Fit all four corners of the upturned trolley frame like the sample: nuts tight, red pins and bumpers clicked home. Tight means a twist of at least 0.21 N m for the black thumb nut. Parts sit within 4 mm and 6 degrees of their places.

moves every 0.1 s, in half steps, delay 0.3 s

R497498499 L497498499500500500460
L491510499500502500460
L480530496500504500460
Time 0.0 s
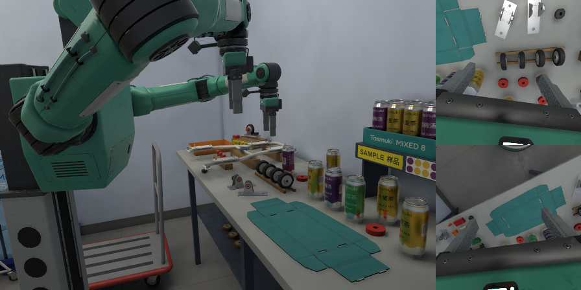C513 R512523433500600500497500600110e481482346 L546555527500600500496500600110e483513595

L466556492500506500479
L456576489500508500500
L449588487500512500500
L445592487499514498500e487538513
L445592487499514498500e485538513
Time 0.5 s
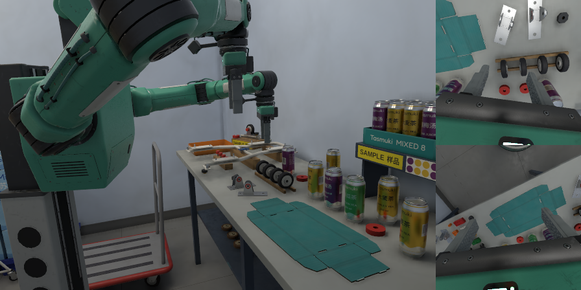C513 R512523433500600500497500600110e481482346 L541564526499600500500500600066e482516597

L449588487500514500500e490540508
L456574489500510500500e490534508
R498500501 L468552492500506500500
L482528496
L493510498
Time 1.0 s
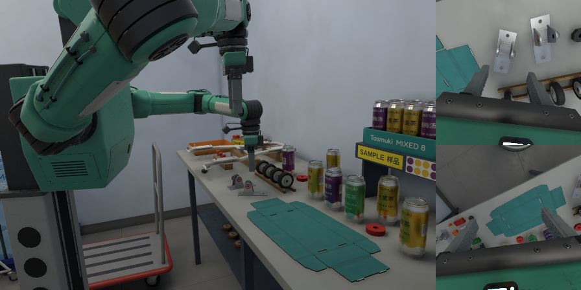C513 R512523433500600500497500600110e481482346 L527589523500600500512500599066e478527601

L497500499
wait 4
L497496499
hold
hold
L498500501
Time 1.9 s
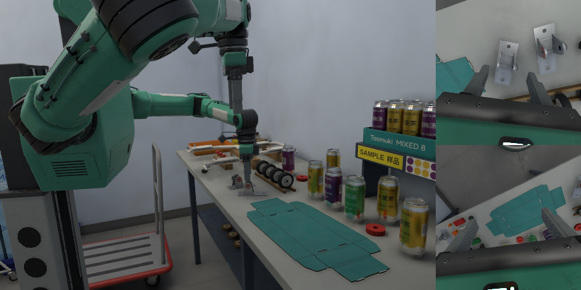C513 R512523433500600500497500600110e481482346 L524595522500600500514500599066e477531602

L498514501
L497532499498502501500
L497542499
L498542501
L498532501
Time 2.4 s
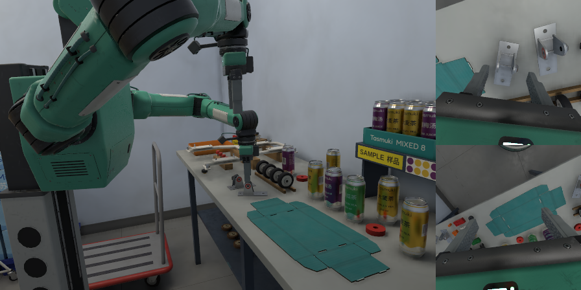C513 R512523433500600500497500600110e481482346 L524597522500600500514500599066e477531602

L497520499
L497508499
hold
hold
L498498501500500500460
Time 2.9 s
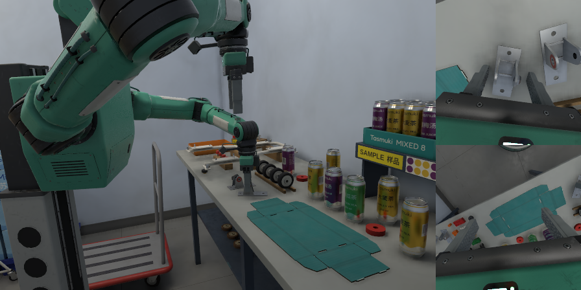C513 R512523433500600500497500600110e481482346 L523606522500600499515501599066e476536601

L498498501500500500460
L498500501499500498460
L497500499499500498490
L497500499500500500490
L497500499500500500490
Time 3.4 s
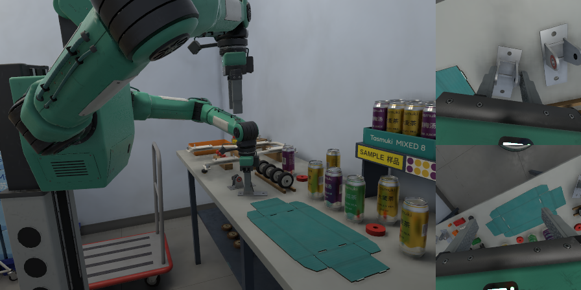C513 R512523433500600500497500600110e481482346 L523606522500600499515501599040e476536601

hold
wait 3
L499476503500498500500
L499452509500496500500e497474509
L497424522499492498500e491460516
L492406534500488500500
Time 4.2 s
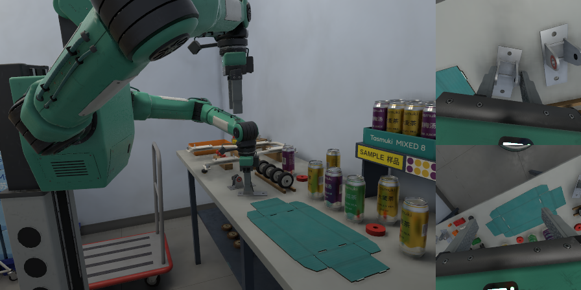C513 R512523433500600500497500600110e481482346 L523606522500600499515501599040e476536601

L493398542500486500500
L494398546500484500500
L491402549500482500500
L492408558500482500500
R497498499 L489434575500480500500e449472536
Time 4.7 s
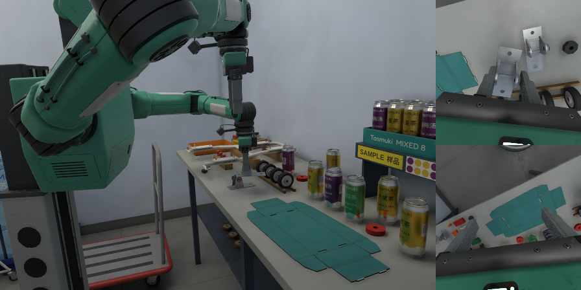C513 R512523433500600500497500600110e481482346 L523586529500600499506501600040e472527607

L489464592501476502500e439480539
L487492601501476502500
L488512603500476500500
L488530597500480500500
L489540586502484499500
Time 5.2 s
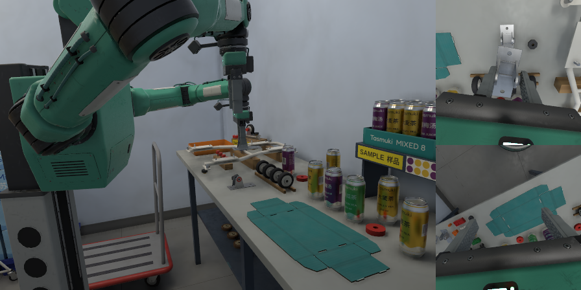C513 R512523433500600500497500600110e481482346 L521567548500600499487501599040e458518617

L490536565502488499500
L493524542502492499500
L496512520
hold
hold
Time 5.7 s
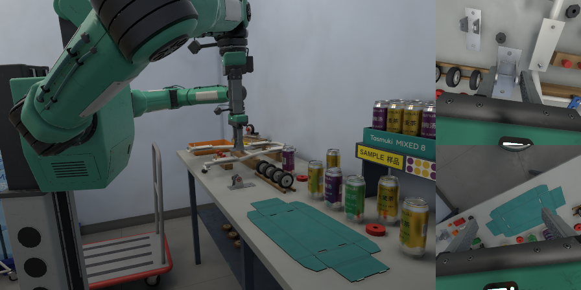C513 R512523433500600500497500600110e481482346 L518575572500600499470501595040e441522625

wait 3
L497496497
hold
L499496496
hold
hold
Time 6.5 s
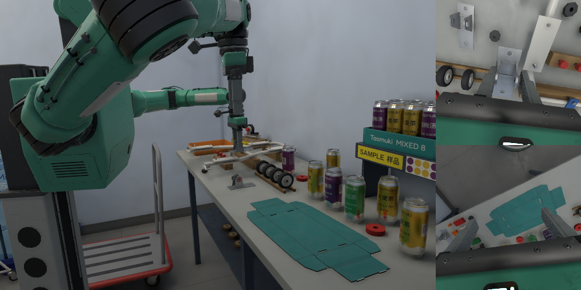C513 R512523433500600500497500600110e481482346 L518576575500600499469500595040e440522626

L482498508
L464500518499500498500
L452500527
L448502528500502500500
L448502528500502500500
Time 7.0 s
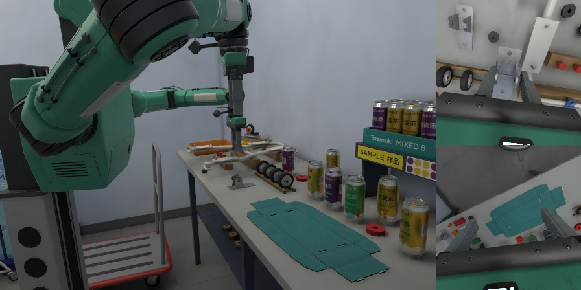C513 R512523433500600500497500600110e481482346 L516577576500600500469500595040e438522626

L450502527
L458504525
L468508517500502500500
L482514508
L492520503
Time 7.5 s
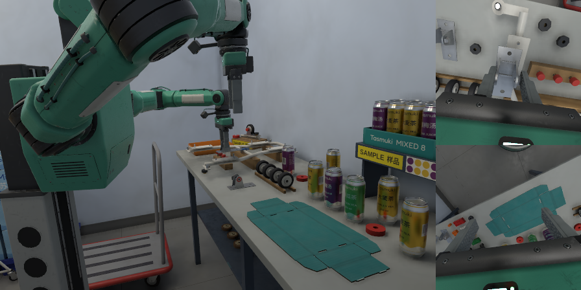C513 R512523433500600500497500600110e481482346 L503578584501600499470501595040e422522630

L497522499
L497524499
L497524499
L497520499
L497510497
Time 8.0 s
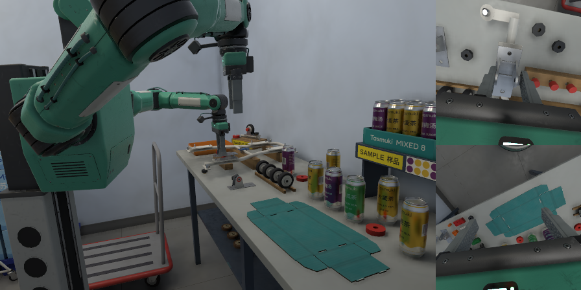C513 R512523433500600500497500600110e481482346 L500584586501600499470501596040e417522631

hold
hold
L497498499499500498518
hold
L497498499500500500500
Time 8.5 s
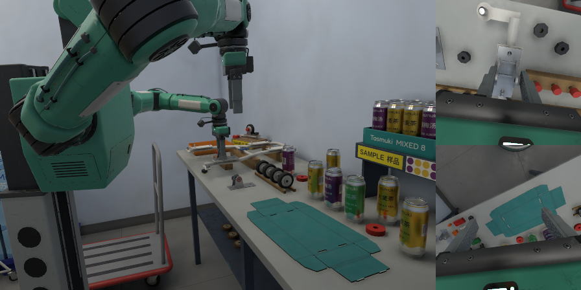C513 R512523433500600500497500600110e481482346 L500587586501600499470501596040e417523631

hold
hold
hold
hold
L497474499
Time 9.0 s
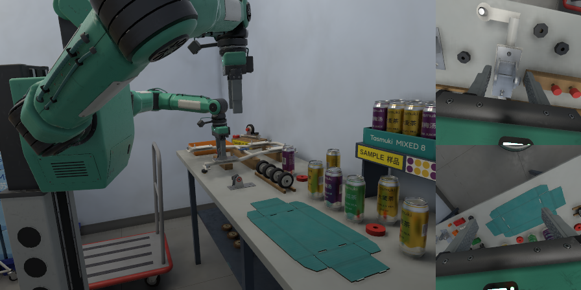C513 R512523433500600500497500600110e481482346 L499587586501600499470501596058e417523631

L499452496500502500508
L502440487500514500500
L505438477502528499500e521490499
L508454468502546499500e531490498
L512472460500560500500e539496497
L513484456501568502500e545500496
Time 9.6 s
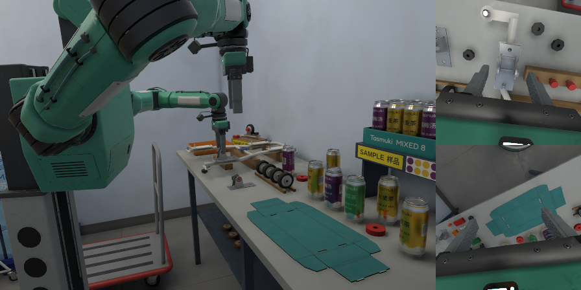C513 R512523433500600500497500600110e481482346 L500579586501600499475501597066e417522631

L513490456503570501500e544500494
L513496456500572500500e544498492
L511498458500572500500
L511498458500572500500
L511498458502572499500
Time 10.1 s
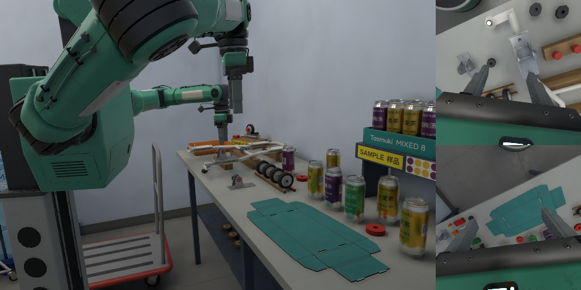C513 R512523433500600500497500600110e481482346 L503572575500600499530500595066e427521630

L513498458502570499500
L513498458500570500500
L511498458500572500500e542498486
L511498458500572500500e540496487
L512500460500570500500e541498484
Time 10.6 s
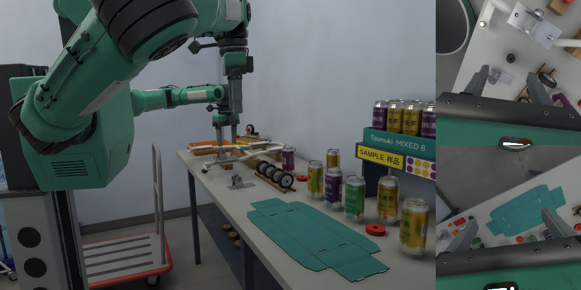C513 R512523433500600500497500600110e481482346 L507572564500600500584500555066e438521627

L512506460500570500500
L511514463501572497500
L508522468501572497500
L507532470500572500500
L508540474500572500500
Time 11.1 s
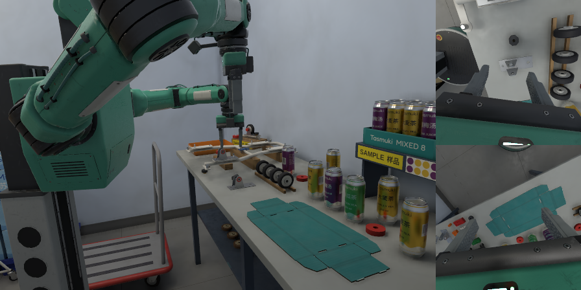C513 R512523433500600500497500600110e481482346 L511573553499600500599501490066e449521622

L507550477500570500500e525516485
L506554481499568498500e521512487
L503554484499564498500
L502548487500556500500
L501536489500540500500
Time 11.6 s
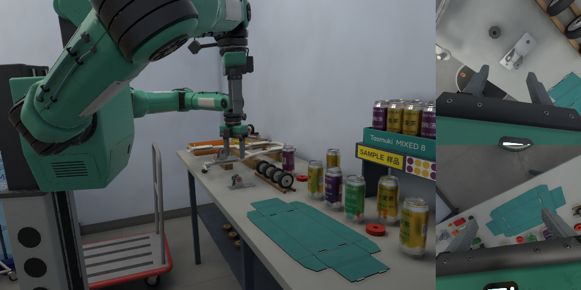C513 R512523433500600500497500600110e481482346 L513583546500600500571501429066e456525618

L500522494499526498500
L499510496499512498500
hold
hold
L498498501
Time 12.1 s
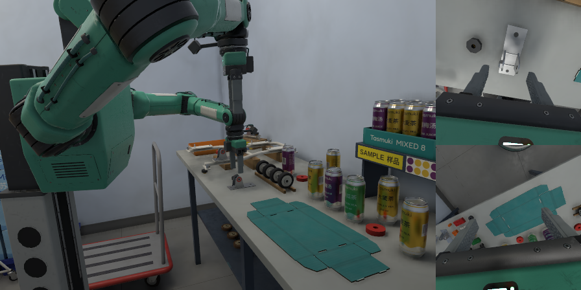C513 R512523433500600500497500600110e481482346 L514595542500600500532500405066e459529617

hold
hold
hold
L498498501
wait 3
L499514498501502502500
L499532498
L499540498
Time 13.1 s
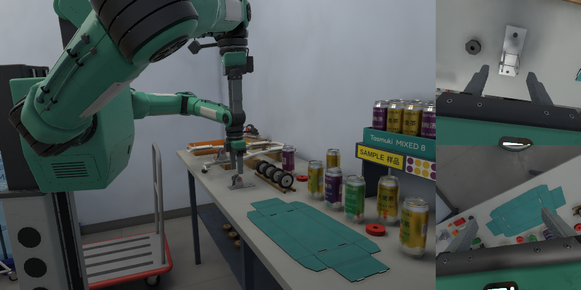C513 R512523433500600500497500600110e481482346 L514595543500600500531500405066e458529617

L497538499
L497530499
L497520499
hold
hold
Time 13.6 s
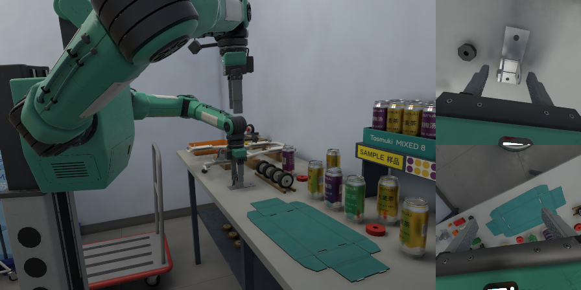C513 R512523433500600500497500600110e481482346 L514604543499600500530500405066e459532616

L497498499502502499460
L497500499500502500460
L497500499500500500460
L498498501500498500460
L498498501500500500490
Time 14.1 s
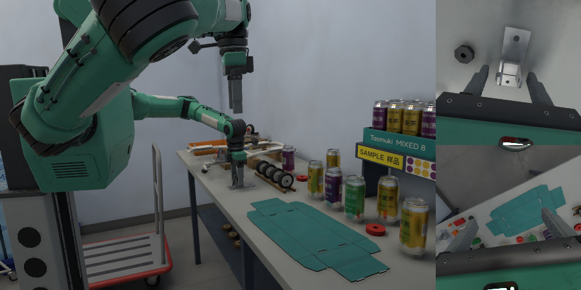C513 R512523433500600500497500600110e481482346 L514606542500600501530501404055e460533615

L499498498500500500490
L499498498500500500490
hold
hold
hold
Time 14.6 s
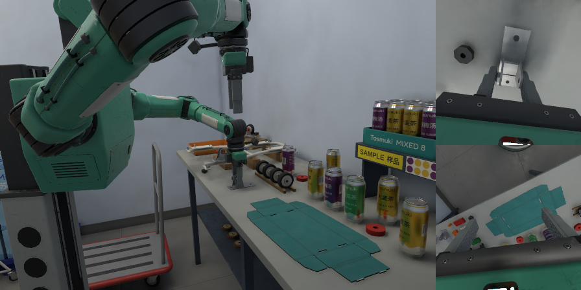C513 R512523433500600500497500600110e481482346 L514606542499600500530500405040e460533615

hold
L497476503500496500500
L495454510500490500500
L490432527502474499500e480466515
L485418543502454499500
L483406556499440498500
L479402564500434500500
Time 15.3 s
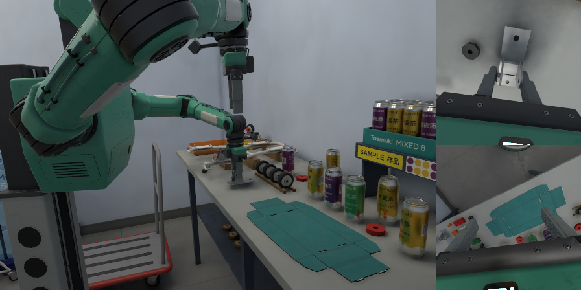C513 R512523433500600500497500600110e481482346 L514600544499600500536500407040e458532616

L478400566500432500500
L480408568500432500500
L480428568500430500500
L479450568500430500500
L479472570500432500500
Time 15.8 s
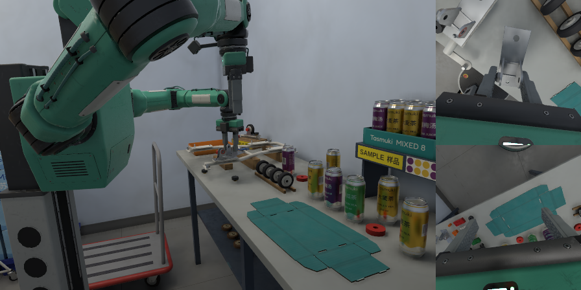C513 R512523433500600500497500600110e481482346 L509575561500600500582500442040e444522624

L479488570500432500500
L479498570500430500500
L479498570500430500500
L479496568500432500500
L479496568502432499500
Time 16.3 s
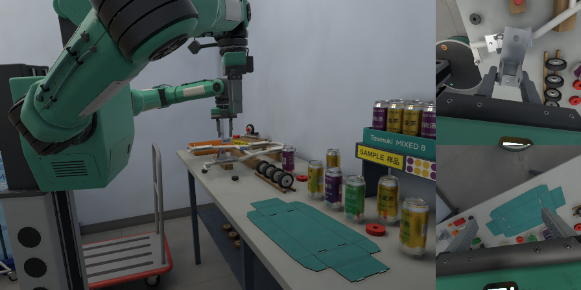C513 R512523433500600500497500600110e481482346 L504566580500600500600500505040e427520629

L479498568503432501500
L479496568500432500500
L479496570500430500500
L477498571500430500500
L476500573500432500500
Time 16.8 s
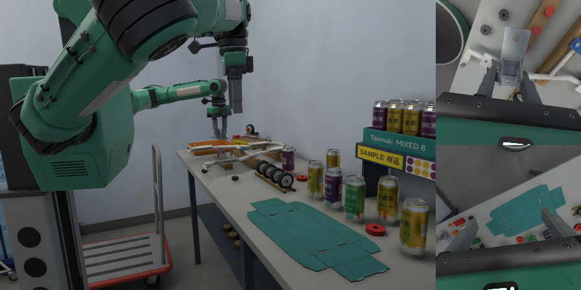C513 R512523433500600500497500600110e481482346 L499566600500600500576500565040e413520631

L475506576502432499500
L475516582502434499500
L473526589500436500500e472506499
Re503506503 L474530587500442500500e476508497
L477528577502450499500
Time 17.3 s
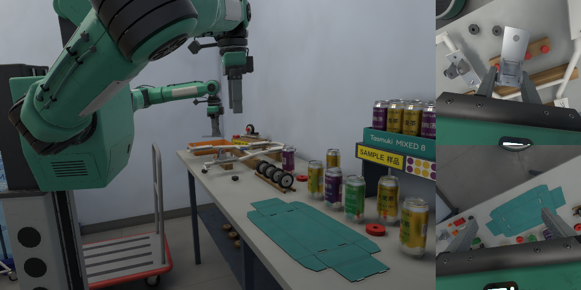C513 R512523433500600500497500600110e481482346 L493568621500600500519500598040e402519632

L483520556502464499500
L485514537500476500500
L492504515502488499500
L497498503502496499500
hold
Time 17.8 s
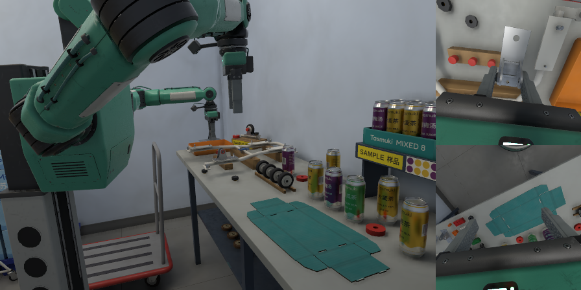C513 R512523433500600500497500600110e481483346 L488576642500600500474500596040e395520631

hold
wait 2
L498496494
hold
L499494496
hold
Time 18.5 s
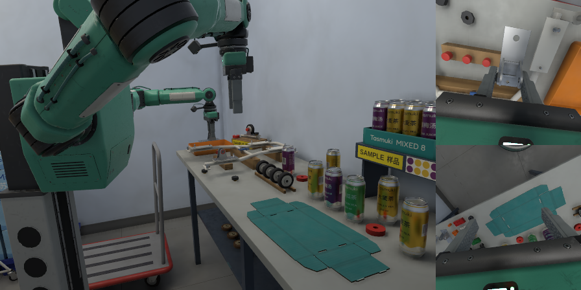C513 R512523433500600500497500600110e481483346 L488576643500600500470500595040e395520631

hold
hold
L486500515
L472502535
L463504548498500501500
L460504551
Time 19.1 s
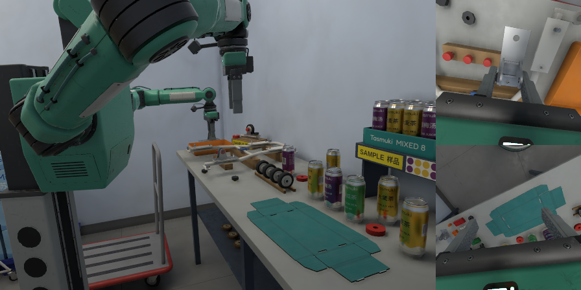C513 R512523433500600500497500600110e481483346 L488576643500600500470500595040e395520631

L462506551
L467506545e487506500
L478512528
L489518512
L494524502
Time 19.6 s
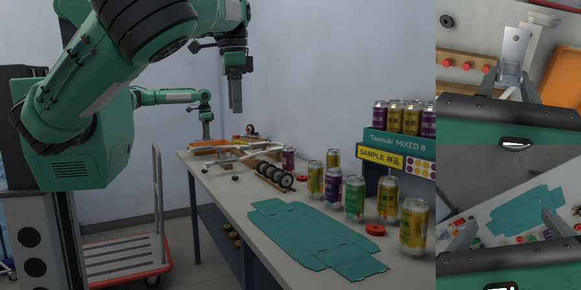C513 R512523433500600500497500600110e481483346 L479578656500600499470501596040e389519630

L497526499
L499524496
L499522496500502500500
L499514496
L499502498500500500500
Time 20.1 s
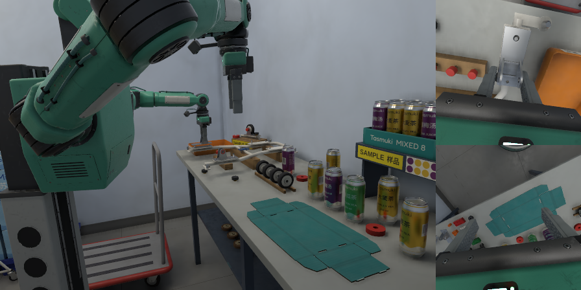C513 R512523433500600500497500600110e481483346 L476584660500600499470500596040e388520630

hold
hold
L497500499500500500518
hold
L497498497
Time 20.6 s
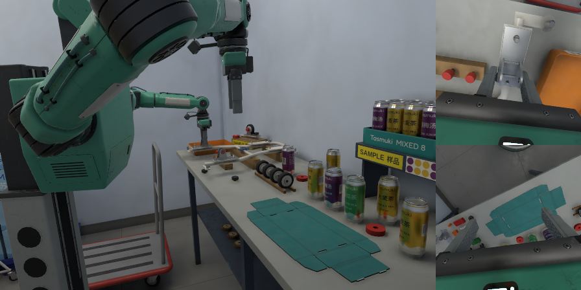C513 R512523433500600500497500600110e481483346 L476588660500600500471500596040e389520630

hold
hold
L499496498
hold
hold
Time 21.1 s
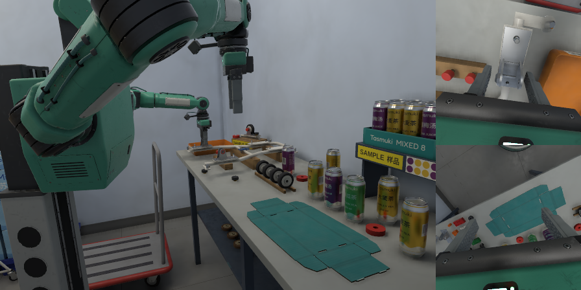C513 R512523433500600500497500600110e481483346 L476588660500600500471500596058e389520630

hold
L497476497
L499452496500500500494
L502434487
L508426472500498500500
L518426446500494500500
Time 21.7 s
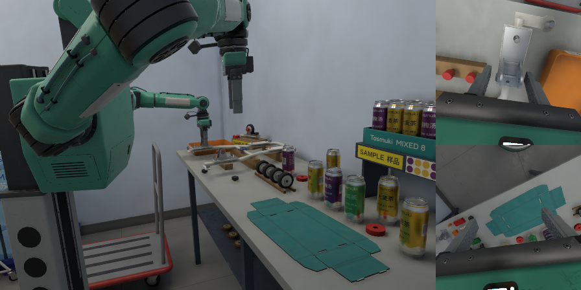C513 R512523433500600500497500600110e481483346 L476586660500600500471500596058e388520630

L528432421500492500500
L537458401500492500500
L539482390500490500500
L540496385500490500500
L542498385500490500500
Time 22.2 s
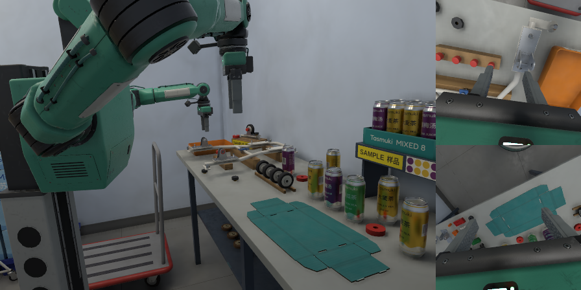C513 R512523433500600500497500600110e481483346 L480568649500600500467500595052e389519630

L542498387498490501500
L542498385497490499500
L540498385499490498500
L540498385500490500500e578500499
Re502498499 L540498385498490501500e587494494
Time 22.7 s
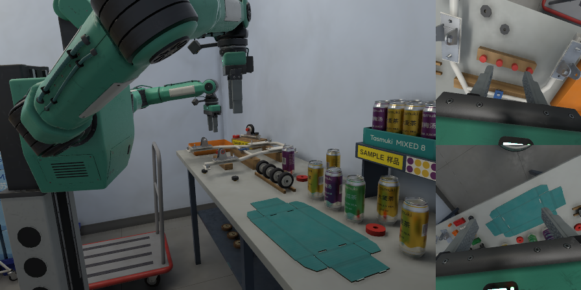C513 R512523433500600500497500600110e481483346 L492566618500600500459500591052e400520632

L542500385498490501500e592494490
L541504389499490498500
L537518395499490498500
L527548417500490500500
L519576443500492500500
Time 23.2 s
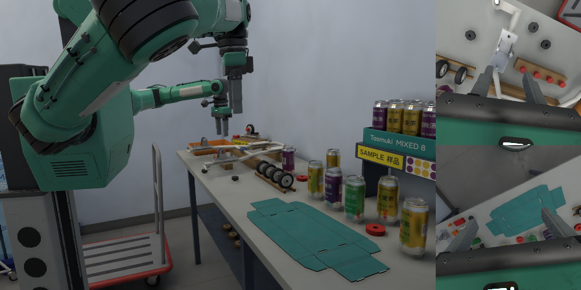C513 R512523433500600500497500600110e481482346 L503566587500600500450500587052e421520631

L513592462499494498500
L509594472499494498500e528520490
L509592476500494500500
L507584477500496500500
L504566482499498498500
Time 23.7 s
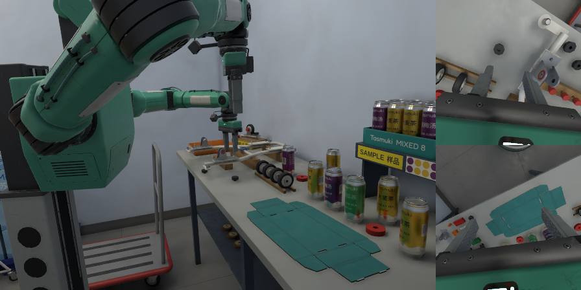C513 R512523433500600500497500600110e481482346 L510582567500600500443500582052e439524626

L503542489499498498500
L500520494
hold
hold
hold
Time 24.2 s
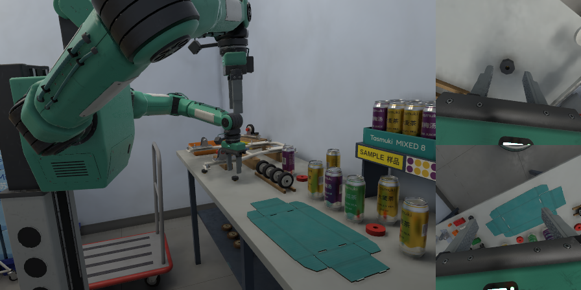C513 R512523433500600500497500600110e481482346 L513602562500600500440500580052e445530624

hold
hold
L498498501
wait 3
L497500499500510500500
L497504499500520500500
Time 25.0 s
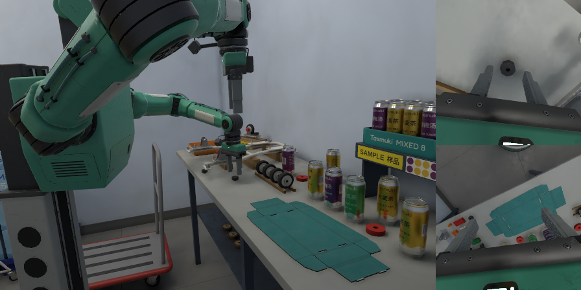C513 R512523433500600500497500600110e481482346 L513603562500600500440500580052e445530623

L500508500500532500500
L499512498500540500500
L499516498500538500500
L499520498500528500500
L500520500500516500500
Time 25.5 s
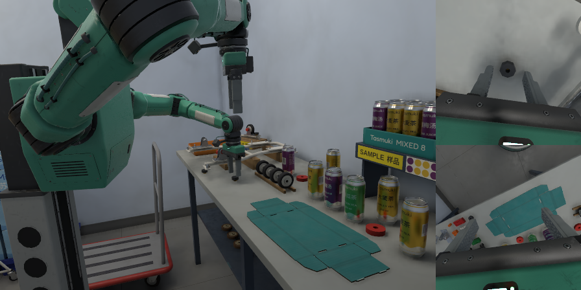C513 R512523433500600500497500600110e481482346 L513605562500600500456500590052e445530623

L500518500499506498460
L499510498499500498460
L497502499500498500461
hold
hold
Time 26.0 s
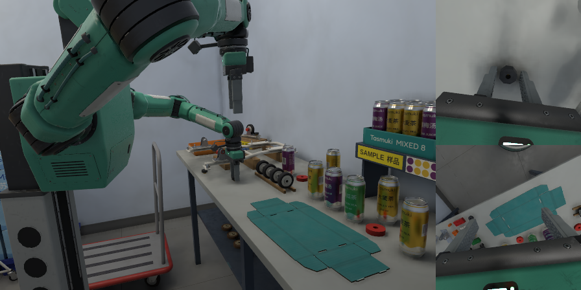C513 R512523433500600500497500600110e481482346 L513610562500600499473501596029e446532623

hold
L496476501502498499500e501486502
L495452504502494499500
L489426512500478500500
L482406523498462501500
L479392532500452500500
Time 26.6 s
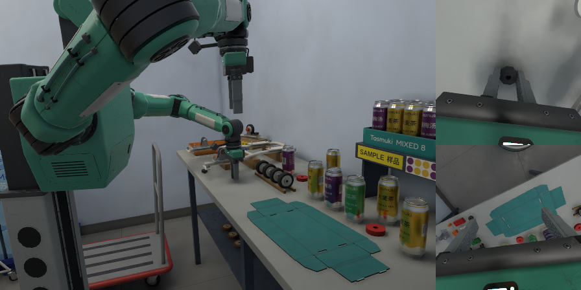C513 R512523433500600500497500600110e481482346 L513607562500600500471500596027e445531623

L477388537500448500500
L473396545500442500500
L465410554501436502500
L459444566501434502500
L454478577500432500500
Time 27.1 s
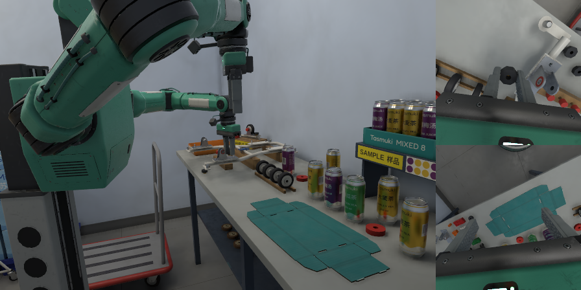C513 R512523433500600500497500600110e481482346 L508581571501600500435501576027e435524627

L449496582500430500500
L449500582500432500500
L451500582500432500500
L451498582500432500500
L451498580500432500500
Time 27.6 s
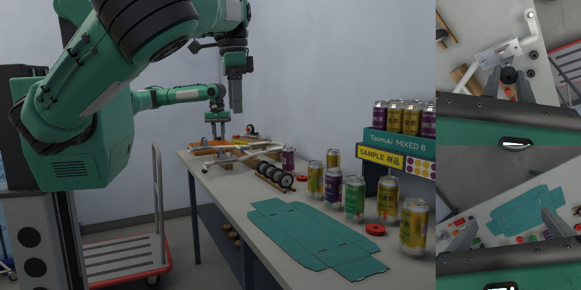C513 R512523433500600500497500600110e481483346 L496571591500600500402500522027e415521631

Re503502501 L451498580500432500500e434502492
L451498582500432500500
L451498582502432499500
L448500583502432499500
L448504583500434500500
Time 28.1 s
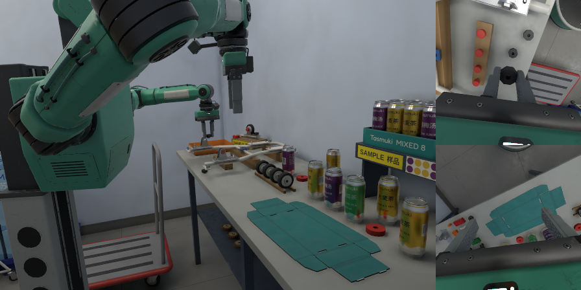C513 R512523433500600500497500600110e481483346 L484571614501600499409500458027e393520631

L448514585500440500500e456502489
L448524585501446502500e465506491
L451528582502452499500
L455528574502460499500
L463522554500470500500
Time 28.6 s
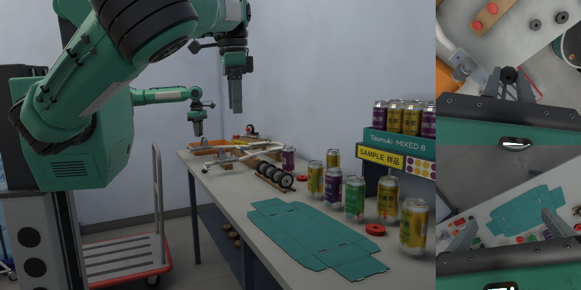C513 R512523433500600500497500600110e481483346 L470574637501600499451500413027e378519628

L476514535500480500500
L489506516503490501500
L495500504
hold
hold
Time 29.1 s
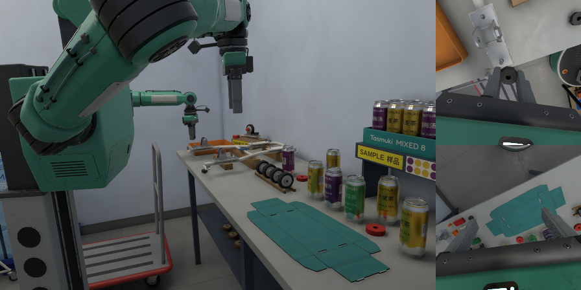C513 R512523433500600500497500600110e481483346 L461581653501600500479500402027e372519626

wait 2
L505506509
L513516519
L511524513
L503526503
L497518499
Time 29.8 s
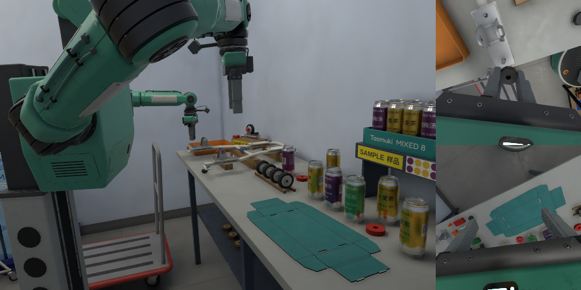C513 R512523433500600500497500600110e481483346 L461581655500600500479500402027e373519626

L495506497
L496500495
L499500496
L501500497
L500504500
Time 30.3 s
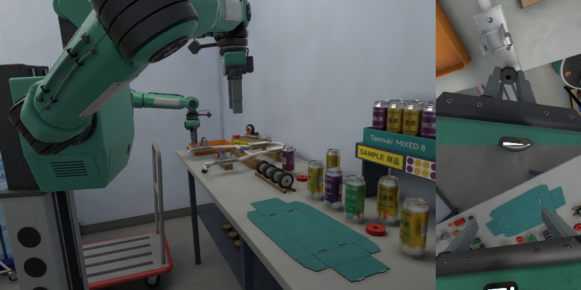C513 R512523433500600500497500600110e481483346 L463587657500600500479500402027e375519627

L499510498
L497514497
L497508497
L499502498
hold
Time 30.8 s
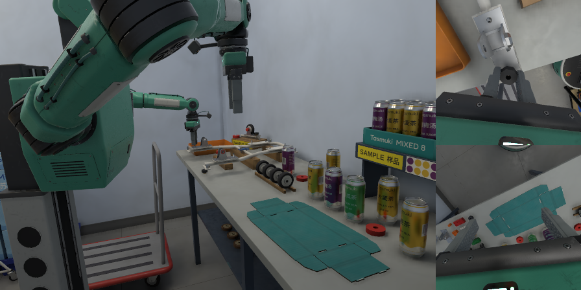C513 R512523433500600500497500600110e481483346 L463589657500600500479500402027e376518627

hold
L499502498499550498500e498510501
L499502498499600498500
L499502496500618500500
L499502496502620499500
L499502496500620500500e498504501
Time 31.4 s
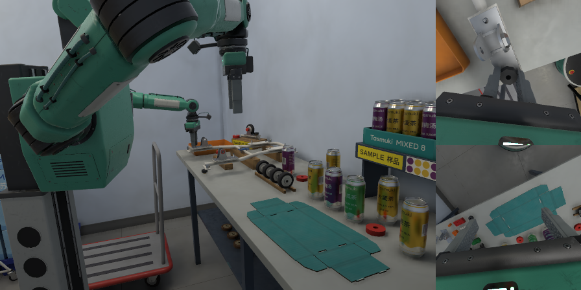C513 R512523433500600500497500600110e481483346 L463590657500600500465501406027e375519627

L499502496500620500500
L499502496499620498500
L499502496499622498500e503502501
L499502496501622497500
L499502496501620497500
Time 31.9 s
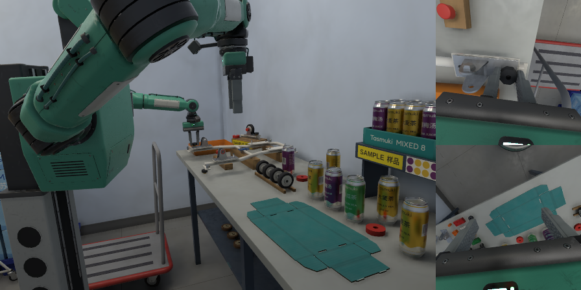C513 R512523433500600500497500600110e481483346 L463590657501600500401501490027e375519627

L497502497499620498500e501506502
L497502497500620500500
L497502497502620499500
L497502497499620498500
L497502497500620500500e501506502
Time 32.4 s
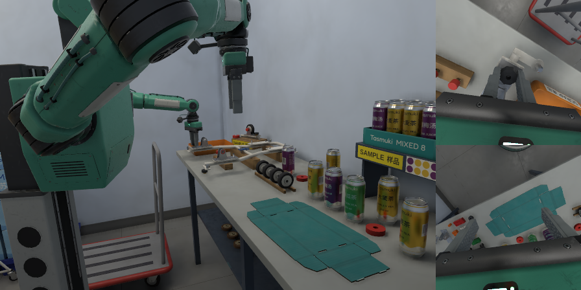C513 R512523433500600500497500600110e481483346 L463590656500600499448501586027e376519627

L497502497502622499500
L497502497500622500500
L497502499500620500500
L497502499502620499500e498502501
L497502499502620499500
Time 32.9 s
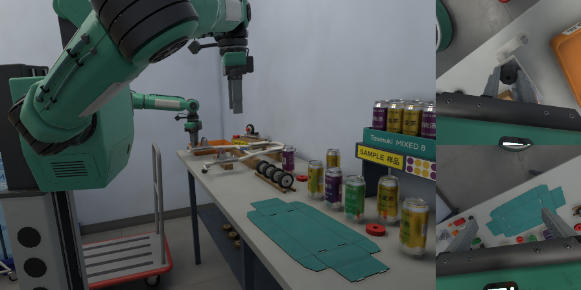C513 R512523433500600500497500600110e481483346 L463590656500600499555501583027e376520627

L497502499500620500500
L497502499500620500500e498504501
L497502499501620497500
L497502499499612498500
L497502499500570500500
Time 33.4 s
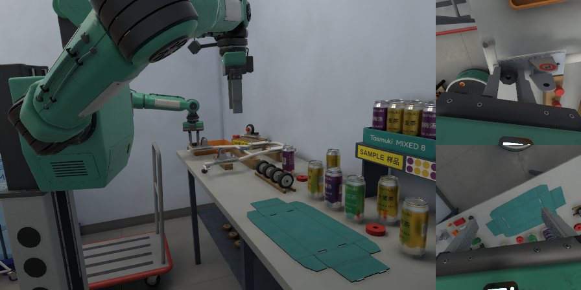C513 R512523433500600500497500600110e481483346 L463590656499600500599501486027e376519627

L499502498500526500500
hold
hold
L499498498
hold
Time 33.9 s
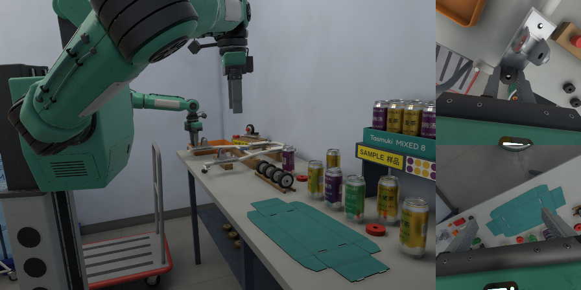C513 R512523433500600500497500600110e481483346 L463590656499600500562501422027e376519627

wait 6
L499498498500500500512
hold
hold
L497496497499470498500
L497496497499420498500
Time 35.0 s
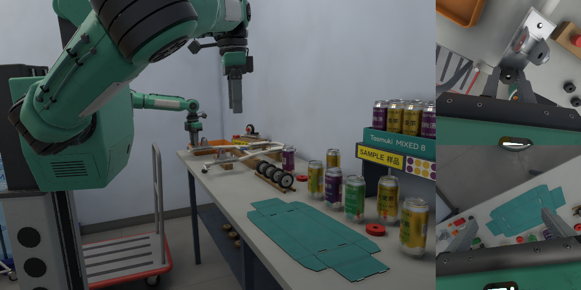C513 R512523433500600500497500600110e481483346 L463590656499600500562501422039e376519627

L497498499500390500500e503502501
L497498499500384500500
L497498499500382500500
L497498499500380500500e505502503
L499496498500380500500
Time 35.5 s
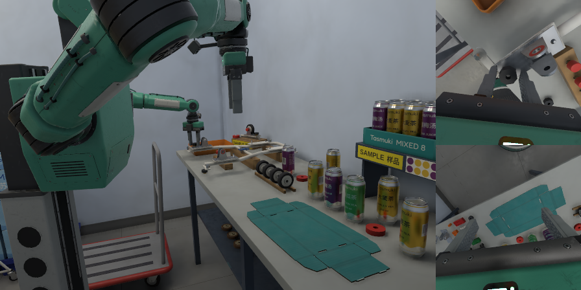C513 R512523433500600500497500600110e481483346 L463590656500600500592500461039e376519627

L499496498498382501500
L497498497498382501500e505504503
L497498499500382500500
L499498498500382500500
L499498496500380500500
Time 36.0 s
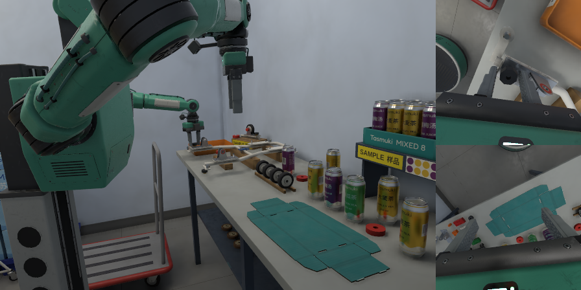C513 R512523433500600500497500600110e481483346 L463590656500600499575501566039e376518627

L499496498500380500500e503502501
L497496499500382500500
L497498499497382499500
L497498499497382499500e503502501
L499498498500380500500
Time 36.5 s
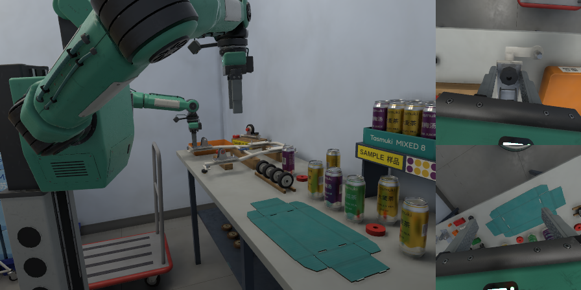C513 R512523433500600500497500600110e481483346 L463590656500600499472501596039e376518627

L499496498500380500500
L499496498500382500500e503500501
L497498499500382500500
L497498499500382500500e503504501
L497498499500382500500
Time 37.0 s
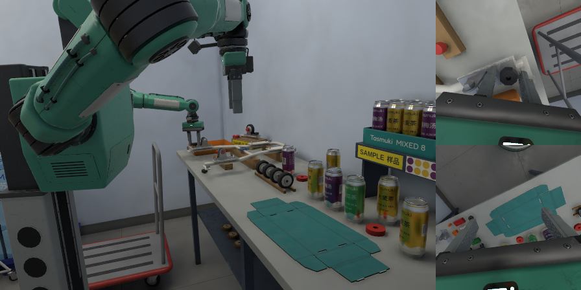C513 R512523433500600500497500600110e481483346 L463590656501600499401501516039e375518627

L499498498499380498500
L499496496499382498461e503502501
L497496497500412500500
L497498499500460500500
hold
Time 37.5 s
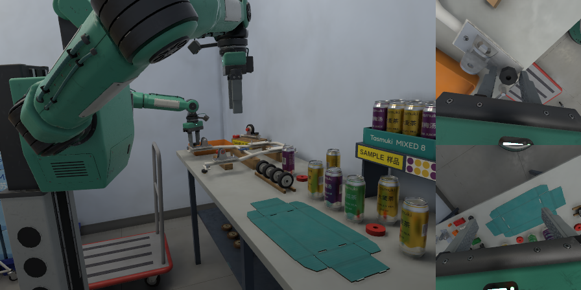C513 R512523433500600500497500600110e481483346 L463590657501600500443501418039e376518627

hold
L497498499500532500500
L497498497500580500500
L497498499502610499500e503502501
L497498499502618499500
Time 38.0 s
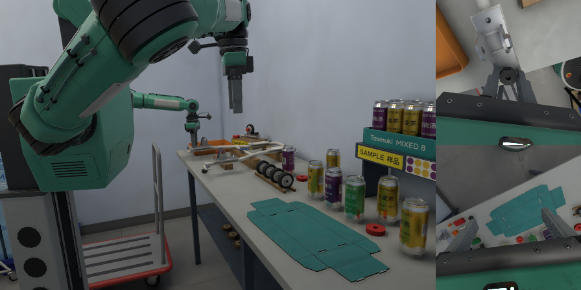C513 R512523433500600500497500600110e481483346 L463590656501600500479501402029e375518627

L497498499502618499500
L497498499502618499500e503502501
L499498498502620499500
L499498498502620499500e503504501
L499498498502618499500
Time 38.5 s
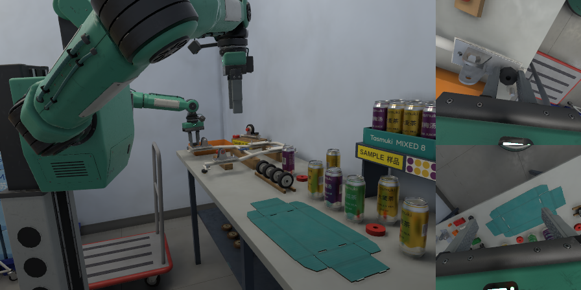C513 R512523433500600500497500600110e481483346 L463590656501600500408501460029e375518627

L499498498501618497500
L499498498501620497500e503502501
L499498498502620499500
L499498498500618500500
L499498498499618498500e503502501
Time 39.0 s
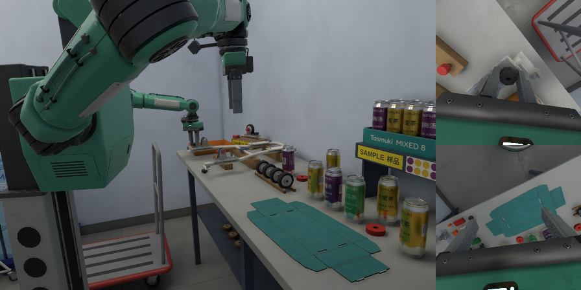C513 R512523433500600500497500600110e481483346 L463590656500600499425501566029e376518627

L499498496501620497500
L499498496502620499500e503504501
L499498496500618500500
L499498496502618499500
L499498496502620499500e505504503
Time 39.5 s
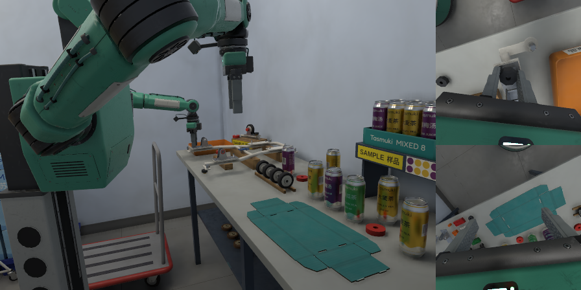C513 R512523433500600500497500600110e481483346 L463590656500600499527501596029e376518627

L499498496500620500500
L499498496499620498500
L499498496500618500500e503502501
L499498496502618499500
L499498496499618498500
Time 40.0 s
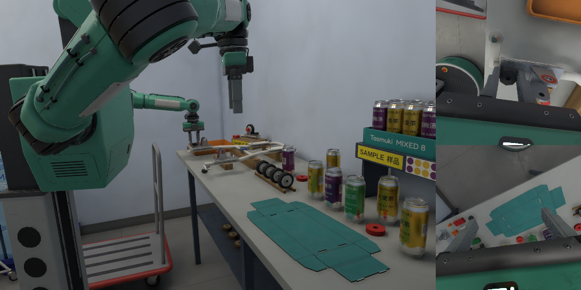C513 R512523433500600500497500600110e481483346 L463590657499600500599501517029e376519627

L497498497500588500500
L497498497500540500500
hold
hold
L497498497500500500511
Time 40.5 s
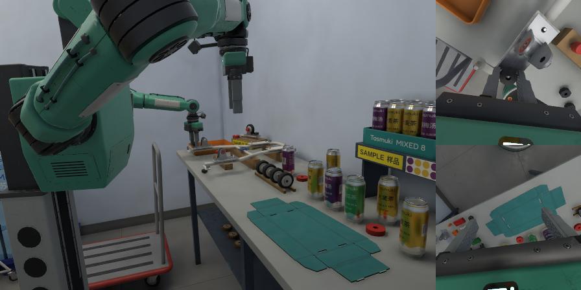C513 R512523433500600500497500600110e481483346 L463590657500600501565501424029e376518627

hold
hold
hold
L499498498500488500500e505508503
L499498498500444500500
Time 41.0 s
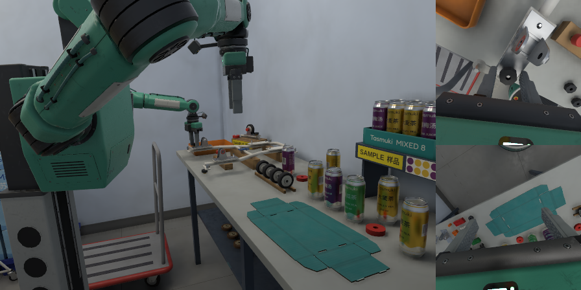C513 R512523433500600500497500600110e481483346 L463590656500600500561501421040e376518627

L499496498499402498500
L497496499500384500500e503502501
L497496499500382500500
L499498498500382500500
L497498499500382500500e505502503
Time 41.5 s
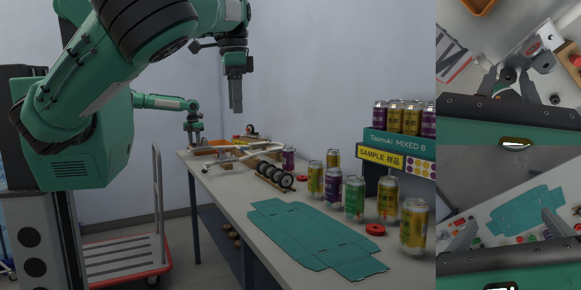C513 R512523433500600500497500600110e481483346 L463590656500600500587500451040e376518627

L497496499500382500500
L497496499500380500500
L499498496498380501500e503502501
L499498496499382498500
L499498498500382500500
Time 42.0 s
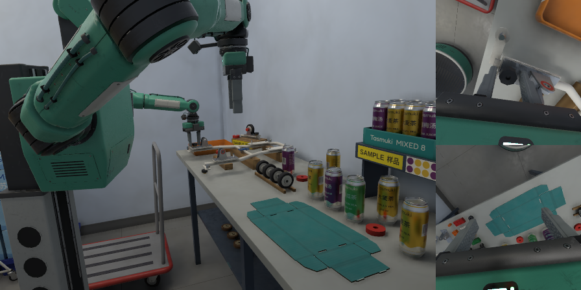C513 R512523433500600500497500600110e481483346 L463590657500600500582501557040e376519627

L497498499498382501500e503500501
L499496498500382500500
L499496498500380500500
L499498498500380500500e503502501
L497498499499382498500
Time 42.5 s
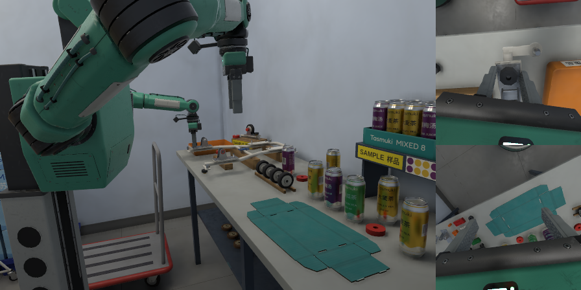C513 R512523433500600500497500600110e481483346 L463591656500600499484501599040e376518627

L497496499499382498500
L497496499498380501500e503502501
L499498498498380501500
L499498498500382500500
L497498499500382500500e503500501
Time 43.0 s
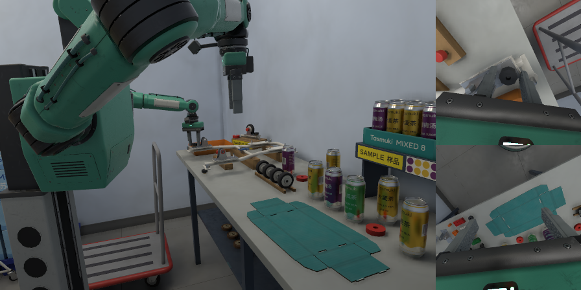C513 R512523433500600500497500600110e481483346 L463590656501600500404501528040e375518627

L497498497500382500500
L497496499500382500500
L499496498500392500461e503502501
L499498498500436500500
L499498498500478500500
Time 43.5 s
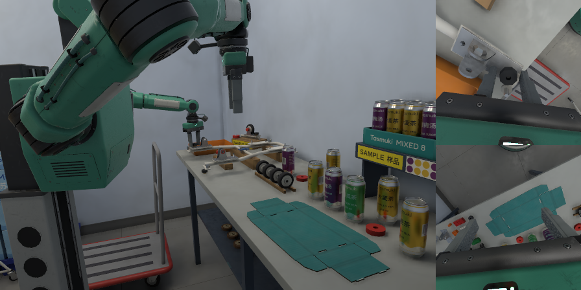C513 R512523433500600500497500600110e481483346 L463590656501600500434500425040e376518627

hold
L497498499500512500500
L497498499502556499500
L497498499502598499500e503502501
L499498498500616500500
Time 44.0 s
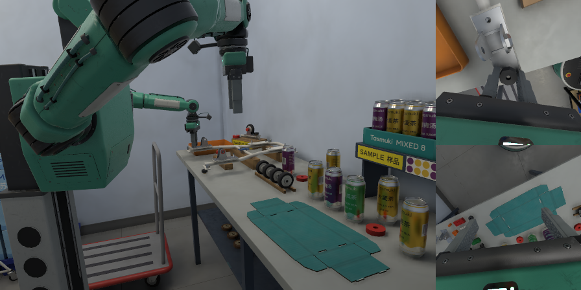C513 R512523433500600500497500600110e481483346 L463590656500600500480500402029e376518627

L499498498502618499500
L499498498502618499500e503504501
L499498498502620499500
L499498498501620497500
L499498498501618497500e503502501
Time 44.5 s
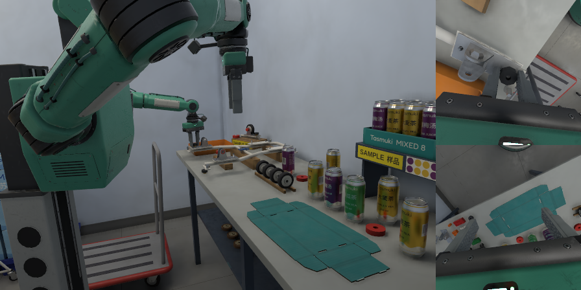C513 R512523433500600500497500600110e481483346 L463590656501600500413500450029e376518627

L499498498501618497500
L499498498501620497500
L499498498499620498500e503502501
L499498498499618498500
L499498498499618498500e503504501
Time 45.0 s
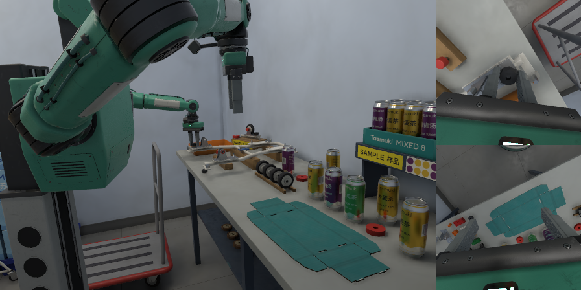C513 R512523433500600500497500600110e481483346 L463590656500600499418501557029e376518627

L499498498499620498500
L499498498499620498500
L499498498499618498500e503502501
L499498498499618498500
L499498498499620498500e503504501
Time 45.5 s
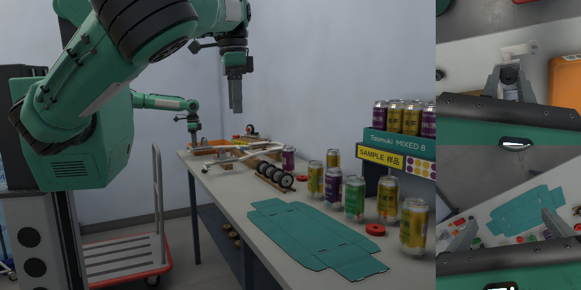C513 R512523433500600500497500600110e481483346 L463590656500600499516501599029e376518627

L499498498500620500500
L499498498502618499500
L497498499502618499500e498506501
L497498499502620499500
L497498499500620500500
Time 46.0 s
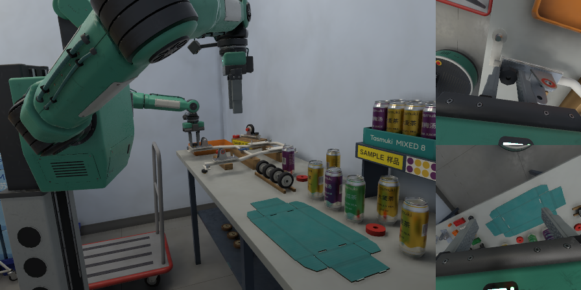C513 R512523433500600500497500600110e481483346 L463591656499600499596501528029e376519627

L499498498499608498500
L499498498499564498500
hold
hold
L497498499499500498510
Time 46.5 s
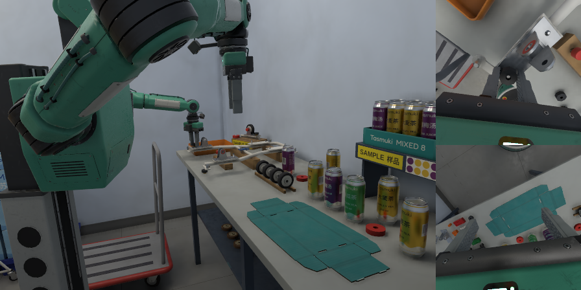C513 R512523433500600500497500600110e481483346 L463591656499600500569501427029e376518627

hold
hold
hold
hold
L499498496500468500500e503506501
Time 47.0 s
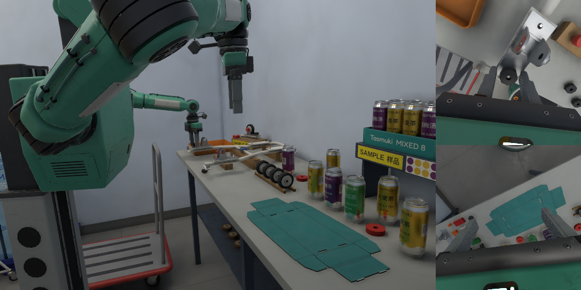C513 R512523433500600500497500600110e481483346 L463591657500600500562500421039e376518627

L499498496500420500500
L499496498500390500500
L497496499500382500500e505502503
L497498499500382500500
L497498499500382500500
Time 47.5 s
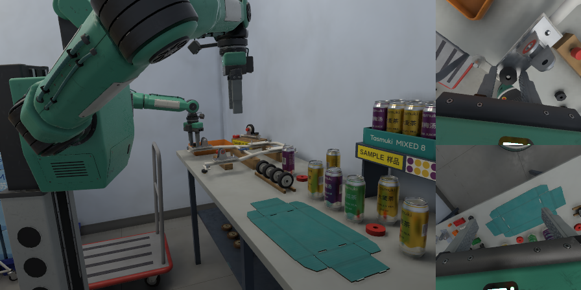C513 R512523433500600500497500600110e481483346 L463591656500600500581500442039e376519627

L499498496498382501500e505504503
L499496496498382501500
L499498498500380500500
L497498499500380500500e503500501
L497496499500382500500
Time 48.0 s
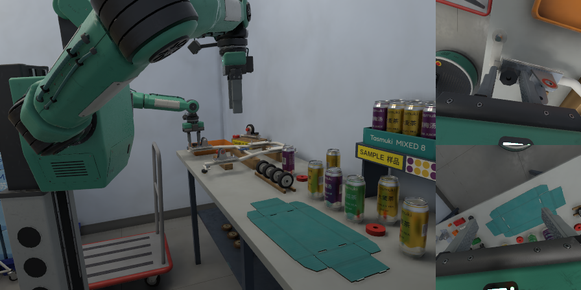C513 R512523433500600500497500600110e481483346 L463591656500600499588501548039e376519627

L497496499500382500500
L499498496498382501500e503502501
L499498498497382499500
L499498498500382500500
L497498499500380500500e503500501
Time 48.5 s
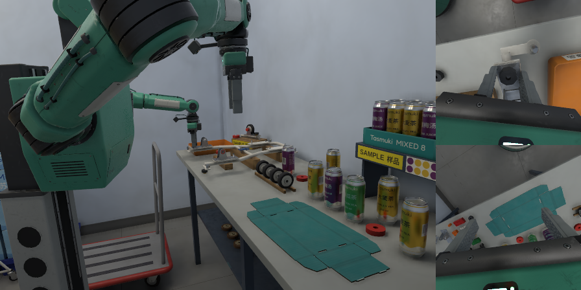C513 R512523433500600500497500600110e481483346 L463591656500600499495501600039e376518627

L499496498500380500500
L499496498500382500500
L499498498500382500500e503502501
L497498499499382498500
L497496499499380498500
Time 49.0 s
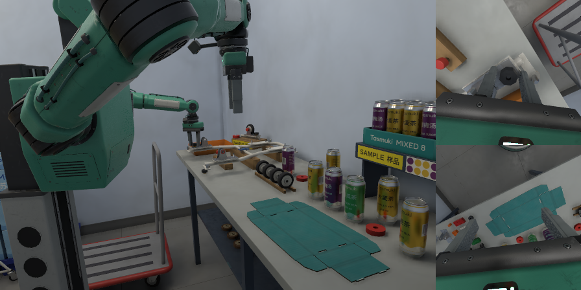C513 R512523433500600500497500600110e481483346 L463591656501600499407501538039e376518627

L497496497500380500500e503502501
L497498497498382501500
L499498498500382500461
L499498498500412500500e503500501
L497498499500460500500
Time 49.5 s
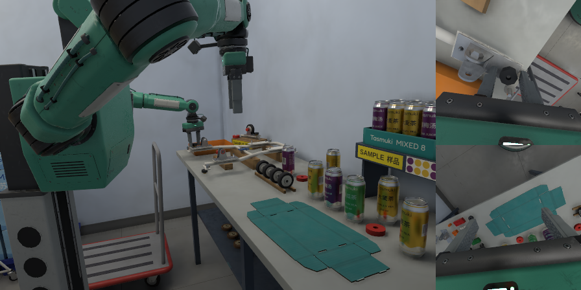C513 R512523433500600500497500600110e481483346 L463591656501600500426501433039e375518627

hold
hold
L497498499500532500500
L497498499500580500500
L499498498502610499500e503504501
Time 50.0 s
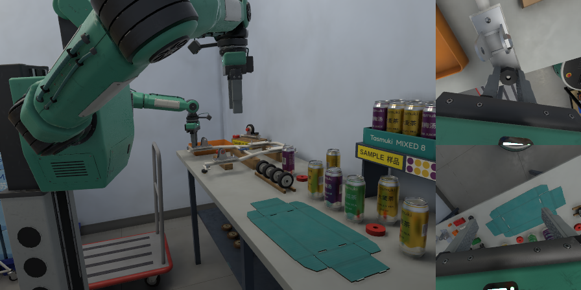C513 R512523433500600500497500600110e481483346 L463591656500600500479500402027e376518627

L499498498502618499500
L497498499502620499500
L497498499502620499500e503502501
L499498498501618497500
L499498498501618497500
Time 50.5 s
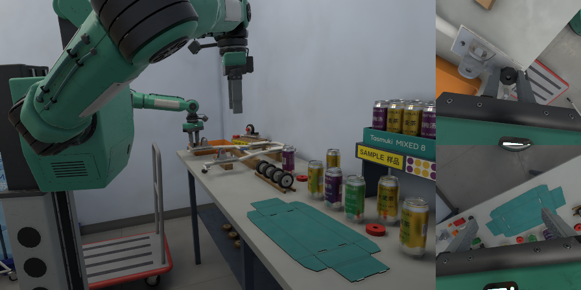C513 R512523433500600500497500600110e481483346 L463591656501600500419500441027e376518627

L499498498501620497500e503502501
L499498498501620497500
L499498498501618497500e503504501
L499498498501618497500
L499498498499618498500
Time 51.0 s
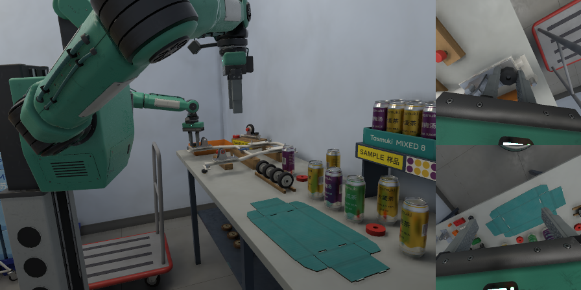C513 R512523433500600500497500600110e481483346 L463591656500600499412500548027e376518627

L499498498499620498500e503502501
L499498498499620498500
L499498498499618498500e503504501
L499498498499618498500
L499498496499620498500
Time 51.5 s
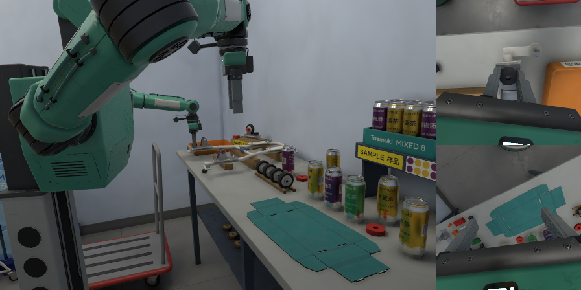C513 R512523433500600500497500600110e481483346 L463591656500600499505501600027e376518627

L499498496500620500500e505504503
L499498496500618500500
L499498496500618500500
L497498497500620500500e503502501
L497498499500620500500
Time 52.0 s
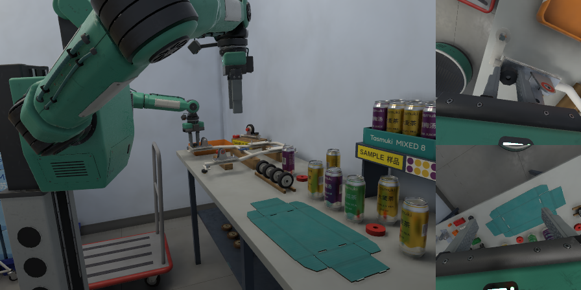C513 R512523433500600500497500600110e481483346 L463591657499600500592501538027e376519627

L497498499502618499500
L497498499502586499500
L499498498500540500500
hold
hold
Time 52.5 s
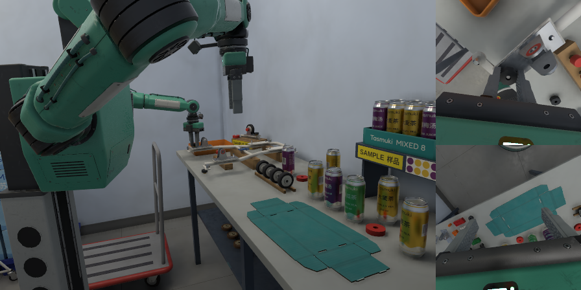C513 R512523433500600500497500600110e481483346 L463591657499600500574501433027e376518627

L497498499500500500512
hold
L497498497500498500500
L499496496500470500500e498510501
L499496498500426500500
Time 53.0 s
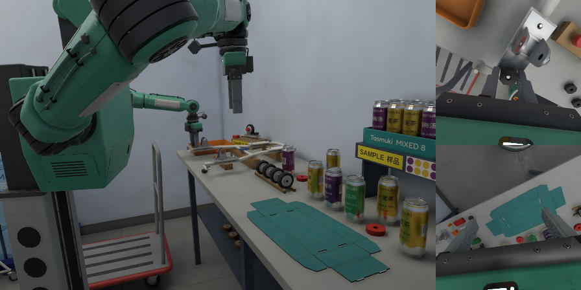C513 R512523433500600500497500600110e481483346 L463591657500600500561500421039e376518627

L497498499500398500500
L497498499500390500500
L499498496500388500500e503502501
L499496496500388500500
L497496499500390500500
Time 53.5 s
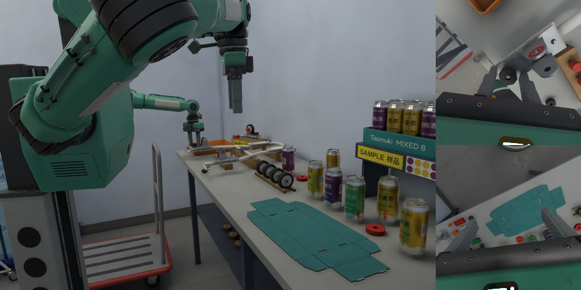C513 R512523433500600500497500600110e481483346 L463591656499600500591501458039e376519627

L497498499500390500500e503500501
L499498498500390500500
L499498498500390500500
L497498499500388500500e498506501
L499496498499388498500
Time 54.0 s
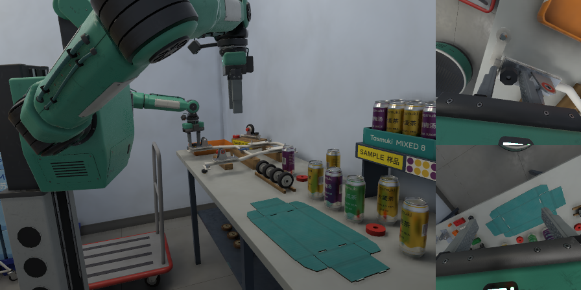C513 R512523433500600500497500600110e481483346 L463591656499600499582501558039e376519627

L499496498499390498500
L497498499498390501500
L497498499498388501500e503502501
L499498498500388500500
L499496496500390500500
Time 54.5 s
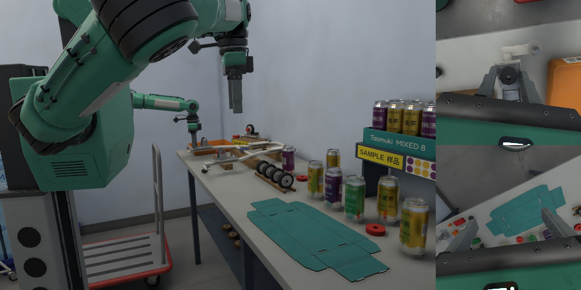C513 R512523433500600500497500600110e481483346 L463591656501600499490501600039e376519627

L497496497500390500500e503500501
L497496499500390500500
L499498498500390500500
L499498498500388500500e503502501
L499498498499388498500
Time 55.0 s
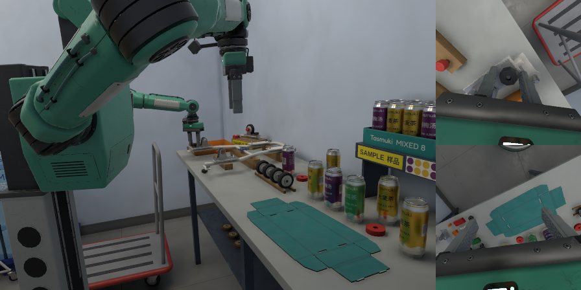C513 R512523433500600500497500600110e481483346 L463591656501600499409501541039e376518627

L497498499499390498500
L497496499500390500500e503502501
L497496499500388500500
L499498498500390500461
L497498499500418500500
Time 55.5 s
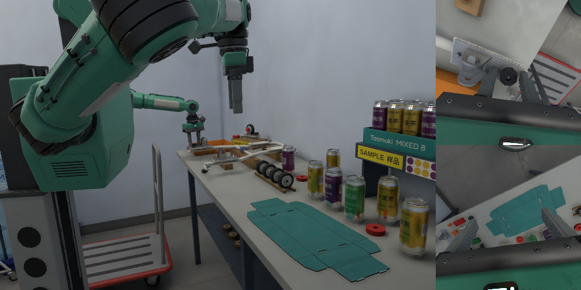C513 R512523433500600500497500600110e481483346 L463591656501600500419501441039e376518627

L497496497500464500500
L497496499500492500500
hold
L497496499500530500500e498510501
L499496498500574500500
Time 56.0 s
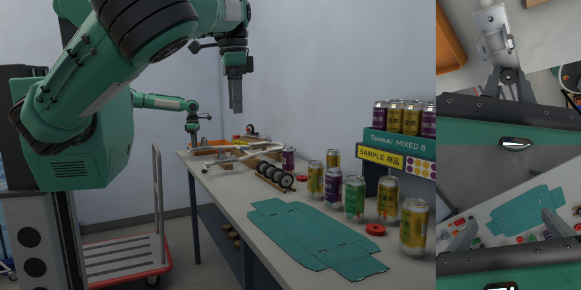C513 R512523433500600500497500600110e481483346 L463591656500600501485501401028e376518627

L499498498500602500500
L499498498500610500500
L499498498500610500500e500500500
L497498499500610500500
L497498499501610497500
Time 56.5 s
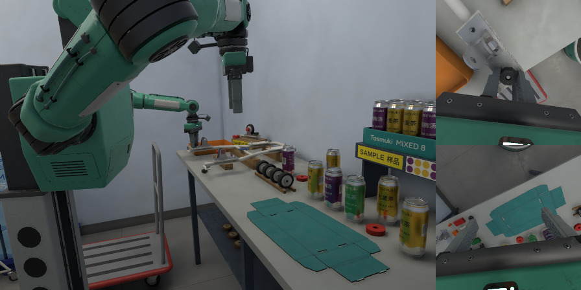C513 R512523433500600500497500600110e481483346 L463591656500600500442500418028e376518627

L499498498501610497500e498506501
L499498498500610500500
L499498498500610500500
L499498498501610497500
L499498498501610497500e503504501
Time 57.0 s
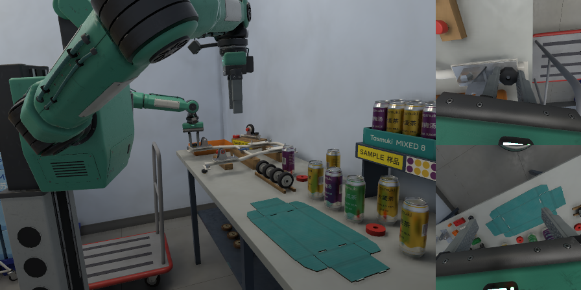C513 R512523433500600500497500600110e481483346 L463591656501600500400501509028e376518627

L499498498500610500500
L499498498500610500500
L499498498500610500500e503502501
L499498498500610500500
L499498498502590499500
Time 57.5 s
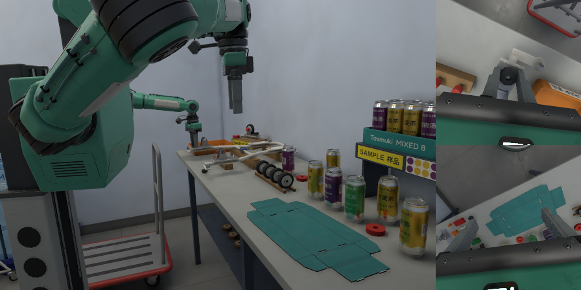C513 R512523433500600500497500600110e481483346 L463591656500600499457501590028e376519627

L499498498502556499500
L499498498500534500500
L499496498500528500500
L499496498499526498500
L499496496499526498500e498508501
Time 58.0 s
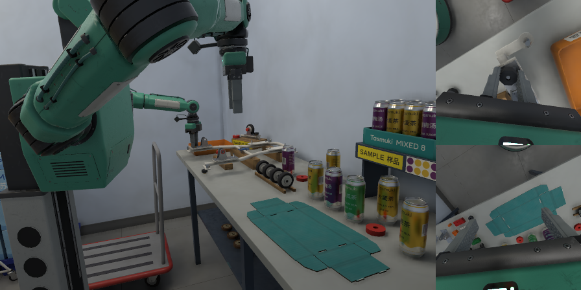C513 R512523433500600500497500600110e481483346 L463591656500600499540501592028e376518627

L499496496500526500500
L499496498500526500500
L499496498500526500500
L499496498502526499500
L499496498502528499500
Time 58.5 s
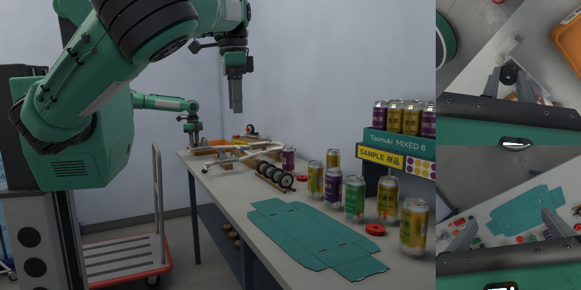C513 R512523433500600500497500600110e481483346 L463591656500600499562501578028e376519627

L499496496500528500500
L499496496500526500500
L499496496500526500500
L499496496500520500500
hold
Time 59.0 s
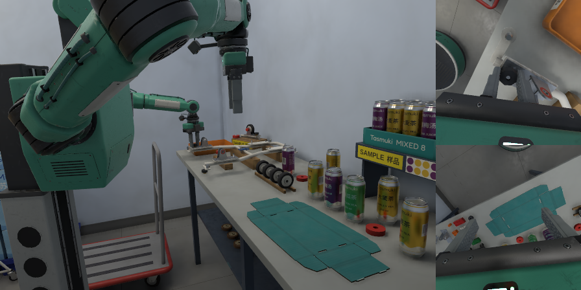C513 R512523433500600500497500600110e481483346 L463591656499600499580501560028e376519627

hold
L499496496500512500500
L499496498500524500500
L499496498500528500500
L499496498500528500500
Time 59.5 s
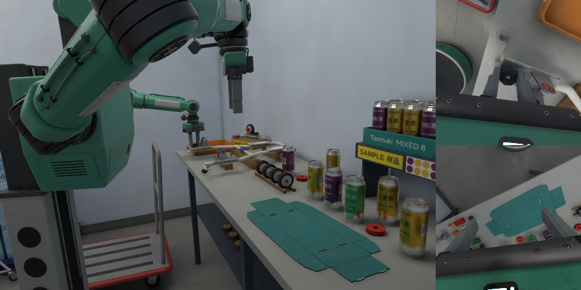C513 R512523433500600500497500600110e481483346 L463591656499600499587501549028e376518627

L499496496500530500500e498510501
L499496496500528500500
L499496496500522500500
L497496499500492500500
hold
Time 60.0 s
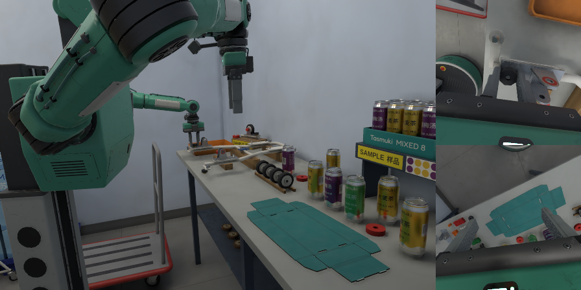C513 R512523433500600500497500600110e481483346 L463591656499600500596501527028e376519627

hold
hold
hold
L499498496500512500500
L499498496500524500500
L499498496500522500500
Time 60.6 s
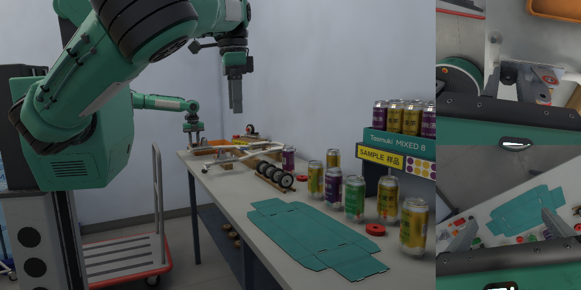C513 R512523433500600500497500600110e481483346 L463591657499600499596501527027e376519627

hold
hold
L497500497500506500515
L496500495
hold
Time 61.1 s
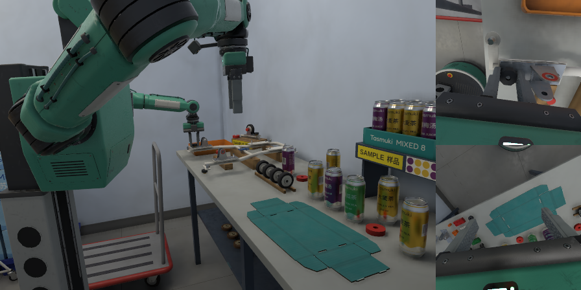C513 R512523433500600500497500600110e481483346 L463591657499600500598501518027e376519627

hold
L499498498
hold
hold
hold
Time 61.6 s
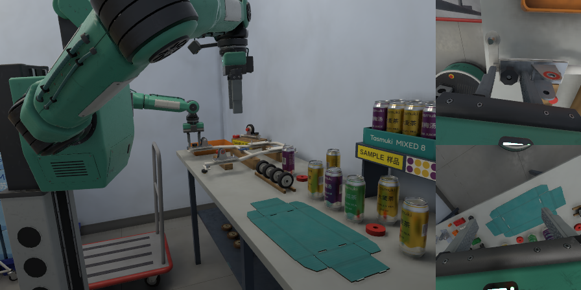C513 R512523433500600500497500600110e481483346 L463592656499600500599501515042e376519627

R506514485500502500460 L497474499
R514532472500504500460 L497448499
R524550458500506500460 L497428497
R530562450502508499500 L499420496
R534570444502510499500e484540465 L499430496e498506501
R535572442499510498460 L497448499502500499500e503508501
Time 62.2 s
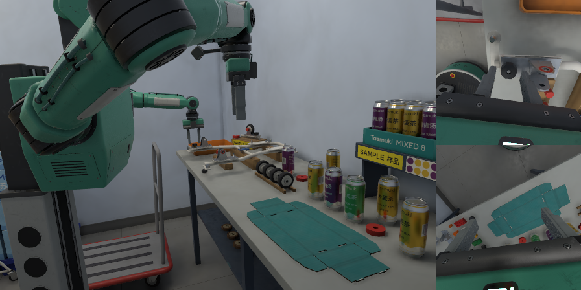C513 R514528430500600499499501600110e481485344 L463585656499600499599501515042e375519627

R535572442499510498470 L498472501
R535574442500512500500 L497490499
R537574439500514500500
R537570439500514500500
R538566437499514498500
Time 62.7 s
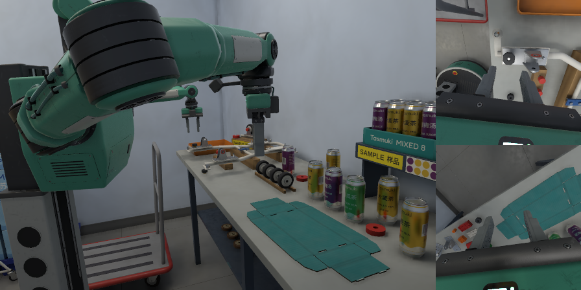C513 R524548414500600500508500600052e477496335 L463571656500600500599500515042e374519627

R542562435499516498500e486524484
R543560433500516500500e489524487
R543562433500514500500e492524490
R539570439501512497500
R535574442501510497500
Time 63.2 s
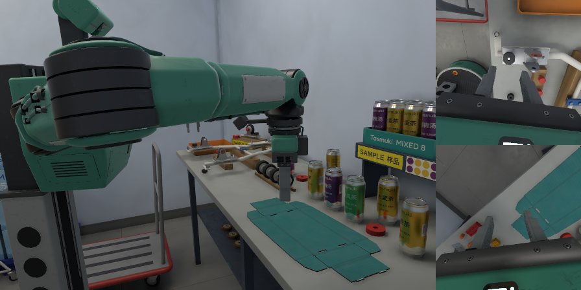C513 R535567397500600500522500598052e472506329 L463571656500600500599500515042e374519627

R531578447500510500500
R530580452500510500500
R529576454499508498500
R526570458499508498500
R521554468499506498500e509516508
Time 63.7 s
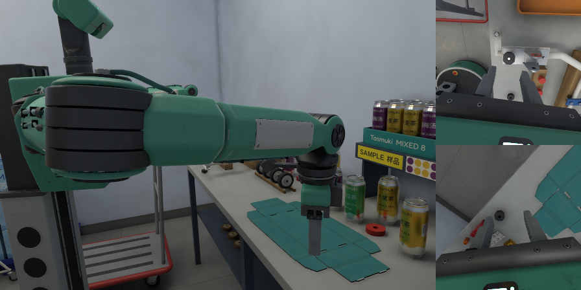C513 R545588381499600500532500595052e471514327 L463571656500600500599500515042e374519627

R513536477499504498500
R504516488
hold
hold
hold
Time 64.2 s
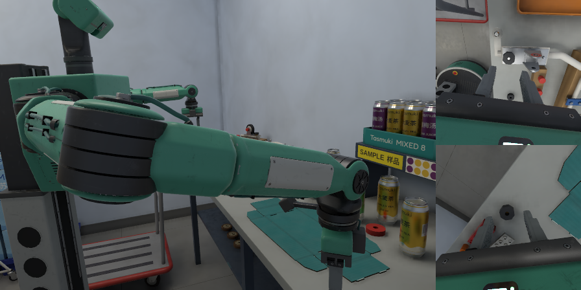C513 R551603372500600500537500593052e473520328 L463571656500600500599500515042e374519627

R499498498
hold
R499496496
hold
R497498499
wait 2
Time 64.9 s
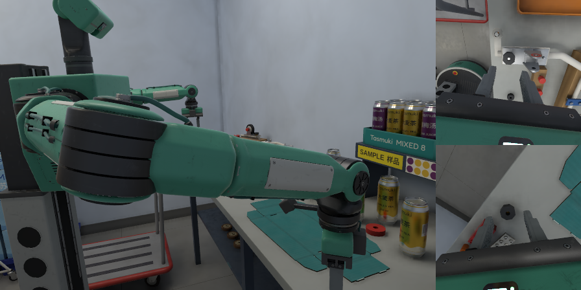C513 R551603372500600500537500593052e473520328 L463571656500600500599500515042e374519627

R497512499
R497524497
R499530496502498499500
R499530498
R497522499
R498512501500500500500
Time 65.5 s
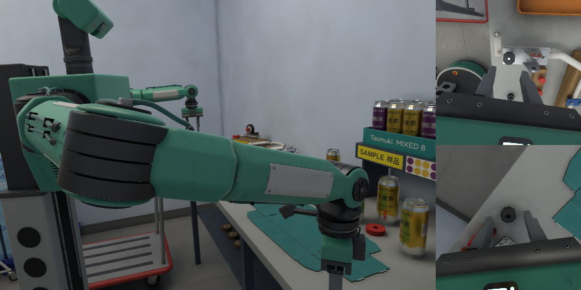C513 R551606372500600500537500593052e473522328 L463571656500600500599500515042e374519627

R497506499
hold
hold
R499498498500500500460
R499498498500500500460
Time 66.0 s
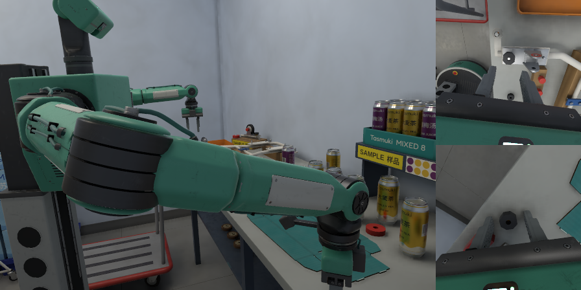C513 R551611372500600500537500593052e474524329 L463571656500600500599500515042e374519627

R498498501500500500460
R498500501500500500490
R499500498500500500490
R499500498500500500490
hold
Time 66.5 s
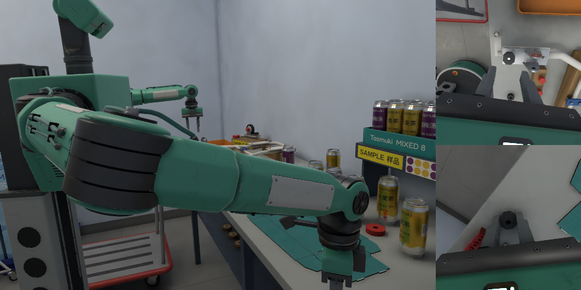C513 R551611372500600500537500593027e474524329 L463571656500600500599500515042e374519627

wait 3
R499480503 L499484498499500498500
R499460509 L499472498
R501442529 L496468499
R504434551e520472516 L496472499e502500499
R506430563e527468525 L497484499e505502503
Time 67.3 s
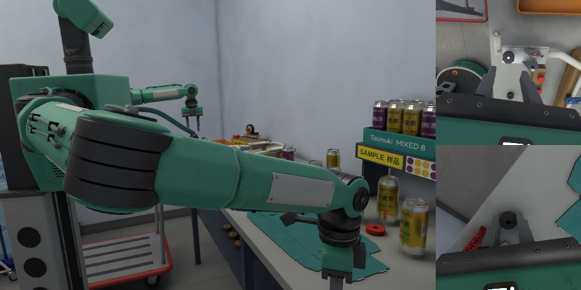C513 R551608373500600500537500593027e474523329 L463569656500600500599500515042e374519627

R506428568
R506428570
R508428567
R508428567
R506428568
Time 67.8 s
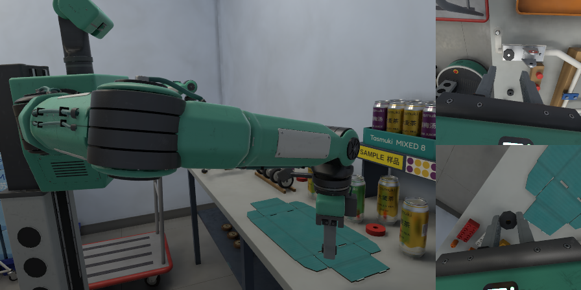C513 R553590388500600500537500593027e479516333 L463565656500600500599500515042e374519627

R505432566
R506438557
R504454543e522472533
R503468528e514480523
R500484513
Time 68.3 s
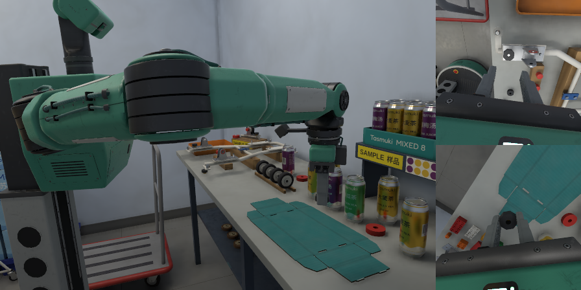C513 R556571407500600500537500593027e487509342 L463565656500600500599500515042e374519627

R498494501
hold
hold
hold
hold
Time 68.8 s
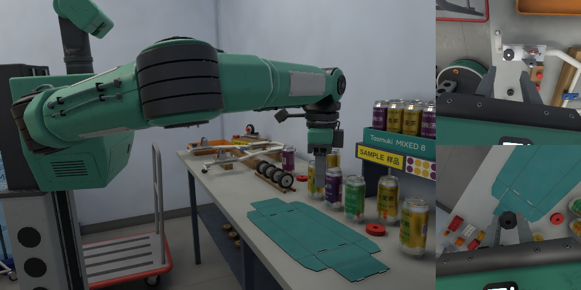C513 R557566412500600500537500593027e490505347 L463565656500600500599500515042e374519627

hold
R497500499
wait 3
R497498497 B500500503
B502499510
B504498521
B505496533
B507496543
B509495552
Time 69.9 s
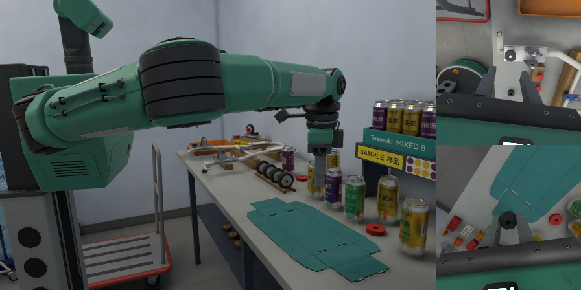C513 R557566414500600500536500593027e492505348 L460565657500600500599500517042e373519626

B510494560
B511493566
B512493572
B513493576
B513493578
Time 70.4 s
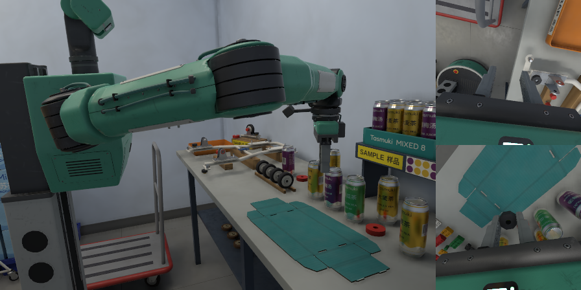C513 R569566442500600500519500598027e515505365 L431565664500600500594500533042e350519618

B513493577
B512493576
B512494573
B512494568
B510494561
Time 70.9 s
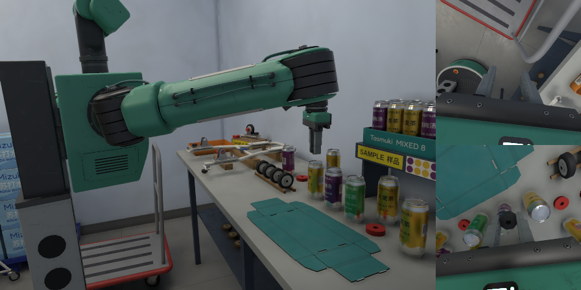C513 R576566491500600500490500600027e547505402 L381565664500600500581500559042e316519597

B509495554
B507496545
B506496535
B504497524
B502499513
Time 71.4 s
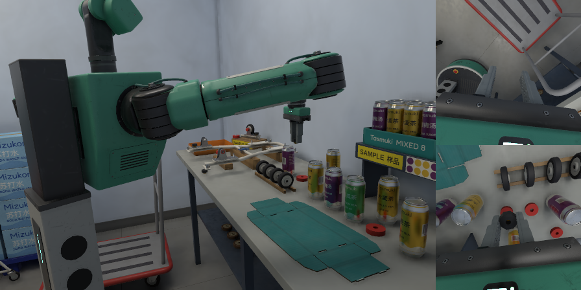C513 R571566533500600500466500594027e565505440 L340565653500600500564500577042e293519572

L501496497
hold
hold
hold
hold
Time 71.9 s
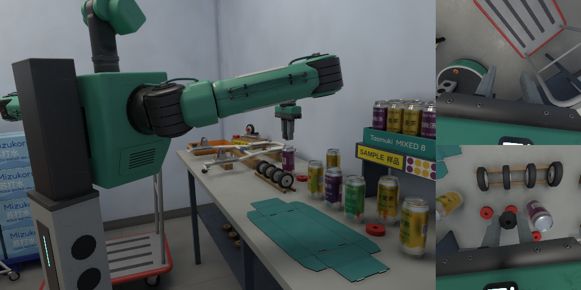C513 R567566546500600500459500591027e568505452 L327565647500600500557500582042e287519563

R483504512500490500500
R463508527500480500500
R444514546500470500500
R431516559500460500500
R424518563500450500500
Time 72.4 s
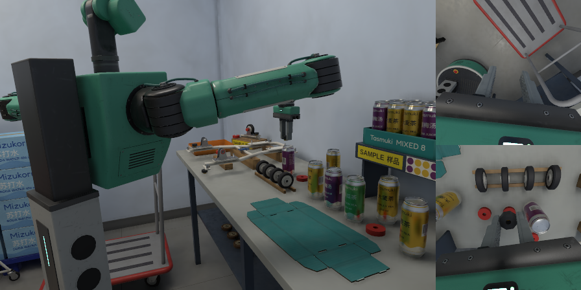C513 R565567548500600500454500589027e568505453 L327565647500600500558500582042e287519563

R420514565502442499500e475504576
R421508566502436499500
R419504567502432499500
R420512565501436502500
R422522564500442500500
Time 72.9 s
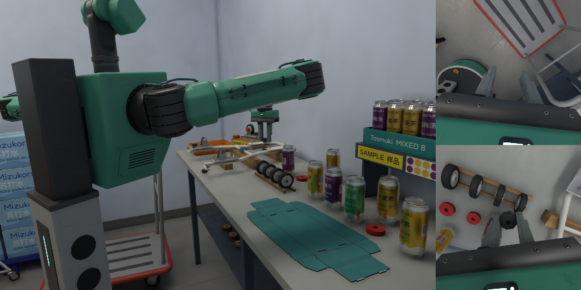C513 R545571565500600500420500560027e564507472 L327565648500600500558500582042e287519563

R428530562502450499500
R432532556502458499500
R448526541501470502500
R467518526500480500500
R485508511502490499500
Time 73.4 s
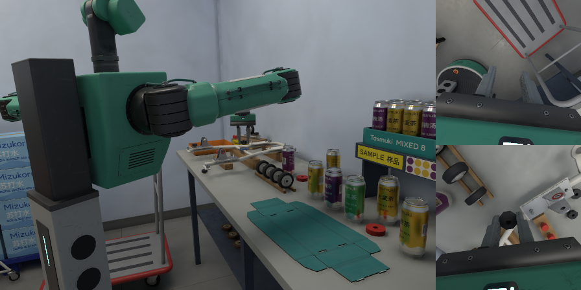C513 R524577584500600499400500509027e553511493 L327565648500600500558500582042e287519563

hold
hold
hold
R488502502
R478508503
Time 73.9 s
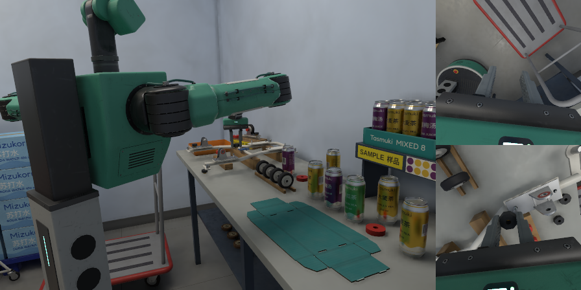C513 R518581589500600500400500496027e547514501 L327565647500600500558500582042e287519563

R480516503e488506515
R489520499501498502500e492506509
R497522497
R501520497
R501512497
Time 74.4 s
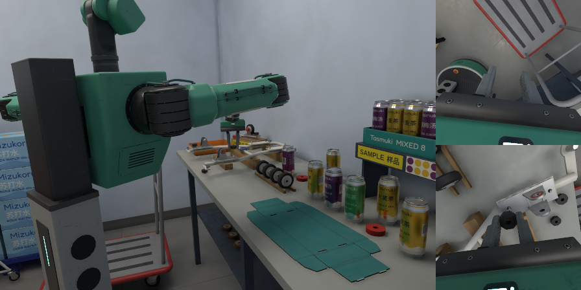C513 R514583590500600500400500495027e546515503 L327565647500600500558500582042e287519563

R501506496
hold
R502500499
R502500499
R499504496
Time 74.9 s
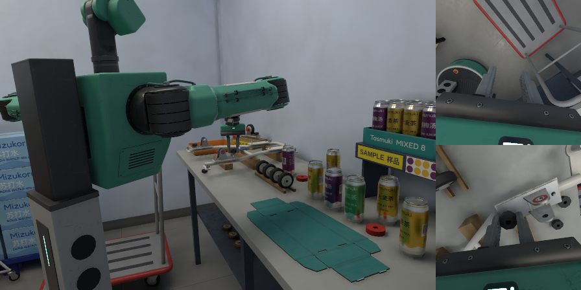C513 R514588590499600500400499495027e546517503 L327565647500600500558500582042e287519563

R499510496
R501516497
R501510497
hold
hold
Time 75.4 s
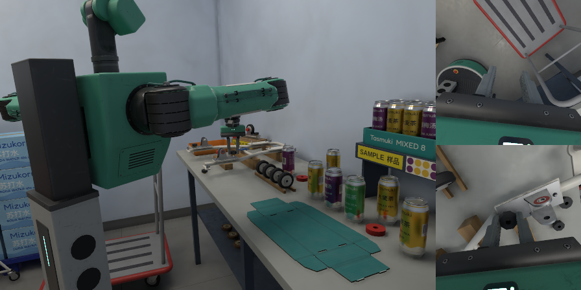C513 R514590590499600500400499495027e545518503 L327565647500600500558500582042e287519563

R499502498500550500500
R499502498500602500500
R499502498498618501500
R499502498498620501500
R499502498498620501500
R497502499498620501500
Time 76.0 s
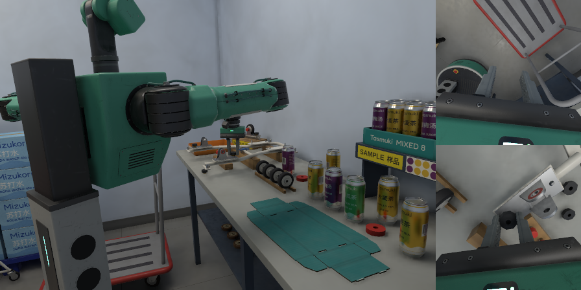C513 R514590590499600500405500531027e545518503 L327565647500600500558500582042e287519563

R497502499498620501500
R497502499498620501500e494492506
R497502499498620501500
R497502499498620501500
R498502501499620503500
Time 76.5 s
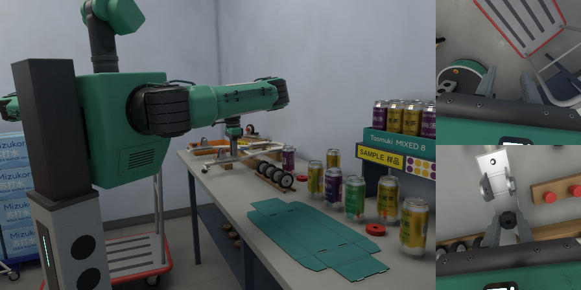C513 R515590590500600501487499599027e545517503 L327565647500600500558500582042e287519563

R498502501499620503500
R498502501499620503500
R499502503499620503500e491488509
R499502503499620503500
R499502503498622501500
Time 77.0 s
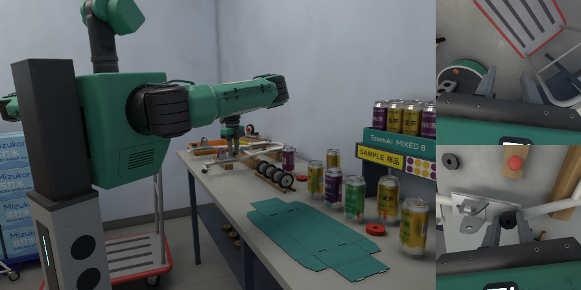C513 R514590590500600501584499555027e545515504 L327565647500600500558500582042e287520563

R499502503498622501500
R501502502501620502500
R501502502500620500500
R501502502500620500500
R501502502500620500500
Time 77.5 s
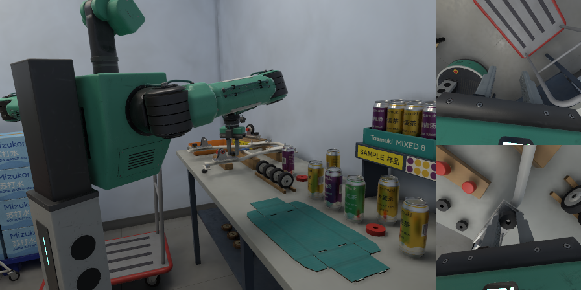C513 R514590590501600500585499448027e544512505 L327565647500600500558500582042e287520563

R501502502500620500500
R500502500498620501500
R502502499498612501500
R502502499498570501500
R502502499498526501500
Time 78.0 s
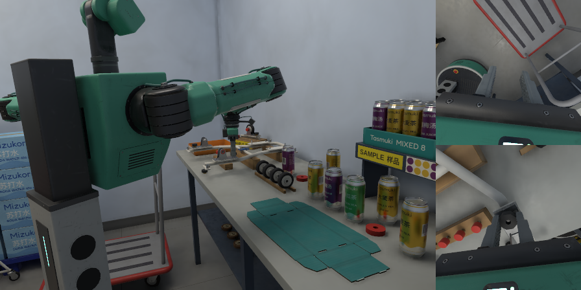C513 R514590590501600500490500401027e543509505 L327565647500600500558500582042e287520563

hold
hold
R501498497500500500500
hold
hold
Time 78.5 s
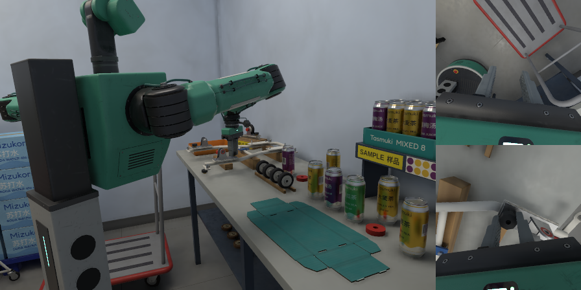C513 R514591590501600500440500420027e542507506 L327565647500600500558500582042e287520563

hold
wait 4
R501498496500500500512
hold
R499498498
R499498498500470500500
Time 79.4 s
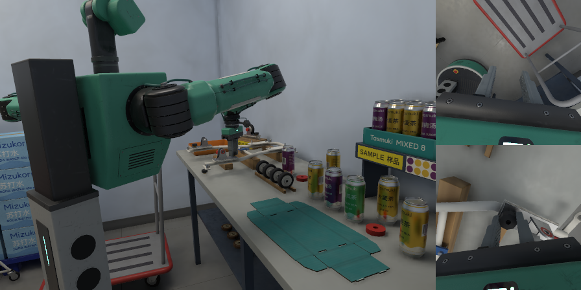C513 R514591590501600500440500420029e542507505 L327565647500600500558500582042e287520563

R499498498501422502500
R499498498501390502500
R501498497502382499500
R501498497502382499500
R499498498502382499500
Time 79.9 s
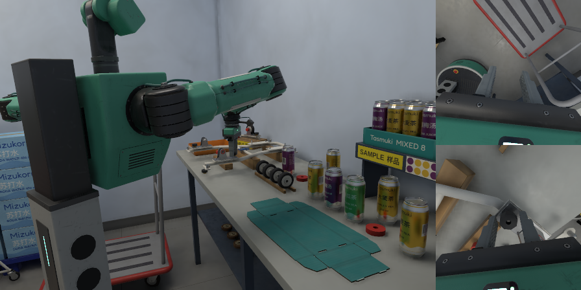C513 R514591590500600500475500403039e543508505 L327565647500600500558500582042e287520563

R501498497502380499500
R499498496502380499500e499506503
R499498496502382499500
R499498498500382500500
R501498497500382500500
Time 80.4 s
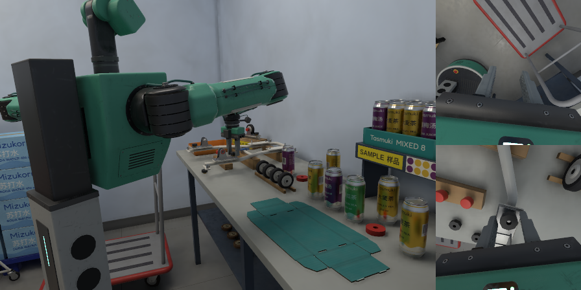C513 R514590590500600500577500436039e544512504 L327565647500600500558500582042e287520563

R499498498503380501500
R501498497503380501500
R501500496502382499500
R499498496502382499500
R499498498500382500500e496502501
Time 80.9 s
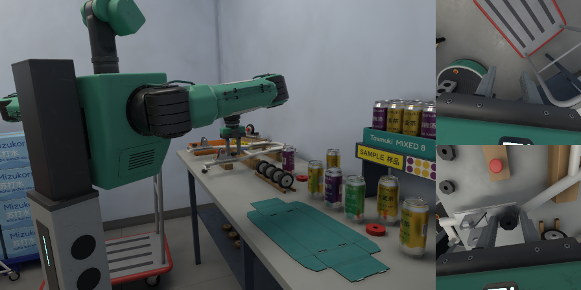C513 R514590590500600501591500542039e545515504 L327565647500600500558500582042e287520563

R501498497500382500500 Le501498504
R499498498502380499500
R499498498503380501500
R501500496500382500500
R501496497502382499500
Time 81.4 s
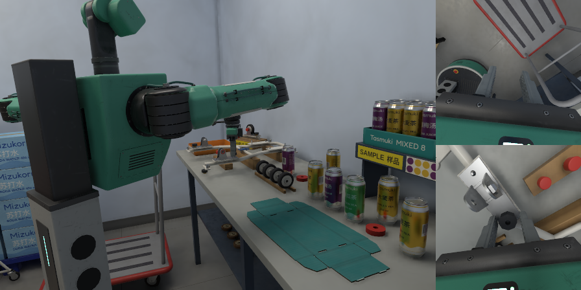C513 R514590590500600500502500600039e545516504 L327565648500600500558500582042e287520563

R499498498502382499500
R501498496500382500500
R501498496500382500461
R501498497502412499500
R499498498502460499500
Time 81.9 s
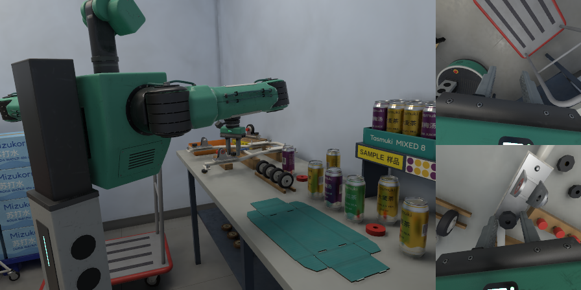C513 R514591590500600500411500545039e545519503 L327565647500600500558500582042e287520563

hold
R499498498500500500500
R499498498500532500500
R499498498500580500500
R499498498500610500500
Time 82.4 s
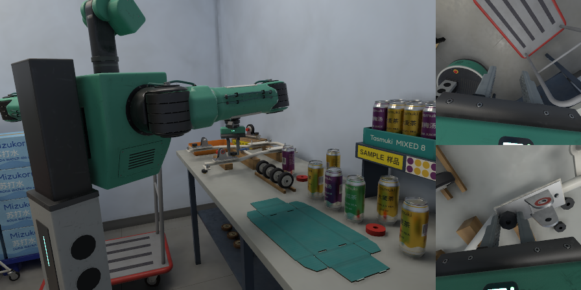C513 R514590590500600499400500495029e545520503 L327565647500600500558500582042e287520563

R499498498498618501500e495490504
R499498498498618501500 Le501500504
R499498498498618501500
R499498498500620500500
R499498498498620501500
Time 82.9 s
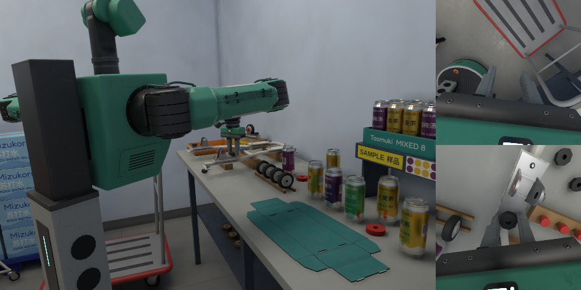C513 R514590590499600500430500571029e545519503 L327565647500600500558500582042e287520563

R499498498498618501500
R499498498498618501500
R499498498498620501500
R499498498498620501500
R500498500498618501500
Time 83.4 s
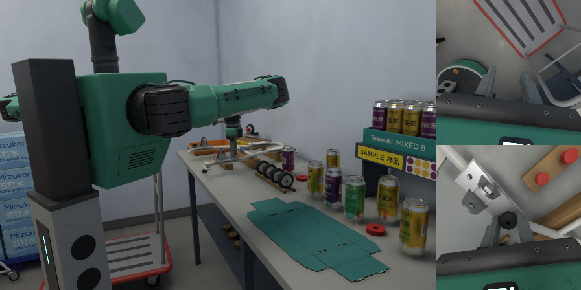C513 R514591590499600501534500594029e545516503 L327565647500600500558500582042e287520563

R500498500498618501500
R500498500498620501500
R500500500499620503500
R500500500501618502500
R500500500500618500500
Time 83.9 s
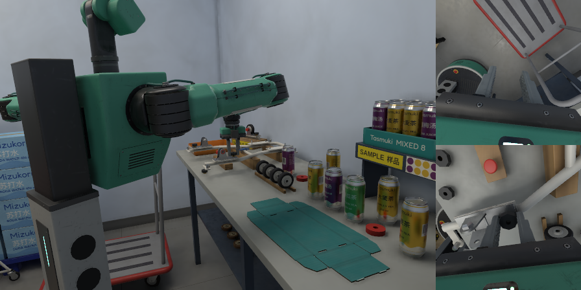C513 R514591590501600500600499510029e545514504 L327565647500600500558500582042e287520563

R500500500500620500500
R500500500500620500500e492488507
R500500500498618501500
R499500498498618501500
R499500498498620501500
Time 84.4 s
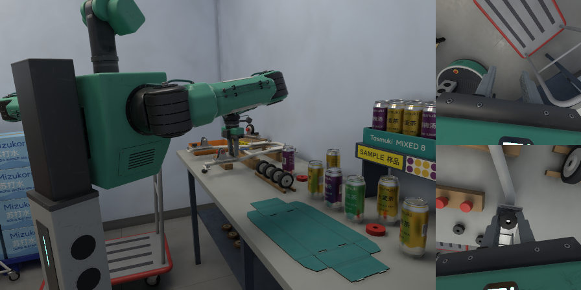C513 R514591590501600500551500414028e544512504 L327565647500600500558500582042e287520563

R499500498498618501500
R499500498498588501500
R499500498498540501500
hold
hold
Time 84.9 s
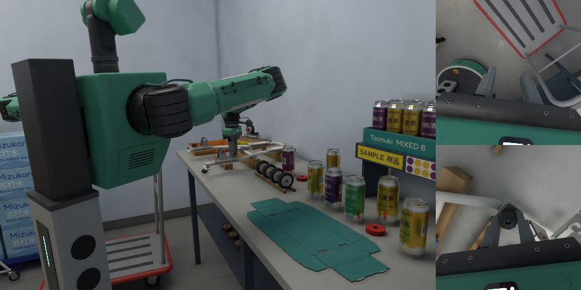C513 R514591590501600500448500415028e543509505 L327565647500600500558500582042e287520563

R499500498499500503511
hold
hold
R499498496500498500500
R501496496500488500500
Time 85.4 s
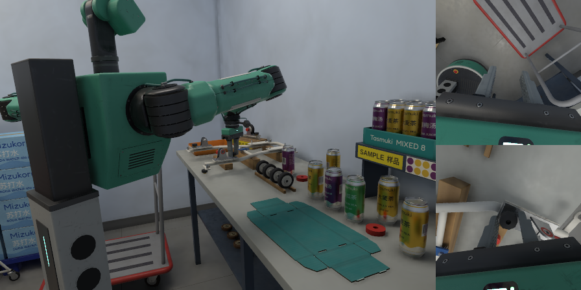C513 R514591590500600500440500420040e543508505 L327565647500600500558500582042e287520563

R501496497500446500500
R501498497502402499500
R501500496502384499500e502512499
R501500496502382499500
R501498497502382499500
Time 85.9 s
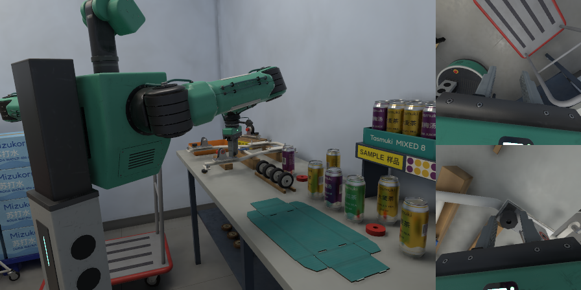C513 R514591590500600499464499407039e543509505 L327565647500600500558500582042e287520563

R501498497502380499500
R501498497500380500500
R499498498500382500500
R499498498503382501500e499504503
R499498498503382501500
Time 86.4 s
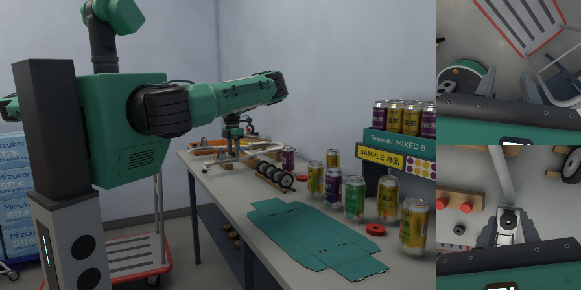C513 R515591590501600500569500428039e544512504 L327565647500600500558500582042e287520563

R499496498502382499500
R499498496502380499500
R501498496502380499500
R501500496500382500500
R501498497500382500500
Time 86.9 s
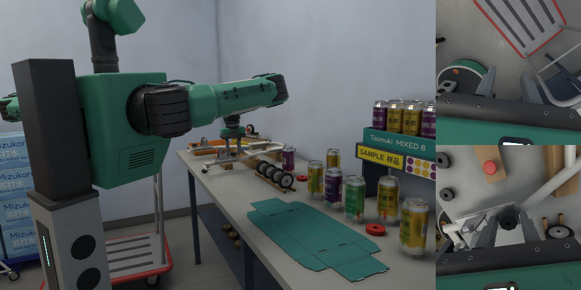C513 R514591590500600501595500531039e545514504 L327565647500600500558500582042e287520563

R499498498503382501500
R501498497503382501500
R501498497502380499500
R501498496500380500500e496504506
R499498496500382500500 Le501502502
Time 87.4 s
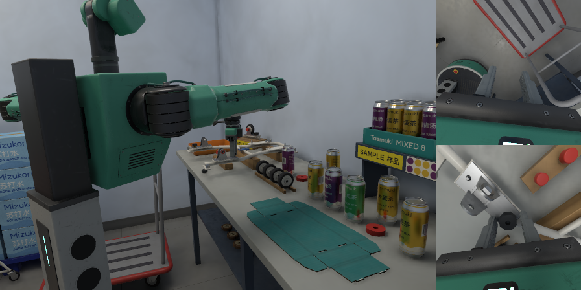C513 R514591590499600501513500599039e546518503 L327565647500600500558500582042e287520563

R499498498502382499500e496504506
R499500498502380499500
R501496497502380499500
R501500496500394500460
R499498498500438500500
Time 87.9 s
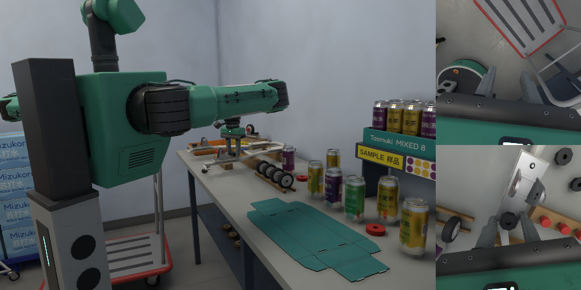C513 R514591590499600500416500554039e546519503 L327565647500600500558500582042e287520563

R499498498500478500500
hold
hold
hold
R501498496500512500500
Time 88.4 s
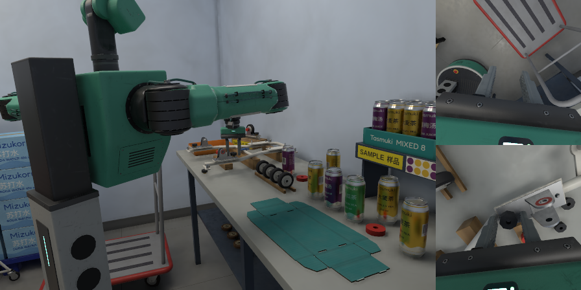C513 R514591590500600499400500495030e545520504 L327565647500600500558500582042e287519563

R501498496500556500500
R501498496500598500500
R501498496500616500500e497492503 Le504500505
R499498496498618501500
R499498496498618501500
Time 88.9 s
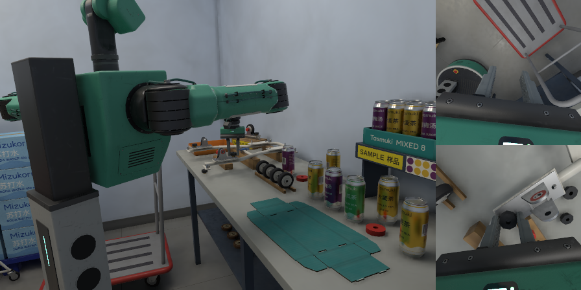C513 R514591590500600499403500523029e545520504 L327565647500600500558500582042e287519563

R499498496498618501500
R499498496498620501500
R499498498498620501500
R499498498498618501500
R499498498498618501500e494492506
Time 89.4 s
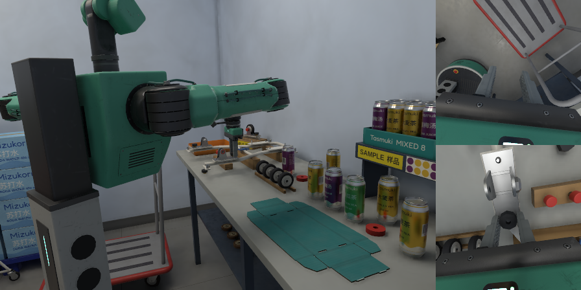C513 R515591590499600500478500598029e546518503 L327565647500600500558500582042e287519563

R499498498498620501500
R499498498498620501500
R500498500498618501500
R500498500499618503500e492492509
R500498500499620503500
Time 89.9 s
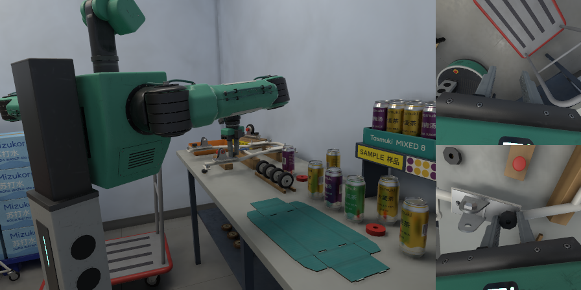C513 R515591590500600501579499561029e546516503 L327565647500600500558500582042e287519563

R500498500499620503500
R500498500501618502500
R500498500500618500500
R502498499500620500500
R502498499498620501500e490486508
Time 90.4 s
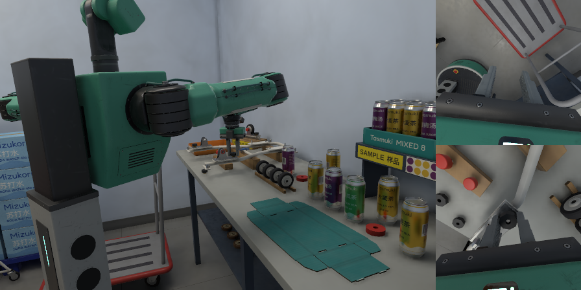C513 R514591590501600500589500455029e545514504 L327565647500600500558500582042e287519563

R502498499498620501500
R502498499498618501500
R502498499498618501500
R501498497498608501500
R501498497498566501500
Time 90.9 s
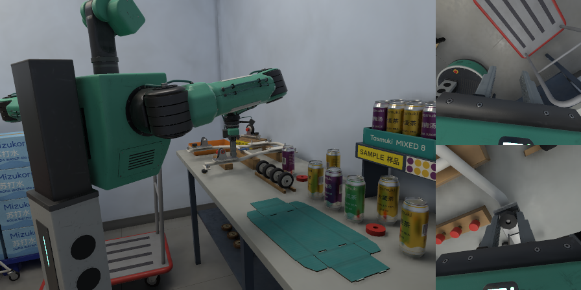C513 R514591590500600500498500400029e544511505 L327565647500600500558500582042e287520563

hold
hold
R501498497498500501510
hold
hold
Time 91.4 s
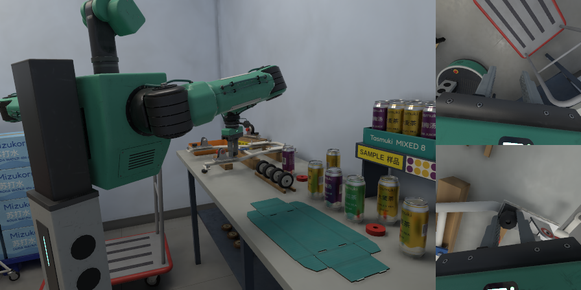C513 R514591590500600500440500420029e543508505 L327565647500600500558500582042e287520563

hold
hold
R499498496500468500500
R501498496500420500500
R501498497502390499500
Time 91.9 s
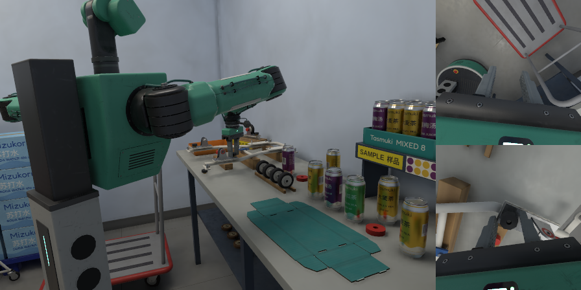C513 R515591590500600500440500420039e543508505 L327565647500600500558500582042e287520563

R501500497502382499500
R499500496502382499500
R501498497503382501500
R501498497500382500500e499510503
R501498497502382499500
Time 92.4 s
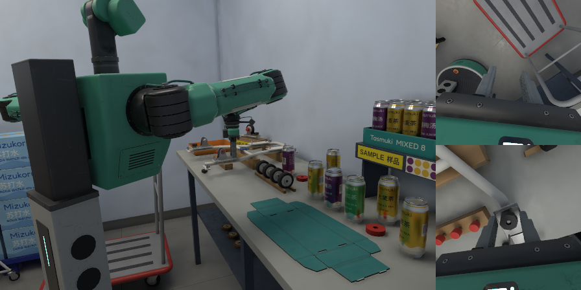C513 R514591590501600500520500402039e544511505 L327565647500600500558500582042e287520563

R499498498502380499500
R499498496502380499500
R499496498502382499500
R501498497500382500500
R501500496500382500500e497504503
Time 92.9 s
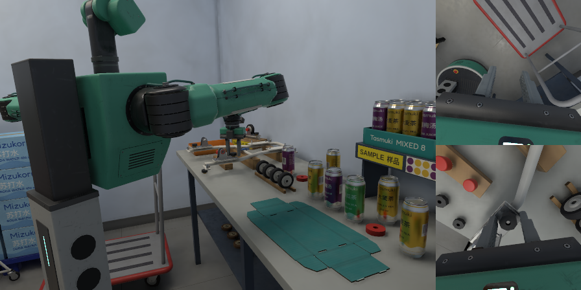C513 R514591590500600500597500476039e545514504 L327565647500600500558500582042e287520563

R499498498503380501500
R499496498503380501500
R499498496500382500500
R501498496500382500500
R501498497502382499500
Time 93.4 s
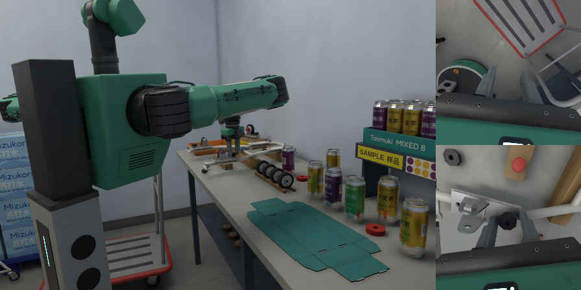C513 R514591590500600501564500577039e545516504 L327565647500600500558500582042e287520563

R501498497502382499500
R499498498500380500500e495502504
R499500498500380500500
R499498498503382501500
R501498496503382501500
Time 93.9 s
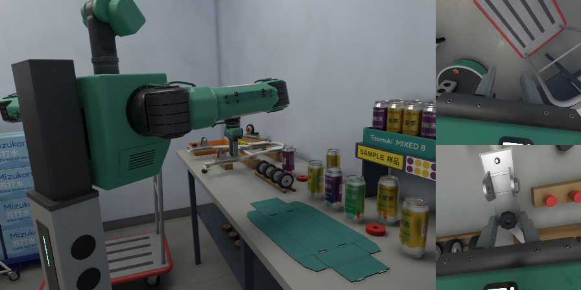C513 R514591590500600500458500591039e546519503 L327565647500600500558500582042e287520563

R501498496502382499461
R501498497500412500500
R501498497500460500500
hold
hold
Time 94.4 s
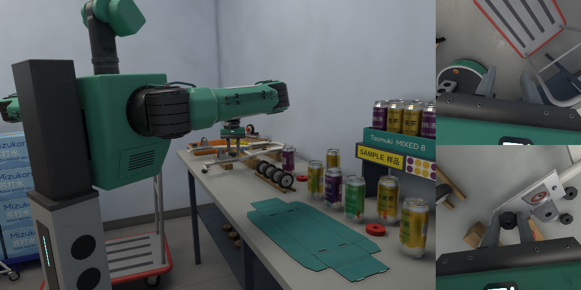C513 R514591590499600500400499504028e546520503 L327565647500600500558500582042e287521563

R501498497500532500500
R501498497500580500500
R501498497500610500500e496488506
R501498497498618501500
R499498498498620501500
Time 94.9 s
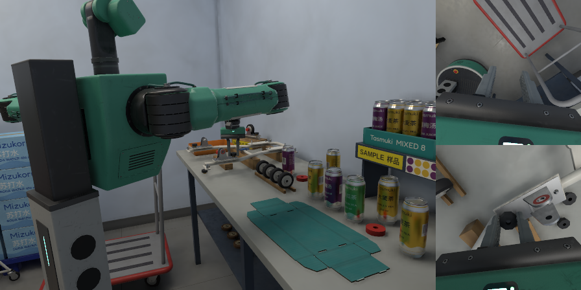C513 R514591590499600500401500513027e546521503 L327565647500600500558500582042e287521563

R499498498498620501500
R499498498498618501500
R499498498498618501500
R499498498498618501500
R499498498498620501500
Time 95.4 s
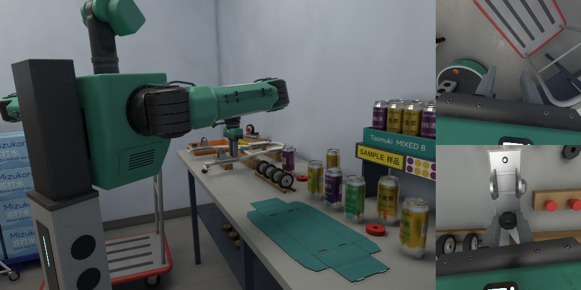C513 R514591590499600500468500595027e545518503 L327565647500600500558500582042e287520563

R499498498498620501500
R499498498498618501500
R499498498498618501500
R499498498496620501500e491488509
R500498500496620501500
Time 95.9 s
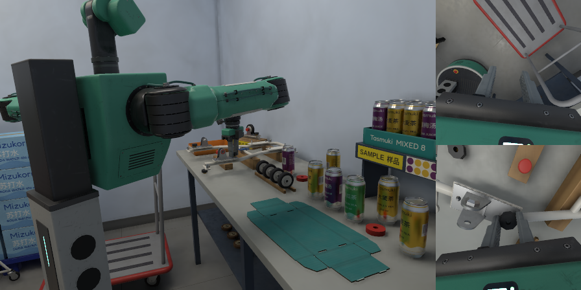C513 R514591590500600501572499570027e546517503 L327565647500600500558500582042e287520563

R500498500498618501500
R500498500498618501500
R500498500499618503500
R500498500500620500500
R502498499500620500500
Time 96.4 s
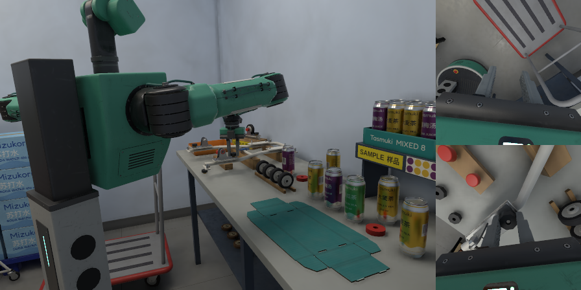C513 R514591590501600500594499466027e545514504 L327565647500600500558500582042e287520563

R501498497500618500500
R501498497498618501500
R499498498498620501500e490484508
R499498498498620501500
R499498498498588501500
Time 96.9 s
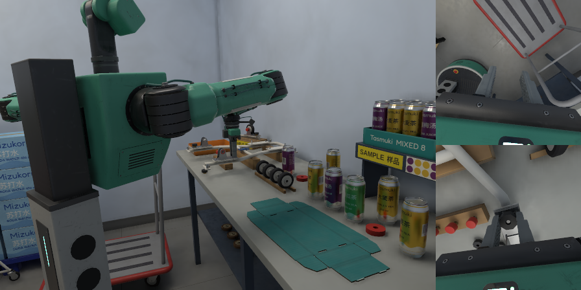C513 R514591590501600500510500400027e544512505 L327565647500600500558500582042e287520563

R501498497498538501500
hold
hold
R501498497498500501512
hold
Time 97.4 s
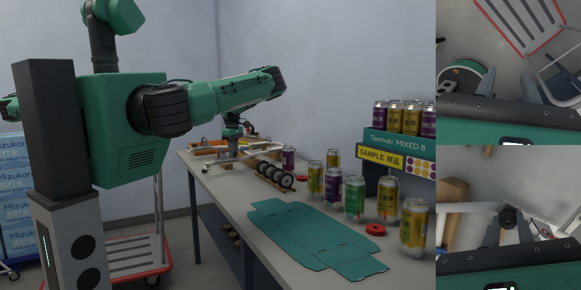C513 R514591590500600500440500420027e543509505 L327565647500600500558500582042e287520563

hold
hold
R499498496500490500500
R499498496500448500500
R499498496503406501500
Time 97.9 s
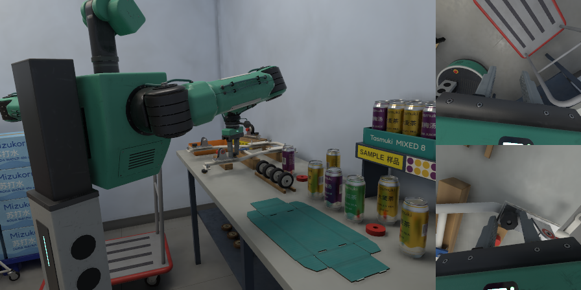C513 R515591590500600499440500420039e543509505 L327565647500600500558500582042e287520563

R499498498503390501500
R501500497502388499500
R501498497502388499500
R501498496500388500500
R501498496502386499500
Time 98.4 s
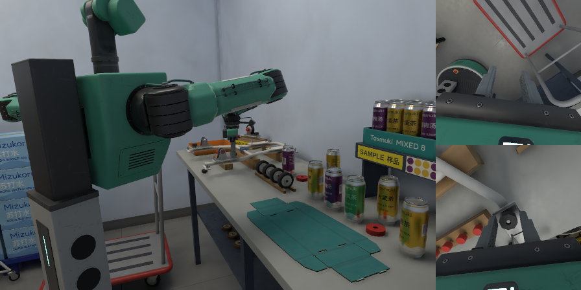C513 R514591590500600500505500400039e544511505 L327565647500600500558500582042e287520563

R499498498502386499500
R499498498502388499500e499508503
R499498498502388499500
R501498497502388499500
R499498496501388502500
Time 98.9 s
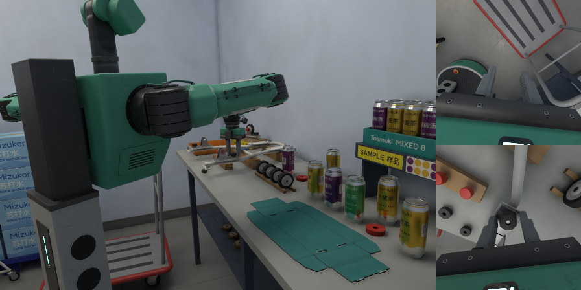C513 R514591590500600500590500456039e545514504 L327565647500600500558500582042e287520563

R499498496501388502500
R501498497502386499500
R501498497502386499500e497502503
R499498498502388499500
R499498498502388499500
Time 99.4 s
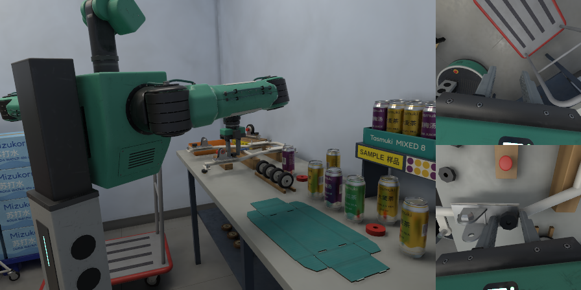C513 R514591590499600500582500558039e545517504 L327565647500600500558500582042e287519563

R501498497500388500500
R501498496500388500500
R499498496501386502500
R501498496503386501500
R501498497502398499461
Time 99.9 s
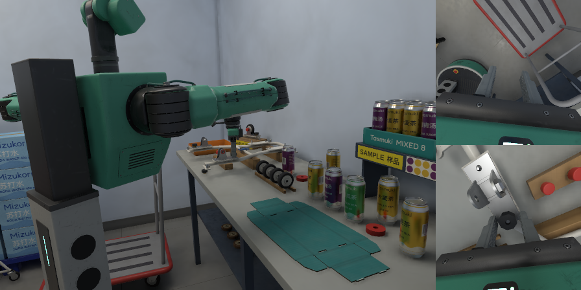C513 R514591590500600500489500599039e545518503 L327565647500600500558500582042e287520563

R499498498502440499500
R499498498500480500500
hold
R501498497500512500500
R501498497500552500500e496494506
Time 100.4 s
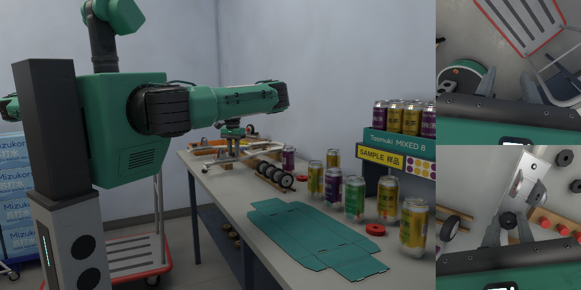C513 R514591590499600500421499561027e546520503 L327565647500600500558500582042e287520563

R501498497500592500500
R499498498498610501500
R499498498498612501500
R499498498498612501500
R501498497498612501500
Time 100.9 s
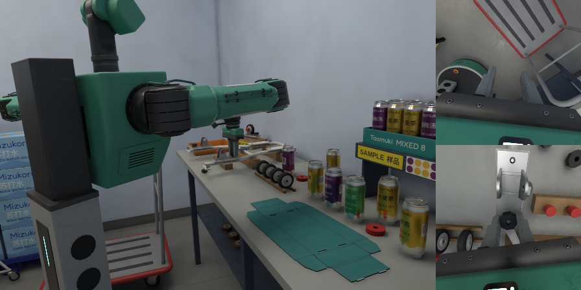C513 R514591590499600500457499590027e546519503 L327565647500600500558500582042e287519563

R501498497498612501500e494488506
R501498497498614501500
R499498498496614501500
R499498498496612501500
R499498498498612501500
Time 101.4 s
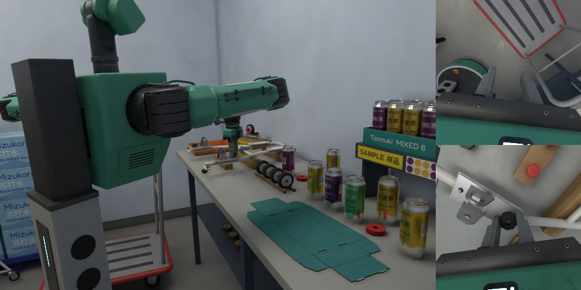C513 R514591590500600501558499582027e546517503 L327565647500600500558500582042e287520563

R499498498499612503500
R499498498499612503500
R499498498498612501500
R499498498498612501500
R499498498498612501500
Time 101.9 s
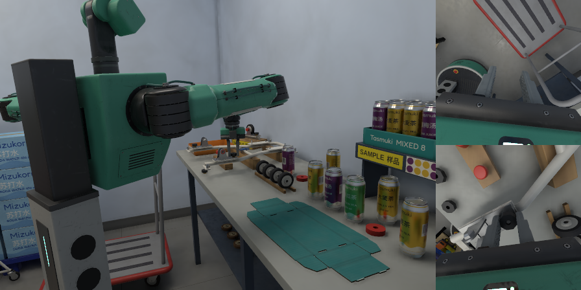C513 R514591590501600500599500489027e545515504 L327565647500600500558500582042e287520563

R499498498498612501500
R499498498498606501500e492488507
R499498498498578501500
R499498498498550501500
R499498498498538501500
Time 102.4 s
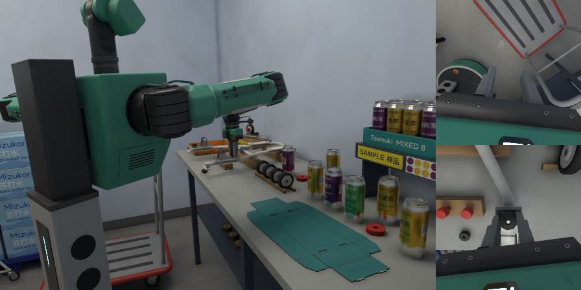C513 R514592590501600500539500408027e544513504 L327565647500600500558500582042e287520563

R499498498498538501500
R499498498498538501500
R499498498498538501500
R499498498498540501500
R499498498499536503500
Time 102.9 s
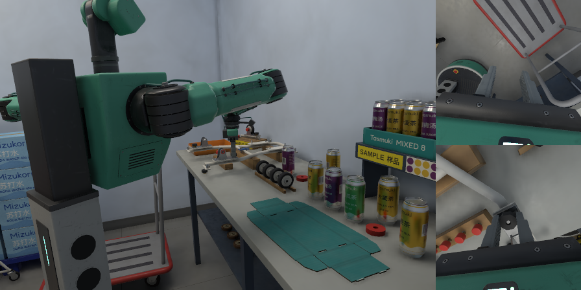C513 R514592590501600500494500400027e544511505 L327565647500600500558500582042e287520563

R499498498499522503500
hold
R499498498500506500500
hold
hold
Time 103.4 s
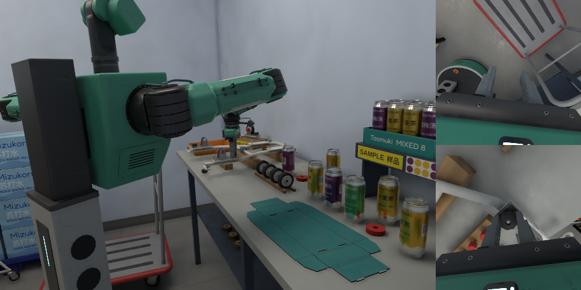C513 R514592590500600500470500405027e543510505 L327565647500600500558500582042e287520563

R499498498500504500515
hold
R501498497
hold
hold
hold
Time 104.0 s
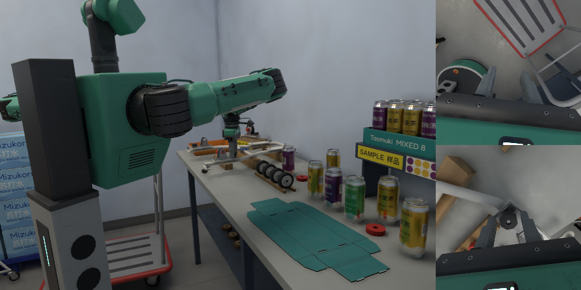C513 R514592590500600500469500405042e543510505 L327565647500600500558500582042e287520563

R499480498
R501458496500500500503
R508442491500498500500
R518444485500492500500
R546474474500478500500
R571510461501464502500
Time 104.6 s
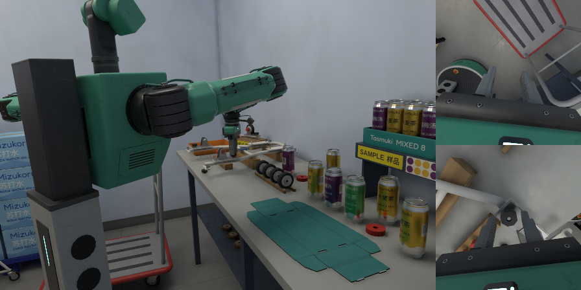C513 R515587590500600500468500405045e544508504 L327565647500600500558500582042e287520563

R582528454501452502500
R582530454500448500500
R576528456502452499500
R569524460502460499500
R554518467500472500500
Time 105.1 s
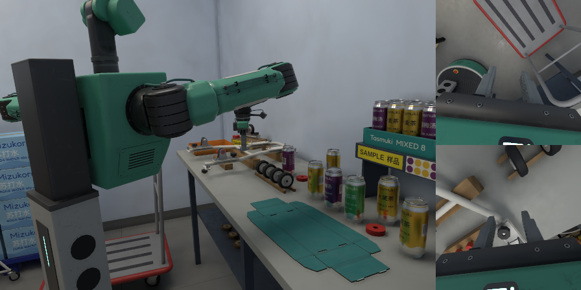C513 R529584583500600500493500400045e552507494 L327565647500600500558500582042e287520563

R537512479500484500500
R520506489500492500500
hold
hold
hold
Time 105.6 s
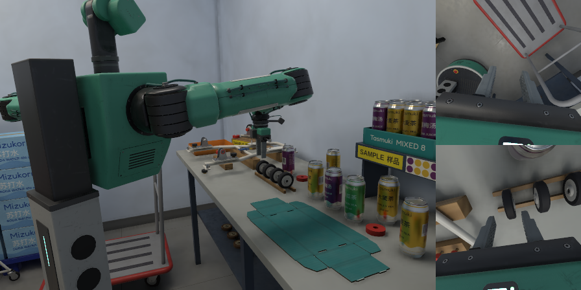C513 R545590573500600500526500403045e559512484 L327565647500600500558500582042e287520563

hold
R499510498502496499500e496500508
R499522498502492499500
R501526497
R501526497500498500500
R499522496
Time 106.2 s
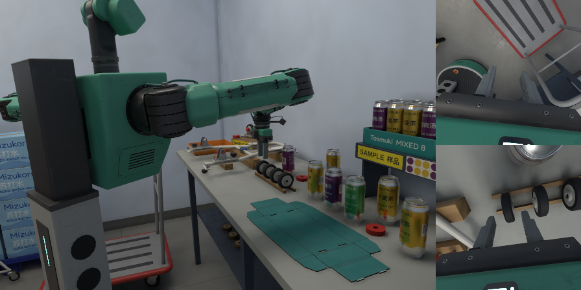C513 R546591573500600500528500404045e559512484 L327565647500600500558500582042e287520563

R499514496
hold
hold
R501498497500500500460
R501498497500500500460
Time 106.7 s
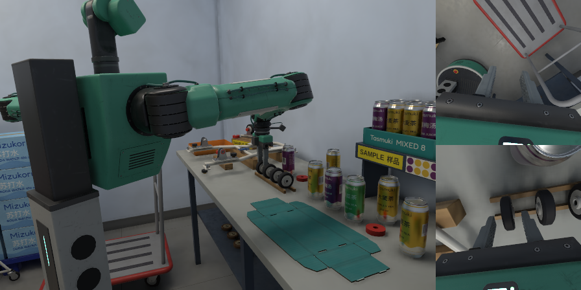C513 R546598573500600500531500405045e559515484 L327565647500600500558500582042e287520563

R499498498500500500464
hold
hold
hold
R499478498
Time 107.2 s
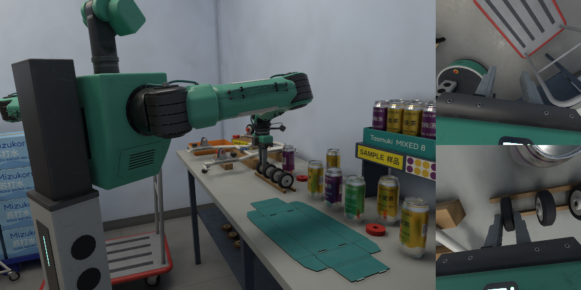C513 R546598573500600500531500405020e558515485 L327565647500600500558500582042e287520563

R497454497
R493428498
R487410500
R484398501
R477398501
R464404506
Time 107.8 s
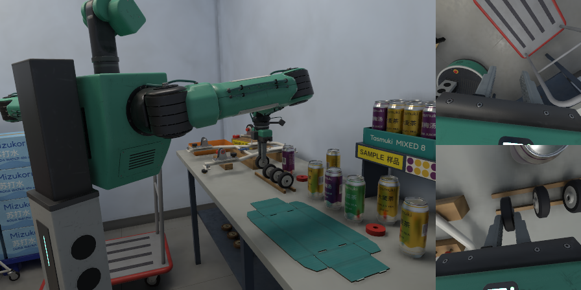C513 R545589573500600500531500405020e559511484 L327565647500600500558500582042e287520563

R447418511
R426448518
R408478522e467478545
R400494523
R401498525
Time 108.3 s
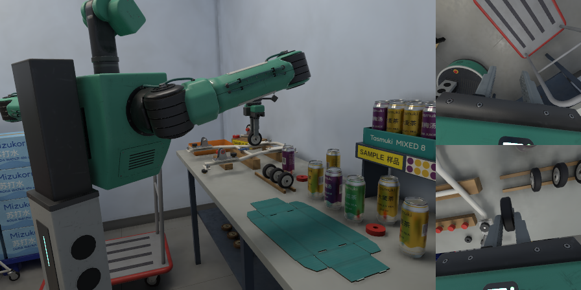C513 R536564576500600500530500405020e556498485 L327565647500600500558500582042e287520563

R408508522
R418516519
R437520513
R460520507500502500500
R484512501
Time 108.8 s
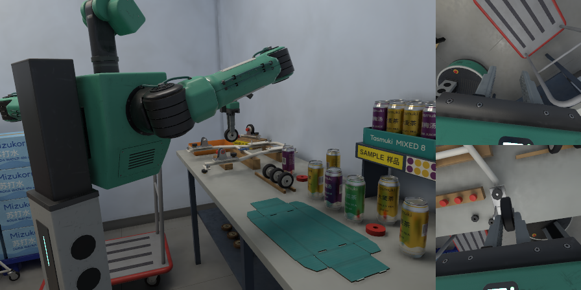C513 R511562583500600500530500405020e546495497 L327565647500600500558500582042e287520563

hold
hold
hold
R499498498
R499506498
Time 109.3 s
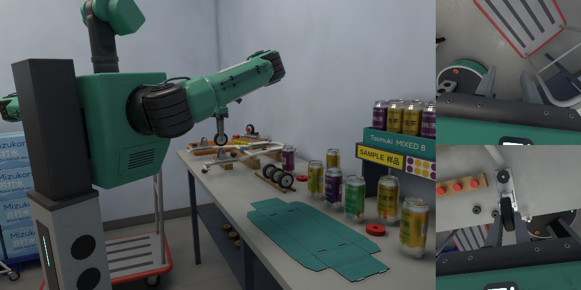C513 R501566586500600500529500404020e542496503 L327565647500600500558500582042e287520563

R502520499500498500500
R504528499
R502526499498500501500
R501522497
R499522498
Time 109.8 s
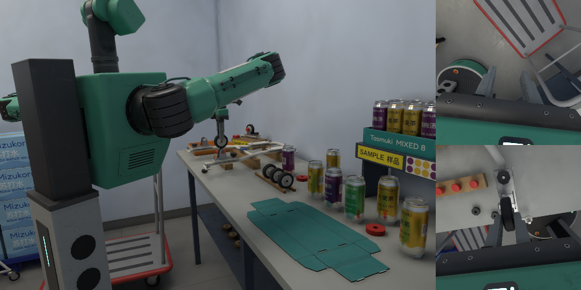C513 R501569586500600499530499405020e542498503 L327565647500600500558500582042e287520563

R499524496
R501524496
R501524497
R501524497
R499518498
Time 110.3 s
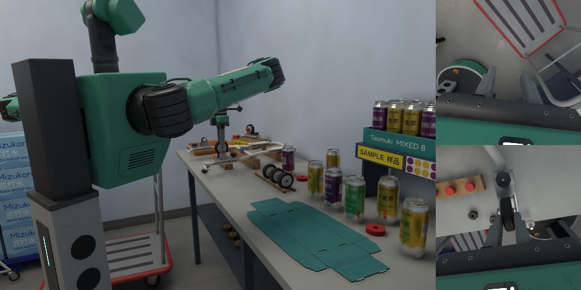C513 R501576586500600498530499405020e542502505 L327565647500600500558500582042e287520563

hold
hold
hold
hold
R501502497500500500516
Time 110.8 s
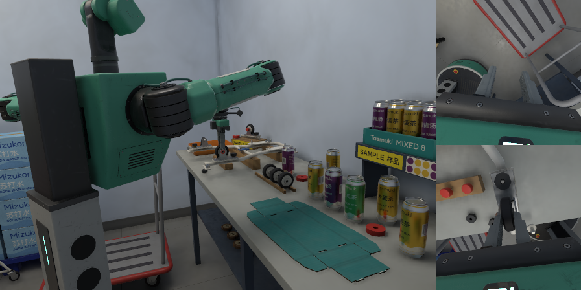C513 R501580586500600499530499405020e542504505 L327565647500600500558500582042e287520563

R499500498
hold
R499496496
hold
hold
hold
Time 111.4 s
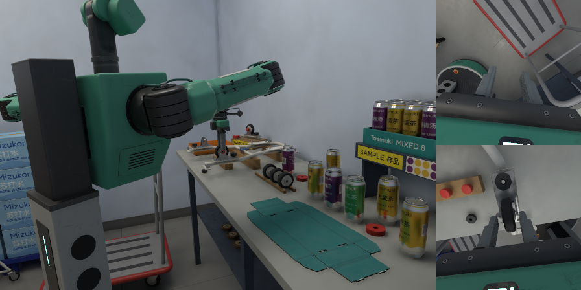C513 R501581586500600498530498405036e542504505 L327565648500600500558500582042e287520563

hold
R501476497502498499500
R499456498502492499500
R498456501500476500500
R499470503500456500500
R498480507500442500500
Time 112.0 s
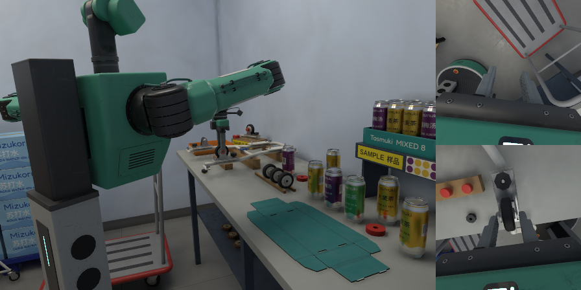C513 R501579586500600499531499405036e542503505 L327565648500600500558500582042e287520563

R499484509501432502500
R499486509503428501500
R499486509502428499500
R497488509499430498500
R497490509497430499500
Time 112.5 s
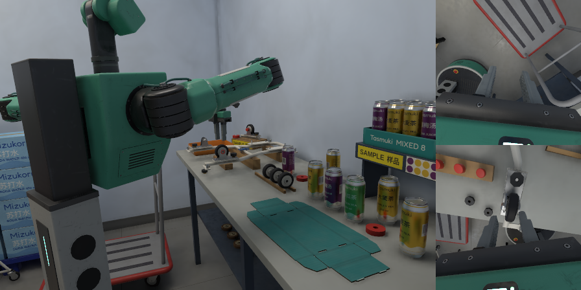C513 R501571588500600499568499427036e541502506 L327565647500600500558500582042e287520563

R499492509496428499500e482502516
R499496509495428497500
R499496511494428496500
R499498511492428494500
R501502510492430494500
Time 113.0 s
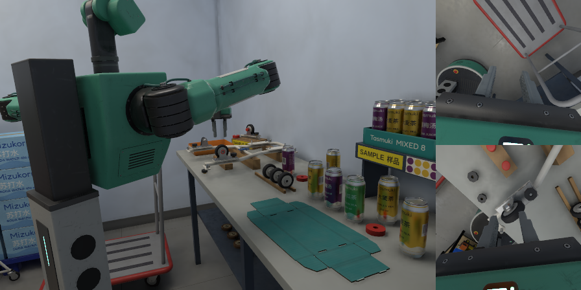C513 R500568592502600497599498486036e538503508 L327565647500600500558500582042e287520563

R501504510491430492500
R501504510491430492500
R502504512491430491500
R502506512490430489500
R501512515489430487500
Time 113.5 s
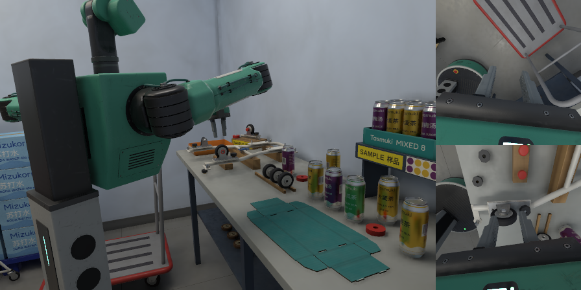C513 R500569595510599493586495551036e532504514 L327565647500600500558500582042e287520563

R503522516489432480500
R504532520489436472500
R506544523490442463500
R506556525494448456500
R506560523497458453500
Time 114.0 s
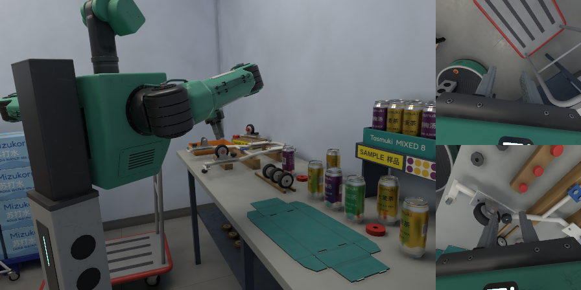C513 R501572600527596494535496594036e525505519 L327565647500600500558500582042e287520563

R507556521500468456500
R505542515501478466500
R503526509501488477500e477538512
R501512504501494489500
R501504497501498497500
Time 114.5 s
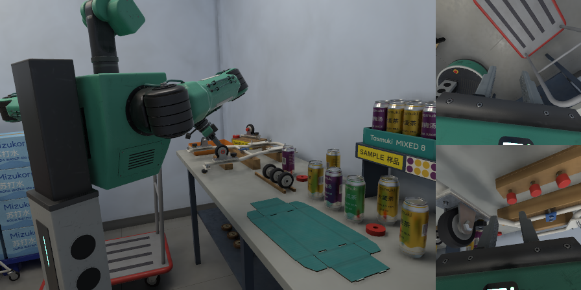C513 R502587607562578507490499599036e512509528 L327565647500600500558500582042e287520563

hold
hold
R506510500e501524502
R515522501500502500500e506544500
R522526501e504540501
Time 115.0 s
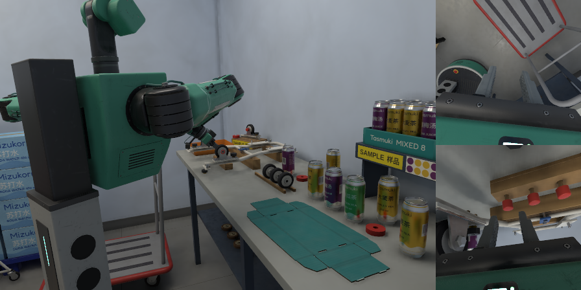C513 R503591609570571512483500599036e509513529 L327565647500600500558500582042e287520563

R523522501
R517516501
R510510499
R506504498
hold
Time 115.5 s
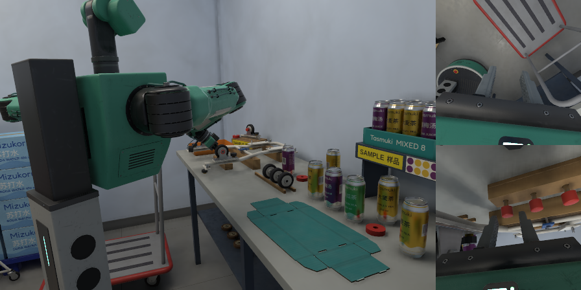C513 R507596610570571511484500599036e511520529 L327565648500600500558500582042e287520563

hold
R501496496500500500464
hold
hold
hold
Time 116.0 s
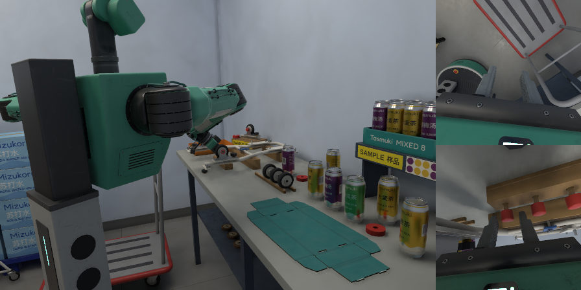C513 R508598610570571511484500599036e511521529 L327565647500600500558500582042e287520563

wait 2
R499478498
R501454496
R501434491502504506500
R499424484502510512500
R499418465500522525500
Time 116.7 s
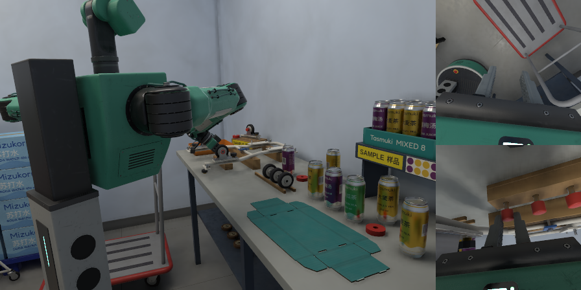C513 R508596610570571511484500599019e512520528 L327565647500600500558500582042e287520563

R498418450500534538500
R497420442503540546500
R496424438504544549500
R496436436506546551500
R495454434511546551500
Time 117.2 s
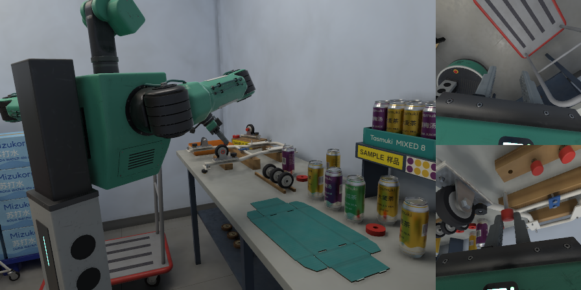C513 R508576603557582502500497600019e521508523 L327565647500600500558500582042e287520563

R496476432516546549500
R499492433520546548500
R499498435526546546500
R498502437529546543500
R500510443532546540500
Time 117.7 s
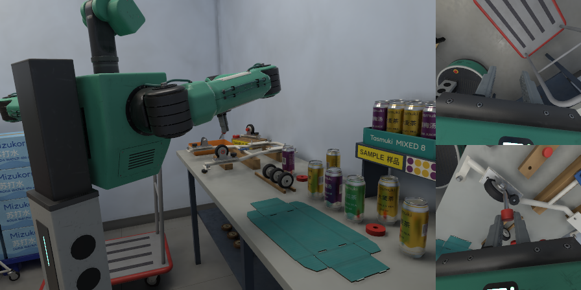C513 R507562587513599497542497591019e543507505 L327565647500600500558500582042e287520563

R502524451535546537500
R504546461541546533500
R503564470542544530500
R503570478538538525500
R505566484534534518500
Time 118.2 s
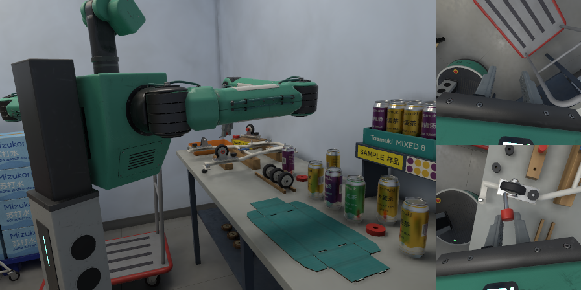C513 R506564572480594528577497563019e563522475 L327565647500600500558500582042e287520563

R503550489525524513500
R501534491516516509500
R501516496508508504500
hold
R501498497
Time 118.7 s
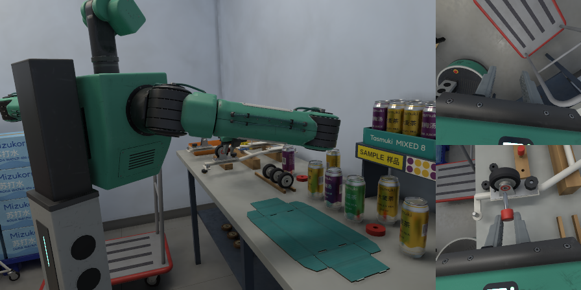C513 R507581566478573564594499534019e567542451 L327565647500600500558500582042e287520563

hold
hold
hold
R496508508501500502500
R491514518
R488510521
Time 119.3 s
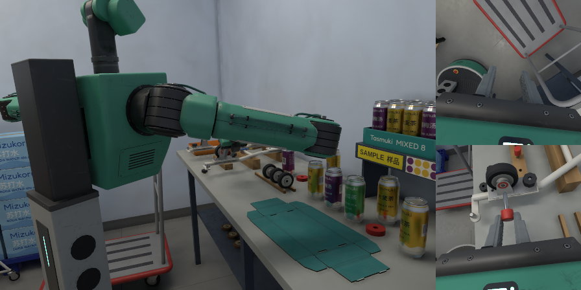C513 R507584566479571567595500530019e567545449 L327565647500600500558500582042e287520563

R490504520
R492500522
R492498522
R493496523
R492496526
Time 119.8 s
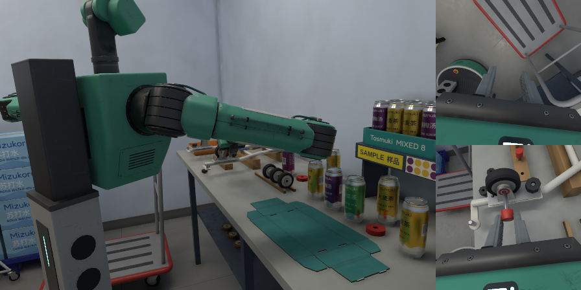C513 R505586571478571567595500530019e566547454 L327565647500600500558500582042e287520563

R491498528
R491498528
R490498533
R489498537
R490498533
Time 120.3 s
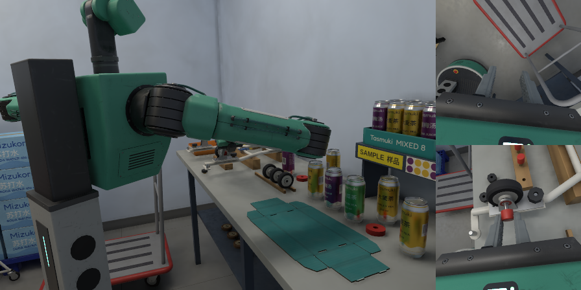C513 R503586576479572566595501530019e564548460 L327564647500600500558499582042e287520564

R491498528
hold
hold
hold
hold
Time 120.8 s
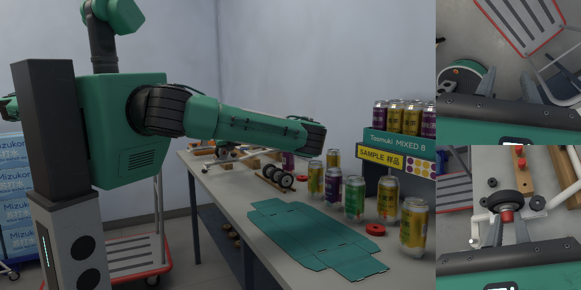C513 R502586580479572566595501530019e562548465 L327564647500600501558499582042e287520564

R496498512
R499498503
R501498496e504498488
R502498493
R501498491
hold
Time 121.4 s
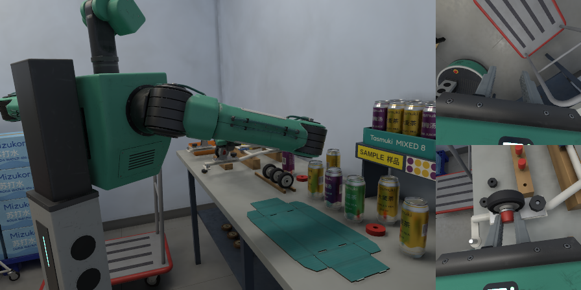C513 R502586580479572566595501530019e563549465 L327565647500600500557500582042e287520564

hold
R501498496500500500515
R501498496
hold
R499498498
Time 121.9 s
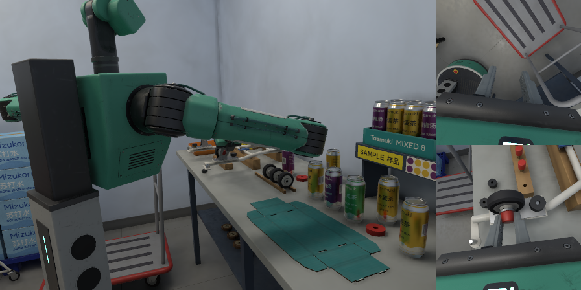C513 R502586580478571567595500530019e563548464 L327565648500600500557500582042e287520563

hold
hold
hold
hold
R504484482
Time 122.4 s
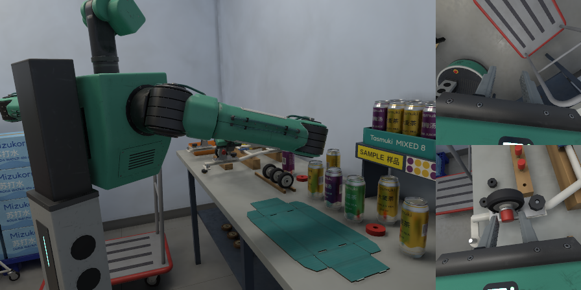C513 R502586580479571567595500530034e563548463 L327565647500600500558500582042e287520563

R511468465500500500538
R528456446498502501500
R544452430496504499500
R558454415495506497500e522458415
R566456408493508498500e520454401
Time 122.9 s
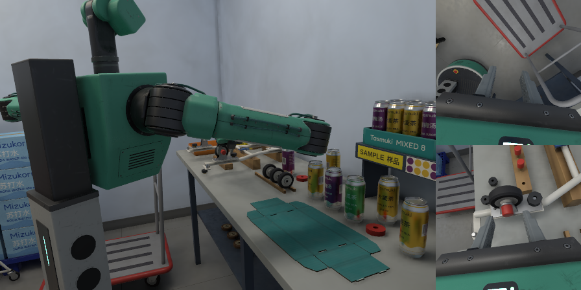C513 R504582575479571567595500530060e565546460 L327565647500600500558500582042e287520563

R573464402491508497500e513458392
R576476399489510497500e504460391
R577490396487512498500
R579498396487512498500
R579502396487512498500
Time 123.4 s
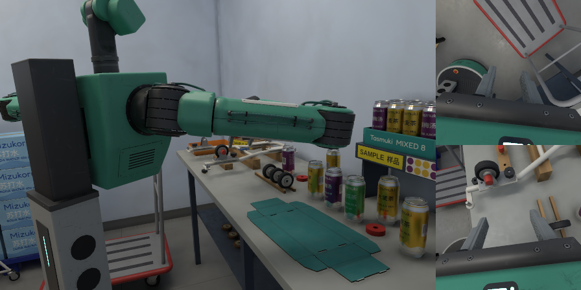C513 R521571551485576564597500523072e570536435 L327565647500600500558500582042e287520563

R579502396487514498500
R577502396487514498500
R577502396487512498500
R577500396485512499500
R577500396485514499500
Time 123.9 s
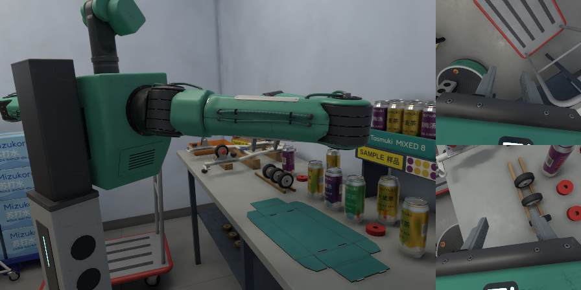C513 R543570523494583555599501511072e565528404 L327565647500600500558500582042e287520563

R577502396487514498500
R577502396487514500500
R575500397485514501500
R575500397485512501500
R575502397485512501500
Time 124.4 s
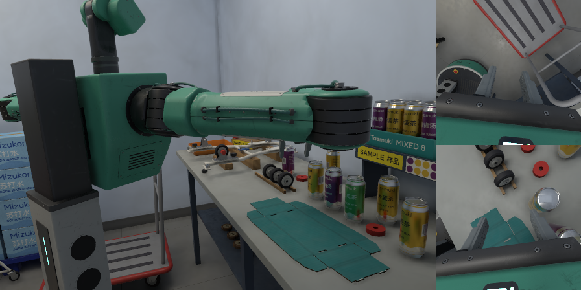C513 R564571495501589545600500498072e553523380 L327565647500600500558500582042e287520564

R576502394485514501500e466490463
R576500394487514500500e471496470
R573504397488514502500
R566526408488512502500
R557554420488512502500
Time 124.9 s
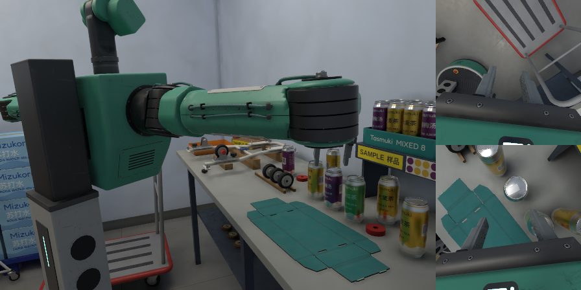C513 R585571466504595532599500485072e541518366 L327565647500600500558500582042e287520564

R543578439488512502500
R530592458490510501500
R521596470492506501500
R517590475494506500500
R513568481496506499500
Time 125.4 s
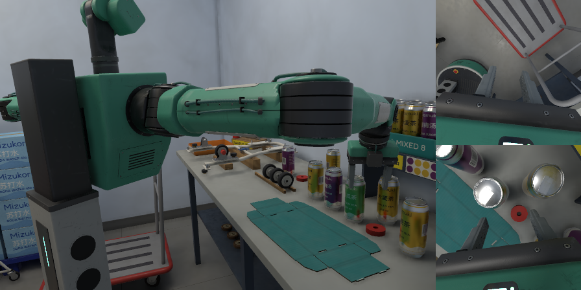C513 R600585444505598521597501474072e537517362 L327565647500600500558500582042e287520564

R508544487
R502522493
R499506498500500500500
hold
hold
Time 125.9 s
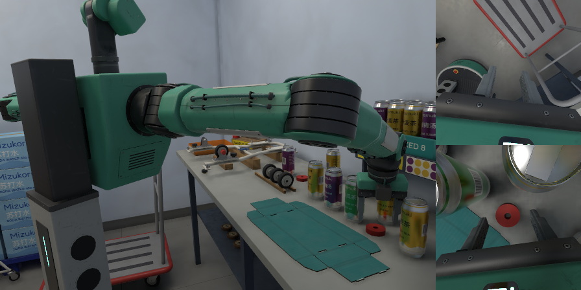C513 R604604439505598517595500470072e541518366 L327565647500600500558500582042e287520564

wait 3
R498498501
hold
hold
R499498498
R499500496
R496514493
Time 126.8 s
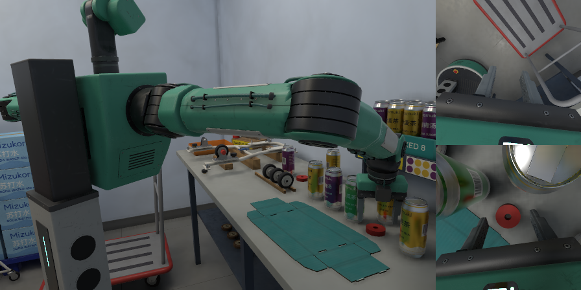C513 R604604439505598517595500470072e541518366 L327565647500600500558500582042e287520564

R493530492498502501500
R496532495
R499524498
R500512500
R498502501
hold
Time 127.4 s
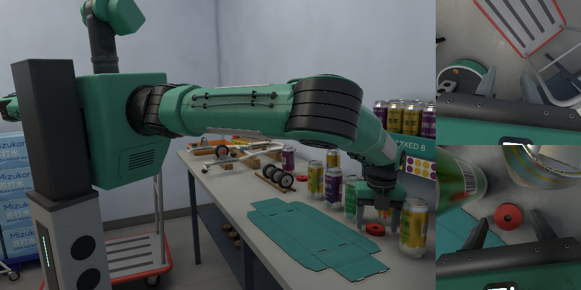C513 R603610438505599516595500470072e542518367 L327565647500600500558500582042e287520564

R497498499502500499464
hold
hold
hold
hold
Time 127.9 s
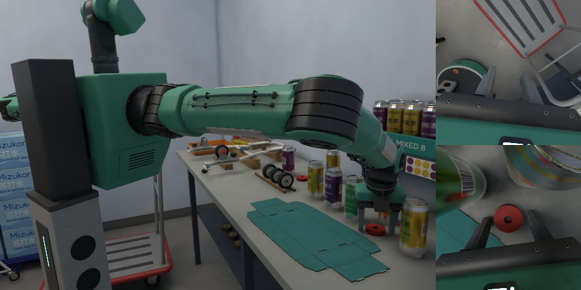C513 R603611439505599516595500469053e542519367 L327565647500600500558500582042e287520564

hold
R499478498
R499452498500500500493
R499422498499500498504e486498484
R497400499
R494384502500498500500
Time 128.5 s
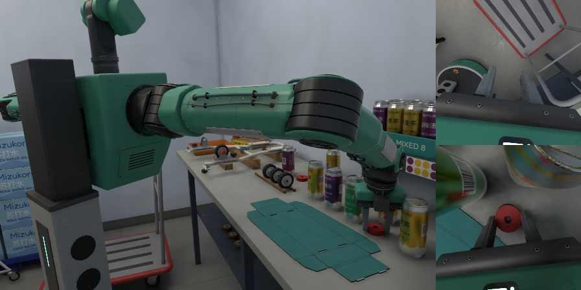C513 R603609439505599517595500470042e542518367 L327565647500600500558500582042e287520564

R488382508
R470396529
R448418551501498502500
R429452572
R418484584498498501500
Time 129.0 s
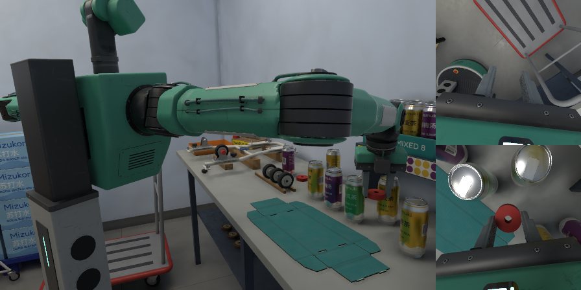C513 R602582440506598516595499470042e537517362 L327565647500600500558500582042e287520564

R413498588
R413500588501498502500
R413500588
R415500585502498499500
R415500585500498500500
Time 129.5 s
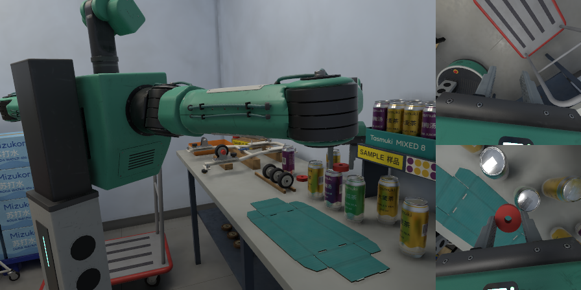C513 R583571460505599515596499471042e542518367 L327565647500600500558500582042e287520564

R415500587
R415500587501498502500e556516591
R413500586e552512599
R413498586502498499500e549510610
R415500587
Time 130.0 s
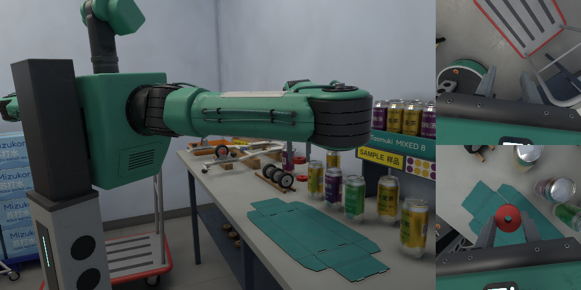C513 R560571485505599516596500473042e555524383 L327565647500600500558500582042e287520564

R415498587500498500500
R415500585
R415500585501498502500
R415498587
R415498587502498499500
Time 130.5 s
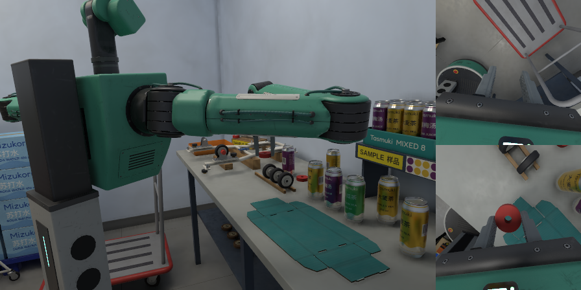C513 R537571510505599516597500474042e568527415 L327565647500600500558500582042e287520564

R415498585502496499500e484500640
R415498585
R417500585
R418510582501498502500
R423522578
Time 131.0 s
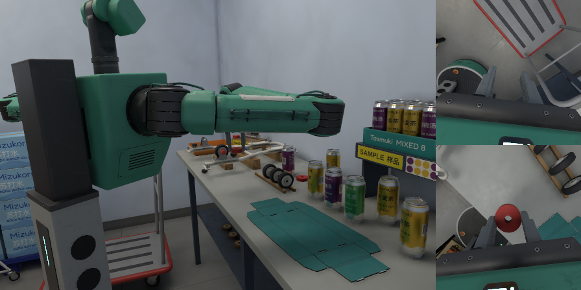C513 R513571535504599516597500476042e569530454 L327565648500600500558500582042e287520563

R443548557
R465568535
R485564513
R498546501
R501524496
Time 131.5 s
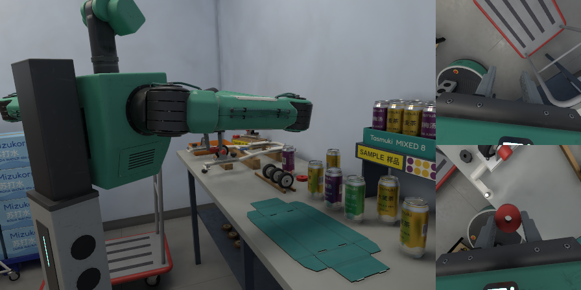C513 R492577557504599516597500478042e558534484 L327565648500600500558500582042e287520563

hold
hold
R501498497500498500500
hold
hold
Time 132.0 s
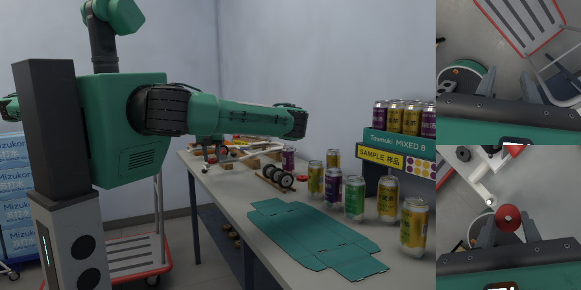C513 R490588558503599517597500478042e556540486 L327565647500600500558500582042e287520563

hold
hold
hold
R501498496
hold
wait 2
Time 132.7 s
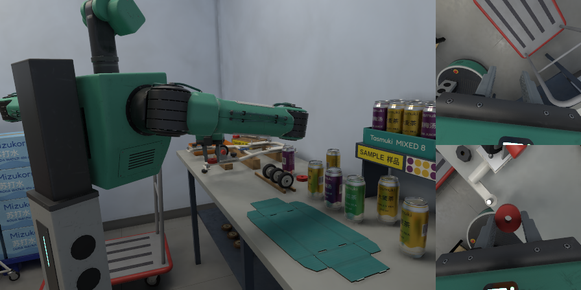C513 R490588558503599516598500478042e556540485 L327565647500600500558500582042e287520563

R490498514
R479498530
R473500539502500499500
R474502536502500499490
R482508521
R494516506
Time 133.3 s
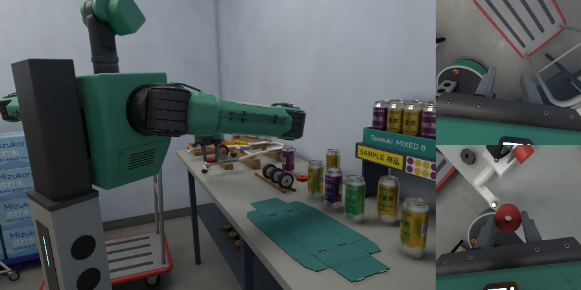C513 R488588562503599516598500478042e554540489 L327565647500600500558500582042e287520563

R500522500
R501522497
R499522498
R501526497
R501526497
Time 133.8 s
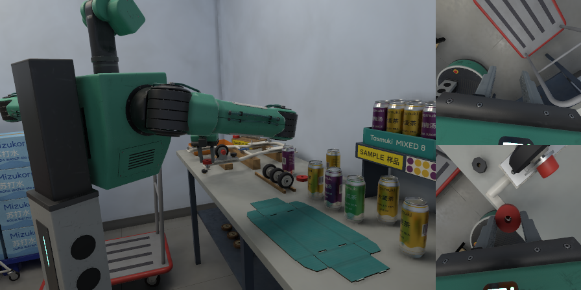C513 R484592567504598517598500478041e550542494 L327565647500600500558500582042e287520563

R501518497
R501520497
R501528497
hold
R502526499
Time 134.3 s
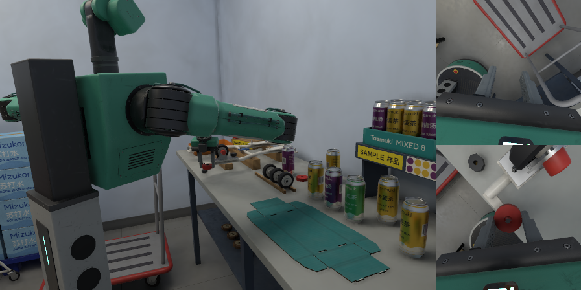C513 R484596567504598518598500479044e550544494 L327565647500600500558500582042e287520563

hold
R502526499498502501500
hold
R502522499
R501512497e499498503
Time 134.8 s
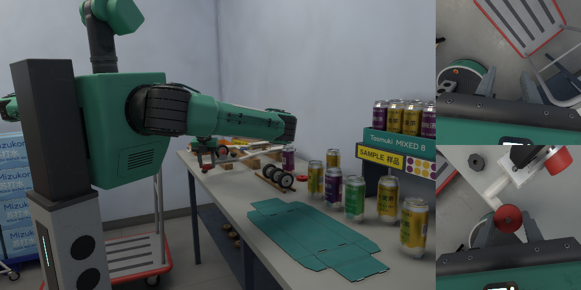C513 R484597567504598518598500479046e550545493 L327565647500600500558500582042e287520564

R501502497
R501496497
R501492497
hold
hold
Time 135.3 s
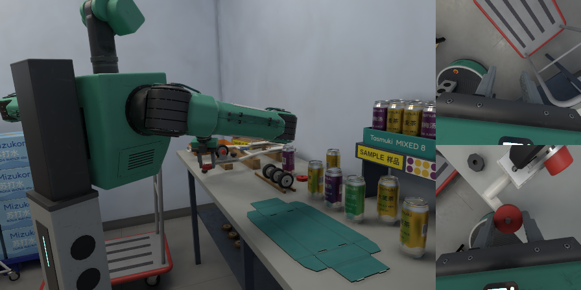C513 R484597567504598518598500479046e550544494 L327565648500600500558500582042e287520564

hold
R501494497500500500516
R501496497
hold
hold
hold
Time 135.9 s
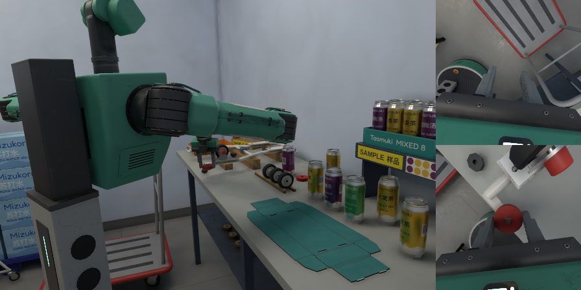C513 R484597567504598517598500479058e550544494 L327565647500600500558500582042e287520563

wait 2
R499476496
R501450496500502500504
R507424489500504500500
R515408480500508500500
R524392471500512500500
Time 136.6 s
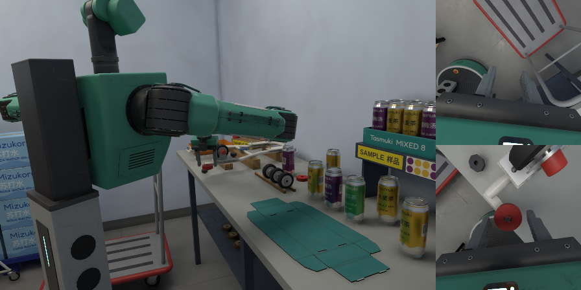C513 R484593567504598517598500478062e550543494 L327565647500600500558500582042e287520563

R532388462498514501500
R545398447498518501500
R559416430498520501500
R571446415498522501500e545458415
R578474404498524501500e550454391 Le503496503
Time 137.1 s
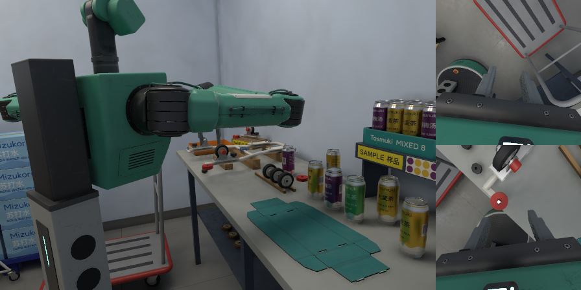C513 R490567561505599516595500468066e555530491 L327565647500600500558500582042e287520563

R582492399496526501500e544474380
R581498397496524501500e536494374
R578500398498524501500
R577500396498524501500
R576502392496524501500
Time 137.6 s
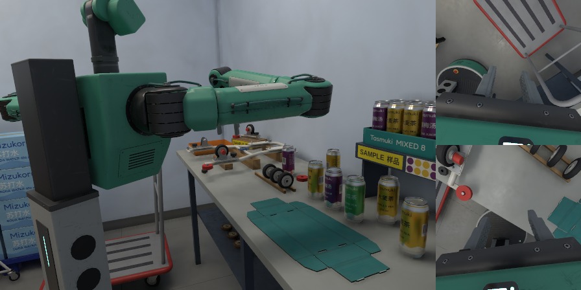C513 R510556536507599513585501448066e567519465 L327565647500600500558500582042e287519563

R573502391496524501500
R569500391498524501500
R567500391498524501500
R564500390498524501500
R564500388498524501500
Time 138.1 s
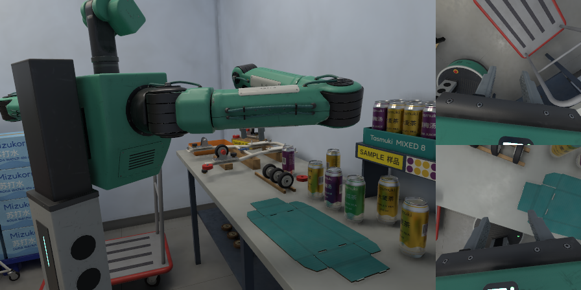C513 R531557508509599510571501430066e570521426 L327565647500600500558500582042e287520563

R561498387499524503500
R559500385497524503500
R554500385498524501500
R552500384498524501500
R552500384498524501500
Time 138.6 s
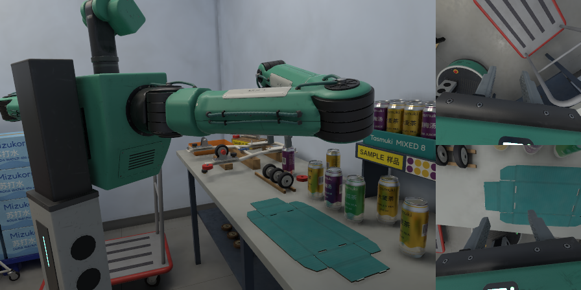C513 R548557477509599507553501415066e557521387 L327565647500600500558500582042e287520564

R549498382499524503500e406490415
R545498382499524503500e408496427
R544500380498524501500e409496437
R542500379498524501500e413496447
R537498378499524503500e421496459
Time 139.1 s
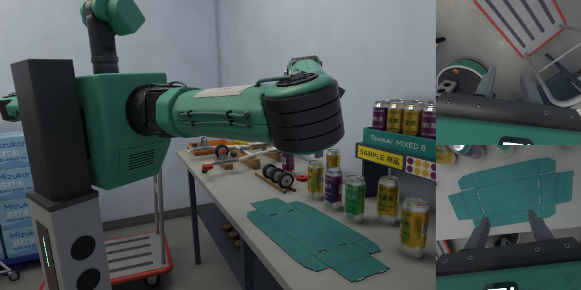C513 R562557445508600504533501405066e532517358 L327565647500600500558500582042e287520564

R533498379501524502500e425498466
R533500379500524500500e432496472
R530500376498524501500e437498477
R528500375498524501500e446498482
R524500376499524503500e453496486
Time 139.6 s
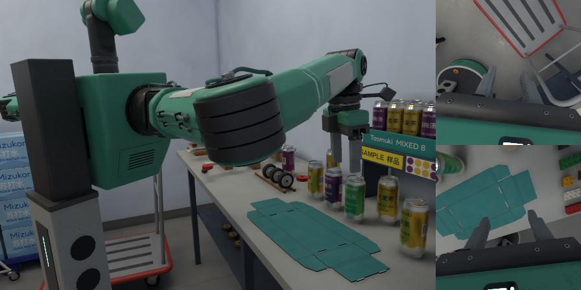C513 R572557412506600502510501401066e508517344 L327565647500600500558500582042e287519564

R522500377499524503500e461492490
R521500375500524500500e463496491
R519498375500524500500e470498493
R515500375499524503500e484498497
R515500375499524503500e491496499
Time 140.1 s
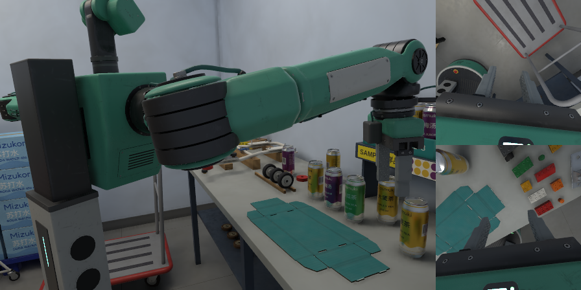C513 R579557377505600500487500401066e494516340 L327565647500600500558500582042e287519564

R513500375500524500500e491496499
R509500375500524500500e500494500
R504500374499524503500e507496502
R505502376499522503500e518496504
R506512378501524502500e525498506
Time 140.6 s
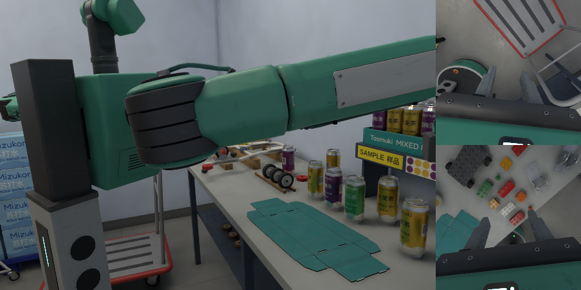C513 R582557343503600500465501406066e489515339 L327565647500600500558500582042e287520564

R504526385500524500500e534502506
R504550404498522501500e532514506
R502574425498518501500e527528506
R504592448500516500500e525536506 Le501496502
R503600465500514500500e523542507
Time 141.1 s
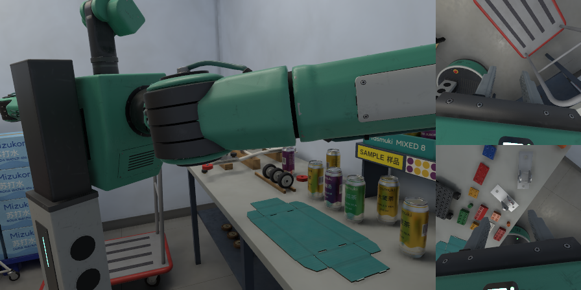C513 R582561309501600500445501417066e494515340 L327565647500600500558500582042e287520564

R502600474498512501500e523548507 Le501506497
R501592477498510501500
R501572483500508500500
R500546487500506500500
R500522494
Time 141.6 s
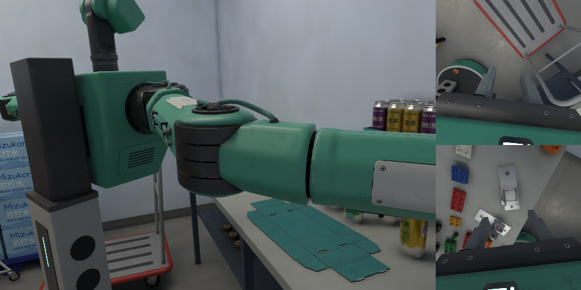C513 R582587297500600500434500425066e501525342 L327565647500600500558499582042e287519564

hold
hold
hold
R500498500
hold
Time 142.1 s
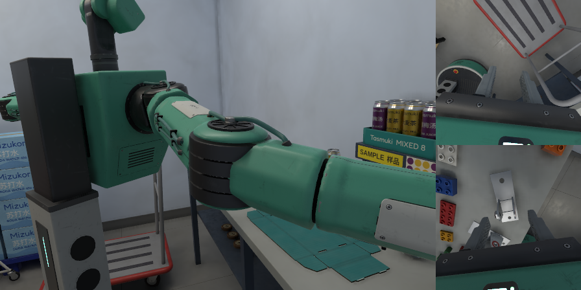C513 R582596294500600500431500427066e504530343 L327565647500600500558500582042e287520564

R501498502
hold
R499500503
hold
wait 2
R503512503500502500500
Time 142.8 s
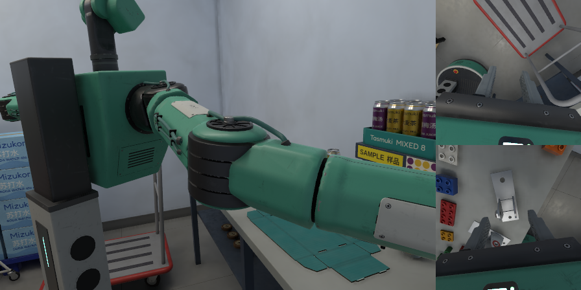C513 R582596295500600500431500427066e504530343 L327565647500600500558500582042e287520564

R507526508
R506536506
R501538502
R500528500
R500518500
hold
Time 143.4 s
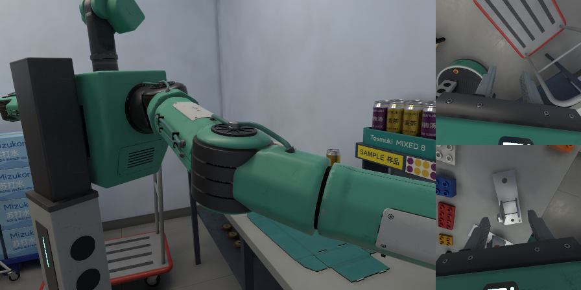C513 R583601296500600500431500428066e505532344 L327565647500600500558500582042e287520564

hold
R498498501500500500460
R498500501500500500460
R500500500500500500460
R500500500500500500490
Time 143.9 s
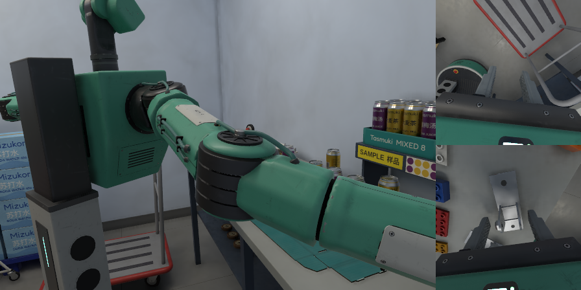C513 R583606296500600500431500428066e506534345 L327565647500600500558500582042e287520564

R500500500500500500490
R500500500500500500490
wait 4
R499478504
R500452513
R501426534e470470485
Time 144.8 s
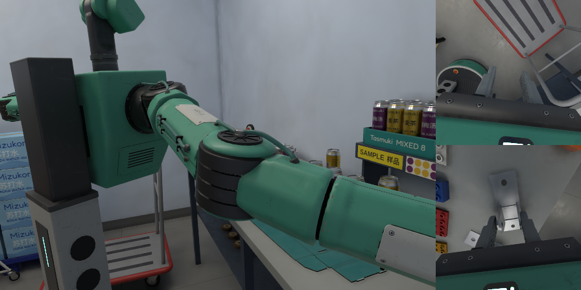C513 R583606296500600500431500428040e506534345 L327565647500600500558500582042e287520564

R501408554e463466483
R504396568e461456485
R506394574e473458490
R505398578e481464494 Le498500501
R506408587e487468494
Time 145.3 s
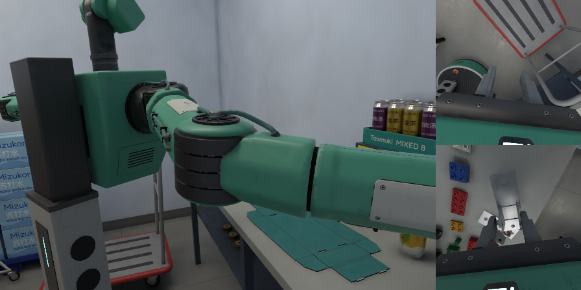C513 R584589304500600500430500428040e500528342 L327565647500600500558500582042e287520564

R507438603e491480499
R510468617e496492499
R511490627e509504501
R512496629e518506504
R512500629e528502508
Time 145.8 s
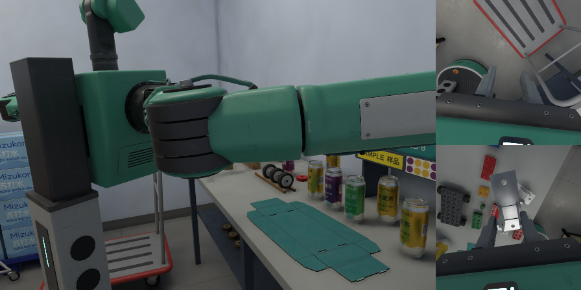C513 R586567329500600499430500428040e494518340 L327565647500600500558500582042e287520564

R510500630e535502509
R510498630e542502513
R511496627e547502516
R512490623501498502500e553498520
R509480615e558500523
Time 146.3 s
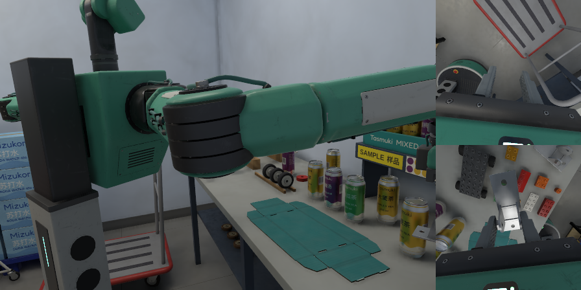C513 R590566364500600500430500428040e499519341 L327565647500600500558500582042e287520564

R508474605
R508474594
R505480572
R503484547
R499490523
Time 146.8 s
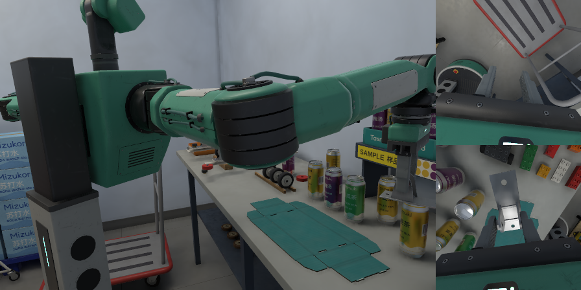C513 R593562396500600500431499428040e513518346 L327565647500600500558500582042e287520564

hold
hold
hold
R499498498
hold
hold
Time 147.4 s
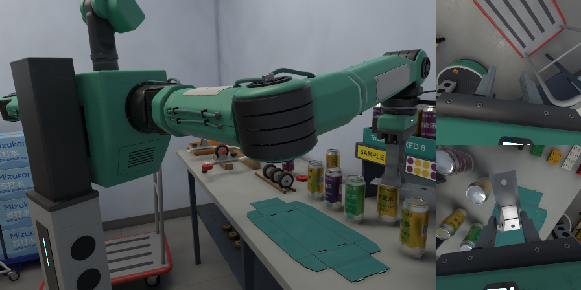C513 R593559405500600500431500428040e520518350 L327565647500600500558500582042e287520564

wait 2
B503503500
B512511500
B523522500
B532531500
B537535500
R497496505 B536535500
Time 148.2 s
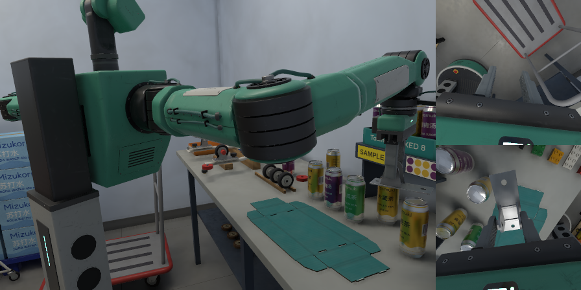C513 R594560407500600501431500428040e520518353 L327564649500600501558499582042e287520567

B531530499
B521520499
B509509500
hold
hold
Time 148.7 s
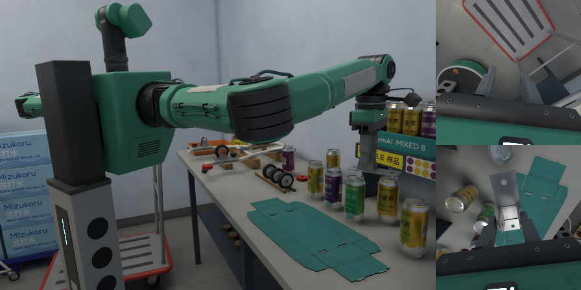C513 R592559434500600499431499428040e519518378 L326566677500600500558500582042e286520592

hold
hold
hold
hold
hold
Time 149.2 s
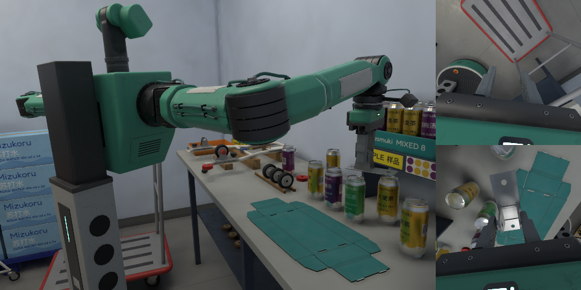C513 R592560435500600500431500428040e518518381 L326564678500600501558499582042e286520595

hold
hold
R496500520500498500500
R492502545500494500500
R488504571500490500500
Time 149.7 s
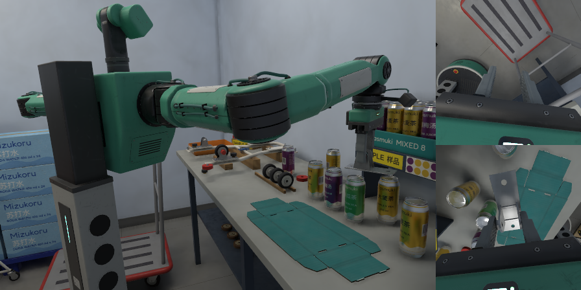C513 R592559436500600500431500428040e519518381 L326565679500600500558500582042e286520595

R486506591500488500500
R485510606500486500500
R483510613500484500500
R482510616500480500500
R482510618502478499500
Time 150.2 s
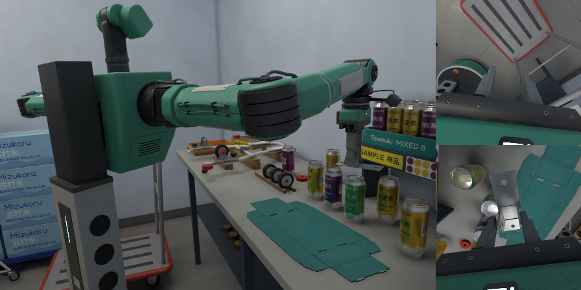C513 R590561451500600500436500423040e526517386 L326565679500600500558500582042e286520595

R482508618502476499500
R482508618500476500500
R482508618500476500500
R482506618502476499500e561506589
R482502616502476499500e557502595
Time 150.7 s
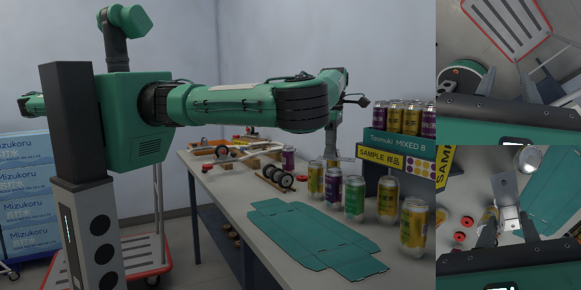C513 R586564484500600500452500412040e544518401 L326565679500600500558500582042e286520595

R482500616502476499500e553502601
R482500618500478500500e548502604
R482498618500478500500
R482498618502476499500
R484498617502476499500
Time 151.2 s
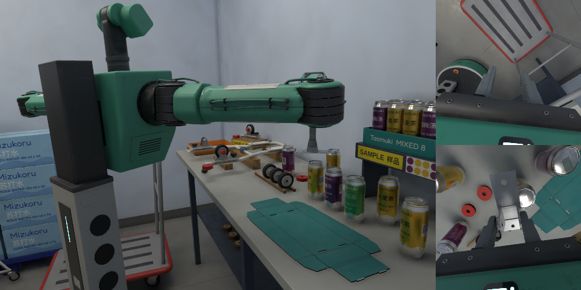C513 R582566517500600500473500404040e560520427 L326565679500600500558500582042e286519595

R484496615502476499500
R482496616502476499500
R482496618502476499500
R484498617500478500500
R486504614500478500500
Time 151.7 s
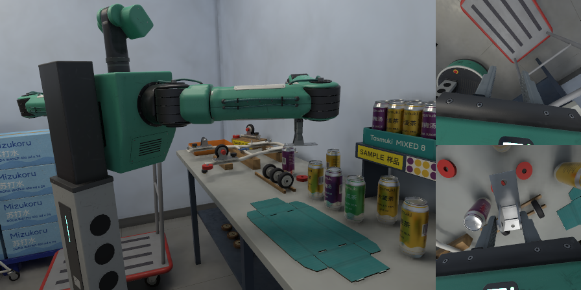C513 R578567550499600499495499400040e569521458 L326565679500600500558500582042e286520595

R485510613501478497500e481494612
R484518604501482497500
R486524597502486499500
R489530588502488499500
R491532579502488499500
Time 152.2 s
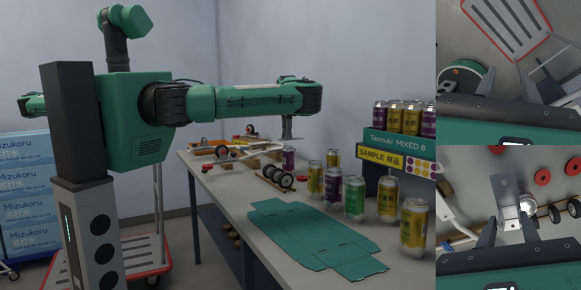C513 R573568583499600499517499401040e567520490 L326565679500600500558500582042e286520595

R494526559502492499500
R496516539502496499500
R499506517502498499500
hold
hold
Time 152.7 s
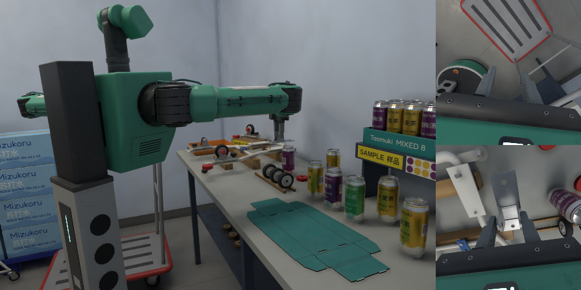C513 R570576606500600499528499404040e558523514 L326565679500600500558500582042e286520595

hold
hold
R501498496
hold
hold
R501496496
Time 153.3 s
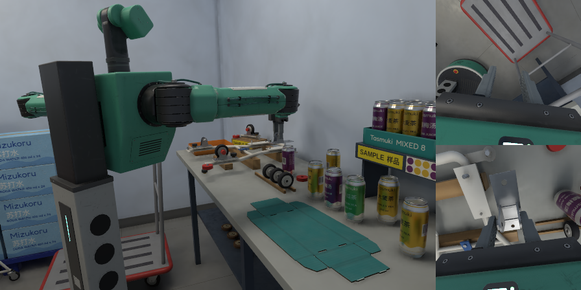C513 R570577609500600500529500404040e557523516 L326565679500600500558500582042e286520595

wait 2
R497500518
R497502541
R496504556
R497504560501498502500
R496506556
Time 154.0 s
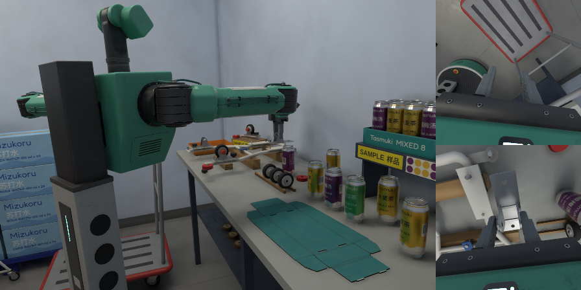C513 R570577612500600500529500404040e556523518 L326565679500600500558500582042e286520595

R497508547
R499514528
R499520509
R499524498502500499500
R501524496
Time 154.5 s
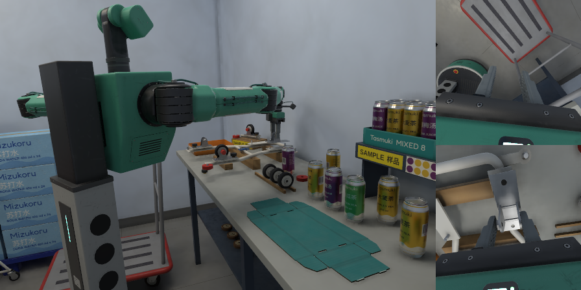C513 R569580627498600499530500405040e542523537 L326565679500600500558500582042e286520595

R501526496
R499522496
R499512496
hold
hold
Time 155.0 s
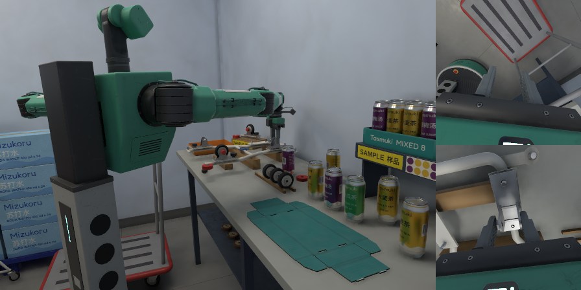C513 R569587628499600500530500405040e540527539 L326565679500600500558500582042e286520595

R499502496500500500518
hold
R499498496
hold
R501496496
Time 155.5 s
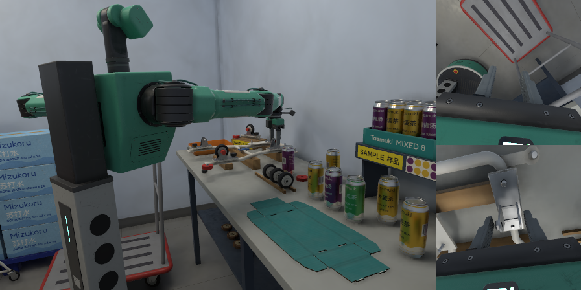C513 R569588628499600500530500405058e539527539 L326565679500600500558500582042e286520595

hold
hold
hold
R499474496
R499452492500500500508
R501440470
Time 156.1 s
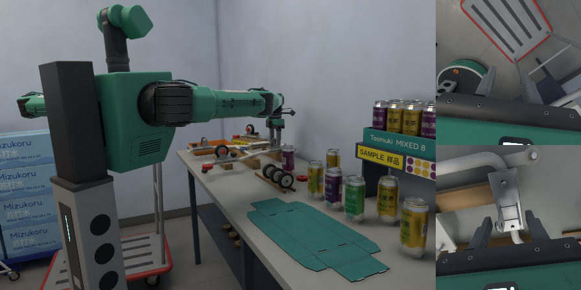C513 R569588628499600500530500405058e539527539 L326565679500600500558500582042e286520595

R501442441
R504452406503502501500
R504466380
R502478368498504501500
R502486368498504501500
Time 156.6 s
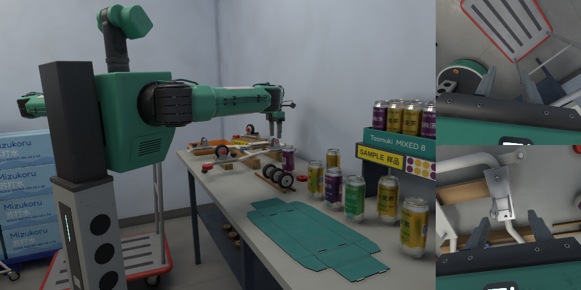C513 R569577622500600500530500405066e547522531 L326565679500600500558500582042e286520595

R503492370
R502496368499502503500
R504500366499504503500
R504500366498504501500
R504500366498504501500
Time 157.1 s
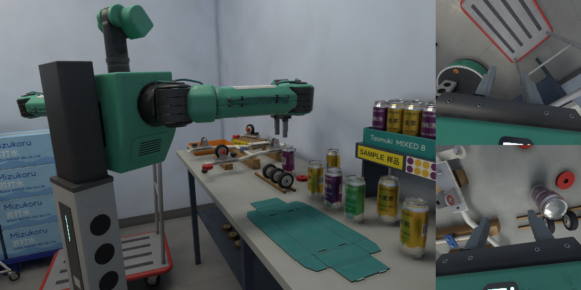C513 R570571589500600501528501404066e566522495 L326565679500600500558500582042e286520595

R502502367
R502502368501504502500
R504500368500504500500
R504500368498504501500
R502502368
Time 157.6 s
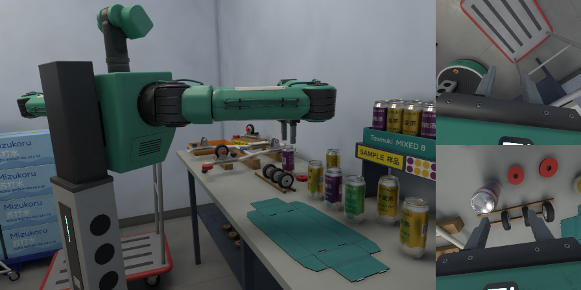C513 R570571553500600500525500403066e569523460 L326565679500600500558500582042e286520595

R502502368498504501500
R502500368
R502500368500502500500
R503500370500504500500
R504500372
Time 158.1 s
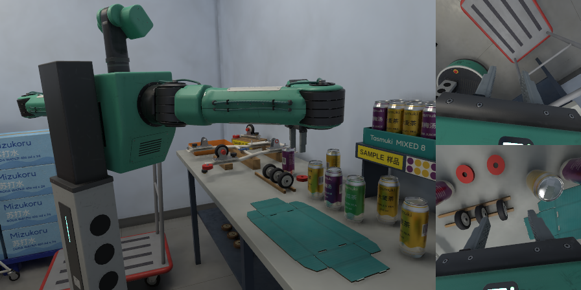C513 R571572518500600500521500402066e560521425 L326565679500600500558500582042e286520595

R504500372499504503500
R503500370e409490412
R503500370500504500500e404494420
R502500373e403492431
R503500370499504498500e402490440
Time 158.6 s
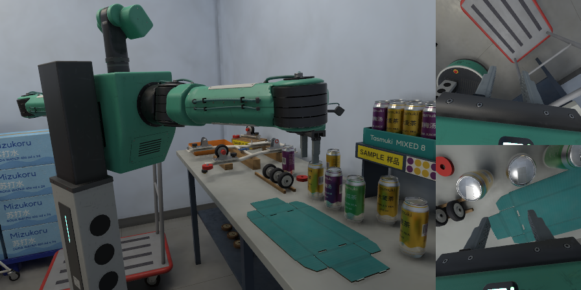C513 R572572483499600501518501402066e538517396 L326565679500600500558500582042e286520595

R503500370e403492448
R504498372500504500500e408494457
R504500372e415494465
R504500372498504501500e423496473
R504500372498504501500e432494480
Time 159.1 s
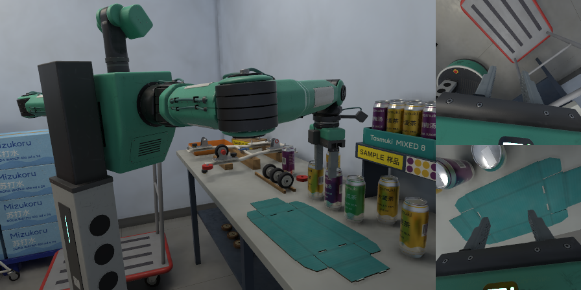C513 R572572447500600501515501401066e511515377 L326565679500600500558500582042e286520595

R504500372500504500500e435498484
R504500372e447502488
R504500372499504498500e453498491
R504502372e462498494
R504500372498504501500e473500496
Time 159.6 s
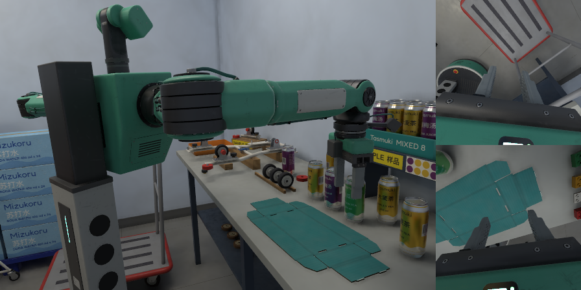C513 R573572412499600501511501401066e490514371 L326565679500600500558500582042e286520595

R504500374498504501500e487502498
R504502374e496500499
R506504374499504498500e500504500
R506510374e509510501
R504524380498504501500e524514503
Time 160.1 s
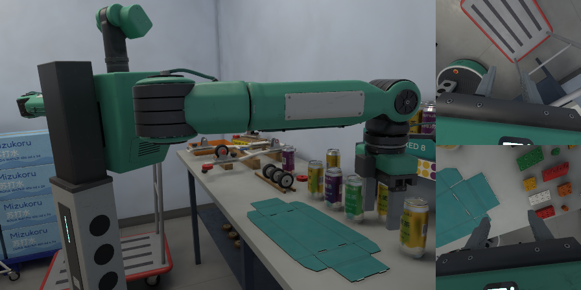C513 R573572377499600501508501400066e481514369 L326565678500600500558500582042e286520595

R506538391498504501500
R507552403
R507562413499502498500
R506568422
R504568431497502499500
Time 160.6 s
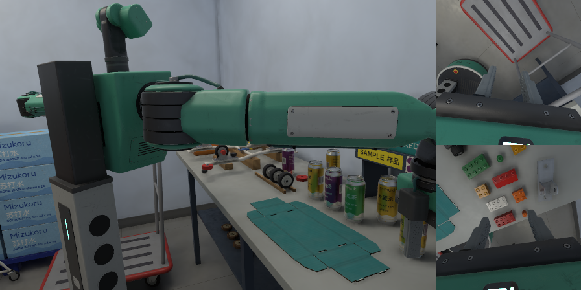C513 R574577343499600501505501400066e486517370 L326565678500600500558500582042e286519595

R506554448
R505536465
R503516484
hold
hold
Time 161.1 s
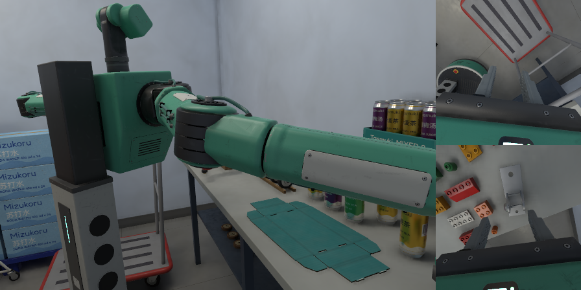C513 R574594323500600501503501400066e497525372 L326565678500600500558500582042e286520595

hold
hold
hold
R501500502
R501500504
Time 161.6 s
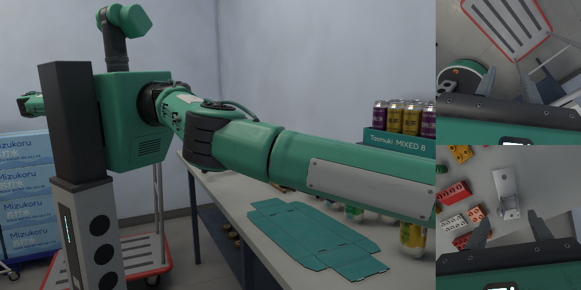C513 R574596321500600500503500400066e499527373 L326565678500600500558500582042e286520595

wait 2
R500500500
hold
R502506499 Le501512502
R504520499
R504530499
R502534499
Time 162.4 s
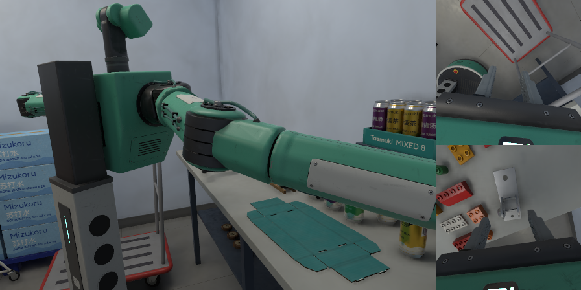C513 R575596321500600500503500400066e499527373 L326565678500600500558500582042e286520595

R500532500
R500522500
R500510500
hold
R501500502
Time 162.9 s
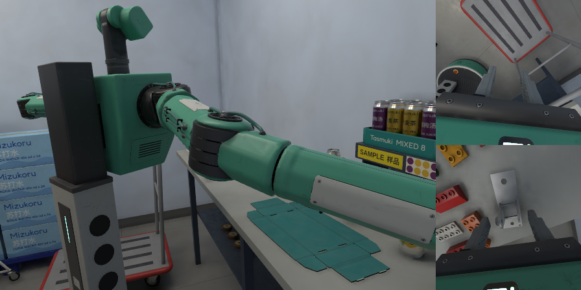C513 R575604321500600500503500400066e502531374 L326565678500600500558500582042e286521595

R501500502500500500460
R500500500500500500460
R498500501500500500460
R498500501500500500460
hold
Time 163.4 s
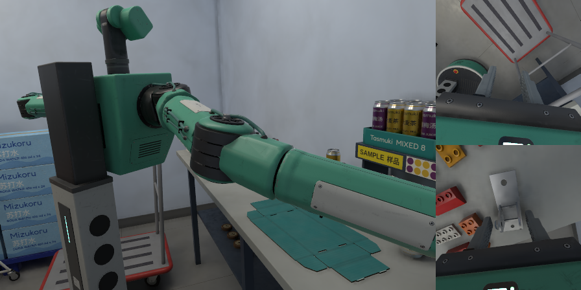C513 R575606321500600500503500400046e502532374 L326565678500600500558500582042e286521595

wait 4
R500476500
R500448500
R498420501
R498400501e485458492
R498388501
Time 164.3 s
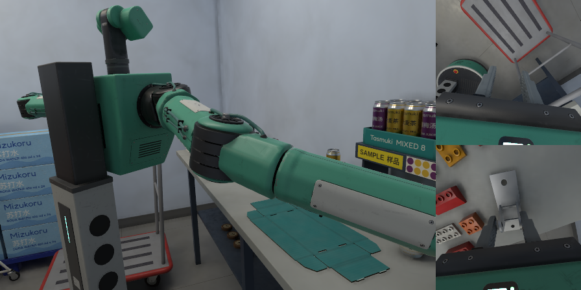C513 R575604321500600500503500400040e502531374 L326565678500600500558500582042e286521595

R498388501
R500392500
R500400500
R500422500
R500446500
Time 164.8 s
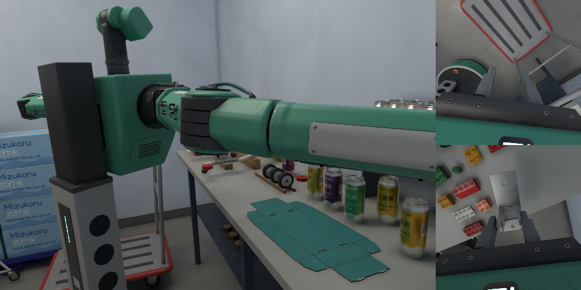C513 R575578321500600500503500400040e499518373 L326565678500600500558500582042e286521595

R500474500
R500492500
hold
hold
hold
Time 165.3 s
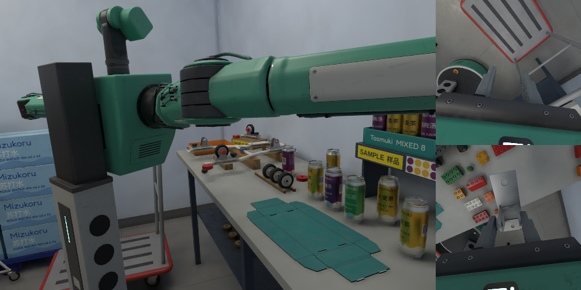C513 R575560321500600500503500400040e499509374 L326565678500600500558500582042e286521595

hold
R498498501
hold
R498496501
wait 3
B502503500
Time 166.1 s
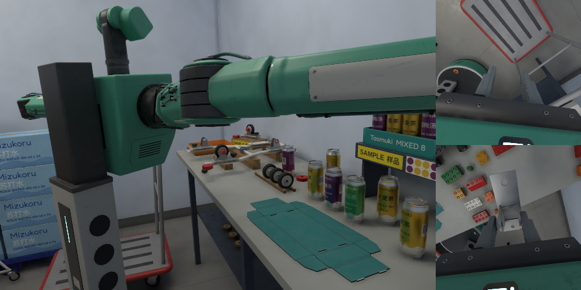C513 R575560321500600500503500400040e499509373 L326565678500600500558500582042e286521595

B507512500
B514524500
B520535500
R496488512497500499500 B525544500
B529549500
B530551500
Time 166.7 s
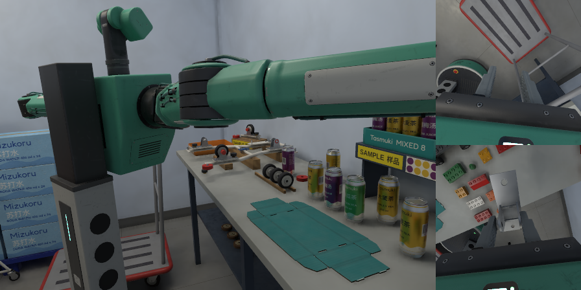C513 R574561325499600501503501400040e497509379 L325563683500600501558499582042e284521601

B529550500
B526545500
B522538500
B516528500
B509516500
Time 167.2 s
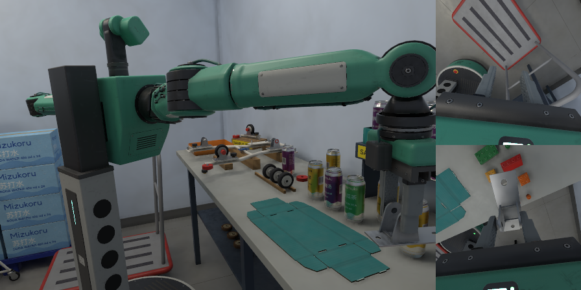C513 R564560356500600500503500400040e488509408 L315565713500600500558500582042e275521630

hold
hold
hold
hold
hold
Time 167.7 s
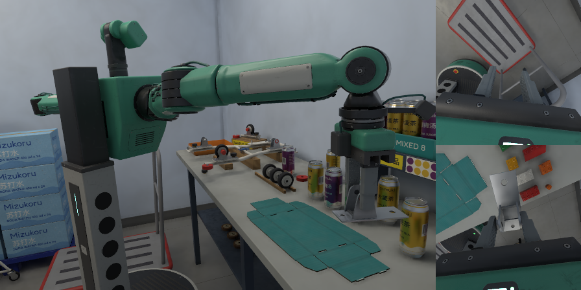C513 R559559370500600500503500400040e483509422 L310565728500600500558500582042e270521644

hold
hold
hold
R499500522500494500500
R498500549500488500500
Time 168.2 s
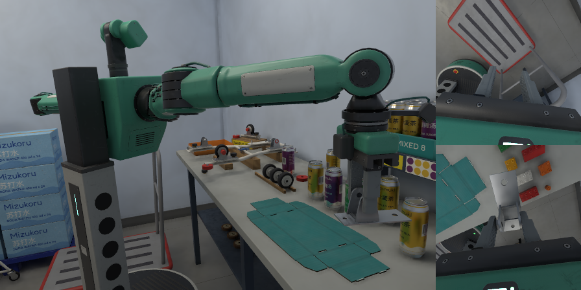C513 R559560369500600500503500400040e483509422 L310565727500600500558500582042e270521644

R497500579500482500500
R496502601500476500500
R497504617500470500500e454498490
R499504625502464499500e464502493
R498504627502458499500e471504495
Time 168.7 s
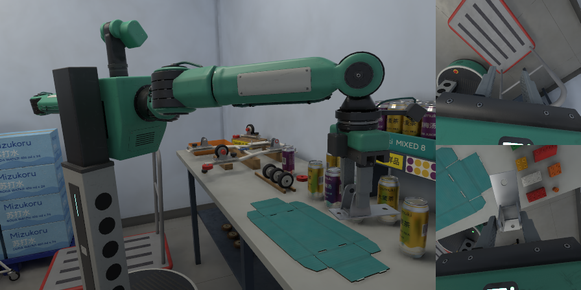C513 R559560379500600500511500401040e476508420 L310565727500600500558500582042e270521644

R498506625502456499500e484502497
R498506625503454501500e497504499
R498506625501452502500e506506500
R498506627500452500500
R498506627502452499500
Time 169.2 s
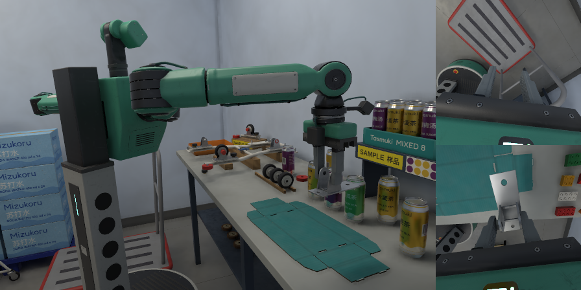C513 R559562412500600499545499411040e466508418 L310565727500600500558500582042e270522644

R498506627502452499500
R500506626500452500500e542508507
R499506625500452500500e549512509
R499504625503452501500e557510513
R498504625503452501500e568508520
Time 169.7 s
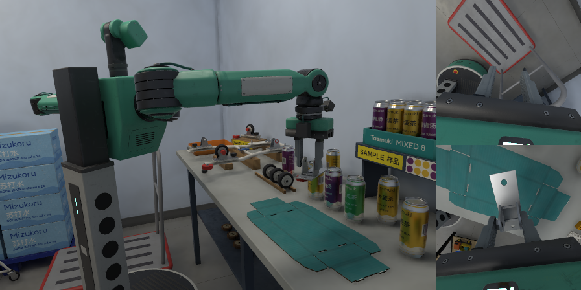C513 R559565447500600500579500439040e470508419 L310565727500600500558500582042e270521644

R498504625500452500500e573510522
R498502625500452500500e582510530
R499500625502452499500e586512537
R499502623502452499500e591516545
R499500623500454500500e596522552
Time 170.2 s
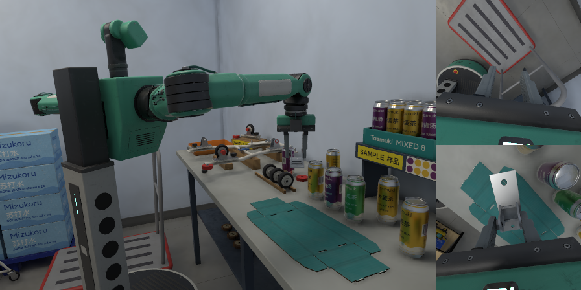C513 R559567481500600499598500481040e487511423 L310565727500600500558500582042e270522644

R497498623500454500500
R497498623502452499500
R497498623502452499500
R496498621500454500500
R496498621500454500500
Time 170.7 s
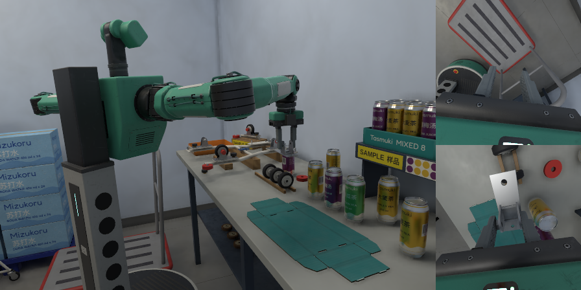C513 R559567516500600499597501526040e513515436 L310565727500600500558500582042e270521644

R497498623502452499500
R499498623502452499500
R498498621502454499500e562520616
R497498623502454499500e553512615
R497496623502452499500
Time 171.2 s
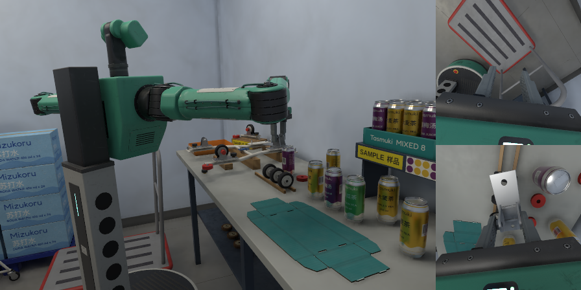C513 R558567551500600499575501566040e537522461 L310565727500600500558500582042e270521644

R497496623500452500500
R498496621500454500500
R498498621502454499500
R498498621502454499500
R498504621502454499500
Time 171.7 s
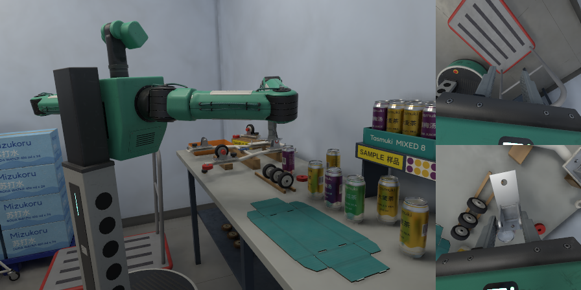C513 R558567585500600499539501592040e551526494 L310565727500600500558500582042e270522644

R498510619502458499500
R499518610502464499500
R501524603502468499500
R500528595502472499500
R501530584502478499500
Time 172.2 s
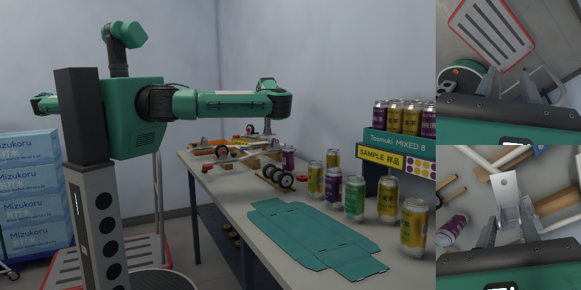C513 R558569620500600499497501600040e553528528 L310565727500600500558500582042e270522643

R501526565502484499500
R501520542502490499500
R502508518502494499500
R503500501502498499500
hold
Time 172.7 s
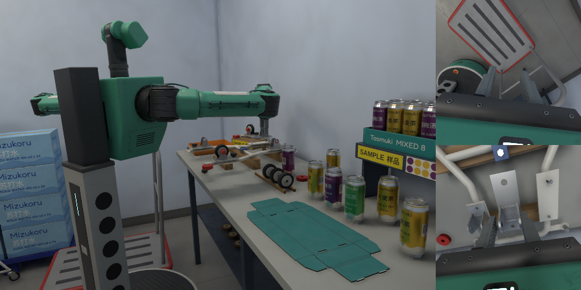C513 R558577645500600499472501596040e546529553 L310565727500600500558500582042e270522643

hold
hold
hold
R501496496
R502496493
hold
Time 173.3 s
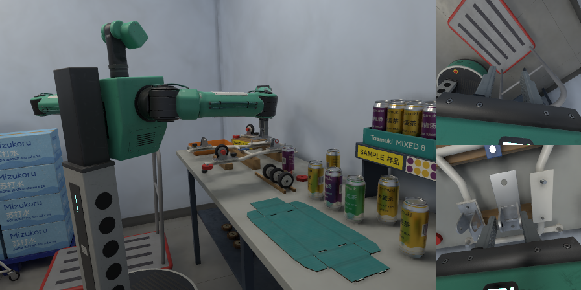C513 R558578648500600500470500595040e545530555 L310565727500600500558500582042e270522643

hold
hold
R496498518
R494500540
R495502554
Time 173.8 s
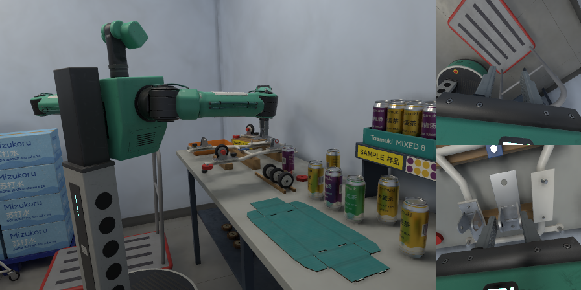C513 R558578647500600500470500595040e546530555 L310565727500600500558500582042e270522643

R494502559499500503500
R494502557
R495504548
R497512528
R499520511
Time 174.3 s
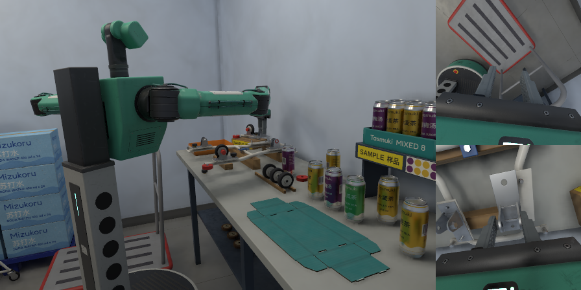C513 R557579660499600499470501595040e539529567 L310565727500600500558500582042e270522643

R500524500
R499526496
R499526496
R499522498
R499512498
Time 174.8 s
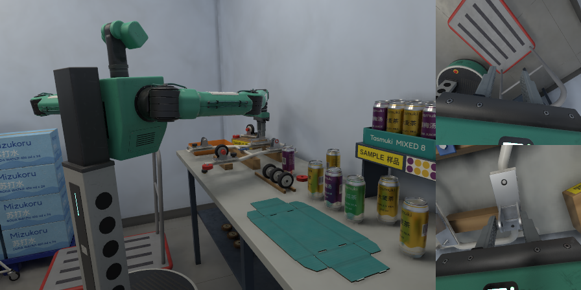C513 R557584666499600499470501595040e534530576 L310565727500600500558500582042e270522643

hold
hold
hold
R499502496501502502518
R499500498
R499498498
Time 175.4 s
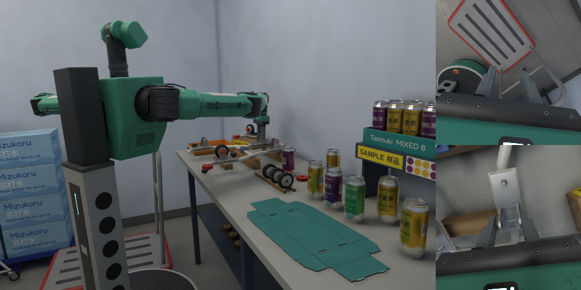C513 R557588666499600499470501595040e533532576 L310565727500600500558500582042e270522643

R499496496
hold
hold
hold
hold
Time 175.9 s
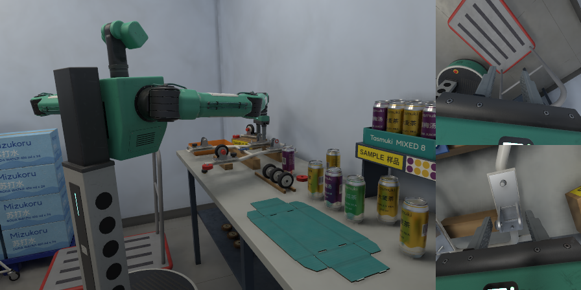C513 R556588666499600499471501596058e533532577 L310565727500600500558500582042e270522643

R499478498
R499454496500498500494
R490432489
R476424479499496498500
R453426461499492498500
R429436446500488500500
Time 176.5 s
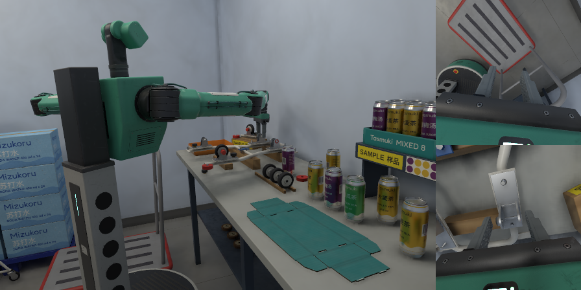C513 R556584666498600499470501595054e533530576 L310565727500600500558500582042e270522643

R414462432500486500500
R406486426500484500500
R401498425501482502500
R401500425501482502500
R401502424498482501500
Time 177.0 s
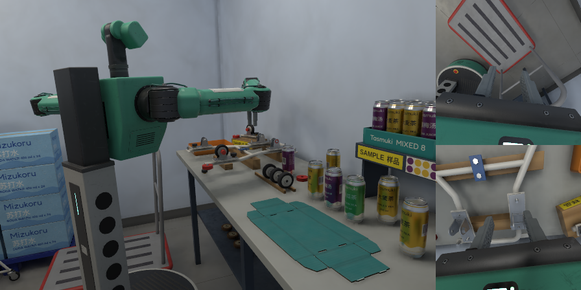C513 R541567656500600499462501593052e542524563 L310565727500600500558500582042e270522643

R401502424498482501500
R401500425499482503500
R402502427501482502500e505488484
R402508427500482500500e503480491 Le499498504
R407518430498484501500e500496500
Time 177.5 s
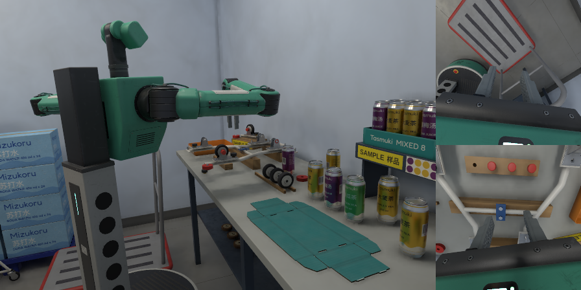C513 R514567636501600499447501585052e547528551 L310565727500600500558500582042e270522643

R427550444499486503500e498526501
R449578462501486502500
R468596473501488502500
R477598480501490502500
R479596482500492500500
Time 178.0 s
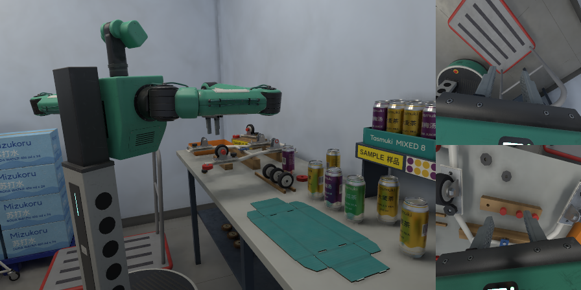C513 R490572619501600500435501576052e548527548 L310565727500600500558500582042e270522643

R480588485500494500500
R484566489500494500500
R491544491
R496522495500498500500
R499506496
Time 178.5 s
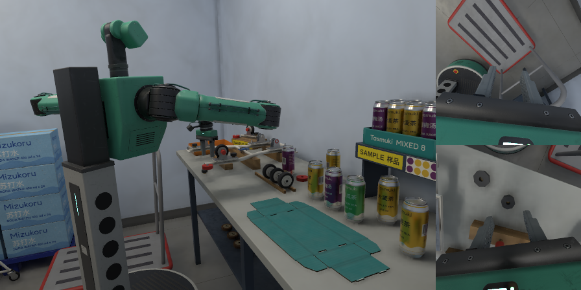C513 R482598613500600500428500569052e547542546 L310565727500600500558500582042e270522643

hold
hold
R501514496503498501500
R500530494
R501530496
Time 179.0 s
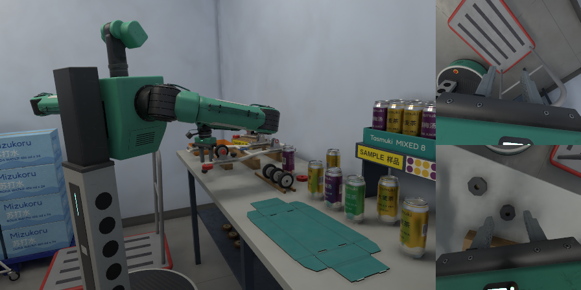C513 R481604612501600499427501568052e546545546 L310565727500600500558500582042e270522643

R501520497
R499510498
hold
hold
R499498496500500500460
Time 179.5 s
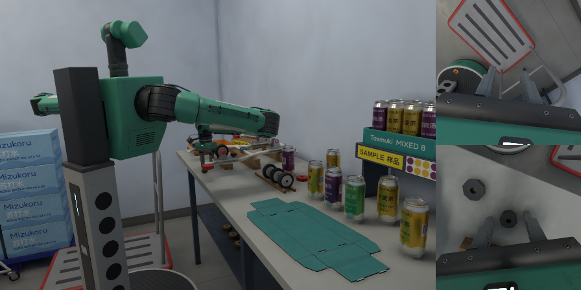C513 R481611612500600500426500567052e546548545 L310565727500600500558500582042e270522643

R499498498500500500460
R499498498500500500460
R501498497500500500470
hold
hold
hold
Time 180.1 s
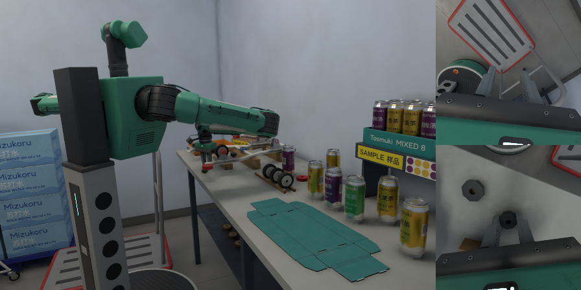C513 R481611612500600500426500567027e545549545 L310565727500600500558500582042e270522643

R499500498
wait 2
R502478499
R508452504
R525432517500496500500
R537420530500494500500
R544412536500494500500
R549410539500494500500
R549412540500492500500
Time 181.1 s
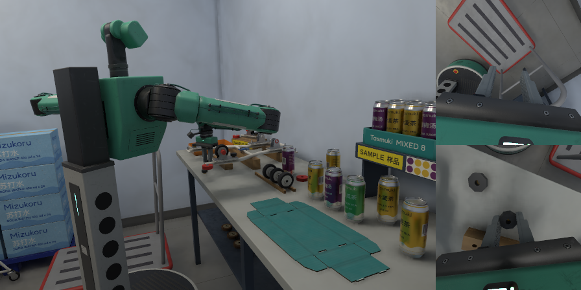C513 R483602614500600500425500566027e547544546 L310565727500600500558500582042e270522643

R550416542502492499500
R558432548502492499500
R567452556500492500500
R573474562500490500500
R577490567502490499500
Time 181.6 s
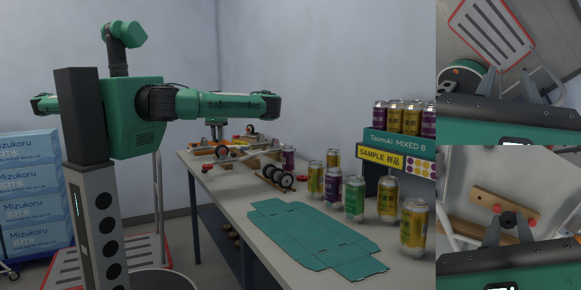C513 R497578626500600500421500561027e548530548 L310565727500600500558500582042e270522643

R580498570502490499500
R582504569502490499500
R580516568501490497500
R577526567501492497500
R574532564502494499500
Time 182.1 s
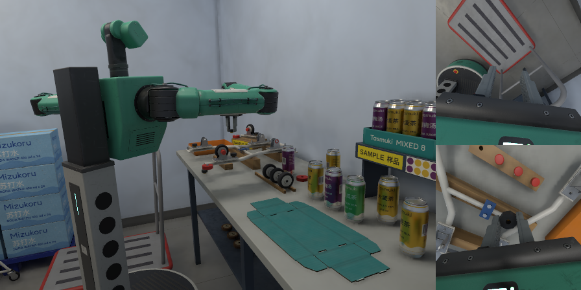C513 R517572643499600500416499554027e546526555 L310565727500600500558500582042e270522643

R570532559502494499500
R555526545
R535518530501498497500
R517510513
hold
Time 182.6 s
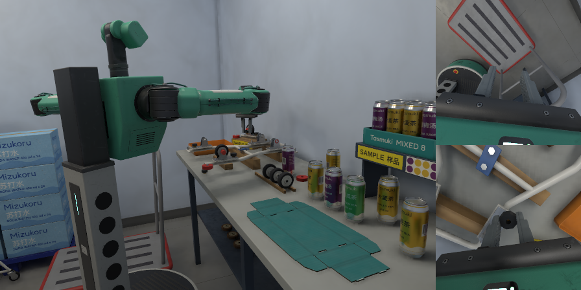C513 R538578662499600500412499547027e539527568 L310565727500600500558500582042e270522643

R501500496502500499500
hold
R501500496
R502508487
R501518478
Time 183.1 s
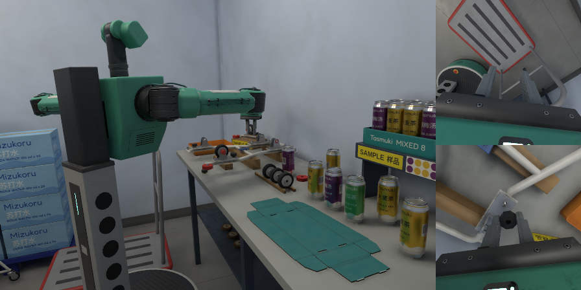C513 R543581666500600500411500546027e537528572 L310565727500600500558500582042e270522643

R502526480
R501530489
R499522498
R501508502
R500502500
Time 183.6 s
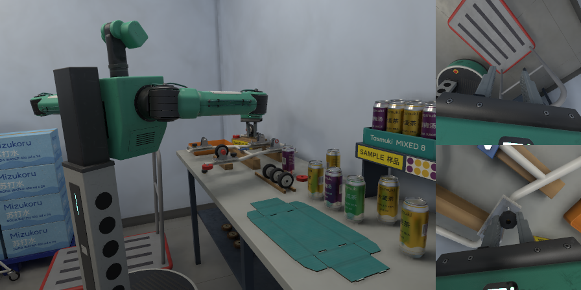C513 R543585663500600501411499546027e538530569 L310565727500600500558500582042e270522643

R499502498
R499504498
R501508496
R501512497
R501514497
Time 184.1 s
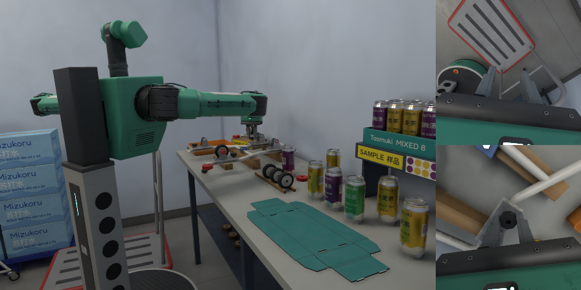C513 R543588663500600500411500546027e538531569 L310565727500600500558500582042e270522643

R501510497
hold
hold
R503506497500550500500
R503506497500600500500
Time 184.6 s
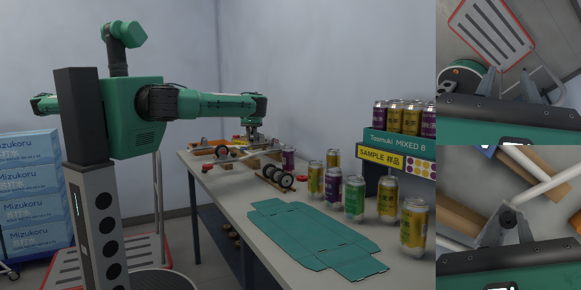C513 R543590663500600500411500546027e538532569 L310565727500600500558500582042e270522643

R503506497500618500500
R501506497500620500500
R501506497498620501500
R501506497498620501500
R501506497499620503500
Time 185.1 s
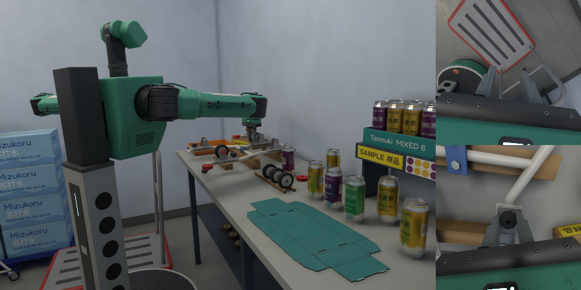C513 R543590663500600501451500587027e538533569 L310565727500600500558500582042e270522643

R501506497499620503500
R501506497499620503500
R501506497500622500500
R502506499498622501500
R502506499499620503500
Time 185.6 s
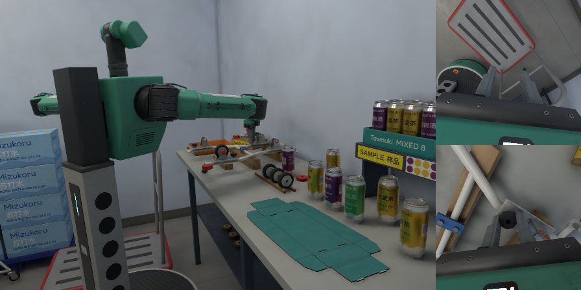C513 R543590663501600500558500582027e538534569 L310565727500600500558500582042e270522643

R502506499501620502500
R502506499501620502500
R502506499501620502500
R503506501501622502500
R503506501501622502500
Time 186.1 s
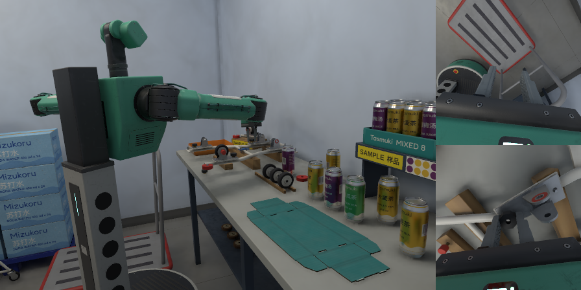C513 R543590662501600500599499483027e537536569 L310565727500600500558500582042e270522644

R503506501501620502500
R503506501501620502500
R504506501501620502500
R504506501501620502500
R504506501501622502500
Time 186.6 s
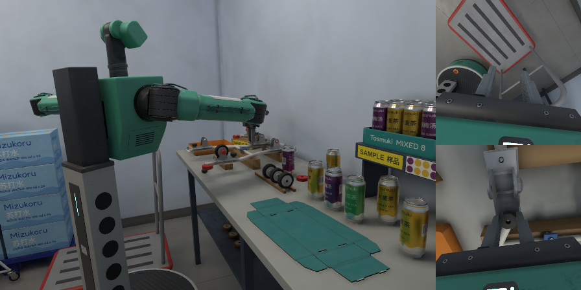C513 R543590663501600500527499404027e537538570 L310565727500600500558500582042e270522644

R504506499501622502500e492520503
R504506499501612502500
R504506499501570502500
R504506499503526501500
hold
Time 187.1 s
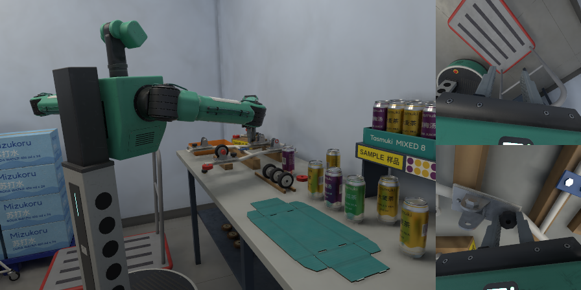C513 R543590663501600500425500434027e535541570 L310565727500600500558500582042e270522644

hold
R501500497500500500500
hold
hold
hold
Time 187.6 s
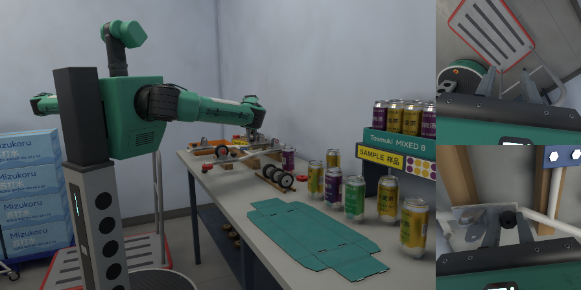C513 R543590663501600500408500460027e535543570 L310565727500600500558500582042e270522643

R499498498
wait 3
R499498498500500500512
hold
hold
R501500496503470501500
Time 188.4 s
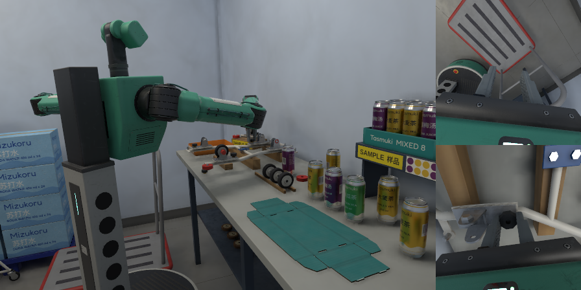C513 R543590663501600500408500461027e535542570 L310565727500600500558500582042e270522643

R503500495503422501500
R504500494502390499500
R501498497502382499500
R499498498500382500500
R499498498500382500500
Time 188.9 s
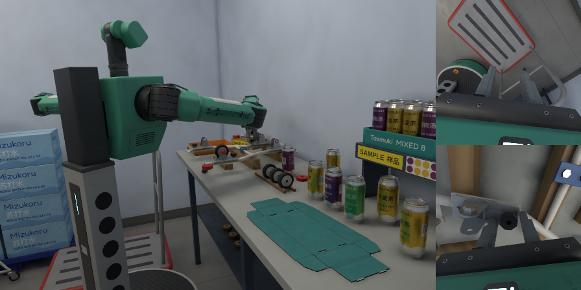C513 R543591663500600500430500429039e536542570 L310565727500600500558500582042e270522643

R499498496502380499500
R501498496502380499500
R501498496502382499500
R499498498502382499500
R499498498502382499500
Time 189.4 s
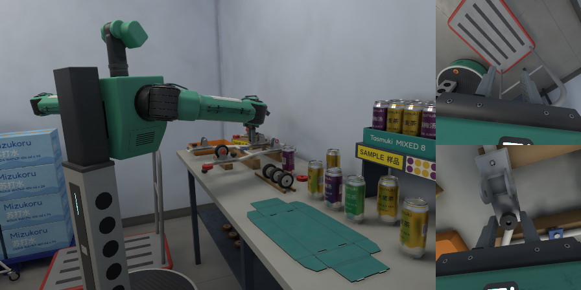C513 R543591663500600500534500406039e537539570 L310565727500600500558500582042e270522643

R501498497502382499500
R501498497502382499500
R501498496502380499500
R499498496502380499500
R499498498501382497500
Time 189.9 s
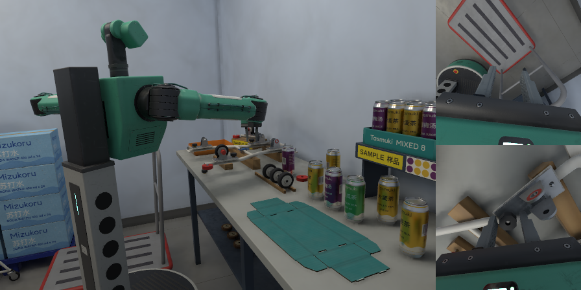C513 R543591663500600500599500490039e537536569 L310565727500600500558500582042e270522643

R499498498501382497500
R499498498500382500500
R501498496500382500500
R501498496500380500500
R501498497502380499500
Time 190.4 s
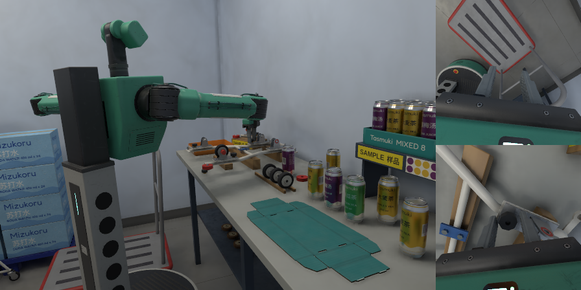C513 R543591663501600500552499586039e538534569 L310565727500600500558500582042e270522643

R499498498502382499500
R499498498500382500500
R499498498500382500461
R499498498502412499500
R501498496502460499500
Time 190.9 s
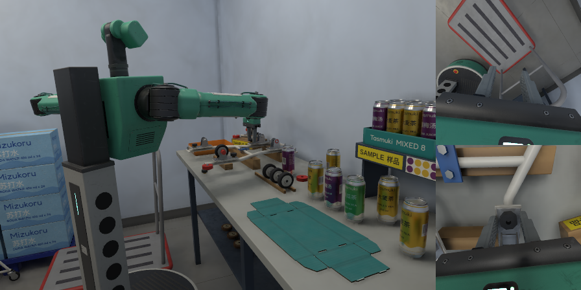C513 R543591663500600500445500584039e538532569 L310565727500600500558500582042e270522643

hold
hold
R501498496500532500500
R501500496500580500500
R501500496500610500500
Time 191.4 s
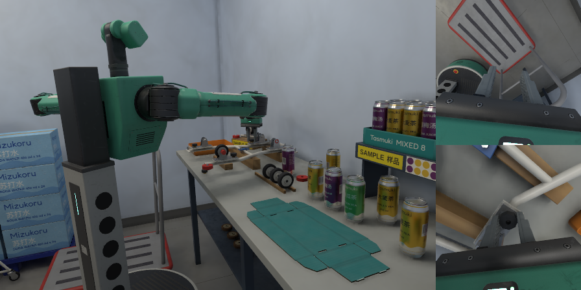C513 R543591663500600500411500546029e538531569 L310565727500600500558500582042e270522643

R501500496498618501500
R499500496498620501500
R499500498499620503500
R499500498499618503500
R499500498498618501500
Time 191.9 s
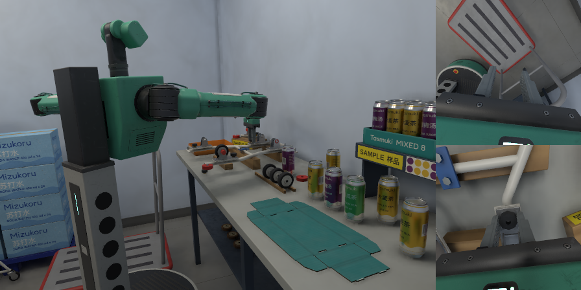C513 R543591663501600500475500597029e538532569 L310565727500600500558500582042e270522643

R499500498498618501500
R499500498498618501500e493514504
R499500498501620502500
R502500499501620502500
R502500499499618503500
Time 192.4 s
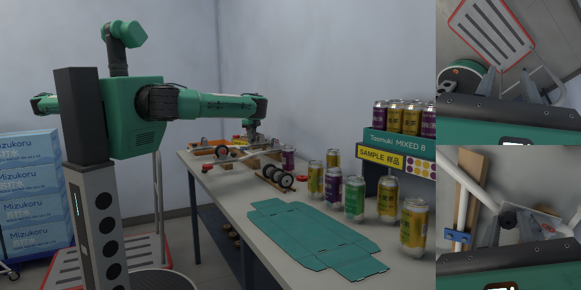C513 R543591663501600500576499565029e538533569 L310565727500600500558500582042e270522643

R502500499501618502500
R502500499501620502500
R502500499501620502500
R502500499501620502500
R502500499501620502500
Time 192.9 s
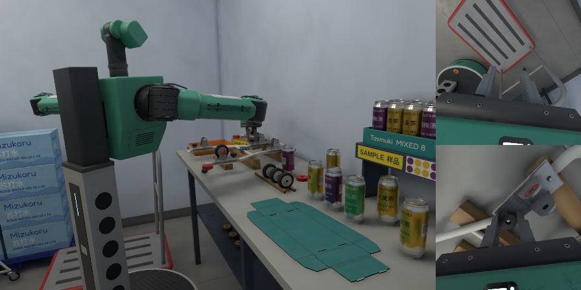C513 R543591662501600500591499459029e537536569 L310565727500600500558500582042e270522643

R504500499501618502500
R504500499501618502500
R504500499501620502500
R504500499500620500500e492518507
R503500497500620500500
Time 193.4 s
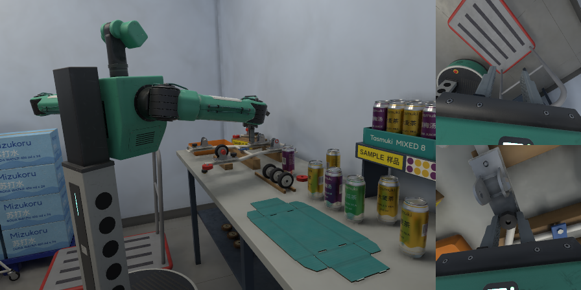C513 R543591663500600500502500400029e537538570 L310565727500600500558500582042e270522643

R503500497500618500500
R503500497500588500500
R503498497500540500500
hold
hold
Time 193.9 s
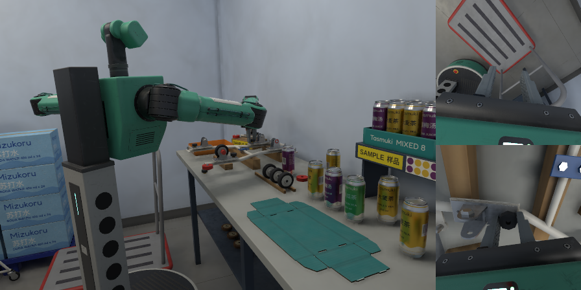C513 R543591663500600500412501452029e536542570 L310565727500600500558500582042e270522643

R503498495500500500511
hold
hold
R499498498
R499498498500488500500
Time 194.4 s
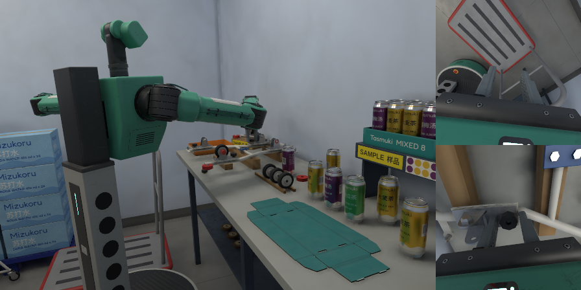C513 R543591663501600500408501461040e536543569 L310565727500600500558500582042e270522643

R499498498500444500500
R499498498500402500500
R499498496502384499500
R499498496502382499500
R499498498500382500500
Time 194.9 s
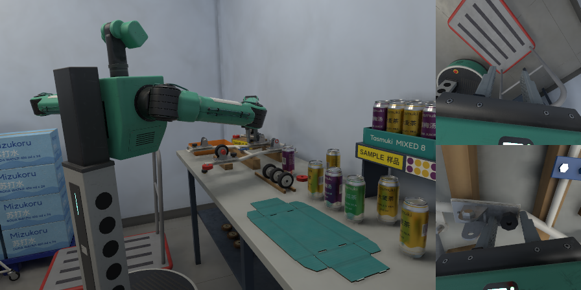C513 R543591663500600500423500437040e536542570 L310565727500600500558500582042e270522643

R501498497500382500500
R501498497502382499500
R501498496502380499500
R499498496502380499500
R499498498502382499500
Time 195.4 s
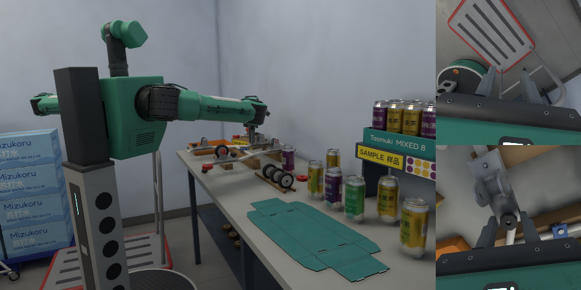C513 R543591663500600500523500403040e537539570 L310565727500600500558500582042e270522643

R499498498502382499500
R501498497502382499500
R501498496502382499500
R501498496502382499500
R499498498501380497500
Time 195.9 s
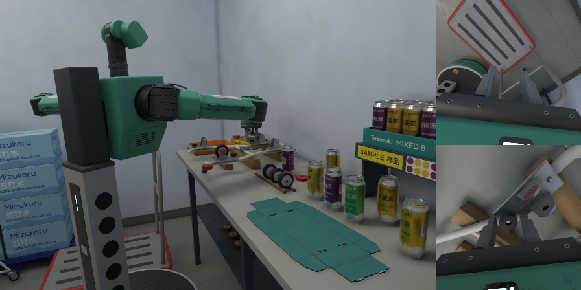C513 R543591663500600500598500479040e537536569 L310565727500600500558500582042e270522643

R499498498499380498500
R499498498500382500500
R501498497500382500500
R501498496502382499500
R499496496502382499500
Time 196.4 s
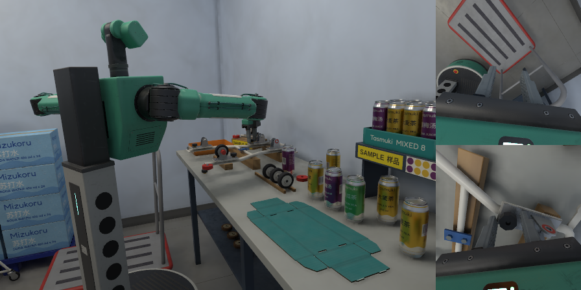C513 R543591663501600500561500579040e538534569 L310565727500600500558500582042e270522643

R499498498502380499500
R499498498500380500500
R499498498500382500500
R499498498502394499460
R501498496502436499500
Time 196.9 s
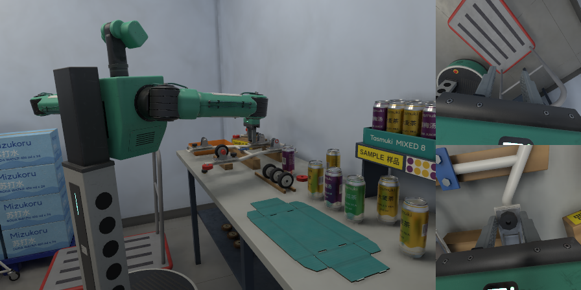C513 R543591663500600501454500589040e538532569 L310565727500600500558500582042e270522643

R501498496500478500500
hold
R501498496500512500500
R501498496500556500500
R501498496498598501500
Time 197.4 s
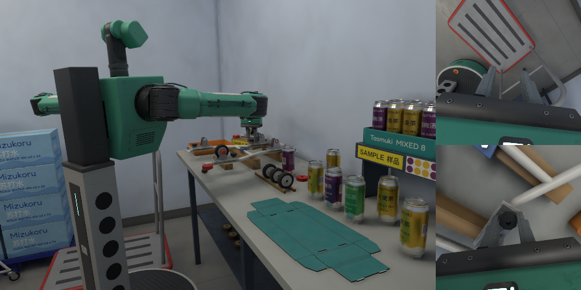C513 R543591663500600500411500546029e538532569 L310565727500600500558500582042e270522643

R501498496498616501500
R499498496498618501500
R499498496498618501500
R499498496498618501500
R499498498499620503500
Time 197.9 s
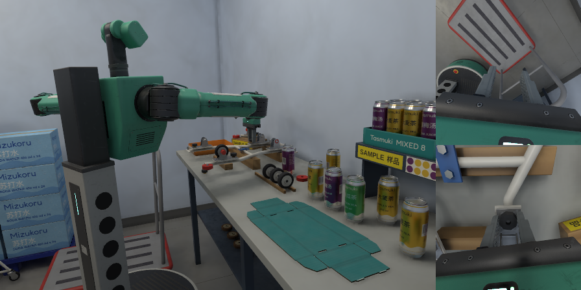C513 R543591663500600501464500593029e538532569 L310565727500600500558500582042e270522643

R499498498499620503500
R499498498500618500500e494516506
R499498498498618501500
R501498497499620503500
R501498497501620502500
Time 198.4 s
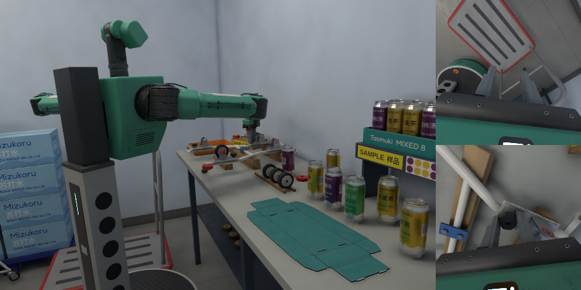C513 R543591663501600500569499573029e538533569 L310565727500600500558500582042e270522643

R501498497501618502500
R501498497501618502500
R501498497501620502500
R501498497501620502500
R501498497501620504500
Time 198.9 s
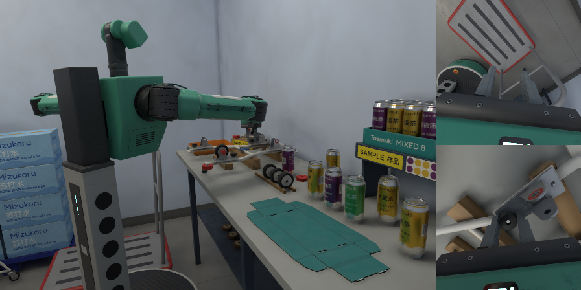C513 R543591663501600500595499470029e537536569 L310565727500600500558500582042e270522643

R501498497501618504500
R501498497501618502500
R501498497501620502500
R503498497501620502500
R503498497501618502500
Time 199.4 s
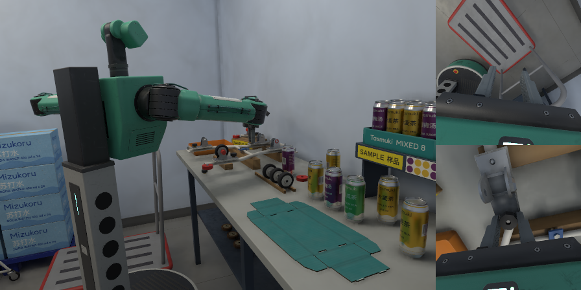C513 R543591663500600500514500401029e537539569 L310565727500600500558500582042e270522643

R503498497500618500500
R503498497500608500500
R503498497500566500500
hold
hold
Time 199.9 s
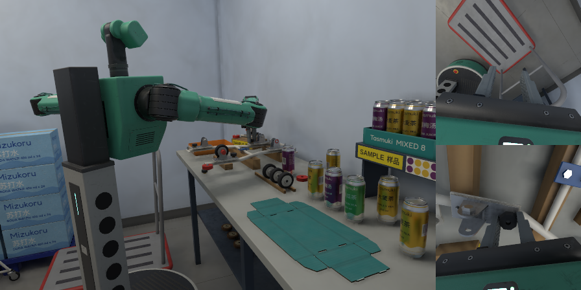C513 R543591663500600500417500444029e536541569 L310565727500600500558500582042e270522643

R501498497500500500500
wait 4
R501498497500500500500
hold
hold
hold
R499498498500498500511
hold
hold
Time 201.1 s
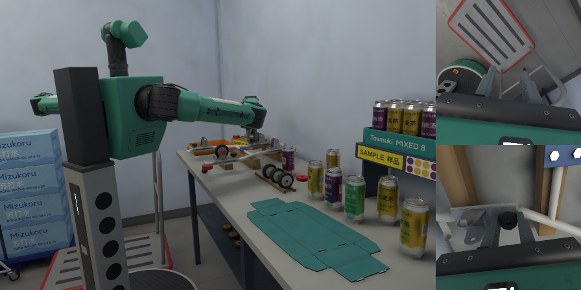C513 R543591663500600501408501462029e536542569 L310565727500600500558500582042e270522643

R499498496500500500500
R499498496500484500500
R501498496500440500500
R503498495500400500500
R503498495500384500500
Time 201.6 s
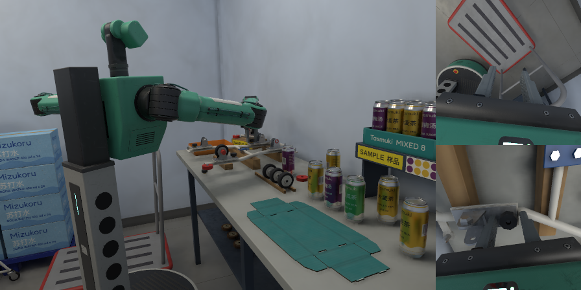C513 R543591663501600500408501461040e536542570 L310565727500600500558500582042e270522643

R499498498502380499500
R499498498502380499500
R501498496502382499500
R501498496502382499500
R499498498502382499500
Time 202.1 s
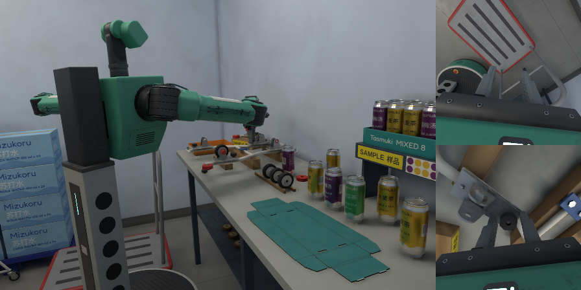C513 R543592663500600500470500405040e537540569 L310565727500600500558500582042e270522643

R499498498502382499500
R499498498499380498500
R501498497501380497500
R501498497502382499500
R501498496500382500500
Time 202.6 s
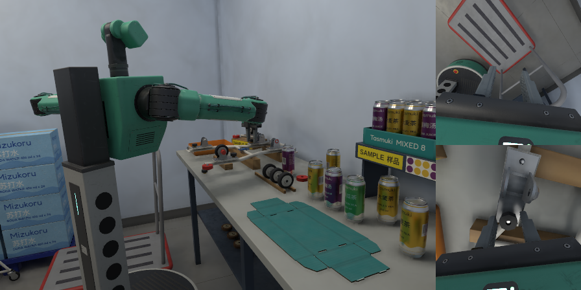C513 R543592663500600500573500432040e537537569 L310565727500600500558500582042e270522643

R499498496500382500500
R499498498502382499500
R501498497502380499500
R501498496500380500500
R499498496500382500500
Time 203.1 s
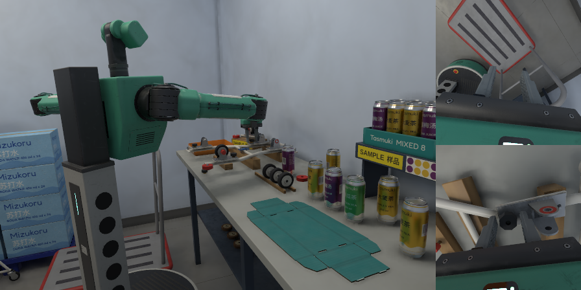C513 R543592663500600500593500536040e538535569 L310565727500600500558500582042e270522643

R499498498502382499500
R499498498502382499500
R499498498502382499500
R499498498500380500500
R501498496500380500500
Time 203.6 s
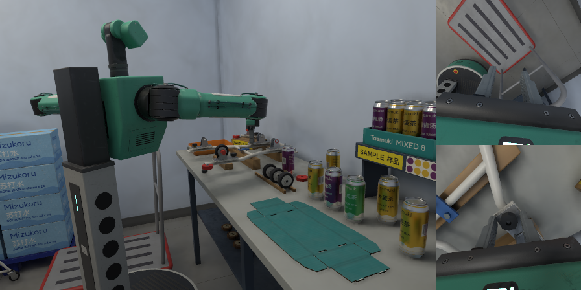C513 R543592663500600500507500600040e538533569 L310565727500600500558500582042e270522643

R501498496502396499460
R501498497502442499500
R499498498500482500500
hold
R499498498500516500500
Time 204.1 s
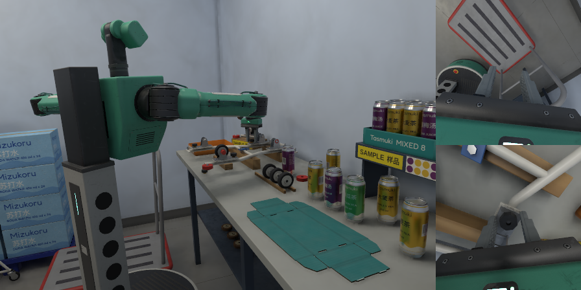C513 R543592663500600501415500553038e538532569 L310565727500600500558500582042e270522643

R501498497500560500500
R501498497500600500500
R501498497498616501500
R501498497498618501500
R501498497500620500500
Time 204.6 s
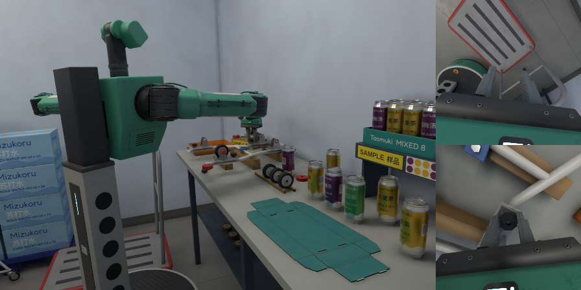C513 R543592663500600501422500563028e538532569 L310565727500600500558500582042e270522643

R501498497500620500500
R501498497500618500500
R501498497500618500500
R501498497498620501500
R501498497499620503500
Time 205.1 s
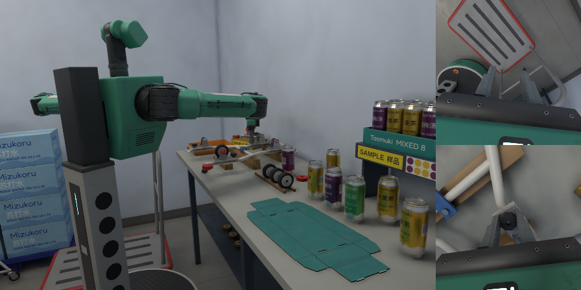C513 R543592663500600500522500598028e538533569 L310565727500600500558500582042e270522643

R501498497501618502500e496512506
R501498497500618500500
R501498497498620501500
R501498497499620503500
R501498497501618502500
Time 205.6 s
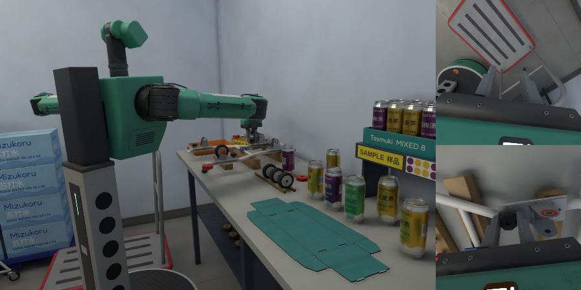C513 R543592663500600500597499523028e538535569 L310565727500600500558500582042e270522643

R501498497501618502500
R501498496501620502500
R501498496501620502500
R499498496499618503500
R499498496499618503500e492518507
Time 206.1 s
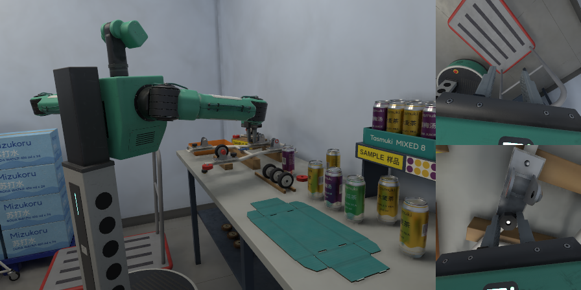C513 R543592663500600500562500422028e537537569 L310565727500600500558500582042e270522643

R499498498500620500500
R501498497500620500500
R501498497500618500500
R501498497498604501500
R501498497499560503500
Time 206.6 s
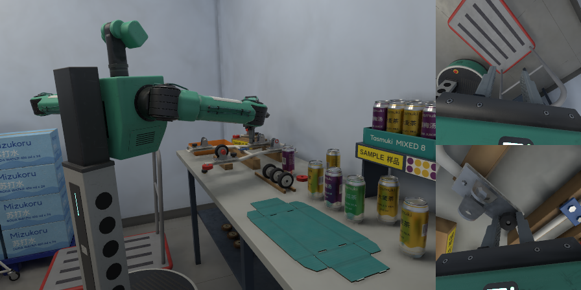C513 R543592663500600500456500410027e536540569 L310565727500600500558500582042e270522643

hold
hold
R501498497500500500500
hold
hold
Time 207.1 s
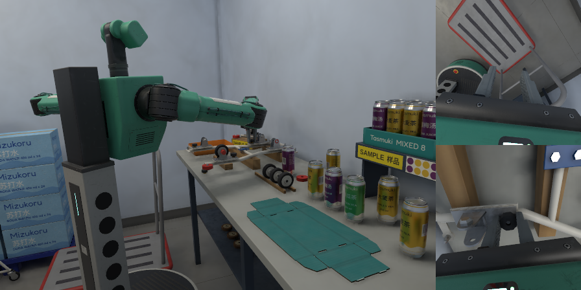C513 R543592663501600500408501461027e536542569 L310565727500600500558500582042e270522643

hold
hold
R501498497500498500512
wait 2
R497498497500500500500
R497498497500474500500
R499498496500428500500
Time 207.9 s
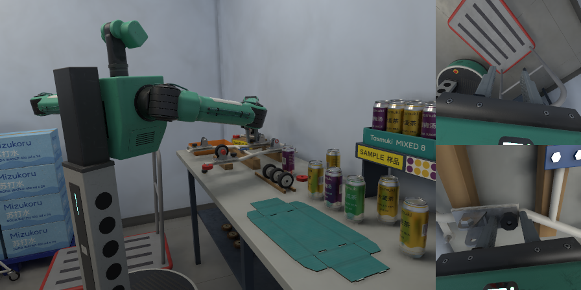C513 R543592663501600500408501461039e536542569 L310565727500600500558500582042e270522643

R501498497500398500500
R501498497500390500500
R499498496502388499500
R499498496502386499500
R501498497500386500500
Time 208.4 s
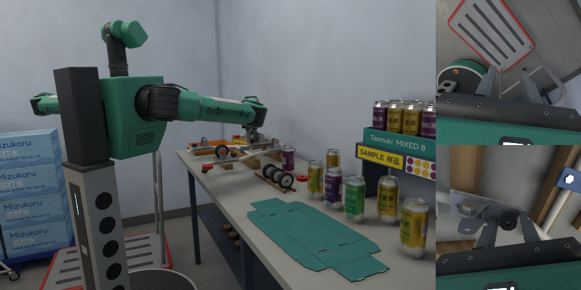C513 R543592663500600500435500424039e536541569 L310565727500600500558500582042e270522643

R501498497500388500500
R499498498502388499500
R499498496502388499500
R501498496502388499500
R501498497502388499500
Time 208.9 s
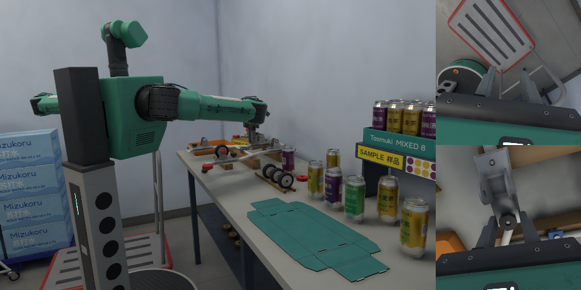C513 R543592663500600499535499406039e537538569 L310565727500600500558500582042e270522643

R499498498502388499500
R499496498502386499500
R501498497500386500500
R501498496500388500500
R499498496502388499500
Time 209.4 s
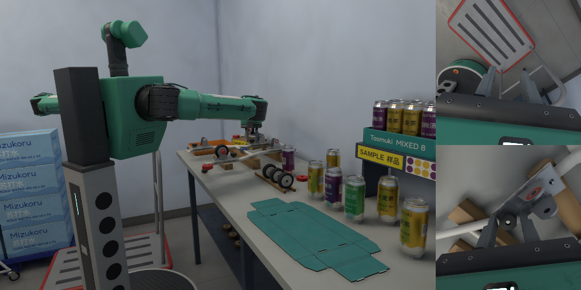C513 R543592663500600500599500485039e537536569 L310565727500600500558500582042e270522643

R499498498502388499500
R499498498502388499500
R499498498502388499500
R501498497501388497500
R501498497499386498500
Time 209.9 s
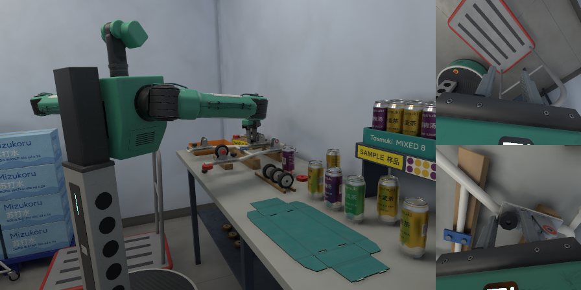C513 R543592663500600500561500580039e538534569 L310565727500600500558500582042e270522643

R499498496500412500461
R499498496500458500500
hold
hold
R501498496500526500500
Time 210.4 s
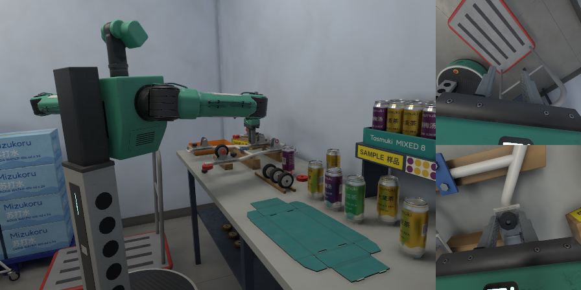C513 R543592663500600500466500594028e538532569 L310565727500600500558500582042e270522643

R501498496500570500500
R501498496500602500500
R501498496501612502500
R501498496501612502500
R501498496499612503500
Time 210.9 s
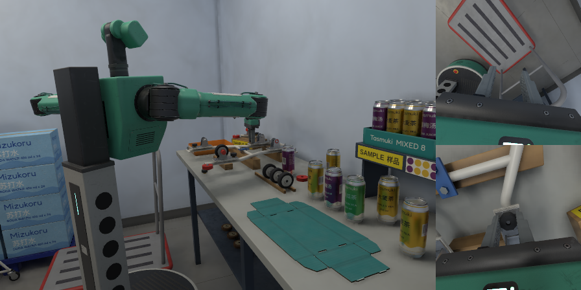C513 R543592663501600500485500599027e538532569 L310565727500600500558500582042e270522643

R501498496499612503500
R501498496499612503500
R501498496499612503500
R501498496501612502500
R501498496501612502500
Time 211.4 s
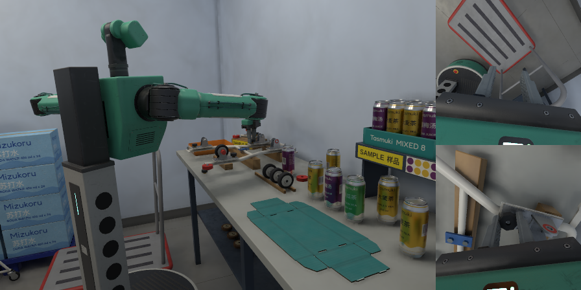C513 R543592663501600500579499561027e538534569 L310565727500600500558500582042e270522643

R501498496501612502500
R501498496501612504500e495518504
R501498496501612504500
R499498496501612504500
R499498496501612502500
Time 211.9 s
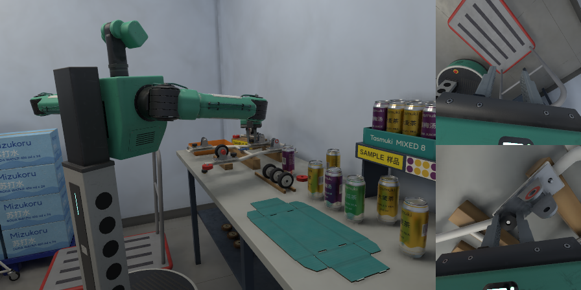C513 R543592663502600500592498461027e537535569 L310565727500600500558500582042e270522643

R499498496501612502500
R499498496501612502500
R499498496501596502500
R499498496501564502500
R499498496501544502500
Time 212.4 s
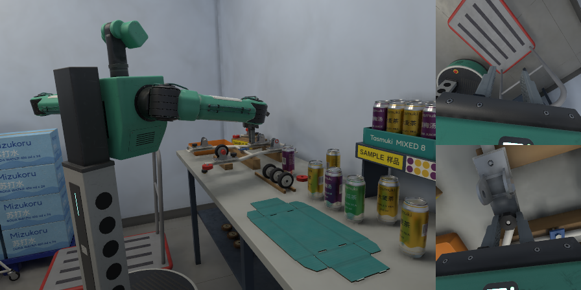C513 R543592663501600500511499401027e537538569 L310565727500600500558500582042e270522643

R501498496501538502500
R501498496501536502500
R501498496501538502500
R499498496501538502500
R499498496501540502500
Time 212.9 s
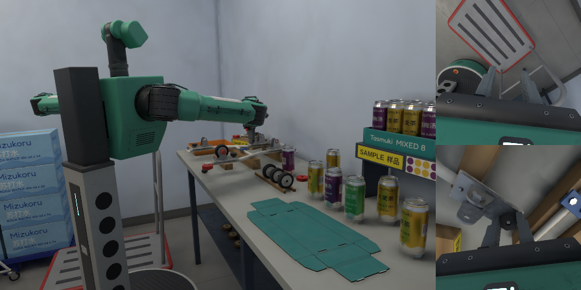C513 R543592663501600500452500412027e536540569 L310565727500600500558500582042e270522643

R499498496501532502500
hold
R501498496500508500500
hold
hold
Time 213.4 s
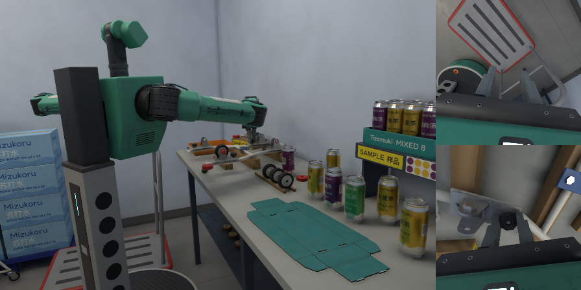C513 R543592663500600500427500431027e536541569 L310565727500600500558500582042e270522643

R501500497500504500515
hold
hold
hold
hold
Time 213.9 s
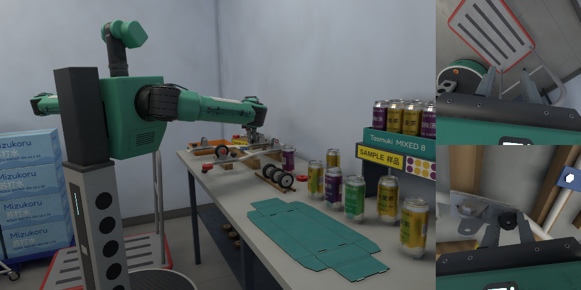C513 R543592663500600500426500433039e536541569 L310565727500600500558500582042e270522643

hold
R501476496
R503450495500500500530
R508434487
R520430472500498500500
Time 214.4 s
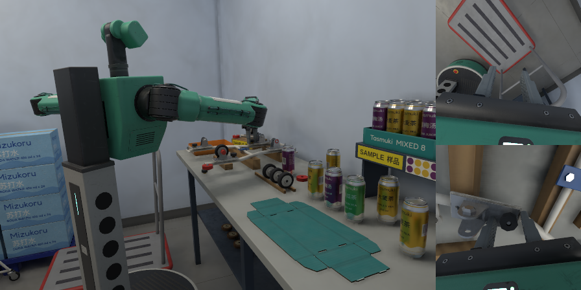C513 R543592663500600500425500434042e536541569 L310565727500600500558500582042e270522643

R544442443499496498500
R565458417497496499500
R579470402497496497500
R582476399497494497500
R580486399494492496500
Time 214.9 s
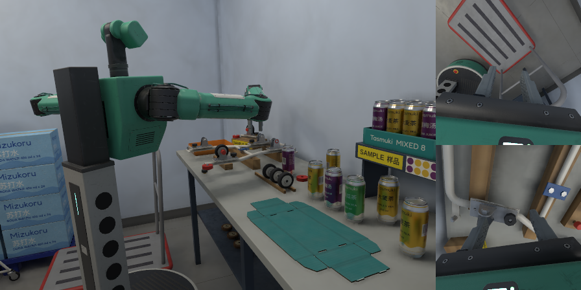C513 R550576654501600499426501432072e541534564 L310565727500600500558500582042e270522643

R580494399494492496500
R582498399494492496500
R584500398494492496500
R582506399496494493500
R577514403496494493500
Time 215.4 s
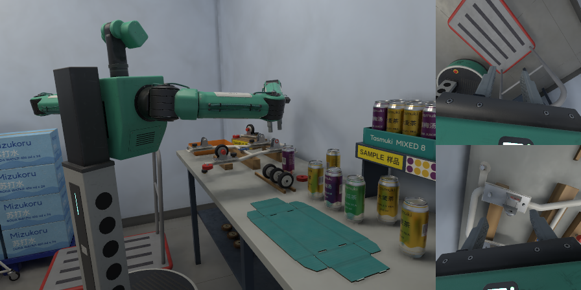C513 R572572627505600495431500428072e550531541 L310565727500600500558500582042e270522643

R567540416496494495500
R556568433497494497500
R548582442497496497500
R544584447497496497500
R542582448499496496500
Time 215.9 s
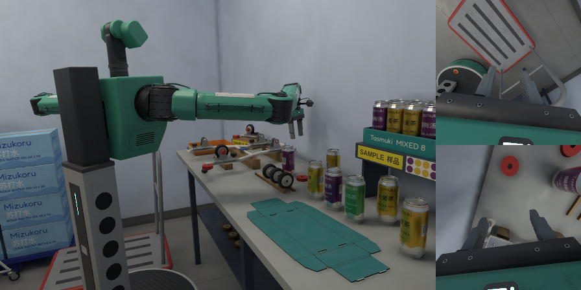C513 R592579602510599492436500423072e553531521 L310565727500600500558500582042e270522643

R539578451499496496500
R530560463
R520540477499498498500
R510518486
hold
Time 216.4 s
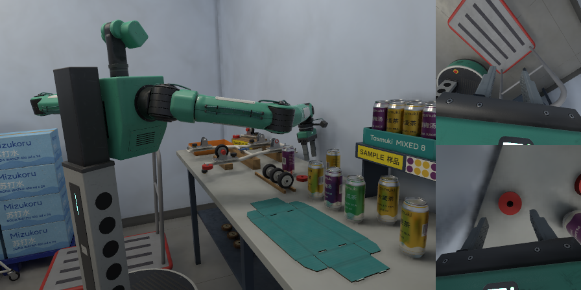C513 R604601588513599489439499421072e552539512 L310565727500600500558500582042e270522643

hold
hold
R497514497
R495530497
R497530497
R499520496
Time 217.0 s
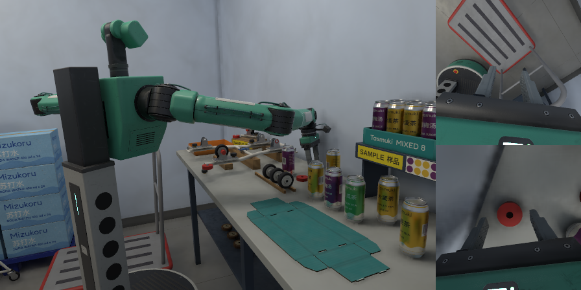C513 R606605586513599489439500421072e551540511 L310565727500600500558500582042e270522643

R501510497
hold
R499498498
R499498498499502498464
hold
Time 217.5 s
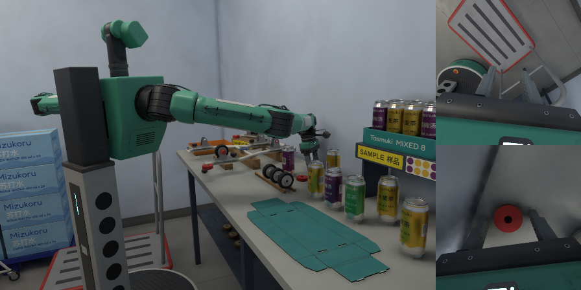C513 R605611585513599489439500421072e551543512 L310565727500600500558500582042e270522643

R499500498500500500500
hold
hold
hold
R499498498500500500495
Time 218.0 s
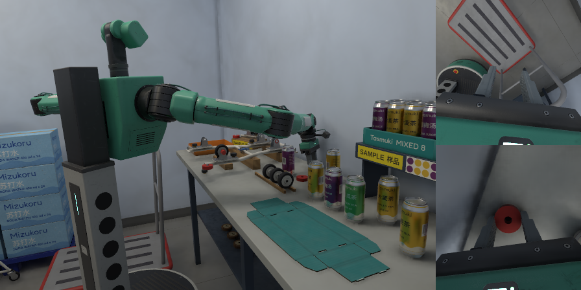C513 R605611585514598489439500421041e551543512 L310565727500600500558500582042e270522643

R497496499
R496476499
R491452503
R473428513502498499500
R453414524
R441402532500498500500
R436398536
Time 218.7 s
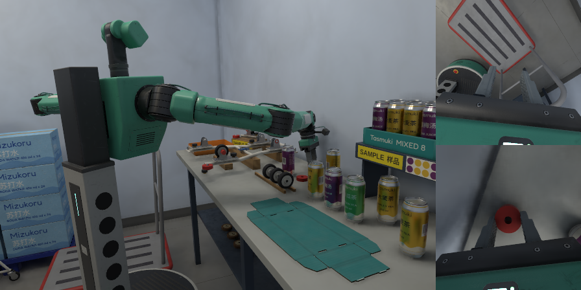C513 R604606586514598489439500421040e551541511 L310565727500600500558500582042e270522643

R429402541499498503500
R422414545499496503500
R410438551e503478539
R399464559500496500500
R394484563e499490553
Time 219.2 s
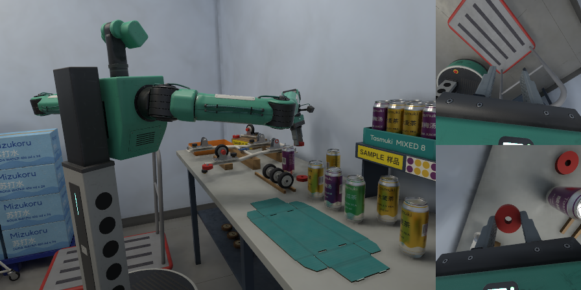C513 R589580596514598490440500420040e553533513 L310565727500600500558500582042e270522643

R393494563500496500500e497486560
R393498563e494482565
R393498563501496502500e492474570
R392500561e487480576
R393498563501496502500e482476584
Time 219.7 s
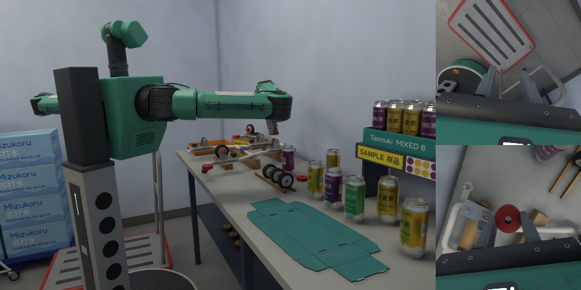C513 R562571613515598490443500418040e553529526 L310565727500600500558500582042e270522643

R393500563500496500500e475478590
R393498563500496500500e470490592
R392500561e465500590
R392498561501496502500e459486592
R393496563e451470592
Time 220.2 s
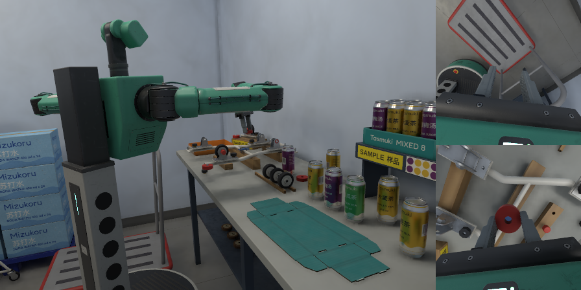C513 R532571631515598490446500416040e549522547 L310565727500600500558500582042e270521643

R393498563502496499500e446482590
R393500563502496499500e436496593
R393500563500496500500
R393498563501496502500
R392500561501496502500
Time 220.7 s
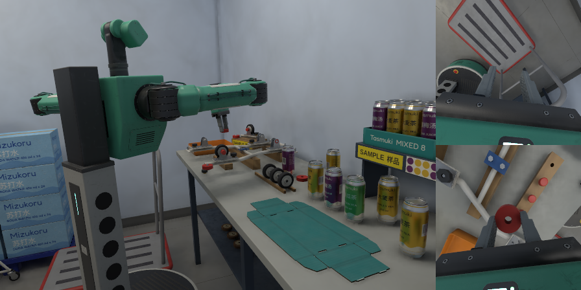C513 R502571650516598491449500414040e537518572 L310565727500600500558500582042e270522643

R398512560
R405530555502496499500
R422550545
R440562535
R461556523
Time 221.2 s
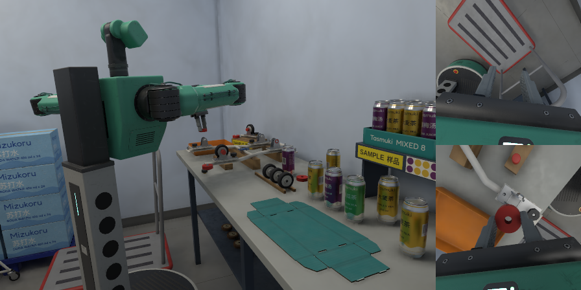C513 R473573668515598491451499413040e516519595 L310565727500600500558500582042e270522643

R477540512
R491520503500498500500
R497506499
hold
hold
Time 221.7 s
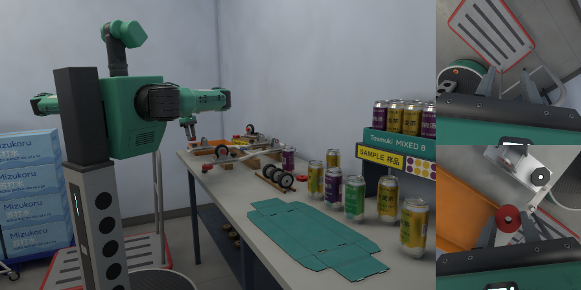C513 R458587678516598491453500412040e501526604 L310565727500600500558500582042e270522643

R493498479
R486500458503500501500
R483502449
R484504451501500502490
R489510466
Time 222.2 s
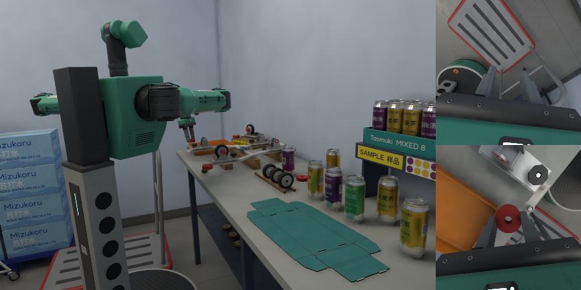C513 R456588675516598492454500411040e502527604 L310565727500600500558500582042e270522643

R492518484
R497522492500500500490
R499522496500500500490
R501522497500500500490
R502526499
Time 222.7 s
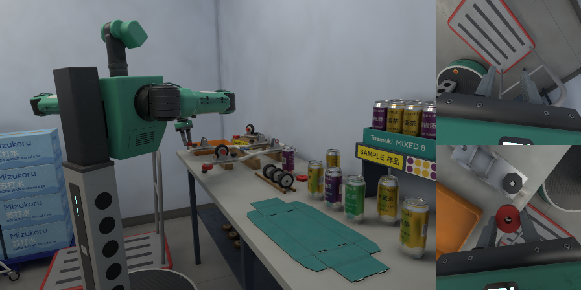C513 R453591667515599493454500411038e507529601 L310565727500600500558500582042e270522643

R502524499
R502520499
R503524497500500500490
R503532497498500501490
R503532497498500501490
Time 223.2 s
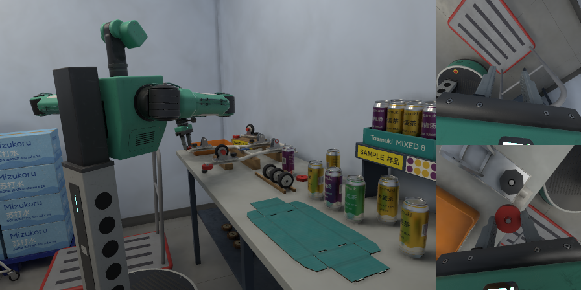C513 R453596667515599493454501411040e506532601 L310565727500600500558500582042e270522643

hold
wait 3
R504518499
R504506499
R504498499
R503494497
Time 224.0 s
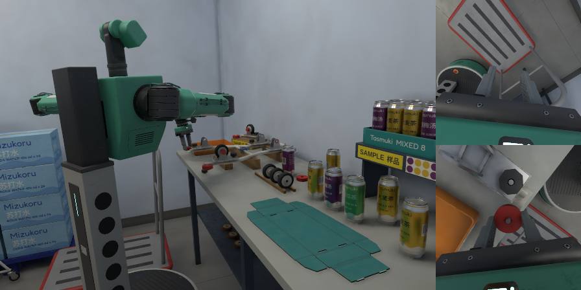C513 R452597667516599493454501411043e505532601 L310565727500600500558500582042e270522644

R503492497
hold
hold
R501494497500500500519
R501496497
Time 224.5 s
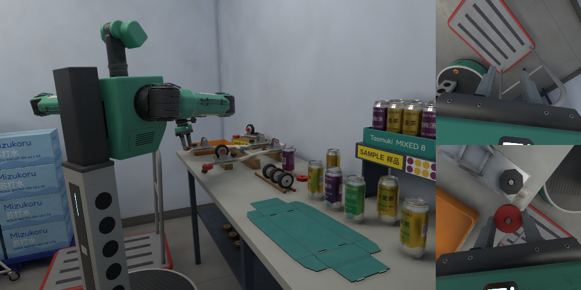C513 R452597667515599493454501411043e506532601 L310565727500600500558500582042e270522643

hold
hold
hold
hold
hold
R501476496
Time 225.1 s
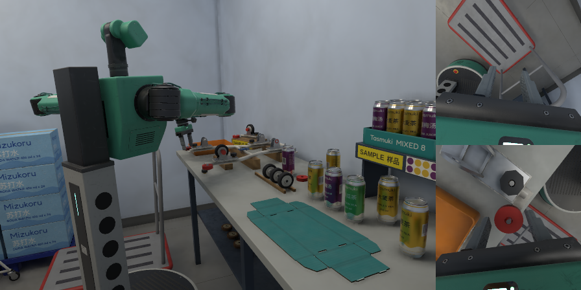C513 R453596667515599492454500411062e506532601 L310565727500600500558500582042e270522643

R503450495500496500490
R520428489500482500500
R537420479501464502500
R554416471501450504500
R562424465501440504500
R566450459499432504500
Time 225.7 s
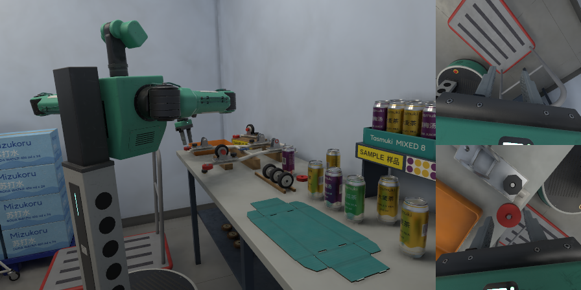C513 R454587666516599493459500409052e508527600 L310565727500600500558500582042e270522643

R566476453499428504500
R564492445499428504500
R560498440499428504500
R552500434497428503500
R544498428497428503500
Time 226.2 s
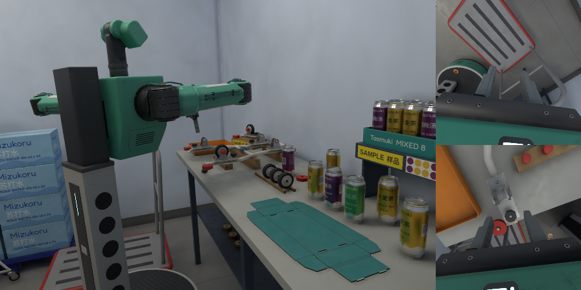C513 R471571656513599502516500401052e526518585 L310565727500600500558500582042e270522643

R533498422497428503500
R525498418497426503500
R516500415496426501500
R507500413496428501500
R498500412494428502500
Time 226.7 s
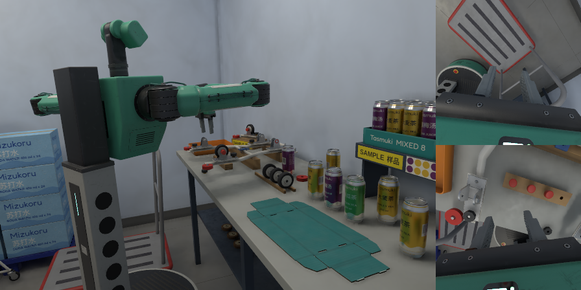C513 R484571638506600507575500434052e542519564 L310565727500600500558500582042e270522643

R492504412494428500500
R486524420496428499500e511508458
R483548430496428499500
R482574441496432499500
R485590450496438499500
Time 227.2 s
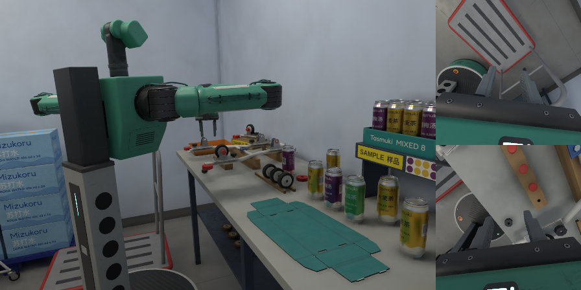C513 R485572615500600505600500497052e549521545 L310565727500600500558500582042e270522643

R486596458497444499500
R487590462497450499500e496542493
R490570472497462499500
R494546481499474498500
R496522489
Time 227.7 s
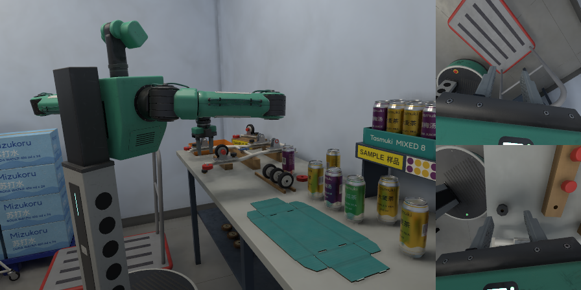C513 R480592600499600501583500556052e551532538 L310565727500600500558500582042e270522644

R498506494500496500500
hold
R501498497
R501498497500504500500
R501504497500512500500
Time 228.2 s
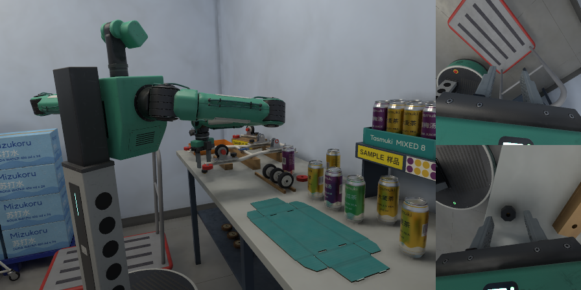C513 R478603595500600500569500573052e550537537 L310565727500600500558500582042e270522644

R501510497500522500500
R503518495500528500500
R503524495500530500500
R501526497500518500500
R499522498
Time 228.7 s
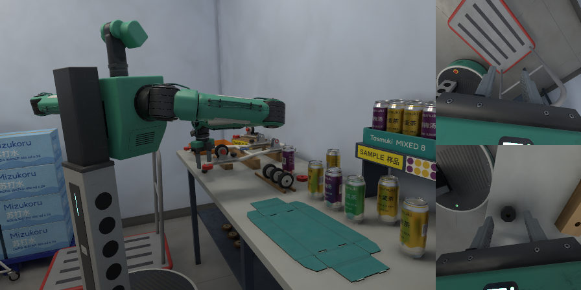C513 R479605595500600500575500566052e550538537 L310565727500600500558500582042e270522643

R499512498
hold
hold
R499498498502500499460
R499498498502502499460
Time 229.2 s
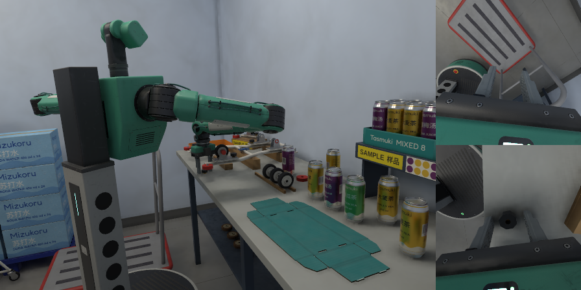C513 R479611595500600499583500556052e549542536 L310565727500600500558500582042e270522643

R499500496500500500460
R501500497500500500471
hold
hold
hold
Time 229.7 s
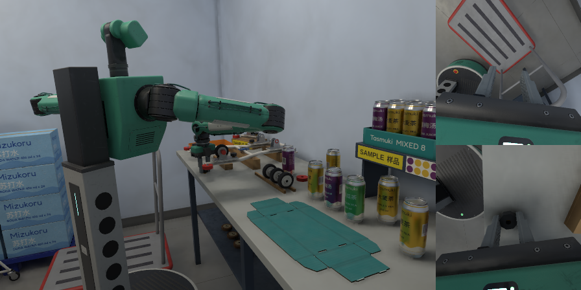C513 R479611595500600500583500555027e549542536 L310565727500600500558500582042e270522643

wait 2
R504476499500498500500
R511452501500494500500
R532428508500482500500e514444485
R553412514500472500500e513430477
R565400518500468500500e514430466
R570398521501464502500e508438466
R580402524500460500500e508442466
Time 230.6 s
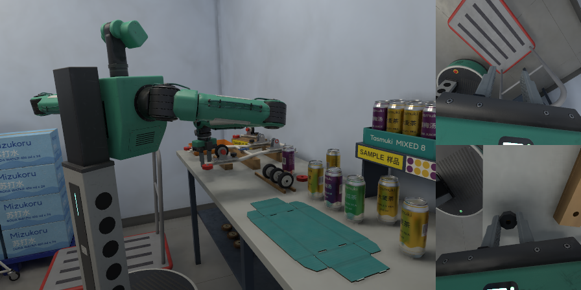C513 R482601596500600500580500561027e551536534 L310565727500600500558500582042e270522644

R587412526500456500500
R601442532500448500500
R615474535500442500500
R622492537502440499500
R623498539501438497500
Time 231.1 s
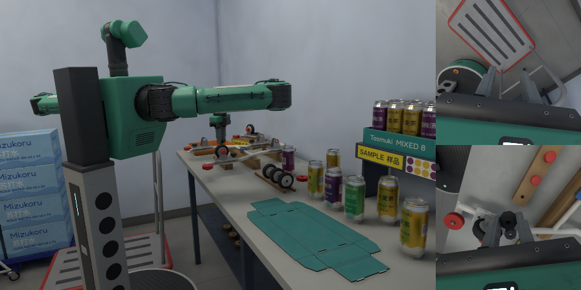C513 R503575603500600500553500585027e553519524 L310565727500600500558500582042e270522643

R623502539501438497500e499500511
R623502539502438499500e499498522
R623500539502438499500e497498530
R623502539501438497500
R623502539503438497500
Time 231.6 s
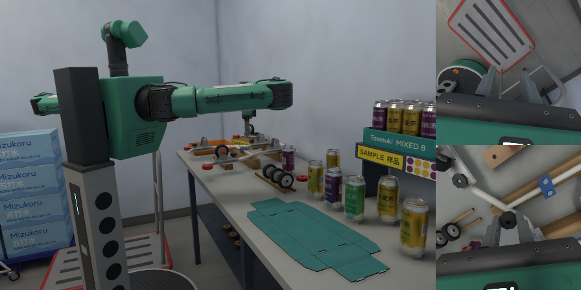C513 R536572613499600500500500600027e553519522 L310565727500600500558500582042e270522643

R620506538503440497500
R608524533501448497500
R590540529501458497500
R564544521501472497500
R542536511501484496500
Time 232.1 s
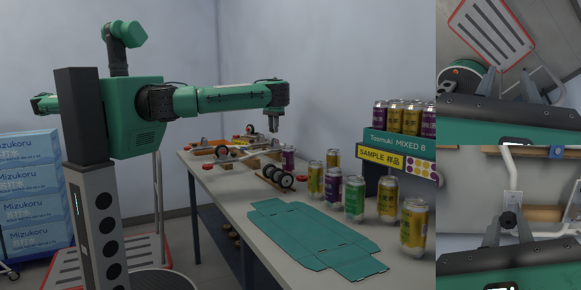C513 R570572624499600500445499584027e552519532 L310565727500600500558500582042e270522643

R520520504499492496500
hold
hold
hold
hold
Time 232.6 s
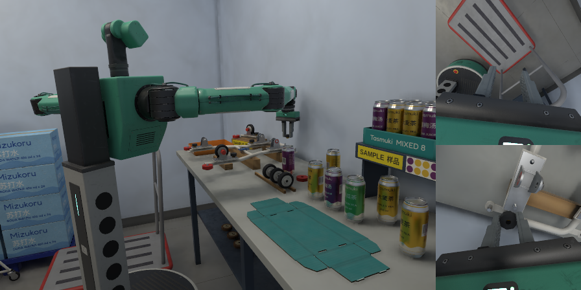C513 R586581629500600500427500568027e550523542 L310565727500600500558500582042e270522643

hold
R488508508503498501500
R478518516
R482526510
R494528502
R501520496
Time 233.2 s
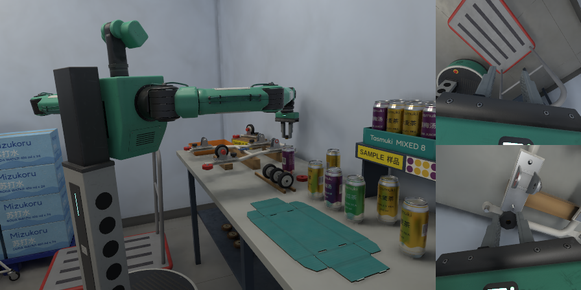C513 R584582631499600500426499567027e550523543 L310565727500600500558500582042e270522643

R500510494
R501502496
R501504497
R500504500
R500504500
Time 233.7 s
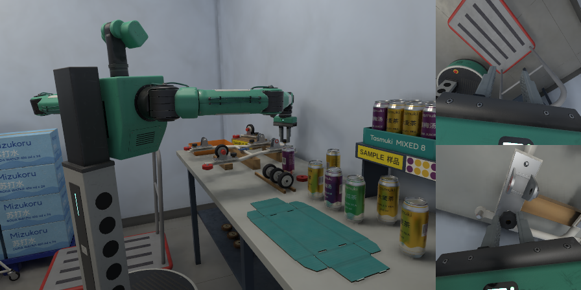C513 R582587631500600501426499567027e550526544 L310565727500600500558500582042e270522643

R499510498
R499516498
R499512498
hold
hold
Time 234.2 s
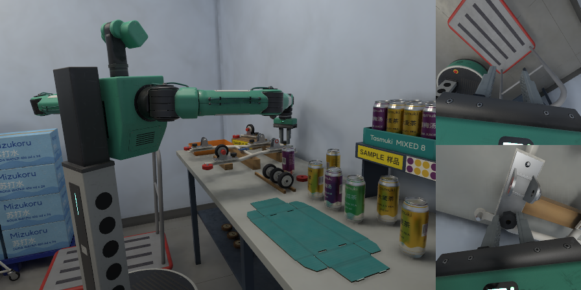C513 R582590631500600500426500567027e550527544 L310565727500600500558500582042e270522643

R500506500501548502500
R500506500501596502500
R500506500501614502500
R500506500501616502500
R500506500501616502500e499498504
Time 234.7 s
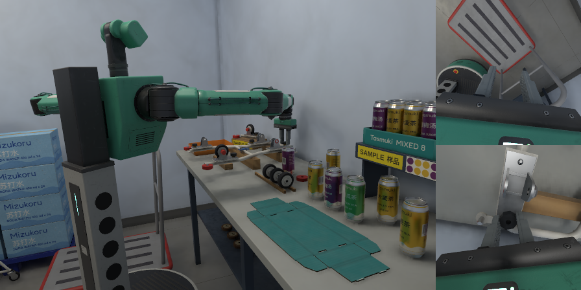C513 R582590631500600500445500583027e550527544 L310565727500600500558500582042e270522643

R500506500501618502500
R500506500501618504500
R500506500499616504500
R500506500499616504500
R501506502501616502500
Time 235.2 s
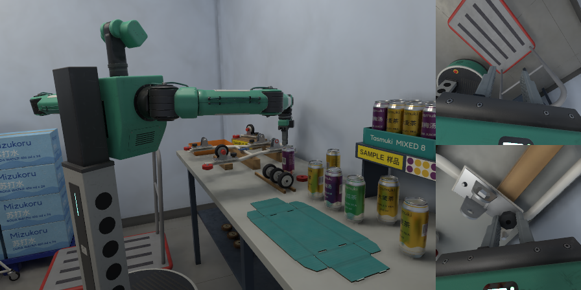C513 R582590631501600501548499587027e550527544 L310565727500600500558500582042e270522644

R501506502501616502500
R501506502501610502500
R501506502501570502500
hold
hold
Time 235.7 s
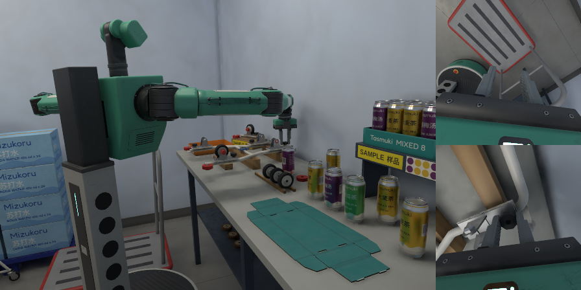C513 R582590631501600500600499498027e550528544 L310565727500600500558500582042e270522644

hold
R501500497500500500500
hold
hold
hold
R499498498
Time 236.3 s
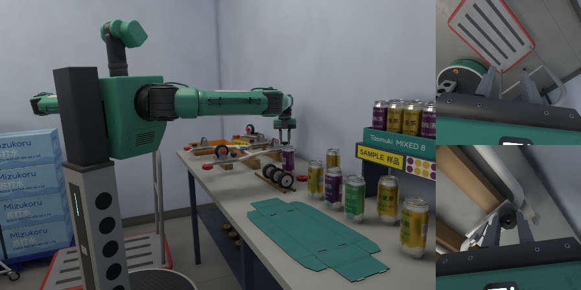C513 R582590631501600500598499478027e550528544 L310565727500600500558500582042e270522644

hold
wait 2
R501498497500500500512
hold
hold
R499498496
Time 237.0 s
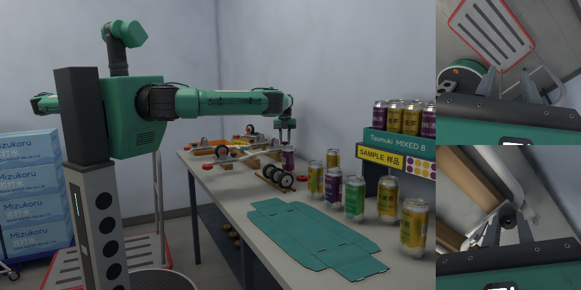C513 R582590631501600500598499478027e550528543 L310565727500600500558500582042e270522643

R499500496501490502500
R499500498501446502500
R500502500502402499500
R499500498502384499500
R501500496502382499500
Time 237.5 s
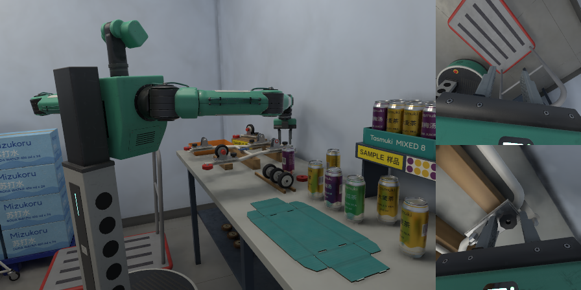C513 R582590631500600500599500487039e550528543 L310565727500600500558500582042e270522643

R501498497502382499500
R499500498501382497500
R499498498501380497500
R499498496502380499500
R501498497502382499500
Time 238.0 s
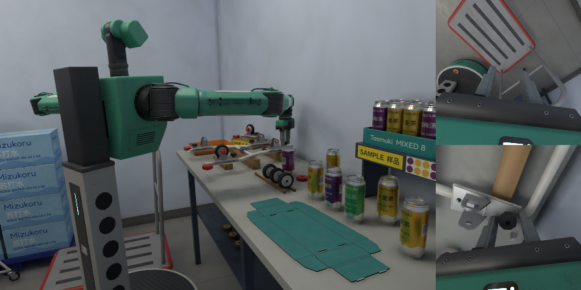C513 R583591631500600501558499582039e550528543 L310565727500600500558500582042e270522643

R501500497501382497500
R499500498501382497500
R499498496499392498461
R499498496500436500500
R499498498500478500500
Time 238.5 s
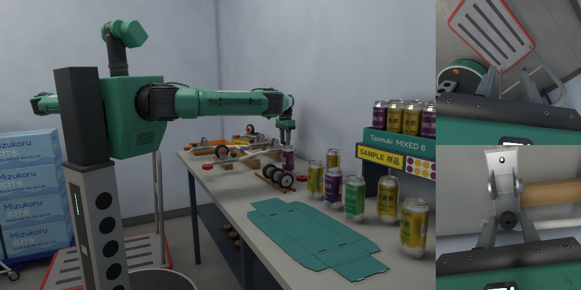C513 R583591631500600501451499587039e550528543 L310565727500600500558500582042e270522643

hold
R499498498500512500500
R499498498501556502500
R499500498501598502500
R499500498499616503500e498496507
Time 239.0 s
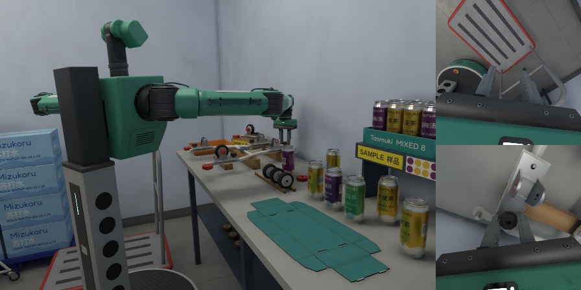C513 R582591631500600500421500562028e550528544 L310565727500600500558500582042e270522643

R499500498499618503500
R499500498501618502500
R499500498501618502500
R499500498499620503500
R499500498499620503500
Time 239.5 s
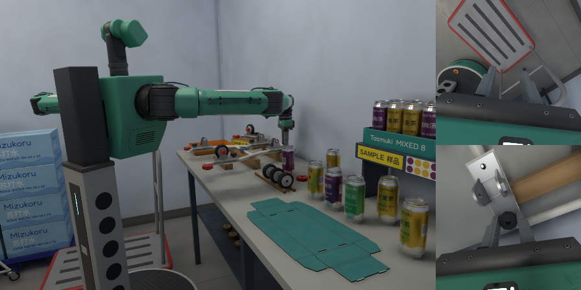C513 R583591631500600500504500600028e550527544 L310565727500600500558500582042e270521643

R499500498501618502500
R500500500499618503500
R500500500499618503500
R500498500501608502500
R500498500501564502500
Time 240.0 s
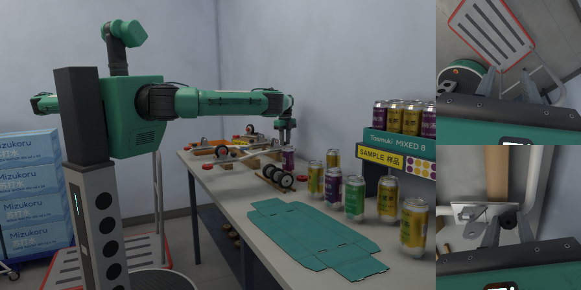C513 R582591631501600500592499539028e550528543 L310565727500600500558500582042e270521643

R502498499501522502500
hold
hold
R501500497500500500500
hold
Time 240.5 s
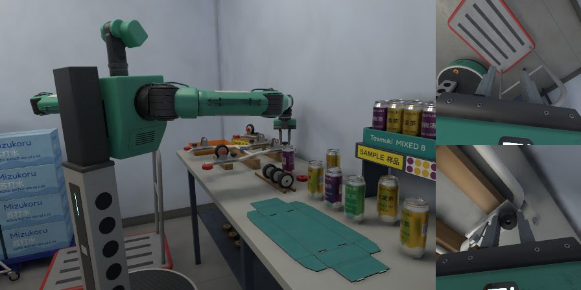C513 R582591631501600500598499478028e550528544 L310565727500600500558500582042e270521643

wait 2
R499500498500498500511
hold
R501498497
hold
R499496496501494502500
R499498498503454501500
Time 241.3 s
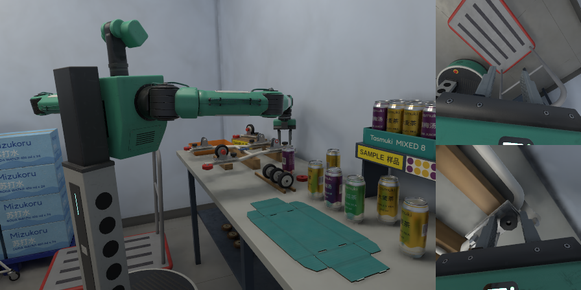C513 R582591631501600500598499478039e550529544 L310565727500600500558500582042e270521643

R500500500503408501500
R499498498502386499500
R499498498501382497500
R501498496501382497500
R501498497502382499500
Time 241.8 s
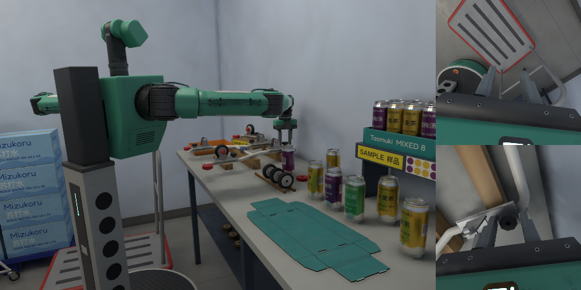C513 R582591631500600501597500524039e550529544 L310565727500600500558500582042e270521643

R501498497502382499500
R499498498501380497500
R499498496501380497500
R499498496501382497500
R499500498501382497500
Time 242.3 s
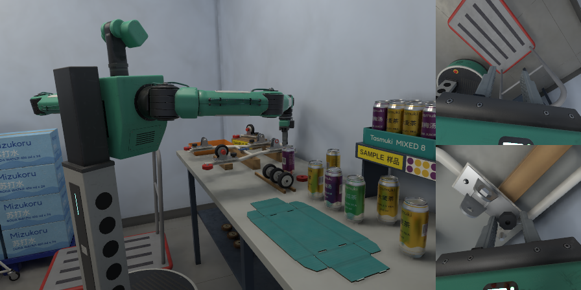C513 R582591631500600501521499598039e550528543 L310565727500600500558500582042e270521643

R501500497500386500461
R501498497500426500500
R499498498500472500500
hold
R499498498502506499500
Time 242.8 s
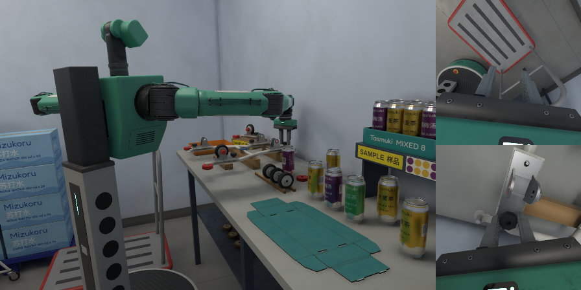C513 R582591631499600500424499565029e550528544 L310565727500600500558500582042e270521643

R499498498500546500500
R499498498500592500500
R499498498501614502500
R499498498499618503500e498496507
R499498498499618503500
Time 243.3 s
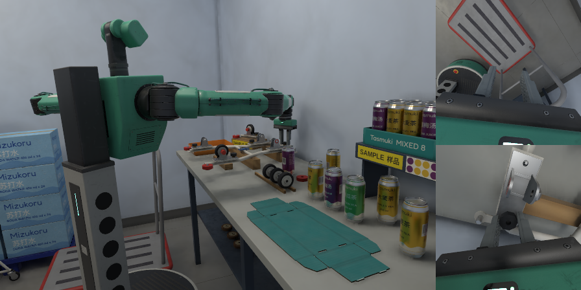C513 R582591631500600500437499578029e550528544 L310565727500600500558500582042e270521643

R499498498499618503500
R499498498499618503500
R499498498499618503500
R499498498499620503500
R499498498499620503500
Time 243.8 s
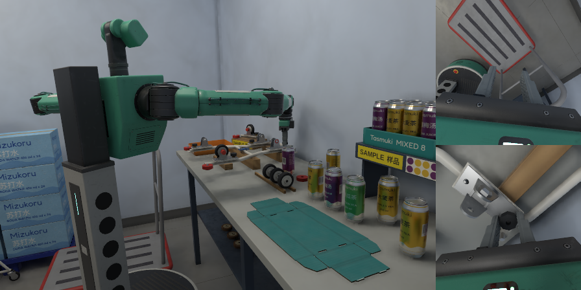C513 R582591631500600501542499591029e550528543 L310565727500600500558500582042e270521643

R499498498499618503500
R499498498499612503500
R499498498499574503500
R499498498501528502500
hold
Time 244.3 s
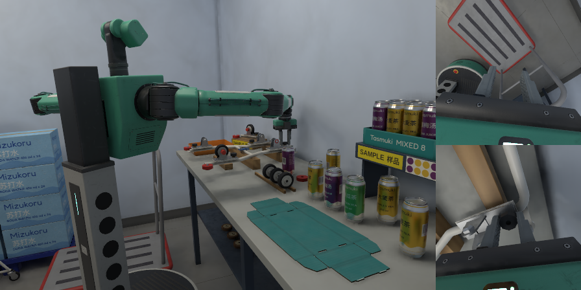C513 R582591631501600500600499502029e550529543 L310565727500600500558500582042e270521643

hold
R500498500501500502511
hold
hold
hold
R501500496500494500500
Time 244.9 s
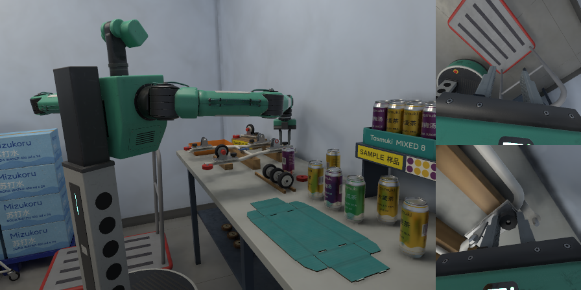C513 R582591631501600500598499479032e549529544 L310565727500600500558500582042e270521643

R501498496502454499500
R499498496502408499500
R499498496502386499500
R499498496502382499500
R501498497501382497500
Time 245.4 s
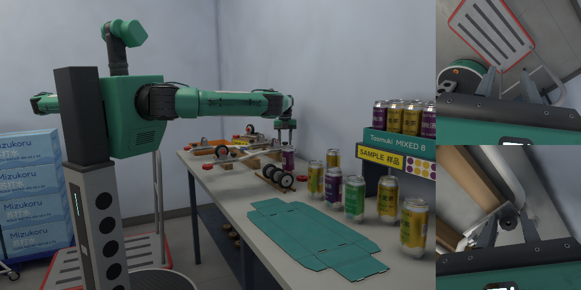C513 R582591631500600500600500493040e549529544 L310565727500600500558500582042e270521643

R501500497501382497500
R499500498502382499500
R499498496500382500500
R499498496501380497500
R499498498501380497500
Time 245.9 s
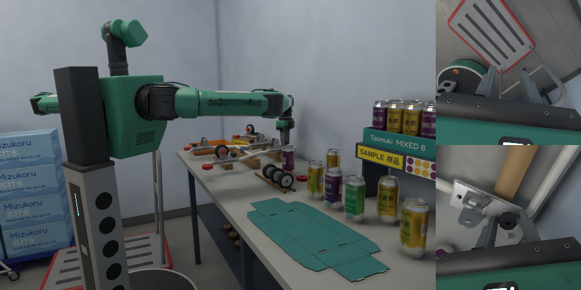C513 R582591631500600501551499586040e550529543 L310565727500600500558500582042e270521643

R501498497501382497500
R499498498502388499460e499492504
R499498498500426500500
R501498497500472500500
hold
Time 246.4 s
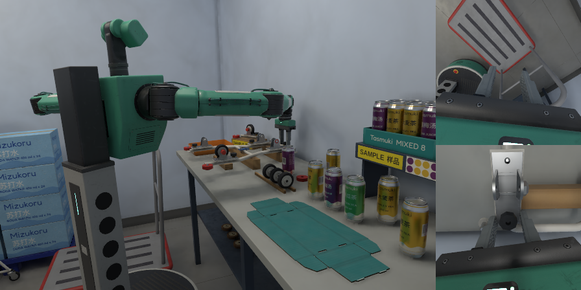C513 R582591631500600501444499583040e550529543 L310565727500600500558500582042e270521643

R499498498500506500500
R499498498500546500500
R499498498500592500500
R499498498499614503500
R499498498499618503500
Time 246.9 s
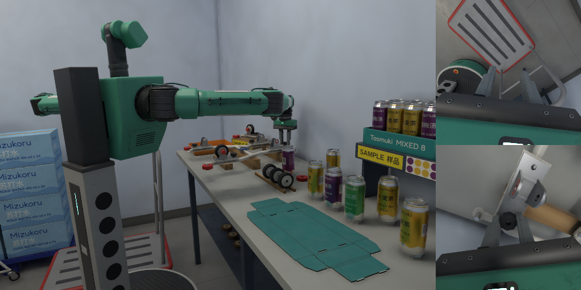C513 R582591631499600500421499562027e550528544 L310565727500600500558500582042e270522643

R499498498499618503500
R499498498499618503500
R499498498499620503500
R499498498499620503500
R499498498499618503500
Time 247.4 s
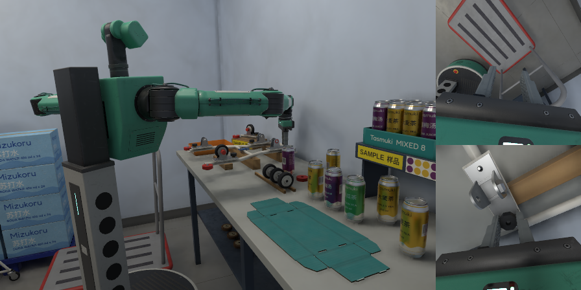C513 R582591631500600501510499600027e550528543 L310565727500600500558500582042e270522643

R499498498499618503500
R499498498499620503500
R499498498499614504500
R499498498501574504500
R499498498501528502500
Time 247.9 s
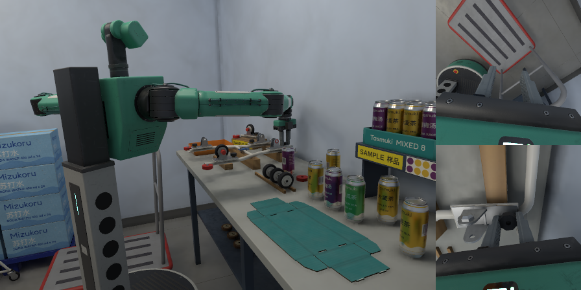C513 R582591631501600500594499534027e550529543 L310565727500600500558500582042e270522643

hold
hold
R499498498501500502512
hold
hold
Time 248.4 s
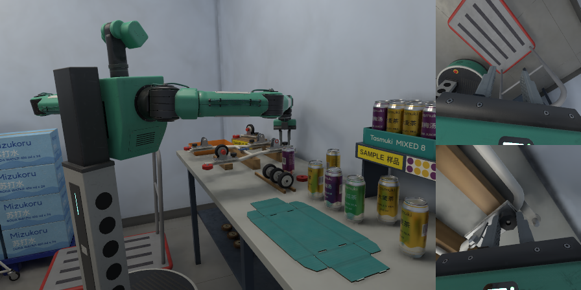C513 R582591631501600500598499479027e550529544 L310565727500600500558500582042e270522643

hold
R501498496501494502500
R501498496500454500500
R499498496502408499500
R499498498502386499500
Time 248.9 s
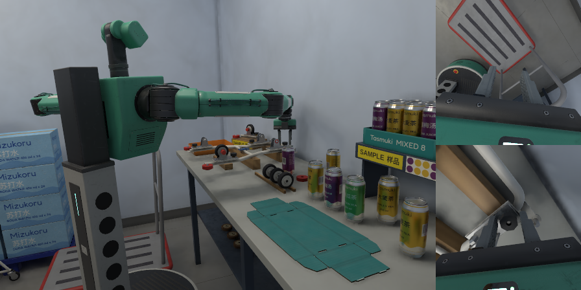C513 R582591631500600500598500479039e550529544 L310565727500600500558500582042e270522643

R501500497501382497500
R499500498501382497500
R499498496502382499500
R499498496502380499500e499492504
R501498497501380497500
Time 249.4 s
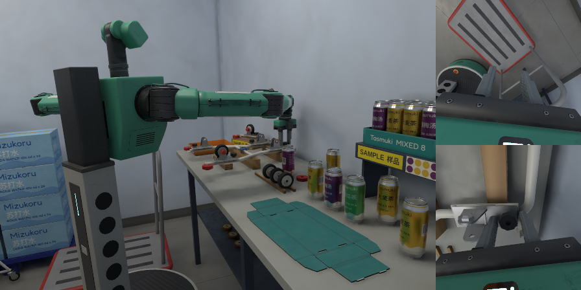C513 R582591631500600500583500555039e550529544 L310565727500600500558500582042e270522643

R501498497501382497500
R499500496502382499500
R499498498502382499500
R499498498501386497461
R499498498499426498500
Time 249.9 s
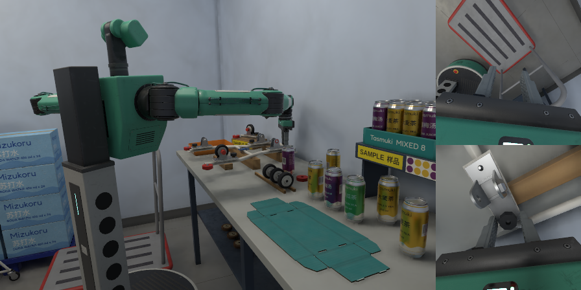C513 R582591631500600501486499599039e550528543 L310565727500600500558500582042e270521643

R499498498500472500500
hold
R499500498500506500500
R499500498500546500500
R499500498501592502500
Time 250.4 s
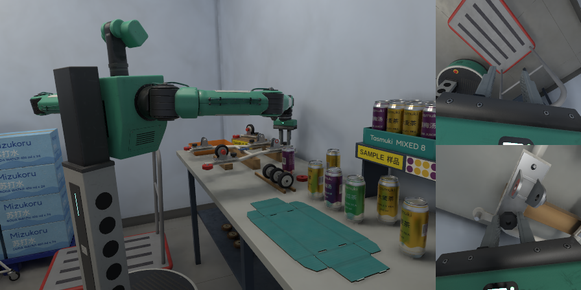C513 R582591631500600501420499560028e550528543 L310565727500600500558500582042e270521643

R499500498499614503500
R499500498499618503500
R499500498501618502500
R499500498501618502500
R499500498499618503500
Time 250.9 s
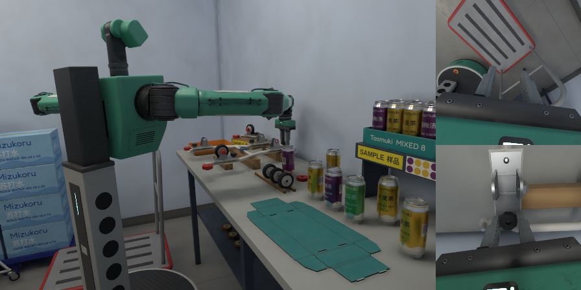C513 R582591631500600501466500594028e550528544 L310565727500600500558500582042e270521643

R499500498499620503500
R499500498501620502500
R499500498501618502500
R499500498499618503500e498496507
R499500498499614503500
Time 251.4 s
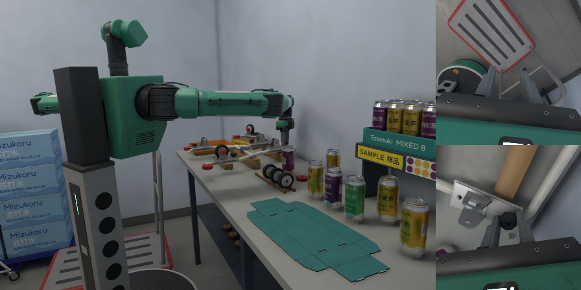C513 R582591631500600500570500572028e550529544 L310565727500600500558500582042e270521643

R499500498499574503500
R499500498501528502500
hold
hold
R499500498501498502511
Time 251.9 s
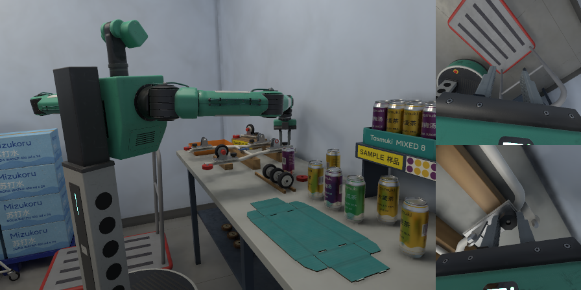C513 R582591631501600500598499481028e550529544 L310565727500600500558500582042e270521643

hold
hold
hold
R501496496500496500500
R501496496500456500500
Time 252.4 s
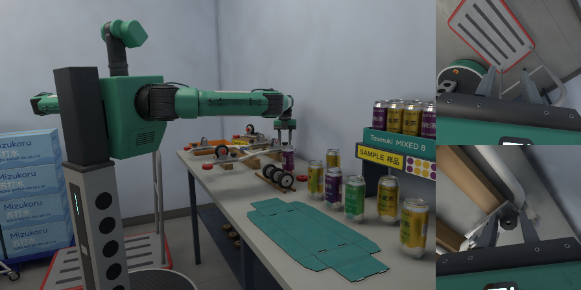C513 R582591631500600500598500480039e550529544 L310565727500600500558500582042e270521643

R501498497502408499500
R499498498501386497500
R499498496501382497500
R499498496502382499500
R501500497502382499500
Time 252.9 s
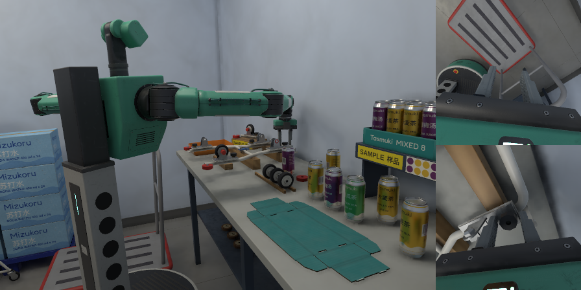C513 R582591631500600500599500514039e550529544 L310565727500600500558500582042e270521643

R501500497502380499500
R499498498501380497500
R499498498501382497500
R499498498501382497500
R499498496502382499500
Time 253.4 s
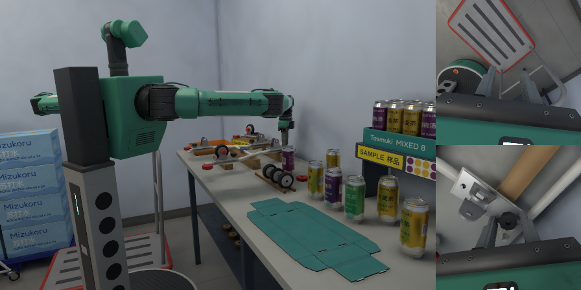C513 R582591631500600501530499595039e550529543 L310565727500600500558500582042e270521643

R501498496500386500461
R501500497500426500500
R499498498500472500500
hold
R499500498500506500500
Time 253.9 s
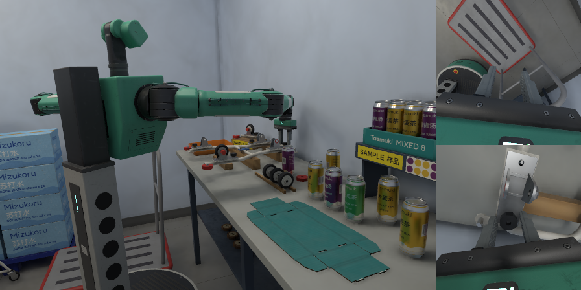C513 R582591631499600501428499570035e550529543 L310565727500600500558500582042e270521643

R499500498500546500500
R499500498500592500500
R499500498500614500500e499498504
R499500498499618503500
R499500498499618503500
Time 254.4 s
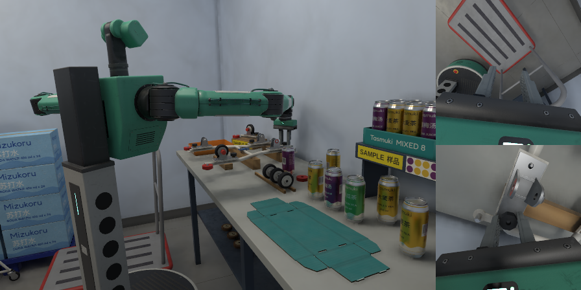C513 R582591631499600501430499571029e550529544 L310565727500600500558500582042e270521643

R501500497499618503500
R501500497499620503500
R501500497499620503500
R499500498499618503500
R499500496499618503500
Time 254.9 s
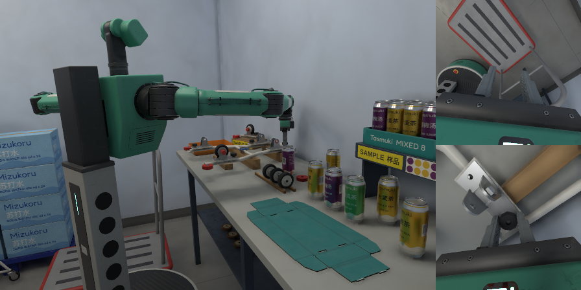C513 R582591631500600501531499595029e550529543 L310565727500600500558500582042e270521643

R499500496499620503500
R499500496499614503500
R499500496499574504500
R499498496499528504500
hold
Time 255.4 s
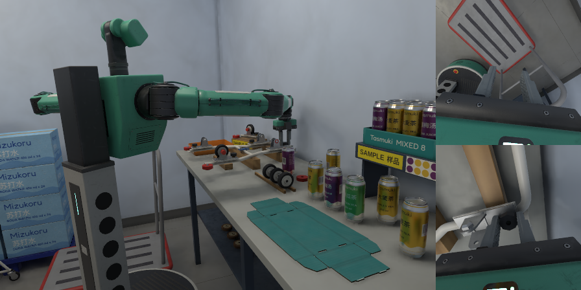C513 R582591631501600501599499512029e550529543 L310565727500600500558500582042e270521643

hold
hold
R499498498501500502510
hold
hold
hold
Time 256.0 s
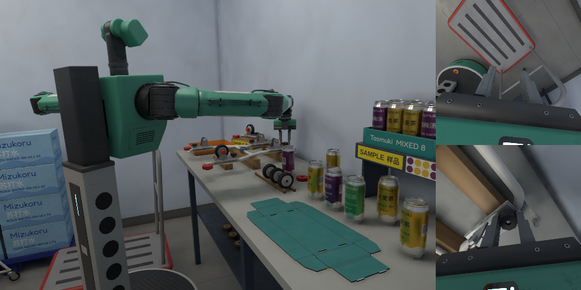C513 R582591631501600500598499479029e549530543 L310565727500600500558500582042e270521643

R501500496500494500500
R501500496500454500500e499494504
R499498498502408499500
R499496498502386499500
R499496498502382499500
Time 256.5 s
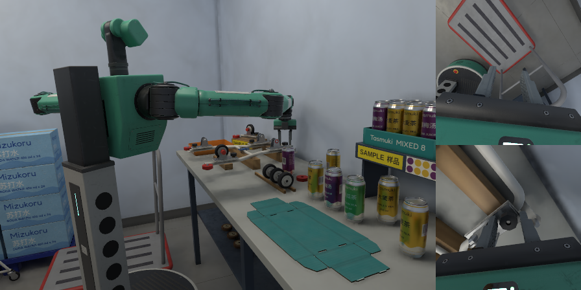C513 R582591631500600500598500481039e549530543 L310565727500600500558500582042e270521643

R501498497501382497500
R501500497501382497500
R499500496502382499500
R499498496502380499500
R501498497501380497500
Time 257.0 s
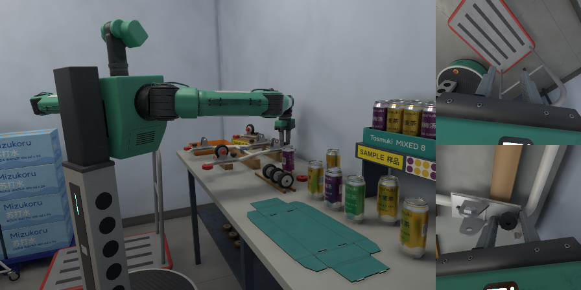C513 R582591631500600501569499573039e550529543 L310565727500600500558500582042e270521643

R499498498501382497500
R499498498502382499500
R499498498502386499461
R499498498499426498500
R499500496499472498500
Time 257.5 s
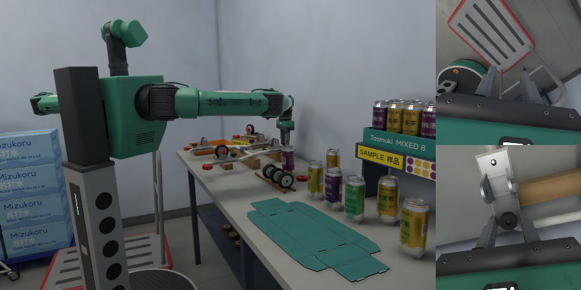C513 R582591631500600501464499593039e550529543 L310565727500600500558500582042e270521643

hold
R499498498500506500500
R499498498500546500500
R499498498500592500500
R499498498499616503500e497498505
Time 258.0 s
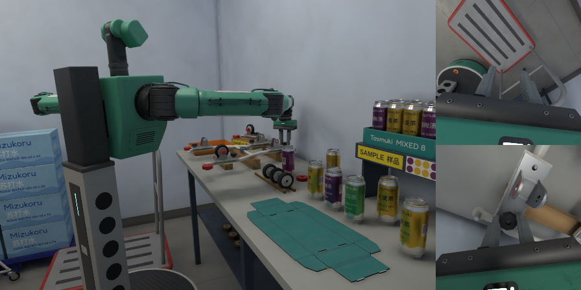C513 R582591631500600501420499560027e550529543 L310565727500600500558500582042e270521643

R499498498499618503500
R499500498499618503500
R499500498499620503500
R499500498499620503500
R499500498499618503500
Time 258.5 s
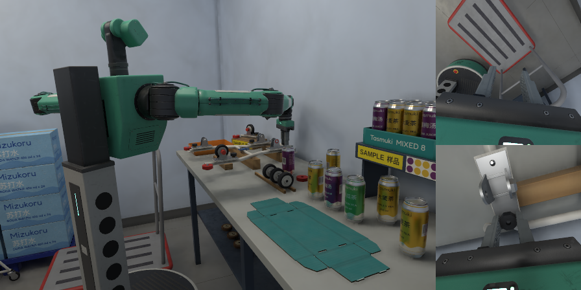C513 R582591631500600501487499599027e550528543 L310565727500600500558500582042e270521643

R499500498499618504500
R499500498499620504500
R499500496499620503500
R499500496499614503500
R499498496499574503500
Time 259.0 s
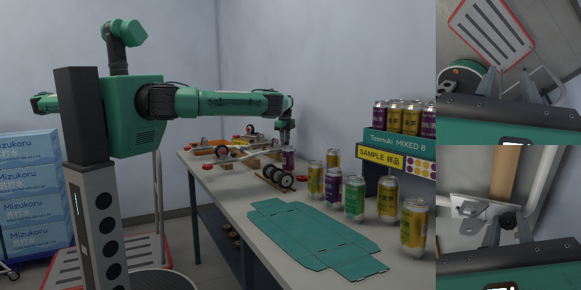C513 R582591631501600500584499555027e549529543 L310565727500600500558500582042e270521643

hold
R499498498501504502500
hold
R499498498501500502512
hold
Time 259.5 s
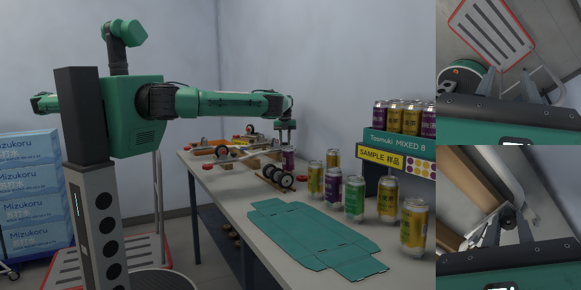C513 R582592631501600500598499480027e549530543 L310565727500600500558500582042e270521643

hold
hold
R501500496501494502500
R501500496500456500500e499494504
R499498496502410499500
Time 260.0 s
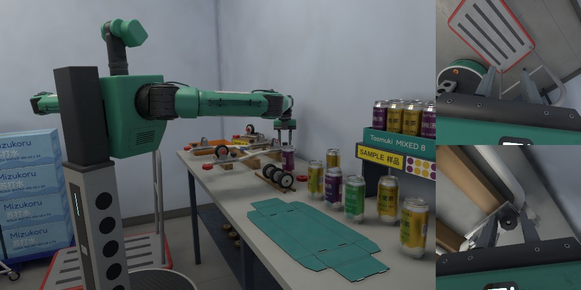C513 R582591631501600500598499480039e549530544 L310565727500600500558500582042e270521643

R499496498502386499500
R501498497501382497500
R499500498501382497500
R499498498502380499500
R499498498502380499500
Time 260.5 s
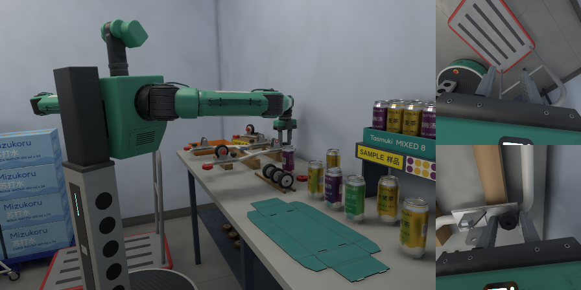C513 R582591631500600501589500546039e550529543 L310565727500600500558500582042e270521643

R501498496501382497500
R501498496501382497500
R499498498502382499500
R499498498500380500500
R499500498501386497461
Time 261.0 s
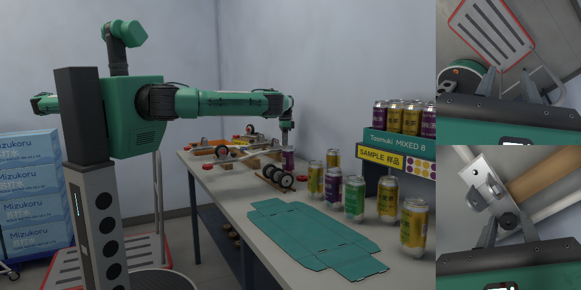C513 R582592631500600501497499600039e550529543 L310565727500600500558500582042e270521643

R499498498501426497500
R501498496
R499498498500496500500
R499498498500506500500
R499498498500546500500
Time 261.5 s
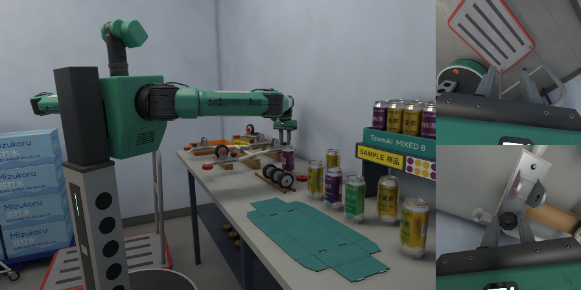C513 R582592631500600501420499561029e550529543 L310565727500600500558500582042e270521643

R499498498499590503500
R499498498499612503500e498496507
R499498498499618503500
R499498498501620502500
R499498498501620502500
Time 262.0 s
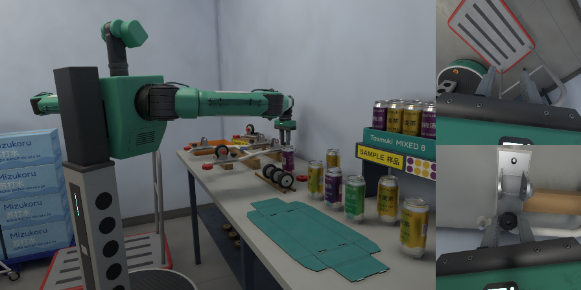C513 R582592631500600501455500589028e550529543 L310565727500600500558500582042e270521643

R499498498499618503500
R499498498499618503500
R499498498499620503500
R499498498499620503500
R499498498499618503500
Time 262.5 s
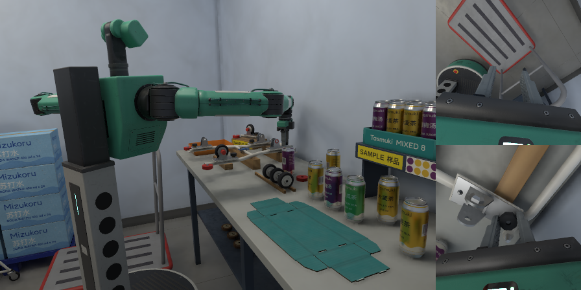C513 R582592631500600501561499579028e550529543 L310565727500600500558500582042e270521643

R499498498499612503500
R499498498499574503500
R499498498501528502500
hold
R499498498501500502500
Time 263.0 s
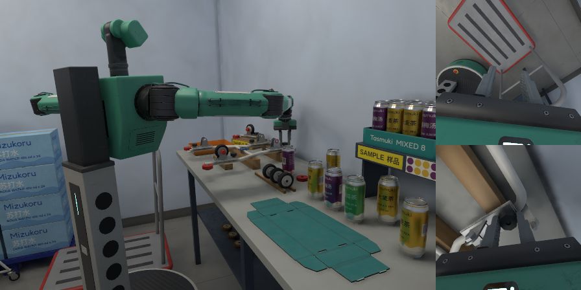C513 R582592631501600500599499485028e549529543 L310565727500600500558500582042e270521643

R499498498501500502511
hold
hold
hold
R501500496500494500500
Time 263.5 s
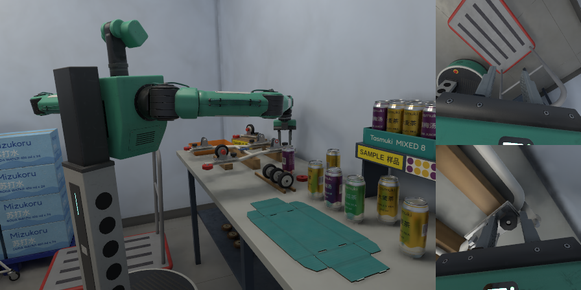C513 R582592631501600500598499479039e549529544 L310565727500600500558500582042e270521643

R501498496500454500500
R501498496502408499500
R499498496502388499500
R499500496502382499500
R499498498502380499500
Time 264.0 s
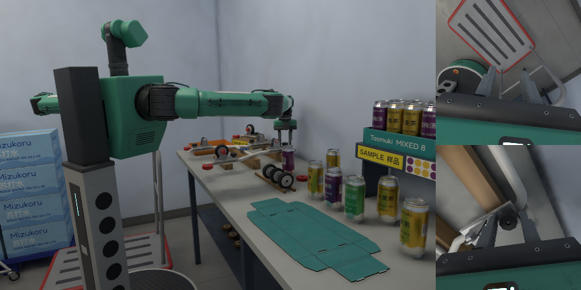C513 R582592631500600500600500504039e549529544 L310565727500600500558500582042e270521643

R501498497501382497500
R499498498501382497500
R499498496502382499500e500492506
R499498498502382499500
R501498497501380497500
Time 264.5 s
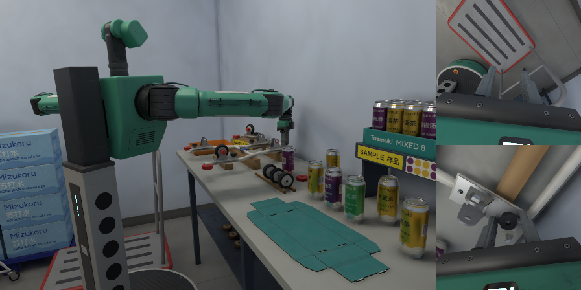C513 R582592631500600501541499591039e550529543 L310565727500600500558500582042e270521643

R499500498501380497500
R499500498502386499461
R499498496500426500500
hold
R499498496500496500500
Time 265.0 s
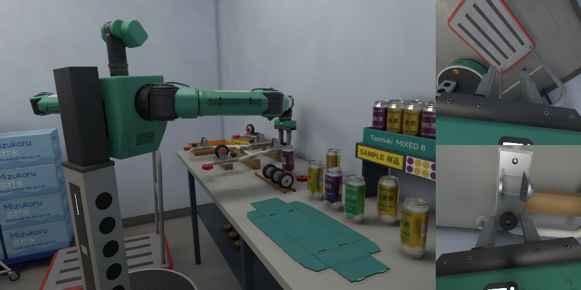C513 R582592631500600501435499576039e550528543 L310565727500600500558500582042e270521643

R499498496500506500500
R499498496500546500500
R499498498500592500500
R499498498498614501500
R499498496499618503500
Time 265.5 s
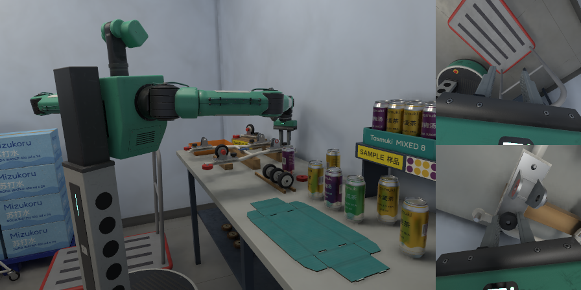C513 R582592631499600501424499565028e550528543 L310565727500600500558500582042e270521643

R499498496499618503500
R499498496499620503500
R499498496499620503500
R499498496499618503500
R499498496499618503500
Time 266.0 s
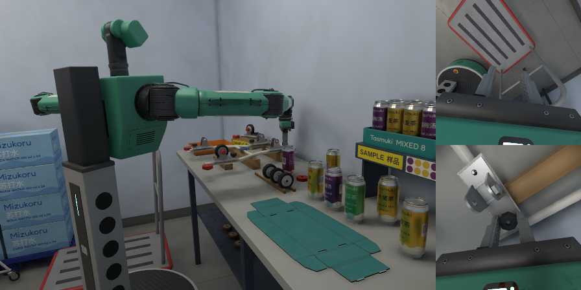C513 R582592631500600501520499598028e550529543 L310565727500600500558500582042e270521643

R499498496499620503500
R499498496499620503500e498496507
R499498496499614504500
R499498496499574504500
hold
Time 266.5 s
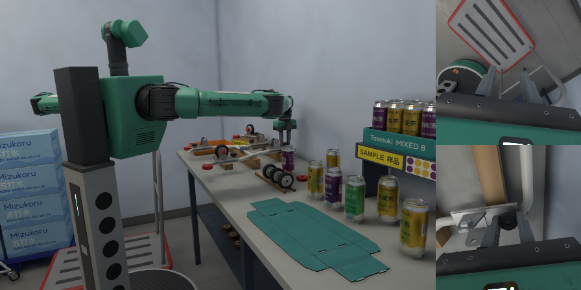C513 R582592631501600501597499523028e550530543 L310565727500600500558500582042e270521643

R499498496501504502500
hold
hold
R499498496501500502511
hold
hold
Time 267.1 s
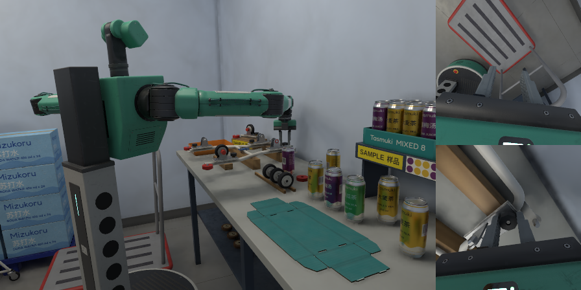C513 R582592631501600500598499479028e550529543 L310565727500600500558500582042e270522643

hold
R501500497500494500500
R501498497500456500500
R499498498502414499500
R499498498502392499500
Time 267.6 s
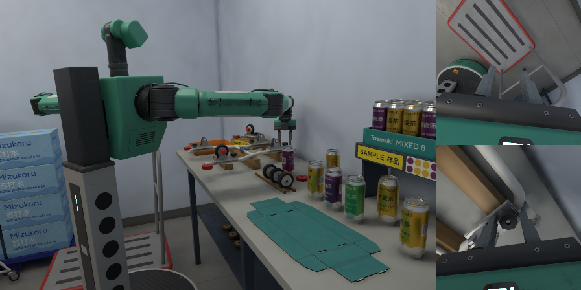C513 R582592631500600500598500480039e550529543 L310565727500600500558500582042e270522643

R501498497501386497500
R501498497501386497500
R499498498502386499500
R499498498502386499500
R499500496501386497500
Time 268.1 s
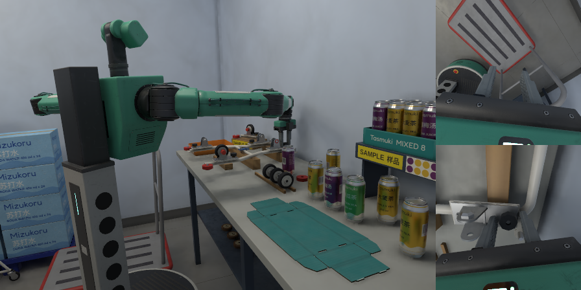C513 R582592631500600501579499562039e550529543 L310565727500600500558500582042e270522643

R501500496501386497500
R501498497500388500500
R499498498500388500500
R499498498502392499461
R499498496502428499500
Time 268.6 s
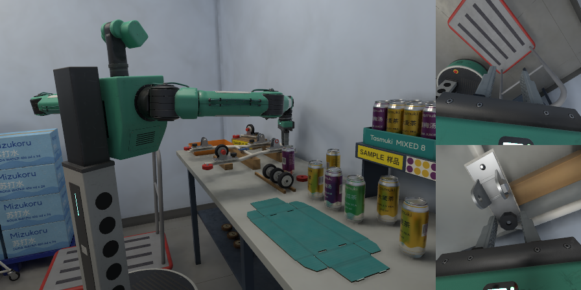C513 R582592631500600501483499599039e550529543 L310565727500600500558500582042e270522643

hold
R499498496500496500500
R499498498500506500500
R499498498500544500500
R499498498500586500500e499494503
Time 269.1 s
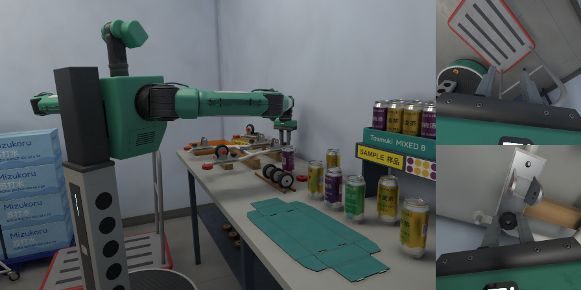C513 R582592631499600501428499569027e550529543 L310565727500600500558500582042e270522643

R501498496498606501500
R501498496499612503500
R499498496499612503500
R499498496499608503500
R499498498499584503500
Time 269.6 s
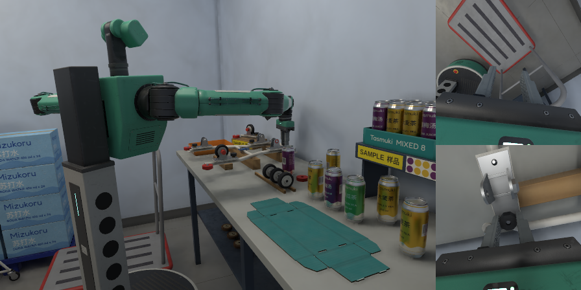C513 R582592631500600501483499599027e550528543 L310565727500600500558500582042e270521643

R499498498499556503500
R499498498499540503500
R499498496499536503500
R499498496501536502500
R499498496501538502500
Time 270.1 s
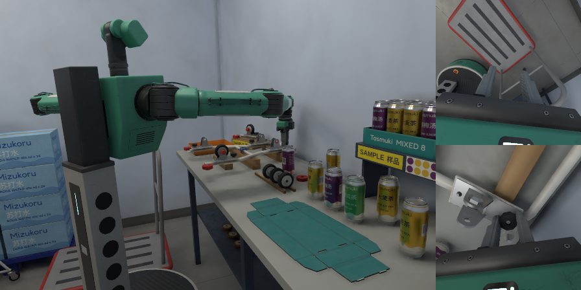C513 R582592631501600501557499582027e550529543 L310565727500600500558500582042e270521643

R499498496501538502500
R499498498499538503500
R499498498499526503500
hold
hold
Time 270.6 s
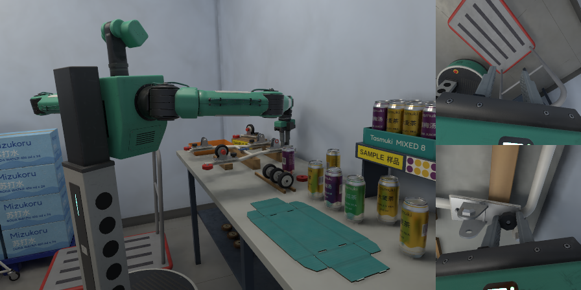C513 R582592631501600501581499559027e550529543 L310565727500600500558500582042e270521643

R501500497501504502515
R502500499
hold
hold
hold
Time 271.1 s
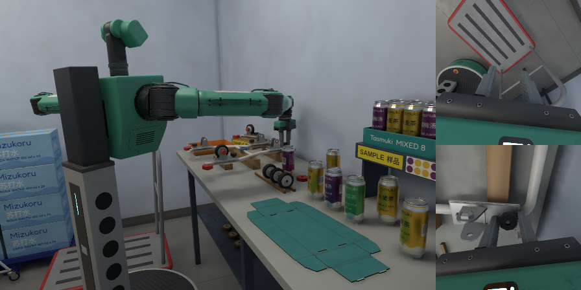C513 R583592631500600500585499553041e550529544 L310565727500600500558500582042e270521643

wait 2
R499476496
R499452496500500500503
R497432486500498500500
R494426470500492500500
R487430437502482499500
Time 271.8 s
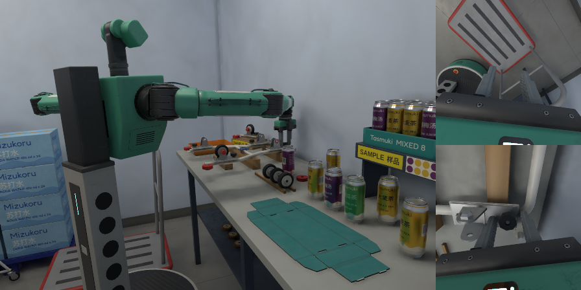C513 R583590631500600500585500552042e549528544 L310565727500600500558500582042e270521643

R480446401500470500500
R476468379500460500500
R475488374500452500500
R474498372498450501500
R474500372498450501500e490496377
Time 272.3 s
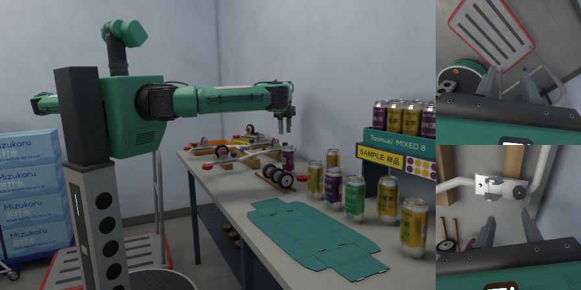C513 R580573619500600501578499563045e553521528 L310565727500600500558500582042e270521643

R473502370498450501500e480494376
R473502370500448500500
R473502370500448500500
R474502372498450501500
R475510375498452501500
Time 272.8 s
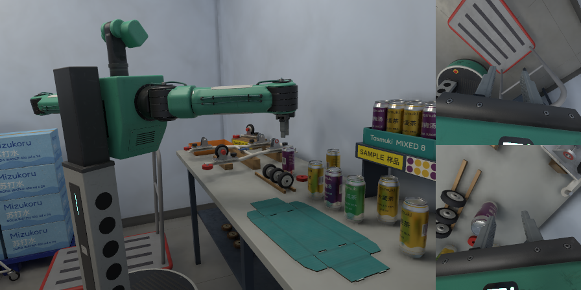C513 R572571585501600500542499591045e551520493 L310565727500600500558500582042e270521643

R475522380499454503500
R478540389499462503500
R480554403500470500500
R482560413500474500500
R484558421498476501500
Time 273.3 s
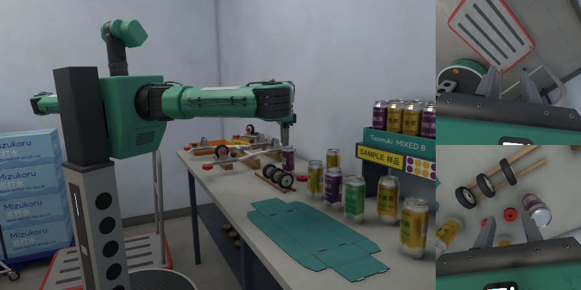C513 R565574551501600500497500600045e537520462 L310565727500600500558500582042e270521644

R488546439498482501500
R492530458500488500500
R497514478
hold
hold
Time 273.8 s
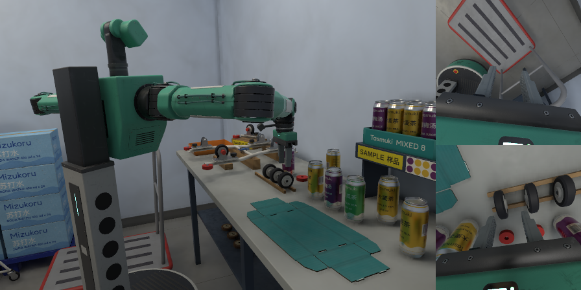C513 R560588528500600500473500596045e523519445 L310565727500600500558500582042e270521644

hold
hold
R501510497500498500500
R502524499
R502528499500498500500
R501526497
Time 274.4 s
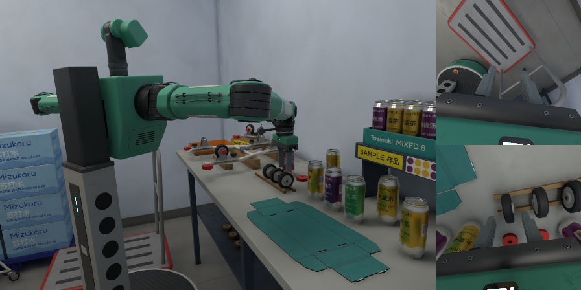C513 R560590526500600500471500596045e521518443 L310565727500600500558500582042e270521644

R499520498
R499514498
hold
hold
R497498499500500500460
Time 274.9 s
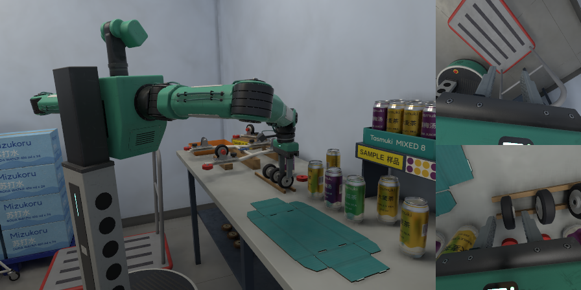C513 R561597526500600500469500595045e523518444 L310565727500600500558500582042e270521644

R499500498500500500460
R499500498500500500460
hold
hold
hold
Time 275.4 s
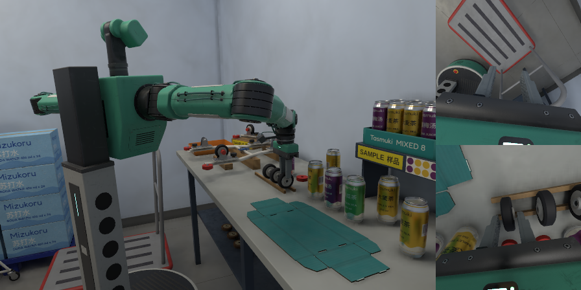C513 R561598526500600500469500595021e523518444 L310565727500600500558500582042e270521644

hold
hold
R497500499
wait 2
R498480501e499506496
R498458507e499506496
R501434527e509504509
R506420549e528504527
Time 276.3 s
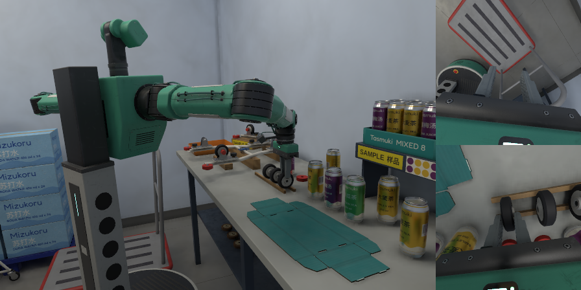C513 R561598526500600499469501595020e523518444 L310565727500600500558500582042e270521644

R506412563
R507406571
R508406575
R508414580
R508440594
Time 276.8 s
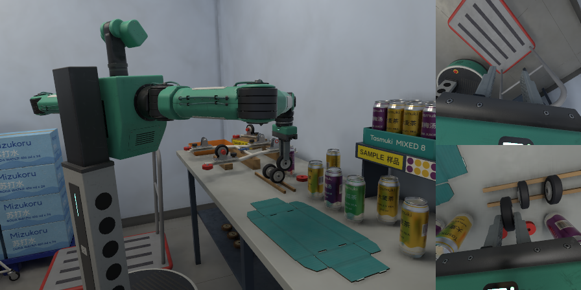C513 R561580536500600500469500595020e528520449 L310565727500600500558500582042e270521644

R511468608e557490601 Le499500503
R513488616
R514494618
R511500616
R511500616
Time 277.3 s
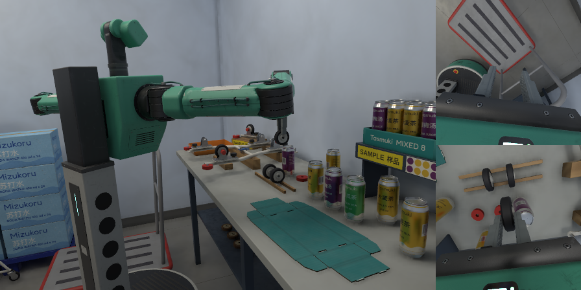C513 R564562561500600499469500595020e543519472 L310565727500600500558500582042e270521644

R513500616
R513502616
R514510611e506494614
R514516605
R513516595
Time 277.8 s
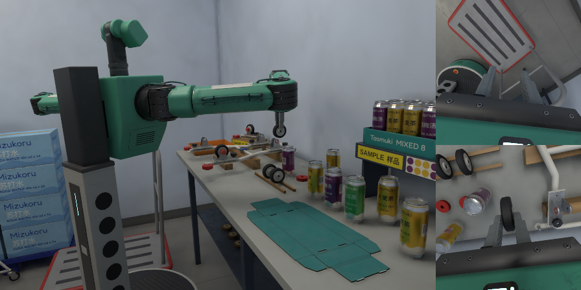C513 R568561594500600499469501595020e553518503 L310565727500600500558500582042e270521643

R511518585
R509516565
R506512542
R504504518
R503500501
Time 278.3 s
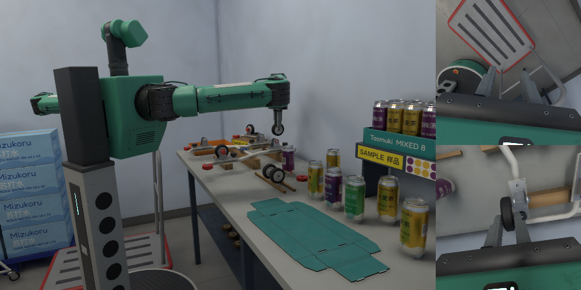C513 R572565622500600499469501595020e552518532 L310565727500600500558500582042e270521643

hold
hold
hold
hold
R501498496
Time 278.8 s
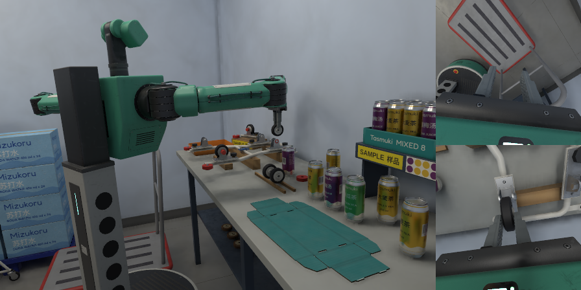C513 R573566629500600500469500595020e551518538 L310565727500600500558500582042e270521643

R503498495
hold
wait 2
R489508493
R480520490
R482526489
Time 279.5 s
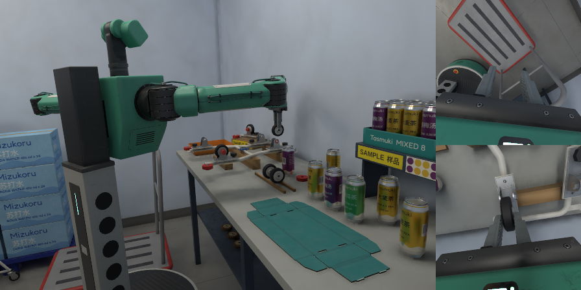C513 R573567628500600500469501595020e551518538 L310565727500600500558500582042e270521643

R489524493
R494524496
R499524496
R501526497
R501526497
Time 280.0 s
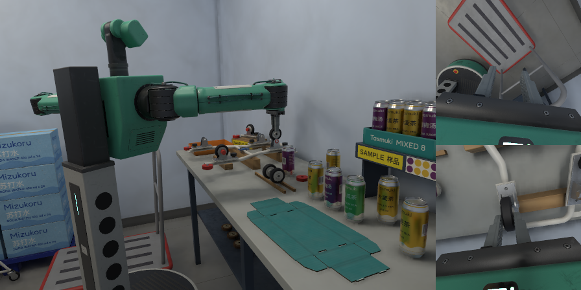C513 R570572627501600500469501595020e552521535 L310565727500600500558500582042e270521643

R499526498
R499524498
R499514498
hold
hold
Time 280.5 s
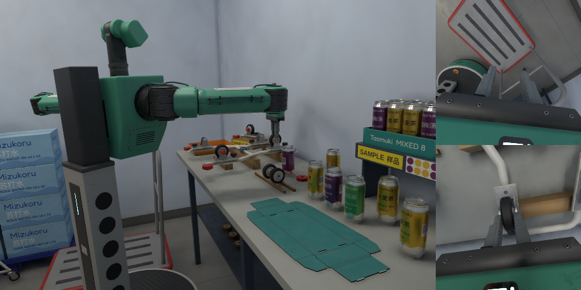C513 R569579627500600500469501595020e552524535 L310565727500600500558500582042e270521643

hold
R501502496501500502516
R499500496
R499498498500500500500
hold
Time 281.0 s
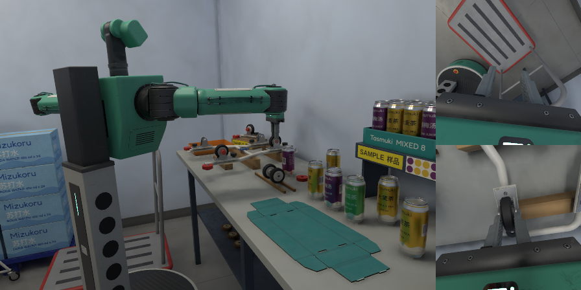C513 R569581627501600500469501595024e552525535 L310565727500600500558500582042e270521643

hold
hold
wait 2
R501476496
R502456487500500500536
R509458451
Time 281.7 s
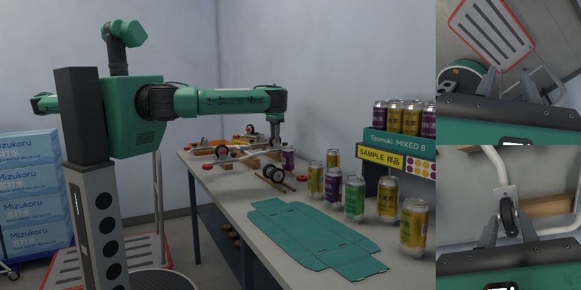C513 R569581627500600499469501595036e552525535 L310565727500600500558500582042e270521643

R520472413
R526482388500502500500
R526488377
R528494375501504502500
R528498377
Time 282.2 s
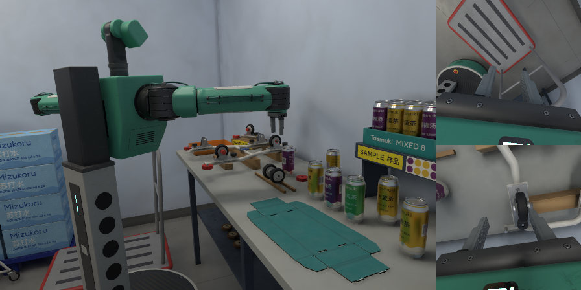C513 R571573618501600499469501595072e553522526 L310565727500600500558500582042e270521643

R528498377500504500500e484496396
R528498377e479490399
R528498377500504500500
R526500377
R526500377498504501500
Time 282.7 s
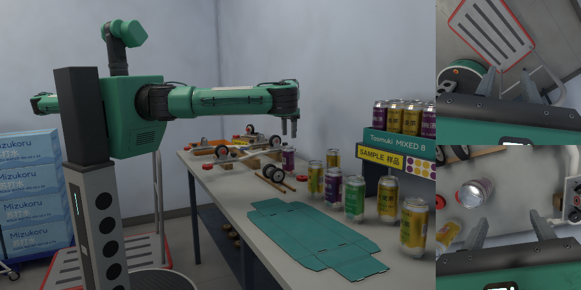C513 R579572584500600500472500596072e551521495 L310565727500600500558500582042e270521643

R527504379498504501500
R523526393500504500500
R519552411
R514578436500502500500
R511592456
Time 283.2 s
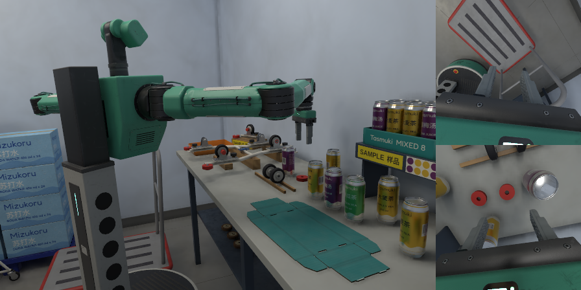C513 R586572551500600500475500597072e541521469 L310565727500600500558500582042e270521643

R508596468500502500500
R507590470
R505568477500502500500
R501546485
R500522494
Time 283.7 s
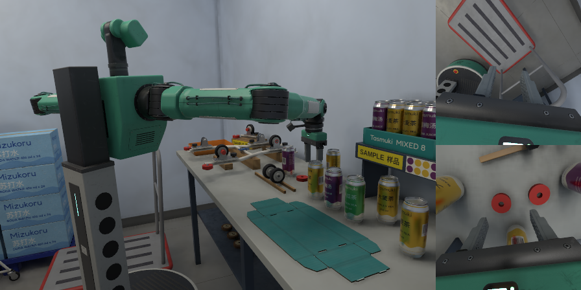C513 R590593534500600500477500597072e536522460 L310565727500600500558500582042e270521644

hold
R499498498
hold
hold
hold
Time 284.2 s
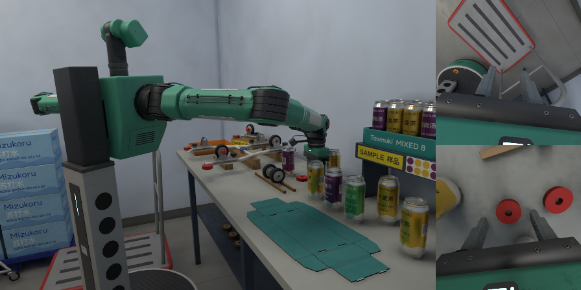C513 R590604530500600500478500598072e536524460 L310565727500600500558500582042e270521644

R498498501
hold
R498498501
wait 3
R499516498
R497532497501502497500
R497534497
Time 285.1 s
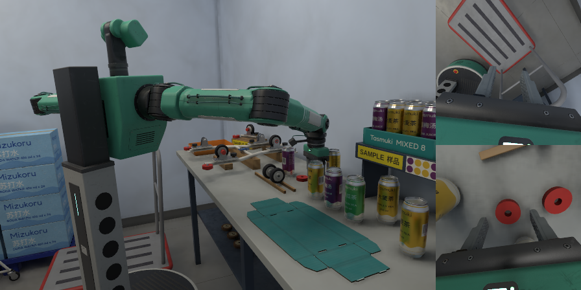C513 R590604531500600500478500598072e536524460 L310565727500600500558500582042e270521644

R499522498500500500500
R499510498
hold
hold
R500498500500500500464
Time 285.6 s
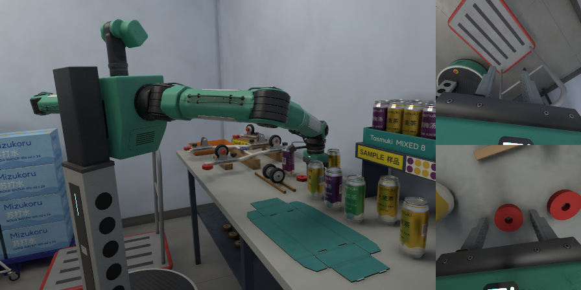C513 R590611530500600500479500598072e536525461 L310565727500600500558500582042e270521644

R500500500
hold
hold
hold
hold
hold
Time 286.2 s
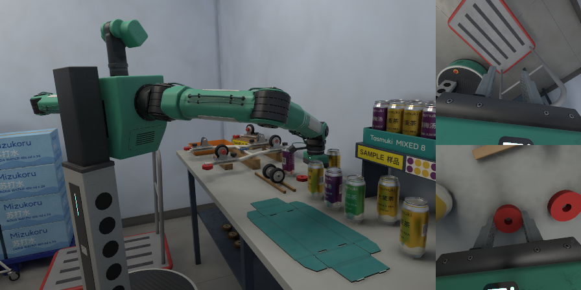C513 R590611531500600500479500598043e537525461 L310565727500600500558500582042e270521644

R499498498500500500495
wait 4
R499476503
R499452509502502499500
R499430528500506500500
R499416547500508500500
R500410557500510500500e520492529
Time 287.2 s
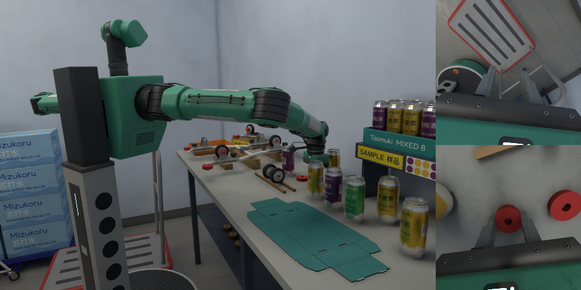C513 R590609531500600500479500598040e536525461 L310565727500600500558500582042e270521644

R501408561500512500500e525488538
R501408561500512500500
R500414563500510500500
R502432575500512500500
R503454590500516500500
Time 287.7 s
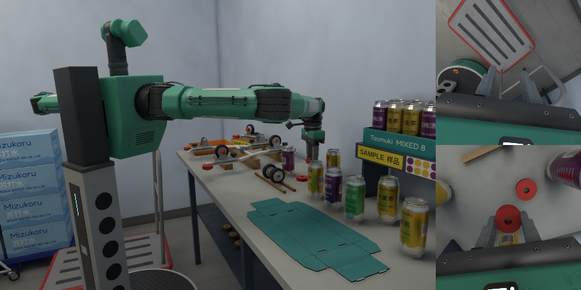C513 R591587544500600500487500599040e540522466 L310565727500600500558500582042e270521644

R504476600500518500500
R503492604500518500500
R502502607500518500500e527498599
R503510604500516500500e521498601
R504528600502514499500
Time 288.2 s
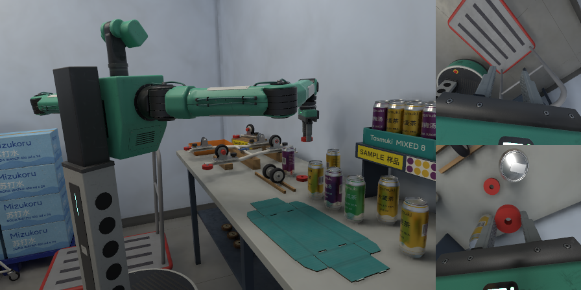C513 R592572567500600500501500600040e548521484 L310565727500600500558500582042e270521644

R504546594502514499500
R504556587502512499500
R503556579502510499500
R501544561500506500500
R501528540499504498500
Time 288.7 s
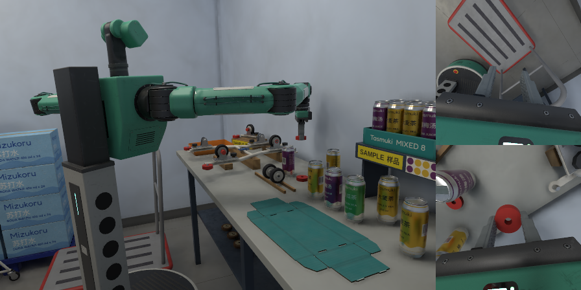C513 R593578595500600500516501599040e553523511 L310565727500600500558500582042e270521643

R501514516
R500504500502502499500
hold
hold
hold
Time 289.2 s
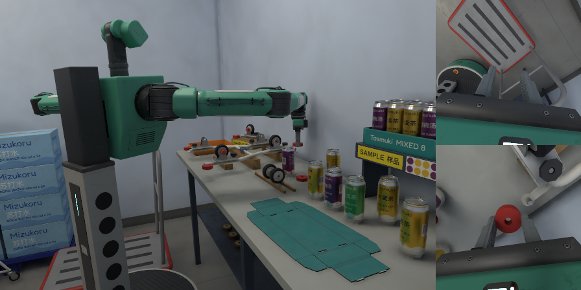C513 R594588610500600499522501598040e553527527 L310565727500600500558500582042e270521643

hold
hold
hold
R501498497
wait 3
R497502516
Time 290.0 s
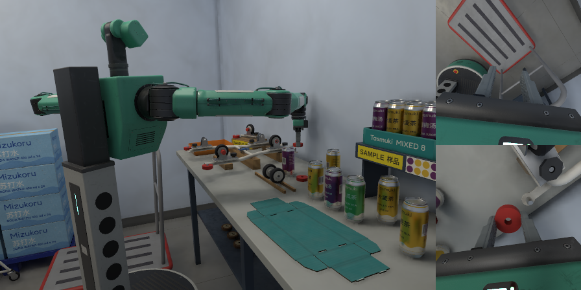C513 R594588610500600500522500598040e553527526 L310565727500600500558500582042e270521643

R496504537500498500500
R495506548
R496508544500500500490
R496512527
R499518509
R502522499502500499490
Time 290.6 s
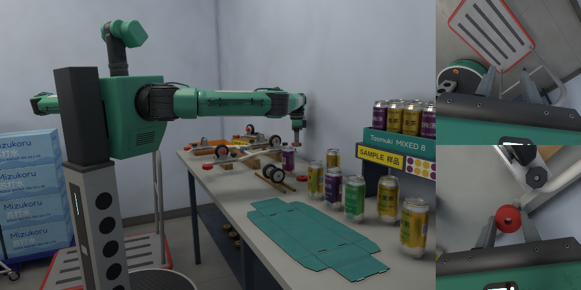C513 R593589617500600500521500598040e552528534 L310565727500600500558500582042e270521643

R501522497500500500490
R499522498500500500490
R499526496
R499522496
R499518496
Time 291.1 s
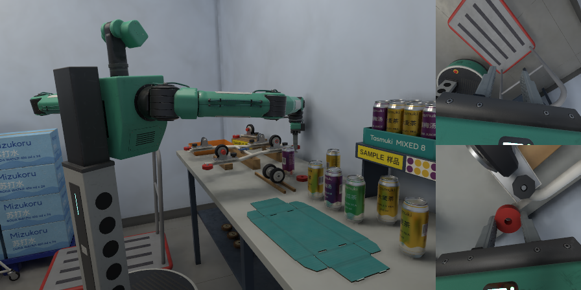C513 R593594621500600500522500598040e551530538 L310565727500600500558500582042e270521643

R499526496
R499534496
R499534496
hold
hold
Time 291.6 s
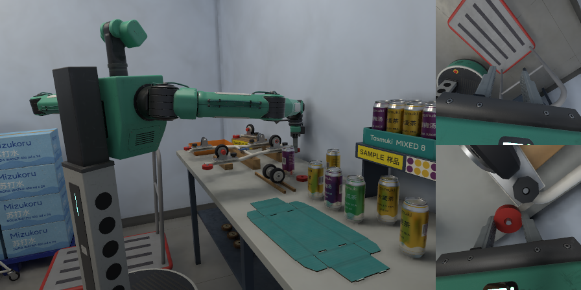C513 R593597621501600500522499598043e550532539 L310565727500600500558499582042e270521643

R499520496
R499508496
R499500496
R499496496
R499494496
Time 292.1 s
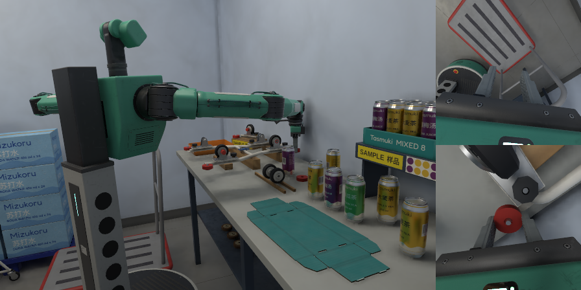C513 R593597621500600500522500598043e550532540 L310565727500600500558500582042e270521644

hold
hold
R499496496500498500519
R499498496
hold
hold
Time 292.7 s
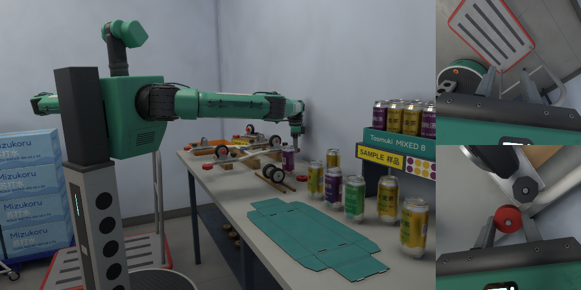C513 R593597621500600500522500598043e551532539 L310565727500600500558500582042e270522643

hold
R499500498
hold
hold
hold
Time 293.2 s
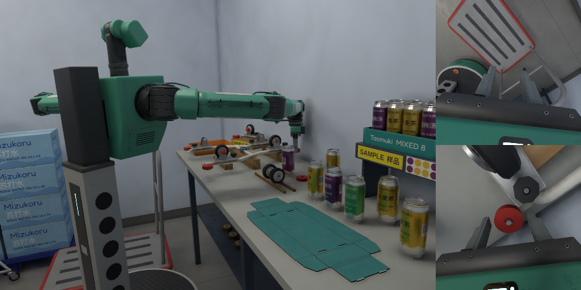C513 R593597621500600500521500598062e551531538 L310565727500600500558500582042e270521643

R499478496
R497456492501500502482
R488440477500496500500
R475436458500492500500
R466434442500490500500
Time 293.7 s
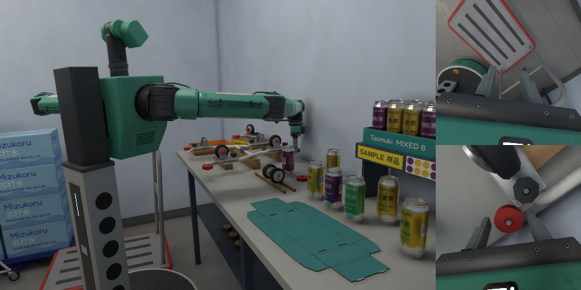C513 R593596621500600499521501598062e551531538 L310565727500600500558500582042e270521643

R458436432500488500500
R455440429500486500500
R452448425501484502500e502476417
R450466420501482502500
R446486415501480502500
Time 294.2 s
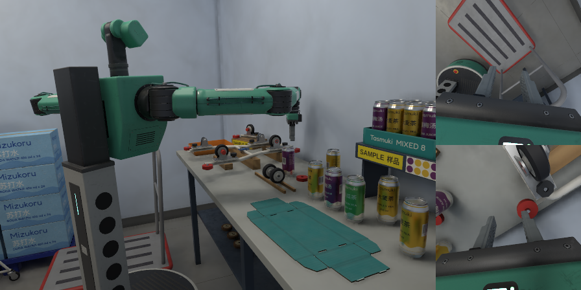C513 R586579610501600500514500599044e553524522 L310565727500600500558500582042e270521643

R443498412498478501500
R443502412498476501500
R446512415501478502500
R447526418501480502500
R451544424499482503500
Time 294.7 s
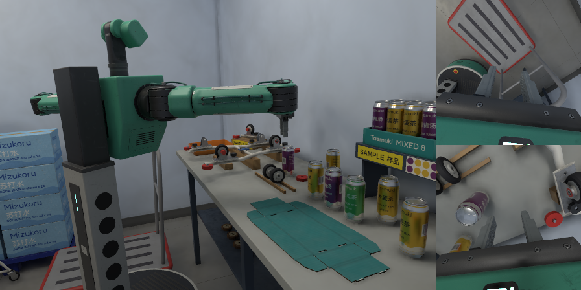C513 R571571589501600500496500600044e552521497 L310565727500600500558500582042e270521643

R455556429499486503500
R457560434500488500500
R461554441500488500500
R470540455500490500500
R479528469
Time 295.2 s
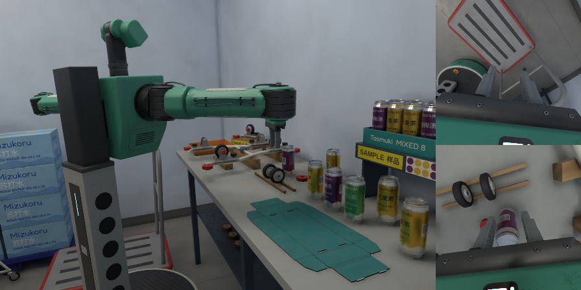C513 R557580568500600500478500598044e545523475 L310565727500600500558500582042e270521644

R490514482500498500500
hold
hold
hold
R502512499501498502500
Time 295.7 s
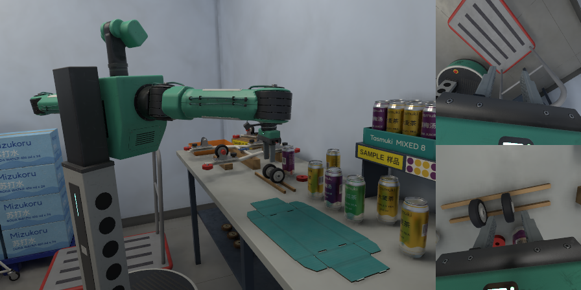C513 R550590557500600500471500596044e539524465 L310565727500600500558500582042e270521644

R502524499
R502528499498498501500
R502526499
R499522498
R499514498
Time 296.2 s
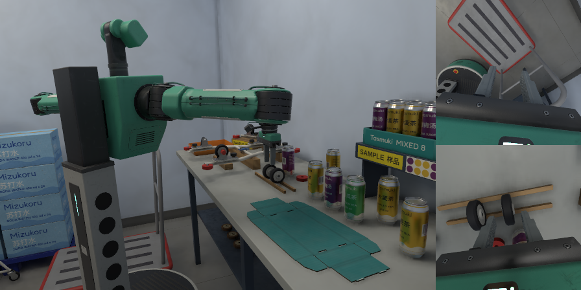C513 R551594557499600500470500595044e540524466 L310565727500600500558500582042e270521644

hold
R499500498
R499500498500500500460
R499500498500500500460
R499500498500500500460
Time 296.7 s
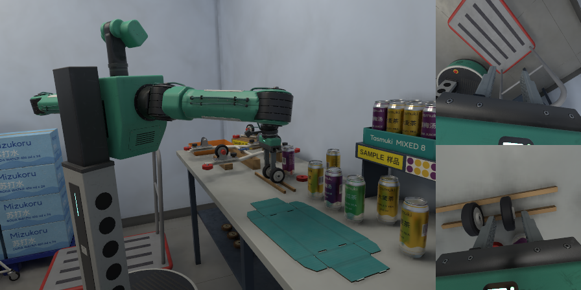C513 R551598557499600499469500595044e540525467 L310565727500600500558500582042e270521644

R499500498502500499479
hold
R499500498500500500500
hold
hold
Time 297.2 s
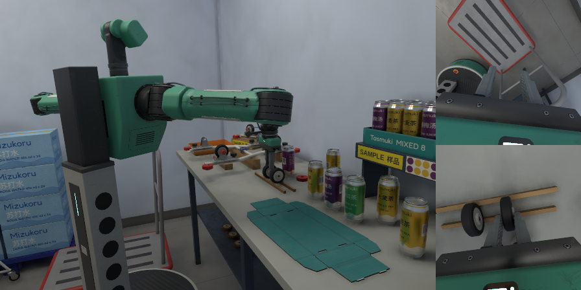C513 R551598557499600500470500595020e540525467 L310565727500600500558500582042e270521644

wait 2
R498476501
R494450506
R480428523e512482517
R466412543e520482535
R458402556
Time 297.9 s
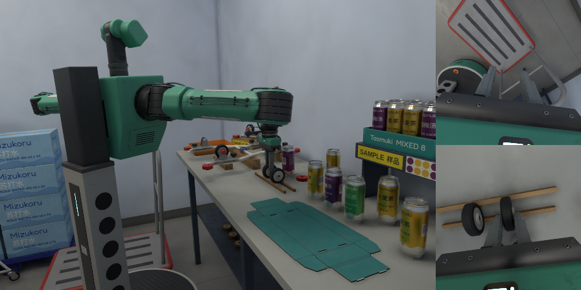C513 R551596558499600500469500595020e540525467 L310565727500600500558500582042e270521644

R451402563
R449406570
R445418575
R436448587
R427478596e526486622
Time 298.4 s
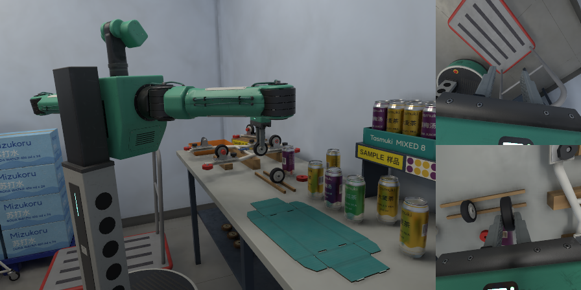C513 R542573570500600500470500595020e546521477 L310565727500600500558500582042e270521644

R424494601e518486629
R425498603
R424500601
R426498601
R426498601
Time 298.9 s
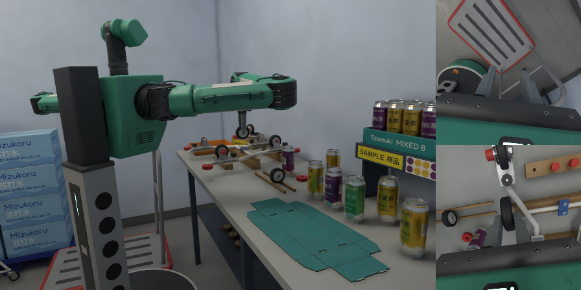C513 R524561596500600499470500595020e553516508 L310565727500600500558500582042e270521644

R424498601e469488628
R424500601 Le501496502
R425500599
R431506595
R433514590500500500500
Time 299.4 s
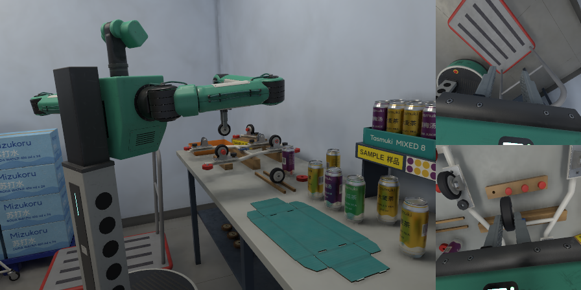C513 R503561625500600499470501595020e549515545 L310565727500600500558500582042e270522643

R438516586
R444516578
R458514558
R472510537503500501500
R489504516
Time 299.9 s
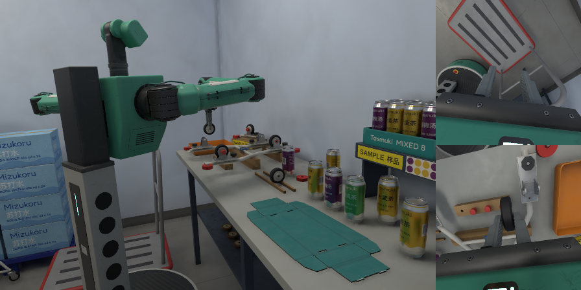C513 R484564652500600498470501595020e535514574 L310565727500600500558500582042e270521643

hold
hold
hold
R499512498
R499526498502502499500
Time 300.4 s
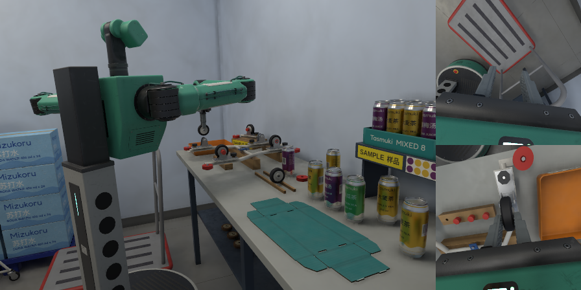C513 R477566661499600499470500595020e528516583 L310565727500600500558500582042e270521643

R501528496
R501524496
R501522496
R499522498
R499524498
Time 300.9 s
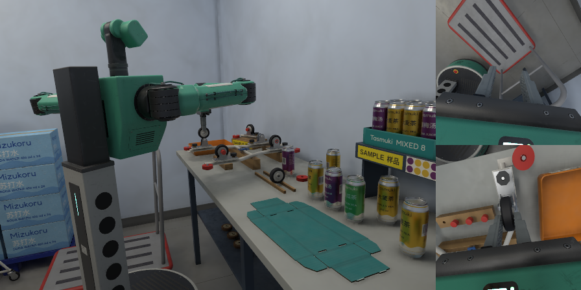C513 R477571661500600500471500596020e528518583 L310565727500600500558500582042e270521643

R499524498
R501524497
R501520497
R501512496
hold
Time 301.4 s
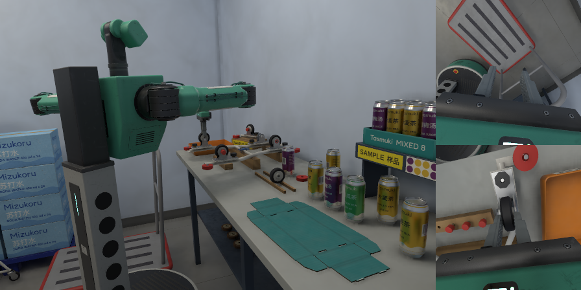C513 R477578661500600500471500596020e528522583 L310565727500600500558500582042e270521643

hold
hold
R501502497498500501516
R501500497
hold
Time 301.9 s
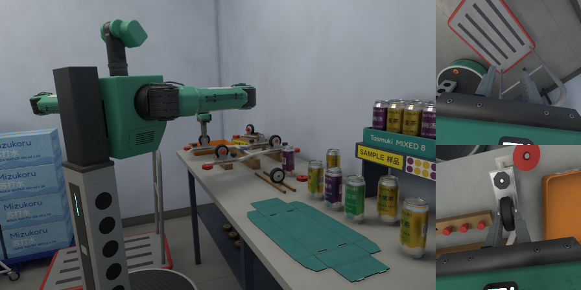C513 R477580661500600501471499596020e529523583 L310565727500600500558500582042e270521643

hold
hold
hold
hold
hold
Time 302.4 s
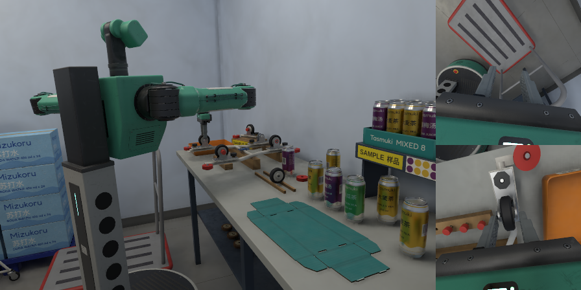C513 R477581661500600500470500596036e528523583 L310565727500600500558500582042e270521643

hold
R501474496502500499500
R503452489501500497500
R517444463504500486500
R533448434508500474500
R544466411511498465500
R549486401514498460500
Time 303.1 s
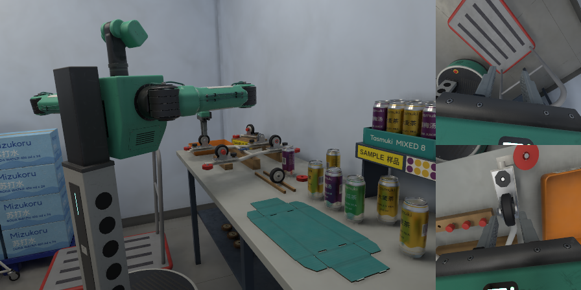C513 R477576661501600500471500596036e529520583 L310565727500600500558500582042e270521643

R552496398515500455500
R551502401513500456500
R545530413513500456500
R537560428513500458500e504498494
R528582451509500465500e490500520
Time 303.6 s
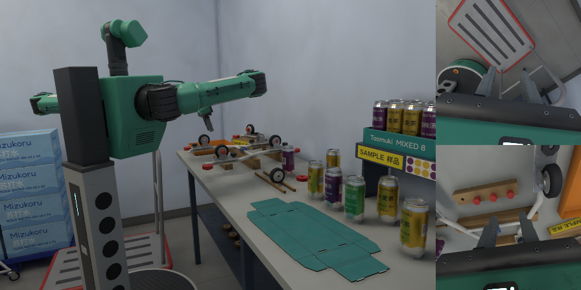C513 R489568638533594511470499595036e538508568 L310565727500600500558500582042e270521643

R519586468508500472500e482520535
R512570479506500481500
R508548487504500488500
R503524491502500493500
hold
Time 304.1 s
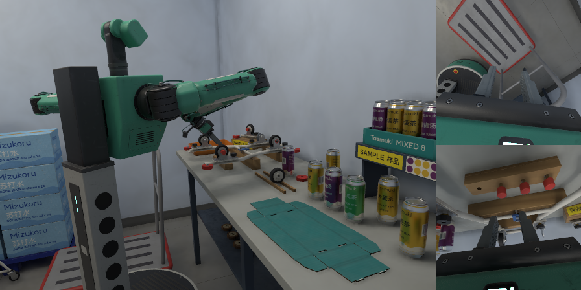C513 R498584622563575521469500595036e539508568 L310565727500600500558500582042e270521643

hold
hold
R507510502
R515522506501500502500
R521526506
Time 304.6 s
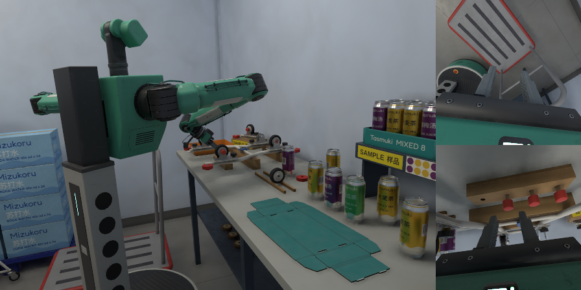C513 R499591620568570522469500595036e537513571 L310565727500600500558500582042e270521643

R523524505
R516518503
R511510503
R506504500
hold
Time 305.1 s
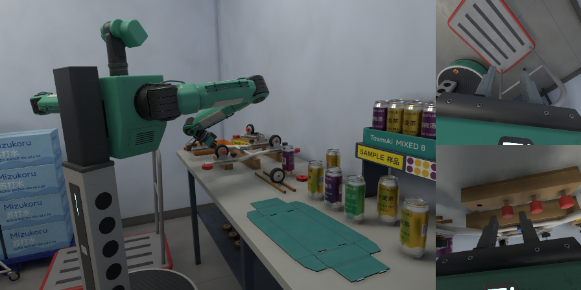C513 R503596622567571522469500595036e539515569 L310565727500600500558500582042e270521643

hold
R499498496500500500464
hold
R499500498
hold
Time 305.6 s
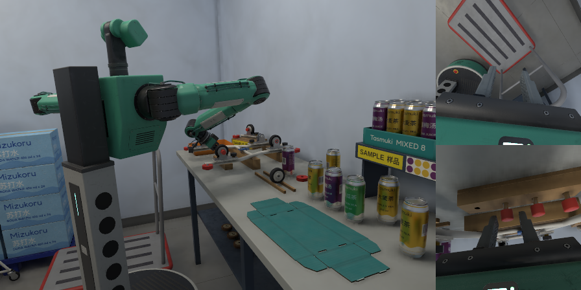C513 R504598622567571522469500595036e539516569 L310565727500600500558500582042e270521643

hold
hold
R501478497
R503454497
R509434495499504504500
R518424490497510511500
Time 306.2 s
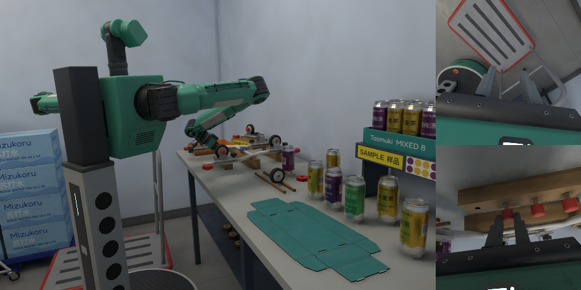C513 R504598622567571522469500595018e539516569 L310565727500600500558500582042e270521643

R539422483497520522500
R558424478497530530500
R566426476496536533500
R566428476495536535500
R568434475498538539500
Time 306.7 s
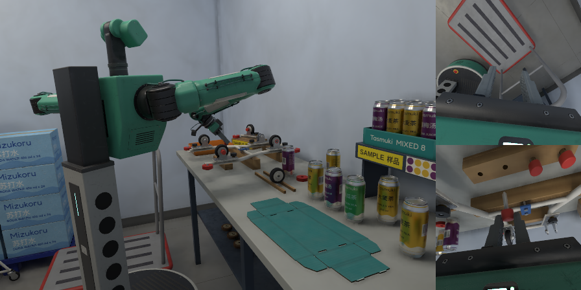C513 R510579620560579514480498598018e543505558 L310565727500600500558500582042e270521643

R571446474501542542500
R574470475504544545500
R575492477510546547500
R576500481515550546500
R578500482519550544500
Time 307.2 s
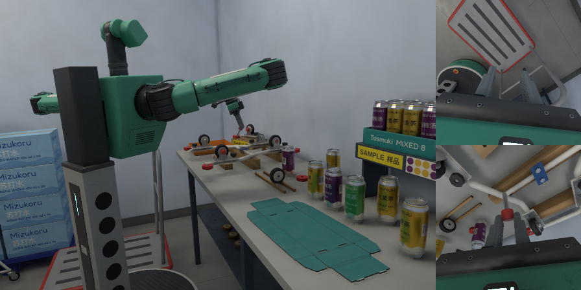C513 R529562614528596496518499598018e551501533 L310565727500600500558500582042e270521643

R579498484525548542500e503532427
R580496486530548540500e499528429
R580496488534550537500
R579504490534550533500
R571532493537546528500
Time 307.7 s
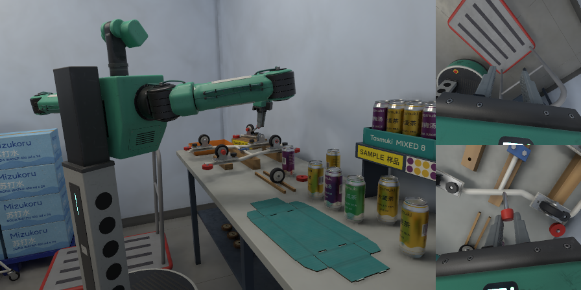C513 R551562609486598511560500580018e553510512 L310565727500600500558500582042e270521643

R562562496537544523500
R549578496534540518500
R539580497530534513500
R527564499524524509500
R516544499515516508500
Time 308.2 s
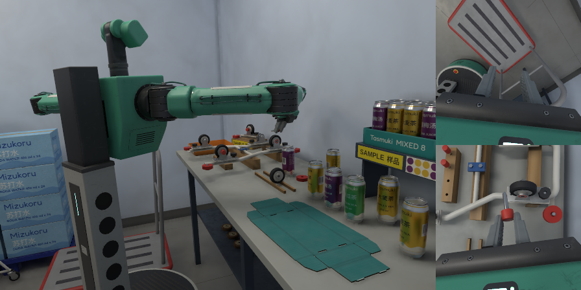C513 R570571607474582551589500545018e551521494 L310565727500600500558500582042e270521643

R506522498508508504500
hold
hold
hold
hold
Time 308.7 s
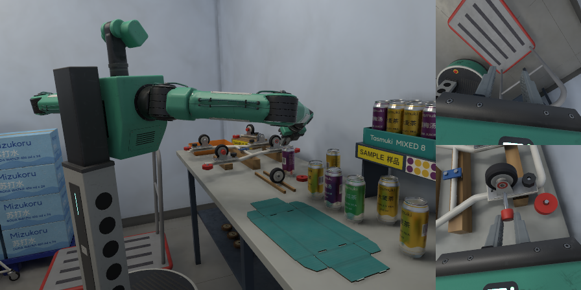C513 R576584607479571568595500530018e549529487 L310565727500600500558500582042e270521643

R498498501
hold
hold
hold
R494508506
R491514516
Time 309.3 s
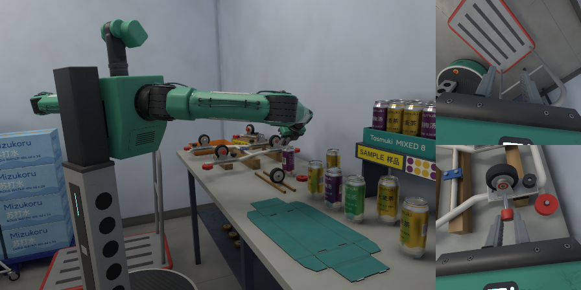C513 R576584607479571567595500530018e549529487 L310565727500600500558500582042e270521643

R490512520
R490504520e508494523
R491500522e504496520
R491496522e505500521 Le501498502
R491498522
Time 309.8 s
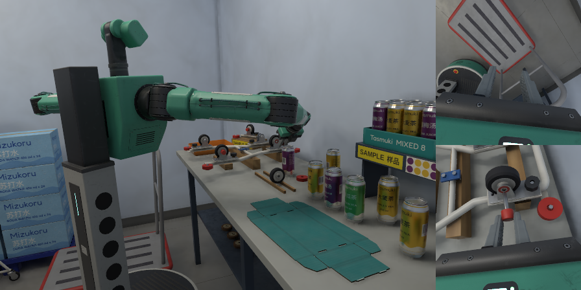C513 R574587611479571567595500530018e549530489 L310565727500600500558500582042e270521643

R490498527
R489496529
R491498528
R488498534
R485498537
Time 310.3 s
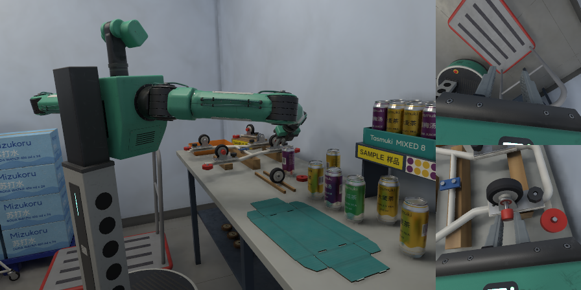C513 R572587617479571567595500530018e551529495 L310565727500600500558500582042e270521643

R486498534
R489498529
R489498529
hold
hold
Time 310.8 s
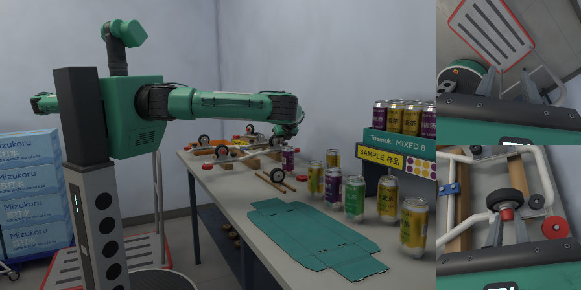C513 R571587621479572566595500530019e551529498 L311564727500600500558500582042e270521644

hold
R494498513
R496498501
R499498496
R500498494
hold
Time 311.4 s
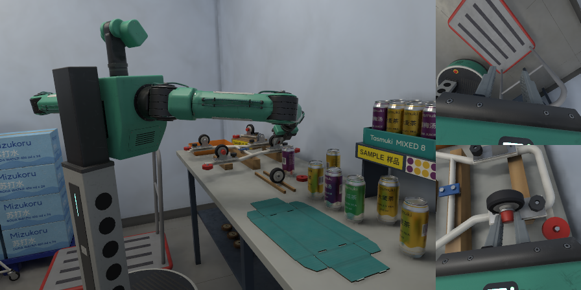C513 R571587621479572566595501530019e552529499 L310564727500600500558500582042e270521644

hold
hold
R500498494
R500498494500500500515
R499498496
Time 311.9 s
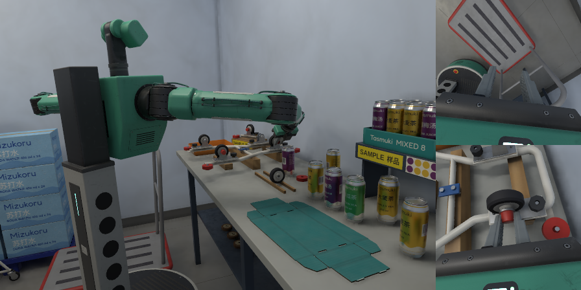C513 R571587621479571567595500530019e551530498 L310565727500600500557500582042e270521643

hold
hold
hold
hold
hold
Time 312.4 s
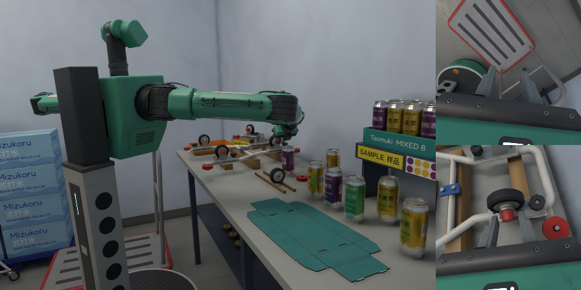C513 R571587621479571567595500530034e551530498 L310565727500600500558500582042e270521643

hold
hold
hold
R501500497
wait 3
R504482482
R506464462500498500510
R500452437494486496500
R487450418487470492500
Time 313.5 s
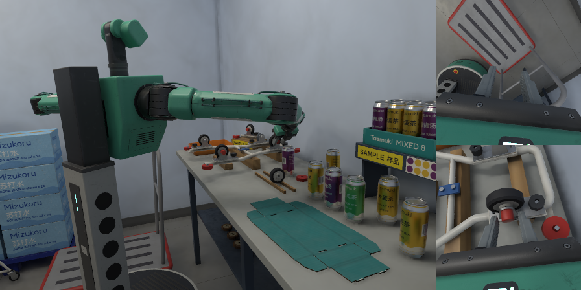C513 R571587621479571567595500530034e551530498 L310565727500600500558500582042e270521643

R477450405482456489500
R470456396478448486500
R470470392477442482500e492474471
R473482393476436479500
R474492397477434476500
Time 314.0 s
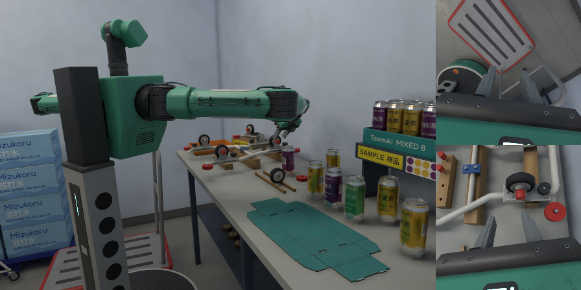C513 R569575603471578556588499548044e549525487 L310565727500600500558500582042e270521643

R477500400480434473500
R480508403485434469500
R482518403489434468500
R482536403492436469500
R483552406496440470500
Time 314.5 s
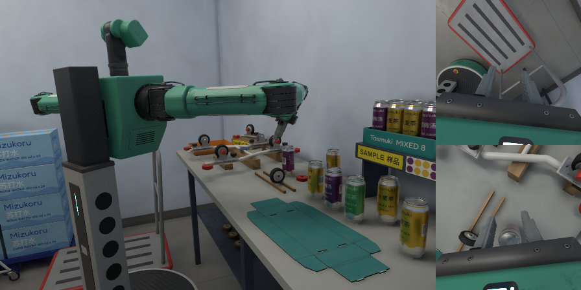C513 R562571576467592519547498588044e546520478 L310565727500600500558500582042e270521643

R484562415499446473500
R485562423501454477500
R489550442501466483500
R492534463501476489500
R496518480500488494500
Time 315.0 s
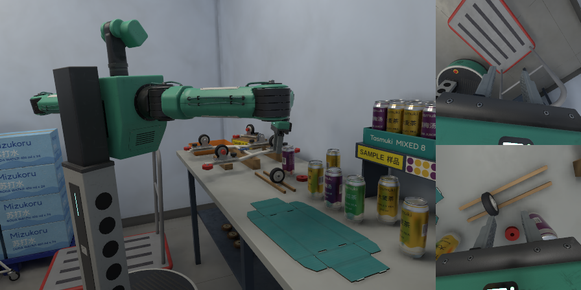C513 R557582551490600501490498599044e537521461 L310565727500600500558500582042e270521644

hold
hold
hold
R501510497500500500500
R503524497500498500500
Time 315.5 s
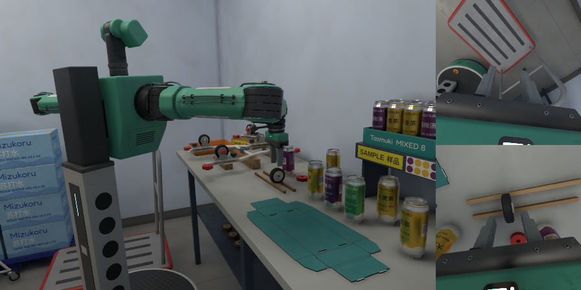C513 R555590542500600500470500595044e531521453 L310565727500600500558500582042e270521644

R503530497
R500528500
R498520501
R499512498
R499506498
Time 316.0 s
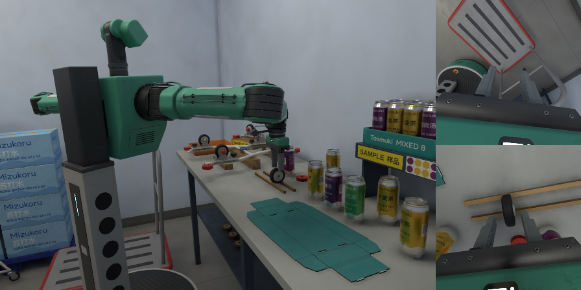C513 R556595541500600500470500595044e531521454 L310565727500600500558500582042e270521644

hold
hold
R499498498500500500460
R499498498500500500460
R499498498500500500462
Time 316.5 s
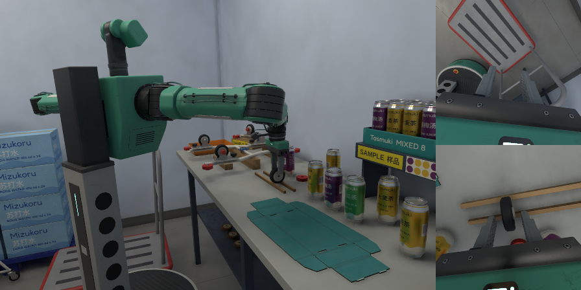C513 R556598542500600500469500595044e532521454 L310565727500600500558500582042e270521644

hold
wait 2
R500476500
R500452506
R499430530
R498416556
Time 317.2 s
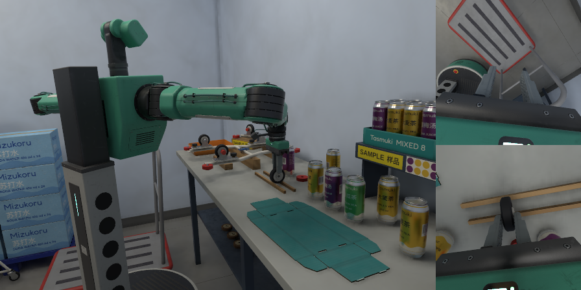C513 R556598542500600500469500595020e532521454 L310565727500600500558500582042e270521644

R498406570
R501402578e544484570 Le499500503
R501406584e546476582 Le498500501
R499418591
R497448604
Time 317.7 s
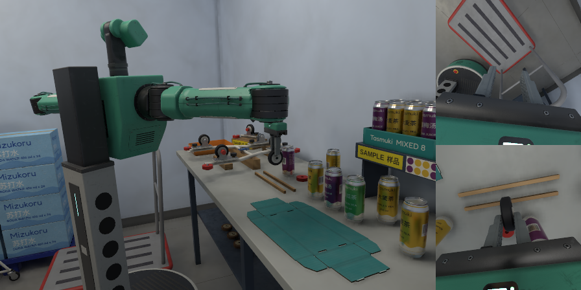C513 R556579553500600500470500595020e537521462 L310565727500600500558500582042e270521644

R498476619
R500494626
R499500625e524486623
R499500625
R499498625
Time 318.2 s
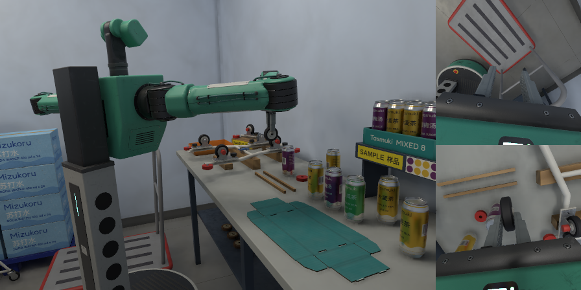C513 R556561581500600499470501595020e549516489 L310565727500600500558500582042e270521644

R499500625
R501500624
R501502624
R501502624502502499500
R501508618
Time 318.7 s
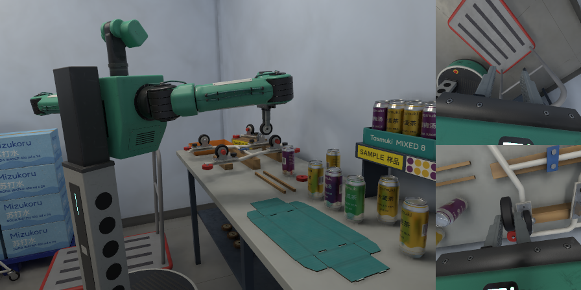C513 R556561616500600499470501595020e553513523 L310565727500600500558500582042e270521643

R501514611502500499500
R503520602
R503520592
R503516571
R503512546
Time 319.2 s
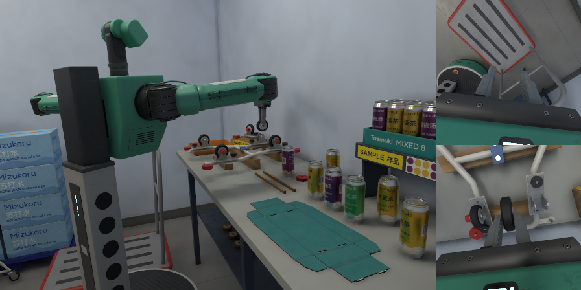C513 R556563650499600499470501596020e545514557 L310565727500600500558500582042e270521643

R504506520
hold
hold
hold
R499512498
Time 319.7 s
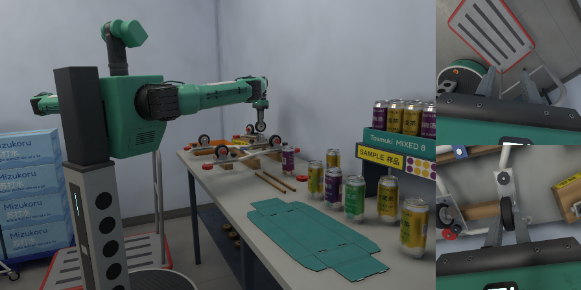C513 R556567667500600499470501596020e534515576 L310565727500600500558500582042e270521643

R499524498
R501528497
R501524496
R501522496
R499522496
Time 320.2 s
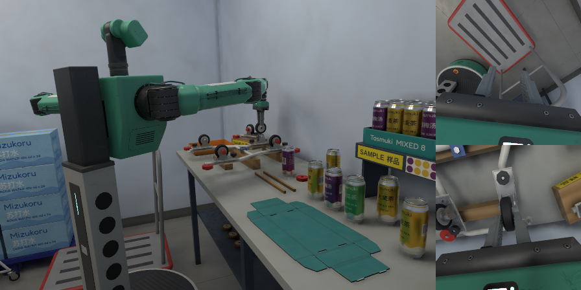C513 R557570667500600500470500595020e534517577 L310565727500600500558500582042e270521643

R499524496
R499524496
R501524497
R501520497
R499512496
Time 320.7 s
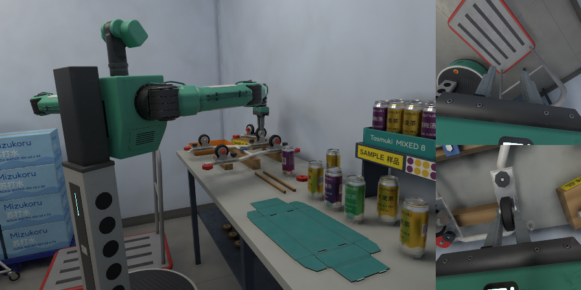C513 R557577667500600500470500595020e534520576 L310565727500600500558500582042e270521643

hold
hold
hold
R499504496501500502516
R499502498
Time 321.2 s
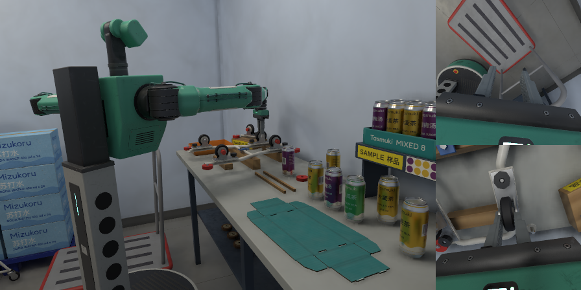C513 R557580667501600500470500595020e534522576 L310565727500600500558500582042e270521643

hold
R499496496
hold
hold
hold
hold
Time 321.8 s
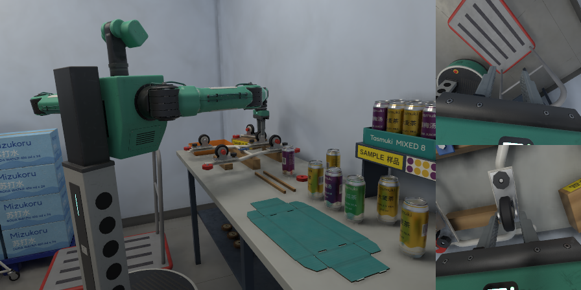C513 R557581667500600500470500595036e534522576 L310565727500600500558500582042e270521643

R499480496 L518488492499498498493
R499462496 L542480486499496496500
R501458496 L570476477496492495500
R501464496 L593478469496488493500
R501478497 L611484465495484491500
L618490463494482489500
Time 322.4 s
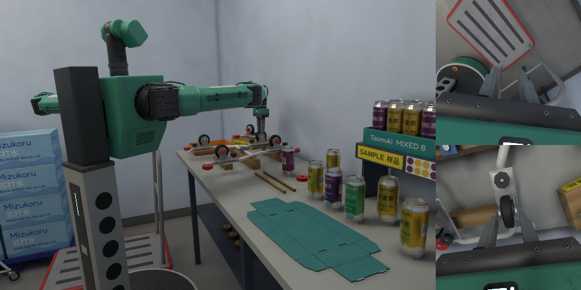C513 R557577667500600500470500595036e534520576 L314563726502600500556499583035e270521644

L619494460494482487500e526502540
L619496458493482485500e526502540
L621498458495480485500e527498542
L620498456496480487500e530496545
L619496454496482487500e532498546
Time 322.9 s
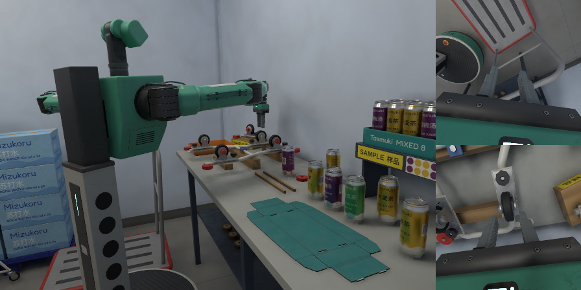C513 R557572667500600500470500595036e534518576 L344560717510599496544500590035e275521652

L619496454495482485500
L619496452495482485500
L618496450497482484500
L616496449497480486500
L615498447497480486500
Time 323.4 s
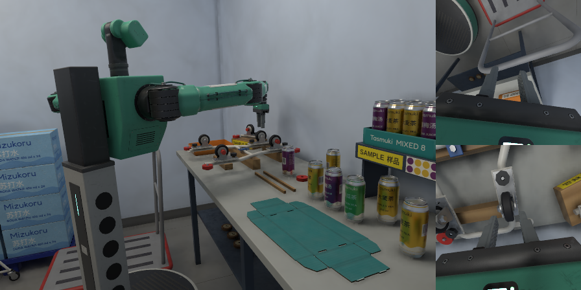C513 R557572667500600500470500595036e534518576 L376560705523597494527499596035e283520663

L615496447499482485500e562494553
L614496445499482485500e569490555
L614496445499482485500e578492558
L614496443501482485500e587496557
L613496441501480485500e597496556
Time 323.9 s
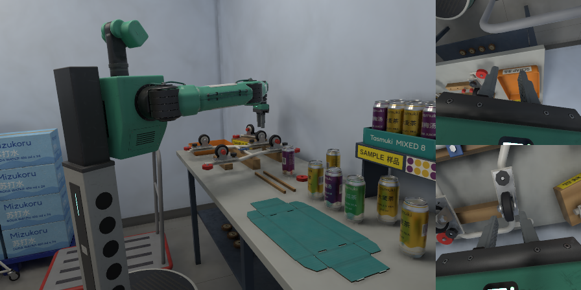C513 R557572667500600500470500595036e534518576 L408559691536593497509500600035e297519677

L611496440501480485500e608494552
L610496438501482485500e615498548
L607496437501482485500e623498541
L607494437503482484500e635502533
L607494435503480484500e641500525
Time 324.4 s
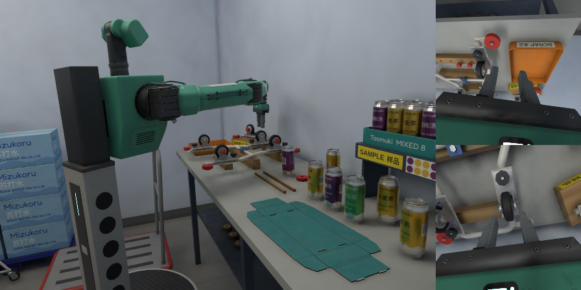C513 R557572667500600500470500595036e534518576 L439559676548588505490500600035e322517692

L604498433504480486500
L600506435504482486500
L590526440504482486500
L575552447504482488500
L556572460505486490500e587552483
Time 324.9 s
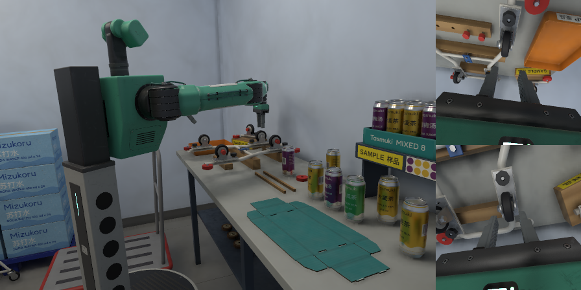C513 R557573667500600500470500595036e534518576 L468559659557581516473500596035e359517700

L539586472503488491500e559562482
L525592481502490493500e540568482
L520586485502492493500e532564481
L515568489503494495500
L510544492501496497500
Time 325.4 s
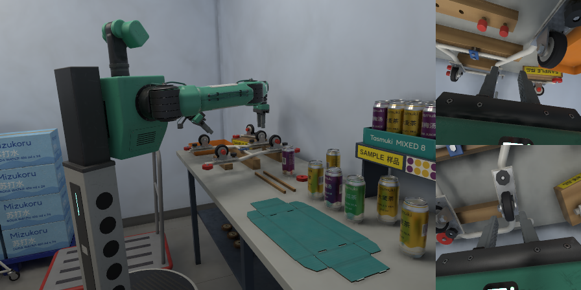C513 R557572667500600500470500595036e534518576 L487574646562574528459500591035e388529696

L503522495501498497500
hold
L497498499500500500500
hold
hold
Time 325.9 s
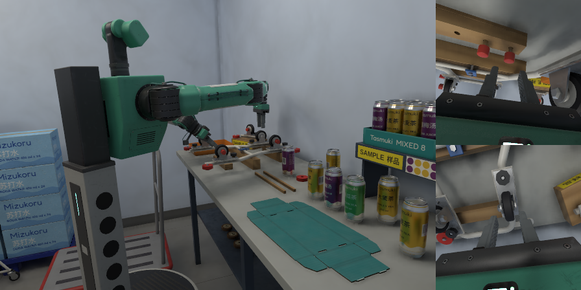C513 R557572667500600500470500595036e534518576 L491590643563571532454500589035e393541692

hold
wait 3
L503512501
L509526503
R497498499 L515530506
L518526509e507510496
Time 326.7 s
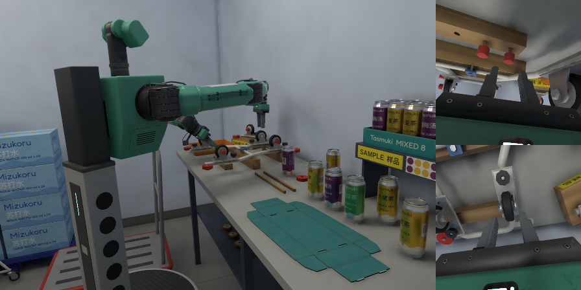C513 R557572667500600500470500595036e534518576 L491590643563571532454500589035e393541692

L515520506e509506495
R497496497 L509512503
hold
L500500500
L497498499500500500465
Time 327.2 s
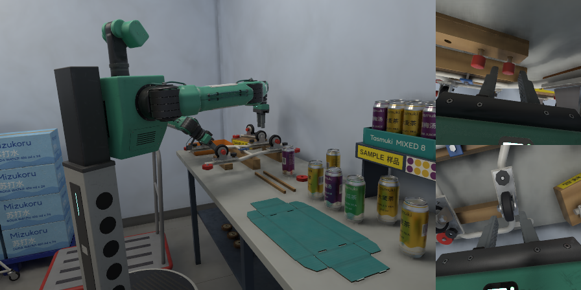C513 R557572667500600500470500595036e534518576 L495597645563571532454500589035e395544691

hold
L499498498
hold
hold
hold
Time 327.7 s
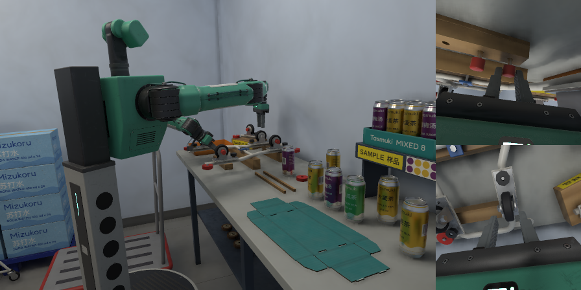C513 R557572667500600500470500595036e534518576 L496598646563571532454500589020e395544691

L497478499
L498454501500498500500
L495436504497496503500e504460507
L491424509492490509500e505448509
L480420522485478520500e508444506
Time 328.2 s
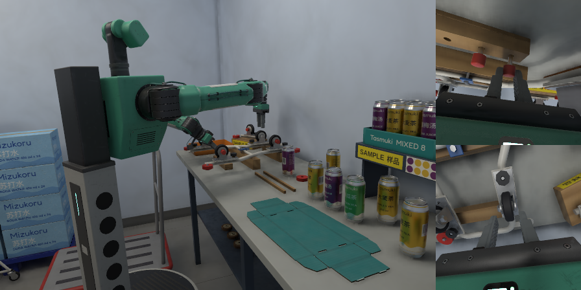C513 R557572667500600500470500595036e534518576 L496595646563571532454500589019e395544691

L471420533476466529500e504440507
L465420539470460535500
L461422542466458537500
L458434544463456535500
L456452546460456532500
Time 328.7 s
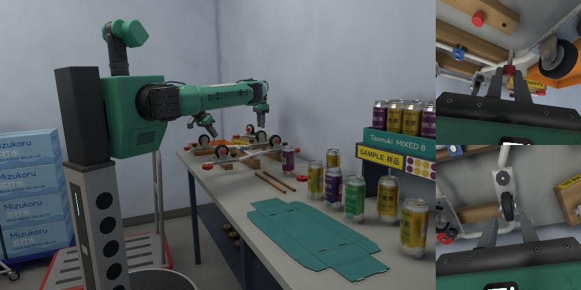C513 R557572667500600500470500595036e534518576 L491575652543584532437503578019e396530693

L457474548457456529500
R497498499 L457490548456456525500
L461498547454456520500
L462500544451456516500e463522510
Re493496511 L465508541449456511500
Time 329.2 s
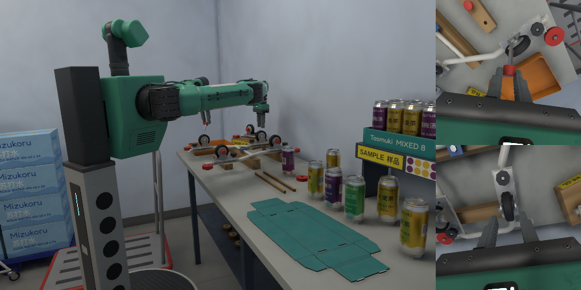C513 R557572667500600500470500595036e534518576 L480562665505600506411502545019e393523695

L470520537449456506500
L479544530450456502500
L485564524451456498500
L491570518456460496500
L493566511465468495500
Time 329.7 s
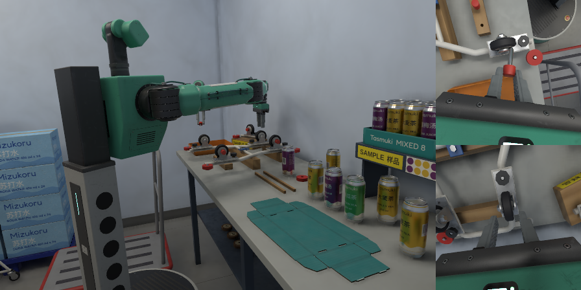C513 R557572667500600500470500595036e534517576 L472565676501591459400502503019e381531697

L496550506473476496500
L497534503482484497500
L500516500493492498500
hold
hold
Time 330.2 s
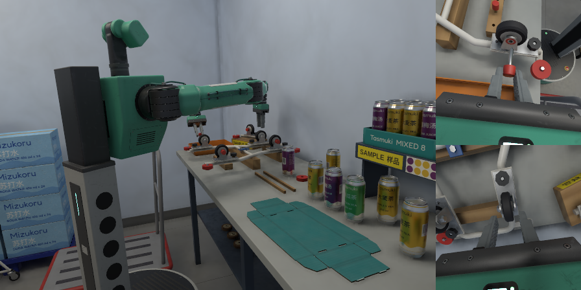C513 R557572667500600500470500595036e534517576 L470582681520572433404500471019e368548696

L503504484
L508510472500502500500
L509508470
L508500472
L508498474
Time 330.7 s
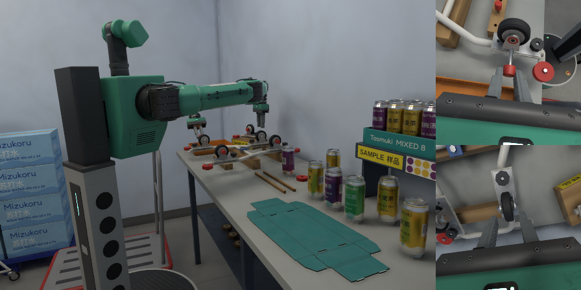C513 R557572667500600500470500595036e534517576 L470584679522571433405500469019e367550695

L508498472
L507498470
L507498470
L510498467
L510498467
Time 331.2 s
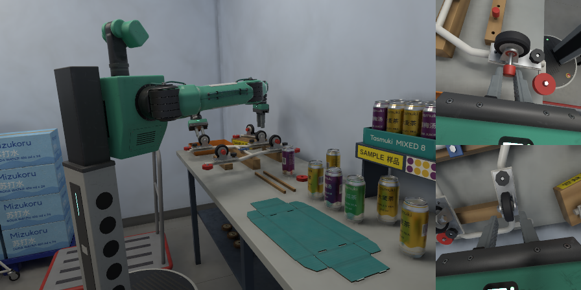C513 R557572667500600500470500595036e534517576 L472585672521571433405500470019e369552695

L511498463
R502498493500500500500 L511498463
R500498494 L509498463
L509498463
L511498463
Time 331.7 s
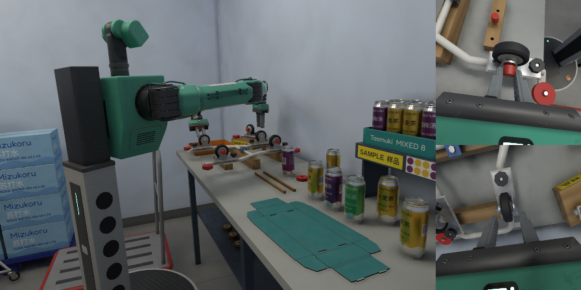C513 R557572668500600500470500595036e534517576 L474585667521571433405500470019e370553694

L509498463
hold
hold
L504498480
L501498491
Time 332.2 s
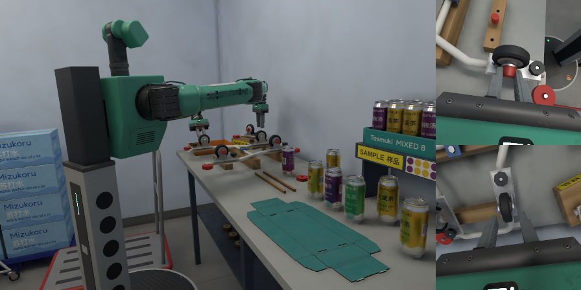C513 R556572668500600500470500595036e534517576 L474585666521572434405500469019e370553694

L499498498
L498498501
L498498501
hold
hold
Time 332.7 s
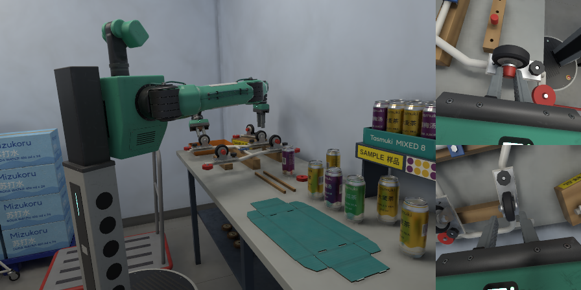C513 R557572667500600500470500596036e535517575 L474585666521571433405500470019e370553694

hold
hold
hold
L497498503
hold
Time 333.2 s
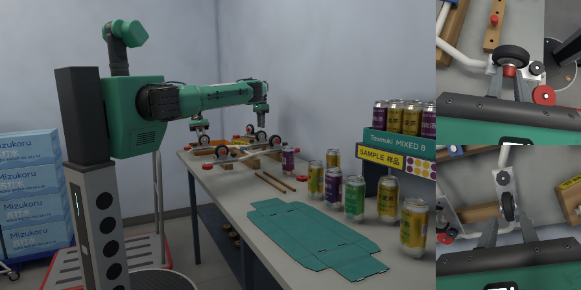C513 R557572667500600500470500595036e534517576 L474585666521571433405500470019e370553694

hold
hold
hold
hold
L498498501500500500515
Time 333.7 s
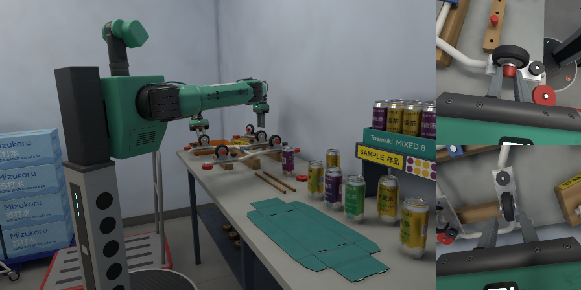C513 R557572667500600500470500595036e534517576 L474585666521571432405500470019e370553694

hold
L499498498
hold
hold
hold
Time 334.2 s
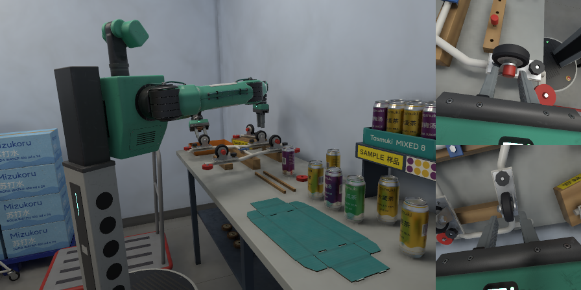C513 R557572667500600500470500595036e534517576 L474585667521571432405500470034e370553694

hold
hold
L494482513
L489462525503502501500e503476508
L494436515514506504500e517452513
L502422493528514508500e536436513
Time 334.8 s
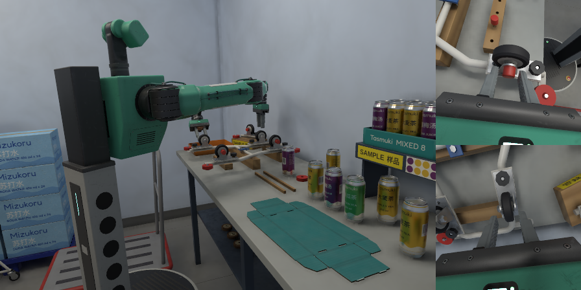C513 R557572667500600500470500595036e534517576 L474585666521571432405500470034e370553694

L515426463543522509500
L527444442556526509500
L533470430563528506500
L536490425565530506500
L539498422566532501500
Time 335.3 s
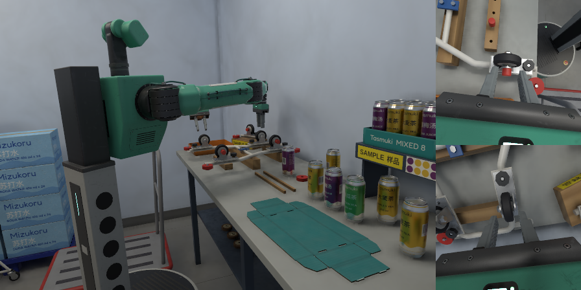C513 R557572667500600500470500595036e534517576 L474569667512583446402501480034e376540697

L541500421566532497500
L542504423565530493500
L541512427565530491500e603452442
L536538437561530488500e588468443
L532564449558528485500e576492445
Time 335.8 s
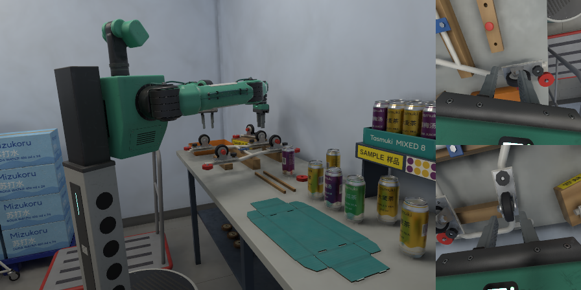C513 R557572667500600500470500595036e534517576 L485566647502600503401502510034e403523690

L524580465549524484500e562514452
L518580477541522484500e549526458
L511568484530516488500e536526469
L507546489518510492500
L503520495
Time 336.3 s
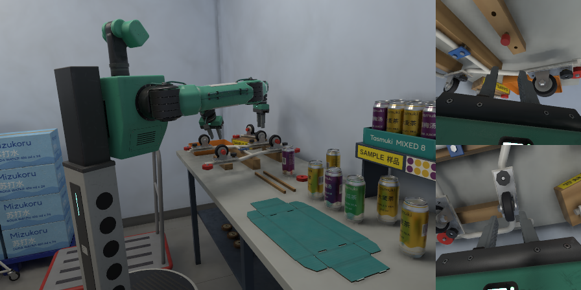C513 R557572667500600500470500595036e534517576 L495579632521582553407500537034e427517674

L497504499502502499500
hold
hold
L497498499
hold
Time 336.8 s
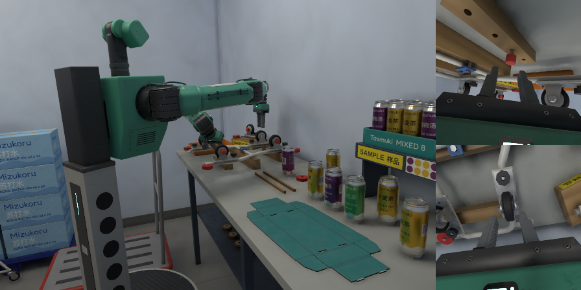C513 R557572667500600500470500595036e534517576 L497590629531571563411499545034e433521669

hold
L496500499
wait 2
L498498501
hold
L499504504
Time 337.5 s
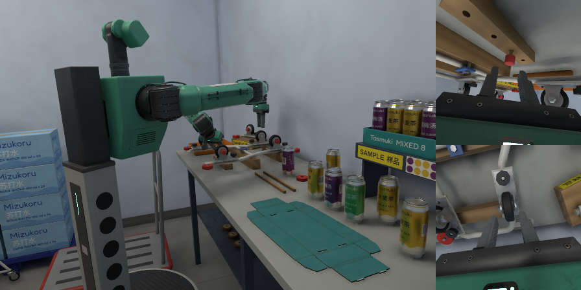C513 R557572667500600500470500595036e534517576 L496590629531571563411499545034e433521669

L502516512501500497500
L504526518
L507526521499500498500
L506522519
L504516513
L501508508
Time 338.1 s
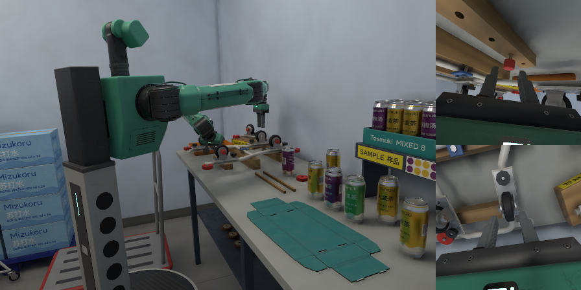C513 R557572667500600500470500595036e534517576 L498595632532571563411500545034e432523670

hold
hold
L497498499500500500466
hold
hold
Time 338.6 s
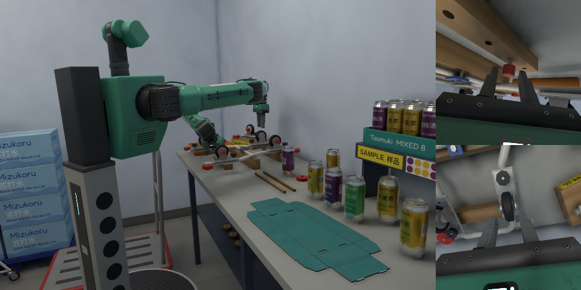C513 R557572667500600500470500595036e534517576 L499598635532571563411500545034e431526671

L498498501
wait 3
R489490491 L497476499e499482503
R480482484 L496450499e496468506
R471474476 L486432503494500502500
R466472473 L474424511485500507500
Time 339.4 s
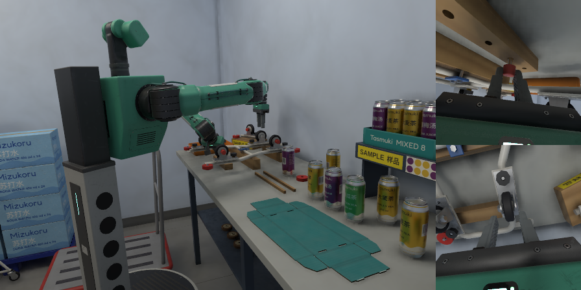C513 R557572667500600500470500595036e534517576 L499598635532571563411500545019e431526671

R472476478497500499500 L453426522471500514500e434458554
R478482484 L434430530458500520500
R487490492 L426434531448498526500
L425434529441500530500
L429432526444500527500
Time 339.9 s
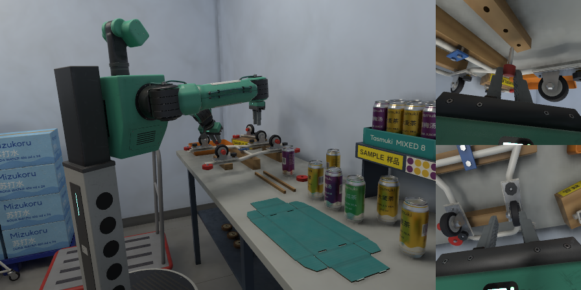C513 R551567662500600500470500595036e539514569 L493581637528579554411500545019e422515679

L432434525453500522500
L448448520468500517500
L464464512479500511500
L480482504489500506500
hold
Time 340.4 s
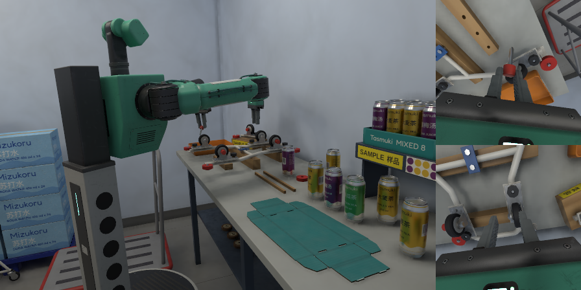C513 R549566661500600499470501595036e539513568 L474563645506599510410501545019e395513694

L499498498
hold
hold
hold
B500500498
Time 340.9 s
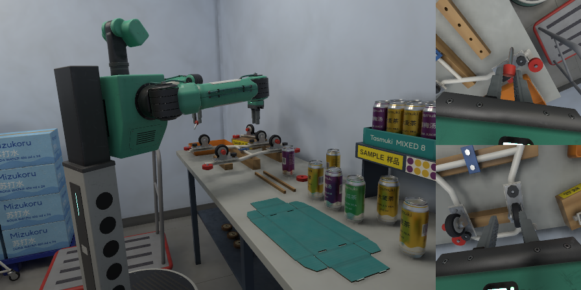C513 R549566661500600499470501595036e539513568 L470558647501600500410501545019e390513695

B500500491
B500500482
B500500473
B500500464
B500500456
B500500448
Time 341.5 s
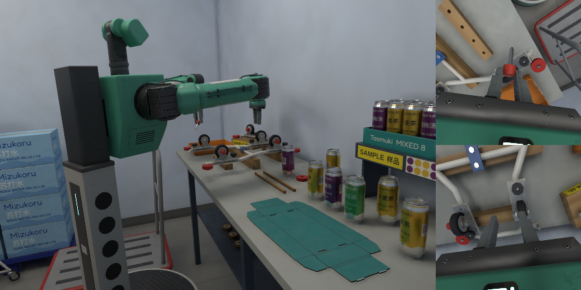C513 R552566657500600499473501596036e540513564 L472558646501600500412501547019e394513695

B500501441
B499501435
B499500430
B500500426
B500500422
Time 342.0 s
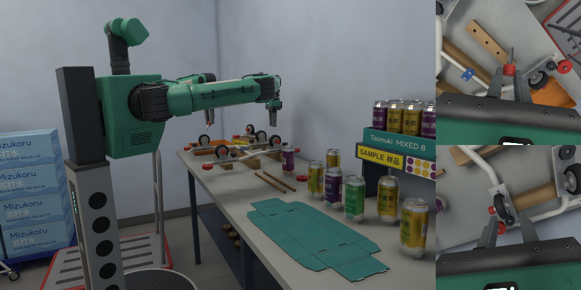C513 R569566627500600499490501600036e541513538 L489558630501600500421501562019e421513693

B500500420
B500500419
B500501420
B500501421
B500500424
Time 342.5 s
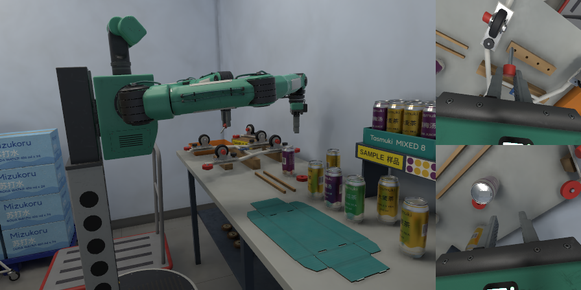C513 R585566574500600499519501598036e532513497 L509558600501600500442501582019e462513680

B500500427
B499500432
B499500437
B500500444
B500501451
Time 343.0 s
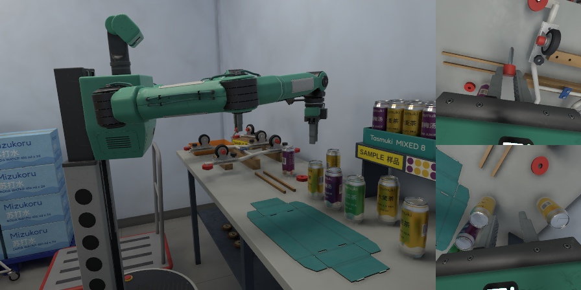C513 R585566517500600499547501588036e512513459 L520558564500600499469501595019e498513654

B500500459
B500500467
B500500476
B500500485
hold
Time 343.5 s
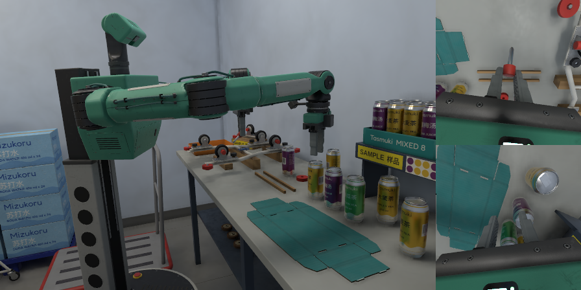C513 R575566479499600499564501577036e492513437 L521558538500600499489501599019e518513631

hold
L500500506 B500500500
L501502523499496503500
L503506546499490504500
L509510577500484506500
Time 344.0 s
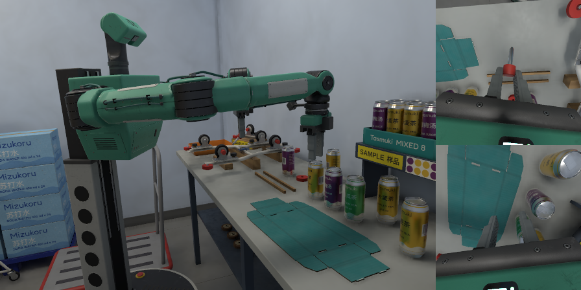C513 R572566470499600499568501574036e486513432 L520558532500600499494501600019e522513625

L513514601499478509500
L515516615497472511500
L515516621496468514500e443514612
L516512623495464516500
L516508623495460516500
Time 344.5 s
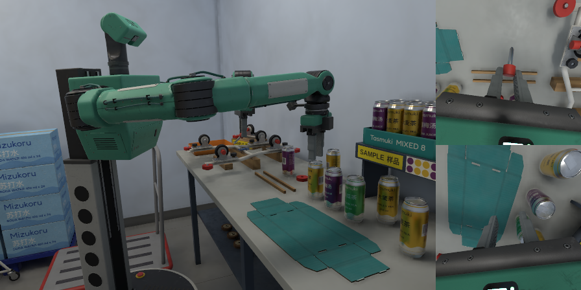C513 R572566470499600499568501574036e486513432 L523560548496600498482501598019e517516641

L515504621492458515500
L517500619491458516500
L517498619491458516500
L518498618490458514500e417496568
L518496618487458513500
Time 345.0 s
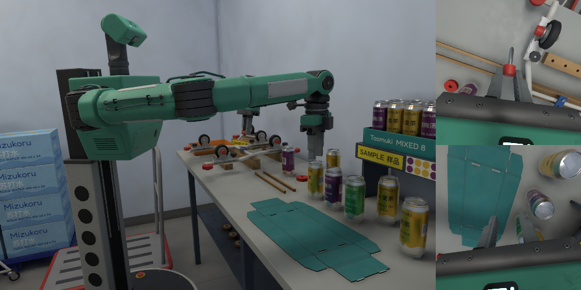C513 R572566470499600499568501574036e486513432 L528564581483598488449501586019e498520672

L518496618487458511500
L520496618487458511500
L520496618484458510500
L520496618484458508500
L522496617483458506500
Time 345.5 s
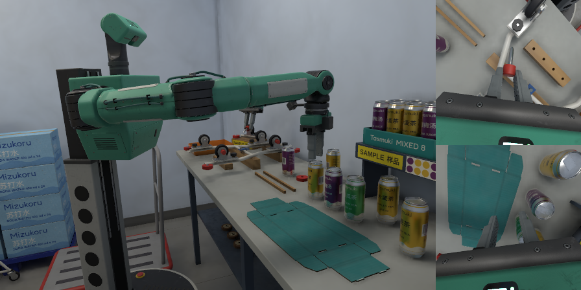C513 R572566470499600499568501574036e486513432 L534564614479593469419501558019e473521691

L522496617485458505500
L524496616484458503500
L524496616482458502500
L524502616481460500500
L522526604485462499500
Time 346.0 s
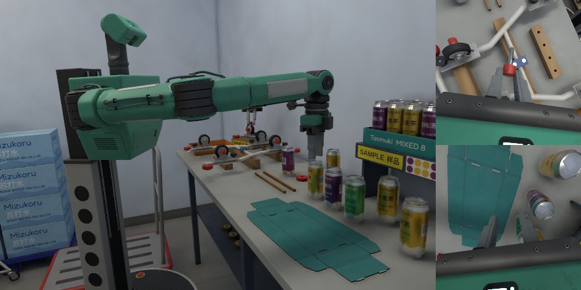C513 R572566470499600499568501574036e486513432 L541563647489585448402500521019e456520698

L519550589487464498500
L517570568489470497500
L513578551491476497500
L508564531493484498500
L504542518497490499500
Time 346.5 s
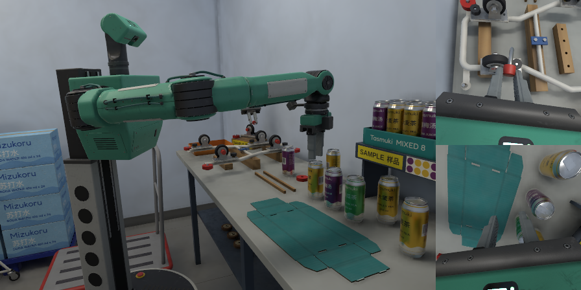C513 R572566470499600499568501574036e486513432 L548569677511575434401500484019e449520700

L499520509500494500500
hold
hold
hold
hold
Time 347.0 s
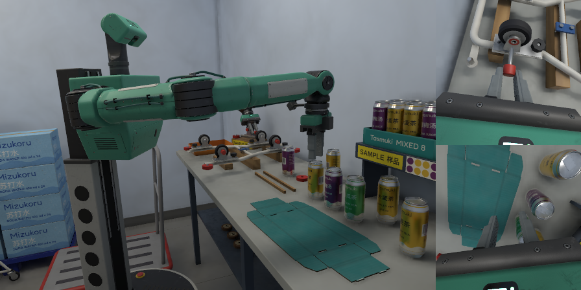C513 R572566470499600499568501574036e486513432 L550584686521571432405500470019e451521700

hold
L499496496
L498494494
L498496494
hold
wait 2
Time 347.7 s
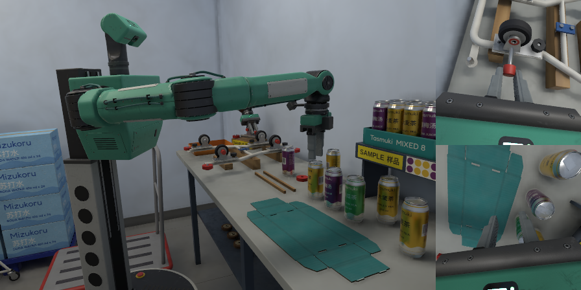C513 R572566470499600499568501574036e486513432 L550584686521571433405500470019e451521700

L499502490
L498506482
L501504477
L503500478
L504498475
L506496473
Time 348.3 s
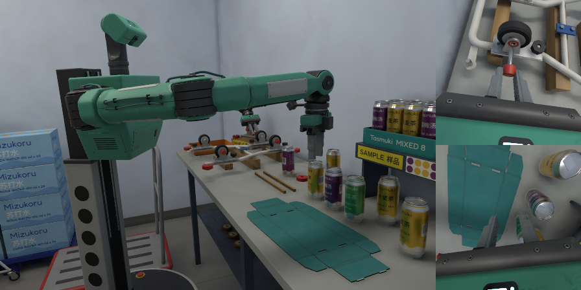C513 R572566470499600499568501574036e486513432 L550585684521571433405500470019e451521700

L508496472
L507496470499500498500
L506496468
L506496468
L509496463
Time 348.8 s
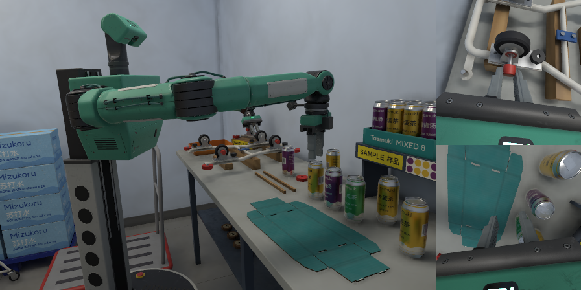C513 R572566470499600499568501574036e486513432 L552585678521571433405500470019e451521700

L508496461
L508498466
L508496466
hold
L508496466
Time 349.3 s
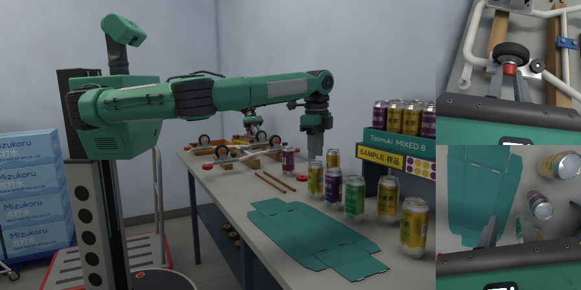C513 R572566471499600499568501574036e486513432 L553585673522571433405500469019e451522700

hold
hold
hold
hold
hold
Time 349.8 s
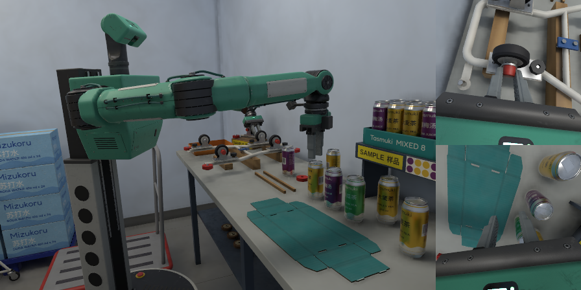C513 R572566471499600499568501574036e486513432 L554585673522572434405500469019e451522700

L502496480
L500496494
L497496499
L497496503
hold
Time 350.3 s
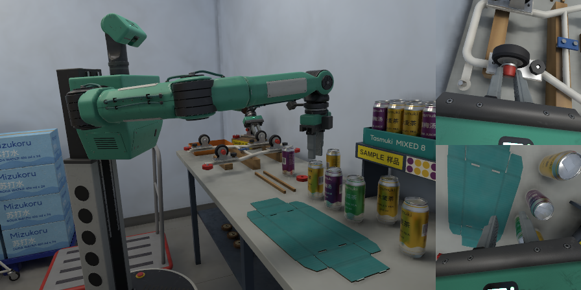C513 R572566471499600499568501574036e486513432 L554585673521572434405500469019e452522700

hold
L497496503
hold
hold
L497496503500500500515
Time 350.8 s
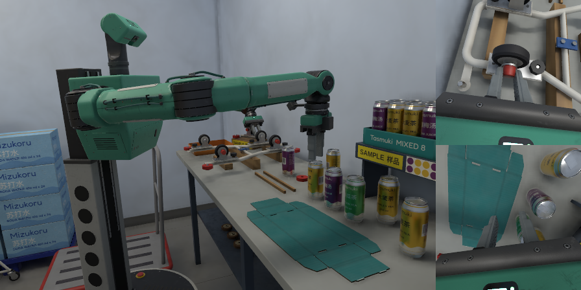C513 R572566470499600499568501573036e486513432 L554585673521571433405500470019e452522699

L496496501
hold
hold
L499498498
hold
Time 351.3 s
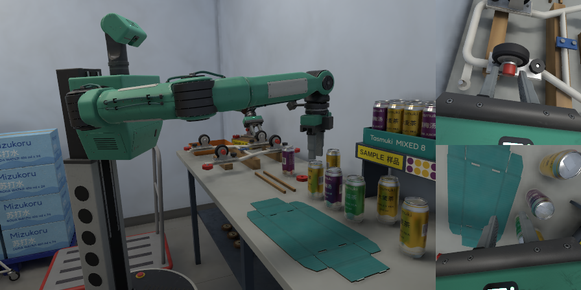C513 R572566471499600499568501574036e486513432 L553585674521571432405500470034e452522700

hold
hold
L492482513
L488462527500500500538
L485434526503506501500
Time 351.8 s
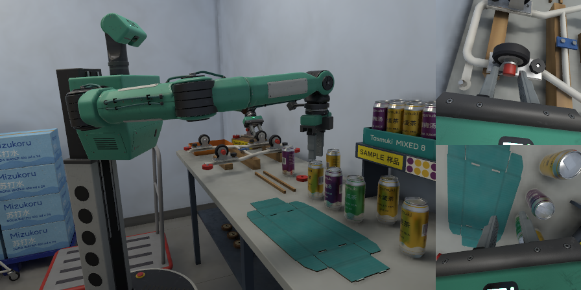C513 R572566470499600499568501574036e486513432 L554585674521571432405500470034e452522700

L488410515506516500500
L493392498509526501500
L497390478511534503500
L507418439515542501500
L516454402517548501500
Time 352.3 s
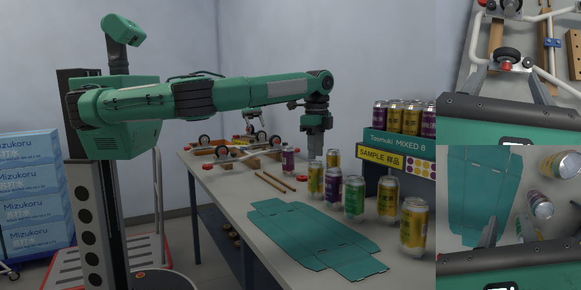C513 R572566470499600499568501574036e486513432 L551569679516573433402501478072e450520700

L520482384516550499500
L521494381516550497500e586506461
L522498383516548497500e588502454
L524498382515546495500e590504447
L524500382513548494500e590500440
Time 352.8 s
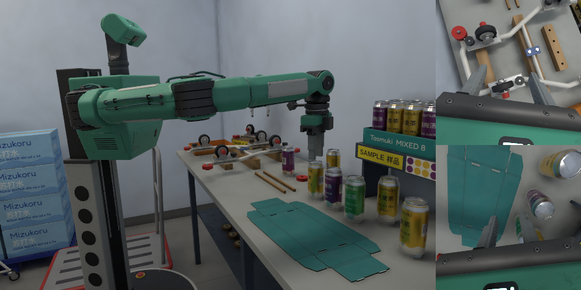C513 R572566470499600499568501574036e486513432 L555555657489582444402501520072e466522694

L526500382512548492500
L526500382513546489500
L526500382513546489500
L526500384511546490500
L528500383509546489500
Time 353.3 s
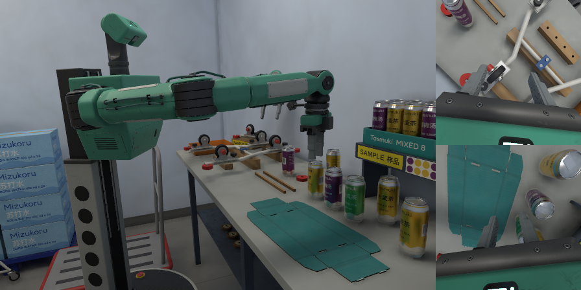C513 R572566470499600499568501574036e486513432 L562555625473589464421501561072e489522680

L529500385508548487500e568488406
Re504506507 L530498382508548485500e562472401
Re504504507 L532496382507546483500e554466397
L530498382505546484500e547474396
L530500382503546484500e543484389
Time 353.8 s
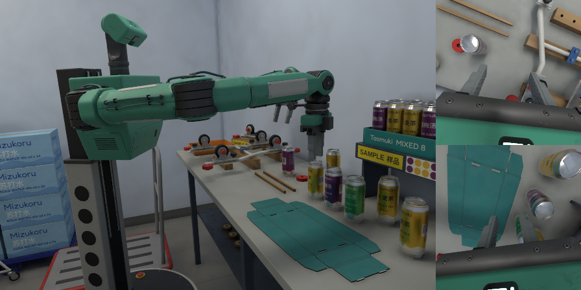C513 R572566470499600499568501574036e486513432 L571556594472595486456500590072e509521657

L531504384501546483500
L528532400501546483500
L521562423499544484500
L513588456497538486500
L507602483496532489500e501546491
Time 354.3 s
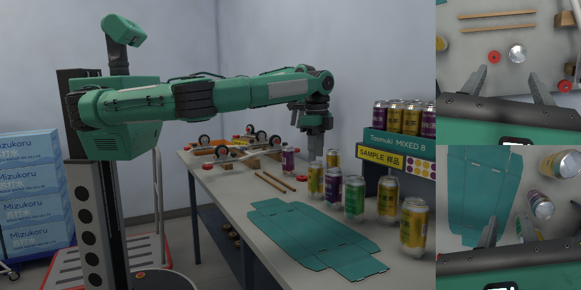C513 R572566470499600499568501574036e486513432 L580557562483599500499500600072e521514629

L501608497497526491500e497552503
L499606503497524492500e496562501
L501602502497522492500
L500594500497520492500
L498572501497516492500
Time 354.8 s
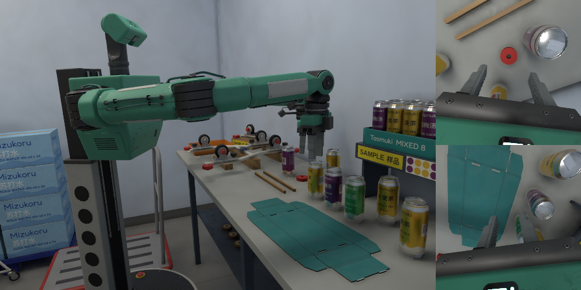C513 R572566470499600499568501574036e486513432 L583583553494600501531500595072e523524621

L498548501498512494500
L498520501
hold
L497498499500500500500
hold
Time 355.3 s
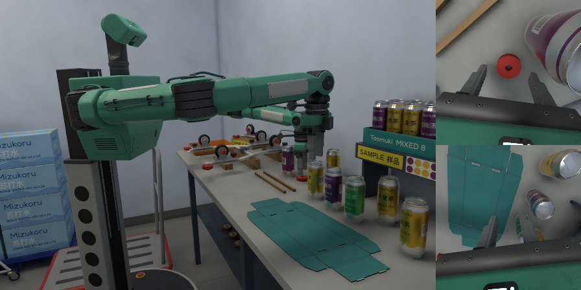C513 R572566470499600499568501574036e486513432 L583604553500600500546500589072e521537623

L498500501
L498514501
L496530501
L496530501
L499522503
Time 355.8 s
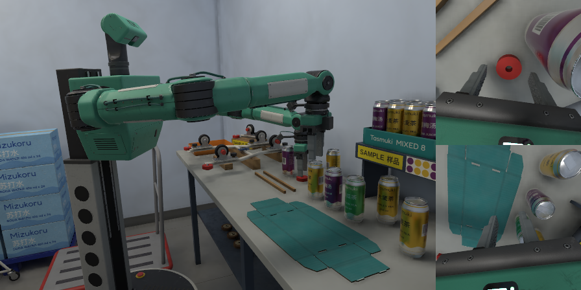C513 R572566470499600499568501574036e486513432 L583604553500600500546500589072e521537622

L498510501
hold
hold
L498498501500500500464
hold
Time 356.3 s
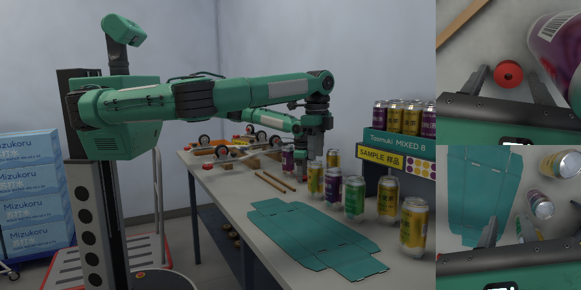C513 R572566470499600499568501574036e486513432 L583611553500600500546500589072e521541622

L498498501
hold
hold
hold
L498498501500500500493
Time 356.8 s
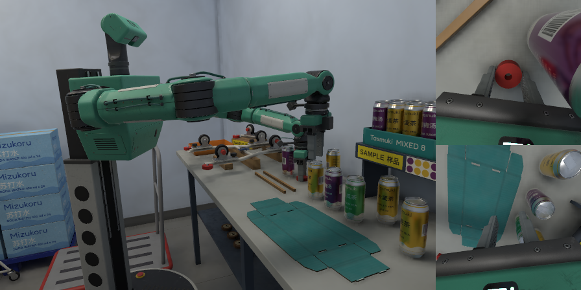C513 R572566470499600499568501574036e486513432 L583611553500600500546500589043e521541621

L498494501
L498476501e504484494
L498454501500498500500
L497424499500492500500
L496404499500486500500
L497386503500482500500
L496382512500478500500e503448509
L493392536500472500500e497448528
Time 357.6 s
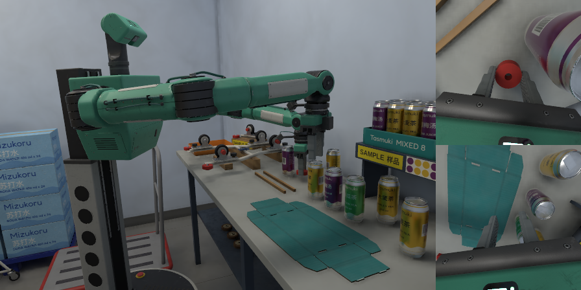C513 R572566470499600499568501574036e486513432 L583602553500600500544500590042e521536623

L490412565500468500500e491458547
L485448594500466500500
L483480613501466502500
L482496622501466502500
L482500622500468500500
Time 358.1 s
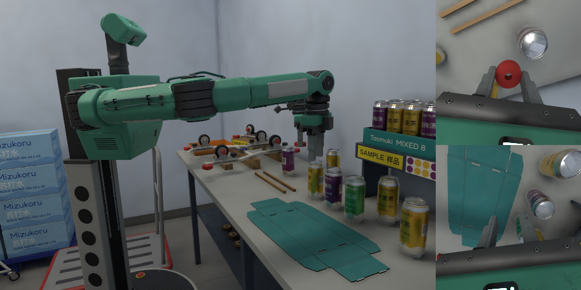C513 R572566470499600499568501574036e486513432 L582573561500600500521500598042e520523632

L483500620500468500500e456500578
L482498618500466500500e455494572
L481496618500466500500
L481498618500468500500
L483498620501468502500
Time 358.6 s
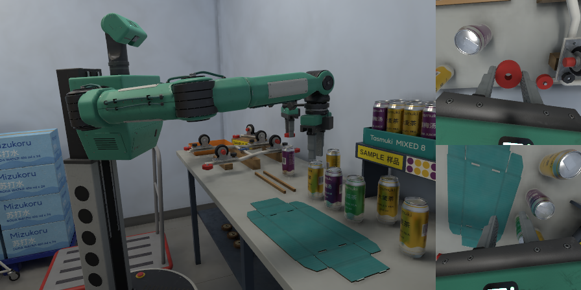C513 R572566470499600499568501574036e486513432 L578571593500600500490500599042e509523657

L483498620501466502500
L482496618502466499500e449494549
L481496618502468499500e449490544
L481496618500468500500
L482498618500466500500
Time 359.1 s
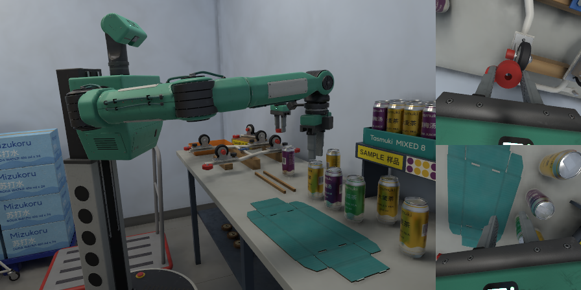C513 R572566470499600499568501574036e486513432 L574571626499600499459500591042e494523675

L482498618500466500500
L482496618502468499500
L482498618502468499500
L483504613500466500500
L485526594500468500500
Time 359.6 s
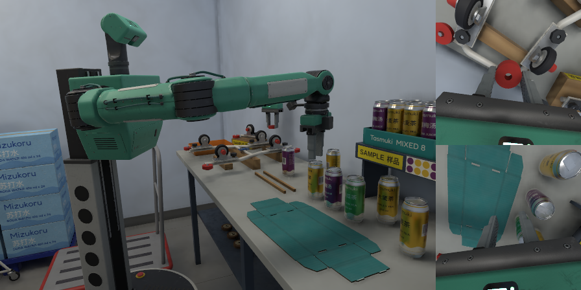C513 R572566470499600499568501574036e486513432 L570571660500600499432500573042e480522686

L489548567502472499500
L492552534502482499500
L497540509502490499500
L497520499
hold
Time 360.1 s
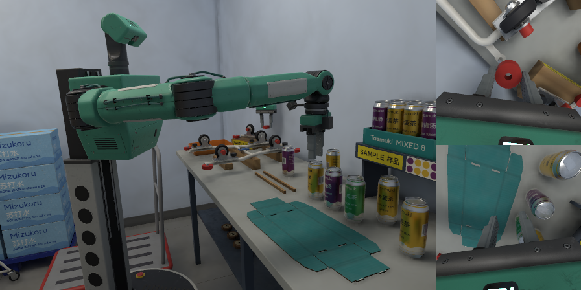C513 R572566470499600499568501574036e486513432 L567577687500600499413500550042e473523691

hold
hold
L511508490e521498489
L523518482498500501490
L523522480
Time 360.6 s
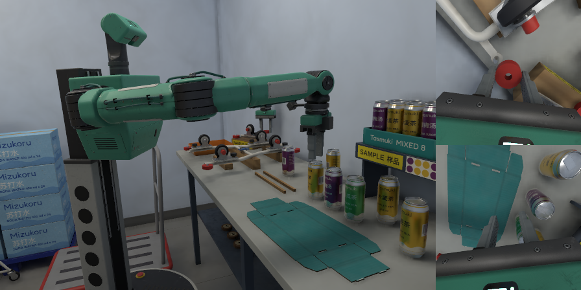C513 R572566470499600499568501574036e486513432 L566583689500600500411500546042e472524691

L518524484499500498500
L508520491
L501518496
L497520497
L497520499
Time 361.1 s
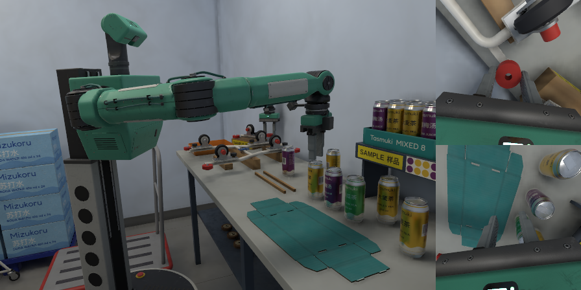C513 R572566470499600499568501574036e486513432 L571588685500600499411500546041e478525688

L497520499
L497524497501500502490
L496524495501500502490
L496516495498500501490
L496518495498500501490
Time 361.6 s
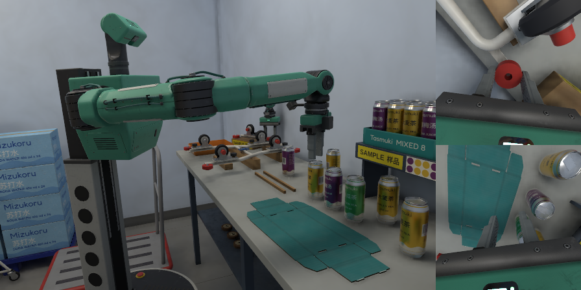C513 R572566470499600499568501574036e486513432 L572594685501600499411501546044e478527687

L496524495
L496526495
hold
hold
L496512493
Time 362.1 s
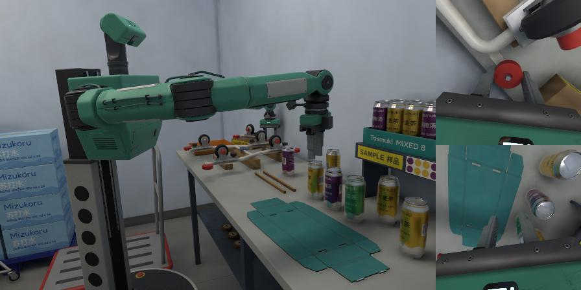C513 R571566470499600499568501574036e486513432 L572597685501600500411501546046e479528687

L496502493
L496496493
L496492493
L496490493
hold
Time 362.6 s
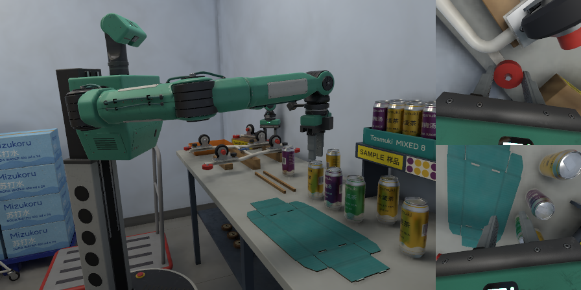C513 R572566471499600499568501574036e487514433 L572597685500600500411500545047e479528687

hold
L496492495498500501515
L499494496
hold
hold
hold
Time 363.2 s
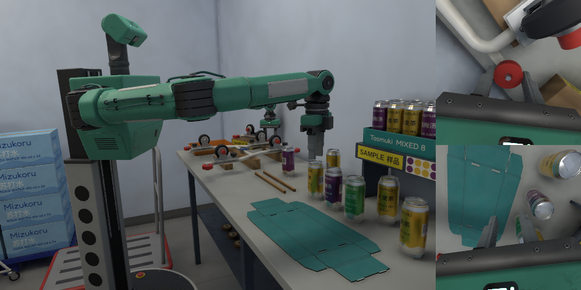C513 R572566470499600499568501574036e486513432 L572597685501600500411501545048e478528687

hold
hold
hold
L495478497
L493456498
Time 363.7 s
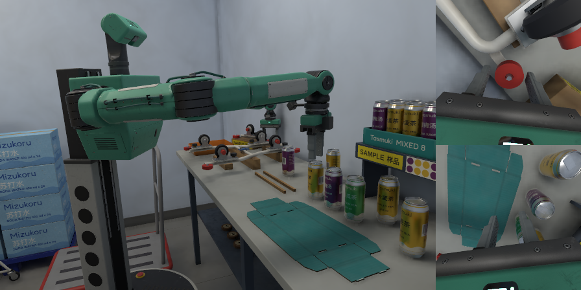C513 R572566470499600499568501574036e486513432 L572597685500600499411501545062e479528687

L484436495
L471424489502500499500
L457418485
L448416484e463474523
L448420484
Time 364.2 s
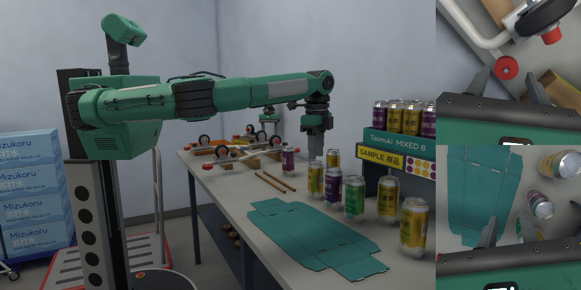C513 R572566470499600499568501574036e486513432 L570587684500600499411501545062e477526688

L452428482
L462444487501500502500
L474462492
L487480494
L494492496
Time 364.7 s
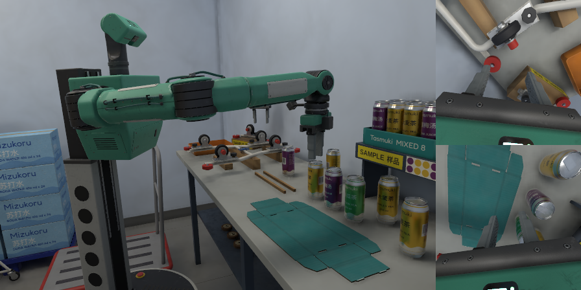C513 R572566470499600499568501574036e486513432 L557566680501600500411500546062e466520695

hold
hold
hold
hold
hold
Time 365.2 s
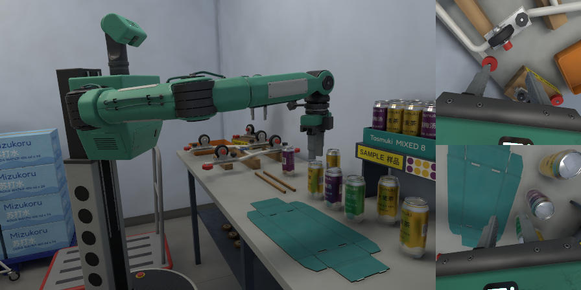C513 R572566470499600499568501574036e486513432 L555563680500600500411500546062e464519695

hold
hold
hold
hold
hold
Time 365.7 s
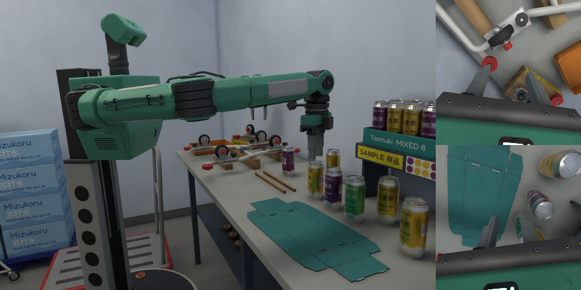C513 R572566470499600499568501574036e486513432 L555563680500600500411500546062e464519695

done
